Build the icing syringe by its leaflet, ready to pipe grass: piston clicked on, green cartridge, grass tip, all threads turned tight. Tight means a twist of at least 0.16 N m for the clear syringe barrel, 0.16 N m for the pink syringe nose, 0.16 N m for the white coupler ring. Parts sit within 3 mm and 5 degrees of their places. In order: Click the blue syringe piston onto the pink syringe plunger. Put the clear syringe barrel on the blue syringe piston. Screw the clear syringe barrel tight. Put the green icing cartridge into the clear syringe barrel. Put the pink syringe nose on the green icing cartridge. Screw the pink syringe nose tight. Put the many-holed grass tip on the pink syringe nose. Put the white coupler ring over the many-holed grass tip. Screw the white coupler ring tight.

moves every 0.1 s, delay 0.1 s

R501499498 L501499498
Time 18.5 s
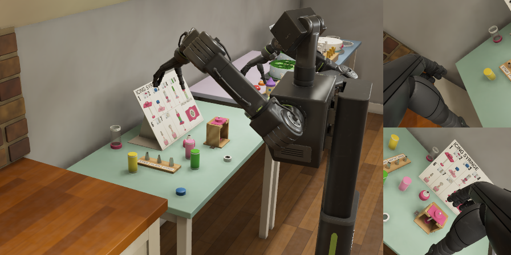C523 R571661761500600500407500536081t513490603i518589604m503590605r489590602l476588586e657650736 L486642687500600500593500464081t513510603i518411604m503410605r489410602l476412586e514590602

hold
Li501500500r500509501l500502501
Lm501500500r500536496l502520506
R500499499 Li502500500m502500500r502554473l505545497
Lr502544457l506552473
Lr502521462l504533460
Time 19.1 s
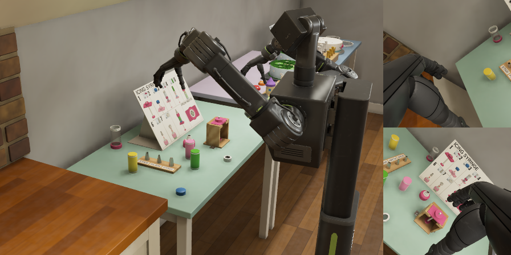C523 R571660761500600500407500536081t513490603i518589604m503590605r489590602l476588586e657650736 L486642686500600500593500464081t513510603i519411604m504410605r489446597l478434591e514590602

hold
Ll500500488
Li500501500r500499496l500499496
L502511497500502500500t500494501i500509501m500506500
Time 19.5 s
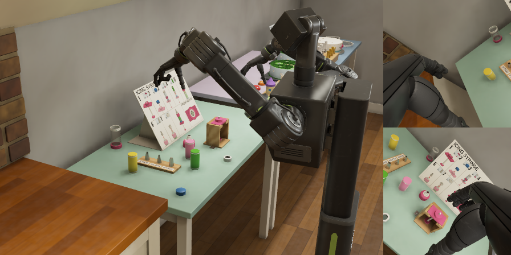C523 R571660761500600500407500536081t513490603i518589604m503590605r489590602l476588586e657650736 L486642686500600500593500464081t513511603i520411604m505410605r491467559l482467552e514590602

L503529494500505500500t500489501i500514501m500512500r500499497
L504550491501509500500t500489501i500513501m500512500
L506564489501511500500t500489500i500505500m500511500e483518493
L507572487500513500500t500495500i500503500m500505500e477529493
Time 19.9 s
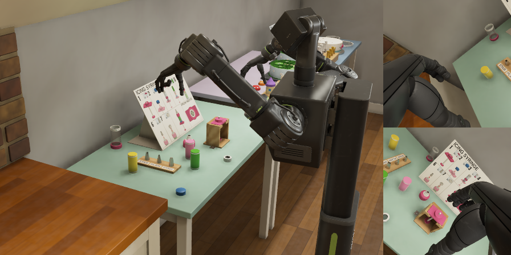C523 R571660761500600500407500536081t513490603i518589604m503590605r489590602l476588586e657650736 L487650686500600500592500460066t513501605i520424606m505421605r491466556l482467550e512592600

L509576486500513500500t500498500i500500499m500501500e470543492
L509577486500514500500t500492500i500505500m500504500r500500499l500500499e468552491
L508577487500514499500t500498500i501500500m500501500r501500500e473550493
L508576487501514499500i500500501r500500501e479547497
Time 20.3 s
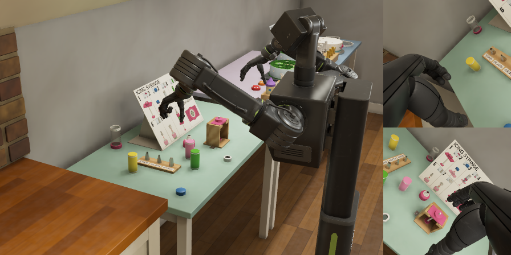C523 R571660761500600500407500536081t513490603i518589604m503590605r489590602l476588586e657650736 L489675682499600500584500446056t513495605i520427605m505426605r491466555l482467550e503604597

L508576487500513500500i500498500r500500501e483546499
L509576486501513500500t500502500l500500501e486547500
L509576487500513500500
L508571488500513500500
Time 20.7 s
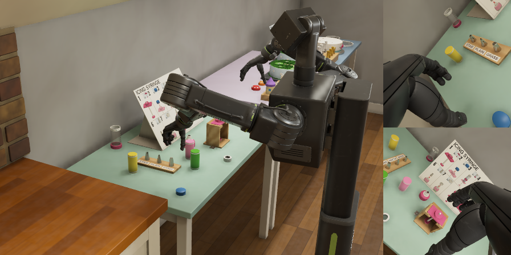C523 R571660761500600500407500536081t513490603i518589604m503590605r489590602l476588586e657650736 L491701678500600500575500434054t513494605i520427605m505427605r492466556l482467550e496620597

L506564489500512500500
L504555491501509500500
L503547493501506500500e498545494
L502533496e500536497
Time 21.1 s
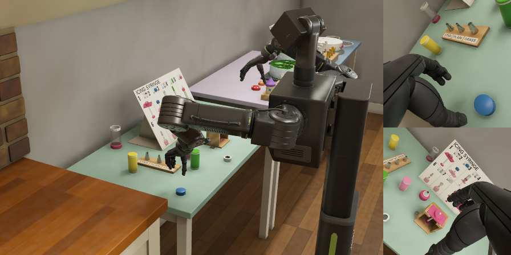C523 R571660761500600500407500536081t513490603i518589604m503590605r489590602l476588586e657651736 L493724674500600500565500424055t513495605i520426605m505427605r492466556l482467550e494636596

L501518497
L501506499
hold
hold
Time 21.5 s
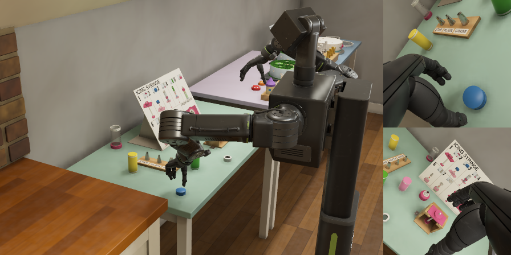C523 R571660761500600500407500536081t513490603i518589604m503590605r489590602l476588586e657650736 L494733674500600500563500422055t513495605i520426605m505427605r492466556l482467550e494645595

hold
hold
hold
L501499498
hold
hold
L500499498
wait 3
L504507504
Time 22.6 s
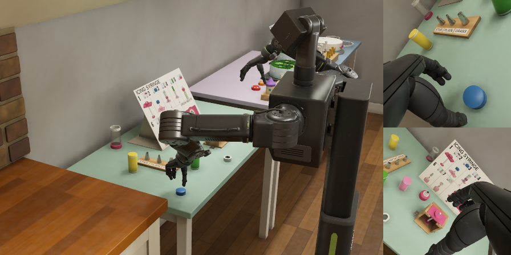C523 R571660761500600500407500536081t513490603i518589604m503590605r489590602l476588586e657650736 L494733673500600500563500422055t513495605i520426605m505427605r492466556l482467550e494645594

L507514508e503518507
L507520509e505529508
L505521506
L503520503
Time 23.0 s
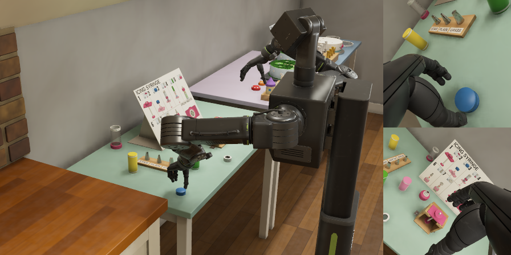C523 R571661761500600500407500536081t513490603i518589604m503590605r489590602l476588586e657651736 L495737676500600500563500422055t513495605i520426605m505427605r492466556l482467550e494650596

R501499498 L502518500
L501516500
L501513499e503514498
L501508499e503512500
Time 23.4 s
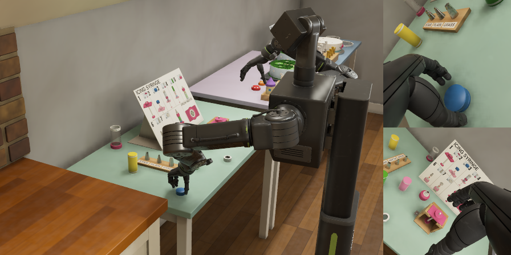C523 R571660761500600500407500536081t513490603i518589604m503590605r489590602l476588586e657651736 L496744677500600500563500422055t513495605i520426605m505427605r492466556l482467550e496657597

hold
hold
hold
hold
Lt500495500i500505500m500505500
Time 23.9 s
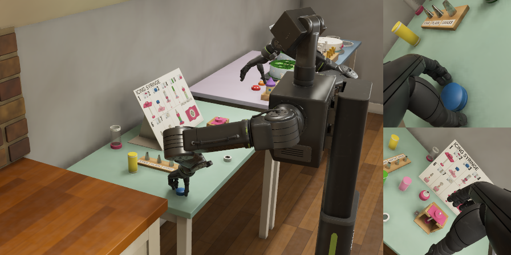C523 R571660761500600500407500536081t513490603i518589604m503590605r489590602l476588586e657650736 L496745677500600500563500422055t513495605i520426605m505427605r492466556l482467550e496659597

hold
Lt500495500i500505500m500505500
Lt500496500i500505500m500505500
Lt500496500i500505500m500505500
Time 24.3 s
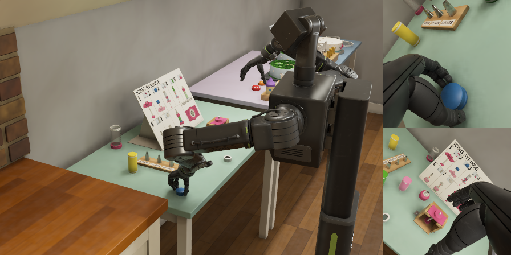C523 R571660761500600500407500536081t513490603i518589604m503590605r489590602l476588586e657650736 L496745677500600500563500422045t513490605i520432605m505432605r492466556l482467550e496659597

Lt500496500i500505500m500505500
Lt500496500i500505500m500505500
Lt500496500i500505500m500505500
Lt500501500i500505500m500505500
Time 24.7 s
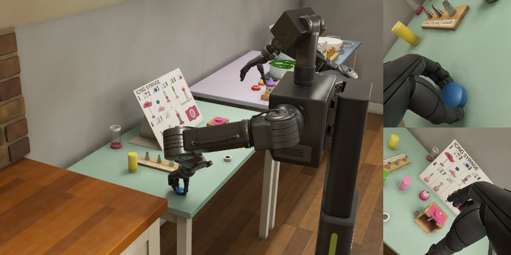C523 R571660761500600500407500536081t513490603i518589604m503590605r489590602l476588586e657650736 L496745677500600500563500422036t513486605i520437605m505438605r492466556l482467550e496659596

Lt500498500i500501500m500501500
Lt500492499i500502499m500502499r500500498l501500499
Lt501486498i499503499m500503499l501500498
L500498499t501486498i499505499m500505498r500500497
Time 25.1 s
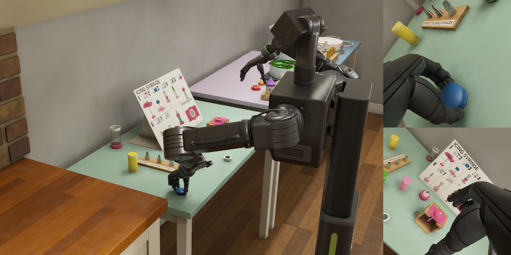C523 R571660761500600500407500536081t513490603i518589604m503590605r489590602l476588586e657650736 L496745677500600500563500422034t513486605i520439605m505439605r492466555l482467550e496659596

L500495499t501487498i499507499m500507498l501500498
L500490499i499508499r500500498l500500498
L500485499r500500498l500500498
L500479499r500500498l500500498
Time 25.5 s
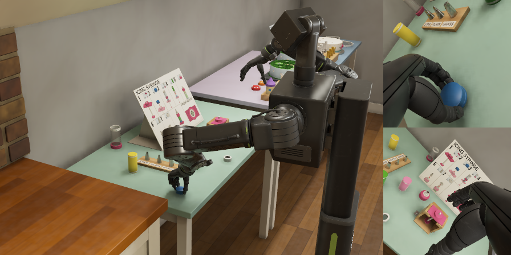C523 R571660761500600500407500536081t513490603i518589604m503590605r489590602l476588586e657650736 L496743677500600500563500422033t513485605i520439605m505440605r492466552l482467547e496659596

L500475499
L501477499r500500498l500500498
L501485499
hold
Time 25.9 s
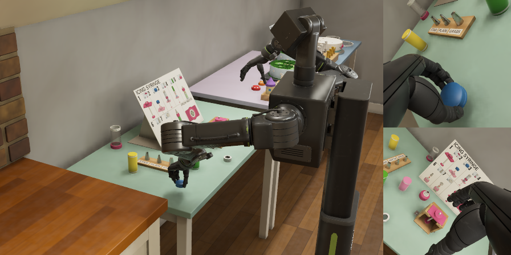C523 R571660761500600500407500536081t513490603i518589604m503590605r489590602l476588586e657650736 L496736677500600500563500422033t513485605i520439606m505440605r492467550l482467545e495654595

Lr500499498l500499498
hold
hold
L500481499e498485501
L500462499r499499499l500499499e496472498
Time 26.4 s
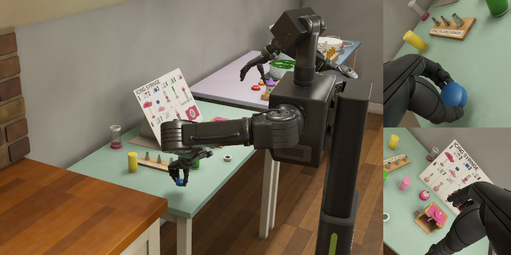C523 R571660761500600500407500536081t513490603i518589604m503590605r489590602l476588586e657650736 L496735677500600500563500422033t513485605i520439606m505440605r492466548l482466543e495653595

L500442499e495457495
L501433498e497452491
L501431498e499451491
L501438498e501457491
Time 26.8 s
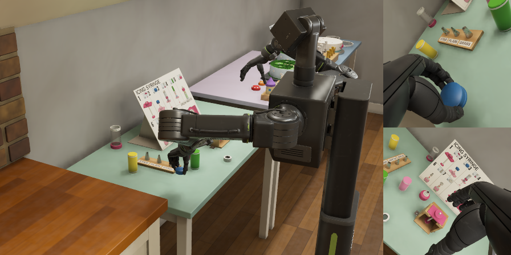C523 R571661761500600500407500536081t513490603i518589604m503590605r489590602l476588586e657651736 L496720677500600501563501422033t513485605i520439606m505440605r491465547l482465542e493641593

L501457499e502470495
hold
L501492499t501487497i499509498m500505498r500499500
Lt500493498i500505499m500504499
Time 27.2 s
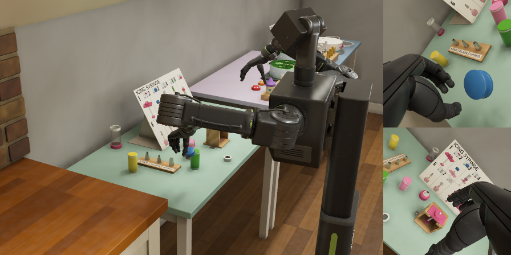C523 R571660761500600500407500536081t513490603i518589604m503590605r489590602l476588586e657651736 L496704677500600500563501422018t513476603i519444605m505445604r491465547l482465542e493630590

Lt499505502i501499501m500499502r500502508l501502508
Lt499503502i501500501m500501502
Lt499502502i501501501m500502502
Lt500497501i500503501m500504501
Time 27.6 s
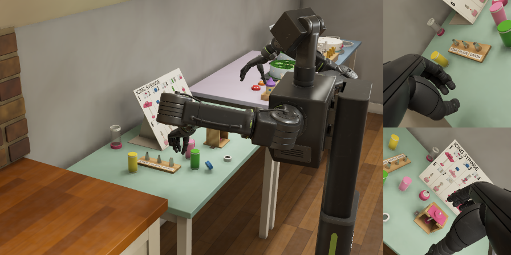C523 R571660761500600500407500536081t513490603i518589604m503590605r489590602l476588586e657651736 L496703677500600500563500422016t513475604i520446605m505446605r491466553l482467548e493629590

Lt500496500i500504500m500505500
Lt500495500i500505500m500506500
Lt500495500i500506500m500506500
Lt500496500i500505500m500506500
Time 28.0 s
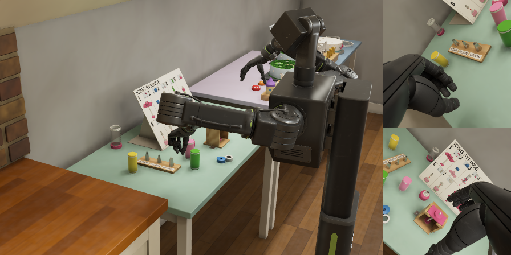C523 R571660761500600500407500536081t513490603i518589604m503590605r489590602l476588586e657651736 L496703677500600500563500422007t513471604i520451605m505452606r491467555l482467550e493629590

Lt500496500i500506500
L501493499t500505500i500494500m500492500
L501479499t500512500i500488500m500485500
L501472499t500517500i500480500m500483499
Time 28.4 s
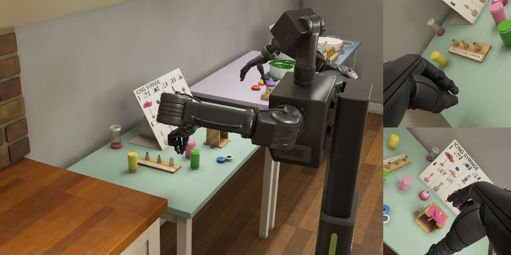C523 R571660761500600500407500536081t513490603i518589604m503590605r489590602l476588586e657651736 L496703677500600500563500422000t513468605i520456606m505456606r491467555l482467550e493629590

L501478498t500519500i500481500m500481500
Lt500516500i500483500m500484500
Li500490499
hold
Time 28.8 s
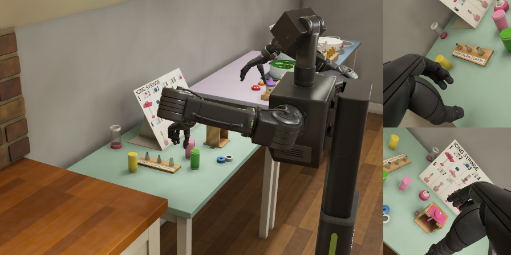C523 R571660761500600500407500536081t513490603i518589604m503590605r489590602l476588586e657651736 L496696676500600500563500422043t513488605i520433606m505433606r491467555l482467550e494625589

hold
hold
B501495498
B503485495
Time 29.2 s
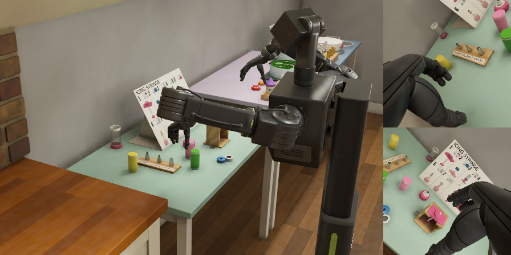C523 R571660761500600500407500536081t513490603i518589604m503590605r489590602l476588586e657651736 L496696676500600500563500422052t513493605i520428605m505428605r491467555l482467550e494625589

B505474492
B506463489
B508454486
B509447484
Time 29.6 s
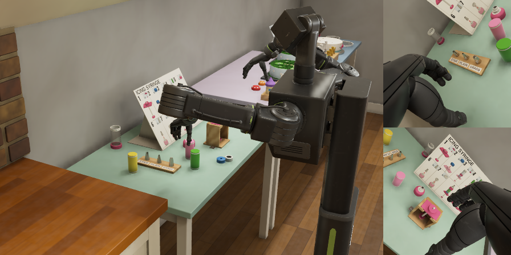C523 R575660771500600500408500538081t513490603i518589604m503590605r489590602l476588586e661651745 L499696688500600501561500421053t513493605i520428605m505428605r491467555l482467550e495625601

B510443482
B510442482
B510443482
B509446483
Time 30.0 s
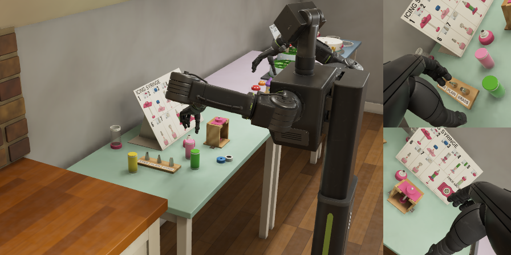C523 R588661796500600500410500543081t513490603i518589604m503590605r489590602l476588586e672651765 L507696717500600500557500418053t513493605i520428605m505428605r491467555l482467550e499625629

B508451485
B507459487
B505469490
B503480494
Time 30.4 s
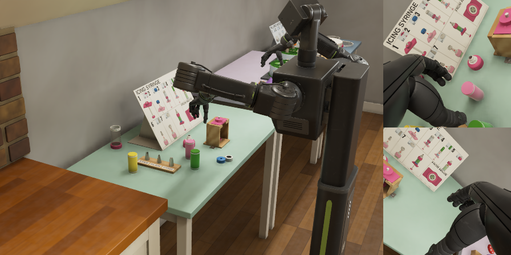C523 R601661818500600499412500547081t513490603i518589604m503590605r489590602l476588586e683651782 L516696742500600500553500415053t513493605i520428605m505428605r491467555l482467550e504625654

hold
hold
hold
hold
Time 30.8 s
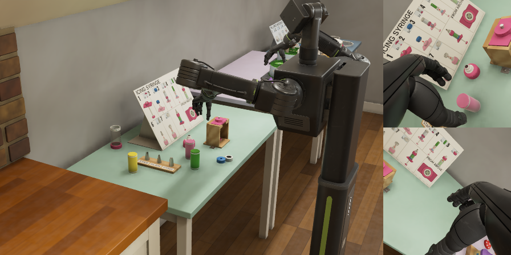C523 R604660822500600500412500548081t513490603i518589604m503590605r489590602l476588586e686651787 L519696748500600500552500415053t513493605i520428605m505428605r491467555l482467550e505625660

hold
hold
hold
hold
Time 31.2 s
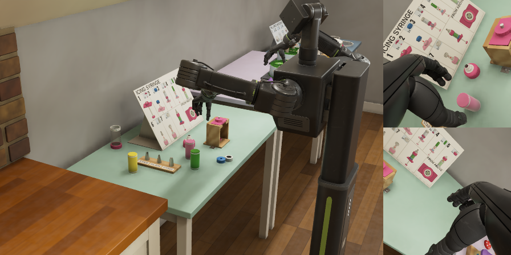C523 R604661822500600500412500548081t513490603i518589604m503590605r489590602l476588586e686651786 L519696748500600500552500415053t513493605i520428605m505428605r491467555l482467550e505625661

hold
hold
hold
hold
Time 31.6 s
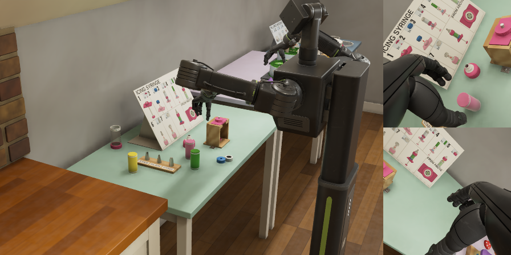C523 R604660822500600500412500548081t513490603i518589604m503590605r489590602l476588586e686651786 L518696747500600500552500415053t513493605i520428605m505428605r491467555l482467550e505625661

L507512496504500494500
L514525493508499488500
L520537491511499483500
L521540491512498481500
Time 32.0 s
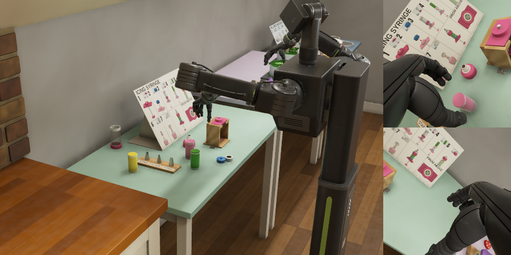C523 R604661822500600500412500548081t513490603i518589604m503590605r489590602l476588586e686651786 L520699747505600504553500415053t513493605i520428605m505428605r491467555l482467550e504629659

L522542491513498480500e496549478
L522542491513498480500e499550476
L522542491513499481500e503553476
L520542491512499482500
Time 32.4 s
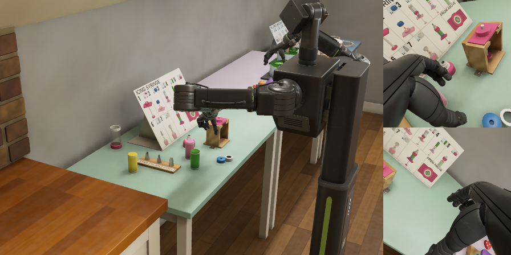C523 R604660822500600500412500548081t513490603i518589604m503590605r489590602l476588586e686650786 L528713745527595518554500416053t513493605i520428605m505428605r491467555l482467550e502645652

L516540493510499485500
L511536494507499489500
L506524496
L503513498
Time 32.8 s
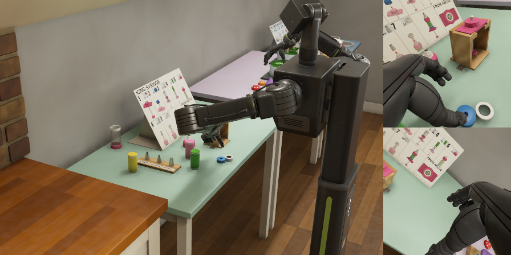C523 R604660822500600500412500548081t513490603i518589604m503590605r489590602l476588586e686651786 L534726743544585529555500417053t513493605i520428605m505428605r491467555l482467550e505662645

hold
L501500499501500500500
hold
hold
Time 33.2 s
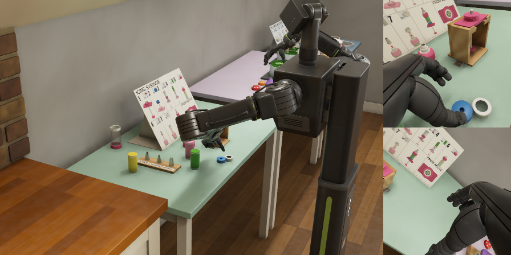C523 R604661822500600500412500548081t513490603i518589604m503590605r489590602l476588586e686651787 L535730743545584530555500417053t513493605i520428605m505428605r491467555l482467550e506665644

hold
L501505500
L502512501
L504519501
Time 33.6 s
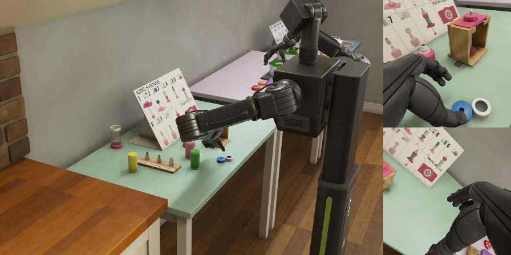C523 R604660822500600500412500548081t513490603i518589604m503590605r489590602l476588586e686651787 L535730743545584530555500417053t513493605i520428605m505428605r491467555l482467550e506666644

L505523502
L505525502
L505524502
L504521501
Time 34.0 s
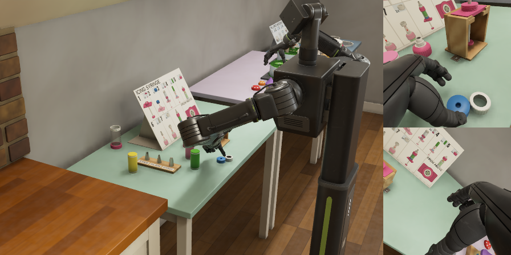C523 R604660822500600500412500548081t513490603i518589604m503590605r489590602l476588586e685651787 L537737744546584530555500417053t513493605i520428605m505428605r491467555l482467550e508671645

L504517501
L503513500e504507505
L502509500e503504504
L501505500
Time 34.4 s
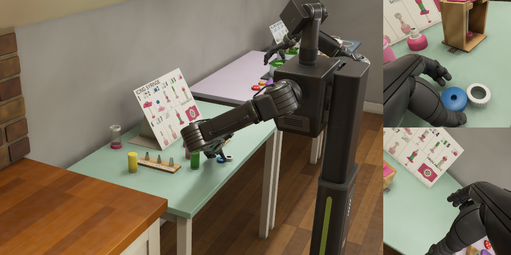C523 R604660822500600500412500548081t513490603i518589604m503590605r489590602l476588586e685651787 L538744745546584530555500417053t513493605i520428605m505428605r491467555l482467550e511676646

hold
hold
hold
Lt500494500i500506500m500505500
L501500499
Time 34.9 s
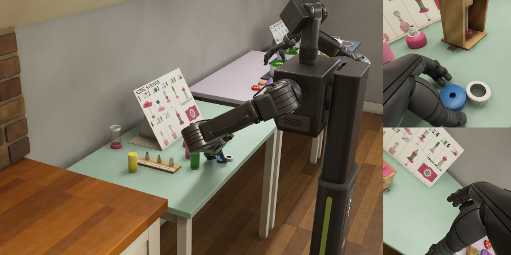C523 R604660822500600500412500548081t513490603i518589604m503590605r489590602l476588586e686650786 L538745745545584530555500417052t513493605i520428605m505428605r491467555l482467550e511677647

Li500506500m500505500
L501501498t500496500i500505500m500505500
Lt500496500i500505500m500505500
Lt500496500i500505500m500505500
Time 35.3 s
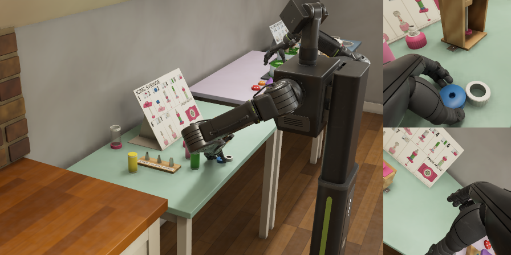C523 R604660822500600500412500548081t513490603i518589604m503590605r489590602l476588586e686650786 L538745745545584530555500417041t513487605i520435605m506433605r491467555l482467550e511677647

Lt500496500i500505500m499505500
Lt500501500i500499500m499505500
Lm499505500
Lm500505500
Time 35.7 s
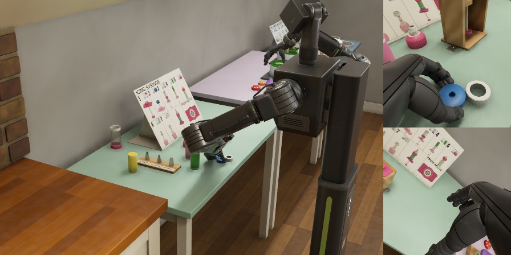C523 R604660822500600500412500548081t513490603i518589604m503590605r489590602l476588586e686650786 L538745745545584530555500417036t513486605i521438605m506437605r491467555l482467550e511677647

Lt500498500i499501500m500501500
Lt500492499i499504500m499503499l500500499
Lt501486497i499507499m499505498r500500498l500500498
Lt501484497i499507499m499508498
L500498499r500500497l501500498
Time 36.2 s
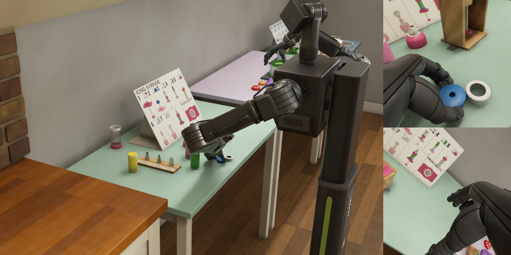C523 R604660822500600500412500548081t513490603i518589604m503590605r489590602l476588586e686650786 L538745745545584530555500417034t513485604i520438605m506438605r491467555l482467549e511677647

L500494499i499508498m499509498l501500498
L500488499r500500498
L501479499t500490498i500506499m500506498r500500498l500500498
L501479499r500500498
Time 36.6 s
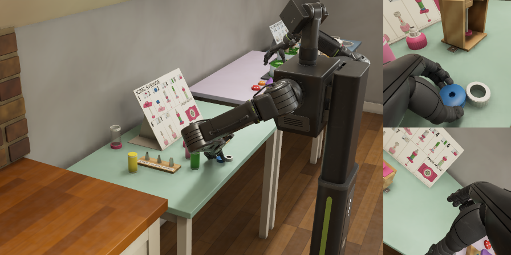C523 R604660822500600500412500548081t513490603i518589604m503590605r489590602l476588586e686650786 L538744745545584530555500417033t513484604i519439605m505439605r491467552l482467547e511676647

L501485499t500489498r500500498l500500498
Li500505499m500505499r500499498
hold
Lr500499498l500499498
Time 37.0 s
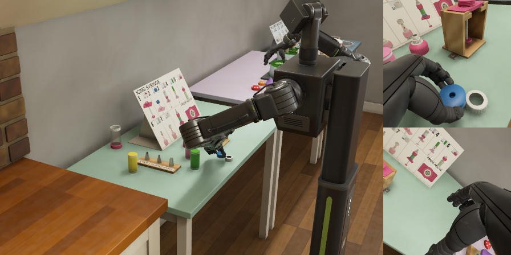C523 R604660822500600500412500548081t513490603i518589604m503590605r489590602l476588586e686650786 L538738745545584530555500417033t513485604i520439605m505439605r492467549l482467545e509673646

hold
hold
Le504509495
Lr500499500l500499500e509519490
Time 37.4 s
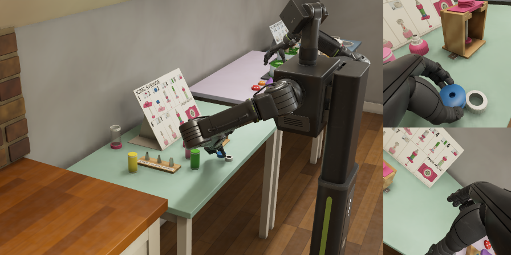C523 R604660822500600500412500548081t513490603i518589604m503590605r489590602l476588586e686650786 L538738745545584530555500417033t512485604i520439605m505439605r492466548l482466543e509673646

Le515528485
Le519532484
L500498499e522533485
L500487498499500503500r500499499e514521490
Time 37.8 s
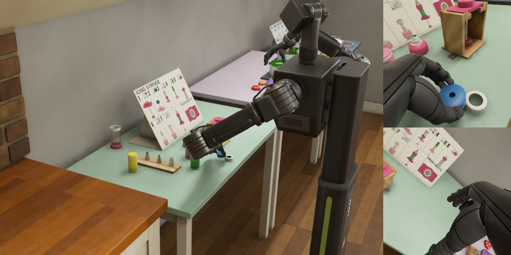C523 R604660822500600500412500548081t513490603i518589604m503590605r489590602l476588586e686651786 L538738745545584530555500417033t512485604i520439605m505439605r492465548l481465543e513680642

L500472498496501506500e502503496
L498459495493502511500e490486503
L496454492490503515500t501487498m500506498e484475508
L493455487489504518500t502485497i499506499e481470507
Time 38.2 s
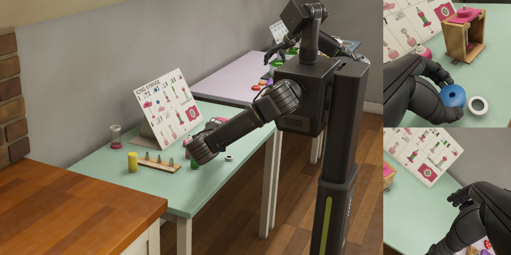C523 R604660822500600500412500548081t513490603i518589604m503590605r489590602l476588586e686651787 L537729744539589525554500416033t512485604i520439605m505439605r492464547l481465543e515684640

L489458481488504519500t502484497i499507499m500507498e482467505
L485465475488504520500e482465500
L481471470488504520500e483462495
L479479466488504520500t501485497e486466490
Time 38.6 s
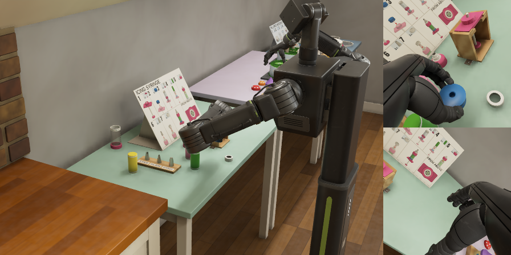C523 R604661822500600500412500548081t513490603i518589604m503590605r489590602l476588586e686650786 L533716738519598512551501414033t513484604i520439605m506439605r492464547l481465543e509673641

L477485463488504520500e490471486
L476491462488504520500e493477481
L475496461489504520500e496480480
L475498461489504520500e499487478
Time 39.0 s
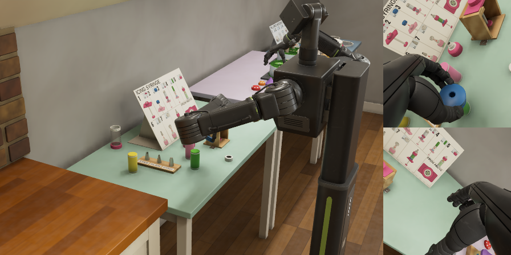C523 R604660822500600500412500548081t513490603i518589604m503590605r489590602l476588586e685651787 L524711725496600499546501411033t513484604i520439605m506439605r492464547l481465543e506663637

L475500461489503520500e501492477
L475502460489503521500e503495476
L475505461490503521500
L476509461490504521500
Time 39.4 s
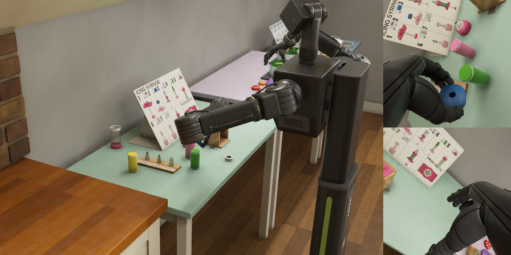C523 R604660822500600500412500548081t513490603i518589604m503590605r489590602l476588586e686651786 L515711712472595488543501410033t513484604i520439605m506439605r492464547l481465543e506660629

L476512462490504521500t500487497
L478519464490504521500t500488498i499506499m500506499
L481525468491503521500t500490499m500505499
L488528479493504518500i499505499e520536482
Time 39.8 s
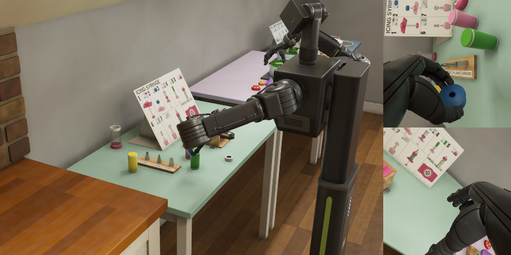C523 R604660822500600500412500548081t513490603i518589604m503590605r489590602l476588586e686651786 L506716700449584479538500408033t513484604i520439605m506439605r492464547l481465543e508660620

L492527486494503515500t500489498e529551481
L496527490495502513500t501487498i500506499m499506498e530551485
L497527491495501513500t501486497e523538493
L499533495495502515500t501484497i499507499m499507498e521535501
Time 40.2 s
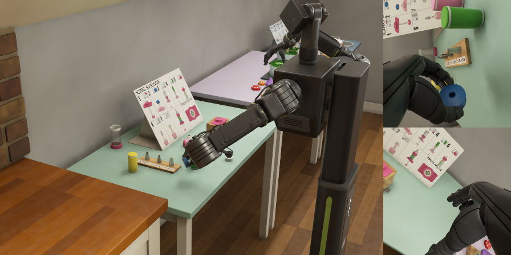C523 R604660822500600500412500548081t513490603i518589604m503590605r489590602l476588586e686651787 L502725695435572476535500406033t513485605i520439605m505439605r492464547l481465543e515673614

L501540498494503517500m500507498e524538505
L502543500495503515500t501486497e528539504
L503540499496502511500t501485497i500508498e529535502
L503528499e522524501
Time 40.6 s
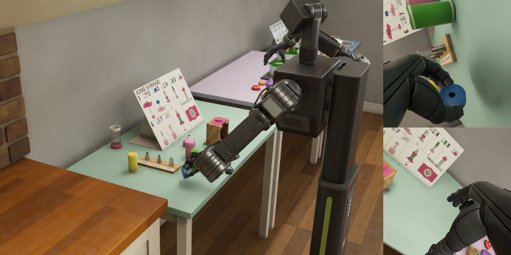C523 R604660822500600500412500548081t513490603i518589604m503590605r489590602l476588586e685651787 L502737694423558473533500405033t513484605i519439605m505439605r492464547l481465543e523685615

hold
L501505499t500487497i499506498m500506498
Lt500490498i499505499m500505498
hold
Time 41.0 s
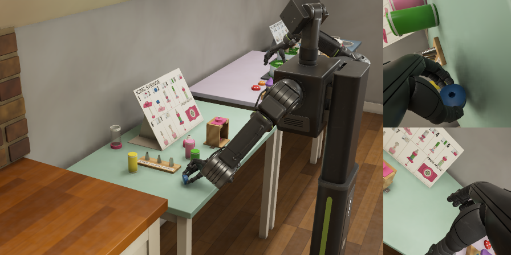C523 R604660822500600500412500548081t513490603i518589604m503590605r489590602l476588586e685650787 L502743694421555473532500405033t513485604i520439605m506439605r492464547l481465543e529691615

Lm500505499
L500500499t501489498
L500501499
L500502499e506505498
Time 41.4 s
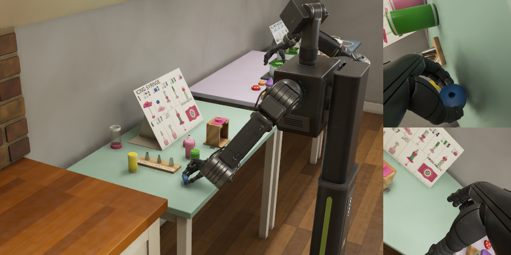C523 R604660822500600500412500548081t513490603i518589604m503590605r489590602l476588586e685650787 L502743694421555473532500405033t513485604i520439605m506439605r492464547l481465543e529691615

L501502499e508506497
Le508506497
L501501499
Lt501488498i499506499m499506498
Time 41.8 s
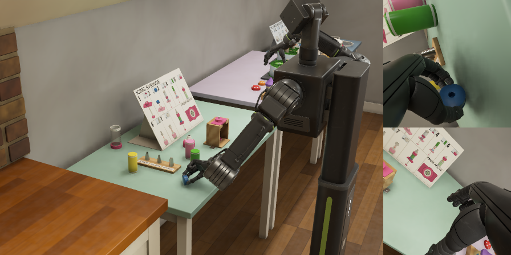C523 R604660822500600500412500548081t513490603i518589604m503590605r489590602l476588586e685650787 L502743694421555473532500405033t512485604i520439605m506439605r492464547l481465543e530693614

Lt501489498
Lt501488498
Lt501486498i500507499
Lt501488498i500506499
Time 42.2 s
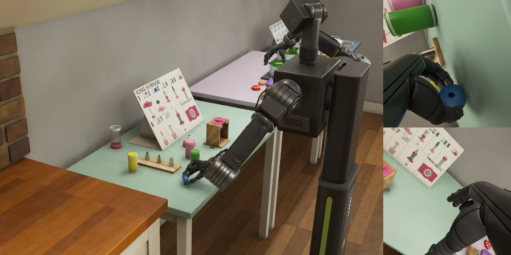C523 R604660822500600500412500548081t513490603i518589604m503590605r489590602l476588586e685651787 L502743694421555473532500405033t512485604i519439605m505439605r492464547l481465543e531693614

Lt500495500i500502500m500502500
Lt500501500i500499500m500499500
Lt500501500i500498500
Lt501502500i500498500m500498500
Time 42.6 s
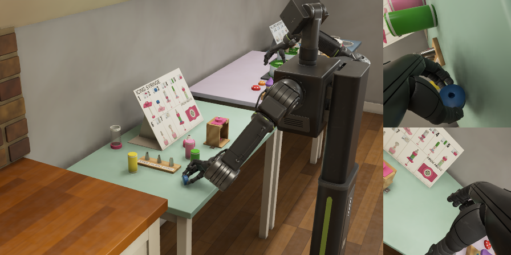C523 R604660822500600500412500548081t513490603i518589604m503590605r489590602l476588586e685651787 L502743694421555473532500405036t512486605i520438605m505438605r492464547l481465543e531693614

Lt501502500i500498500m500498500
Lt501505500i500495500m500494500r500500501l500500501
Lt500507500i500492500m500490500r500501503l501502502
Lm500493500l501503503
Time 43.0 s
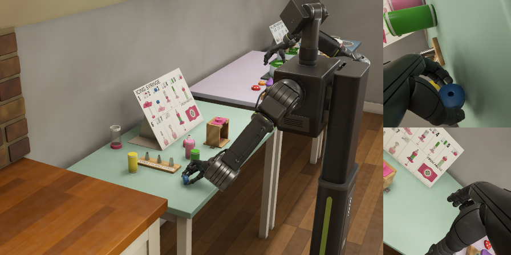C523 R604660822500600500412500548081t513490603i518589604m503590605r489590602l476588586e685651787 L502743694421555473532500405043t513489605i520434605m505434605r492464547l481465543e531693614

Lt500503500r500502505l500501503
Lr500500504l500500503
L500499499501500498500i500499500r500500503l500501502
L500499499502500495500r500500503l501501502e503499494
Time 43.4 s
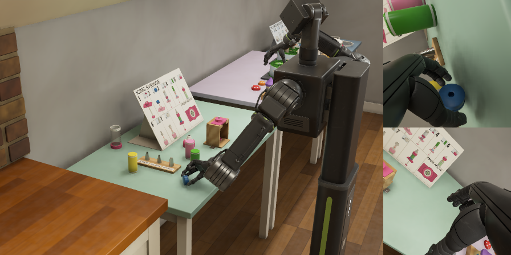C523 R604660822500600500412500548081t513490603i518589604m503590605r489590602l476588586e685651787 L502743694421555473532500405053t512494605i520429605m505428605r492466553l482467547e531693614

L499498498505500489500r500500502l500500501
L498497498507500482500l500500501e500491486
L496496498510500473500r500500501l500500501
L495496497512500466500
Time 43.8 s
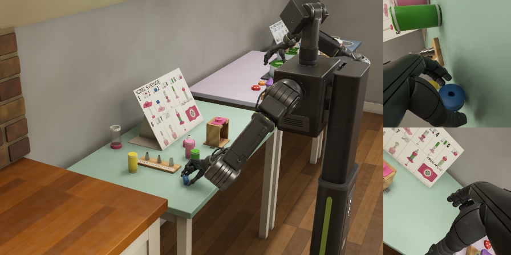C523 R604660822500600500412500548081t513490603i518589604m503590605r489590602l476588586e685650787 L502743694430567476532500405053t513494605i520428605m505428605r492466555l482468549e531692612

L495495497513500461500
L494495497514500459500
L494496497515500458500
L494496497515500458500
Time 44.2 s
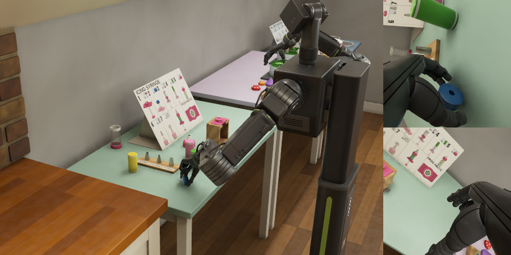C523 R604660822500600500412500548081t513490603i518589604m503590605r489590602l476588586e686650787 L501744694466593487532499405053t513494605i520428605m505428605r492466555l482468550e527683606

L493497497515500458500
L492497497515499458500
L491498497515498459500
L490499498515498459500
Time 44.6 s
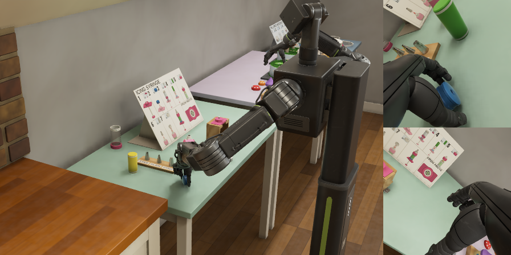C523 R604660822500600500412500548081t513490603i518589604m503590605r489590602l476588586e686650787 L501744693514599503531498405053t513494605i520428605m505428605r492466555l482468550e522673604

L491500498515499461500
L494500499515499464500
L496500500513499468500
L497500500511499473500
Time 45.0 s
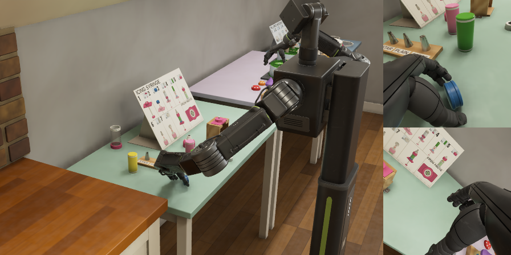C523 R603660822500600500412500548081t513490603i518589604m503590605r489590602l476588586e686650786 L500743693555582518532499405053t513494605i520428605m505428605r492466555l482468550e520676608

L499500499508500481500
L500500499
hold
hold
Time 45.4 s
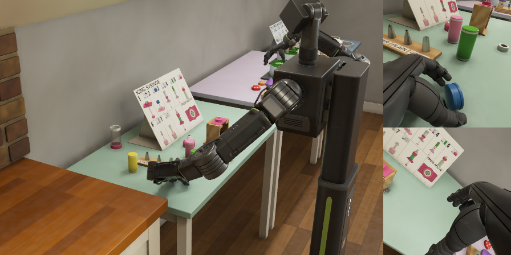C523 R603660822500600500412500548081t513490603i518589604m503590605r489590602l476588586e686650786 L500743694570567524532501405053t513494605i520428605m505428605r492466555l482468550e521682614

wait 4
L500500500
hold
hold
L501500499
hold
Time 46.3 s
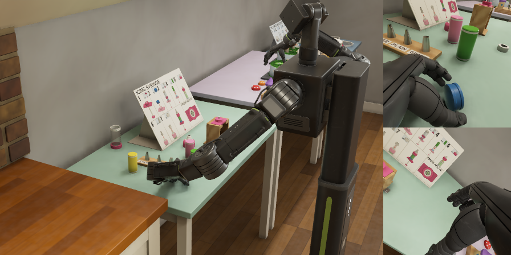C523 R604660822500600500412500548081t513490603i518589604m503590605r489590602l476588586e686650786 L500743694571567524532501405053t513494605i520428605m505428605r492466555l482468550e521682615

hold
L499499498500498500500t500498500i500502500m500502500
L498499498499497500500t500495500i500505500m500505500
hold
Lt500496500i500505500m500505500
Lt500496500i500505500m500505500
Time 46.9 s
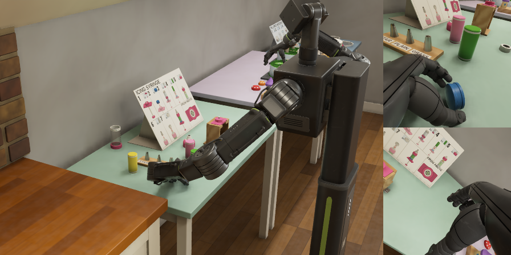C523 R604660822500600500412500548081t513490603i518589604m503590605r489590602l476588586e686650786 L499743693570567525534500406045t513490605i520432605m505432605r492466555l482468550e521682614

Lt500496500i500505500m500505500
Lt500496500i500505500m500505500
Lt500496500i500505500m500505500
L501498499t500501500i500502500m501500500
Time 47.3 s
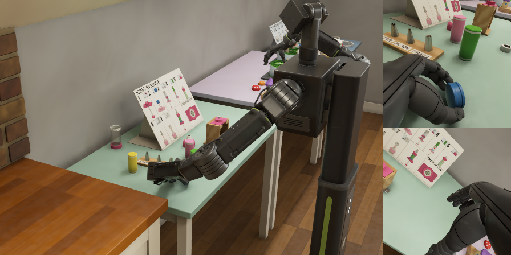C523 R604660822500600500412500548081t513490603i518589604m503590605r489590602l476588586e686650786 L499743693570567525534500406037t513487605i520437605m505437605r492466555l482468550e521682614

L501497499t500494499m500502499
L501494499t501487498i500504499m500504498r500500498l501499498
L501491499500500501500t501483497i499506499m500507498
L501486499499500504500i499507498r500500497
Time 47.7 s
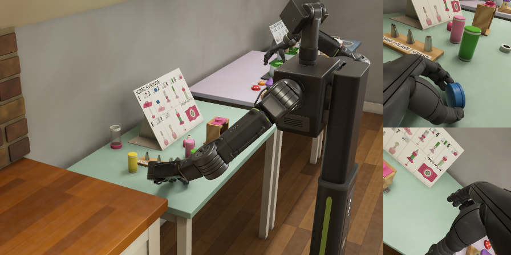C523 R604660822500600500412500548081t513490603i518589604m503590605r489590602l476588586e686650786 L499743693570567525534500406035t513486604i520438605m505438605r492466555l482467549e521682613

L501483499497500509500t501484497i499509498m500508498l500500498
L503484500494500518500r500500498
L504488500490500526500m500508498r500500498l500500498
L506491501489500531500r500500498l500500498
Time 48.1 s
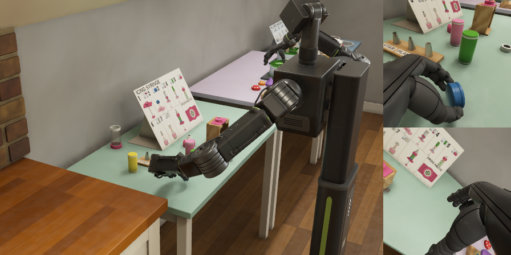C523 R603660822500600500412500548081t513490603i518589604m503590605r489590602l476588586e686650786 L499738693563574523534500406033t512485604i520439605m505439605r492466552l482467547e521677609

L506492501488500533500
L507493502488500534500t502484497r500500498l500499498
L507494502488501534500
L507496502488501534500
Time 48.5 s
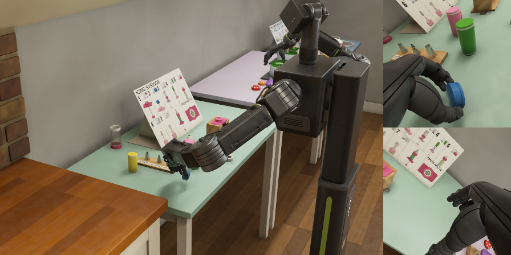C523 R604660822500600500412500548081t513490603i518589604m503590605r489590602l476588586e686650786 L500737693531594510535499406033t512485605i520439605m505439605r492466550l482467544e520669603

L506498502488500534500r499499498l500499499
L505500502488500535500
L504501502488500535500
L504503502488500535500
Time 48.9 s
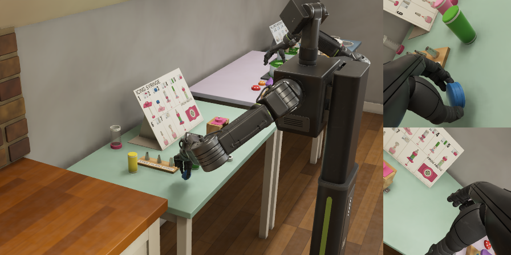C523 R604660822500600500412500548081t513490603i518589604m503590605r489590602l476588586e686650786 L501736694493600496534499406033t513485605i520439605m505439605r491465548l482465543e521670602

L504504502488499535500
L505505502488499535500r500499499e507530520
L505507501488499534500e507529521
L504514500491500524500
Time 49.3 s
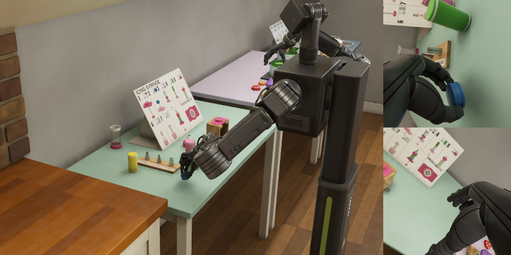C523 R604660822500600500412500548081t513490603i518589604m503590605r489590602l476588586e686650787 L501737694455588484534500406033t513485605i520439605m505439605r491465547l482465543e523679607

L502520499
L501520498497500505500
L501515498
L501509499
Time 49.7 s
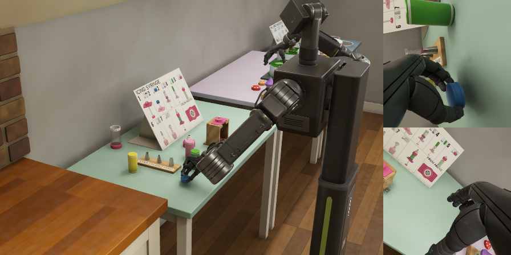C523 R604660822500600500412500548081t513490603i518589604m503590605r489590602l476588586e685650787 L501742694438575477534500406033t513485605i520439605m505439605r491464547l482465543e525685611

hold
hold
hold
hold
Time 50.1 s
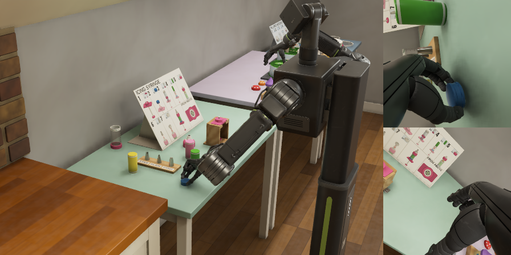C523 R604660822500600500412500548081t513490603i518589604m503590605r489590602l476588586e685650787 L501744694437574477535500406033t513485605i520439605m505439605r491464547l482465543e526686612

L500500499
L500501499
hold
L501501499
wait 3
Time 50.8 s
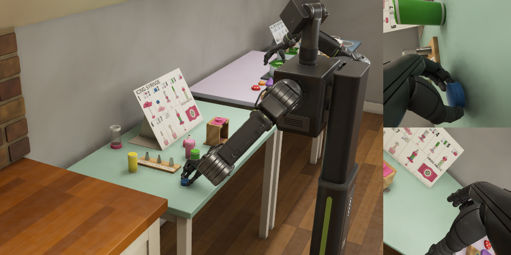C523 R604660822500600500412500548081t513490603i518589604m503590605r489590602l476588586e685650787 L501745694437574477535500406033t513485605i520439605m505439605r491464547l482465543e526687612

Lt501492499i499504499m500504499
Lt500499500i500501500m500501500
Lt500501500i500499500m500499500
Lt500501500i500498500m500498500
Lt500502500i500497500m500497500
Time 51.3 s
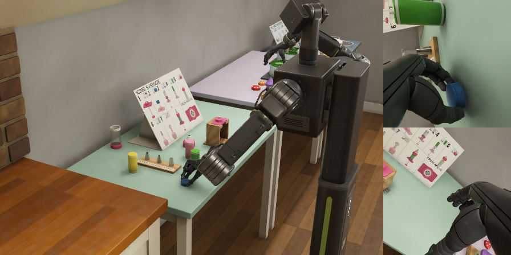C523 R604660822500600500412500548081t513490603i518589604m503590605r489590602l476588586e685650787 L501745694437574477535500406035t513487605i520438605m505439605r491464547l482465543e526687612

L500500499t500502500i500497500m500497500
Lt500507500i500492500m500491500r500500502l500501503
Lt500507500i500491500m500491500r500501503
Li500491500r500502506l500501505
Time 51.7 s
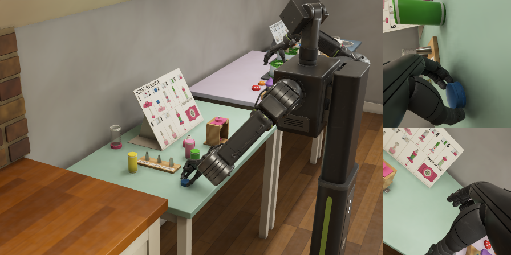C523 R604660822500600500412500548081t513490603i518589604m503590605r489590602l476588586e685650787 L501745694437574477535500406043t513489605i520434605m505434605r491464547l482465543e526687612

Li500494500r500501503
hold
Li500501500r500500502l500500501
L500499498501500499500l501500501
L500498498502500496500
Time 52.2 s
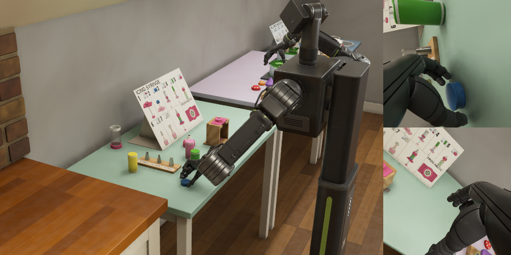C523 R604660822500600500412500548081t513490603i518589604m503590605r489590602l476588586e685650787 L501745694437574477535500406056t513495605i520425605m505427605r491466552l481466548e526687612

L499498498504500489500r500500502
L499497499507500481500l500500501
L498498498510500473500
L497498498513500467500l500501501
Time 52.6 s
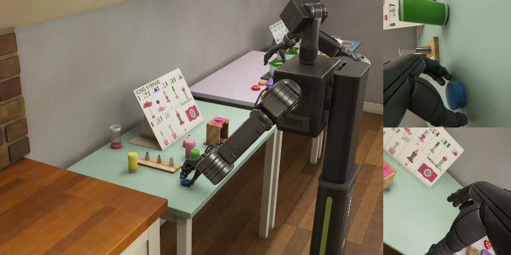C523 R604660822500600500412500548081t513490603i518589604m503590605r489590602l476588586e685650787 L501745694446581480534499406055t513495605i520427605m505427605r491466555l482466549e525684610

L497499497514500465500
L497500498513500466500
L497500498511499472500
L497500499509499479500
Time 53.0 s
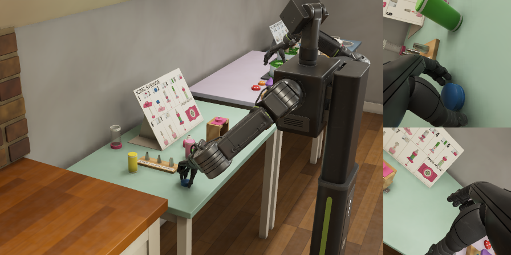C523 R604660822500600500412500548081t513490603i518589604m503590605r489590602l476588586e685650787 L502745694480598492534499406055t513495605i520427605m505427605r491466555l482467550e522676605

L498499499506499487500
L499499499
hold
hold
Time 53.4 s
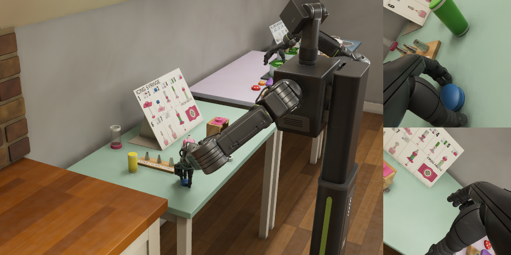C523 R604660822500600500412500548081t513490603i518589604m503590605r489590602l476588586e686651786 L501746694499600500535500406055t513495605i520427605m505427605r491466555l482467550e520672605

hold
L498499499t500498500i500503500m500503500
L497499499t500496500i500505500m500505500
Li500505500m500505500
Lt500496500i500505500m500505500
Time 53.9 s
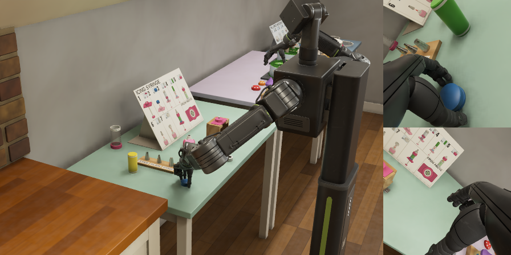C523 R604660822500600500412500548081t513490603i518589604m503590605r489590602l476588586e686651787 L501745694500600500535500406051t513493605i520429605m505430605r491466555l482467550e520672605

Lt500496500i500505500m500505500
Lt500496500i500505500m500505500
Lt500496500i500505500m500505500
Lt500496500i500505500m500505500
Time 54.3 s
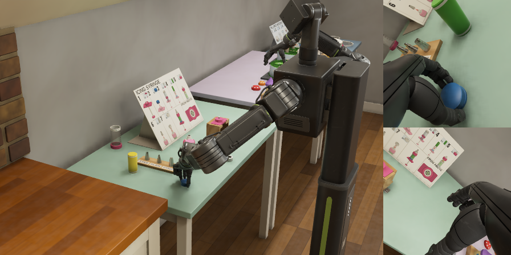C523 R604660822500600500412500548081t513490603i518589604m503590605r489590602l476588586e686651787 L501745694500600500535500406040t513489605i520435605m505436605r491466555l482467550e520672605

L500498499t500496500i500505500m500505500
L500495499t499500500i500505500m500501500
L500489499t500496499i500501499m500501499
L501483500t500489498i499503499m500504498r500500499l501500498
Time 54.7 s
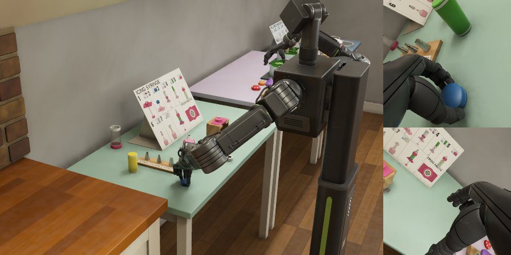C523 R604660822500600500412500548081t513490603i518589604m503590605r489590602l476588586e686651787 L500745694500600500535500406035t513488605i520440606m505440606r491466555l482467550e520672605

L501477499t502483497i499505499m500506498r500500497e496487496
L501474499i499507499m500507498
L500479499t501485497i499508498m500508498l501500498
Lm500509498r500500498
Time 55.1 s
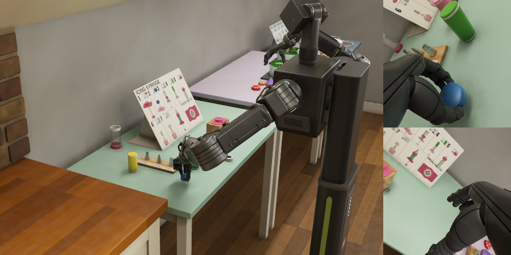C523 R604660822500600500412500548081t513490603i518589604m503590605r489590602l476588586e685651787 L501738694500600500535500406033t513485604i520440605m505440605r492466553l482467548e519668603

Lr500500498l500500498
Lr500500498l500500498
hold
Lt501484497i499507499m500507498r500500498l500500498
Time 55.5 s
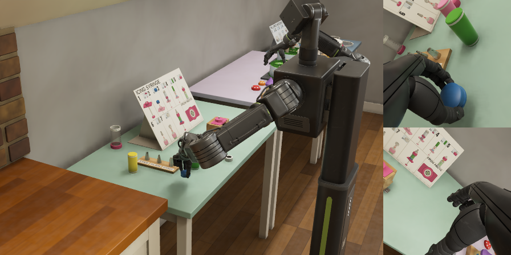C523 R604660822500600500412500548081t513490603i518589604m503590605r489590602l476588586e685651787 L500735694500600500535500406033t513486604i520441605m505440605r492466551l482467546e519667603

L503492502500501500500
L506480507500503500500
L512470518500505500500r500499498l500499499
L521467532500507500500
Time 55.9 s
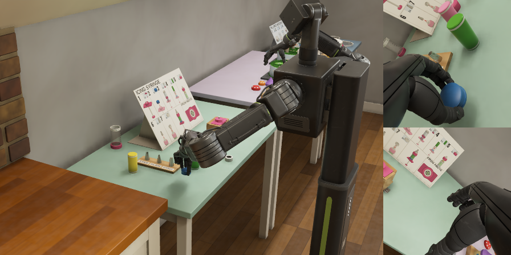C523 R604660822500600500412500548081t513490603i518589604m503590605r489590602l476588586e685651787 L501732696500600500533500406033t513486604i520440605m506440605r492466549l482467544e518666603

L529469545500509500500
L535472553500510500500
L537474556500510500500
L538475557501510500500e483508556
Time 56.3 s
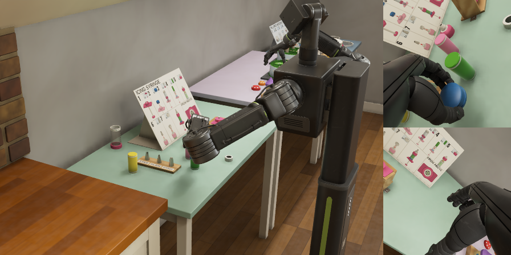C523 R604660822500600500412500548081t513490603i518589604m503590605r489590602l476588586e685651787 L511722711500600500523500403033t513486604i520440605m506440605r492466548l482466543e514667612

L537476556501510500500e485505559
L536477555501510500500e488502560
L534479550500509500500
L531481545500508500500
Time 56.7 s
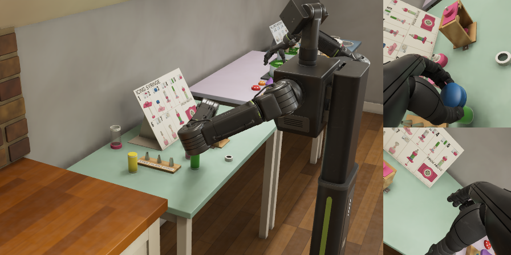C523 R604660822500600500412500548081t513490603i518589604m503590605r489590602l476588586e685651787 L523714730500600500512500401033t513486604i520440605m506440605r492466548l482466543e509670631

L526484538501507500500
L522486532501506500500
L516490523501504500500
L510493513
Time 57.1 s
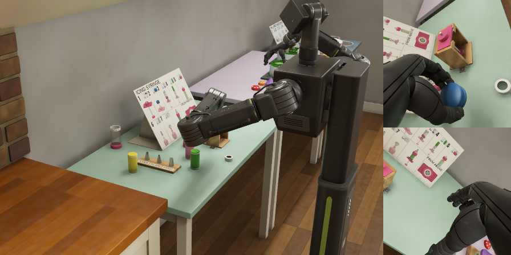C523 R604661822500600500412500548081t513490603i518589604m503590605r489590602l476588586e686651786 L532709743500600500504500400033t513486604i520440605m506440605r492466548l482466543e508670647

hold
hold
hold
hold
hold
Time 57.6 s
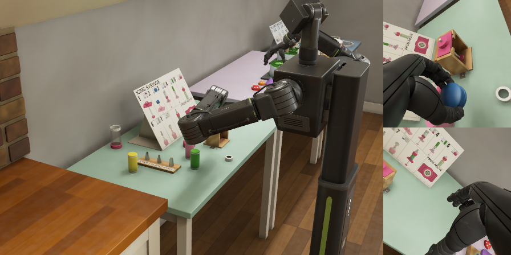C523 R604660822500600500412500548081t513490603i518589604m503590605r489590602l476588586e686651786 L533708746500600500503500400033t513486604i520440605m506440605r492466548l482466543e508670652

R501494499e500495501 L500495498e499493500
R500485498e499487501 L500486498e499485501
R500477498e499479501 L500478498e499478501
R500474498e499476501 L501474499500501500500e500475501
R501478498e500477499 L501477499e501477501
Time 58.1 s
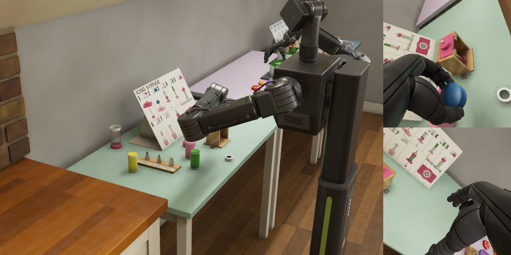C523 R604657822500600500412500548081t513490603i518589604m503590605r489590602l476588586e685647787 L533704746500600500503500400033t513486604i520440605m506440605r492466548l482466543e508666652

R501486499e499484500
Re501492499
Lm499508497r500499499l500499499
hold
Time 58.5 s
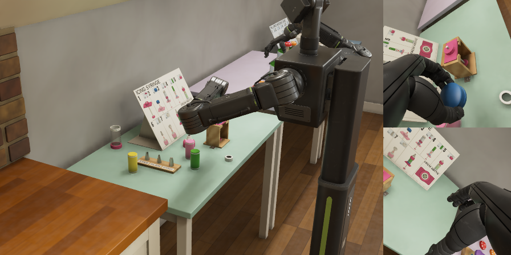C523 R604651822500600500412500548081t513490603i518589604m503590605r489590602l476588586e686641786 L534699746500600500502500400033t513486604i520440605m506440605r492466548l482466543e508660652

R500498498
hold
hold
B502499497
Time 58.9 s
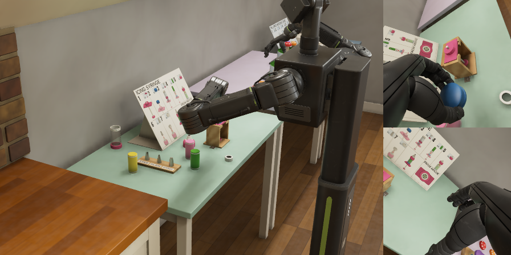C523 R604651822500600500412500548081t513490603i518589604m503590605r489590602l476588586e686641786 L534699746500600500502500400032t513486604i520440605m505441605r492465547l482465542e508660652

B511498485
B523495468
B534492451
B543489440
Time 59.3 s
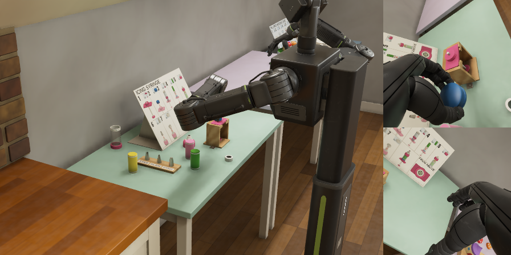C523 R608650826500600500415500553081t513490603i518589604m503590605r489590602l476588586e687641787 L534698754499600501496501400032t513486604i520441605m505441605r492465547l482465542e503660660

B548487433
B548487433
B543488438
B536491448
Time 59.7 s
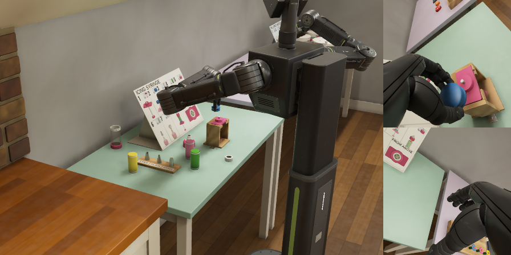C523 R621651842500600499427501568081t513490603i518589604m503590605r489590602l476588586e691641786 L534699785500600500477500403032t513486604i520441605m505441605r492465547l482465542e488660695

B526494462
B514497480
hold
hold
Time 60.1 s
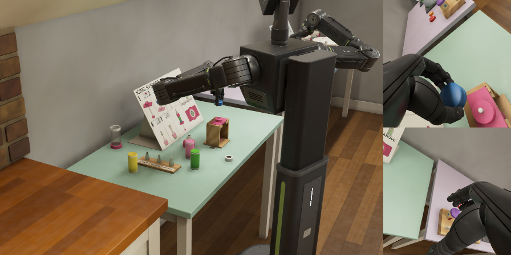C523 R629651847500600499434500575081t513490603i518589604m503590605r489590602l476588586e694641785 L537699799500600500468500405032t513486604i520441605m505441605r492465547l482465542e481660718

hold
hold
hold
hold
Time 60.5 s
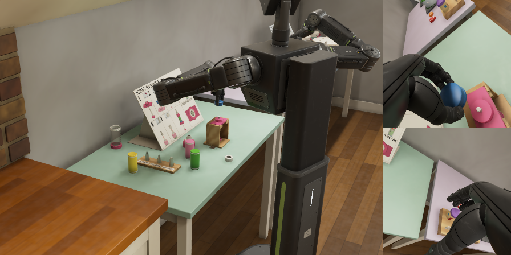C523 R629651846500600500433500575081t513490603i518589604m503590605r489590602l476588586e694641785 L538699798500600500468500405032t513486604i520441605m505441605r492465547l482465542e482660718

hold
hold
L500510499
L500520500
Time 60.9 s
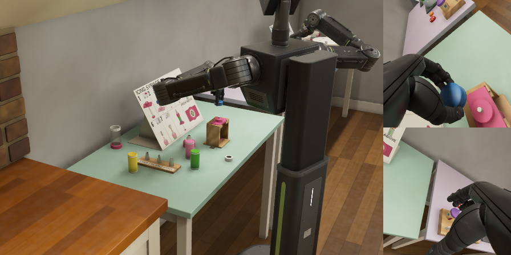C523 R629651846500600500433500575081t513490603i518589604m503590605r489590602l476588586e694641785 L537699798500600500468500405032t513486604i520441605m505441605r492465547l482465542e482660718

L500520500
hold
Lt500484497r499499500
R500499498
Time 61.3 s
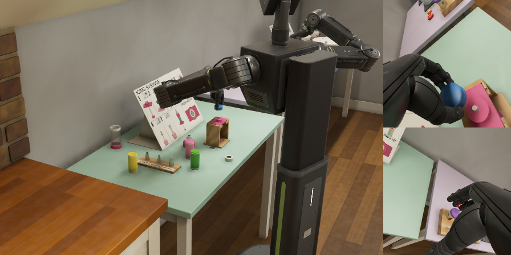C523 R629651847500600500433500575081t513490603i518589604m503590605r489590602l476588586e694641785 L537704799500600500468500405032t513486604i520441605m505441605r492465547l482465542e483663718

hold
hold
L500500496
L501501494500499500500
L502503491
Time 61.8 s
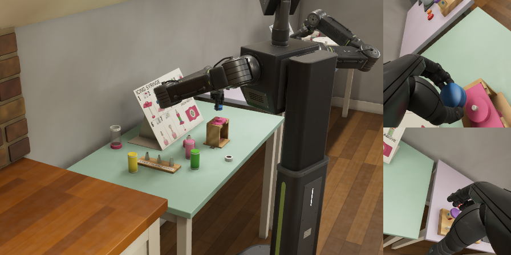C523 R629651847500600500433500575081t513490603i518589604m503590605r489590602l476588586e694641785 L537704799500600500468500405032t513486604i520441605m505440605r491464547l482465542e483663718

L503504490
L503507490
L503509491
L502510493
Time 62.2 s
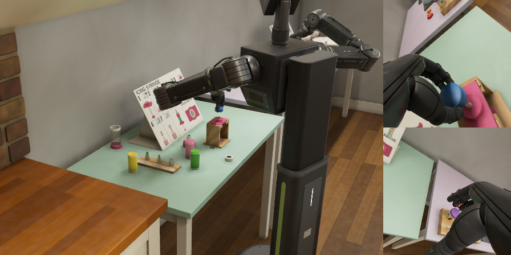C523 R629651847500600500433500575081t513490603i518589604m503590605r489590602l476588586e694641785 L538706796500600500469500405032t513486604i520441605m505440605r491464547l482465542e482664716

L501509495
L500509497
L500508497
L500508498
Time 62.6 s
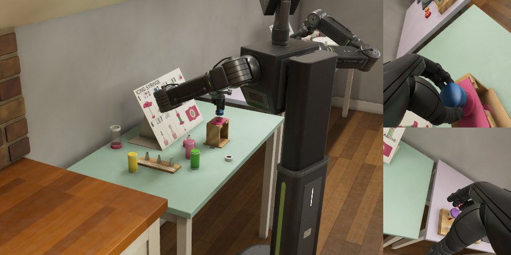C523 R629651847500600500433500575081t513490603i518589604m503590605r489590602l476588586e694641785 L539709794500600500469500405032t513486604i520441605m505440605r491464547l482465542e483666714

L500508498
L500507499
L500506499
hold
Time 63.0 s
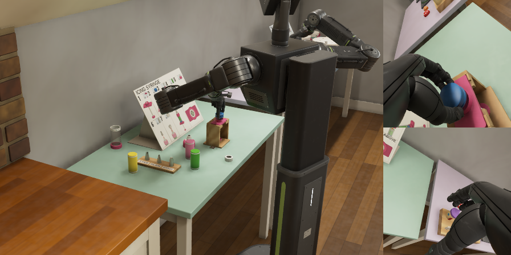C523 R629651847500600500433500575081t513490603i518589604m503590605r489590602l476588586e694641785 L539712794500600500469500405032t513486604i520441605m505440605r491464547l482465542e483668714

hold
hold
hold
L500501499t502475494i499512497m500512496l500500501
L500502499t503465489i498517495m500516494
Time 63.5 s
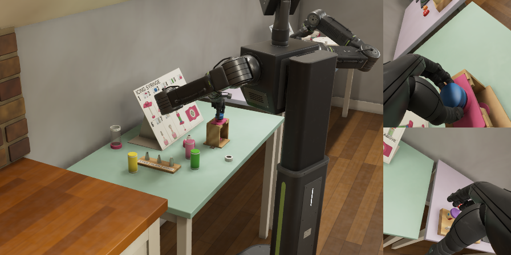C523 R629651847500600500433500575081t513490603i518589604m503590605r489590602l476588586e694641785 L539713794500600500469500405032t512486604i520441605m505440605r491464547l482465542e484668714

L500504499t503465488m500517494
L500505498t503464487i498518494m500518493
L500507498l501500500
L500509498
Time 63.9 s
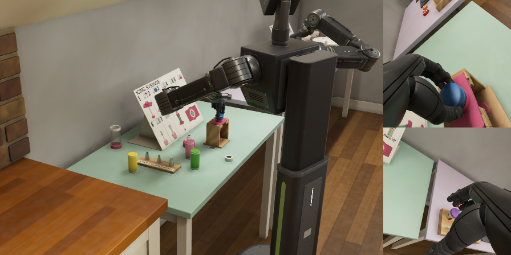C523 R629651847500600500433500575081t513490603i518589604m503590605r489590602l476588586e694641785 L539714794500600500469500405031t512484605i520441605m505441605r491464547l481465543e484668714

L500510499
L500512499500500500500
hold
hold
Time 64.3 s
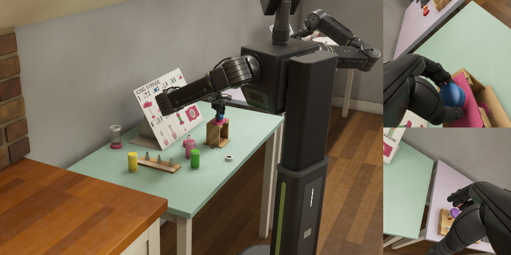C523 R629651846500600500433500575081t513490603i518589604m503590605r489590602l476588586e694641785 L539715794500600501469501405031t512485604i521443604m505441604r491464547l482465543e484669713

L499507498
L499504498
L499501498
L499499498
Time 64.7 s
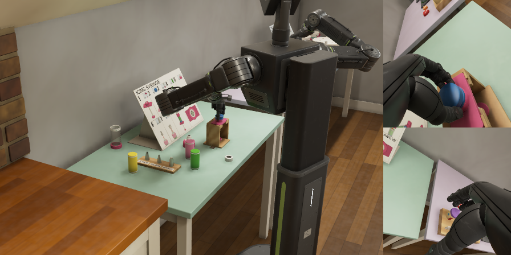C523 R629651846500600500433500575081t513490603i518589604m503590605r489590602l476588586e694641785 L539715794500600501469501405031t511485605i521443604m505442604r491464547l482465543e484669713

hold
L500500498
L500500498
hold
hold
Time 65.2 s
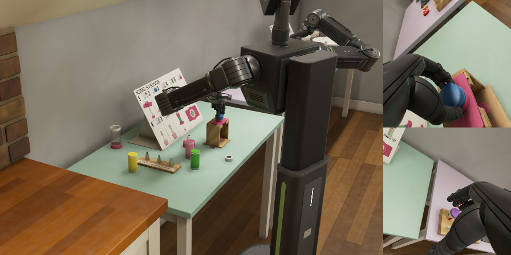C523 R629651847500600500433500575081t513490603i518589604m503590605r489590602l476588586e694641785 L539715794500600501469501405031t512485605i521443605m506441605r491464547l482465543e484669713

Lt502480496i498509498m499509497
L500500498500501500500t500501500i500501500m500501500
Li500499500m500499500
L500500498500500500500t500501500i500498500m501498500
Lt500501500i500498500m500498500
L500497499t500502500i500498500m500498500
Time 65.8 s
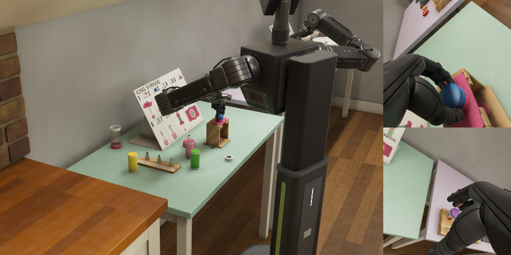C523 R629651847500600500433500575081t513490603i518589604m503590605r489590602l476588586e694641785 L539715794500600501469500405036t511488605i521440605m506439605r491464547l482465543e484669713

L500482499500499500500t501506499i500491500m500491500r500502502l500500501
L500463499500497500500t501510499i500486500m500487500r501502503l500502504e493483507
L500444499500494500500t501508500r500502506l500501503e491475511
L499432498500492500500i499493500e490466515
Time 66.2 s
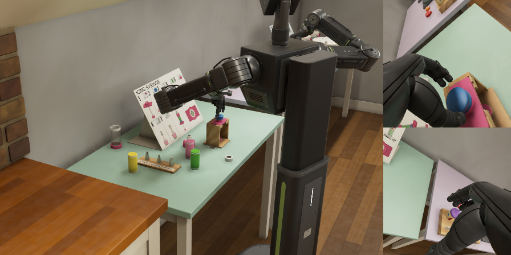C523 R629651847500600500433500575081t513490603i518589604m503590605r489590602l476588586e694641785 L539708794500600501471500404053t512495604i521429605m506428605r492466549l482466545e483667714

L496426497500492500500r500501503l501501503e485447516
L490424497500492500500m500499500r500500502e481428512
L477428495500491500500t500499500i500499500l501501503e480423500
L463435493499491500500r500500501
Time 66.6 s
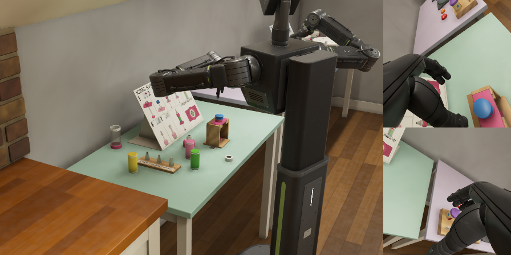C523 R629651847500600500433500575081t513490603i518589604m503590605r489590602l476588586e694641785 L537684794500600501480501402060t512498604i520425605m506425605r491467554l482468549e478651718

L447449490499491500500r500500501
L435464489500492500500
L427479488500491500500
L424490488500491500500
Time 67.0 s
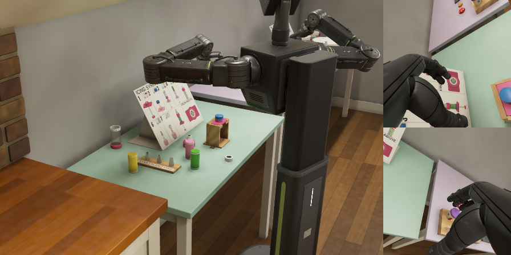C523 R629651847500600500433500575081t513490603i518589604m503590605r489590602l476588586e694641785 L519667791500600501490501400060t512497604i520424605m506425605r492467555l482468550e472635710

L423496488500491500500
L422498488500491500500e495499464
L422499488500491500500e497498469
L422499488500491500500e498497474
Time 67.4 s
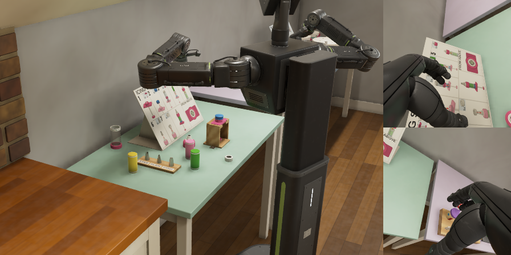C523 R629651847500600500433500575081t513490603i518589604m503590605r489590602l476588586e694641785 L493666788500600500501500400060t512497604i520424605m506425605r492467555l482468550e469634696

L422500488500491501500e499501480
L422500488500491501500e500505485
L422499488500491501500e500503492
L423500488500491501500
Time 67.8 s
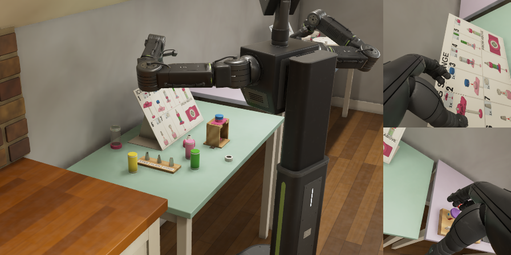C523 R629651847500600500433500575081t513490603i518589604m503590605r489590602l476588586e694641785 L467665785501600500511500401060t512497604i520424605m506425605r492467555l482468550e468635688

L423501488500491501500
L423503488500491501500
L425511489500491501500
L429522490500491501500
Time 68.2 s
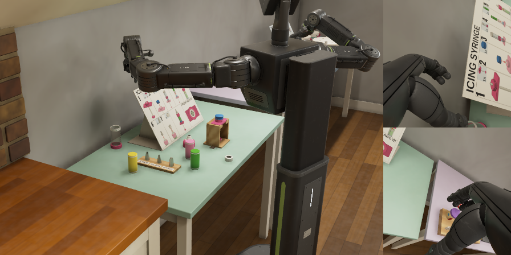C523 R629651846500600500433500575081t513490603i518589604m503590605r489590602l476588586e694641785 L440666781501600500521500402060t512497604i520424605m506425605r492467555l482468550e468635688

L440538491500491501500
L453553493500491501500
L471566495500491502500e504523514
L485571497500491502500
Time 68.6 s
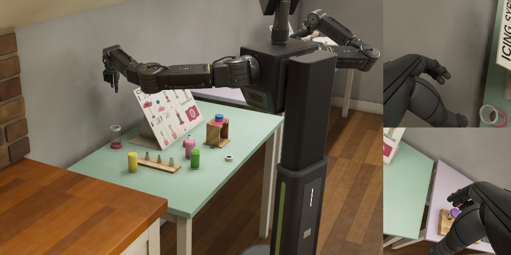C523 R629651847500600500433500575081t513490603i518589604m503590605r489590602l476588586e694641785 L421679778501600500530500405060t512497604i520424605m506425605r492467555l482468550e469639695

L495569499500492502500
L500563500500493501500
L501553500
L502543501501497500500
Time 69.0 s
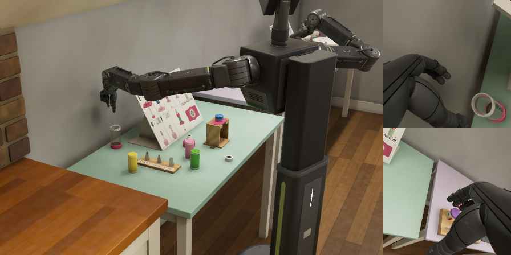C523 R629651846500600500433500575081t513490603i518589604m503590605r489590602l476588586e694641785 L418702778500600500539500408060t512497604i520424605m506425605r492467555l482468550e471647698

L502528500
hold
L501504499500500501500
hold
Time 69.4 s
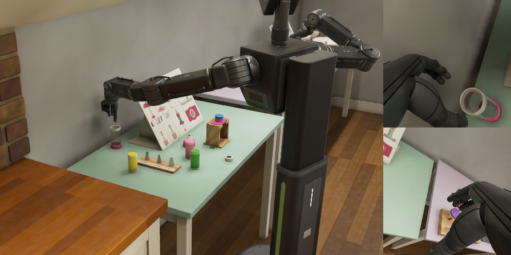C523 R629651847500600500433500575081t513490603i518589604m503590605r489590602l476588586e694641785 L418711778500600501541501409060t512497604i520424605m506425605r492467555l482468550e473653700

hold
hold
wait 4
L503509500
L506520502
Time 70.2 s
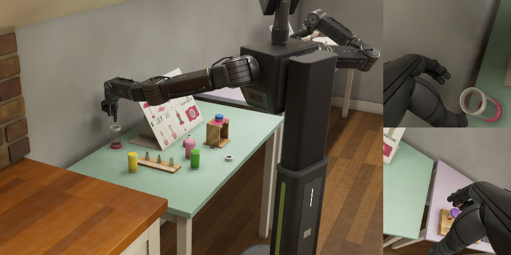C523 R629651846500600500433500575081t513490603i518589604m503590605r489590602l476588586e694641785 L418711778500600501540501409060t512497604i520424605m506425605r492467555l482468550e473653700

L506528502
L505529502
L502526500
L501522500
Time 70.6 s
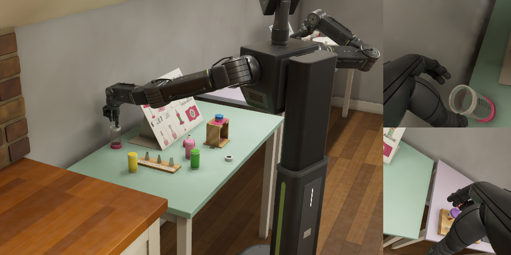C523 R629651847500600500433500575081t513490603i518589604m503590605r489590602l476588586e694641785 L419719779500600500540500408060t512497604i520424605m506425605r492467555l482468550e475657703

L501518499
L501515499
hold
L501505499
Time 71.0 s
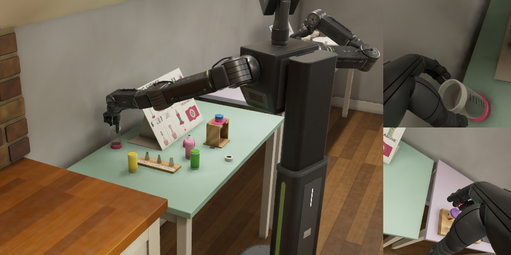C523 R629651847500600500433500575081t513490603i518589604m503590605r489590602l476588586e694641785 L420726779500600501540501408060t512497604i520424605m506425605r492467555l482468550e477660707

hold
hold
hold
Lt500497500i500504500m500503500
Lt500495500i500506500m500505500
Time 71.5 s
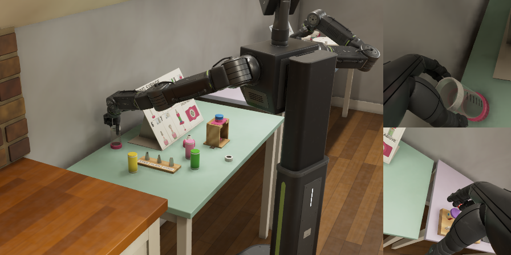C523 R629651847500600500433500575081t513490603i518589604m503590605r489590602l476588586e694641785 L420727779500600501540501408060t512497604i520424605m506425605r492467555l482468550e478661707

Lt500495500i500506500
Lt500495500i500506500m500505500
Lt500495500i500505500m500505500
Lt500496500i500505500m500505500
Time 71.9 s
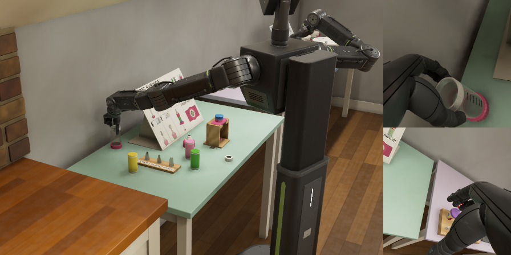C523 R629651847500600500433500575081t513490603i518589604m503590605r489590602l476588586e694641785 L420727779500600501540501408047t513491604i520432605m506431605r492467555l482468550e478661708

Lt500496500i500505500m500505500
Lt500501500i500499500m500505500
Lt500499500i500501500m499500500
Lt501491499i499503499m500502499
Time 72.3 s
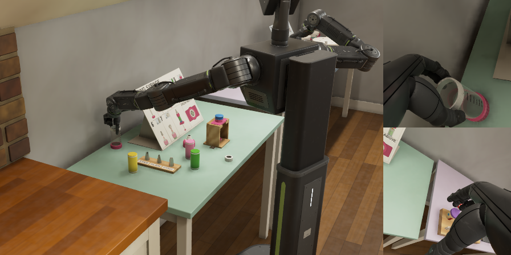C523 R629651847500600500433500575081t513490603i518589604m503590605r489590602l476588586e694641785 L420727779500600501540501409044t513491605i520434605m505435605r492467555l482468550e478661708

Lt501483498i499508499m500505499r500500498l500500498
Lt501480497i499509499m500508498l501500498
L501498499t501482497r500500497
L501496499t501482497i499511499m500510498l501499498
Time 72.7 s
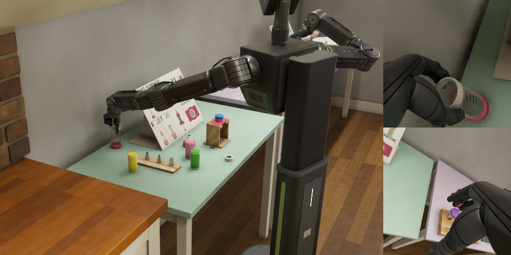C523 R629651847500600500433500575081t513490603i518589604m503590605r489590602l476588586e694641785 L420727779500600501540501409040t513488604i520435605m505435605r492467553l482468548e478661707

L500492499r500500498
L500487499t501482497r500500498l500500498
L500482498
L501477499r500500498l500500498e492487489
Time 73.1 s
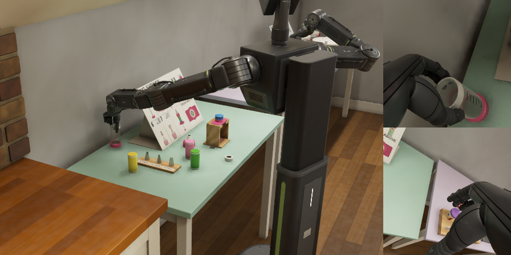C523 R629651847500600500433500575081t513490603i518589604m503590605r489590602l476588586e694641785 L420725779500600500540501409040t513488604i520435606m505435605r492467551l482467546e477660706

L501474498
L501480499
Lr500499498l500499499
hold
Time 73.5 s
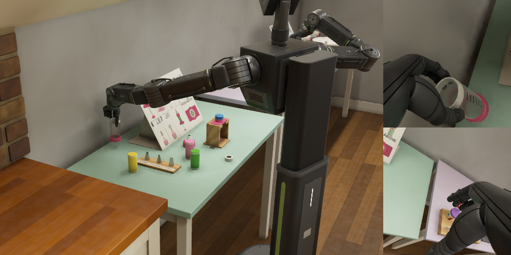C523 R629651846500600500433500575081t513490603i518589604m503590605r489590602l476588586e694641785 L420717779499600501540501409040t513488605i520435606m505435605r492467549l482467544e474656702

hold
L505482493500501500500
L510464487500502500500
L515446481500504500500
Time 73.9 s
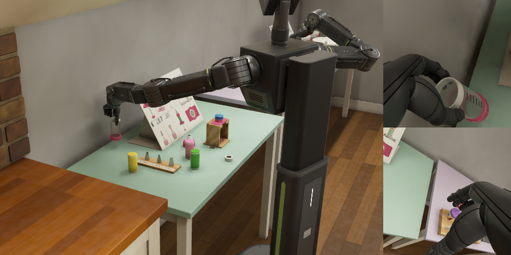C523 R629651847500600500433500575081t513490603i518589604m503590605r489590602l476588586e694641785 L420715779500600500540501408040t513488605i520435606m505435605r492466548l482466544e474655701

L518436477500505499500
L520431475500506499500
L521429475500506499500e495469461
L521429476500506499500
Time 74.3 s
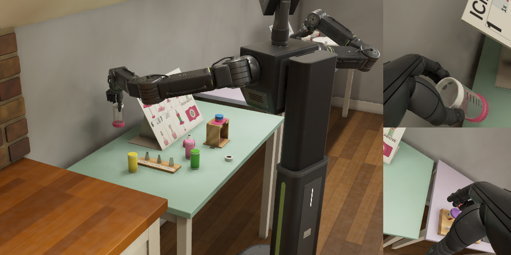C523 R629651846500600500433500575081t513490603i518589604m503590605r489590602l476588586e694641785 L426694771499600501535501406040t512488605i520436606m505436605r492466548l482466544e470647686

L520430476499506499500
L519434477499505499500
L516442480499505499500
L511461486
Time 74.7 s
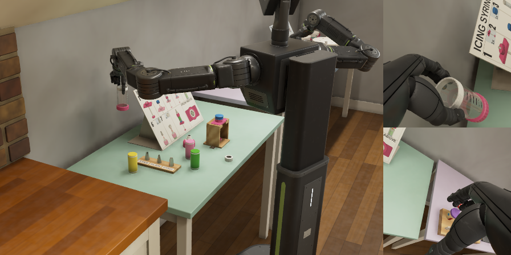C523 R629651846500600500433500575081t513490603i518589604m503590605r489590602l476588586e694641785 L432672764499600500529500404040t512488605i520436606m505436605r492466548l482466544e469637675

L506479492500502499500
hold
hold
hold
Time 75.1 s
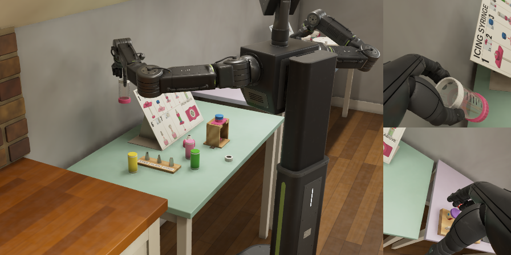C523 R629651846500600500433500575081t513490603i518589604m503590605r489590602l476588586e694641785 L434664761500600500527500404040t512488605i520436606m505436605r492466548l482466544e469634672

hold
B500497499
B498488496
B496475493
B494462489
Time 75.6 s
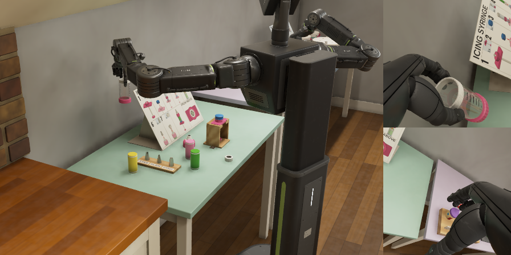C523 R630651847501600500434500575081t513490603i518589604m503590605r489590602l476588586e696641786 L435665762501600500527500404040t512488605i520436606m505436605r492466548l482466544e471634674

B493452486
B491445483
B491441482
B491440482
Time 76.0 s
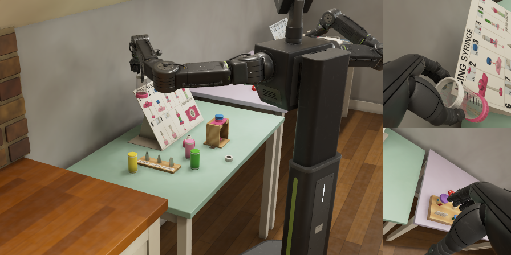C523 R653651856500600500437500577081t513490603i518589604m503590605r489590602l476588586e715641792 L455664780500600500523500403040t512488605i520435606m505436605r492466548l482466544e486634689

B491443483
B491449485
B493457487
B495468490
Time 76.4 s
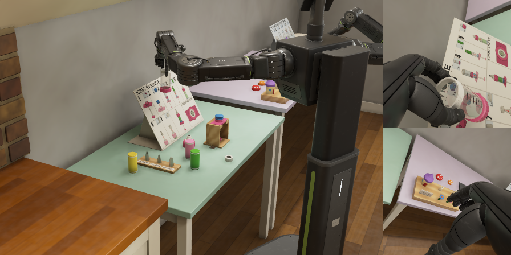C523 R681651866500600500441500580081t513490603i518589604m503590605r489590602l476588586e740641799 L479664800500600500518500402040t512488605i520435606m505436605r492466548l482466544e505634707

B497481494
hold
hold
hold
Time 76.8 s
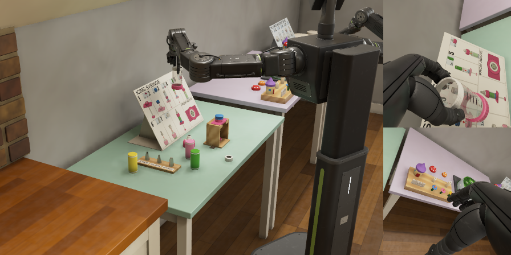C523 R692651870500600500442500582081t513490603i518589604m503590605r489590602l476588586e749641801 L489664807500600500516500401040t512488605i520435606m505436605r492466548l482466544e513635714

hold
hold
hold
hold
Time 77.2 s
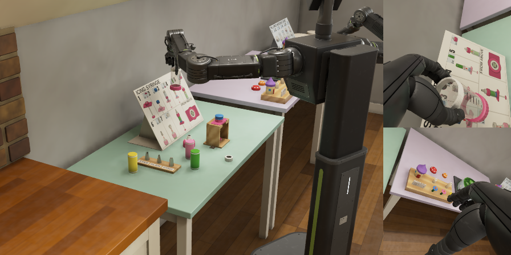C523 R691651869500600500442500582081t513490603i518589604m503590605r489590602l476588586e749641801 L488664806500600500516500401040t512488605i520436606m505436605r492466548l482466544e513634714

hold
hold
hold
hold
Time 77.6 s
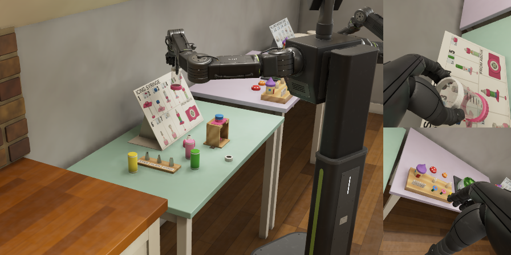C523 R691651869500600500442500582081t513490603i518589604m503590605r489590602l476588586e749641801 L488664806500600500516500401040t512488605i520436606m505436605r492466548l482466544e513634714

L516507495500491500500
L532516490500482500500
L550525484500472500500
L561530481500467500500
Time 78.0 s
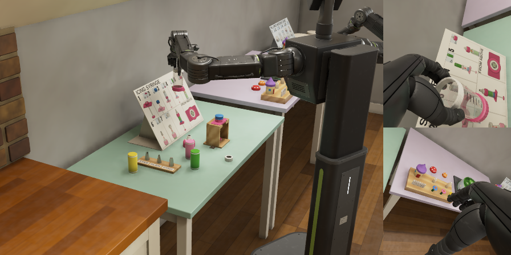C523 R691651869500600500442500582081t513490603i518589604m503590605r489590602l476588586e749641801 L492666806500600500524500403040t512488605i520435606m505436605r492466548l482466544e513635711

L567531480500464500500
L567530481500463500500
L559524484501468499500e498502511
L549518488501474499500e496483521
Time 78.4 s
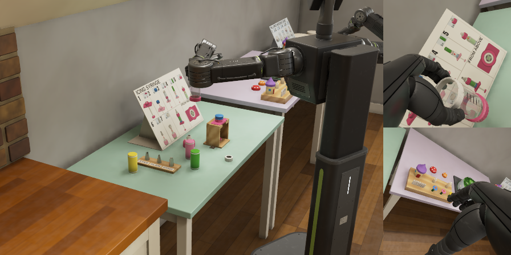C523 R691651869500600500442500582081t513490603i518589604m503590605r489590602l476588586e749641801 L513677799500600499560500420040t512488605i520436606m505436605r492466548l482466544e514637706

Re500499500 L541514489500478499500e495459528
L537513489499480500500e497442536
L531511488498481500500e502438542
L519507489e504454530
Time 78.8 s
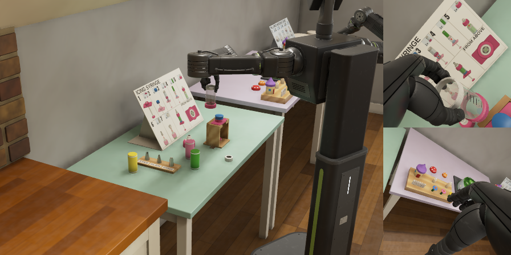C523 R691651869500600500442500582081t513490603i518589604m503590605r489590602l476588586e749641801 L529683796501600501580500440040t512488605i520436606m505436605r492466548l482466544e513628714

L508502493
L501500496499497500500
L499499498
hold
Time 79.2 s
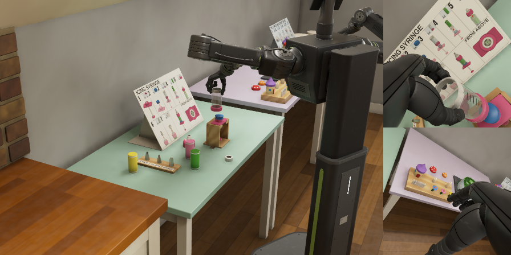C523 R691651869500600500442500582081t513490603i518589604m503590605r489590602l476588586e749641801 L534685793500600500586500449040t512488605i520436606m505436605r492466548l482466544e514617721

hold
L502500499
L504501500
L506502500
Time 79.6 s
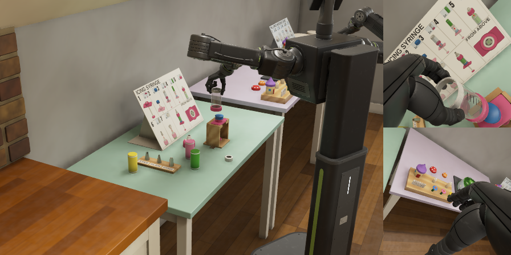C523 R691651869500600500442500582081t513490603i518589604m503590605r489590602l476588586e749641801 L534685793500600500587500450040t512488605i520436606m505436605r492466548l482466544e514616721

L508504501e501497511
L508506501e502495513
L508507501500501500500e503494514
L506508500e502495511
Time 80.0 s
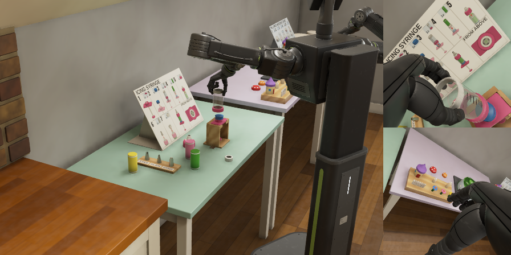C523 R691651869500600500442500582081t513490603i518589604m503590605r489590602l476588586e749641801 L536686794500600500586500450040t512488605i520436606m505436605r492466548l482466544e514616724

L504509500e502496510
L502509499e502498509
L501508499
L500505499
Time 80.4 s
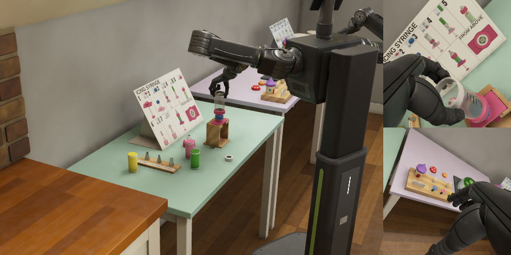C523 R691651869500600500442500582081t513490603i518589604m503590605r489590602l476588586e749641801 L538689794500600500586500449040t512488605i520436606m505436605r492466548l482466544e515614728

L500503499
hold
hold
hold
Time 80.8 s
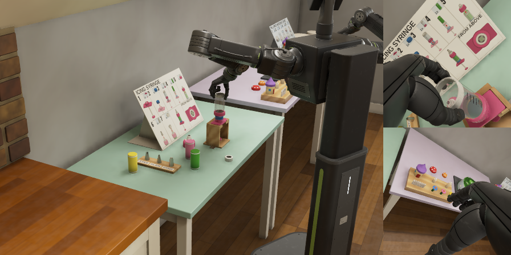C523 R691651869500600500442500582081t513490603i518589604m503590605r489590602l476588586e749641801 L538691795500600500586500449040t512488605i520436606m505436605r492466548l482466544e515615729

hold
L500502498
L500505498
L500507499
L500507499
L500506499
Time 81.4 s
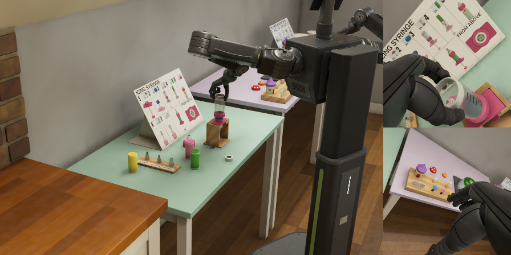C523 R691651869500600500442500582081t513490603i518589604m503590605r489590602l476588586e749641801 L538693794500600500586499449040t512488605i520436606m505436605r492466548l482466544e515615729

L500506499
L500507499
L500507498
L500507498
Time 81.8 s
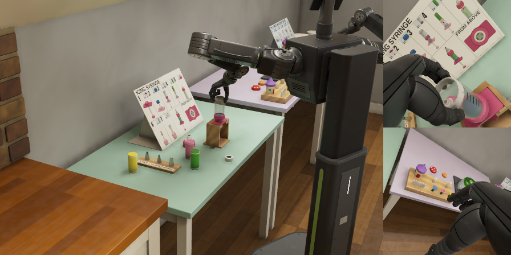C523 R691651869500600500442500582081t513490603i518589604m503590605r489590602l476588586e749641801 L538695794500600500586500449040t512488605i520436606m505436605r492466548l482466544e515617730

L500506499
L500504499
hold
L500499499
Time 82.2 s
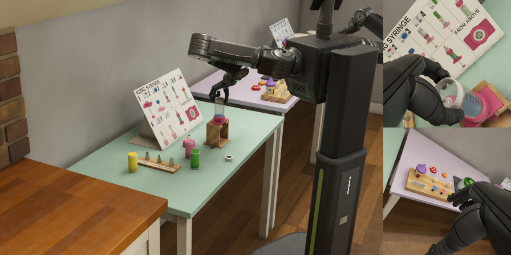C523 R691651869500600500442500582081t513490603i518589604m503590605r489590602l476588586e749641801 L538697794500600500586500449040t512488604i520436606m505436605r492466548l482466544e515618731

hold
hold
hold
hold
hold
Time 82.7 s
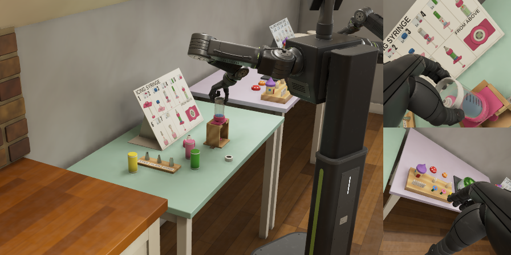C523 R691651869500600500442500582081t513490603i518589604m503590605r489590602l476588586e749641801 L538696794500600500586500449040t512488605i520436606m505436605r492466548l482466544e515618731

L501500499500508500500
L501500499501518500500
L502501499501535500500e496510462
L502501498500549500500e496524443
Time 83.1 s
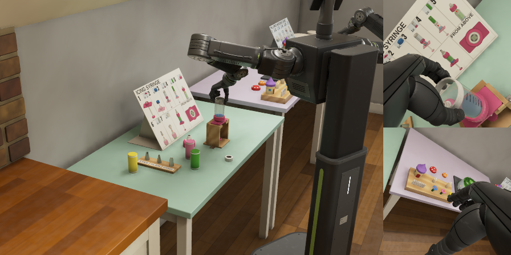C523 R691651869500600500442500582081t513490603i518589604m503590605r489590602l476588586e749641801 L538697795500600500579500439040t512488605i520436606m505436605r492466548l482466544e514618729

L502501498500559500500e499531435
L500501497500564500500e503527441
L500501497501564499500e505517456
L500500497501562499500
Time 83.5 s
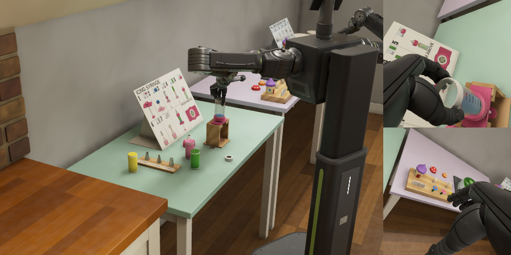C523 R691651869500600500442500582081t513490603i518589604m503590605r489590602l476588586e749641801 L539697794499600498524498403040t512488604i520436606m505436605r492466548l482466544e514626710

L500500498502559499500
L499500498502557499500e499502505
L499500499501558499500
L500500498501561499500
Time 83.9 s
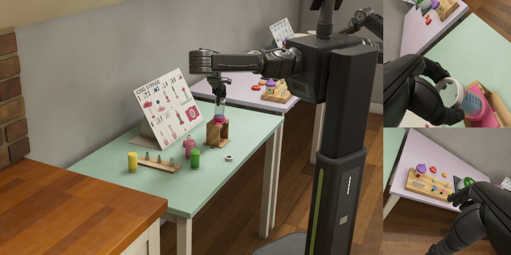C523 R691651869500600500442500582081t513490603i518589604m503590605r489590602l476588586e749641801 L539697794498600499457499410040t512488605i520436606m505436605r492466548l482466544e514627705

L501500498500564498500
L501500498500565498500
L501500498500566498500e498503551
L500500498500566499500e500499556
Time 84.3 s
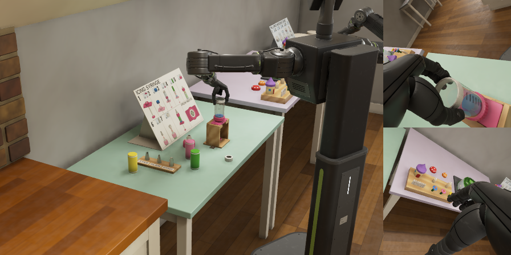C523 R691651869500600500442500582081t513490603i518589604m503590605r489590602l476588586e749641801 L538697793499600500408499461040t512488605i520436606m505436605r492466548l482466544e513630715

L500500498500566499500e506487560
L500500498499566500500e511473564
L499500498499554501500e515464559
L499499498499534501500
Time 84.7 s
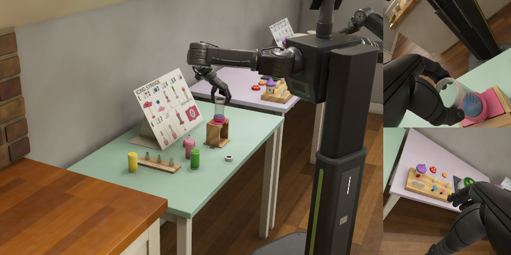C523 R691651869500600500442500582081t513490603i518589604m503590605r489590602l476588586e749641801 L539697793500600501407500536040t512488605i520436606m505436605r492466548l482466544e514627733

hold
hold
hold
hold
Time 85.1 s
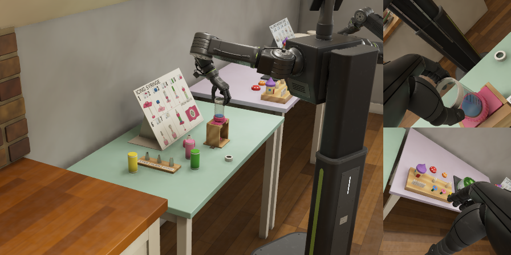C523 R691651869500600500442500582081t513490603i518589604m503590605r489590602l476588586e749641801 L538697793500600501416500554040t512488605i520436606m505436605r492466548l482466544e517620743

L500500500500498500500t500486498i499508498m501506498r500499499l500499499
L501500500500495500500t500495500i500503500m500502500r500499500l500499500
L500500500500488500500t500501500i500499500m500499500r500501500l500500501
L500500499500478500500t500501500i500499500r500501500l500501501e496499486
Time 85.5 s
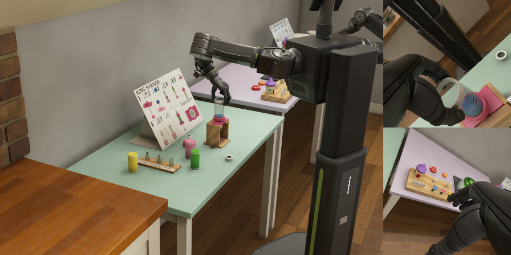C523 R691651869500600500442500582081t513490603i518589604m503590605r489590602l476588586e749641801 L539697794500600500414500551042t512489605i520435606m505435605r492465548l482465543e517620743

L500500499500461500500t501501500i500498500m500498500l500501500
L501500499500446500500t501502500i500497500m500498500e489513452
L501500499500436500500t501505500i500493500m500494500r500500501l500500501e489521439
L500499498501433500500t501506500i500493500m500493500r500500503l501501502
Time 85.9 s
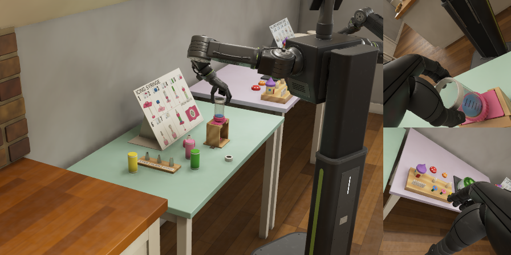C523 R691651869500600500442500582081t513490603i518589604m503590605r489590602l476588586e749641801 L539697794499600500400499508047t512492605i520432606m505433605r492466548l481466544e515621735

L499499499501432499500t500503500r500501503l501501504
L500499499501432499500r500500505e502504447
L500499500501435499500t500499500l500500503e503505454
Re500500501 L501499500502438500500l500500502e504507463
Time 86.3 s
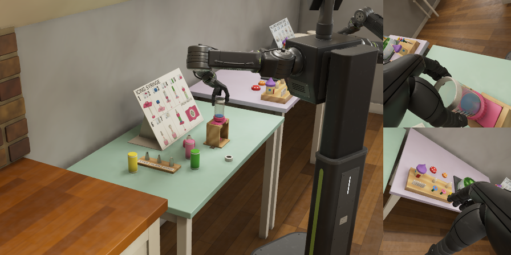C523 R691651869500600500442500582081t513490603i518589604m503590605r489590602l476588586e749641801 L538698793499600498424498435057t512496605i520426606m505426605r492467552l482467547e513625715

L502498500502441500500r500500502e504514471
Re500501500 L502499500502442500500l500500501e504519479
L501498501502440500500l500500501
L499497501502436500500
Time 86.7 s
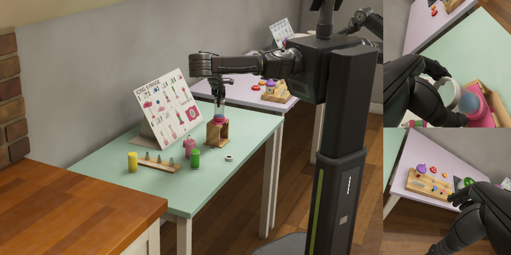C523 R691651869500600500442500582081t513490603i518589604m503590605r489590602l476588586e749641801 L539698793500600498483497402056t513495605i520426606m505426605r492467555l482467549e514629704

L499498502503433501500
L499497502503431502500e494508541
L500498502502434502500r500500501e494496557
Re500499500 L501498501501443501500e499464570
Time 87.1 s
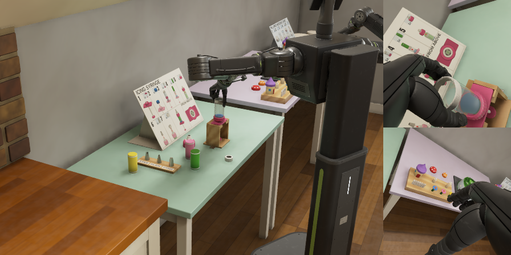C523 R691651869500600500442500582081t513490603i518589604m503590605r489590602l476588586e749641801 L538698794501600499556498417056t513495605i520426606m505426605r492467555l482467550e514634709

L500498500501451501500e508438578
L497498498500454502500e518427578
L495497497499448503500e531431581
L495497496498440503500e539443577
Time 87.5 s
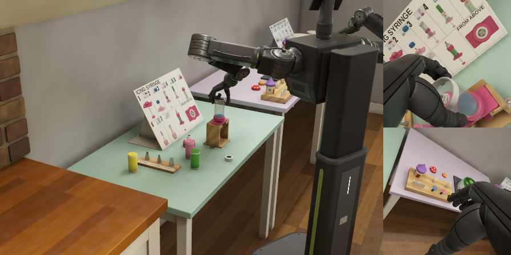C523 R691651869500600500442500582081t513490603i518589604m503590605r489590602l476588586e749640801 L539698795502600501593498462056t513495605i520426606m505426605r492467556l482467550e515619733

L496497497498434502500e545454571
L498497498498435502500e545463559
L499497499499453501500e534475539
hold
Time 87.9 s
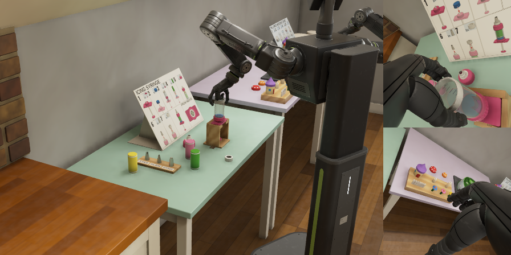C523 R691651870500600500442500582081t513490603i518589604m503590605r489590602l476588586e749641801 L538697794501600501594499533056t513495605i520426606m505426605r492467556l482467550e528602756

L500498499500491501500
hold
hold
L500500499
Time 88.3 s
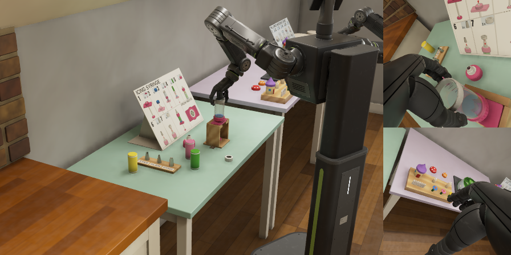C523 R691651869500600500442500582081t513490603i518589604m503590605r489590602l476588586e749641801 L538697794500600501589500546056t513495605i520426606m505426605r492467556l482467550e533599761

Lt500496500i500504500m500505500
hold
L499500498500501500500t500496500i500504500m500505500
Lt500496500i500505500m500505500
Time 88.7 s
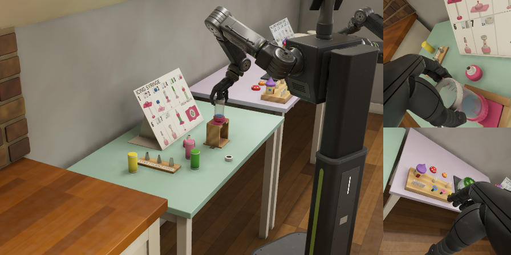C523 R691651869500600500442500582081t513490603i518589604m503590605r489590602l476588586e749641801 L538697794499600500589500546049t513492605i520430606m505431605r492467556l482467550e533599761

L500500498500502500500t500496500i500505500m500505500
L500499499500504500500t500501500i500505500m500505500
L500499499500509500500i500505500m500505500
L500499499500517500500t500499500i500501500m500501500
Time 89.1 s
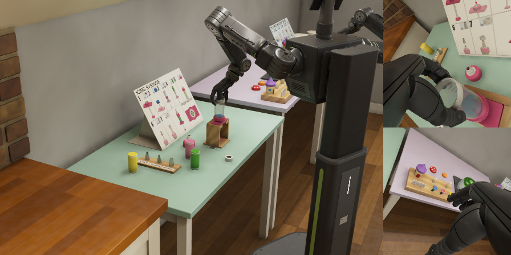C523 R691651869500600500442500582081t513490603i518589604m503590605r489590602l476588586e749641801 L538697794499600500590500543044t513492605i520435606m505435606r492467556l482467550e533599761

L500500499500531500500t500490499i499503499m500502499r500499499
L500500499500547499500t500483498i499505499m500504498r500500497l500500498e484501475
L500500499500559499500t500480497i499509499m500508498l501500498e471509457
L501500499500565499500t500482497i499510498m500508498e462521441
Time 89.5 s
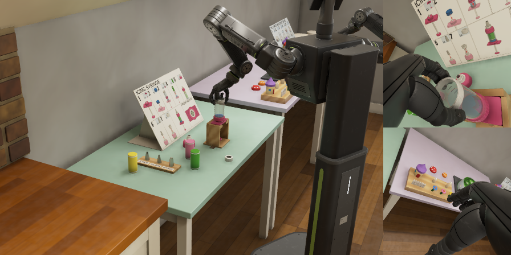C523 R692651870500600500442500582081t513490603i518589604m503590605r489590602l476588586e749641801 L538697794500600500600500506041t513489604i520435605m505436605r492466554l482467549e531598758

L501500499501568500500t500481497i499512498m500510498r500500498l501499498e461529428
L501500499501568500500r500500498e465534418
L501500499502568500500i499511498r500500498l500500498e474535414
L501500498502568500500r500500498l500500498
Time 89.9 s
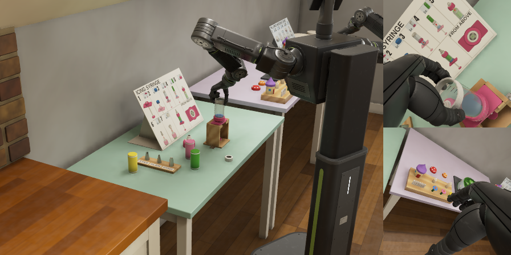C523 R691651869500600500442500582081t513490603i518589604m503590605r489590602l476588586e749641801 L538697794500600499575499434040t513489604i520436605m505436605r492467552l483466547e519605736

L502500498501566500500
L501500498501560500500r500500498l500500498
L501500498501555499500
L500500498502549499500
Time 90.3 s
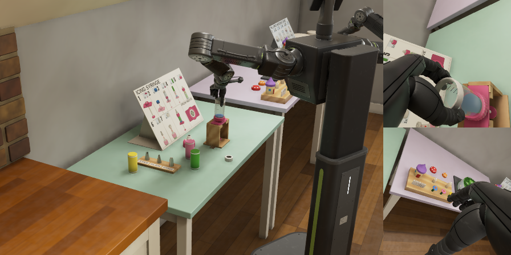C523 R691651869500600500442500582081t513490603i518589604m503590605r489590602l476588586e749641801 L539697794499600498510498401040t513489604i520436605m505436605r492467549l482467544e515614714

L499500499502545499500r499499499l500499499e499509494
L498500500502542499500e497518497
L499500500500545499500e495531499
Re499502501 L500500498500554499500e496537508
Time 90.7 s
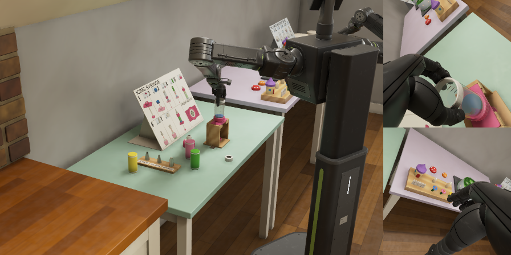C523 R691651869500600500442500582081t513490603i518589604m503590605r489590602l476588586e749641801 L538698794498600499459499409040t513489605i520436605m505436605r491466548l482466543e515617710

L501499497500562498500r500499499l500499499
L501499498500567497500
L501499499500569498500e498511548
L501500499500569498500e502502555
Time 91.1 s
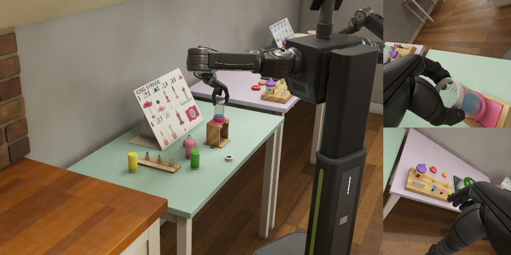C523 R691651869500600500442500582081t513490603i518589604m503590605r489590602l476588586e749641801 L538698794498600500410498457040t513489605i520436605m505436605r492465547l482465543e513627715

L500500498500568499500e505496558
L501500498500568499500e511482564
L500499498499556500500e514473557
L499499499499536500500
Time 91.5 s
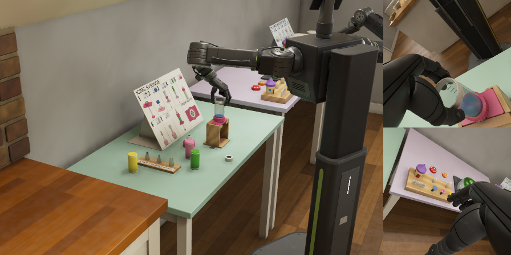C523 R691651869500600500442500582081t513490603i518589604m503590605r489590602l476588586e749641801 L539698794500600502406499535040t512489605i520436605m505436605r492465547l482465543e514627734

hold
hold
L500499498
hold
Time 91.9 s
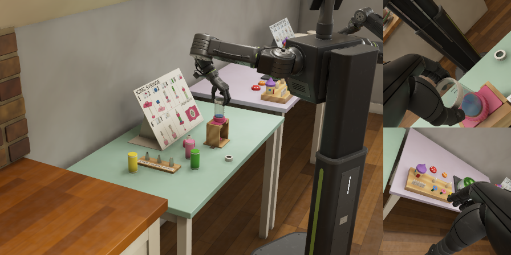C523 R691651869500600500442500582081t513490603i518589604m503590605r489590602l476588586e749641801 L538698794500600501416500554040t513489605i520436605m505436605r492465547l482465543e517621743

Lt501485498i499508499m500507498r500499500
L500499499500498500500t500495500i500503500m500502500
L500499499500496500500t500501500i500499500m500499500r500501500
L500499498500488500500t500501500i500499500m500499500r500501500e498499493
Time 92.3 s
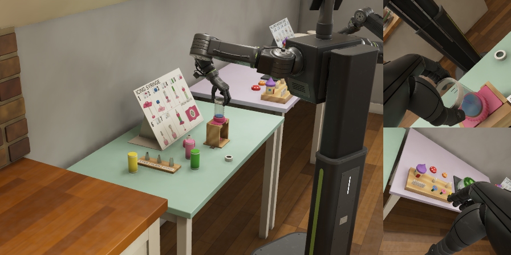C523 R691651869500600500442500582081t513490603i518589604m503590605r489590602l476588586e749641801 L538698794500600500415500553042t513490605i521436605m505436606r492464547l482465543e517621743

L500500498500478500500t500501500i500498500m500498500
L500500499500461500500t500502500i500498500m500498500
L500500499500446500500t500505500i500494500m500493500r500500501l500500501e490510455
L501500499500436500500t500506500i499493500m500492500r500500503l501502502e490518442
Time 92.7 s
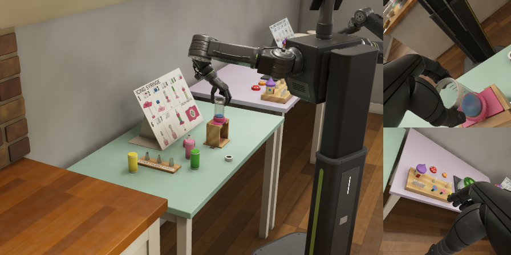C523 R691651869500600500442500582081t513490603i518589604m503590605r489590602l476588586e749641801 L539698794499600500403499526046t512492605i521433605m505433606r492465547l482465542e516621738

L500499499501432499500t500503500m500494500r500501503l500501503
L500498499501431499500r500501505l500502505
L500498499501432499500t501499500l500501504e501505445
L500499500501435499500r500500503l500500503e503505454
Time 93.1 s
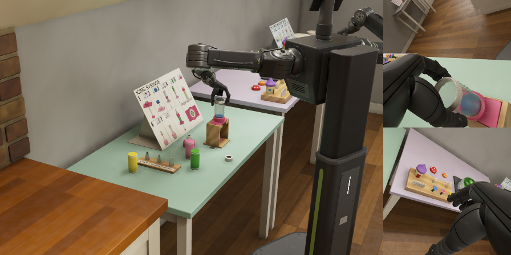C523 R691651869500600500442500582081t513490603i518589604m503590605r489590602l476588586e749642801 L538698794499600499413498451057t512496605i520427605m505426606r492466552l482467547e513625719

L501499500502439500500t500499500r500500503l500500501e504507462
L502499500502442500500r500500502l500500501e504514471
Re500502501 L502498500502442500500e504519479
L501498501502440500500l501500501
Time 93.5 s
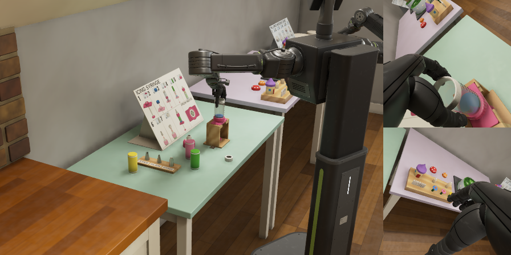C523 R691651869500600500442500582081t513490603i518589604m503590605r489590602l476588586e749641801 L539698793499600498467498406056t512495605i520427605m505426606r492467555l482467549e514628706

L499498501502436500500
L498498502503433501500
L498497502503431501500e495510540
L500498502502434501500e495498557
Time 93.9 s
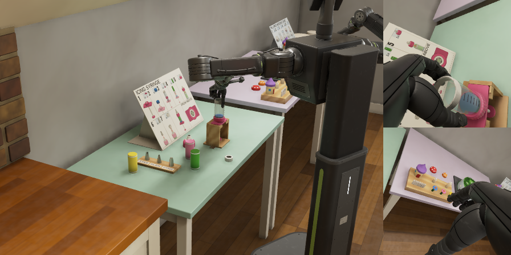C523 R691651869500600500442500582081t513490603i518589604m503590605r489590602l476588586e749641801 L538698794501600498539498408056t512495605i520427605m505426606r492466555l482467550e514633706

Re500500500 L501498501501443501500e498466570
L500499500500452502500e507440579
L497498498499456503500e517428579
L495497496498450503500e530431580
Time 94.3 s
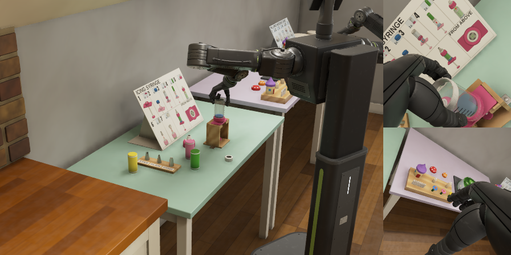C523 R691651869500600500442500582081t513490603i518589604m503590605r489590602l476588586e749641801 L539698795503600501586498450056t512495605i520427605m505426606r492466555l482467550e513626726

L495497496498441502500e538443576
L496497497498435502500e543454570
L498497498498434502500e544464560
L499497499499451502500e534475541
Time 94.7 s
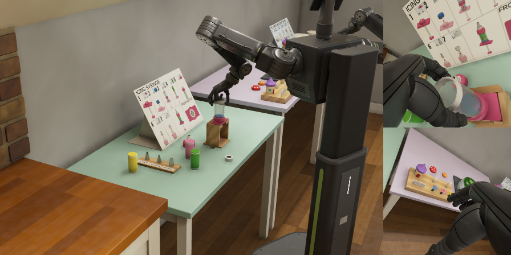C523 R691651869500600500442500582081t513490603i518589604m503590605r489590602l476588586e749641801 L538698794501600501599499514056t512495605i520427605m505426606r492466555l482467550e524606750

L500498499500472501500
hold
hold
hold
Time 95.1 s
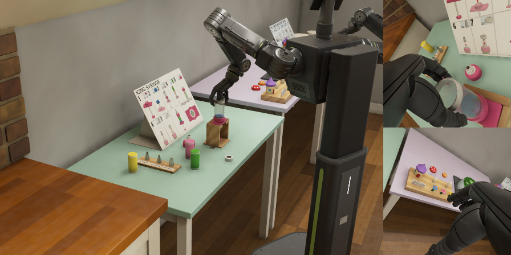C523 R691651869500600500442500582081t513490603i518589604m503590605r489590602l476588586e749641801 L538698794500600501589500546056t512495605i520427605m505426606r492466555l482467550e532600760

hold
hold
Lt500499500i500502500m500502500e504497503
L500499498500501500500t500496500i500504500m500505500
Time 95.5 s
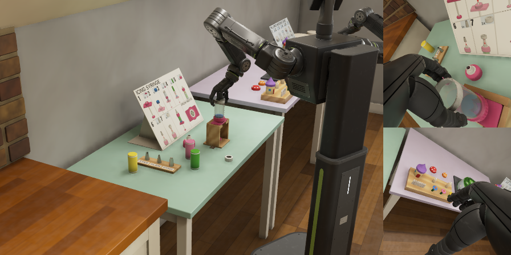C523 R691651869500600500442500582081t513490603i518589604m503590605r489590602l476588586e749641801 L538698794500600501589500546056t512495605i520427605m505426606r492466555l482467550e532600761

Li500505500e507493505
L500499499500502500500t500496500i500504500m500505500
L500499499500503500500t500496500i500505500m500505500
L499500499500506500500t500496500i500505500m500505500
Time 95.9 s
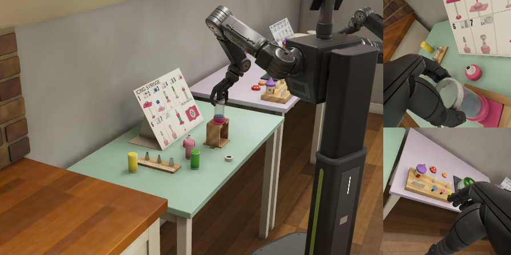C523 R691651869500600500442500582081t513490603i518589604m503590605r489590602l476588586e749641801 L538698794500600500589500545047t513491605i520432605m505432606r492466555l482467550e534598762

L499500499500513500500t500496500i500505500m500506500
L499500499500523500500t500499500i500501500m500501500e495499492
L500500499500539500500t500492499i500503499m500503498r500500499e486503480
L500500499500553500500t500485498i500506499m500506498r500500498l500500498e474509465
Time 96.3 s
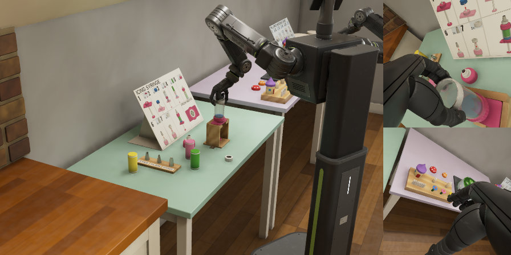C523 R691651869500600500442500582081t513490603i518589604m503590605r489590602l476588586e749641801 L538698794500600500596500528043t513491605i520435606m505435606r492466555l482467550e533597761

L501500499500563500500t501480497i499508499m500509498r500500497e465517449
L501500499501567500500t500482497e461525434
L502500499501568500500t500481497i499510499m500510498r500500498l501500498e462531422
L501500499501568500500r500500498e469535415
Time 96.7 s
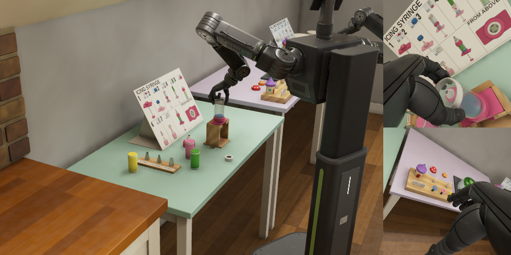C523 R691651869500600500442500582081t513490603i518589604m503590605r489590602l476588586e749641801 L538698794500600499591499458040t513488605i519435605m505435605r492467553l482467548e524602746

L501500499501568500500r500500498l500500498e479534417
L501500498501567500500r500500498l500500498
L501500497501563500500
L501500498501558499500r500500498l500499498
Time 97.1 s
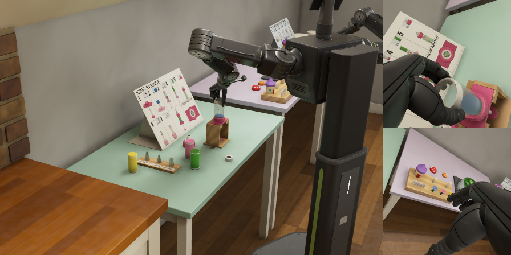C523 R691651869500600500442500582081t513490603i518589604m503590605r489590602l476588586e749641801 L538698794500600498535499406040t513489605i520436606m504436605r492467550l482467545e515612720

L500500498501552499500
L499500499502547499500e500507491
L499500500502543499500i499510498r500499499l500499499e498513495
L499500500501542499500e496524497
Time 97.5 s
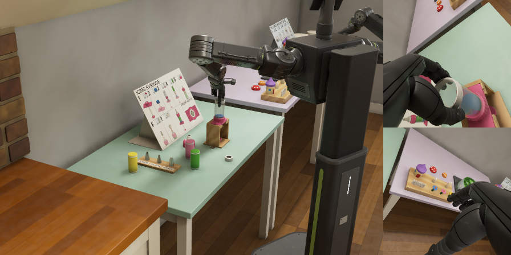C523 R691651869500600500442500582081t513490603i518589604m503590605r489590602l476588586e749641801 L539698794499600499475499403040t513488605i520436606m504435605r492467549l482466544e515615711

L500500499500549499500e495536503
L500500498500558498500
L501500498500566498500t499481496r499499499
L501499498501568497500
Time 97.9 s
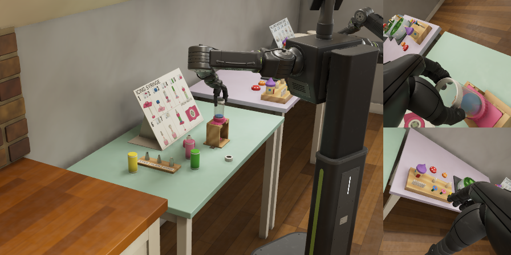C523 R691651869500600500442500582081t513490603i518589604m503590605r489590602l476588586e749641801 L538698794498600499426498433040t513488605i520436605m504436605r492466548l482465543e513625711

L501499498500569498500e500508551
L500499498500569498500e503502556
L501500499499569499500e508490561
L501500499499565499500e514474564
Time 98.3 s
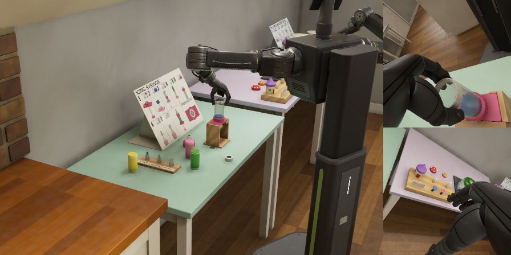C523 R691651869500600500442500582081t513490603i518589604m503590605r489590602l476588586e749641801 L538698793499600501400499506040t512488604i520436605m504435606r491465547l482465543e513628726

L500499499499546500500
Le509482527
hold
L500499499
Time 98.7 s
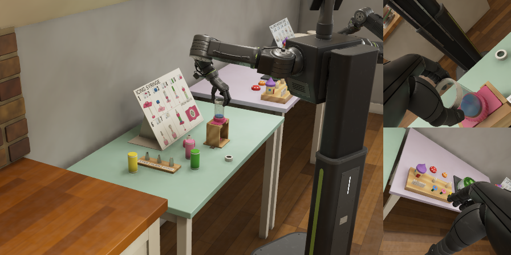C523 R691651870500600500442500582081t513490603i518589604m503590605r489590602l476588586e749641801 L538698793500600500415500553040t512489604i520437605m505436606r491465547l482465543e517622742

L500499499500501500500
hold
hold
hold
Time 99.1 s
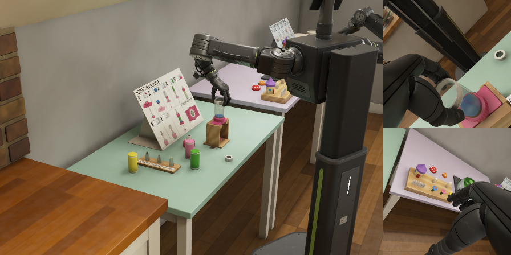C523 R691651869500600500442500582081t513490603i518589604m503590605r489590602l476588586e749641801 L538698793500600500416500554040t512489604i520436605m505436606r491465547l482465543e517621743

L500499499500498500500t501490499i500504500m500505499
L500499499500495500500t499500500i500501500m500501500
L500499499500487500500t500501500i500499500m500499500
L500500498500478500500t500501500i500498500m500498500e496499485
L501500499500461500500t501501500m500498500
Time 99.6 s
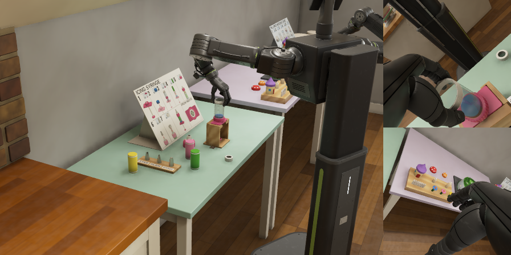C523 R691651869500600500442500582081t513490603i518589604m503590605r489590602l476588586e749641801 L538698794500600500413500549043t511491604i520436605m505435606r491465547l482465543e517621742

L501500499500447500500t501502500i500497500m500497500e490509454
L501499499501437500500t501506500i500492500m500493500r500501503l500501501e490515442
L500499499501433500500i500493500l500502505e493516438
L499499499501431500500t500502500r500499504l500501504
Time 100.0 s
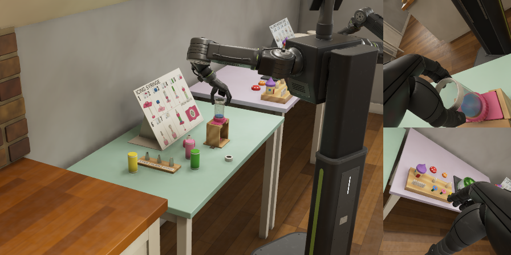C523 R691651869500600500442500582081t513490603i518589604m503590605r489590602l476588586e749641801 L539698794499600500400499498050t512493604i520431606m505431606r491465548l482465543e514623730

L500499499501432499500m501498499r500500505e501507446
L500499500501435499500t500499500l500500501e503507454
L501499500502439499500r500501503l500500501e504508463
L502498500502442499500l500500501e504514471
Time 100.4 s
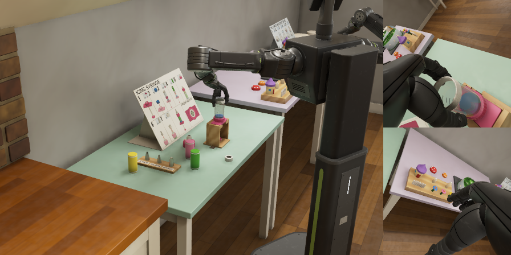C523 R691651869500600500442500582081t513490603i518589604m503590605r489590602l476588586e749641801 L538699794499600498431498428056t512495604i520427605m505426605r491466553l481466547e513626711

Re500500500 L502498500502443500500r500500501l501500501e504519478
L501498501502442500500r500500501l501500501
L499498501502438501500
L498498502502434501500l500500501
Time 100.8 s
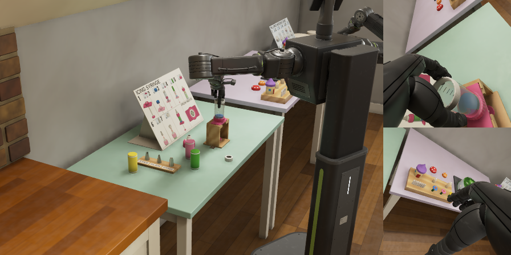C523 R691651869500600500442500582081t513490603i518589604m503590605r489590602l476588586e749641801 L539699793500600498491498400056t512495604i520427605m506426605r491466555l482467548e515631704

L498498502502432502500e494510538
L499498501502434502500e495500555
Re500501500 L501499501501442501500e498469569
L500498500501451502500e506441578
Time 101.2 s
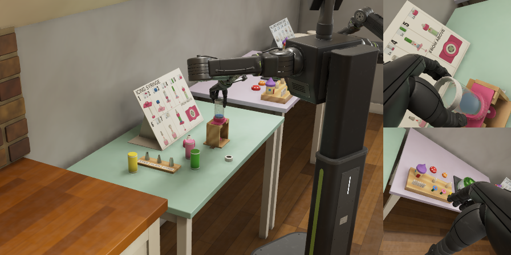C523 R691651869500600500442500582081t513490603i518589604m503590605r489590602l476588586e749641801 L538699794502600499562498422056t512495604i520427605m506426605r491466555l482467549e513635713

L498498499500456502500e516428579
L495497497499451503500e528430580
L495497496498442502500e537442577
L496497497498435502500e543454572
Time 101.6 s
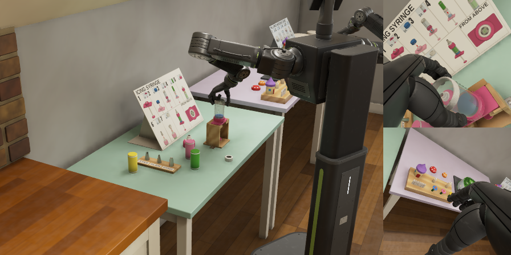C523 R691651869500600500442500582081t513490603i518589604m503590605r489590602l476588586e749641801 L539699794502600501594498466056t512495604i520427605m506426605r491466555l482467549e517615738

L498497497498433502500e545463562
L499497499499449502500e535475543
L500497499499470501500
hold
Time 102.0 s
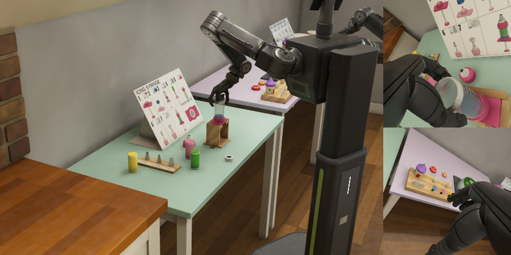C523 R691651870500600500442500582081t513490603i518589604m503590605r489590602l476588586e749641801 L538698794500600501593499537056t512495604i520427605m506426605r491466555l482467549e530602759

hold
hold
hold
Lt500495500i500504500m500505500l501501501e504496503
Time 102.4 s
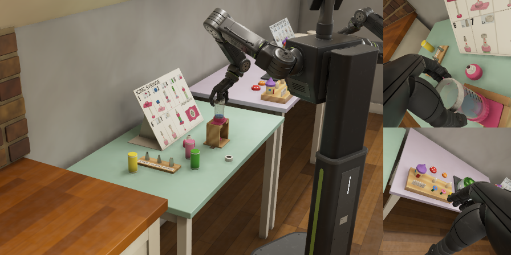C523 R691651869500600500442500582081t513490603i518589604m503590605r489590602l476588586e749641801 L538698794500600500589500546056t512495604i520427605m506426605r491466555l482467549e532601761

L500500499500501500500
Lt500495500i500504500m500505500e508493505
L499500498500502500500t500495500i500505500m500505500
L499500499500503500500t500495500i500505500m500505500
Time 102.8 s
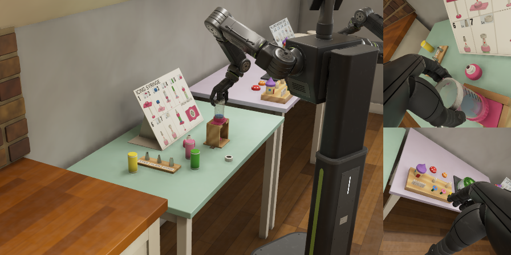C523 R691651869500600500442500582081t513490603i518589604m503590605r489590602l476588586e749641801 L538698794500600500589500546048t512491604i520430605m506431605r492466556l482467550e533599761

L499499499500506500500t500501500i500505500m500505500
L499499499500513500500t500501500i500501500m499500500
L500500499500523500500t501492499i500503499m500502499r500500499l500500499e495498492
L500500499501539500500t501483498i499506499m500504499r500500497l500500498e486502481
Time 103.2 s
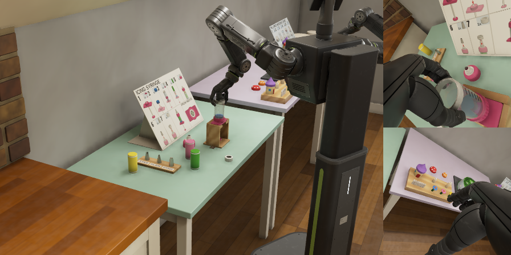C523 R691651869500600500442500582081t513490603i518589604m503590605r489590602l476588586e749641801 L538698794500600500592500540044t513491604i520435606m505435605r492466556l482468550e534598761

L501500499501554500500t501480497i499508499m500508498e474509466
L501500499501563500500t500482497i499508499m500509498l501500498e464517449
L501500499501567500500t499482497i499510499m500511498r500500498l501499498e460526434
L501500499501568500500r500500498e462532422
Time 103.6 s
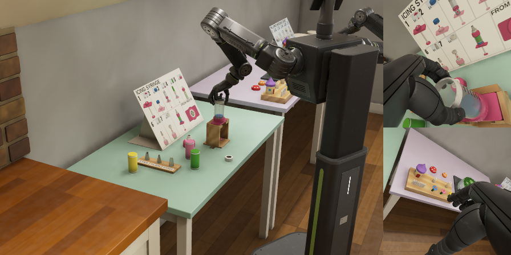C523 R692651869500600500442500582081t513490603i518589604m503590605r489590602l476588586e749641801 L538698794500600500599500487040t514488604i520435605m505434605r492466553l482467548e527600752

L501500499501568500500m500510498r500500498l500500498e469534415
L501500498501568500500r500500498l500500498e479534415
L501500498501567500500
L500500498501562500500r500500498l500500498
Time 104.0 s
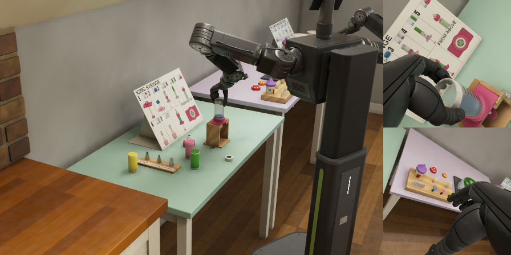C523 R691651869500600500442500582081t513490603i518589604m503590605r489590602l476588586e749641801 L538698794500600499561499421040t513488604i520436605m505435605r492466551l482467546e516610726

L500500498502557500500
L500500498502551499500
L500500498502546499500r500499499l500499499e500507490
L499500499501543499500e498511495
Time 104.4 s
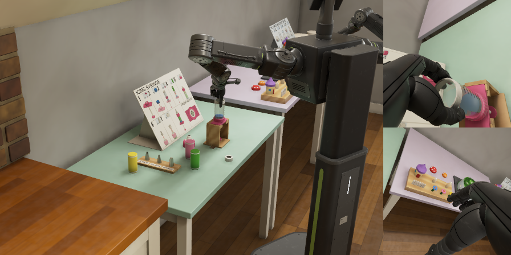C523 R691651869500600500442500582081t513490603i518589604m503590605r489590602l476588586e749641801 L539698794499600498496498400040t513488604i520436605m505435605r492467549l482467544e515615711

L499500500501542499500e497521499
L499500500500549499500e495535501
L500500499501558499500r500499499l500499499
L500500498501565498500
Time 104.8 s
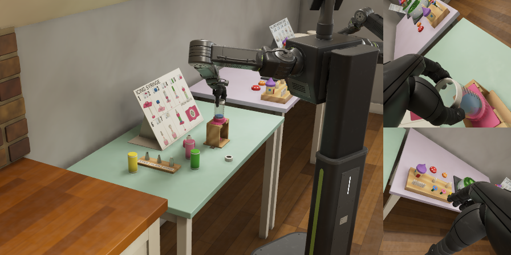C523 R691651869500600500442500582081t513490603i518589604m503590605r489590602l476588586e749641801 L538699794498600499448498415040t513488604i520436605m505435605r492466548l482466543e514621711

L501500498501568498500
L501500499500569498500e500508551
L501500499500569499500e503503557
L501500499499569499500e508490562
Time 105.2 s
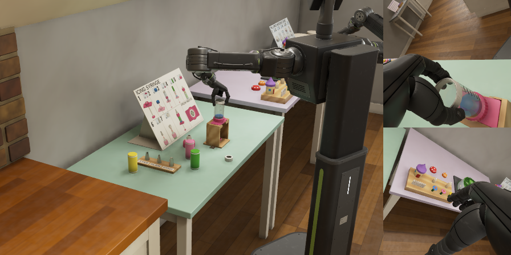C523 R691651869500600500442500582081t513490603i518589604m503590605r489590602l476588586e749641801 L538699793499600501403499474040t513488604i520436605m505435605r492465547l482465542e513629721

L501500499499566499500e513479563
L500499499499548500500e513476550
L500499499499527500500
hold
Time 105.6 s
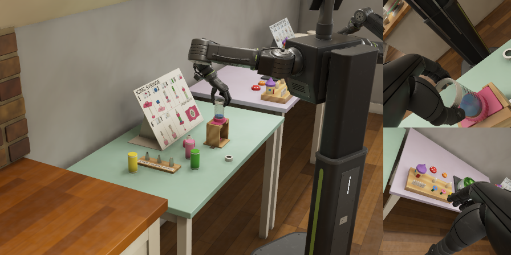C523 R691651869500600500442500582081t513490603i518589604m503590605r489590602l476588586e749641801 L538699793500600501411500546040t513488605i520436606m505435605r492465547l482465542e516624740

hold
hold
hold
L500499499500498500500t499489499i500505499m500505499
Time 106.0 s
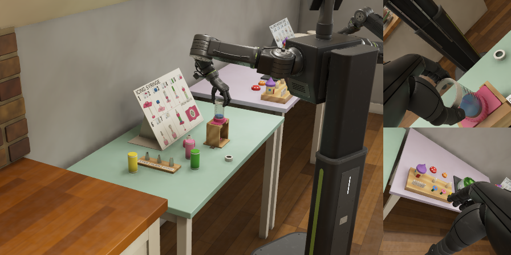C523 R691651869500600500442500582081t513490603i518589604m503590605r489590602l476588586e749641801 L538699793500600500416500554040t513488605i520436606m505435605r492465547l482465542e517622743

L500499499500495500500t500499500i500501500m500501500
L500500499500488500500t500501500i500499500m500499500
L501500499500478500500t500501500i500498500m500498500e496499485
L501500499500461500500t500501500i500498500m500498500
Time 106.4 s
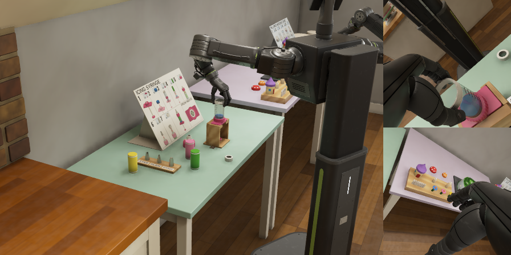C523 R691651869500600500442500582081t513490603i518589604m503590605r489590602l476588586e749641801 L539699793500600500412500547043t513490605i520435606m505434605r492465547l482465542e517622742

L500500499500446500500t501502500i500497500m500497500e490509455
L500499499501437500500t501506500i500492500m500494500r500500501l500501501
L500499499501433500500t500505500m500494500r500501505l500502504e493515437
L500499499501431499500t499503500l500501503
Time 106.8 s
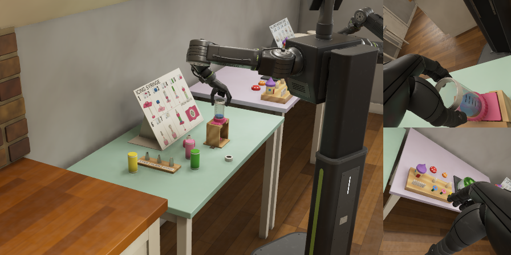C523 R691651869500600500442500582081t513490603i518589604m503590605r489590602l476588586e749641801 L539699794499600500401499489052t513494605i520429606m505429605r492465548l482466543e514624730

L500499499501431499500t499500500i500499500r500501503l500500504e501508445
L500499500501435499500r500500502l501500503e503505453
L501499500502439499500l501501503e504506462
L502498500502442499500r500500502l501501502e504514471
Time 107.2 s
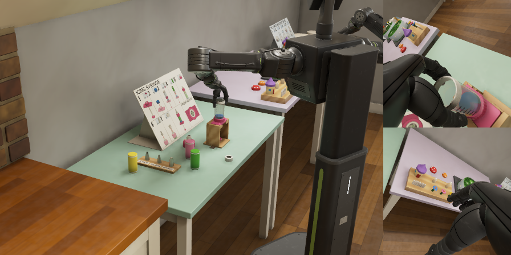C523 R691651869500600500442500582081t513490603i518589604m503590605r489590602l476588586e749641801 L538699794499600498438498422056t513495605i520426606m505426605r492466552l482467548e513626712

Re500500500 L502498500502443500500e504520478
L501498501502442500500r500500502l500500501
L499498501502438501500l500500501
L498498502502434501500
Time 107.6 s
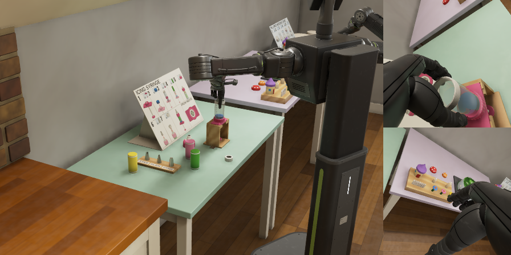C523 R691651869500600500442500582081t513490603i518589604m503590605r489590602l476588586e749641801 L539699793500600498499498400056t512495605i520427606m505426605r492466555l482467549e515632704

L498498502502432501500e495511538
L499498502502434501500e495499555
Re500502500 L501498501501442502500e497469569
L500498500500450502500e504441577
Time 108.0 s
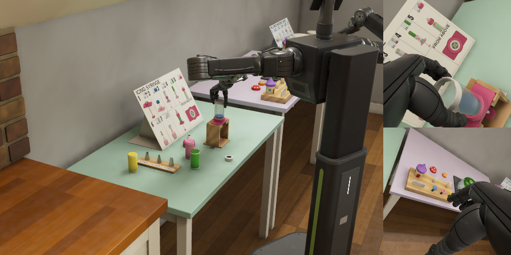C523 R691651869500600500442500582081t513490603i518589604m503590605r489590602l476588586e749641801 L539699794502600500569498427056t512495605i520427606m505426605r492466555l482467550e513635713

L497498498499456503500e515428579
L495497497499451503500e528429580
L495497496499442503500e537441578
L496497497498435502500e543453572
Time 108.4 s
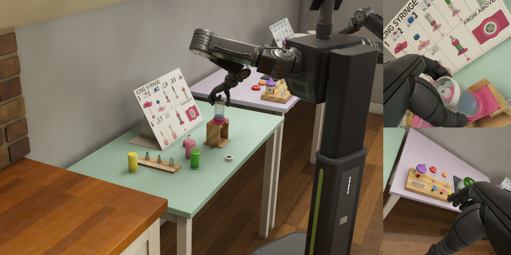C523 R691651869500600500442500582081t513490603i518589604m503590605r489590602l476588586e749642801 L539699794502600501597498474056t512495605i520427606m505426605r492466555l482467550e517616738

L497497498498433502500e544463561
L499497499499449501500e536474543
L500497499500470501500
hold
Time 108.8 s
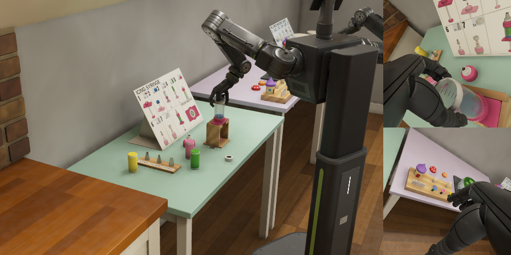C523 R691651870500600500442500582081t513490603i518589604m503590605r489590602l476588586e749642801 L538699794500600501591499541056t512495605i520427606m505426605r492466555l482467550e530602759

L499499498
hold
hold
hold
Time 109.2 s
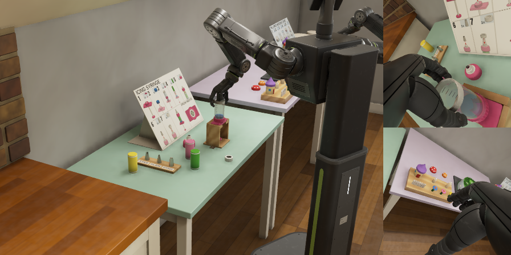C523 R691651869500600500442500582081t513490603i518589604m503590605r489590602l476588586e749642801 L538698794500600501589499546056t512495605i520427606m505426605r492466555l482467550e532601761

Lt500499500m500502500
L500500498500501500500t500496500i500504500m500505500e505496504
Le508493505
L500500498500502500500t500496500m500505500
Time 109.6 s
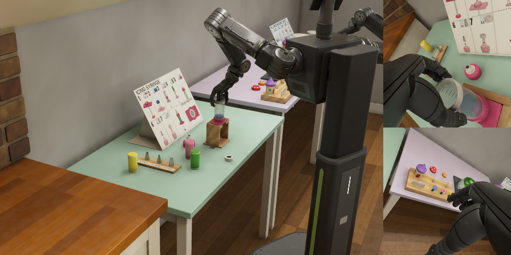C523 R691651869500600500442500582081t513490603i518589604m503590605r489590602l476588586e749642801 L538699794500600501589500546052t513493605i520428606m505429605r492466555l482467550e532600761

L500499499500503500500t500496500i500504500m500505500
L499499499500506500500i500504500m500505500
L499499499500513500500t500496500i500505500m500505500
L499500499500523500500t500501500i500505500m501500500e494500492
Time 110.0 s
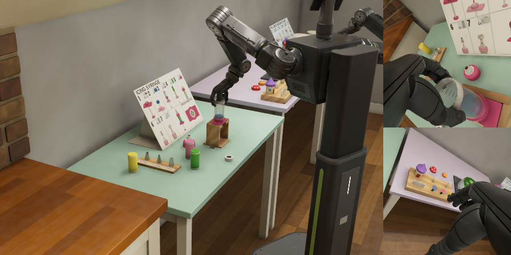C523 R691651869500600500442500582081t513490603i518589604m503590605r489590602l476588586e749642801 L538699794500600500591500541044t513490605i520433606m505434605r492466555l482467550e534599762

L500500499500538500500i500506500m500499500e486503482
L500500499500551500500t500495499i500502499m500503499e475509468
L501500499500560500500t500484498i499505499m500508498r500500498l500500498e466516452
L502500499501564500500t501475495i499509498m500512497e462524438
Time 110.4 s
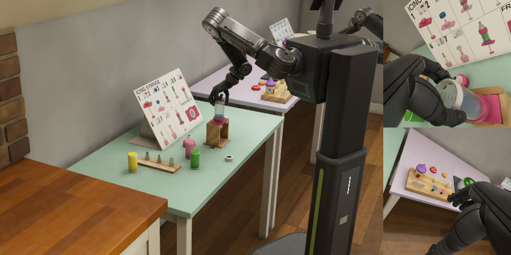C523 R691651869500600500442500582081t513490603i518589604m503590605r489590602l476588586e749642801 L538699794500600499600500498042t514491605i520436605m505435605r492466555l482467550e530599757

L502500499501565500500t500475495i499511498m500512497r500500497l501500498e463529427
L501500499501565500500t500475494i499513497m499514496l501500498e469532420
L501500499501565500500r500500498e477533418
L501499498501565500500r500500498l500500498e487530425
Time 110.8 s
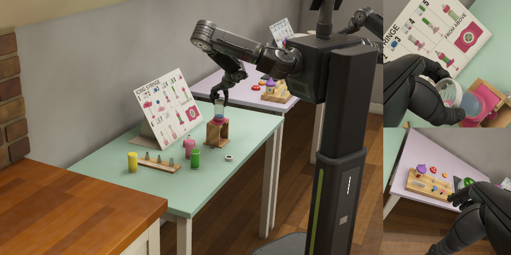C523 R691651869500600500442500582081t513490603i518589604m503590605r489590602l476588586e749642801 L538699794500600499572499430039t514488604i520437605m505436605r492466552l483467547e518607735

L501500498501563500500i499512498r499500498l500500498
L500500497501560499500
L500500498502555499500r500500498l500500498
L500499499502548498500
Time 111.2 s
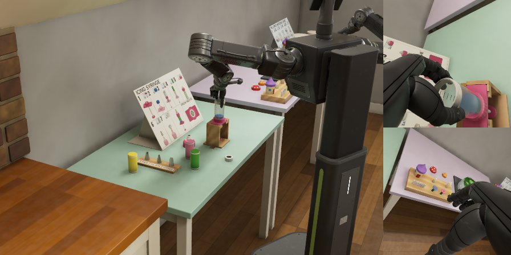C523 R691651869500600500442500582081t513490603i518589604m503590605r489590602l476588586e749642801 L539699794499600498507498400039t514488604i520436605m504435605r491466550l482467545e515615714

L499499499502543499500e499508494
L498500500501543499500t500476495r500499499l500499499e497521498
L499500500501548499500e495534498
L501499499501550498500
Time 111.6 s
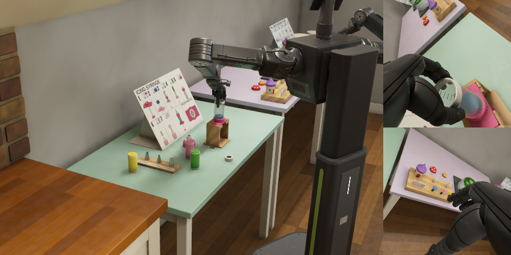C523 R691651869500600500442500582081t513490603i518589604m503590605r489590602l476588586e749642801 L538699794498600499456498410039t514488604i520436605m505436605r492466548l482467544e514618711

L501499498501543498500
L501499499501534498500t499475494r499499499l500499499
L501499499501526499500
L501499499500523499500
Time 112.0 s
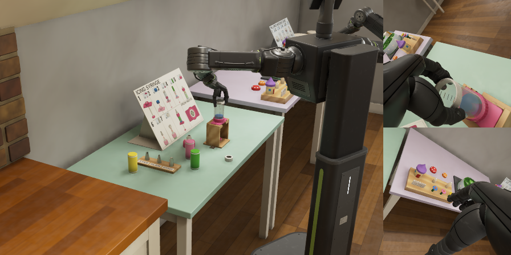C523 R691651869500600500442500582081t513490603i518589604m503590605r489590602l476588586e749641801 L538699794499600500419500441039t513488604i520437605m505436605r492465548l482466543e513626714

L501499499500522500500t499480496i499510498m501511497r500499499l500499500
L500499499500522500500t499482497i499508499m501510498
L500499499500522500500
L500500498500522500500t500482497e501499520
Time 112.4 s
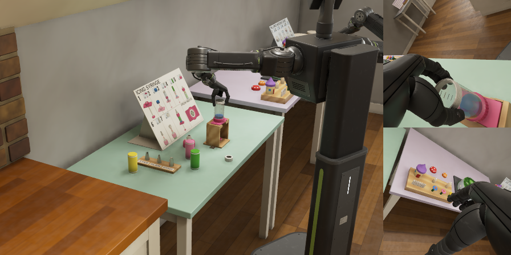C523 R691651869500600500442500582081t513490603i518589604m503590605r489590602l476588586e749641801 L539699794500600501407500464040t512489604i520437605m506436605r491464547l481465543e513628719

Re501501500 L501500499500523500500
L500499499500523500500t500481497
L500499499500522500500t500479496i499510498m499512496
L500500499500522500500t500476495i499511498m499513496
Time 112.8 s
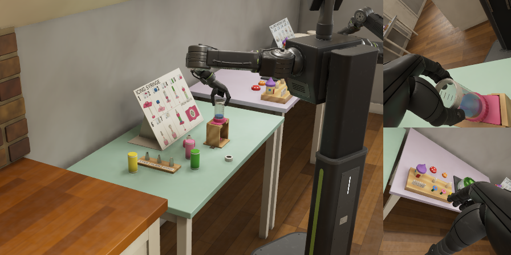C523 R691651869500600500442500582081t513490603i518589604m503590605r489590602l476588586e749641801 L539699794500600501401500489040t513489604i520437605m506436606r491464547l481465543e513627725

L500500499500522501500t500474495i499512498
L500499499500521501500t499474494m500513496e503497521
L500499499500517500500i499512497
L500499498499512500500t496475494
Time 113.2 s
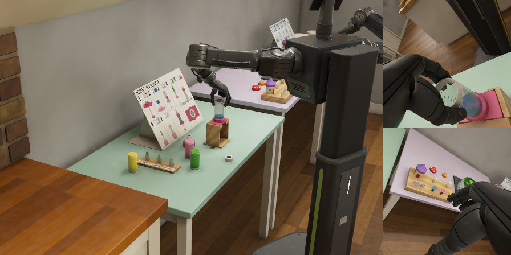C523 R691651869500600500442500582081t513490603i518589604m503590605r489590602l476588586e749641801 L539699794500600501401500514039t516488605i520437606m505436605r491464547l481465543e514628731

L500499498500510500500
L500499498500508500500
L500499498500508500500
L500499499500498500500t494475494
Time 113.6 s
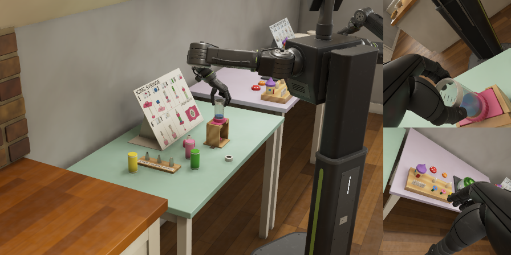C523 R691651869500600500442500582081t513490603i518589604m503590605r489590602l476588586e749641801 L539699794500600500403500525039t516488605i520436605m505437605r491464547l481465543e514627734

hold
hold
hold
hold
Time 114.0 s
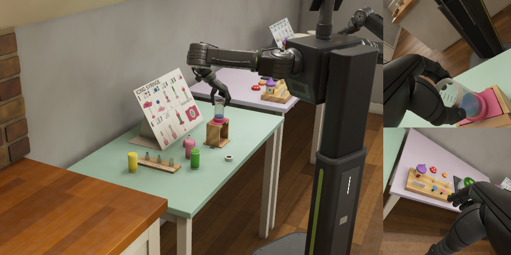C523 R691651869500600500442500582081t513490603i518589604m503590605r489590602l476588586e749641801 L538699794500600500402500521039t515488605i520437605m505436605r491464547l481465543e514628733

L501499499500503500500
L500499498500506500500t494475494i499512498
hold
hold
hold
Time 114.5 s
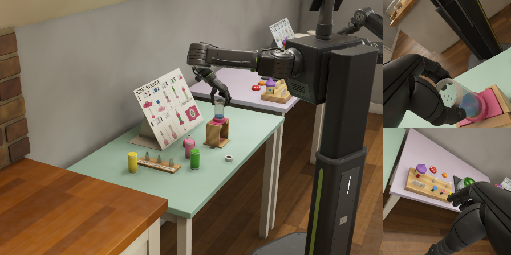C523 R691651869500600500442500582081t513490603i518589604m503590605r489590602l476588586e749641801 L538699794500600500403500525039t515488605i520437605m505436605r491464547l481465543e514628734

hold
L500499499500502500500t496487498i500506499m501507498
Lt501500500i500501500m500501500
Lt500501500i500499500m500499500
Lt499501500i500498500m500498500
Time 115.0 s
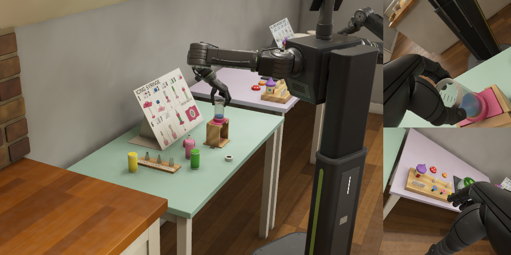C523 R691651869500600500442500582081t513490603i518589604m503590605r489590602l476588586e749641801 L538699794500600500404500526041t515490605i520436605m505436605r491464547l481465543e514628735

Lt498501500i500498500m500498500
L500496498500499500500t499502500i500497500m500497500
L499482496500492500500t498507500i500492500m500492500r500501503l500501503
L497466491500482500500i500491500m500491500e497485473
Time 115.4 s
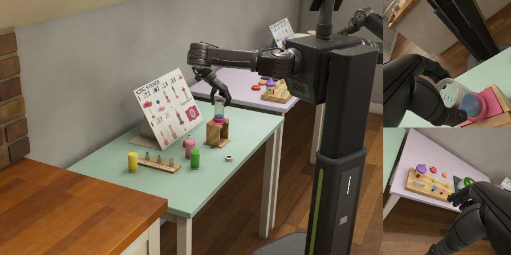C523 R691651869500600500442500582081t513490603i518589604m503590605r489590602l476588586e749641801 L538699794500600500404500527045t515491605i520433606m505433605r491464547l481465543e514628735

L490453477500471500500m501493500r500502506e497480447
L483449461500463500500t499501500r500500503l501501504
L477452447500459499500r500500503l501501503
L473458440500457499500r500500502l500500502
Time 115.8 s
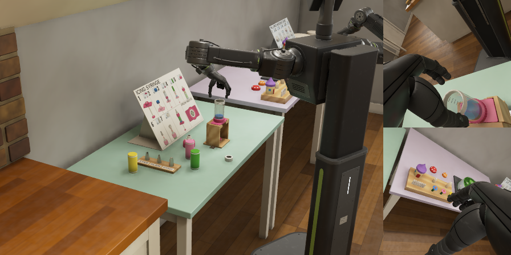C523 R691651870500600500442500582081t513490603i518589604m503590605r489590602l476588586e749642801 L536686788499600500400499499060t513498605i520425606m505425605r492466552l481466546e513622719

L470471435500456499500l500500501
L468487432500455499500r500500502l500500501
L469508433499455499500
L471527435499456499500r500500501
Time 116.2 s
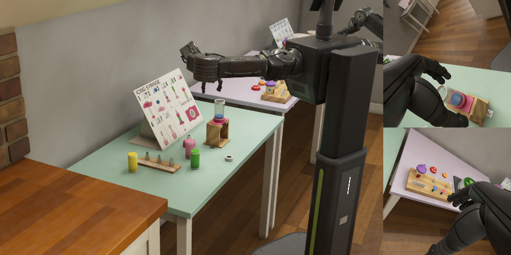C523 R691651869500600500442500582081t513490603i518589604m503590605r489590602l476588586e749641801 L526674767500600501413500451060t513497605i520425606m505424605r492466554l482466549e521628686

L473542441499456500500r500501501
L475553445499456500500l500500501
L477559450499456500500
L479560453499456500500
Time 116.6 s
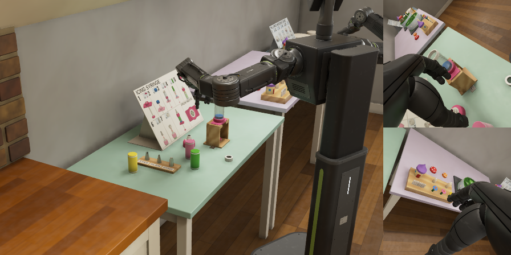C523 R691651869500600500442500582081t513490603i518589604m503590605r489590602l476588586e749641801 L516686747500600501449501414060t513497605i520425606m506424605r492466556l482466549e537641664

L482557458499460500500l501501500e540512475
L484552464499465501500
L489547473499474501500
L492541482499483501500
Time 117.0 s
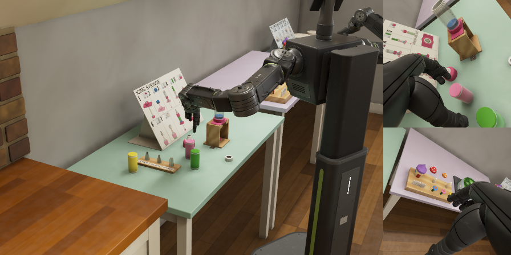C523 R691651869500600500442500582081t513490603i518589604m503590605r489590602l476588586e749641801 L510705733501600501494501400060t513497605i520425606m506424605r492466556l482467550e551645655

L496528490
hold
hold
hold
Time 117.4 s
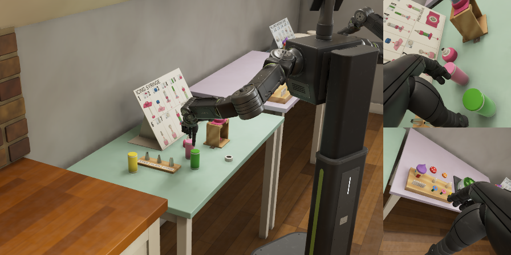C523 R691651869500600500442500582081t513490603i518589604m503590605r489590602l476588586e749641801 L508716729501600501509501400060t513497605i520425606m506424605r492466556l482467550e553646654

hold
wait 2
L499500501
hold
hold
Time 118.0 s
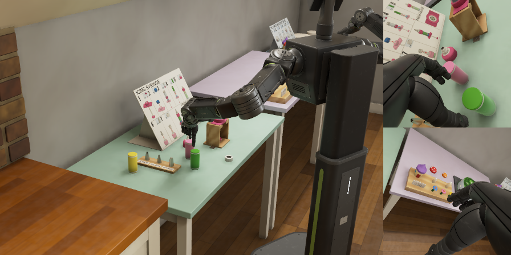C523 R691651869500600500442500582081t513490603i518589604m503590605r489590602l476588586e749641801 L508716729500600500509500400060t513497605i520425606m506424605r492466556l482467550e553646654

hold
hold
L505511502
L508521503t500494500i500503500m500504499r500500499e497505503
L508528503t500499500i500501500m500502500r500499500e496507504
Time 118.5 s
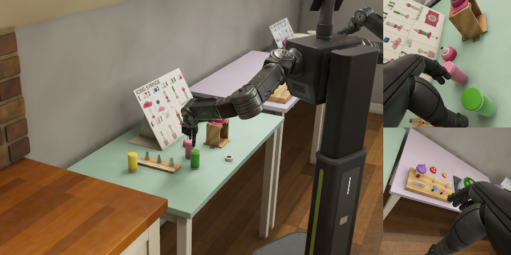C523 R691651869500600500442500582081t513490603i518589604m503590605r489590602l476588586e749641801 L508718729500600500509500400060t513497605i520425606m506424605r492466556l482467550e553646654

L505527501t500496500i500502500m500503500
L503523500t500487499i500507500m500507499r500500498l500499498
L501519500t500498500i500501500m500502500r500501500l500500501
L501512500t499503500m500498500l500500501
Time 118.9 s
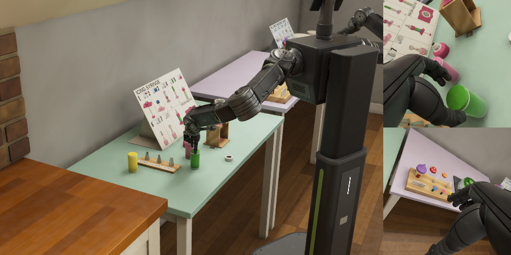C523 R691651869500600500442500582081t513490603i518589604m503590605r489590602l476588586e749641801 L510727730500600500509500400045t513488605i520430606m505431605r492466555l482467549e551648656

Lr500500501
hold
Lt500502500
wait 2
Lt500496500i500504500m500505500
Lt500497500
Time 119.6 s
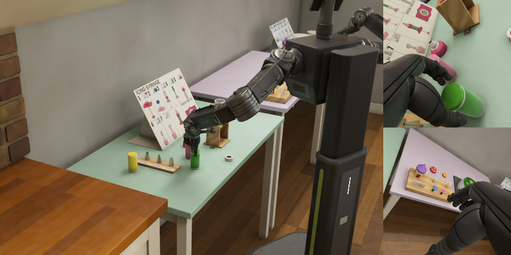C523 R691651869500600500442500582081t513490603i518589604m503590605r489590602l476588586e749641801 L510729730500600500509500400055t512494605i520427606m506427605r492466555l482467550e550649656

Lt500497500i500504500m500505500
Lt500497500i500505500m500505500
Lt500497500i500505500m500505500
Lt500496500i500505500m500505500
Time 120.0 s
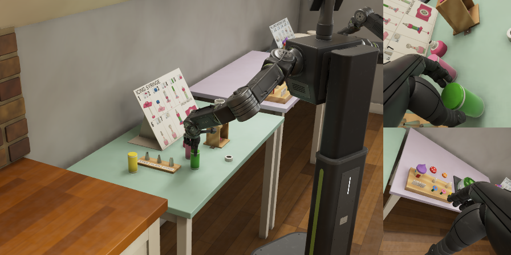C523 R691651869500600500442500582081t513490603i518589604m503590605r489590602l476588586e749641801 L510729730500600500509500400046t512491605i520432606m505433605r492466555l482467550e550649656

Lt500496500i500506500m500505500
Lt500496500i500506500m500505500
Lt500495500i500506500m500505500
Lt500500499i500501500m500502500
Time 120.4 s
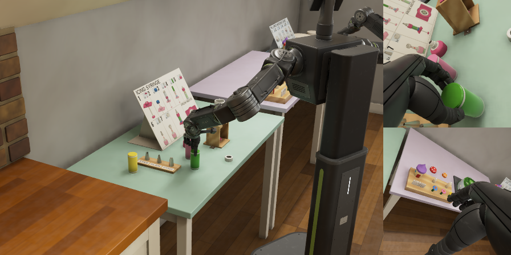C523 R691651869500600500442500582081t513490603i518589604m503590605r489590602l476588586e749641801 L510729730500600500509500400036t512487605i520439606m505439605r492466555l482467550e550649656

Lt501495499i500503499l500500499
Lt501490499i499505499m500503499r500500498l500500498
Lt501486498i499506498m500504498
Lm500505498r500500497l501500498
L500498500t501486497i499508498m500506498l501499498
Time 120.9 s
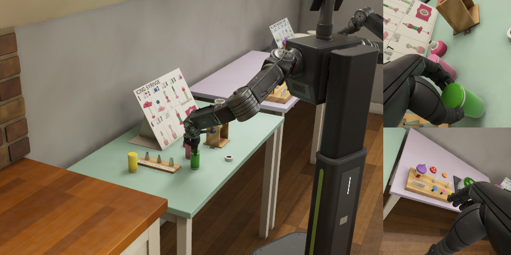C523 R691651869500600500442500582081t513490603i518589604m503590605r489590602l476588586e749641801 L510729730500600500509500400034t513486605i520440606m505440605r492466554l482467549e550649656

L500495500t501487498r500500498
L500491500r500500498l500500498
L500485500
L500480500i499508499r500500498l500500498
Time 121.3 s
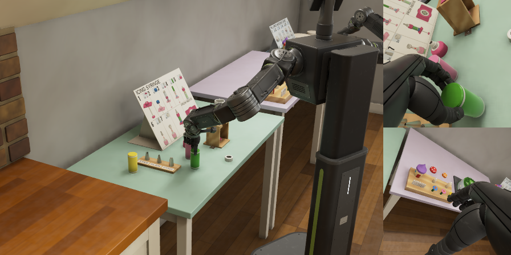C523 R691651869500600500442500582081t513490603i518589604m503590605r489590602l476588586e749641801 L510728730500600500509500400033t513486604i520440605m506441605r492466552l482466547e550649656

L500475500
L500477499r500500498l500499498
hold
hold
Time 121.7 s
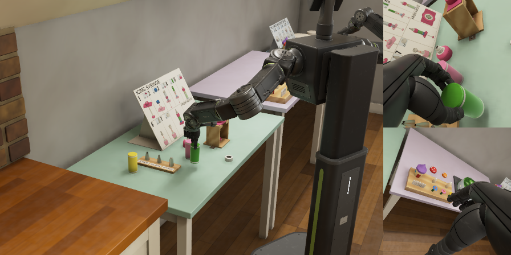C523 R691651869500600500442500582081t513490603i518589604m503590605r489590602l476588586e749641801 L510720730500600500509500400033t513486604i520440606m506441605r492467549l482466545e552646654

L500498500r500499499l500499499
hold
hold
L504485508500501500500e500499500
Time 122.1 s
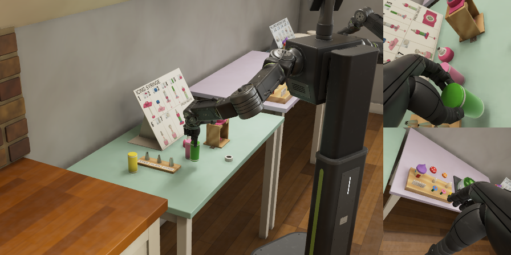C523 R691651869500600500442500582081t513490603i518589604m503590605r489590602l476588586e749641801 L510719730500600500509500400033t513486604i520440606m506441605r492466548l482465543e552646654

L507470517500502500500r499499499e498495500
L510453527500504500500e495493501
L512445532500505500500e490491504
L513439535500506500500e486492507
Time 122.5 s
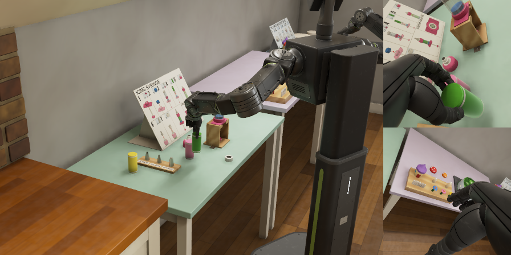C523 R691651869500600500442500582081t513490603i518589604m503590605r489590602l476588586e749641801 L512708736500600500506500400033t513486604i520440606m506441605r491465547l482465543e552645654

L514438536500506500500e482493510
L514438537500506500500e477493514
L515439539500506500500e471491519
L517443543500506499500
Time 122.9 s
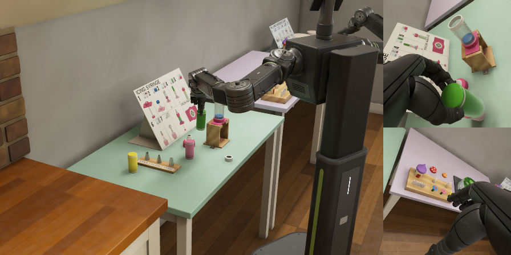C523 R691651869500600500442500582081t513490603i518589604m503590605r489590602l476588586e749641801 L517688748500600500499500400033t513486604i520440606m506441605r491465547l482465543e546642657

L518448548500506499500
L521457554500506499500
L523467560501505500500
L525480563501505500500
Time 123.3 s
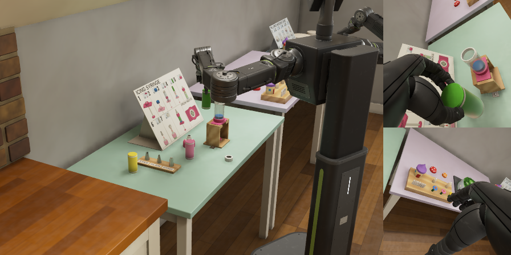C523 R691651869500600500442500582081t513490603i518589604m503590605r489590602l476588586e749642802 L523671764500600499492499400033t513486604i520440606m506441605r491465547l482465543e533637667

L525491564501505500500
L523498559501505500500
L521502553501505500500e477478555
L518503545501504500500e483481549
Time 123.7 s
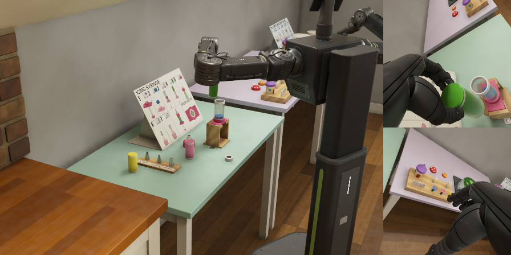C523 R691651869500600500442500582081t513490603i518589604m503590605r489590602l476588586e749641802 L531667786500600499487499401033t513486604i520440606m506441605r491465547l482465543e520628687

L514503536501503500500e488487539
L509501522e493494524
L504501510e497499512
L501500502e499500502
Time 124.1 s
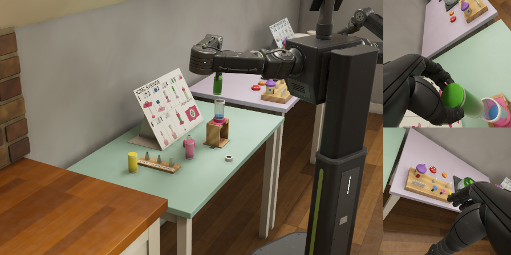C523 R691651869500600500442500582081t513490603i518589604m503590605r489590602l476588586e749641801 L536668797500600499483499401033t513486604i520440606m506441605r491465547l482465543e515623701

Le500499500
hold
hold
hold
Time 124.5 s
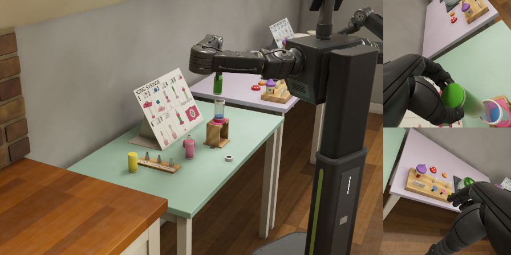C523 R691651869500600500442500582081t513490603i518589604m503590605r489590602l476588586e749641801 L536668798500600500483500401033t513486604i520440606m506441605r491465547l482465543e515623702

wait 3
L500499498
hold
L500499498
hold
hold
L502500497
L504501495
L506503493
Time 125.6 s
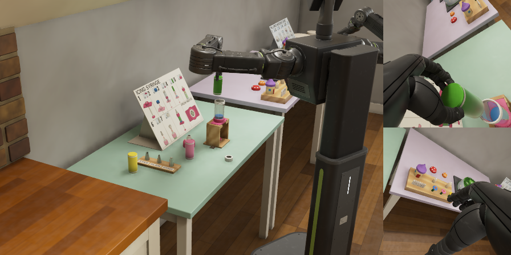C523 R691651869500600500442500582081t513490603i518589604m503590605r489590602l476588586e749641801 L536668797500600500483500401033t513486604i520440606m506441605r491465547l482465543e515623702

L506504492
L506506493
L505508494
L504510495
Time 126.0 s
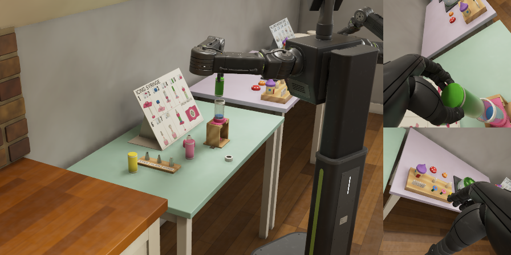C523 R691651869500600500442500582081t513490603i518589604m503590605r489590602l476588586e749641801 L537670795500600500483500401033t513486604i520440606m506441605r491465547l482465543e516624700

L503510496
L501509497
L501507498
L500505498
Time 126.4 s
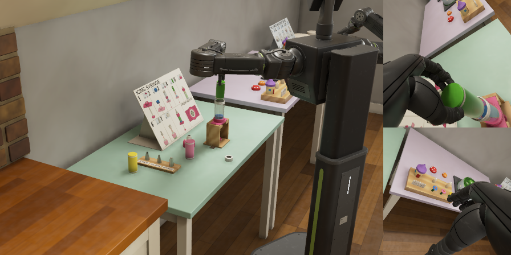C523 R691651869500600500442500582081t513490603i518589604m503590605r489590602l476588586e749641801 L538673794500600500483500401033t513486604i520440606m506441605r491465547l482465543e516625699

hold
L500500499
hold
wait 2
L500500499
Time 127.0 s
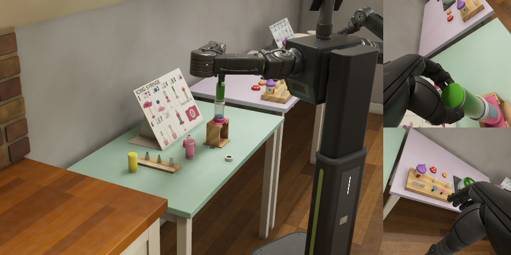C523 R691651869500600500442500582081t513490603i518589604m503590605r489590602l476588586e749641801 L538675794500600500483500401033t513486604i520440606m506441605r491465547l482465543e516625699

L500502499
L501504499
L501506499
L501506499
L500506499
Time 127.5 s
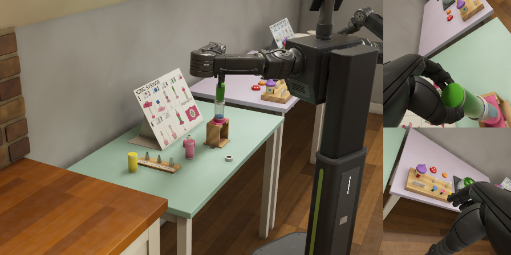C523 R691651869500600500442500582081t513490603i518589604m503590605r489590602l476588586e749641801 L538676794500600500483500401033t513486604i520440606m506441605r491465547l482465543e516626699

L500506499
L500507499
L500507498t500487498r500499500
L500506499
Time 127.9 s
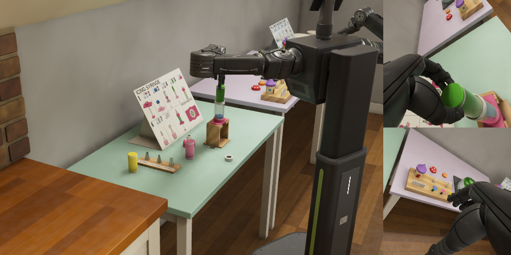C523 R691651869500600500442500582081t513490603i518589604m503590605r489590602l476588586e749641801 L538678794500600500483500401033t513486604i520440606m506441605r491465547l482465543e516626700

L500506499
L501506499
L501506499
L501506498
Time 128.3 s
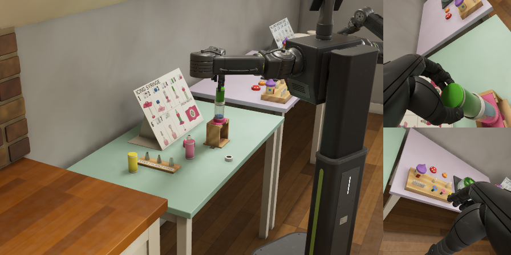C523 R691651869500600500442500582081t513490603i518589604m503590605r489590602l476588586e749641801 L538681794500600500483500401033t512486604i520440606m506441605r491464547l482465543e515627700

L500506499
L500507499
L500507499
L501507499
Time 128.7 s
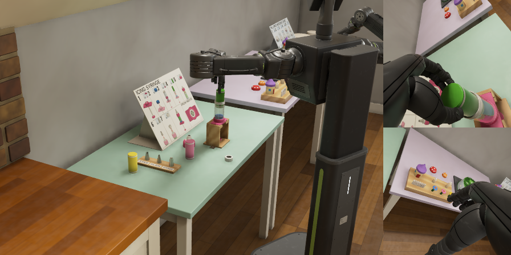C523 R691651869500600500442500582081t513490603i518589604m503590605r489590602l476588586e749641801 L538683794500600500483500401033t512486604i520440606m506441605r491464547l482465543e515628700

L501506499
L500506499
L500506499
L500506499
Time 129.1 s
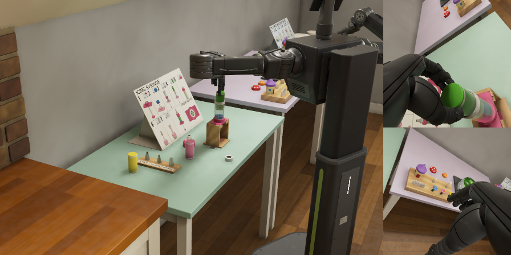C523 R691651869500600500442500582081t513490603i518589604m503590605r489590602l476588586e749641801 L538686794500600500483500401033t512486604i520440606m506441605r491464547l482465543e515628701

L501506499
L500507499
L500507498
L500506498
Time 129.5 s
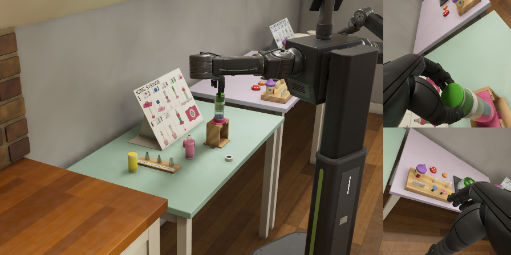C523 R691651869500600500442500582081t513490603i518589604m503590605r489590602l476588586e749641801 L538688794500600500483500401033t512486604i520440606m506441605r491464547l482465543e515629701

L500506499
L500506499
L501507499
L501507499t502487498i499508498m499506499
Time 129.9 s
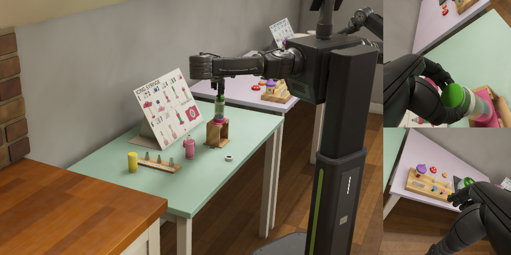C523 R691651869500600500442500582081t513490603i518589604m503590605r489590602l476588586e749641801 L538690794500600500483500401033t512486604i520440606m506441605r491464547l482465543e515630701

L500506499
L500506499
L500506499
L500499499
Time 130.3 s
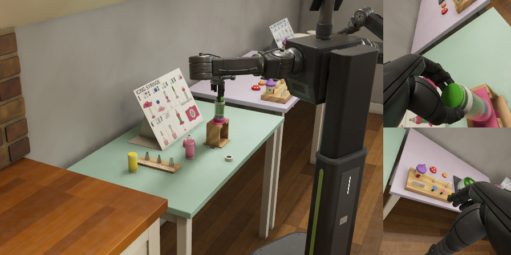C523 R691651869500600500442500582081t513490603i518589604m503590605r489590602l476588586e749641801 L538693795500600500483500401033t512486604i520441605m505441605r491464547l482465543e515630702

hold
hold
hold
L501499498
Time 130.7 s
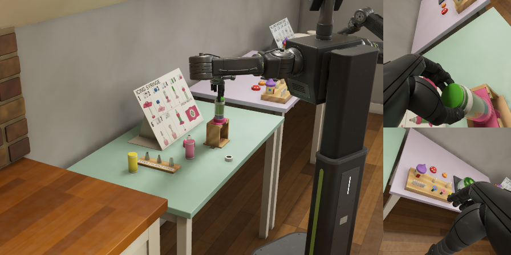C523 R691651869500600500442500582081t513490603i518589604m503590605r489590602l476588586e749641801 L538693795500600500483500401033t513487604i520441605m505441605r491464547l482465543e515630702

hold
Lt501488498i499507498m500504498
Lt500494499i500503499m500502499
L500500499500501500500t500501500i500499500m500499500
Lt500501500
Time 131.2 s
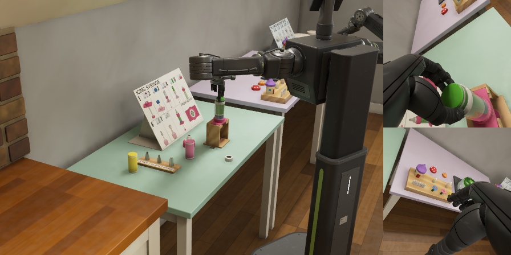C523 R691651869500600500442500582081t513490603i518589604m503590605r489590602l476588586e749641801 L538693794500600500483500401033t513487604i520441605m505441605r491464547l482465543e515630702

L500498499500500500500t500502500i500498500m500498500
L497487498t500502500i500498500m500497500
L492472496t500504500i500496500m500496500
L474466491t500508500i500489500m500489500r500500501l501502502
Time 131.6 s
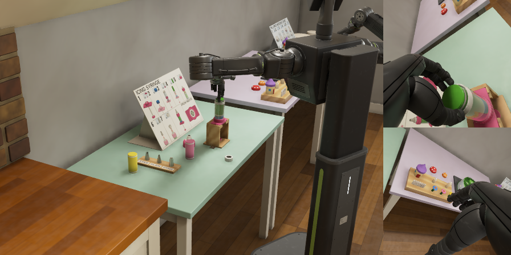C523 R691651869500600500442500582081t513490603i518589604m503590605r489590602l476588586e749641801 L538692794500600500483500401038t512489604i520438605m505439605r491464547l482465543e515630701

L453469486t500512500i500485500m500484500r500502505l500501502
L436482481t500511500i500485500m500484500r500501504l500501505
L427496478t500506500l500501504
L430516479r500500502l500500502
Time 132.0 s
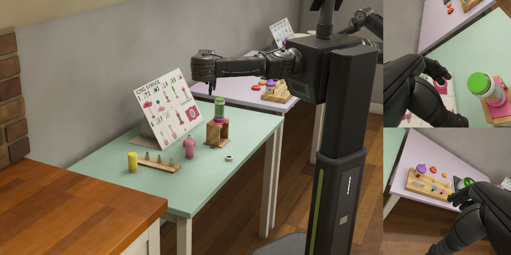C523 R691651869500600500442500582081t513490603i518589604m503590605r489590602l476588586e749641801 L525682791500600500483500401064t512501605i520424606m505423605r491466551l482466545e517629695

L439536482l500500501
L456555487r500500502l500500501
L474569491l501501502e494510515
L488572495r500500502
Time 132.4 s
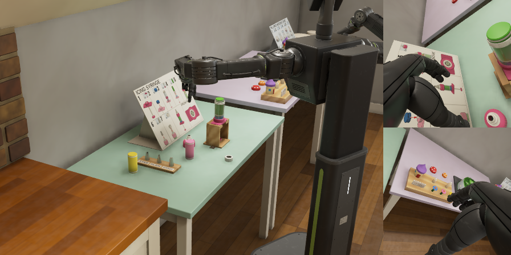C523 R691651869500600500442500582081t513490603i518589604m503590605r489590602l476588586e749641801 L504691785501600500483500402070t512502605i520420606m505419605r491466553l481467548e517632693

L496568497
L500559498
L501550499
L502534499
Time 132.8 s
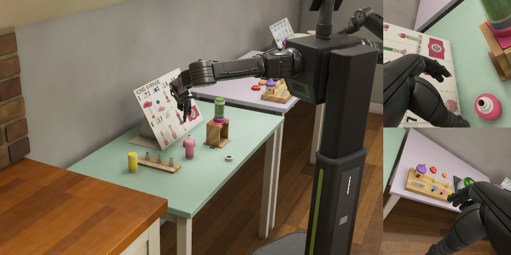C523 R691651869500600500442500582081t513490603i518589604m503590605r489590602l476588586e749641801 L501714784501600500483500401070t512502605i520420606m505419605r491466555l482468550e516636700

L502519499
hold
hold
hold
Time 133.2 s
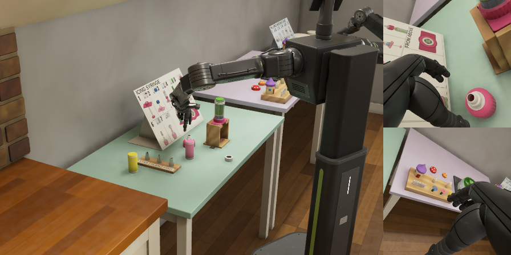C523 R691651869500600500442500582081t513490603i518589604m503590605r489590602l476588586e749641801 L501723784500600500483500401070t512502605i520420606m505419605r491466555l482468550e515639703

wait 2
L500499500
L501499500
hold
L501499500
hold
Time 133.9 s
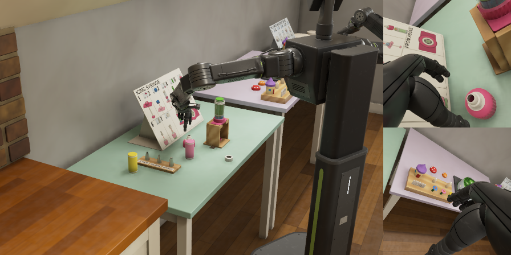C523 R691651869500600500442500582081t513490603i518589604m503590605r489590602l476588586e749641801 L501723784500600500483500401070t512502605i520420606m505419605r491466555l482468550e515639703

hold
L505510500
L508521500
L509531500
L507534500
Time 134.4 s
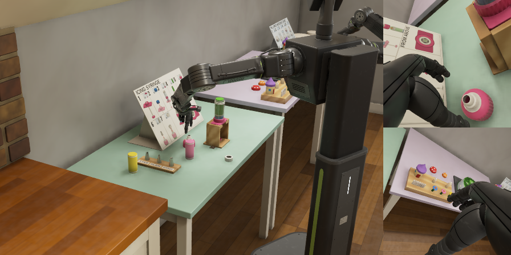C523 R691651869500600500442500582081t513490603i518589604m503590605r489590602l476588586e749641801 L503727784500600500483500401070t512502605i520420606m505419605r491466555l482468550e515641704

L504532500
L502528500e501515512
L500524499e501513511
L501520499
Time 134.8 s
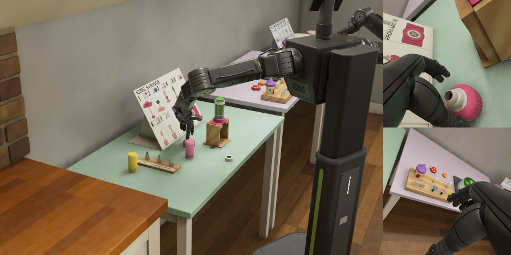C523 R691651869500600500442500582081t513490603i518589604m503590605r489590602l476588586e749641801 L504738785500600500483500401070t512502605i520420606m505419605r491466555l482468550e515646708

L500517499
L501514499
L500509499
hold
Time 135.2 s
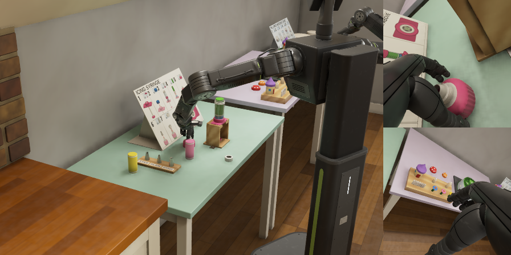C523 R691651869500600500442500582081t513490603i518589604m503590605r489590602l476588586e749641801 L504744785500600500483500401070t512502605i520420606m505419605r491466555l482468550e516650710

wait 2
Lt500498500i500502500m501503500
Lt500496500i500504500m501505500
Lt500496500i500504500m500505500
Lt500496500i500504500m500505500
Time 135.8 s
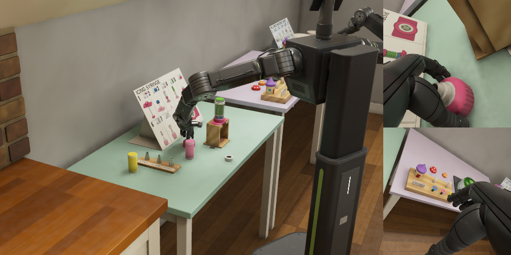C523 R691651869500600500442500582081t513490603i518589604m503590605r489590602l476588586e749641801 L504744785500600500483500401065t512500605i520422605m506423605r491466555l482468550e516651711

Lt500496500i500504500m500505500
Lt500496500i500504500m500505500
Lt500496500i500504500m500505500
Lt500496500i500504500m500505500
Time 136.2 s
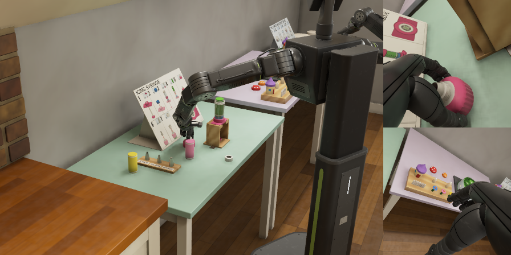C523 R691651869500600500442500582081t513490603i518589604m503590605r489590602l476588586e749641801 L504744785500600500483500401055t512495605i520427605m505429605r491466555l482468550e516651711

Lt500496500i500505500m500505500
Lt500501500i500505500m500499500
Lt500499500i499500500m500501500
Lt500493500i500501500m500503499
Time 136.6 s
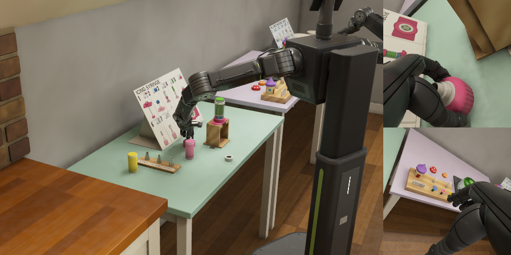C523 R691651869500600500442500582081t513490603i518589604m503590605r489590602l476588586e749641801 L504744785500600500483500401052t512496605i520431606m505430605r491466555l482468550e516651711

Lt501486500i499504500m500507499r500500498l500500498
Lt501483499i500507500m500508499l501500498
Lr500500498
L501497499i500508499m500509498r500500498l501500498
L500494499i499508499r500500498
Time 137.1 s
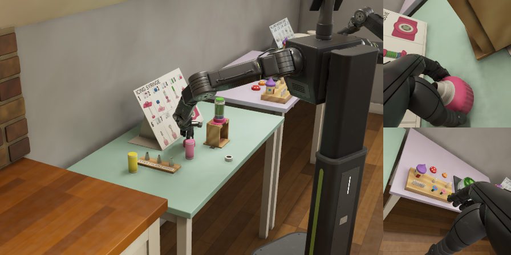C523 R691651869500600500442500582081t513490603i518589604m503590605r489590602l476588586e749641801 L504744785500600500483500401049t513493605i520431606m505431605r492466553l483468548e516651711

L500488499r500500498l500500498
L500482500i499507499r500500498l500500498
L500476500
L501475499m500508499r500500498l500499498
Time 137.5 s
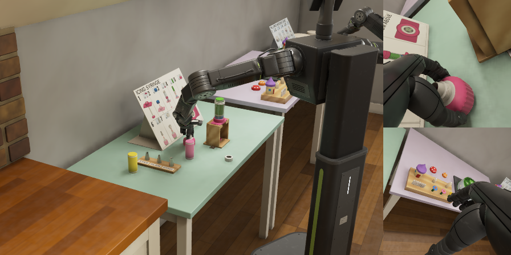C523 R691651869500600500442500582081t513490603i518589604m503590605r489590602l476588586e749641801 L504741785500600500483500401049t513493605i520431605m505432605r492466551l482467546e516649709

L501481499
L501489499
Lr500499499l500499499
hold
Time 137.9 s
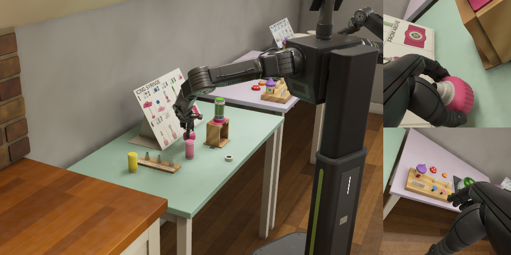C523 R691651869500600500442500582081t513490603i518589604m503590605r489590602l476588586e749641801 L504735785500600500483500401049t513493605i520431605m505431605r492466549l482467544e515645707

hold
L503484500500492500500
L507468501500484500500t500484498r500499499l500499499
L512456502500478500500
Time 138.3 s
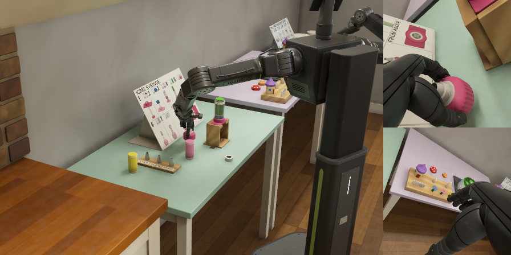C523 R691651869500600500442500582081t513490603i518589604m503590605r489590602l476588586e749641801 L504733785500600500485500401049t513493605i520431605m505431605r492465548l482466543e515644707

L514452503500476499500e503476478
L515449503500474499500
L514443504500471500500
L514436504501467501500
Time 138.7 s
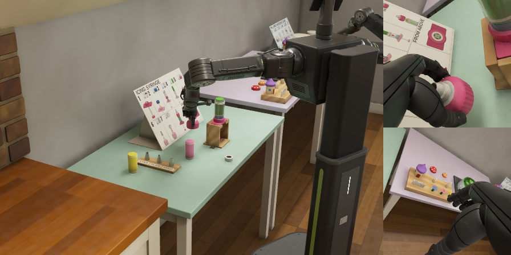C523 R691651869500600500442500582081t513490603i518589604m503590605r489590602l476588586e749641801 L508718786501600499511499401049t512493604i520431605m506431605r492464547l482465543e515635700

L516431505501465501500
L520431506501464500500
L526435508500464500500
L532444509500466500500e492481527
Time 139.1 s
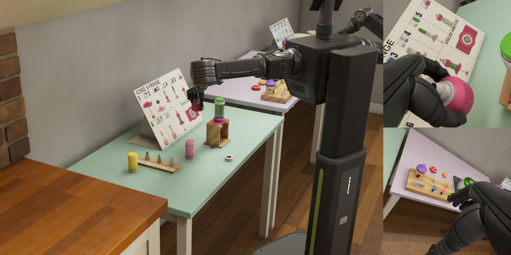C523 R691651869500600500442500582081t513490603i518589604m503590605r489590602l476588586e749641801 L513696787500600500548500412049t512493604i520431605m506431605r492464547l482465543e517632694

L537461510499470500500e490480541
L541478511499474500500e490475551
L541493511499478499500e495465560
L534501509499482500500e500458558
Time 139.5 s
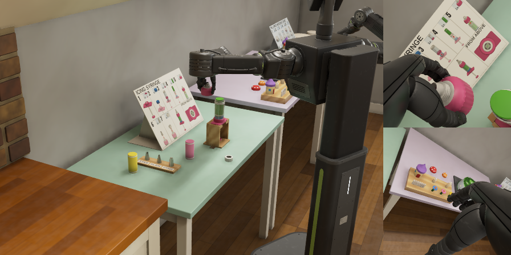C523 R691651869500600500442500582081t513490603i518589604m503590605r489590602l476588586e749641801 L525681791500600501576501435049t512493604i520431605m506431605r492464547l482465543e514626705

L521502504499488500500e503465540
hold
hold
L500500498
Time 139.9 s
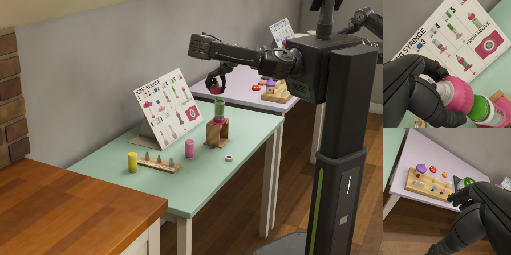C523 R691651870500600500442500582081t513490603i518589604m503590605r489590602l476588586e749641801 L534681794500600501586500449049t512493604i520431605m506431605r492464547l482465543e514615719

hold
hold
hold
L503500499
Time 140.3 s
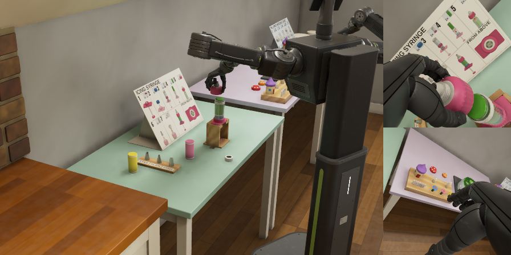C523 R691651869500600500442500582081t513490603i518589604m503590605r489590602l476588586e749641801 L534682793500600500586500449049t512493604i520431605m506431605r492464547l482465543e515614720

L505501499e502494507
L507503499e502492509
L508505500e503491512
L508506500
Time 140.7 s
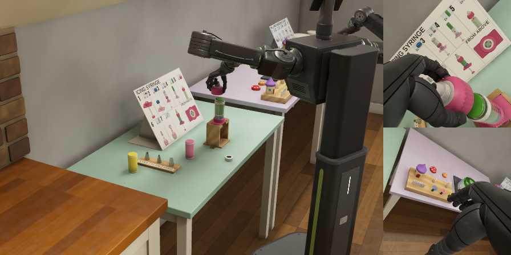C523 R691651869500600500442500582081t513490603i518589604m503590605r489590602l476588586e749641801 L535682793500600500586500449049t512493604i520431605m506431605r492464547l482465543e515613722

L507508500
L506509499
L504510499
L502509499
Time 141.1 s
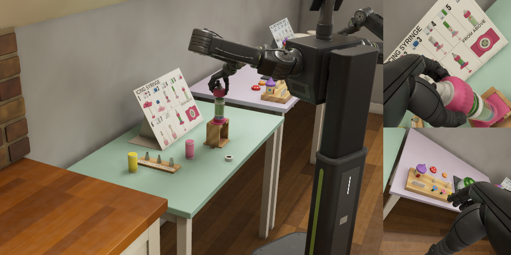C523 R691651869500600500442500582081t513490603i518589604m503590605r489590602l476588586e749641801 L538685794500600500586500449049t512493604i520431605m506431605r492464547l482465543e515612725

L501508499
L501508499
L500508499
L500509499
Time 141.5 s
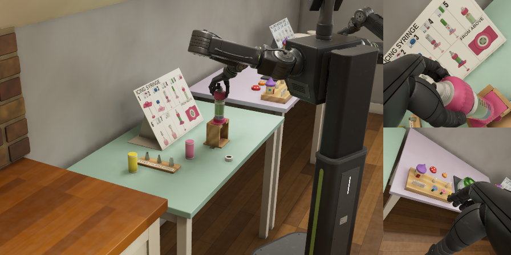C523 R691651869500600500442500582081t513490603i518589604m503590605r489590602l476588586e749641801 L538688794500600500586500449049t512493604i520431605m506431605r492464547l482465543e515614727

L500509499
L500508499
L500506499
L500504498
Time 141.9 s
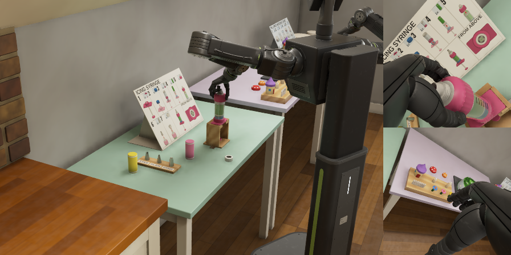C523 R691651869500600500442500582081t513490603i518589604m503590605r489590602l476588586e749641801 L538691794500600500586500449049t512493604i520431605m506431605r492464547l482465543e515616728

hold
Lt502485499m499508498
hold
hold
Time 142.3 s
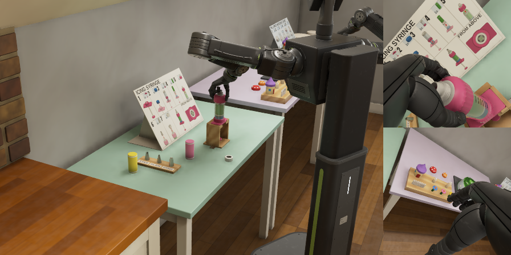C523 R691651869500600500442500582081t513490603i518589604m503590605r489590602l476588586e749641801 L538692794500600500586500449049t512493604i520431605m505431605r492464547l482465543e515616728

L501500499500508500500
L501500499500518500500e500499486
L502500500500535500500e497509465
L502501500500549500500e496525445
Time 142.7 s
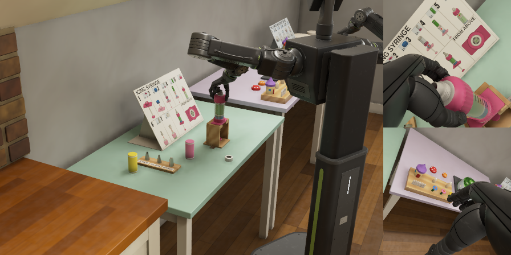C523 R691651869500600500442500582081t513490603i518589604m503590605r489590602l476588586e749641801 L538692794500600500579500439049t513493604i520431605m504432605r492464547l482465543e515616726

L501501499500559500500e499536436
L500501498501564500500
L499501498501563499500e505516461
L500501499502562499500
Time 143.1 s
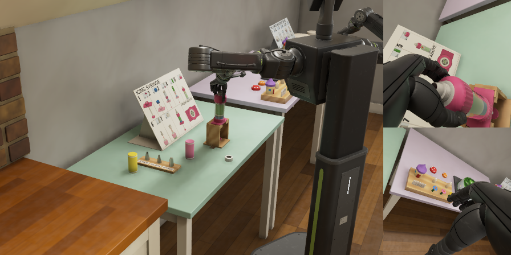C523 R691651869500600500442500582081t513490603i518589604m503590605r489590602l476588586e749641801 L539692794500600498524498403049t513493604i520431605m504432605r492464547l482465543e514624708

L500501500502560499500t499485499m501508499e501504496
L499500500502559499500
L499500500501560499500
L500500500501562498500
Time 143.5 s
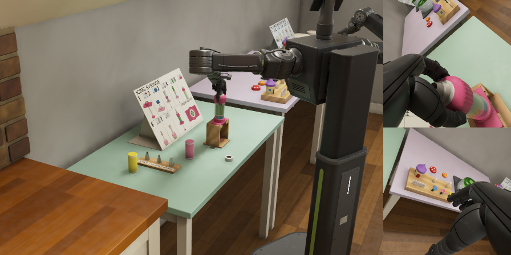C523 R691651869500600500442500582081t513490603i518589604m503590605r489590602l476588586e749641801 L538692794499600499456498410049t512493604i520431605m505431605r492464547l482465543e515626704

L502500500501564498500
L502500500501566498500
L502500500500566499500e499501555
L502500500500566499500e502494558
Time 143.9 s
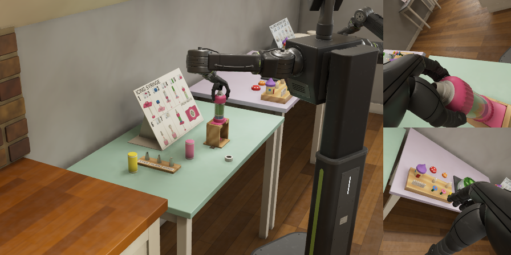C523 R691651869500600500442500582081t513490603i518589604m503590605r489590602l476588586e749641801 L538692794499600500407499463049t513493605i520431605m505432605r492464547l482465543e513628715

L502500500500566499500e507482562
L503500500499566499500e516461569
L502500499499553500500e519457560
L500499499499532501500
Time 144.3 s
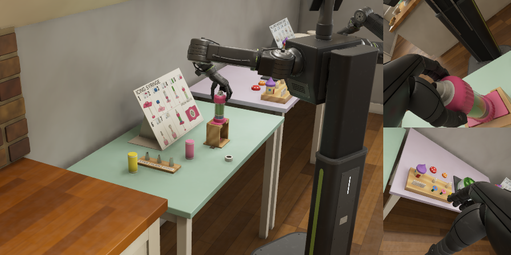C523 R691651869500600500442500582081t513490603i518589604m503590605r489590602l476588586e749641801 L539692794501600501407500538049t514494605i520432605m505432605r492464547l482465543e515623735

hold
hold
hold
hold
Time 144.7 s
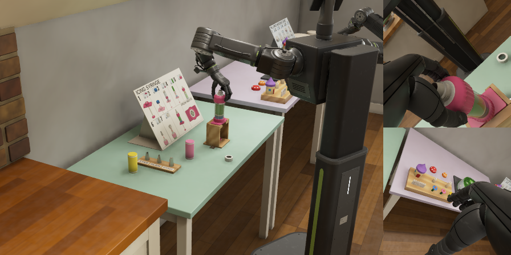C523 R691651869500600500442500582081t513490603i518589604m503590605r489590602l476588586e749641801 L539692794500600501416500554049t514494605i520432605m505432605r492464547l482465543e518615744

Lt498484499i500506500m500507499
Lt498488499i500504500m500505499
L501500499500498500500t500497500i500501500m500502500
L501500498500495500500t500501500i499500500m500499500
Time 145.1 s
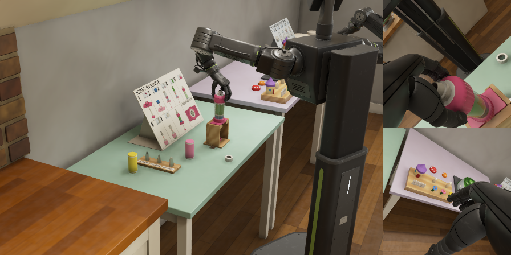C523 R691651869500600500442500582081t513490603i518589604m503590605r489590602l476588586e749641801 L539692794500600500416500554050t513494605i520431605m505432605r492464547l482465543e518615744

L500500497500487500500t500502500i500499500m500499500e498498492
L500500498500476500500t500502500i500498500m500498500
L501500499500460500500t500502500i500497500m500498500e489513465
L501500499500446499500t500504500i500493500m500493500r500500501l500500501e485526447
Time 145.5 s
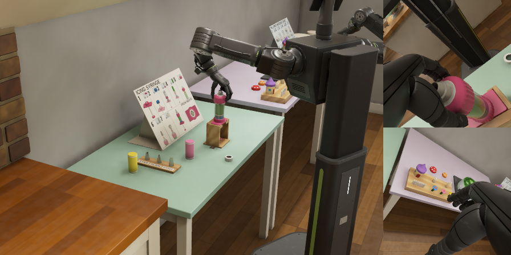C523 R691651869500600500442500582081t513490603i518589604m503590605r489590602l476588586e749641801 L539692794499600500408499538054t513497604i520429605m505430605r492464547l482465543e518615741

L500500498500436499500r500500503l500501503e486530436
L499499498501432499500r500501503l501503504
L499499498501431500500t499500500r500502505l500501503
L500499500501432500500t500498500r500500503e502509446
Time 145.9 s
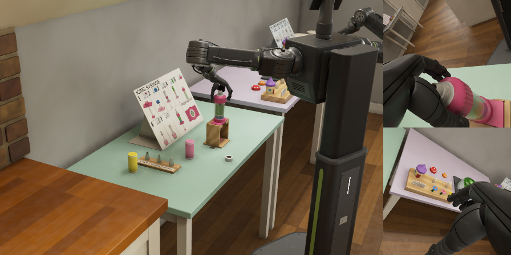C523 R691651869500600500442500582081t513490603i518589604m503590605r489590602l476588586e749641801 L539693794499600499405499467064t513500604i520423605m505424605r492465550l482467546e513623723

L500499500501434500500r500500503l500500501
L501499500501437499500r500500502l500500501e505508464
L502498500502440499500l500500501e504513472
L502498500502441500500r500500502l500500501e502520481
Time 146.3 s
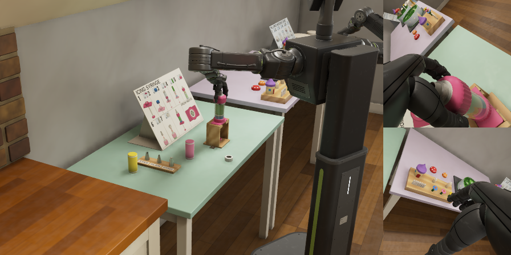C523 R691651869500600500442500582081t513490603i518589604m503590605r489590602l476588586e749641801 L539693794499600498454498411062t513498604i520423605m505424605r492466554l482467547e514624707

L500498500502439501500r500501502l501501503
L498498501502436501500
L498498502502433501500e494506529
L499497502502431502500e493500547
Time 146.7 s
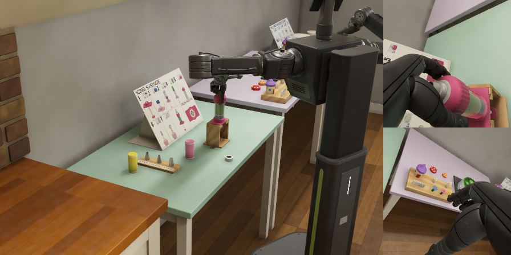C523 R691651869500600500442500582081t513490603i518589604m503590605r489590602l476588586e749641801 L539693794501600498523497403062t513498604i520423605m505424605r492467556l482468550e514630704

L500498502502434502500e496480565
L501499501501441502500e503451576
L499498500500446502500e516429583
L496498498499445503500e531424586
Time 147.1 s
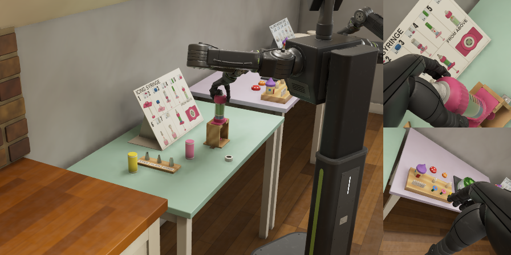C523 R691651869500600500442500582081t513490603i518589604m503590605r489590602l476588586e749641801 L540693795503600501582498443062t513498604i520423605m505424605r492467556l482468550e513625722

L495497497498439503500e541433581
L496497497498434503500r499499500e547446574
L498497497498432502500e550457564
L499497498499447502500e541470546
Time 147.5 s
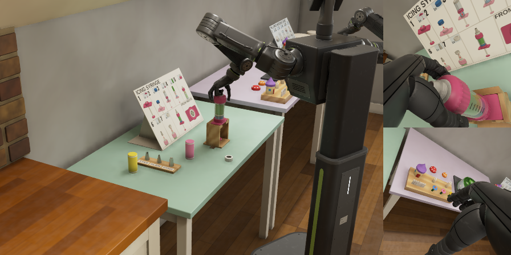C523 R691651869500600500442500582081t513490603i518589604m503590605r489590602l476588586e749641801 L539693794502600501600498510062t513498604i520423605m505423605r492466556l482468550e524603748

L499497499499468501500
hold
hold
hold
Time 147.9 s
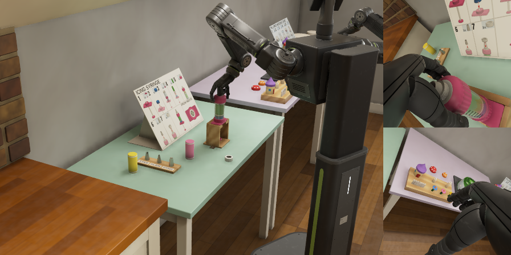C523 R691651869500600500442500582081t513490603i518589604m503590605r489590602l476588586e749641801 L539692794501600500589499546062t513498604i520423605m505423605r491466556l482468550e534595759

hold
hold
hold
L499500498
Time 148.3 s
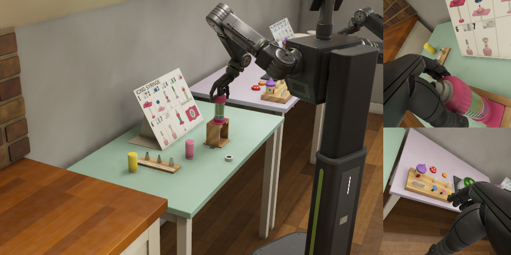C523 R691651869500600500442500582081t513490603i518589604m503590605r489590602l476588586e749641801 L538692794500600500589500546062t513498604i520423605m505423605r491466556l482468550e534595759

hold
hold
hold
Lt500499500i500502500m500501500e504497503
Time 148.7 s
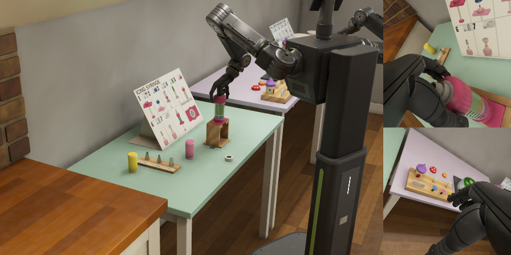C523 R691651869500600500442500582081t513490603i518589604m503590605r489590602l476588586e749641801 L538692794500600500589500546062t513498604i520423605m505423605r491466556l482468550e534595759

Lt500495500i500505500m500505500
L500499499500501501500i500505500
L500499499501502500500t500495500i500505500m500505500e504496502
L500500498501503500500t500495500i500505500m500505500e503497501
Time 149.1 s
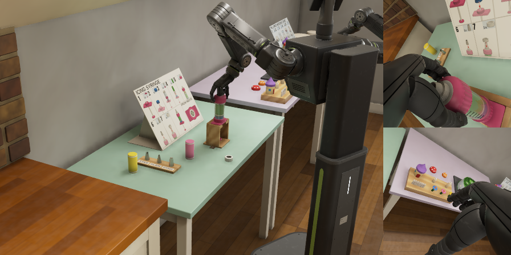C523 R691651869500600500442500582081t513490603i518589604m503590605r489590602l476588586e749641801 L538692794500600500589500545054t513494604i520428605m505428605r491466556l482468550e535595760

L500500498500506500500t500495500i500505500m500501500
L500500498500513500500t500499500i500501500
L500500499500523500500t500493500i499503500m500503500r500500499l500500499e495498491
L500500499500539500500t499487499i499506500m500506499r500500497l500500498e485502479
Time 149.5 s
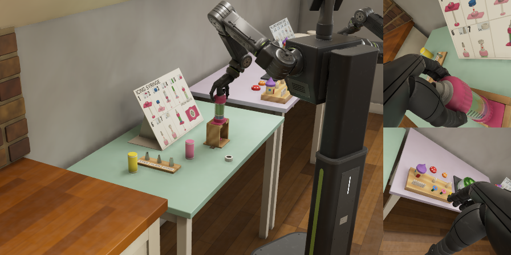C523 R691651869500600500442500582081t513490603i518589604m503590605r489590602l476588586e749641801 L538692794500600500593500536052t514493604i520430605m505429605r491466556l482468550e536593760

L500500499500554500500t500484499i499508500m500508499l501500498e474509465
L500500499500563500500l501500498e464517449
L501500499501567499500t499484498i500508499m500508498r500500498l501499498e459526434
L501500499501568499500r500500498l501500498e460535422
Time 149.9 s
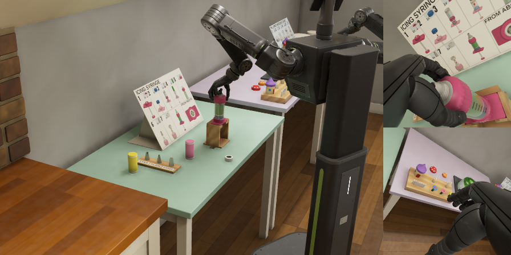C523 R691651869500600500442500582081t513490603i518589604m503590605r489590602l476588586e749641801 L538693794500600499597500477049t513492605i520431606m505430605r491466553l483467548e529595750

L501500499501568500500m500508499r500500498l500500498e467540416
L501500499502568500500e477540416
L501500498502567500500t501484498r500500498l500500498e487536424
L501500498502563500500
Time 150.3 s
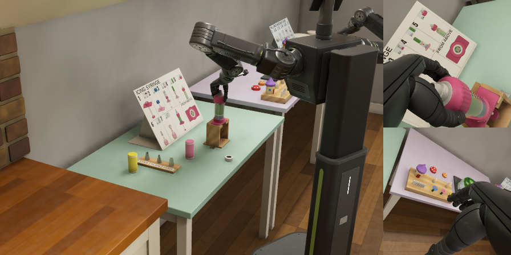C523 R691651869500600500442500582081t513490603i518589604m503590605r489590602l476588586e749641801 L539693794500600498552498415049t512492604i520431605m505430605r491466551l482467546e517607724

L501500498501557499500
L500500499501552499500r500499498l500499499
L499500500502548499500e499512490
L499500501502546499500e497520496
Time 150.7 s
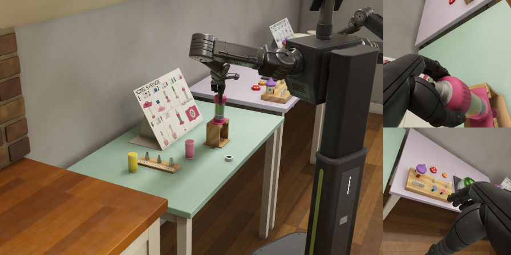C523 R691651869500600500442500582081t513490603i518589604m503590605r489590602l476588586e749641801 L539693794499600498488498401049t512492604i520431605m505430605r492466549l482467544e516613709

L500500500501548499500e495530501
L501499499501555499500r500499499l500499499
L501499499501563498500
L501499499501567498500
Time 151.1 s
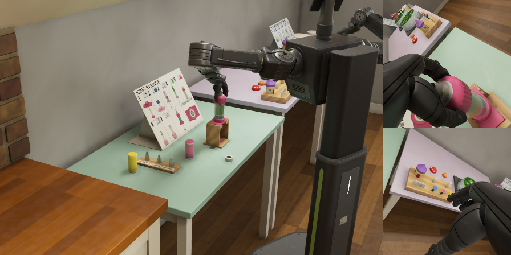C523 R691651869500600500442500582081t513490603i518589604m503590605r489590602l476588586e749641801 L539693794498600499435498424049t513492604i520431605m505430605r492465548l482466543e514621709

L502499499500569498500
L502500499500569498500e500505554
Re500500500 L502500499500569498500e504497559
L502500500500568499500e511481565
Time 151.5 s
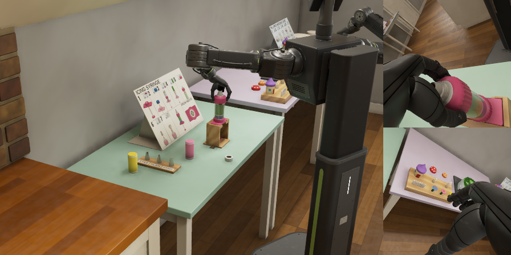C523 R691651869500600500442500582081t513490603i518589604m503590605r489590602l476588586e749641801 L539693794499600501400499493049t513492604i520431605m505430605r492465547l482465543e513625723

L501500500499560499500e517468562
L501499500499540500500e516469546
hold
hold
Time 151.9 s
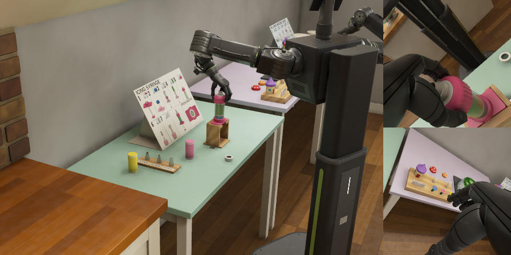C523 R691651869500600500442500582081t513490603i518589604m503590605r489590602l476588586e749641801 L539693794500600501415500552049t514492604i520431605m505431605r492465547l482465543e517618741

hold
L500500498t498483499r500499499
hold
Lt498485499i499506500m500506499
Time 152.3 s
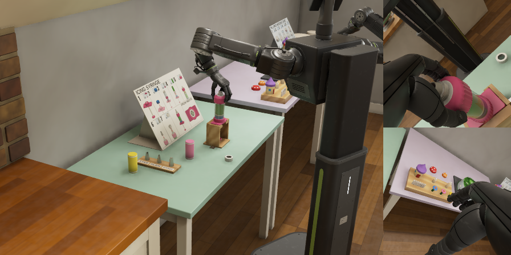C523 R691651869500600500442500582081t513490603i518589604m503590605r489590602l476588586e749641801 L539693794500600501416500554049t514492604i520431605m505430605r492464547l482465543e518616744

L501499499500499500500t499494500i500502500m500502500
L501500499500497500500t501500500i500499500m500499500r500501501
L501500499500490500500t501501500i500499500m500499500
L501500499500480500500t500502500i500498500m500498500
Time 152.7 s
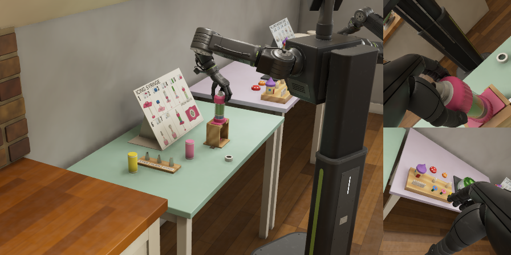C523 R691651869500600500442500582081t513490603i518589604m503590605r489590602l476588586e749641801 L539693794500600500415499552052t514494605i521430605m506429605r492464547l482465543e518616743

L501500499500464500500t500502500i500498500m500498500e491508472
L500500499500449499500t500504500i500495500m500495500e487518453
L500500499500438499500t500504500i500494500m500495500r500502502l501502502e487526440
L499499498501433499500t499503500r500501505l501502504
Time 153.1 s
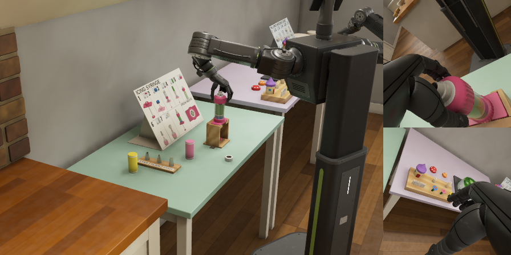C523 R691651870500600500442500582081t513490603i518589604m503590605r489590602l476588586e749641801 L539693794499600500401499512059t514498605i521426605m506426605r492465548l482465543e516618735

L499499499501432500500t499500500l500501503
L500498500501431500500i499500500r500500503l500500502e501507445
L500498500501433500500r500500502l500500501e503509451
L501498500501436499500r500500502l500500501e504510460
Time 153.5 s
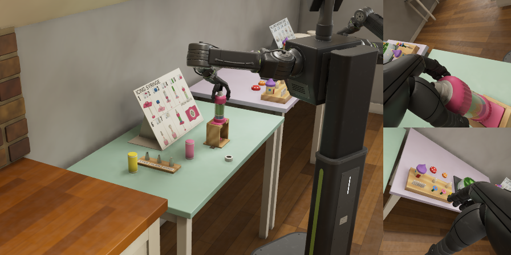C523 R691651869500600500442500582081t513490603i518589604m503590605r489590602l476588586e749642801 L539694794498600498422498438063t513499605i520423605m506423605r492466553l482467547e513623715

L501498500502439499500l500500501e504514469
L501499500502441499500r500500502l500500501e503519478
L501499500502440500500l500500501
L499498501502437501500l500500501
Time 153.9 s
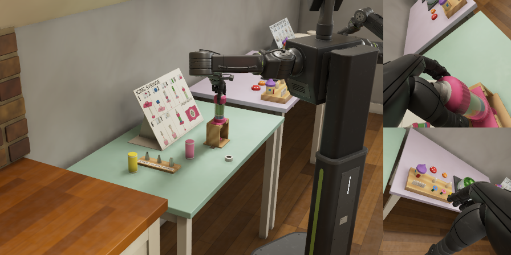C523 R691651869500600500442500582081t513490603i518589604m503590605r489590602l476588586e749641801 L539694794500600498481498402063t513499605i520423605m506423605r492466555l482467548e515627704

L499497502502433502500l500500501
L498497502502431502500l501500502e493503541
L499498502502433501500e495493556
L501499501502440501500e501462572
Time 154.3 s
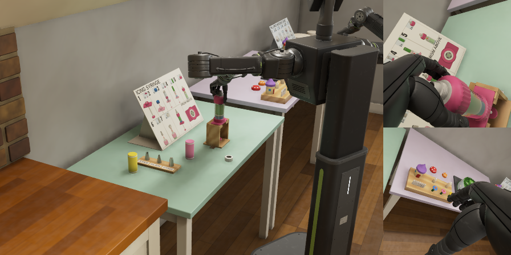C523 R691651869500600500442500582081t513490603i518589604m503590605r489590602l476588586e749641801 L539693794502600498554498416063t513499605i520423605m506423605r492466555l482467550e514631709

L500499500501446502500e511435581
L497498498499447503500e525422585
L495497497498442503500e537428583
L495496497498436503500e544442576
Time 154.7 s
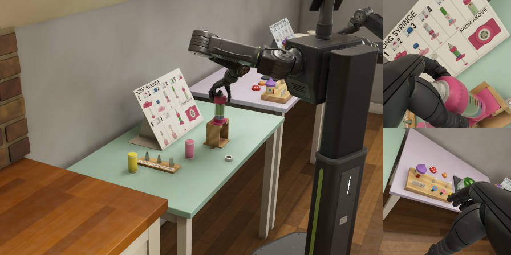C523 R691651869500600500442500582081t513490603i518589604m503590605r489590602l476588586e749641801 L539694795503600501594498465063t513499605i520423605m506423605r492466555l482467550e516615733

L497496497498432503500e549453568
L498497498499439502500e545465554
L499497499500459502500
hold
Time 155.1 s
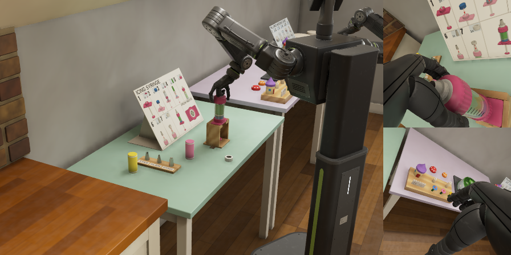C523 R691651870500600500442500582081t513490603i518589604m503590605r489590602l476588586e749641801 L538693794501600500593499536063t513499605i520423605m506423605r492466555l482467550e530598756

hold
hold
hold
Lt500499500i500502500m500502500e505497503
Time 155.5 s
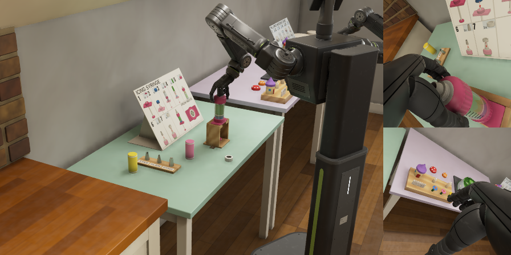C523 R691651869500600500442500582081t513490603i518589604m503590605r489590602l476588586e749641801 L538693794500600501589500546063t513499605i520423605m506423605r492466555l482467550e534596759

L500500499500501500500t500495500i500505500m500505500
Li500505500e506495503
L500499498500502500500t500495500i500505500m500505500
L500499498500503500500t500496500i500505500m500505500
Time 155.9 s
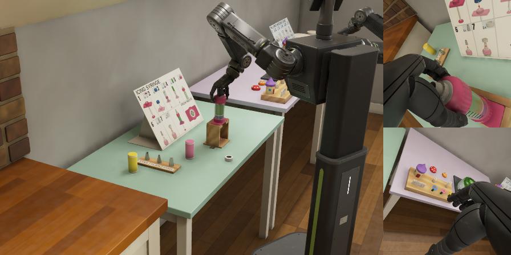C523 R691651869500600500442500582081t513490603i518589604m503590605r489590602l476588586e749641801 L538693794500600500589500545054t513495605i520428605m505428605r492466555l482467550e535595760

L500500499500506500500t500496500i500505500m500505500
L500500499500513500500t500497500i500501500m500501500
L500500499500523500500t500491500i500503500m500503499r500500498l500500499
L500500499500539500500t500485499i500506500m500506499l500500498e486501480
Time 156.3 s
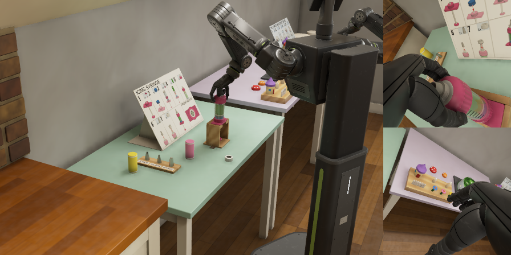C523 R691651869500600500442500582081t513490603i518589604m503590605r489590602l476588586e749641801 L538693794500600500593500536052t513494605i520430605m505429606r492466555l482467550e535594760

L500500499500553499500t500485499i500508500m500507499r500500497e473508464
L500500499500563499500t500485498i500509499m500509498l501500498e463518448
L501500499501567499500t500485498i499509499r500500498l501500498e459526434
L501500499501568500500r500500498e461534423
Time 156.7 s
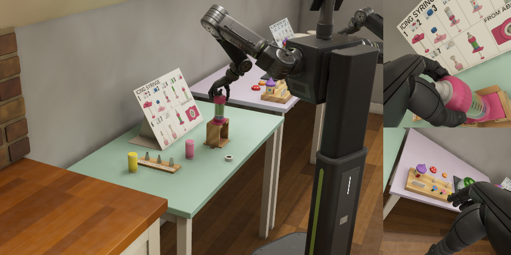C523 R691651869500600500442500582081t513490603i518589604m503590605r489590602l476588586e749641801 L538693794501600499597499477049t513492605i520431605m505430605r492466553l483467548e528596750

L502500499502568500500t500484499m500508499r500500498l500500498e467539415
L502500499501568500500e477540417
L501500498501567500500r500500498l500500498e487536425
L501500498501563500500
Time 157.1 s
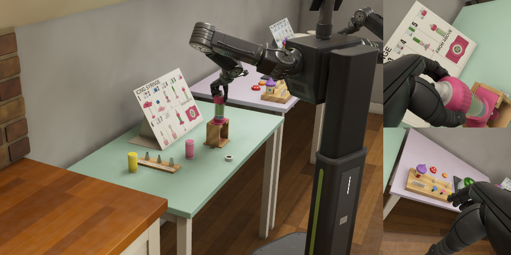C523 R691651869500600500442500582081t513490603i518589604m503590605r489590602l476588586e749641801 L539693794500600498552498415049t512493605i519431605m505430605r492466550l483467546e517607724

L500500499502557499500
L500500499502552499500r500499498l500499499
L499500500502548499500e499512491
L499500500501546499500e497519497
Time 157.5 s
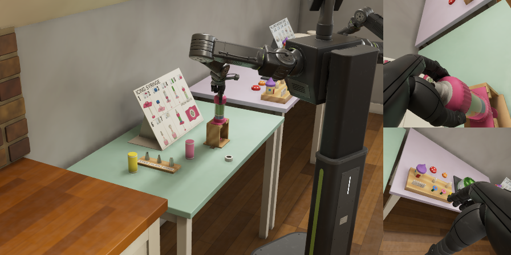C523 R691651869500600500442500582081t513490603i518589604m503590605r489590602l476588586e749641801 L539693794499600499487498401049t512492605i519431605m505430605r492466548l482466544e515614709

L500500500501548499500e495529501
L501499499501555498500t502484498r499499499l500499499
L501499499501562498500
L501499499500566498500
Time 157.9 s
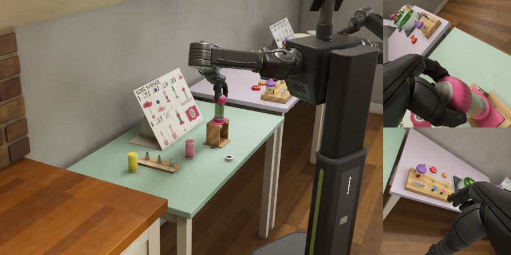C523 R691651869500600500442500582081t513490603i518589604m503590605r489590602l476588586e749641801 L539693794498600499435498424049t513493605i520431605m505430605r492465547l482465543e514621709

L502499499500568498500
L502499499500568498500e500505554
Re500501500 L502499499500569498500t499484499m500507499r500499500e504498559
L502500499499569499500e511483565
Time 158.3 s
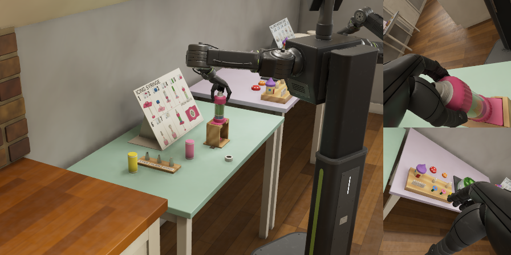C523 R691651869500600500442500582081t513490603i518589604m503590605r489590602l476588586e749641801 L539693794499600501400499492049t514493605i520431605m505431605r491465547l482465543e513625723

L502500499499560499500e517468562
L501499500499539500500
L500499500499519500500
L500499499
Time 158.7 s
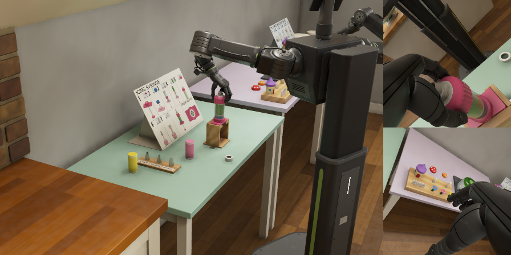C523 R691651869500600500442500582081t513490603i518589604m503590605r489590602l476588586e749641801 L539693794500600501414500552049t514493605i520432605m505431605r491464547l482465543e517618741

hold
Lt498483498i500506500
hold
hold
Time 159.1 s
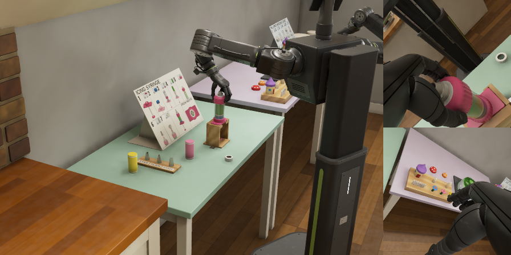C523 R691651869500600500442500582081t513490603i518589604m503590605r489590602l476588586e749641801 L539693794500600500416500554049t514493605i520431605m505431605r491464547l482465543e518617743

L501499499500499500500t499490499i499504499m500504499e501497501
L501500499500496500500t500499500i500501500m500501500e501496500
L501500499500488500500t501501500i500499500m500499500
L500500499500477500500t501502500i500499500m500499500
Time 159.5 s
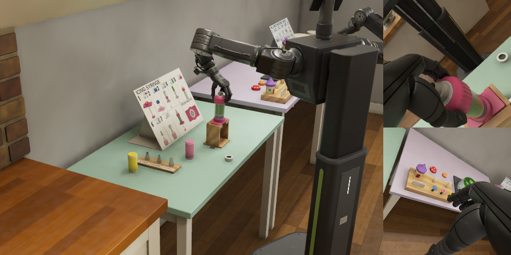C523 R691651869500600500442500582081t513490603i518589604m503590605r489590602l476588586e749641801 L539693794500600500415500552051t513494604i520431605m505430605r491464547l482465543e518616743

L501500499500461500500t500502500i500498500m500498500e490510468
L500500499500447500500t500502500i500497500m500497500e486522448
L500499499500437499500t500504500i500494500m500494500r500501502l500500501e487527438
L499499498501432499500t500504500r500502503l500501503
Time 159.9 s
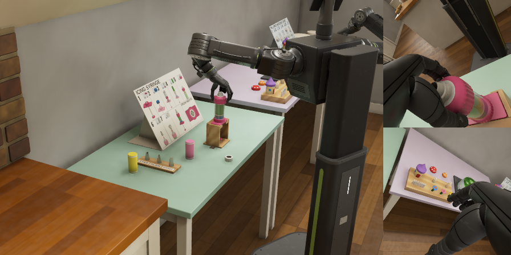C523 R691651870500600500442500582081t513490603i518589604m503590605r489590602l476588586e749641801 L539694794499600500400499509057t513497604i520428605m505428605r491464547l482465543e515619735

L499499498501431499500t500502500r500503504
L500499499501431500500t499499500r500501505l500502504e502507446
L501499500501434500500l500500503e504508455
L501498501501437500500r500499503
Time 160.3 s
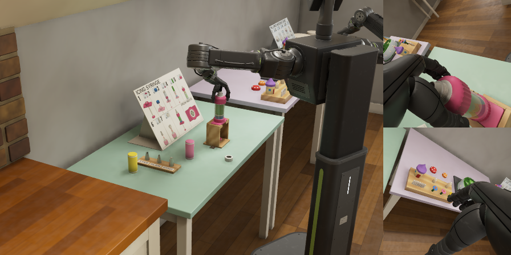C523 R691651869500600500442500582081t513490603i518589604m503590605r489590602l476588586e749641801 L539694794499600499424498435063t513499604i520424605m505423605r492466552l482467547e513624714

L502498500502440499500t500499500r500500502l501500501e504512473
L502498500502441499500l500500501e502520480
L501499500502439500500r500500501
L498498501502436501500l500500501
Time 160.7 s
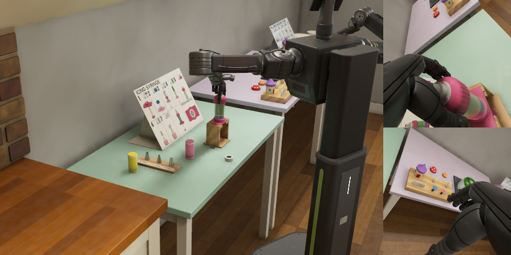C523 R691651869500600500442500582081t513490603i518589604m503590605r489590602l476588586e749641801 L539694794500600497484497401062t513498604i520424605m505423605r492466555l482466549e515627704

L498497502503433502500r500500501
L498497502503431502500e494506543
Re501500500 L500498502502434501500e495487561
L501499501501441501500e502453576
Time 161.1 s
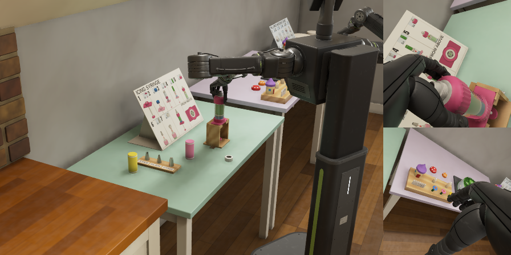C523 R691651869500600500442500582081t513490603i518589604m503590605r489590602l476588586e749640801 L539694794501600499557498418062t513498604i520424605m505423605r492466556l482467550e513632709

L499498500500447502500e514429584
L496497498499446503500e527421585
L495497497498440503500e539432583
L496497497498435503500e545445575
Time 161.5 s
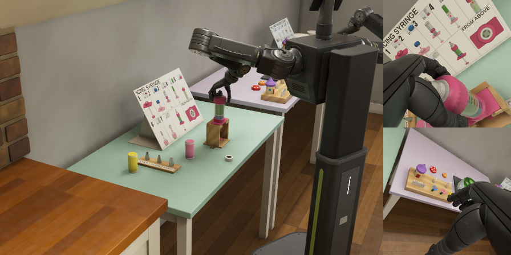C523 R691651869500600500442500582081t513490603i518589604m503590605r489590602l476588586e749641801 L539694795503600501595498468062t513498604i520424605m505423605r492466556l482467550e516614735

L497497497498432502500l501501500e549456566
L498497498499443502500e543469550
L499497499499464502500
hold
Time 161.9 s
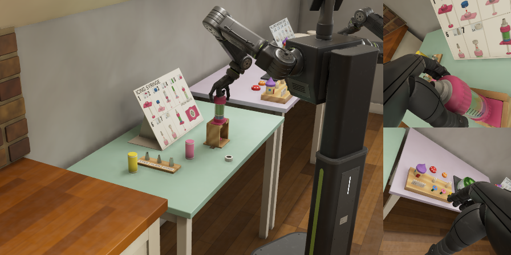C523 R691651870500600500442500582081t513490603i518589604m503590605r489590602l476588586e749641801 L538694794501600500592499538062t513498604i520424605m505423605r492466556l482467550e531598757

hold
L499499498500499500500
hold
Lt500497500i500503500m500503500
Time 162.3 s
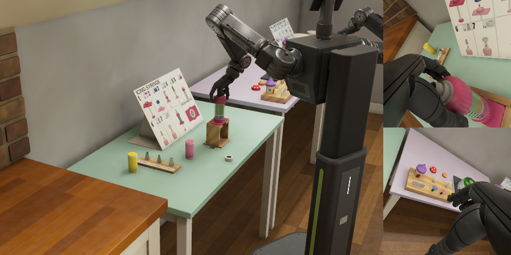C523 R691651869500600500442500582081t513490603i518589604m503590605r489590602l476588586e749641801 L538693794500600500589500546062t513498604i520424605m505423605r492466556l482467550e534596760

Lt500494500i500506500m500505500e504496503
hold
L500500498500501500500t500495500i500505500m500505500
L500500498500502500500t500499500i500505500m500505500e504497502
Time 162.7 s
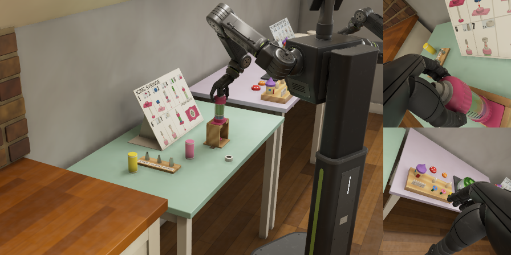C523 R691651869500600500442500582081t513490603i518589604m503590605r489590602l476588586e749641801 L538693794500600500589500546053t513494604i520429605m505428605r492466556l482467550e535596760

L500500498500503500500i500501500m500501500
L500500499500506500500t500493500i499503500m500502499r500500499
L500500499500513500500t500486499i499505500m500504499r500500497l500500498
L500500499500523500500t500483499i499507500m500507499
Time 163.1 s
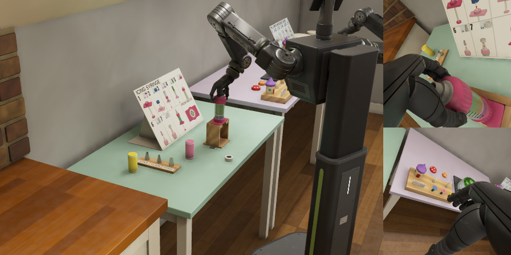C523 R691651869500600500442500582081t513490603i518589604m503590605r489590602l476588586e749641801 L538693794500600500591500541051t513493604i520430605m505429605r492466555l482467550e535595760

L500500499501539500500i500508500e485501479
L500500499500554500500t500484498i500509499m500509498r500500498l501500498e473510465
L500500499501563499500m500509499r500500498e463519448
L501500499501567499500r500500498l501500498e459526433
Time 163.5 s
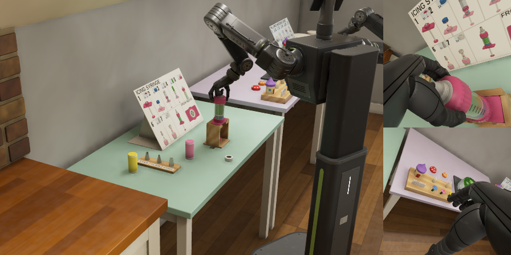C523 R692651869500600500442500582081t513490603i518589604m503590605r489590602l476588586e749641801 L538693794500600499600500496049t513492605i520430605m505429605r492466552l483467547e532595755

L501500499501568500500m500508499r500500498l500500498e461533422
L502500499501568500500e467539416
L502500499501568500500r500500498l500500498e477539417
L501500499501567500500e487535426
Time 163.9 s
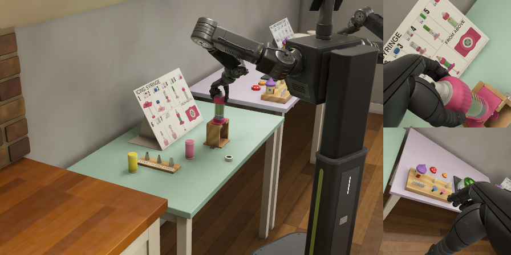C523 R691651869500600500442500582081t513490603i518589604m503590605r489590602l476588586e749641801 L539694794500600499568499426049t512492604i520431605m505430605r492467550l482467545e519604731

L501500498502562500500
L501500498502557499500r500499499l500499499
L500500499501552499500
L499500500501549499500e499509492
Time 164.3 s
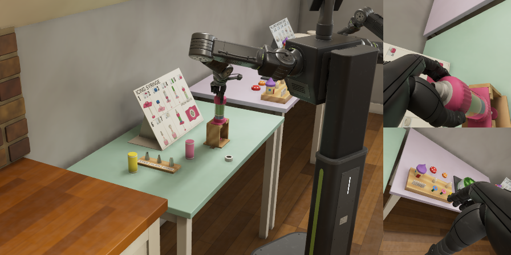C523 R691651869500600500442500582081t513490603i518589604m503590605r489590602l476588586e749641801 L539694794499600498502498400049t512492604i520431605m505430605r492466549l482467543e515613711

L499500501501546499500e497517498
L500500501501548499500i499508500r499499499l500499500e495529501
L501499499501555498500e494534510
L501499499501562498500
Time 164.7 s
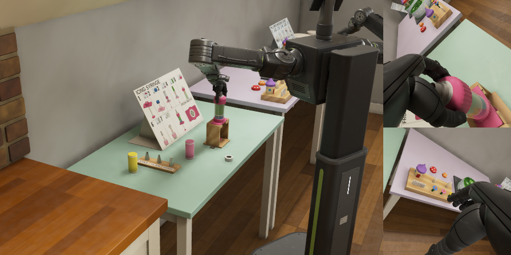C523 R691651869500600500442500582081t513490603i518589604m503590605r489590602l476588586e749641801 L539694794498600499449498414049t513492604i520431605m505430605r492465548l482466543e515618709

L501499499501566497500
L502500499500568498500
L502500499500568498500r500499499e501502557
L502500499499569499500
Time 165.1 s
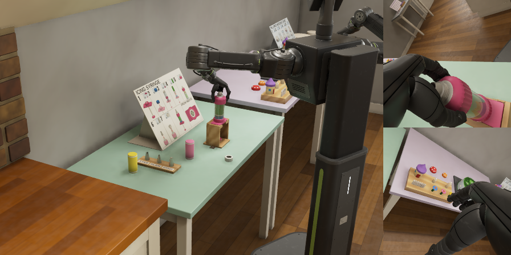C523 R691651869500600500442500582081t513490603i518589604m503590605r489590602l476588586e749641801 L539694794499600501404499473049t513492604i520431605m505430605r491465548l482465543e513626718

L502500499499569499500e511481565
L502500499499560500500e517467564
L501499499499540500500
hold
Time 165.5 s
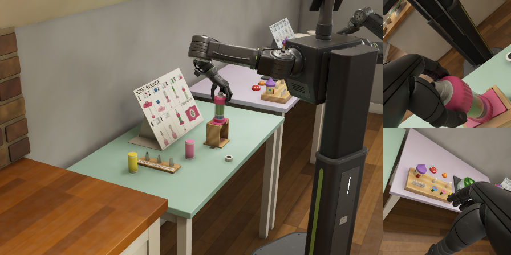C523 R691651869500600500442500582081t513490603i518589604m503590605r489590602l476588586e749641801 L539694794500600501411500546049t514493604i520431605m505431605r491464547l482465543e516621738

Lt498483498m500506499
hold
hold
L501500499500499500500t498486499i499506499m500505499
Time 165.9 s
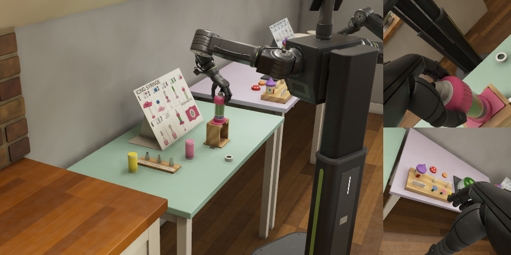C523 R691651869500600500442500582081t513490603i518589604m503590605r489590602l476588586e749641801 L539694794500600500416500554049t513492604i520431605m505430605r491464547l482465543e518617743

L501499500500496500500t499494500i500503500m500502500
L501499500500488500500t501500500i500499500m500499500e499497495
L501500499500477500500t501501500
L501500499500461500500t501502500i500498500m500498500e491507470
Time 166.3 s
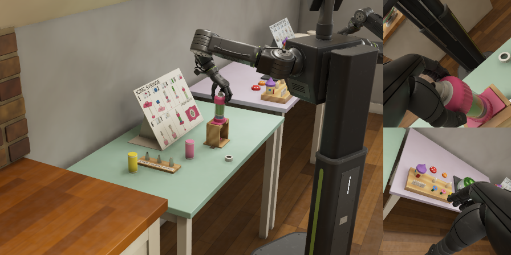C523 R691651869500600500442500582081t513490603i518589604m503590605r489590602l476588586e749641801 L539694794500600500412500548052t513494604i521430605m505429605r491464547l482465543e518617743

L501500499500447500500t500502500i500498500m500498500e487520451
L500500499500437499500t500504500i500495500m500495500r500500501e487528437
L499499498501432499500t500504500i500495500m500495500r500501504l500501503
L499498498501431499500r500501503
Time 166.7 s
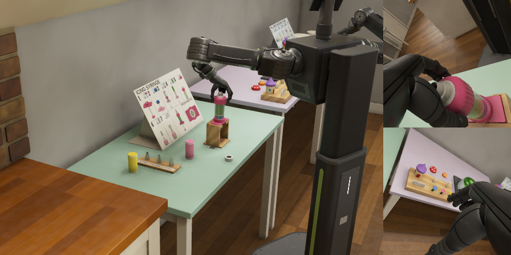C523 R691651869500600500442500582081t513490603i518589604m503590605r489590602l476588586e749641801 L539694794499600499401499489059t513498604i520426606m505426605r491464548l482465543e514621729

L500498499501431500500t500501500r500501505l500501505e502506446
L500499500501434500500t500499500r500501504e504508455
L501499501501437499500r500501504l501501503
L501499500502440499500e504512473
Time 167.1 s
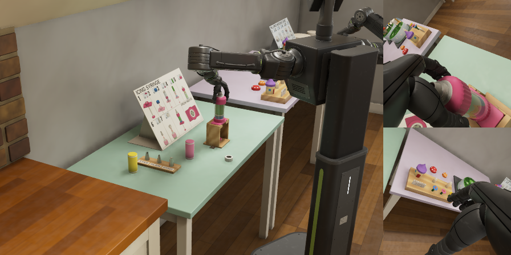C523 R691651869500600500442500582081t513490603i518589604m503590605r489590602l476588586e749641801 L539694794498600498437498422063t513499604i520424605m505423605r491466553l482467548e514625711

L502498500502441499500
L501498500502439500500r500500501l500500501
L499498501502436501500
L498498502502433501500
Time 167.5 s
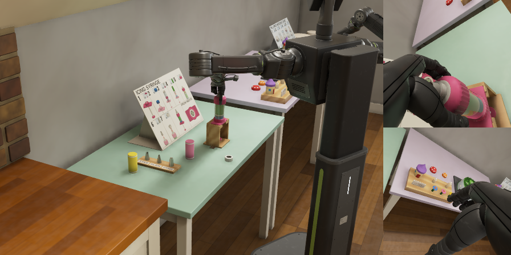C523 R691651869500600500442500582081t513490603i518589604m503590605r489590602l476588586e749641801 L539695794501600497502497400062t513499604i520424605m505423605r491466555l482467550e515628704

L498497502502431502500
L500497502502434502500e496493559
Re499502501 L501498501501441502500e501461572
L500498500501448502500e512435579
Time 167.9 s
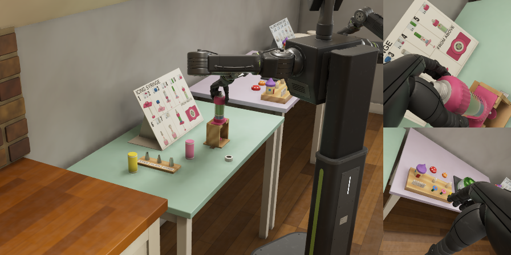C523 R691651869500600500442500582081t513490603i518589604m503590605r489590602l476588586e749641801 L539694794502600499571498430062t513499604i520424605m505423605r491466555l482467550e513630715

L497498498499448503500e526425584
L495497497499442503500e537432581
L495497497498436503500e544444576
L497497498498432502500e549455567
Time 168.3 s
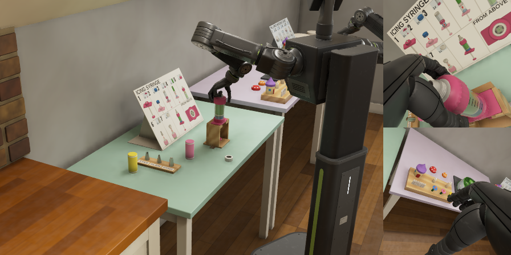C523 R691651869500600500442500582081t513490603i518589604m503590605r489590602l476588586e749641801 L539695794502600501599498485062t513499604i520424605m505423605r491466556l482467550e519609741

L499497498499441502500e544467552
L500497499500462502500
L499498499500482501500
hold
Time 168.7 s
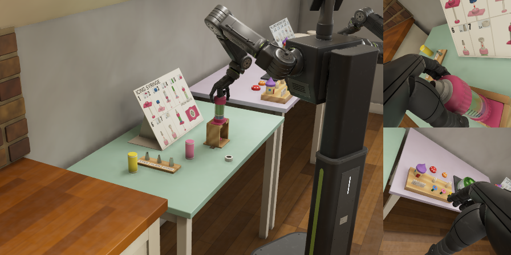C523 R691651870500600500442500582081t513490603i518589604m503590605r489590602l476588586e749641801 L539694794500600501590500544062t513499604i520424605m505423605r491466556l482467550e533597759

L499499498
hold
Lt500497500i499502500m500502500
Lt500494500i499504500m500505500e505496504
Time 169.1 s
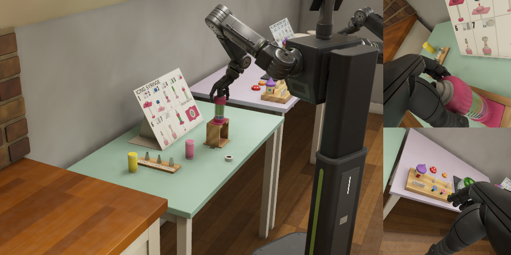C523 R691651869500600500442500582081t513490603i518589604m503590605r489590602l476588586e749641801 L538694794500600500589500546062t513499604i520424605m505423605r491466556l482467550e533597760

L500500499500501500500t500494500i500504500
Lt499494500i500504500m500505500
L499500499500502500500t499495500i500505500m500505500
L499500499500503500500t499500500m500502500
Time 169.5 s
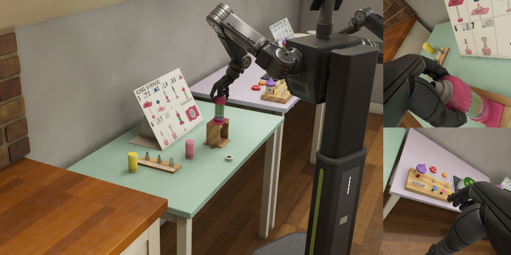C523 R691651869500600500442500582081t513490603i518589604m503590605r489590602l476588586e749641801 L538694794500600500589500545052t513493604i520428605m505428605r491466556l482467550e535596760

L499500499500505500500t500496500i500501500e503497500
L500500499500512500500t501486499i500504500m500505499r500500498l500500498
L500499499500522500500t501477497i499508499m500509498l501500498
L500499499500537500500t501476496i499511499m500511498r500500497e488500482
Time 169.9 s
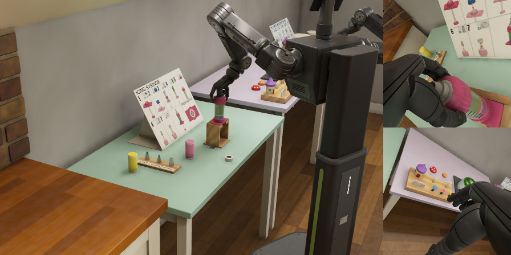C523 R691651869500600500442500582081t513490603i518589604m503590605r489590602l476588586e749641801 L538694794500600500593500537050t513492604i520429605m505429605r491466555l482467549e535595760

L500500499500550500500t501476496i499512499m500513498l501499498e475506468
L501500498501559500500i499513499m500513497r500500498e465516453
L501500498501564500500r500500498l500500498e461523440
L501500499501565500500i499512499r500500498l500500498e461531428
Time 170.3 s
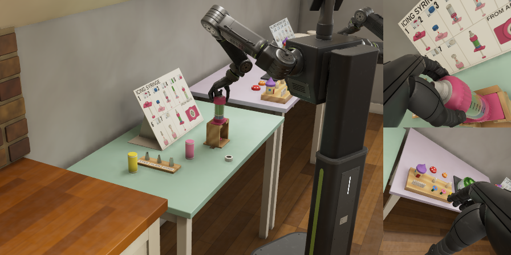C523 R691651869500600500442500582081t513490603i518589604m503590605r489590602l476588586e749641801 L538694794500600500598499481048t513491604i520430605m505430605r492466552l483467547e529596751

L501500499501565500500e466536420
L501500499501565500500r500500498l500500498e475537418
L501500499501565500500e485535425
L501500499501563500500
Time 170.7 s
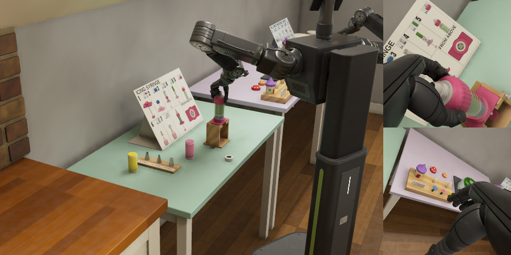C523 R691651869500600500442500582081t513490603i518589604m503590605r489590602l476588586e749641801 L539694794500600499558499419048t513491604i519430605m504430605r492466550l482467545e517606727

L501500499501560499500t501475496r500499498l500499499
L501500499502556499500
L500500500502550499500e499511485
L499500500502545499500e498515493
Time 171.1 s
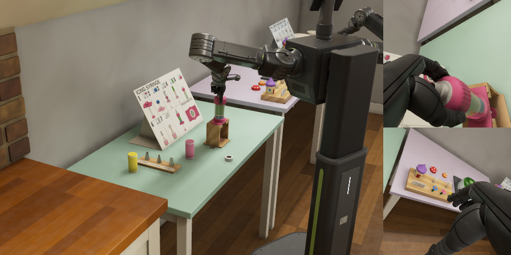C523 R691651869500600500442500582081t513490603i518589604m503590605r489590602l476588586e749641801 L539694794499600498493498400048t512491605i519431605m504430605r492465548l482466543e515613711

L499500501501547499500e495527497
L500500500501553499500e494536504
L502499500501552498500
L502499499501543497500t500475495i500510499m500511498r500499499l500499499
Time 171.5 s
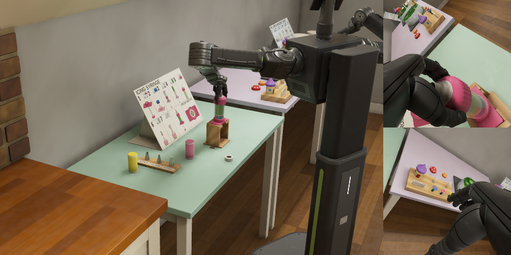C523 R691651869500600500442500582081t513490603i518589604m503590605r489590602l476588586e749641801 L539694794498600499440498420048t513492605i520431605m505430605r492465548l482466543e514621709

L502499500501532498500
L502499500501525498500
L502499499500523499500
L502500499500523499500
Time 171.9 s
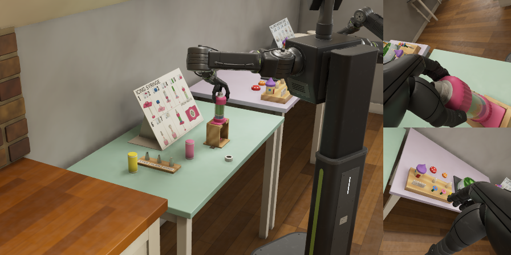C523 R691651869500600500442500582081t513490603i518589604m503590605r489590602l476588586e749641801 L539694794500600500415500448048t514492604i520431605m504430605r492465547l482465542e513626714

L502500499500523500500e500499520
Re500501501 L502500499500523499500t497475496i499511499m501511498r500499500
L501499499500520499500
L502499500499516499500t494475495m501510498
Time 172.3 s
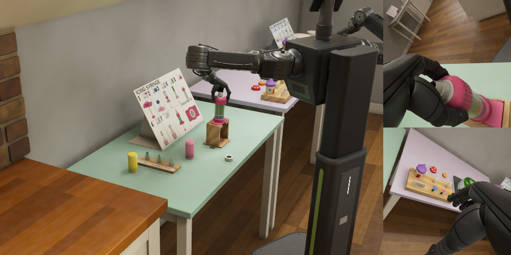C523 R691651869500600500442500582081t513490603i518589604m503590605r489590602l476588586e749642801 L539694794500600501404500472049t516492604i519430605m504431605r492464547l482465542e513626720

L502499499500512500500
L500499499500500500500
Lt493475495
hold
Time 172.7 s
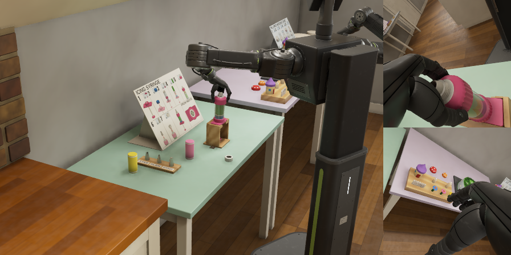C523 R691651869500600500442500582081t513490603i518589604m503590605r489590602l476588586e749641801 L539694794499600500402500480048t516492604i519430605m504431605r492464547l482465542e513626723

hold
L501499499
hold
L502499499500502500500
L502499499500505499500
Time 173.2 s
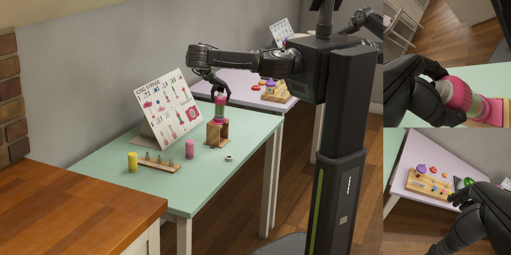C523 R691651869500600500442500582081t513490603i518589604m503590605r489590602l476588586e749641801 L539694794500600500403500478049t514492604i519430605m504431605r492464547l482465542e513626722

L502499499500506499500
Lt494475495i500511499
hold
hold
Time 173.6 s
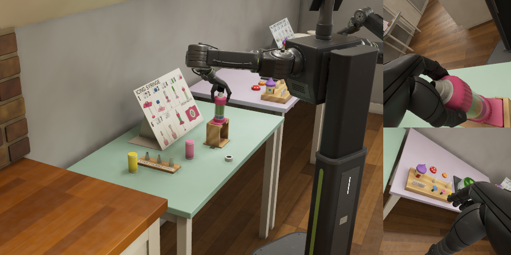C523 R691651869500600500442500582081t513490603i518589604m503590605r489590602l476588586e749641801 L539694794500600500402500482049t514492604i519430605m504431605r492464547l482465542e513626723

L502499499500502500500t495484498i500507500m501507499
Lt499496500i500502500m500502500
Lt500501500i500499500m500499500
Lt500501500i500498500m500498500
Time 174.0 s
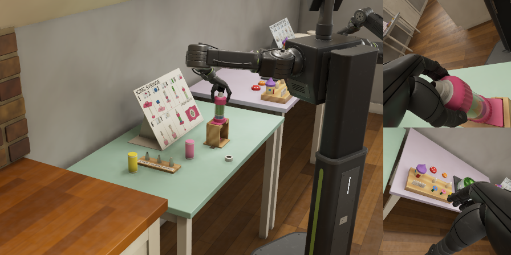C523 R691651869500600500442500582081t513490603i518589604m503590605r489590602l476588586e749641801 L539694794500600500401500483050t515493604i520430606m504430606r492464547l482465542e513626723

Lt499501500i500498500m500497500
L500497499t499501500i500497500m500497500
L500484499500499500500t499506500i500493500m500494500r500500501l500500501
L499467498500496500500t498509500i500491500m501492500r500500503l501502504
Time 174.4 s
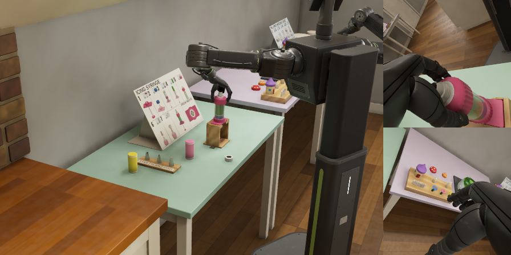C523 R691651869500600500442500582081t513490603i518589604m503590605r489590602l476588586e749641801 L539694794500600500401500484056t514496604i520427606m504427605r492464547l482465542e513626724

L493453491500494500500t498509500i500494500r500501503l500501503e502482479
L485448481500493500500t499503500r500502505l501502505e503482469
L472455468500493500500t500499500r500501503l500501503
L462468456500492500500t500497500l500501503
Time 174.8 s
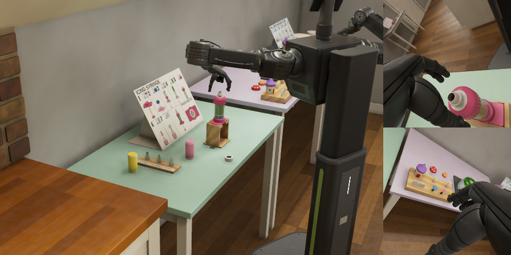C523 R691651869500600500442500582081t513490603i518589604m503590605r489590602l476588586e749642801 L536679791500600501403500477072t512504605i520420606m505420605r492465552l482467547e514621717

L454484448500492500500r500500502
L452497445499492500500e510509451
L452510445499492500500l501500501e511504459
L454520447499492500500r500500501e511500467
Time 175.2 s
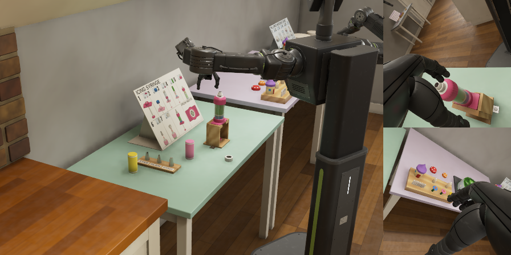C523 R691651869500600500442500582081t513490603i518589604m503590605r489590602l476588586e749642801 L521673774500600501405500468070t512502605i520420606m505420605r492465554l482468549e516623700

L456531450499492500500e510505472
L458538452499492500500r500501501e508510479
L461545455499492500500e505517483
L463549457499492501500e504518488
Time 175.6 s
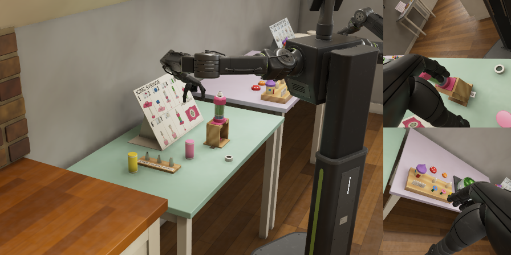C523 R691651869500600500442500582081t513490603i518589604m503590605r489590602l476588586e749641801 L506683758501600501409501459070t512502604i520420606m505420605r492466555l482468550e519624690

L464552458499492501500e502517493
Re499502501 L465552459499492501500e500515499
Re499501501 L466553460499492501500e498514505
L468552461499492501500e495513511
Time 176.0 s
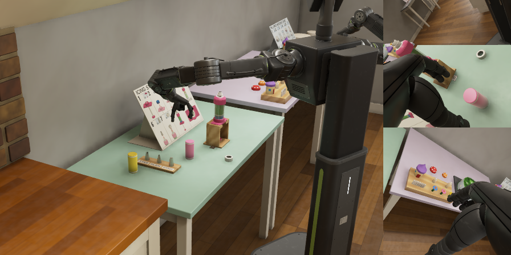C523 R691651869500600500442500582081t513490603i518589604m503590605r489590602l476588586e749642802 L494700745501600501413502451070t512502604i520420606m505420605r492466555l482468550e520630687

Re500498499 L471549465499493501500e494515516
L475544471500494502500e494517517
L483540479500495502500e495518516
L490536486
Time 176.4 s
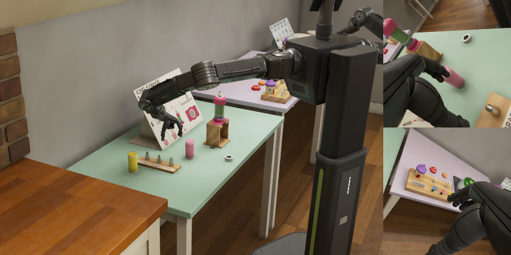C523 R691651869500600500442500582081t513490603i518589604m503590605r489590602l476588586e749641802 L485716734501600501417501444070t512502604i520420606m505420605r492466555l482468550e518635692

L496525492
hold
L500504498
hold
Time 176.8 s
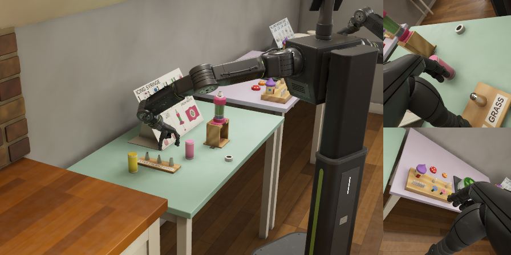C523 R691651869500600500442500582081t513490603i518589604m503590605r489590602l476588586e749641801 L483724732500600501418501442070t512502604i520420606m505420605r492466555l482468550e517639696

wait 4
L501499500
hold
hold
hold
L505505496t500497500i500501500m500502500
L508512494t500492500i500507500m500508500
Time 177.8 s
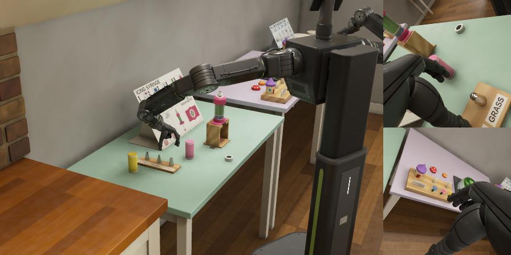C523 R691651869500600500442500582081t513490603i518589604m503590605r489590602l476588586e749641801 L483724732500600500418500442070t512502605i520420606m505420605r492466555l482468550e517639696

L510517493t500488500i500510500m500512500
L508520494t500489500i500510500m500512500
L505521496t500489500i500510500m500511500
L503522497t500496500i500505500m500505500
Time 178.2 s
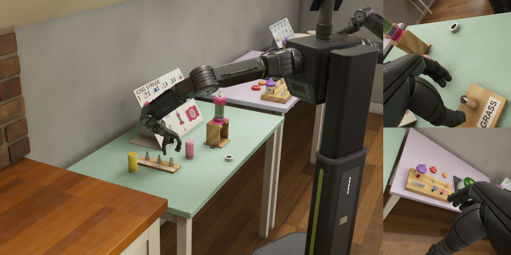C523 R691651869500600500442500582081t513490603i518589604m503590605r489590602l476588586e749641801 L485730730500600500418500442046t513490605i520430606m505432606r492466555l482468550e517641696

L502521499t500497500i500504500m500503500e500517508
L501519499t500501500
L501517499t500495499i500504499m500504499
R501499499 L501514499500500500500t500499500i500502500m500501500
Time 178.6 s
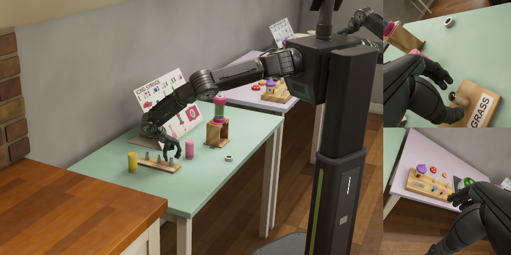C523 R691651869500600500442500582081t513490603i518589604m503590605r489590602l476588586e749641801 L486737729500600500418500443038t513486605i520435606m505437606r492466555l482468550e517646699

L501510499t500495499i500503499m500503499
Lt500500501i501500500m500499500
L501501500
Lt500501500i500499500
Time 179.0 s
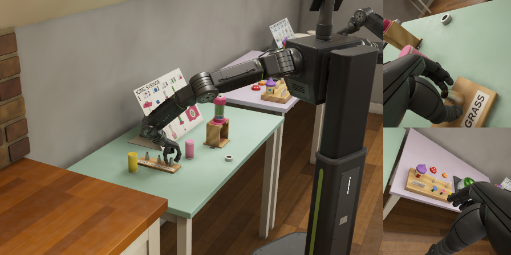C523 R691651869500600500442500582081t513490603i518589604m503590605r489590602l476588586e749641801 L486741729500600500418501443032t513483605i520438605m505439605r492466555l482468550e517649701

hold
hold
Lt500495500i500504500m500505500
hold
Li500504500
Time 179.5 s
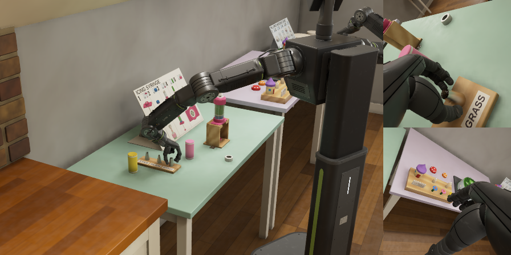C523 R691651869500600500442500582081t513490603i518589604m503590605r489590602l476588586e749641801 L486741730500600500418500443029t513482604i520439605m505440605r492466555l482468550e517649701

Lt500496500i500504500m500505500
Lt500496500i500504500
Lt500496500i500504500m500505500
Lt500496500i500504500m500505500
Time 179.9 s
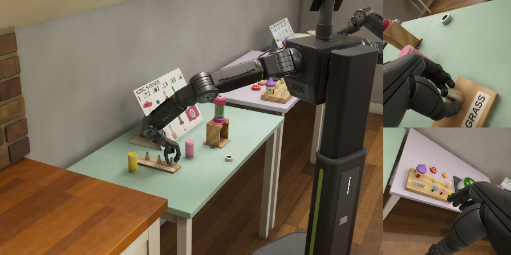C523 R691651869500600500442500582081t513490603i518589604m503590605r489590602l476588586e749641801 L486741730500600500418500443019t513477605i520444605m505446605r492466555l482468550e517649701

Lt500501500i500504500m500505500
Li500504500m500505500
Li500504500m500500499
Li500505500m500499500
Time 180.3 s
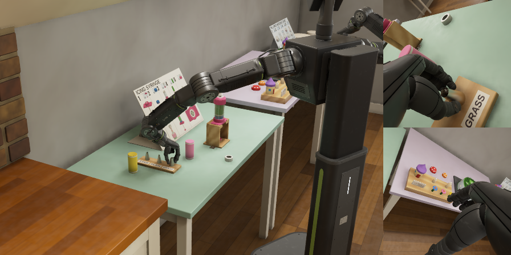C523 R691651869500600500442500582081t513490603i518589604m503590605r489590602l476588586e749641801 L486741730500600500418500443015t513478605i520449605m505451605r492466555l482468550e517649701

Li500505500
Lt500495499i500501499m500502500
Lt501489498i499502499m500505499r500500498l500499499
L500498499m500505498l500500498
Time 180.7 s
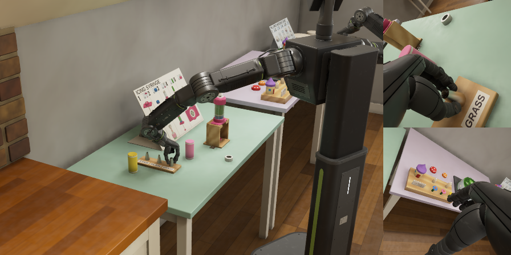C523 R691651869500600500442500582081t513490603i518589604m503590605r489590602l476588586e749641801 L486741730500600500418500443014t512478605i520451605m505451605r492466555l482468550e517649701

L500495499i499504499r500500497
L500490499t501495499m500503499l500500498
L501485499r500500498l500500498
L501480499r500500498
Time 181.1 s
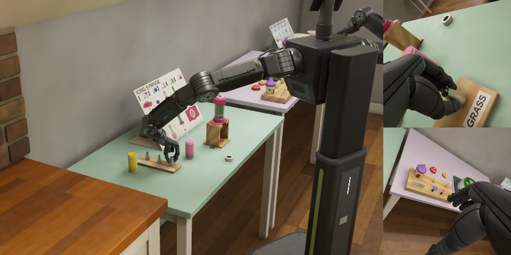C523 R691651869500600500442500582081t513490603i518589604m503590605r489590602l476588586e749641801 L486739730500600500418500443012t513476605i520450606m505452605r492466552l482467547e517648700

L501475499l500499498
L501477499
hold
L501493500r499499499
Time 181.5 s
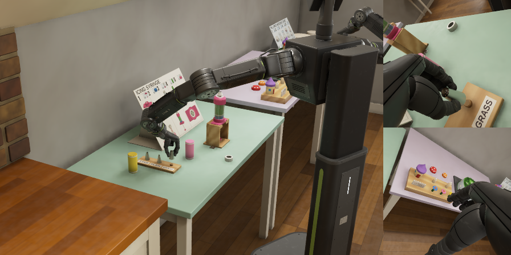C523 R691651869500600500442500582081t513490603i518589604m503590605r489590602l476588586e749641801 L486731729500600500418500442012t513476605i520450606m506452605r492466550l482466545e518643695

hold
hold
hold
L506484507500498500500
L512468515500495500500
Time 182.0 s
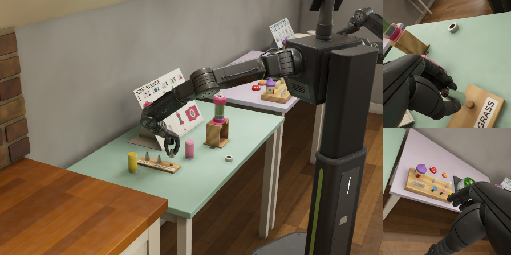C523 R691651869500600500442500582081t513490603i518589604m503590605r489590602l476588586e749641801 L486731730500600500418500443012t513476605i520450606m506452605r491466550l482466545e518643694

L519451524500492500500
L523442528500491500500t501493498r500499500
L524437531500490500500t501492498i499505498r500499499
L525435532501490499500t501491498l500499499
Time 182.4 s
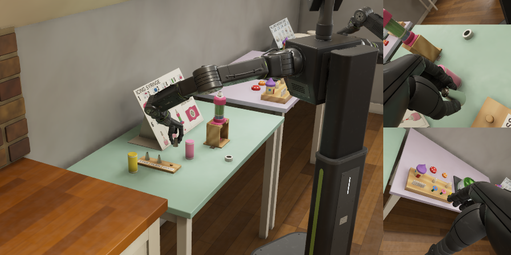C523 R691651869500600500442500582081t513490603i518589604m503590605r489590602l476588586e749641801 L491717736500600500423500437012t513476605i520450606m506452605r491465550l482466545e521636685

L525434533501490499500m499503499r500499498
L526434533501490499500l500499499
L527437535500490499500i499506498
L529440538500490499500
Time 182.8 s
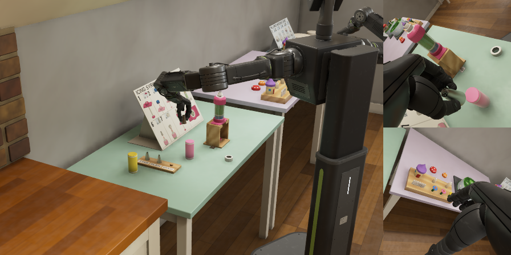C523 R691651869500600500442500582081t513490603i518589604m503590605r489590602l476588586e749641801 L499696747499600500430500428012t513475605i520450605m505452605r491464548l482465544e525632678

L533447544500490499500
L537454548500490499500
L541465553501490499500
L543476556501490499500
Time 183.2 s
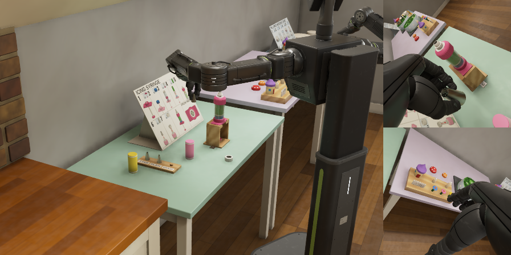C523 R691651869500600500442500582081t513490603i518589604m503590605r489590602l476588586e749641801 L509677761500600499439499420012t513475605i520450605m505453605r491464548l482465544e525631679

L544488558501490499500
Re500499500 L544496558501490499500e481497540
L542501554501491500500e483497541
L538502548501492500500e486495541
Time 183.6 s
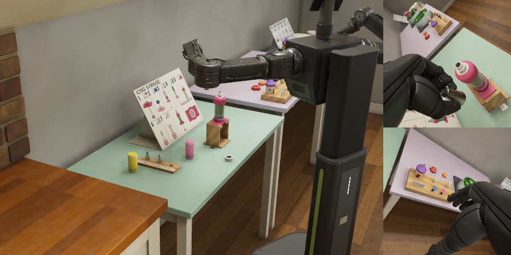C523 R691651869500600500442500582081t513490603i518589604m503590605r489590602l476588586e749641801 L524671781500600499449499414012t513475605i520450605m505453605r491464548l482465544e519631689

L532503540501494500500
L525502532501495500500
L517502520
L509501510
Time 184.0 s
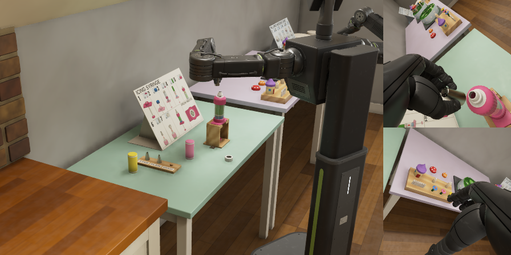C523 R691651869500600500442500582081t513490603i518589604m503590605r489590602l476588586e749641801 L535672796500600499456499410012t513475605i520450605m505453605r491464548l482465544e515629702

Lt500494498m501502499
Lt500495498i499505498m501501499
L499500499501500500500r500500501l501501501
Lt500494499i499504499
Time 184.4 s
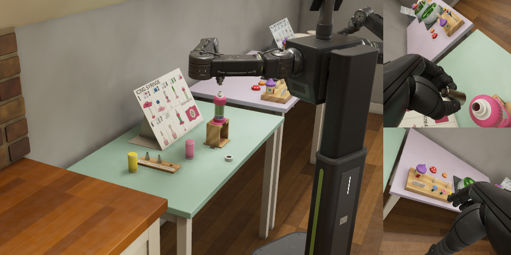C523 R691651869500600500442500582081t513490603i518589604m503590605r489590602l476588586e749641801 L537672798500600500458500409012t513476604i520450605m505452605r491464548l482465544e514629705

L500499499r500501501
L501500497
L501500495
L501502493
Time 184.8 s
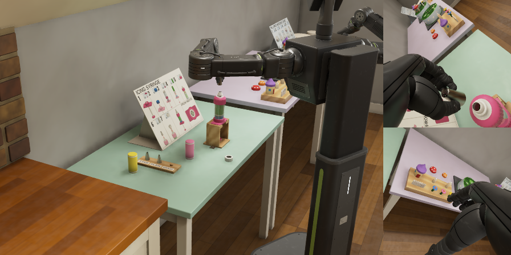C523 R691651869500600500442500582081t513490603i518589604m503590605r489590602l476588586e749641801 L537672798500600500458500409012t512476605i520450605m506452605r492465549l482466545e514629705

L502504492
L503506492
L503508493
L502510494
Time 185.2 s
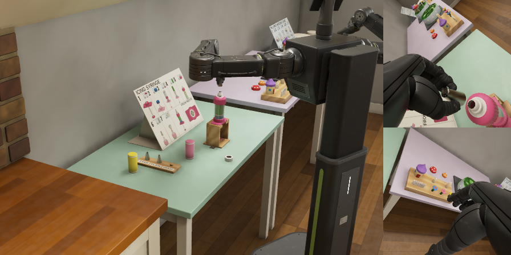C523 R691651869500600500442500582081t513490603i518589604m503590605r489590602l476588586e749641801 L538674796500600501458501409012t512476605i520450605m506452605r492465549l482466545e515630703

L501511495
L501510496
L500509497t502494499
L500510498
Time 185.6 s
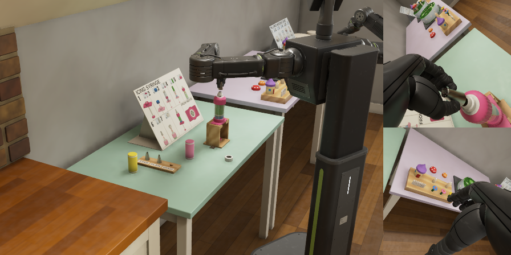C523 R691651869500600500442500582081t513490603i518589604m503590605r489590602l476588586e749641801 L538677795500600501458500409012t512476605i520450605m506452605r492465549l482466545e515631701

L500512499
L501512499
L501509499
L501506499
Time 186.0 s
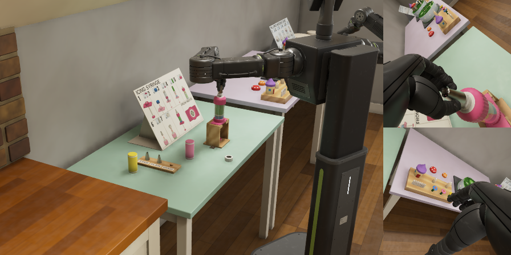C523 R691651869500600500442500582081t513490603i518589604m503590605r489590602l476588586e749641801 L538681795500600500458500409012t513476605i520450605m506452605r492465549l482466545e515632701

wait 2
Lt501493498i499505498
Lt501492498
Lt501491497i499505498m500502499r500499499l500500499
Lt501493499i499504499m500502500
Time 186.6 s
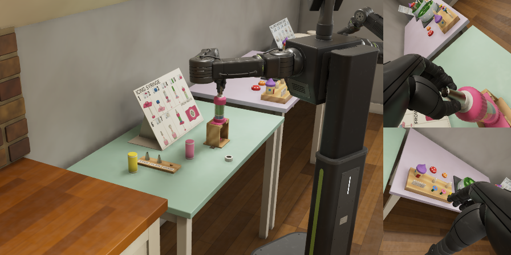C523 R691651869500600500442500582081t513490603i518589604m503590605r489590602l476588586e749641801 L538682795500600500458500409012t513476605i520451605m506452605r492465549l482466544e515632701

Lt500498500i500501500m500501500r500500499l500499500
Lt500501500i500499500m500499500r500501501l500500501
L500500499t500501500i500499500m500498500
L500497499t500502500i500498500m500497500
L500483498500502500500t500502500i500497500m500497500
L501467495500504500500t501505500i500493500m500492500r500500501
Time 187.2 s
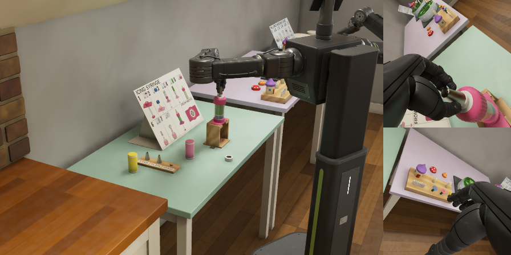C523 R691651869500600500442500582081t513490603i518589604m503590605r489590602l476588586e749641801 L538682795500600500458500409017t512479605i520449605m506450605r492465549l482466545e515632702

L503453483500506500500t500509499i500488500m500487500r500501503l501501502
L505449469500508500500t500513499i500484500m500483500r500501504
L507454453500510500500t500509500m500487501l500501503
L509468443500511500500t500505500r500500503l500501502
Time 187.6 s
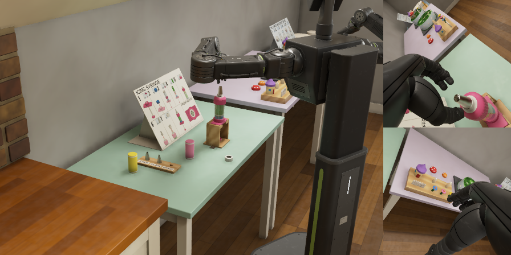C523 R691651869500600500442500582081t513490603i518589604m503590605r489590602l476588586e749641801 L539667789500600501451501413042t513489604i520434605m506435605r492466553l482467547e516630698

L509497442499511499500m500497500
L509527447499511499500l500500501
L507551458499511499500r500500501l500500501
L506563467499511500500
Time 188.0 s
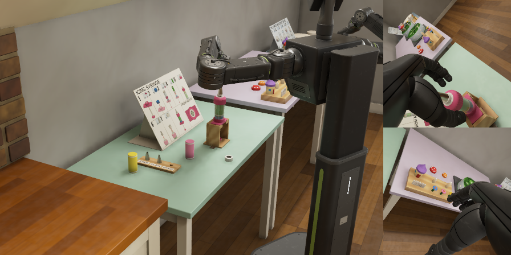C523 R691651869500600500442500582081t513490603i518589604m503590605r489590602l476588586e749641801 L542668771500600501441501420049t513492604i520430605m506430605r492466555l482468549e523630681

L505569473499511500500l500500501
L504570476500511500500
L504571477500511500500
L504570477500511500500
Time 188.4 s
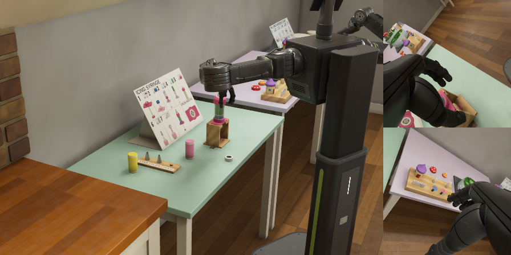C523 R691651869500600500442500582081t513490603i518589604m503590605r489590602l476588586e749641801 L543691762501600501431501428049t513492604i520430605m506430605r492466555l482468550e527631675

L504570477500510500500
L504567479500510501500
L504562481500509501500
L503555484500508501500
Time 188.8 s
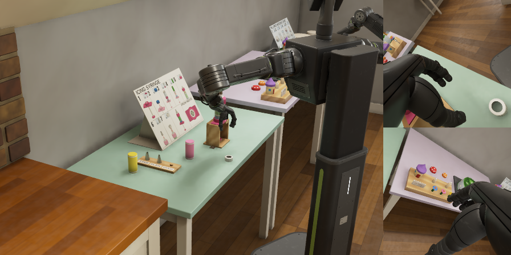C523 R691651869500600500442500582081t513490603i518589604m503590605r489590602l476588586e749641801 L545714755501600501422501437049t513492604i520430605m506430605r492466555l482468550e526634677

L502547488500506501500
L501539492e490512519
L501525496
hold
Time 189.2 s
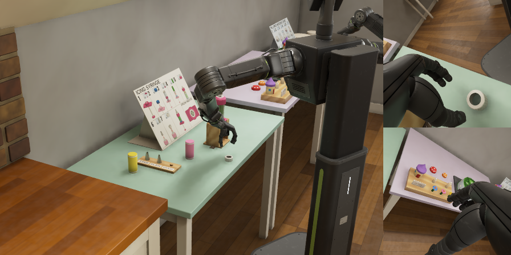C523 R691651869500600500442500582081t513490603i518589604m503590605r489590602l476588586e749641801 L545730751500600500418501442049t513492604i520430605m506430605r492466555l482468550e522638683

hold
hold
hold
L505508497
L508516495
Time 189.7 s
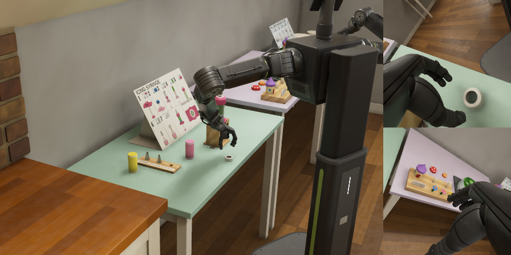C523 R691651869500600500442500582081t513490603i518589604m503590605r489590602l476588586e749641801 L545732751500600500418500442049t513492604i520430605m506430605r492466555l482468550e521639685

L509522494
L507523496
L504521497
L502519498
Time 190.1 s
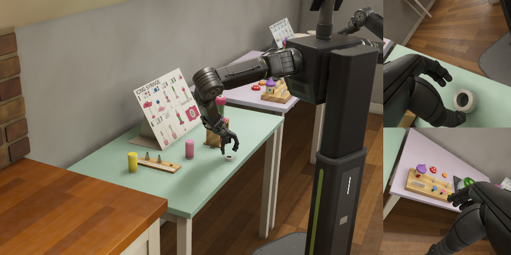C523 R691651869500600500442500582081t513490603i518589604m503590605r489590602l476588586e749641801 L548738749500600500418500442049t513492604i520430605m506430605r492466555l482468550e520641688

L501516499500500500500
L500513499
L500508500
hold
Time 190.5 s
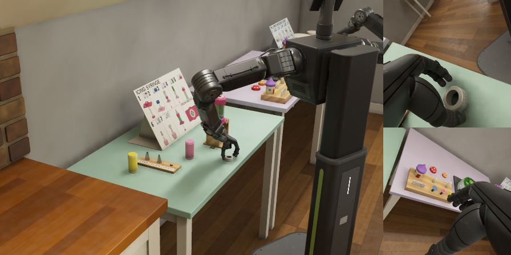C523 R691651869500600500442500582081t513490603i518589604m503590605r489590602l476588586e749641801 L548744749500600500418500442049t513492604i520430605m506430605r492466555l482468550e520644691

hold
L500500499
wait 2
Lt500494500i500505500m500505500
hold
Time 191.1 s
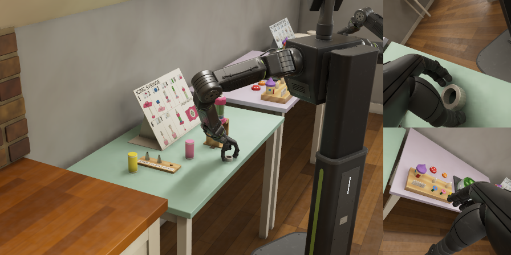C523 R691651869500600500442500582081t513490603i518589604m503590605r489590602l476588586e749641801 L548745749500600500418500442049t513492604i520430605m506430605r492466555l482468550e519645692

Li500505500m500505500
Lt500496500i500505500m500505500
Lt500496500i500505500m500505500
Lt500496500i500505500m500505500
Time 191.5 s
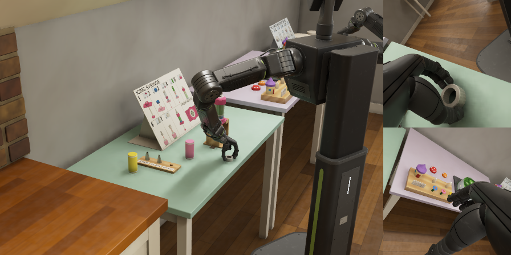C523 R691651869500600500442500582081t513490603i518589604m503590605r489590602l476588586e749641801 L548745749500600500418500442036t513485604i520437605m506437605r492466555l482468550e519645692

Lt500496500i500505500m500505500
Lt500501500i500505500m500505500
Lt500498500i499501500m500501500
Lt501491498i499502499m499502499r500500499l501499499
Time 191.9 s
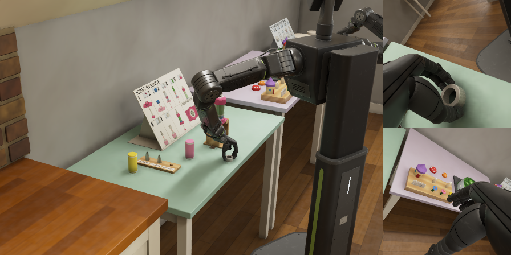C523 R691651869500600500442500582081t513490603i518589604m503590605r489590602l476588586e749641801 L548745749500600500418500442031t513485605i520442606m506441606r492466555l482468550e519645692

Lt501483497i499504499m499504498r500500497l501500498
Lt501483496i499506498m500506497
L500498500i499508498m500508497l501500498
L500495500i499509498r500500498l501500498
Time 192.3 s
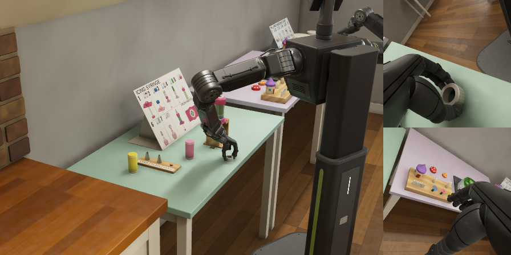C523 R691651869500600500442500582081t513490603i518589604m503590605r489590602l476588586e749641801 L548745749500600500418500442028t513481604i520441605m505440605r492466553l483467548e519645692

L500491499r500500498
L501486499m500508498r500500498l500500498
L501480499
L501475499r500500498l500500498
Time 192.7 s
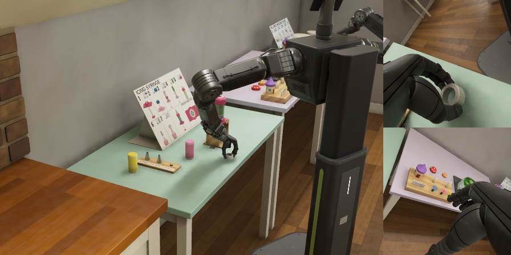C523 R691651869500600500442500582081t513490603i518589604m503590605r489590602l476588586e749641801 L548742749500600500418500442028t513482604i520442605m505441605r492467551l483467546e520643690

L500477499
hold
Lr500499498l500499499
hold
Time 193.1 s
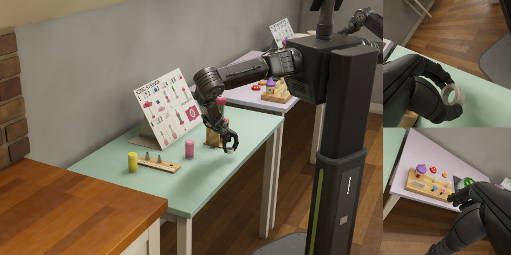C523 R691651869500600500442500582081t513490603i518589604m503590605r489590602l476588586e749641801 L548735749500600500418500442028t513482604i520442605m505441605r492467549l483467544e521640686

hold
L500482499500493500500
L499464500500485500500t500485497r499499499l500499499
L492445502500476500500
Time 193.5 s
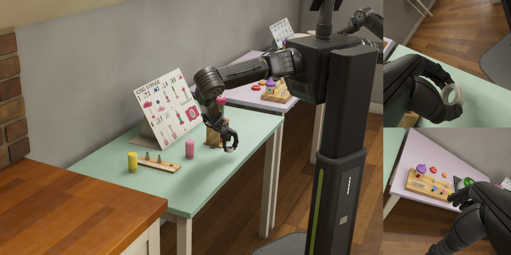C523 R691651869500600500442500582081t513490603i518589604m503590605r489590602l476588586e749641801 L548733749500600500421500439028t513482604i520442605m505441605r492466548l482466543e522639685

L484437505500470499500e530478456
L473434508500467499500e531482459
L464435511500466499500e528488466
L458437514500465500500e523493475
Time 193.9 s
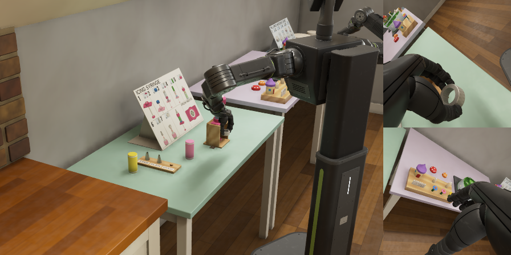C523 R691651869500600500442500582081t513490603i518589604m503590605r489590602l476588586e749641801 L542712751500600500445500416028t512482604i520442605m505441605r491465547l482465543e530632671

L455439515500465500500
L453440515500465500500
L452440515501465500500
L452440516501465500500
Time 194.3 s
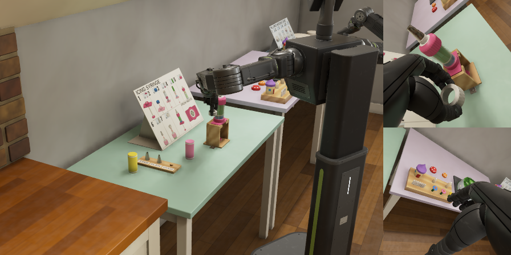C523 R691651869500600500442500582081t513490603i518589604m503590605r489590602l476588586e749641801 L527692756500600500482500402028t512482604i520442605m505441605r491465547l482465543e536630664

L453439518501465500500
L460439524500465500500
L470440532500465500500t502484497i499507499r500499500
L493451543500465501500
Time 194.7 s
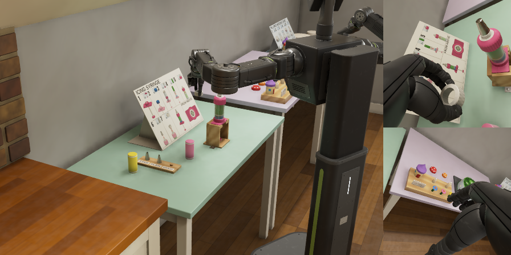C523 R691651869500600500442500582081t513490603i518589604m503590605r489590602l476588586e749641801 L512672763501600500522500403028t512482604i520442605m505441605r491465547l482465543e534629667

L514464550500466501500
L527480545501471501500
L529491535501477501500
Re500499500 L527499525501483501500e482496538
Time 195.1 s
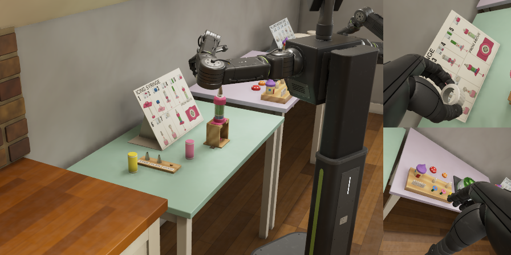C523 R691651869500600500442500582081t513490603i518589604m503590605r489590602l476588586e749641801 L516660778501600500556499417028t512482605i520442606m505441605r491464547l482465543e523630682

Re500499501 L526502521501486500500e485486536
L528503522501485500500e489467540
L533505526500482500500e492446552
L533509526499479500500e498436561
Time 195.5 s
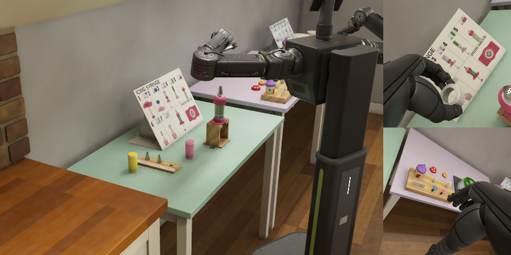C523 R691651869500600500442500582081t513490603i518589604m503590605r489590602l476588586e749641801 L525661786501600501570500429028t512482605i520442606m505441605r491464547l482465543e517626695

L526516520499479501500e502444557
L516519512500482501500e505463545
L508514504e504481526
L503507500500495500500e501494512
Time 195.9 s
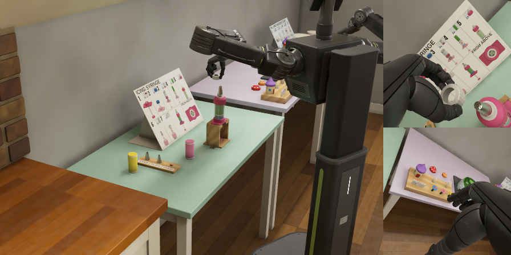C523 R691651870500600500442500582081t513490603i518589604m503590605r489590602l476588586e749641801 L534667793500600500584500446028t512482605i520442606m505441605r491464547l482465543e517608714

Le500498504
hold
L500500499
hold
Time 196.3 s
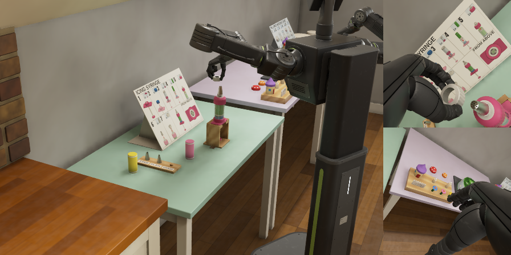C523 R691651869500600500442500582081t513490603i518589604m503590605r489590602l476588586e749641801 L534668793500600500586500448028t512482605i520442606m505441605r491464547l482465543e517606717

L502500499
L505501500e502494505
L507503500e503490508
L509504501e504489511
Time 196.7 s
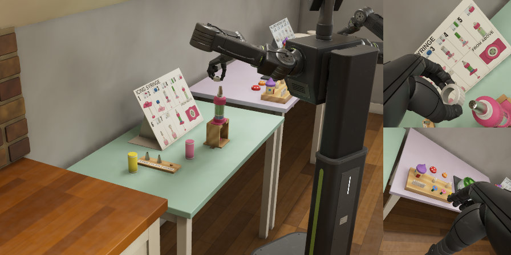C523 R691651869500600500442500582081t513490603i518589604m503590605r489590602l476588586e749641801 L535668794500600500586500448028t512482605i520442606m505441605r491464547l482465543e517605717

L509506500e504490511
L508508500e503492511
L506509500e503493510
L504510500e502494509
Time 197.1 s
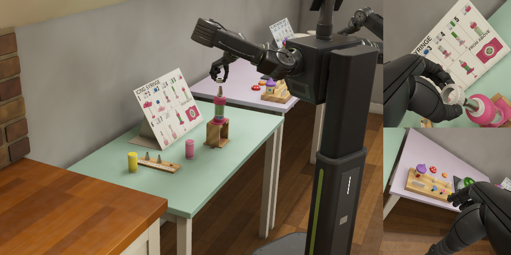C523 R691651869500600500442500582081t513490603i518589604m503590605r489590602l476588586e749641801 L538670794500600500586500448028t512482605i520442606m505441605r491464547l482465543e519602721

L502509499e502496507
L501508499
L501510498
L500512498t503485496i499508498
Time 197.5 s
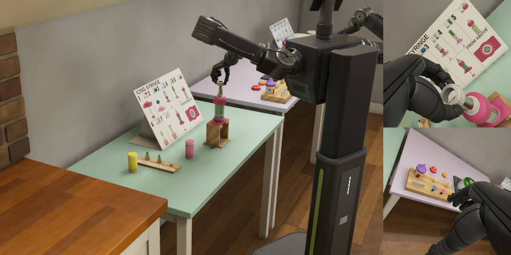C523 R691651869500600500442500582081t513490603i518589604m503590605r489590602l476588586e749641801 L539673794500600500586500448028t512482605i520442606m505441605r491464547l482465543e519600724

L500515499
L500515499
L500516499
L500515498
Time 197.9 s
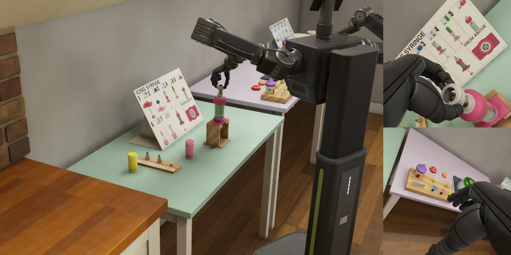C523 R691651869500600500442500582081t513490603i518589604m503590605r489590602l476588586e749641801 L539678794500600500586500448028t514482604i520442606m505441605r491464547l482465543e518603726

L500514498t500485497
L500512499
L500510499
L500507499
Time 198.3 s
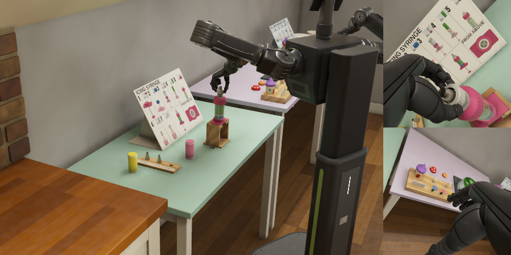C523 R691651869500600500442500582081t513490603i518589604m503590605r489590602l476588586e749641801 L539683794500600500586500448028t513482605i520442606m505441605r491464547l482465543e518605728

hold
hold
hold
hold
L501501499501507500500e500498494
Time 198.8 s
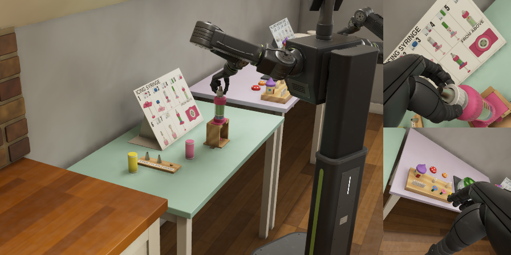C523 R691651869500600500442500582081t513490603i518589604m503590605r489590602l476588586e749641801 L538684794500600500586500448028t513482605i520442605m505441605r491464547l482465543e517606728

L502501499501517500500
L502501499500535499500e492522459
L502501498500550499500e490543439
L501501498500560500500e492553431
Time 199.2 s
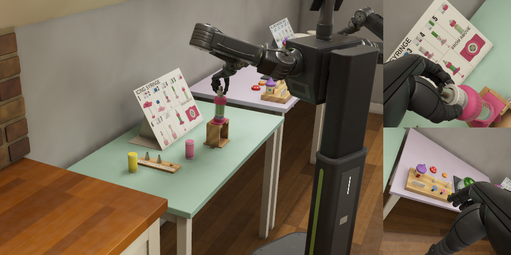C523 R691651869500600500442500582081t513490603i518589604m503590605r489590602l476588586e749641801 L539684795501600500571499429028t512482605i520442605m505441605r491464547l482465543e517607723

L499502497501564500500e499547441
L498502497501564500500
L499501498502564500500
L499501499502562499500e500510492
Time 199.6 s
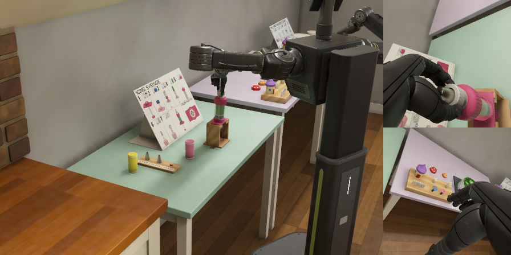C523 R691651869500600500442500582081t513490603i518589604m503590605r489590602l476588586e749641801 L539685794500600498506498400028t513482605i520442605m505442605r491464547l482465543e515622704

L498501499502562499500
L498501499502563498500
L499501499502564498500
L500501499502565498500t500484496i500507498m500506499
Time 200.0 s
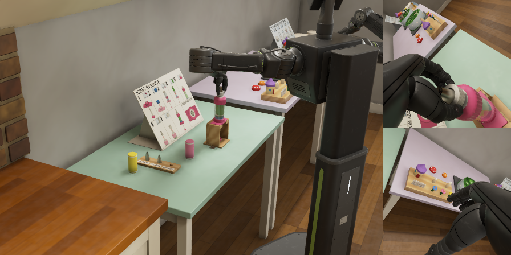C523 R691651869500600500442500582081t513490603i518589604m503590605r489590602l476588586e749641801 L539685794499600499438498421028t513482605i520442605m505442605r491464547l482465543e515624705

L500500499501566498500e496500549
L500500499501566499500
L501500499500566499500e502490558
L502501500500567499500e511466567
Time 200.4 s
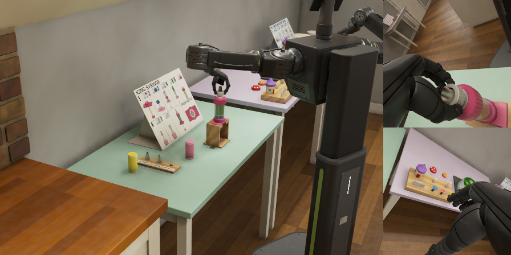C523 R691651869500600500442500582081t513490603i518589604m503590605r489590602l476588586e749641801 L539685794500600501401500485028t513482604i521442605m505441605r491464547l482465543e513625719

L502501500500565500500e525438576
L499500499500549501500e528439562
L497500499499527501500
L498500499
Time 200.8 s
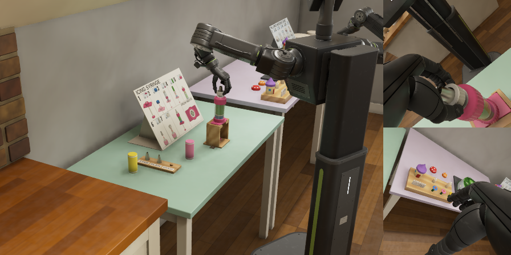C523 R691651869500600500442500582081t513490603i518589604m503590605r489590602l476588586e749641801 L539685794500600501413500550028t514483604i521443605m506442605r491464547l482465543e519611740

hold
Lt498484496i499506499
hold
hold
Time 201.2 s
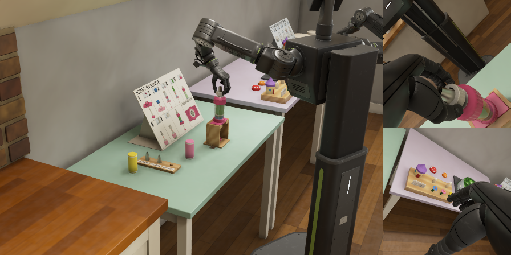C523 R691651869500600500442500582081t513490603i518589604m503590605r489590602l476588586e749641801 L538685794500600500416500554028t513482604i521442605m506441605r491464547l482465543e521607744

L501500499500499500500t500491498i499504499m500504499
L501500499500496500500t500499500i500501500m500501500e497504496
L501500499500488500500t500501500i500499500m500499500e493509487
L501501499500477500500t500501500i500498500m500498500e488517477
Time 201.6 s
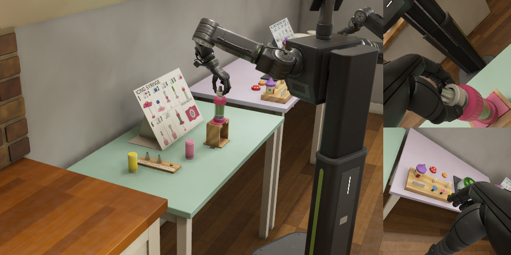C523 R691651869500600500442500582081t513490603i518589604m503590605r489590602l476588586e749641801 L539685794500600500415500552030t513484604i521442605m506441606r491464547l482465543e521607744

L500501499500461500500t500501500i500497500m500498500e484523461
L500500499500447500500t500502500i500497500m500497500e482531445
L500500498501437500500t500505500i500494500m500494500r500500501l500500501e485532436
L500499497501432500500t500505500r500501503l500501503e491527434
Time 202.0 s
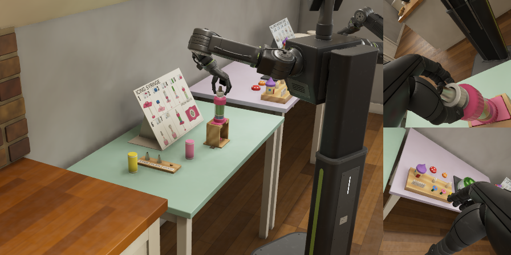C523 R691651870500600500442500582081t513490603i518589604m503590605r489590602l476588586e749641801 L539685794499600499400500509035t512486604i521438605m506438606r491464547l482465543e516614733

L500499498501431500500i499496500r500503504l501502505
L500498499501431499500t500499500r500501505l500501504e502513445
L501498500501433499500e504513451
L501498500501434499500r500499503l500500501e505515461
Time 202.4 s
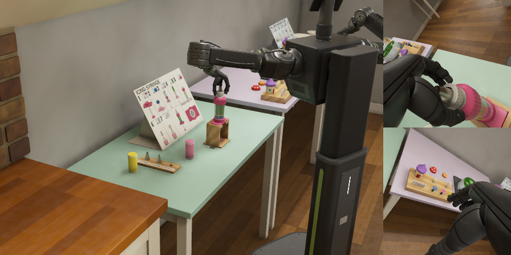C523 R691651869500600500442500582081t513490603i518589604m503590605r489590602l476588586e749641801 L539686794499600498424498435043t512489604i520434605m506433606r492466552l482467547e514621713

L501499500502435500500r500500502l500500501
L502499500502435500500r500500502l500500501
L502498501502434500500l500500501
L501498502502432500500l501500501
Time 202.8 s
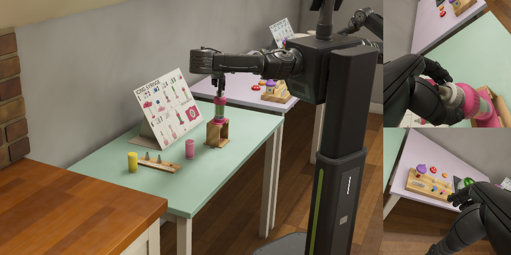C523 R691651869500600500442500582081t513490603i518589604m503590605r489590602l476588586e749641801 L539686793500600498490498401042t513488604i520433605m506433606r492466555l482467548e515624702

L499498502502431501500
L499498502502431502500e494489554
L501498502501432502500l500500501e501462574
L501498501500432502500e517430590
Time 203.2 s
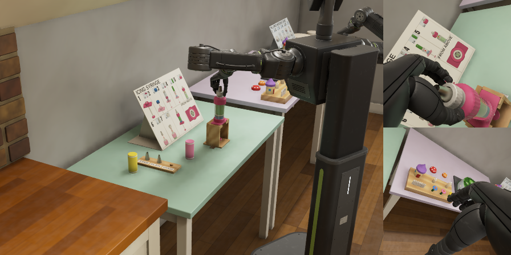C523 R691651869500600500442500582081t513490603i518589604m503590605r489590602l476588586e749641801 L539686794502600499564498423042t513488604i520433605m506433606r492466555l482467549e514624711

L498498499499431503500e535416595
L495497497499430504500e547424587
L495496496499429504500e549444573
L497496497498431503500e549459561
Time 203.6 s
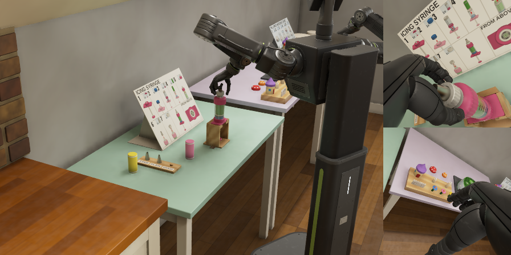C523 R691651870500600500442500582081t513490603i518589604m503590605r489590602l476588586e749641801 L539686795502600501600498491042t513488604i520433605m506433606r492466555l482467550e521602740

L498497498499448502500e538474543
hold
hold
L500499498499497500500
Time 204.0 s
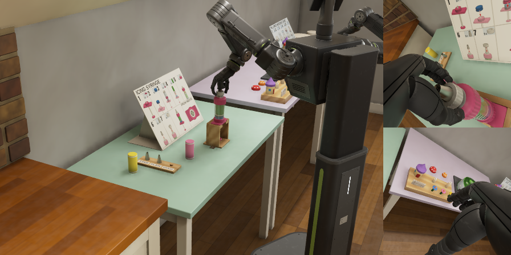C523 R691651870500600500442500582081t513490603i518589604m503590605r489590602l476588586e749641801 L539685794500600501590500544042t513488604i520433605m506433606r492466555l482467550e534591755

L500499498
hold
hold
hold
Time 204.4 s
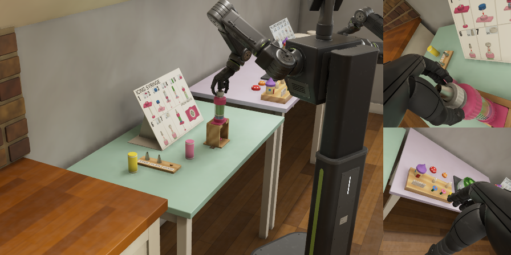C523 R691651869500600500442500582081t513490603i518589604m503590605r489590602l476588586e749641801 L539685794500600500589500546042t513488604i520433605m506433606r492466555l482467550e535591756

hold
L499500497
L498500497
hold
hold
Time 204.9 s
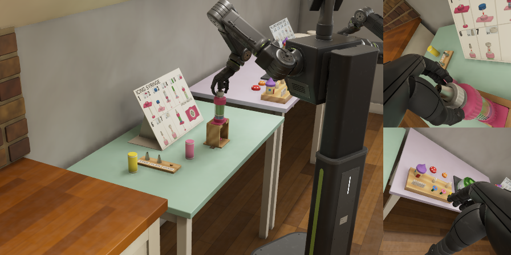C523 R691651869500600500442500582081t513490603i518589604m503590605r489590602l476588586e749641801 L538685794500600500589500546042t513488604i520433605m506433606r492466555l482467550e535591756

hold
Lt500498500i500502500m500502500e504497502
Lt500495500i500505500m500506500
L500500499501501500500e508492504
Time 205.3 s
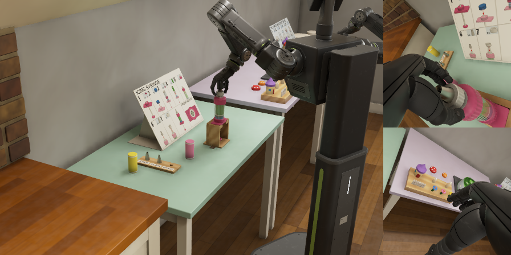C523 R691651869500600500442500582081t513490603i518589604m503590605r489590602l476588586e749641801 L538685794500600500589500546040t513487605i520434605m506434606r492466555l482467550e535591756

L500500499501502500500t500495500i500505500m500506500e508492504
L500499499500503500500t500496500i500505500m500506500e507493503
L500499498500506500500t500501500i500505500m500503500
L500499498500513500500i500503500m500501499
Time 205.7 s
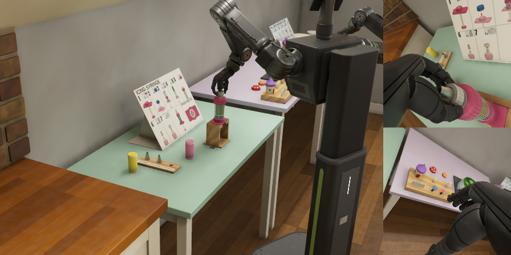C523 R691651869500600500442500582081t513490603i518589604m503590605r489590602l476588586e749641801 L538685794500600500590500543030t513483605i520440606m506440606r492466555l482467550e538588757

L500500498500523500500t500493499i500502499m500504498
L500500499500539500500t500486497i500504499m499506498r500500498l500500498e486501479
L500500499500553500500t500484497i499505499l501500498e473508463
L501500499501563500500i499506499m500507498r500500498e461519446
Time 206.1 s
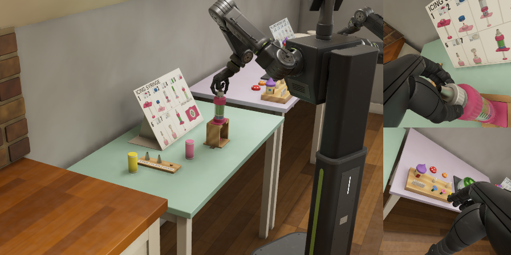C523 R691651870500600500442500582081t513490603i518589604m503590605r489590602l476588586e749641801 L538685794500600499599500514029t514482604i520441605m505441605r492466554l482467549e536587754

L501500499501567499500t500485496i499508498m500508497r500500498l501500498e456531431
L502500499501568499500r500500498e455546418
L501500499501568500500r500500498l500500498e461558411
L501500498502568500500t499485497r500500498l500500498e472564410
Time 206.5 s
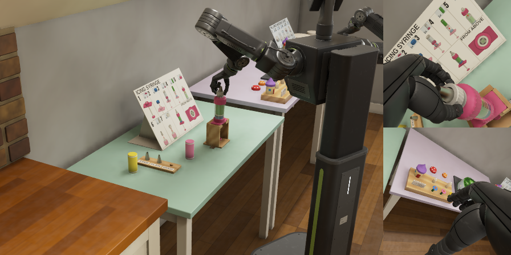C523 R691651869500600500442500582081t513490603i518589604m503590605r489590602l476588586e749641801 L539685794501600499581498441028t513482604i520441605m505441605r492466552l483467547e523596734

L500500498502568500500e484561419
L499500497502566500500m500507498r500500498l500500498e495550440
L499500498502563500500e499535459
L499500499502560499500r500499498l500499498e500526480
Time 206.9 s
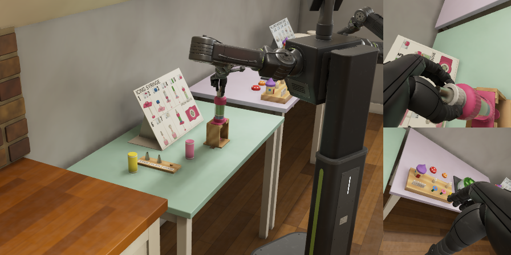C523 R691651869500600500442500582081t513490603i518589604m503590605r489590602l476588586e749641801 L539686794500600498516498401028t513482604i520442605m505441605r492466550l482467545e515615708

L499500499502559499500e498523494
L498500499502560498500
L499499499502563498500
L500499499501566498500r500499499l500499499
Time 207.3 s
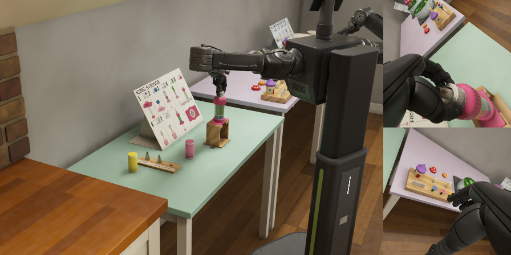C523 R691651869500600500442500582081t513490603i518589604m503590605r489590602l476588586e749641801 L538686794498600498449498414028t512482604i520442605m505441605r492465548l482466543e515623704

L501499500501568498500
L501499500501569498500e497498554
L501499499500569498500
L502499499500569498500e506481564
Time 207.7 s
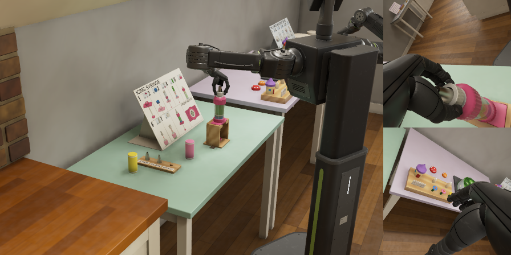C523 R691651869500600500442500582081t513490603i518589604m503590605r489590602l476588586e749641801 L538686794499600500403499475028t512482605i520442605m505441605r492464547l482465542e513625717

L503500500499569499500e518455574
L501499500499558499500e526442570
L499499499499537500500e523454548
hold
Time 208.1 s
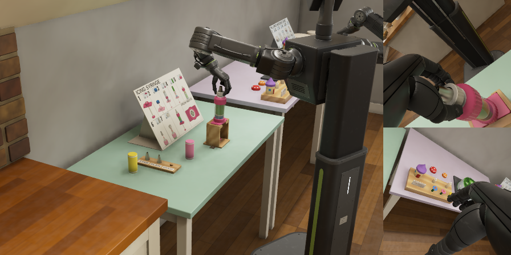C523 R691651869500600500442500582081t513490603i518589604m503590605r489590602l476588586e749641801 L539686794501600501412500547028t513482605i520442605m505441605r492464547l482465542e517614738

L499499498
hold
Lt499489498i499504499m500505499
hold
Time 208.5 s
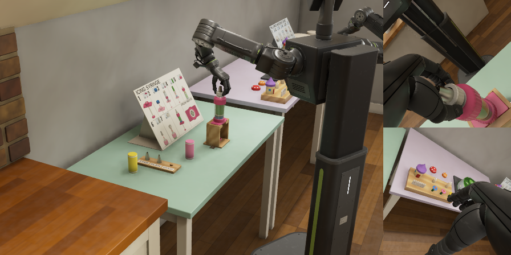C523 R691651869500600500442500582081t513490603i518589604m503590605r489590602l476588586e749641801 L538686793500600500416500554028t513482605i520442605m505441605r492464547l482465542e521608744

Lt499491498i500503499m500504499
L501499499500499500500t500497500i500502500m500502500
L500499499500497500500t500501500i501500500m500500499
L500500499500489500500t500501500i500499500m500499500e495507491
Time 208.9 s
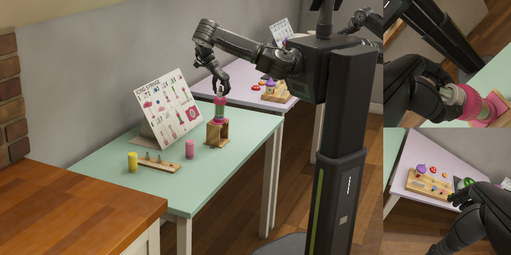C523 R691651869500600500442500582081t513490603i518589604m503590605r489590602l476588586e749641801 L539686794500600500416500554030t513483605i520441605m505440606r492464547l482465542e521608744

L500500499500479500500t500501500i500498500m500498500e490513480
L501500499500463500500t500502500i500497500m500497500e484524462
L501500498500448500500t500504500i500495500m500494500r500500501l500500501e482531447
L500500498500437500500t500504500i500495500l500501503e484534435
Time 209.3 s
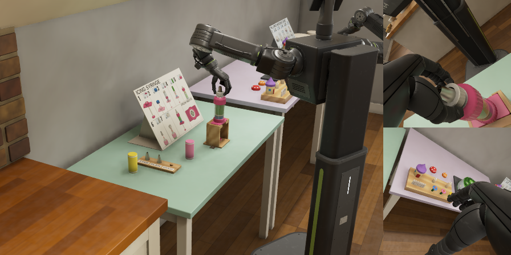C523 R691651870500600500442500582081t513490603i518589604m503590605r489590602l476588586e749641801 L539686794500600500404500528035t513486605i520438605m505438606r492464547l482465542e518611738

L499499498501432500500t500502500r500502505l501503503
L499498499501431500500i500498500r500501504l500501503e497519437
L500498499501431499500
L501498500501433499500r500500502l500500502e504512450
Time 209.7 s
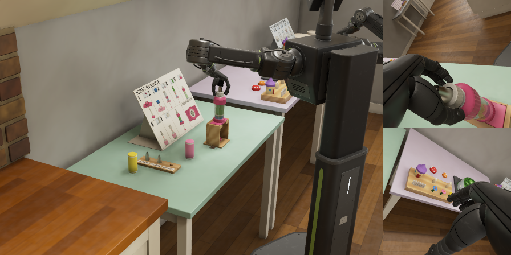C523 R691651869500600500442500582081t513490603i518589604m503590605r489590602l476588586e749641801 L538686794499600499412498453042t512488605i520434605m505434606r492466552l482467546e514620718

L502499500501435499500
L502499500502437499500r500500502e505513471
L502499500502438500500l500500501
L501498500502437500500r500500502l500500501
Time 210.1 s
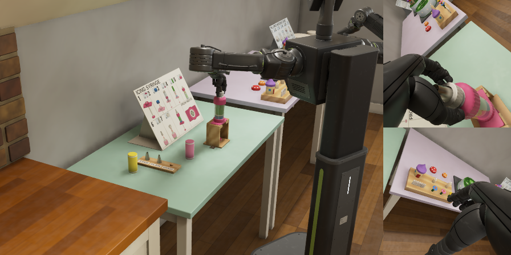C523 R691651869500600500442500582081t513490603i518589604m503590605r489590602l476588586e749641801 L539686793500600498468498405042t512488605i520434605m505434606r492466553l482467547e515623703

L500497501502435501500l500500501
L500498502502432501500l500500502
L500498502502431501500
L501499502501431501500e496474567
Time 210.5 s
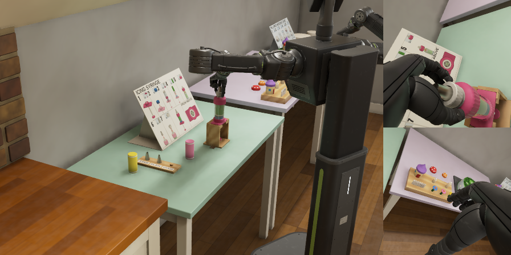C523 R691651869500600500442500582081t513490603i518589604m503590605r489590602l476588586e749641802 L539686794501600498542498409042t512488605i520434605m505434606r492466555l482467549e515625705

L502499501500432501500e511439587
L499498500500431502500e529416596
L496497498499430504500e543418592
L495496497498430504500e548438578
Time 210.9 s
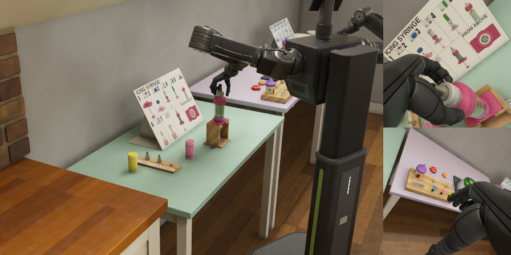C523 R691651869500600500442500582081t513490603i518589604m503590605r489590602l476588586e749641801 L539687795504600501594497466042t512488605i520434605m505434606r492466555l482467550e516611730

L496496496498430503500e549455566
L498497497498443502500e542470549
L499497498499464502500
hold
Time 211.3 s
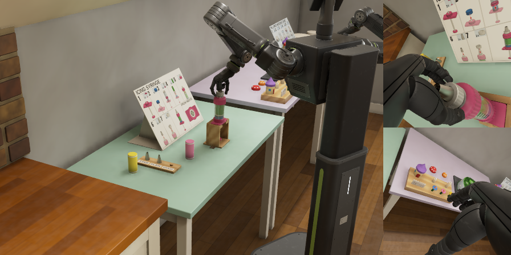C523 R691651869500600500442500582081t513490603i518589604m503590605r489590602l476588586e749641801 L538686794501600501593499538042t512488605i520434605m505434606r492466555l482467550e531593752

hold
hold
hold
Lt500497500i500503500m500503500e504497503
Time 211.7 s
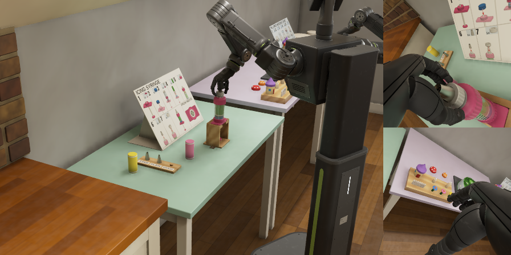C523 R691651869500600500442500582081t513490603i518589604m503590605r489590602l476588586e749641801 L538686794500600500589500545042t512488605i520434605m505434606r492466555l482467550e535591756

Lt500495500i500505500m500506500e506494503
L499500499500501500500t500495500i500505500e508493504
Lt500495500i500505500m500506500e508493503
L500500498500503500500t500495500i500505500m500506500
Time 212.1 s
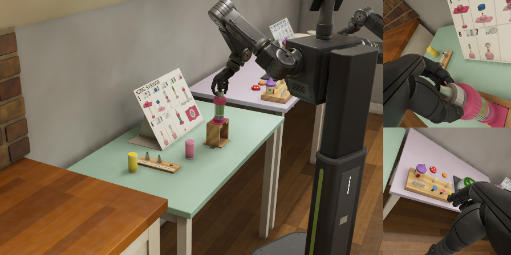C523 R691651869500600500442500582081t513490603i518589604m503590605r489590602l476588586e749641801 L538686794500600500589500545033t513484605i520439605m505439606r492466555l482467550e536590756

L500499498500506500500t500500499i500505500m500501500
L500500499500513500500t500496499i500501500m500502499
L500500499500523500500t500490498i499503499m500505498r500500499l501500499
L500500499500539500500t500484496i499506498m500507497r500500497l501500498e486500479
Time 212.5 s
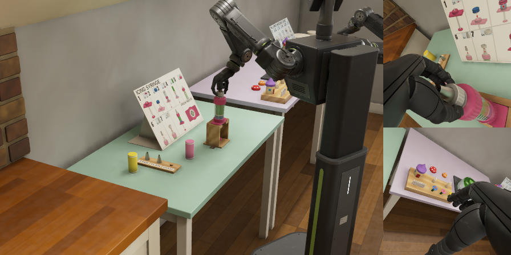C523 R691651869500600500442500582081t513490603i518589604m503590605r489590602l476588586e749641801 L538686794500600500593500536031t513484604i520440606m505440606r492466555l482467550e537588756

L500500499501553499500t500483496i499508498m500508497e473507463
L501500499501563499500l500500498e462518446
L501500498501567499500t500485497r500500498l500500498e456531431
L502500498501568500500r499500498e455546418
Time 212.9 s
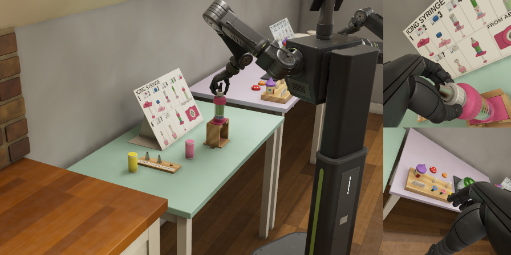C523 R691651869500600500442500582081t513490603i518589604m503590605r489590602l476588586e749641801 L538686794501600499597499477028t513482604i520441605m505441605r492466552l482467548e530590746

L501500499501568500500r499500498l501500498e461558410
L501500499502568500500e473564411
L500500498502568500500r500500498l500500498e486560422
L499500497502565500500e495549439
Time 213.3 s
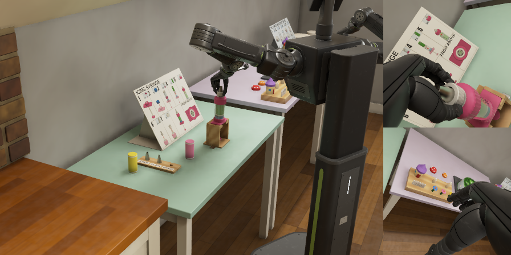C523 R691651869500600500442500582081t513490603i518589604m503590605r489590602l476588586e749641801 L539686794501600498552498414028t513482604i520441605m505441605r491466550l483467545e517606719

L499501498502562500500e499535460
L499500499502560499500m500507498r500499498l500499499e500527480
L499500500502559499500e498522495
L499500499502560498500
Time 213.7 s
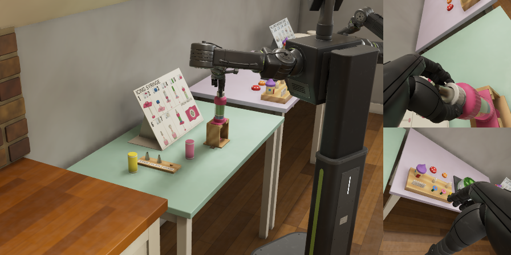C523 R691651869500600500442500582081t513490603i518589604m503590605r489590602l476588586e749641801 L539686794499600498481498402028t513482605i520441605m505441605r492466548l482466544e515620703

L499500499501563498500
L500499499501566498500
L501499499501568498500
L502499499501569498500r500499499l500499499e497499554
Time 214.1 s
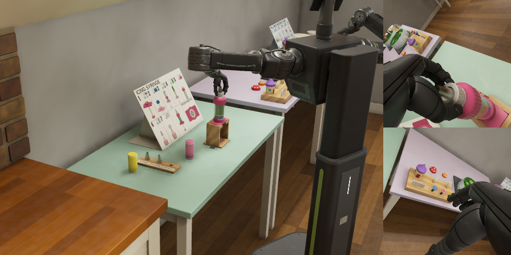C523 R691651869500600500442500582081t513490603i518589604m503590605r489590602l476588586e749641801 L538686794498600499421498439028t513482605i520441605m505441605r492465547l482466544e514624709

L502500499500569498500
L502500499499568498500e506482564
L503500500499568499500e517457573
L501499499499558500500e525444569
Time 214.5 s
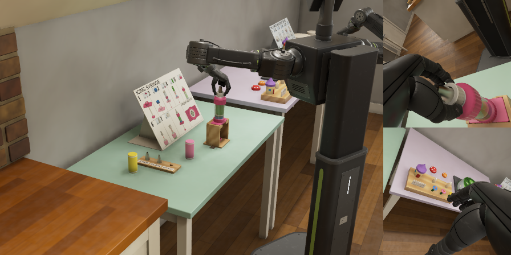C523 R691651869500600500442500582081t513490603i518589604m503590605r489590602l476588586e749641801 L539686794500600501401500515028t513482605i520441605m505441605r492464547l481465543e514623726

L499499499499537500500e523454548
hold
hold
L499499498
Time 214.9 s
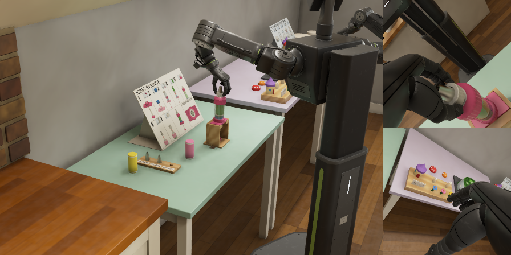C523 R692651870500600500442500582081t513490603i518589604m503590605r489590602l476588586e749641801 L539686794501600500416500554028t514482605i520441605m505441605r492464547l481465543e520609743

Lt498489498i499505499m500504499r500499500
hold
Lt499491498i500504499m500504499
L500499499500499500500t500496500i500502500m500502500
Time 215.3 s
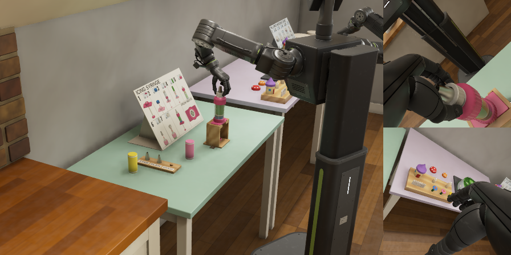C523 R691651869500600500442500582081t513490603i518589604m503590605r489590602l476588586e749641801 L538686794501600500416501554029t512482605i520441605m505441605r492464547l481465543e521608744

L500499498500497500500t501500500i500499500m500500499r500501500
L500500499500489500500t501501500i500499500m500499500e495506490
L501500498500479500500t500501500i500498500m500498500e489515478
L501500498500463500500t500502500i500497500m500498500e483526461
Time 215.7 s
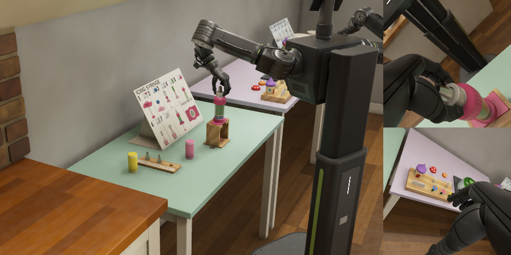C523 R691651869500600500442500582081t513490603i518589604m503590605r489590602l476588586e749641801 L539686794500600500412500548032t513484605i520440605m505440605r492464547l481465543e520608743

L500500498501448500500t500504500i500495500m500494500r500500501l500500501e482530446
L500500498500437500500t500505500i500495500r500501503l500501503e485531436
L499499498500432500500e491526435
L500498499501431499500t500501500r500501505l501502504
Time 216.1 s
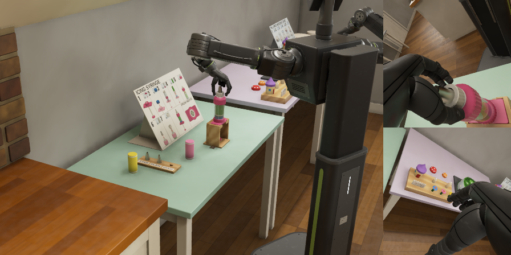C523 R691651869500600500442500582081t513490603i518589604m503590605r489590602l476588586e749641801 L539687794499600499400499491042t513488605i520434605m505434606r492465549l481466544e515617728

L500498500501431499500l500501502e502512444
L501499500501432500500t500499500e504512449
L501499500501434500500r500500502l500500501
L502498500502436500500r500500503l501500503e505513471
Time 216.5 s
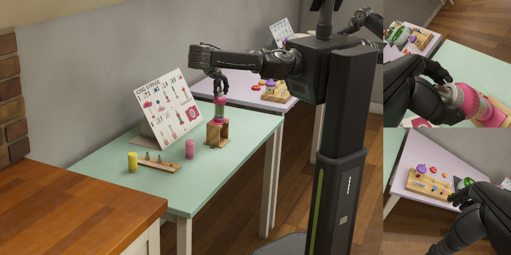C523 R691651869500600500442500582081t513490603i518589604m503590605r489590602l476588586e749641801 L538687793499600498437498423042t513489605i520434605m505434606r492466553l481467547e514622709

L502498500502437499500
L501498500502436500500
L500498501502434501500
L500498502502432501500
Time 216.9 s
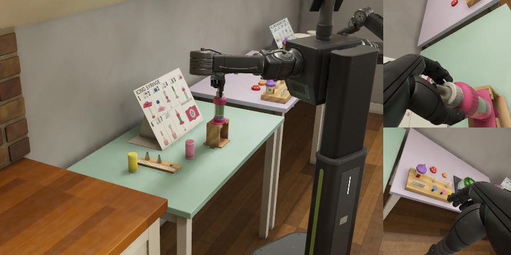C523 R691651869500600500442500582081t513490603i518589604m503590605r489590602l476588586e749641801 L539687793501600497505497400042t513488605i520434605m505434606r492466556l482467550e515626701

L500498502502431501500e493493550
L501498502502432501500e498472569
L501499501501435501500e511439584
L499499500500435502500e527419592
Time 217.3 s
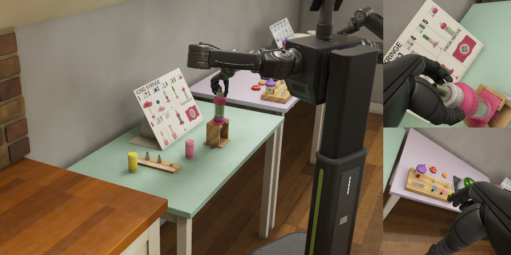C523 R691651869500600500442500582081t513490603i518589604m503590605r489590602l476588586e749641801 L539687794503600500575497433042t513488605i520434605m505434606r492466556l482467550e513623715

L496497498498433503500e542420589
L495496497498431504500e547438579
L497496497498431503500e549455567
L498497497498441502500e542469551
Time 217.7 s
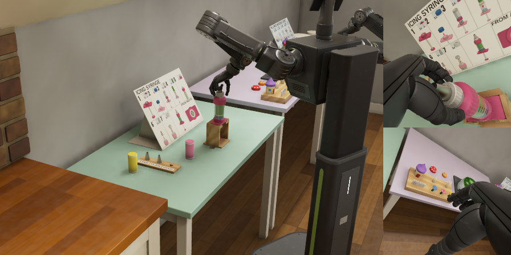C523 R691651870500600500442500582081t513490603i518589604m503590605r489590602l476588586e749641801 L539687794502600501600498504042t513488605i520434605m505434606r492466556l482467550e524600743

L499498498499462502500
hold
hold
L499499498500498500500
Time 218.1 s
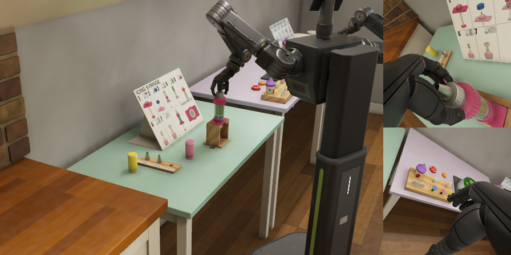C523 R691651869500600500442500582081t513490603i518589604m503590605r489590602l476588586e749641801 L538686794500600500589500545042t513488605i520434605m505434606r492466556l482467550e534592756

hold
L500499499
Lt500497500i500502500m500503500
L500500499500501500500t500495500i500505500m500505500e504497502
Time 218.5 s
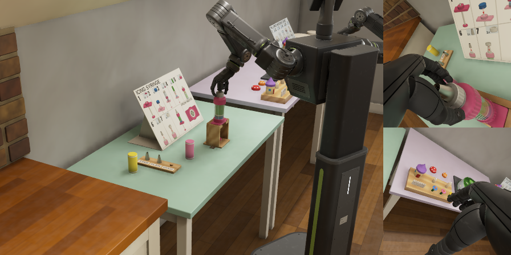C523 R691651869500600500442500582081t513490603i518589604m503590605r489590602l476588586e749641801 L538686794500600500589500546042t513488605i520434605m505434606r492466556l482467550e534592756

Lt500495500i500505500m500506500e507494503
Lt500495500i500505500m500506500
L500499499500502500500t500495500i500505500m500506500e509492504
L500499499500503500500t500495500i500505500m500501500e507493503
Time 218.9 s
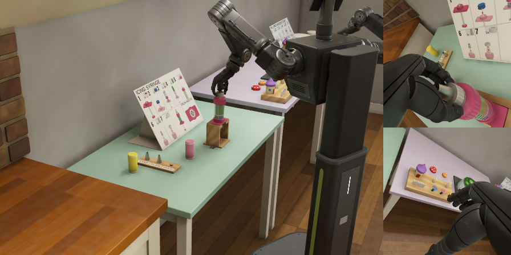C523 R691651869500600500442500582081t513490603i518589604m503590605r489590602l476588586e749641801 L538686794500600500589500545031t513483605i520439605m505439606r492466556l482467550e536590757

L500499499500505500500t500496499i500501500m500502499
L500500499500512500500t500491498i499503499m500505498r500500499l500500499
L500500498500522500500t501486496i499507498m500508497r500500497l500500498
L500500498500538500500e487500479
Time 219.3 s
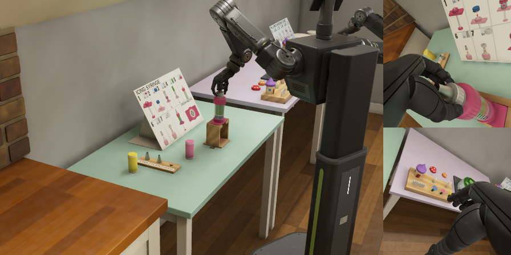C523 R691651869500600500442500582081t513490603i518589604m503590605r489590602l476588586e749641801 L538686794500600500593500537029t513482605i520440606m505440606r492466555l482467549e537589757

L500500498500552500500m500508498l501500498e474507464
L500500499501562500500t500486497i499508499r500500498l501500498e463517448
L501499499501566499500t499484496i499508498m500509497r500500498e457528434
L501500499501568499500r500500498l500500498e456542420
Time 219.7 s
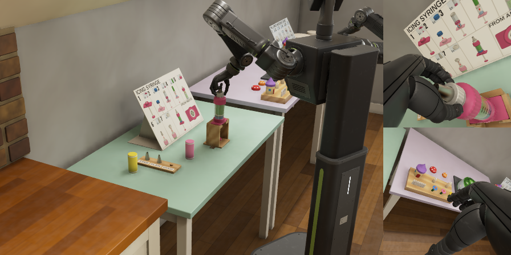C523 R691651869500600500442500582081t513490603i518589604m503590605r489590602l476588586e749641801 L538686794500600499598500478028t514482604i520440605m505441605r492466552l483467547e531590747

L502500499501568500500m500508497r500500498l500500498e460556411
L501500498502568500500r500500498e472562410
L500500497502568500500e485560420
L499500497502565500500r499499498l500499499e494550435
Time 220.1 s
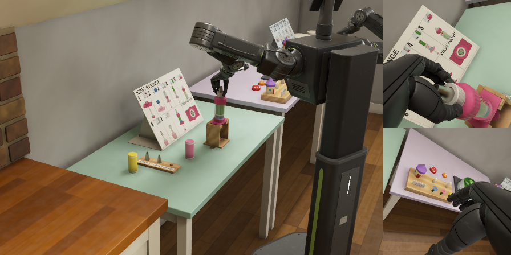C523 R691651869500600500442500582081t513490603i518589604m503590605r489590602l476588586e749641801 L539687794501600498553498415028t513482604i520441605m505441605r492466550l482467545e517606720

L499500498502563499500e499539458
L499500499502560499500e500530478
L499500500502559499500e498525493
L499499500502560499500t501484496r500499499l500499499
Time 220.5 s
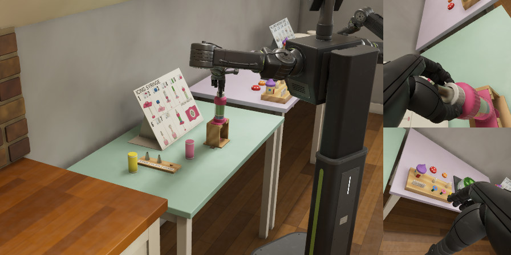C523 R691651869500600500442500582081t513490603i518589604m503590605r489590602l476588586e749641801 L539687794499600498483498401028t513481604i520441605m505441605r491465548l482466544e515620703

L500499499501563498500
L501499499501566498500
L501499499501567497500
L502499500501568497500e497499553
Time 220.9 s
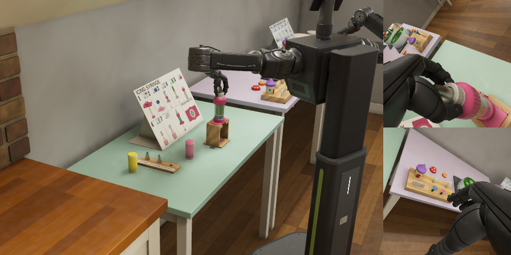C523 R691651869500600500442500582081t513490603i518589604m503590605r489590602l476588586e749641801 L538687793498600499422498438028t513482604i520441605m505441605r491465547l482465543e514624708

L501499499500568498500
L501499499500569499500e505484563
L502500500500569499500e515460571
L501499499500560500500e525442571
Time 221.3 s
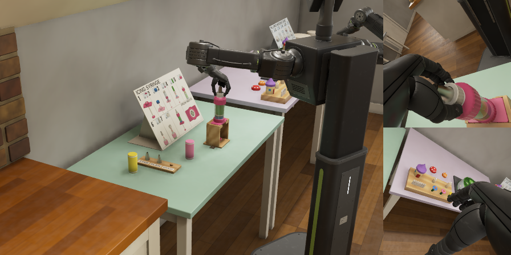C523 R691651869500600500442500582081t513490603i518589604m503590605r489590602l476588586e749641801 L539687794500600501401500513028t513482604i520441605m505441605r491465547l482465543e513624726

L499498499499539501500
hold
hold
Lt498486497i499507499m500507498r500499499
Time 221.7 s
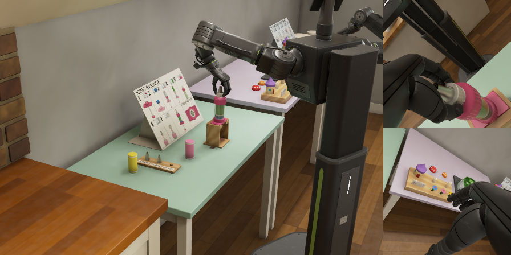C523 R692651870500600500442500582081t513490603i518589604m503590605r489590602l476588586e749641801 L539687794500600500416500554028t514482604i520441605m505441605r491465547l482465543e520610743

Lt498489498i499505499m500505499
L500499498500500500500
hold
Lt500493499i500503500m500504499
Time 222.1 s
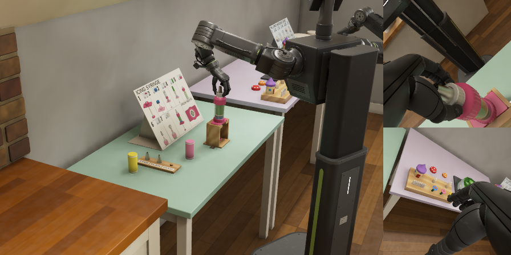C523 R691651869500600500442500582081t513490603i518589604m503590605r489590602l476588586e749641801 L538687794500600500416500554029t513482605i520441605m506441606r492464547l482465543e520609744

L500499499500498500500t500499500i500501500m500501500
L500499499500494500500t500501500i500499500m500499500
L501499499500485500500t500501500i500498500m500498500e494507487
L501499498500473500500t500501500i500497500m500497500e489514475
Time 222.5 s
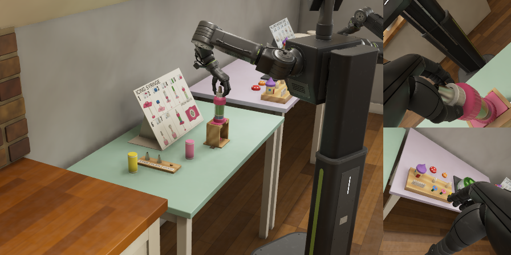C523 R691651869500600500442500582081t513490603i518589604m503590605r489590602l476588586e749641801 L538687794500600500414500551032t513484605i520440605m506440606r492464547l482465543e520609743

L501500498500456500500t500502500i500497500m500497500e484523456
L500500498500443500500t500505500i500495500m500494500r500501502l500501502e483531442
L499500498501435499500t500505500r500501503l500502503e487532435
L499499498501432499500r500502506l500502505
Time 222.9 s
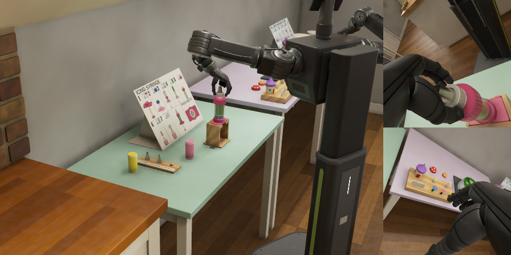C523 R691651869500600500442500582081t513490603i518589604m503590605r489590602l476588586e749641801 L539687794499600499400499503040t512487605i520435605m506435606r492464548l482465544e515616732

L499499499501431500500t500500499l500500503
L501498500501432499500t500499500r500500503l500500503e503511446
L501499500501433500500r500500502e505511455
L502499499501434499500m500500499r500500502e505512463
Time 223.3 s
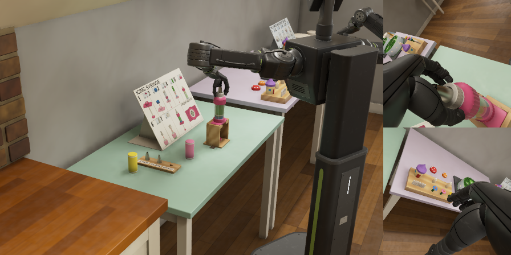C523 R691651869500600500442500582081t513490603i518589604m503590605r489590602l476588586e749641801 L538687794499600499428498431043t512489604i520434605m506433606r492466553l481467548e514621712

L502499500502436500500l501500501e504514475
L502498500502437500500
L501498501502435500500r500500501
L500497502502433501500
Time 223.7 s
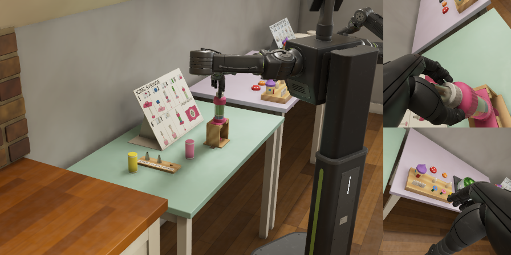C523 R691651869500600500442500582081t513490603i518589604m503590605r489590602l476588586e749641801 L539687793500600497494497400042t512488605i520434605m506433605r492466555l482467549e515625702

L499497502502431501500
L499498502502432502500l500501501e494489556
L501499501502435501500e502461573
L501499500501439502500e515432584
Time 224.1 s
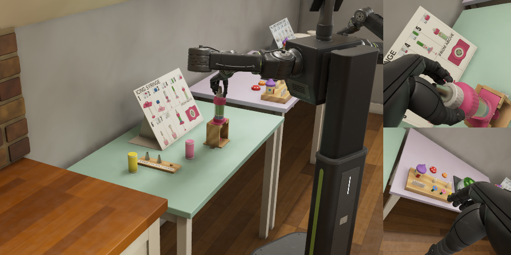C523 R691651869500600500442500582081t513490603i518589604m503590605r489590602l476588586e749641801 L539687794502600499566498425043t512488605i520434605m506433605r492466555l482467550e513626711

L498498499499438503500e530418588
L495497497498435503500e543426584
L495496497498432503500e546444574
L497497497498431502500e548459564
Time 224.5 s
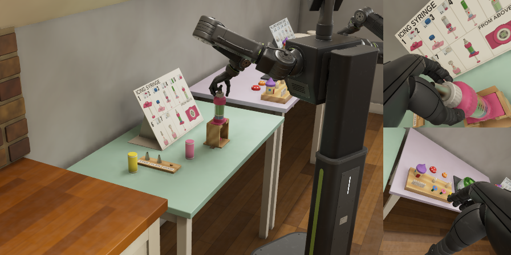C523 R691651869500600500442500582081t513490603i518589604m503590605r489590602l476588586e749641801 L539687794502600501599498488043t512488605i520434605m506433605r492466555l482468550e520604739

L499497498499445502500e540472547
L499498499499466502500
hold
hold
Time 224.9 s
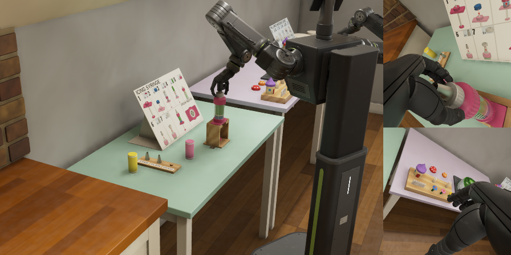C523 R691651870500600500442500582081t513490603i518589604m503590605r489590602l476588586e749641801 L538687794500600500590500544043t512488605i520434605m506433605r492466555l482468550e534592755

L500500498500499500500
L500500498
hold
Lt500496500i500504500m500503501
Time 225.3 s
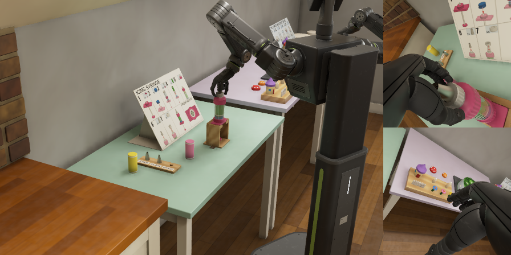C523 R691651869500600500442500582081t513490603i518589604m503590605r489590602l476588586e749641801 L538687794500600500589500546043t512488605i520434605m506433605r492466555l482468550e534592756

L500499499500501500500t500495500i500505500m500505501e504496502
Lt500495500i500505500m500505500e506494503
Lt500495500i500506500m500506500e508492504
L499500498500502500500t500495500i500506500m500506500
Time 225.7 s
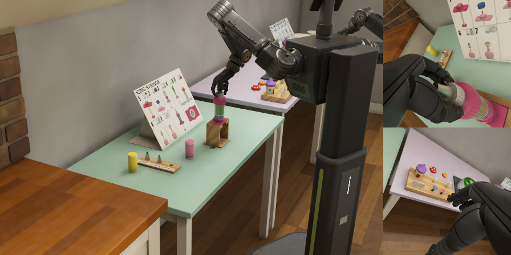C523 R691651869500600500442500582081t513490603i518589604m503590605r489590602l476588586e749641801 L538687794500600500589500545033t513484605i520438606m506438606r492466555l482468550e535591757

L499500498500503500500t500495500i500501500m500506500e506494502
L500500499500507500500t500494499i499503499m500503499
L500500499500514500500t501485496i499507498m499506497r500500498l500500498
L500500499500524500500t501479494i498511497m499508496l501500498
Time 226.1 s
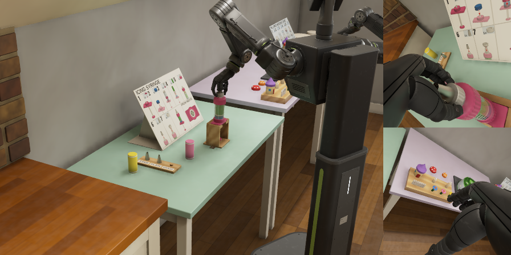C523 R691651869500600500442500582081t513490603i518589604m503590605r489590602l476588586e749641801 L538687794500600500591500541029t513482605i520440606m505440606r492466555l482468550e537589757

L500500499501539500500t501484496i499509498m500507497r500500497e485501478
L500500499501552500500t500483496i499510498m500509498l501499498e473508463
L501500498501560499500t500482495i499511498m500509497r500500498e463518449
L501500498501563499500t501480494i499512497m500510497r500500498l500500498e459528436
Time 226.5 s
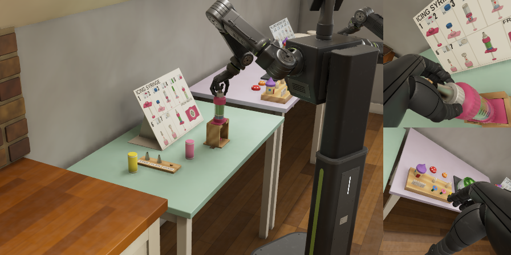C523 R691651869500600500442500582081t513490603i518589604m503590605r489590602l476588586e749641801 L538687794500600500600500495028t513481605i520441605m505441605r492466553l483467548e533589751

L501500499501563500500t501477493i498512497m500511496r500500498l500500498e457542424
L501500499501563500500r500500498e462555415
L501500499501563500500i498512497r500500498l500500498e471562413
L501500498501564500500r500500498e483560420
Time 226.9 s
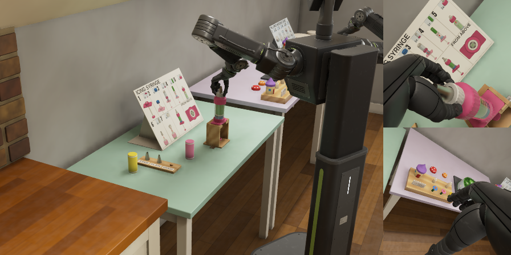C523 R691651869500600500442500582081t513490603i518589604m503590605r489590602l476588586e749641801 L539687794501600499571499429027t513481605i520441605m504441605r492466550l482467545e519601728

L500500498502564500500e493552433
L499500497502563499500e500540454
L499500498502561499500r500499499l500499499e501530473
L499500500502560499500e499522490
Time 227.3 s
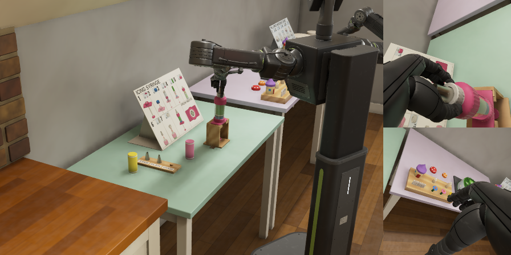C523 R691651869500600500442500582081t513490603i518589604m503590605r489590602l476588586e749641801 L539687793500600498504498400027t513481605i520441605m504441605r492466549l482467544e515618705

L499500500502560499500
L499499500502560498500
L501499500502550498500t500477493r499499499l500499499
L502499500501537497500
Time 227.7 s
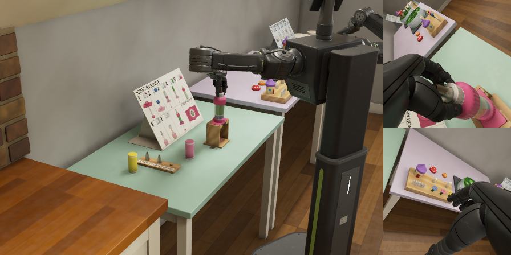C523 R691651869500600500442500582081t513490603i518589604m503590605r489590602l476588586e749641801 L538687794498600499440498420027t513481605i520441605m504441605r492465548l482466543e515624705

L502499499500526498500
L501499499500521499500
L501499499500520500500
L501499499500519500500
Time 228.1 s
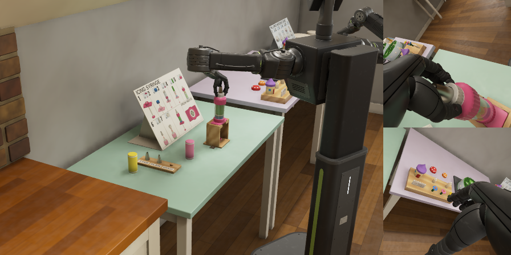C523 R691651869500600500442500582081t513490603i518589604m503590605r489590602l476588586e749641801 L539687794500600500417500444027t512481605i520441605m504441605r491464547l482465543e514625711

L501499499500519500500
L500499499500519500500e499499516
L501499499500520500500
L501499499500519500500
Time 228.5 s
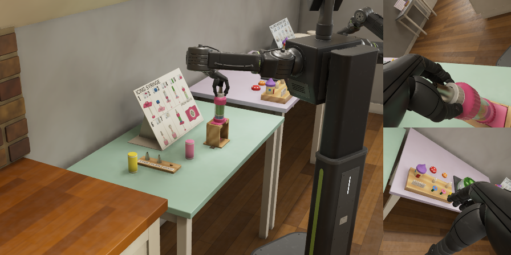C523 R691651869500600500442500582081t513490603i518589604m503590605r489590602l476588586e749641801 L539687794500600500407500463027t514481605i520441605m504441605r491464547l482465543e513626715

L501499499500516500500
L500499499500512500500t496477493i499513497m501510497r500499500e500497511
L500499499500500500500
L501499498500496500500
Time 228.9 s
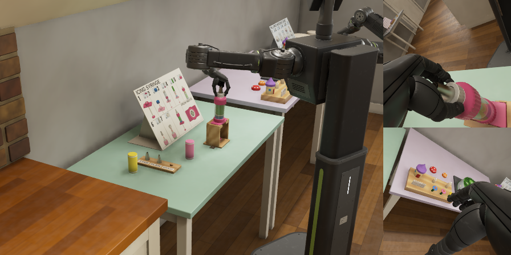C523 R691651869500600500442500582081t513490603i518589604m503590605r489590602l476588586e749641801 L539687794500600500402500480027t516481605i520441606m504442605r491464547l482465543e513626720

Lt494477492i498513496
hold
L500500499
hold
L499499500500503500500
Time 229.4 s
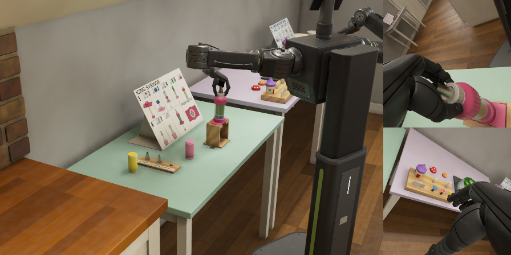C523 R691651869500600500442500582081t513490603i518589604m503590605r489590602l476588586e749640801 L539687794500600500403500475027t514481605i520441605m505442606r491464547l482465543e513625719

L499499500500505500500
L499499500500506500500t494477493m501510496
hold
hold
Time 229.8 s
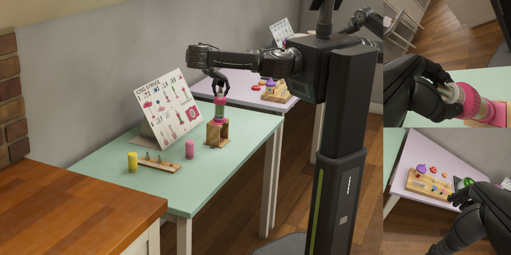C523 R691651869500600500442500582081t513490603i518589604m503590605r489590602l476588586e749640801 L538687794500600500402500479027t514481605i520441605m505442606r491464547l482465543e513625721

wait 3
Lt495485496i500508498m500506498
Lt499496500i500502500m500502500
Lt500501500i500499500m500499500
Lt500501500i499498500m500498500
Lt499501500i500498500m500498500
L501497498t499502500i500498500m500497500
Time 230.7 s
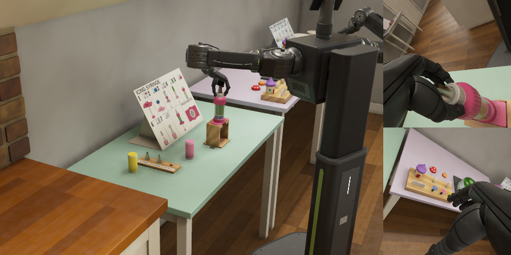C523 R691651869500600500442500582081t513490603i518589604m503590605r489590602l476588586e749640801 L538687794500600500402500480032t515484605i520439606m505440606r491464547l482465543e513625721

L500485498500494500500t499506500i500494500m500494500r500500501l500500501
L500471498500487500500t498511499i500489499m500489499r500502505l500502504
L498456495500478500500t498514499i500485499m500485499r500501503l500501503
L495447490501472500500t499516500i500483500m500483500r500502505l501502503
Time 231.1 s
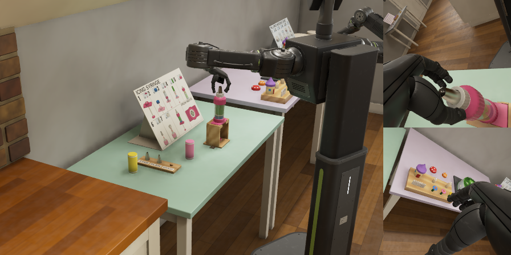C523 R691651869500600500442500582081t513490603i518589604m503590605r489590602l476588586e749640801 L538681794500600500404500472047t514491605i520431605m505431605r491465550l481466545e513624719

L489447480501468499500t499516499i500484500m500483500r500501504l501501503
L483454470500467499500t500512498i500489499m500487500l501500503
L479464465500469499500
L479473465500473500500t500503499r500500501l500500501
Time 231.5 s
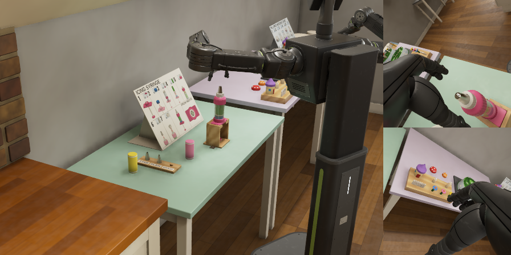C523 R691651869500600500442500582081t513490603i518589604m503590605r489590602l476588586e749640801 L534665787500600501420500439081t513509604i520412605m505412605r491466554l482467548e515621704

L481479469500477500500r500500501l500500501
L484484473499481500500l500500501
L489489482499487499500
hold
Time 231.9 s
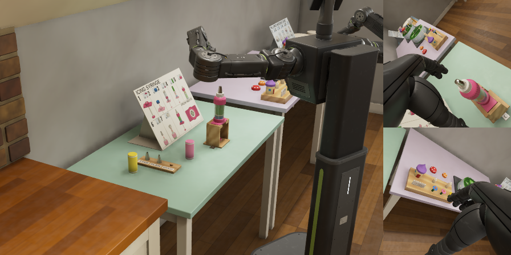C523 R691651869500600500442500582081t513490603i518589604m503590605r489590602l476588586e749640801 L528658777500600501440500420081t512511603i520411604m505410605r491466555l482467550e520625689

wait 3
L501500499
hold
L502500499
hold
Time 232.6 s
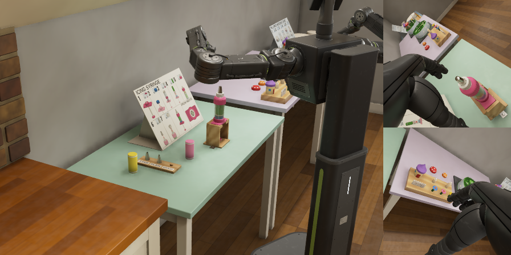C523 R691651869500600500442500582081t513490603i518589604m503590605r489590602l476588586e749640801 L527657776501600500442500418081t512511603i520411604m505410605r491466555l482467550e521626686

hold
hold
hold
hold
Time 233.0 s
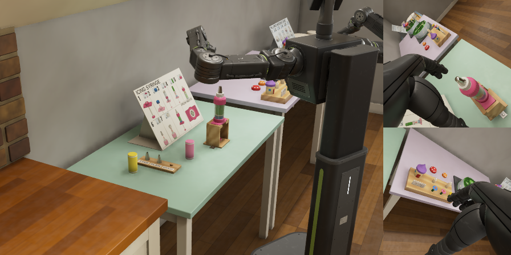C523 R691651869500600500442500582081t513490603i518589604m503590605r489590602l476588586e749640801 L527657776501600500442500418081t512511603i520411604m505410605r491466555l482467550e520626686

hold
hold
hold
hold
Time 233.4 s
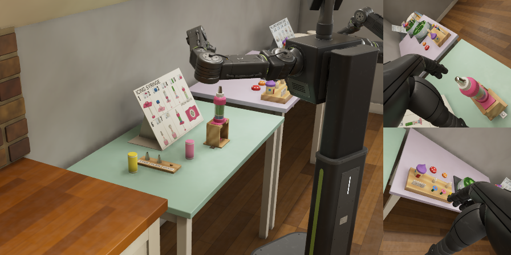C523 R691651869500600500442500582081t513490603i518589604m503590605r489590602l476588586e749640801 L527657776501600500442500418081t512511603i520411604m505410605r491466555l482467550e520626686

hold
hold
hold
hold
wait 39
done
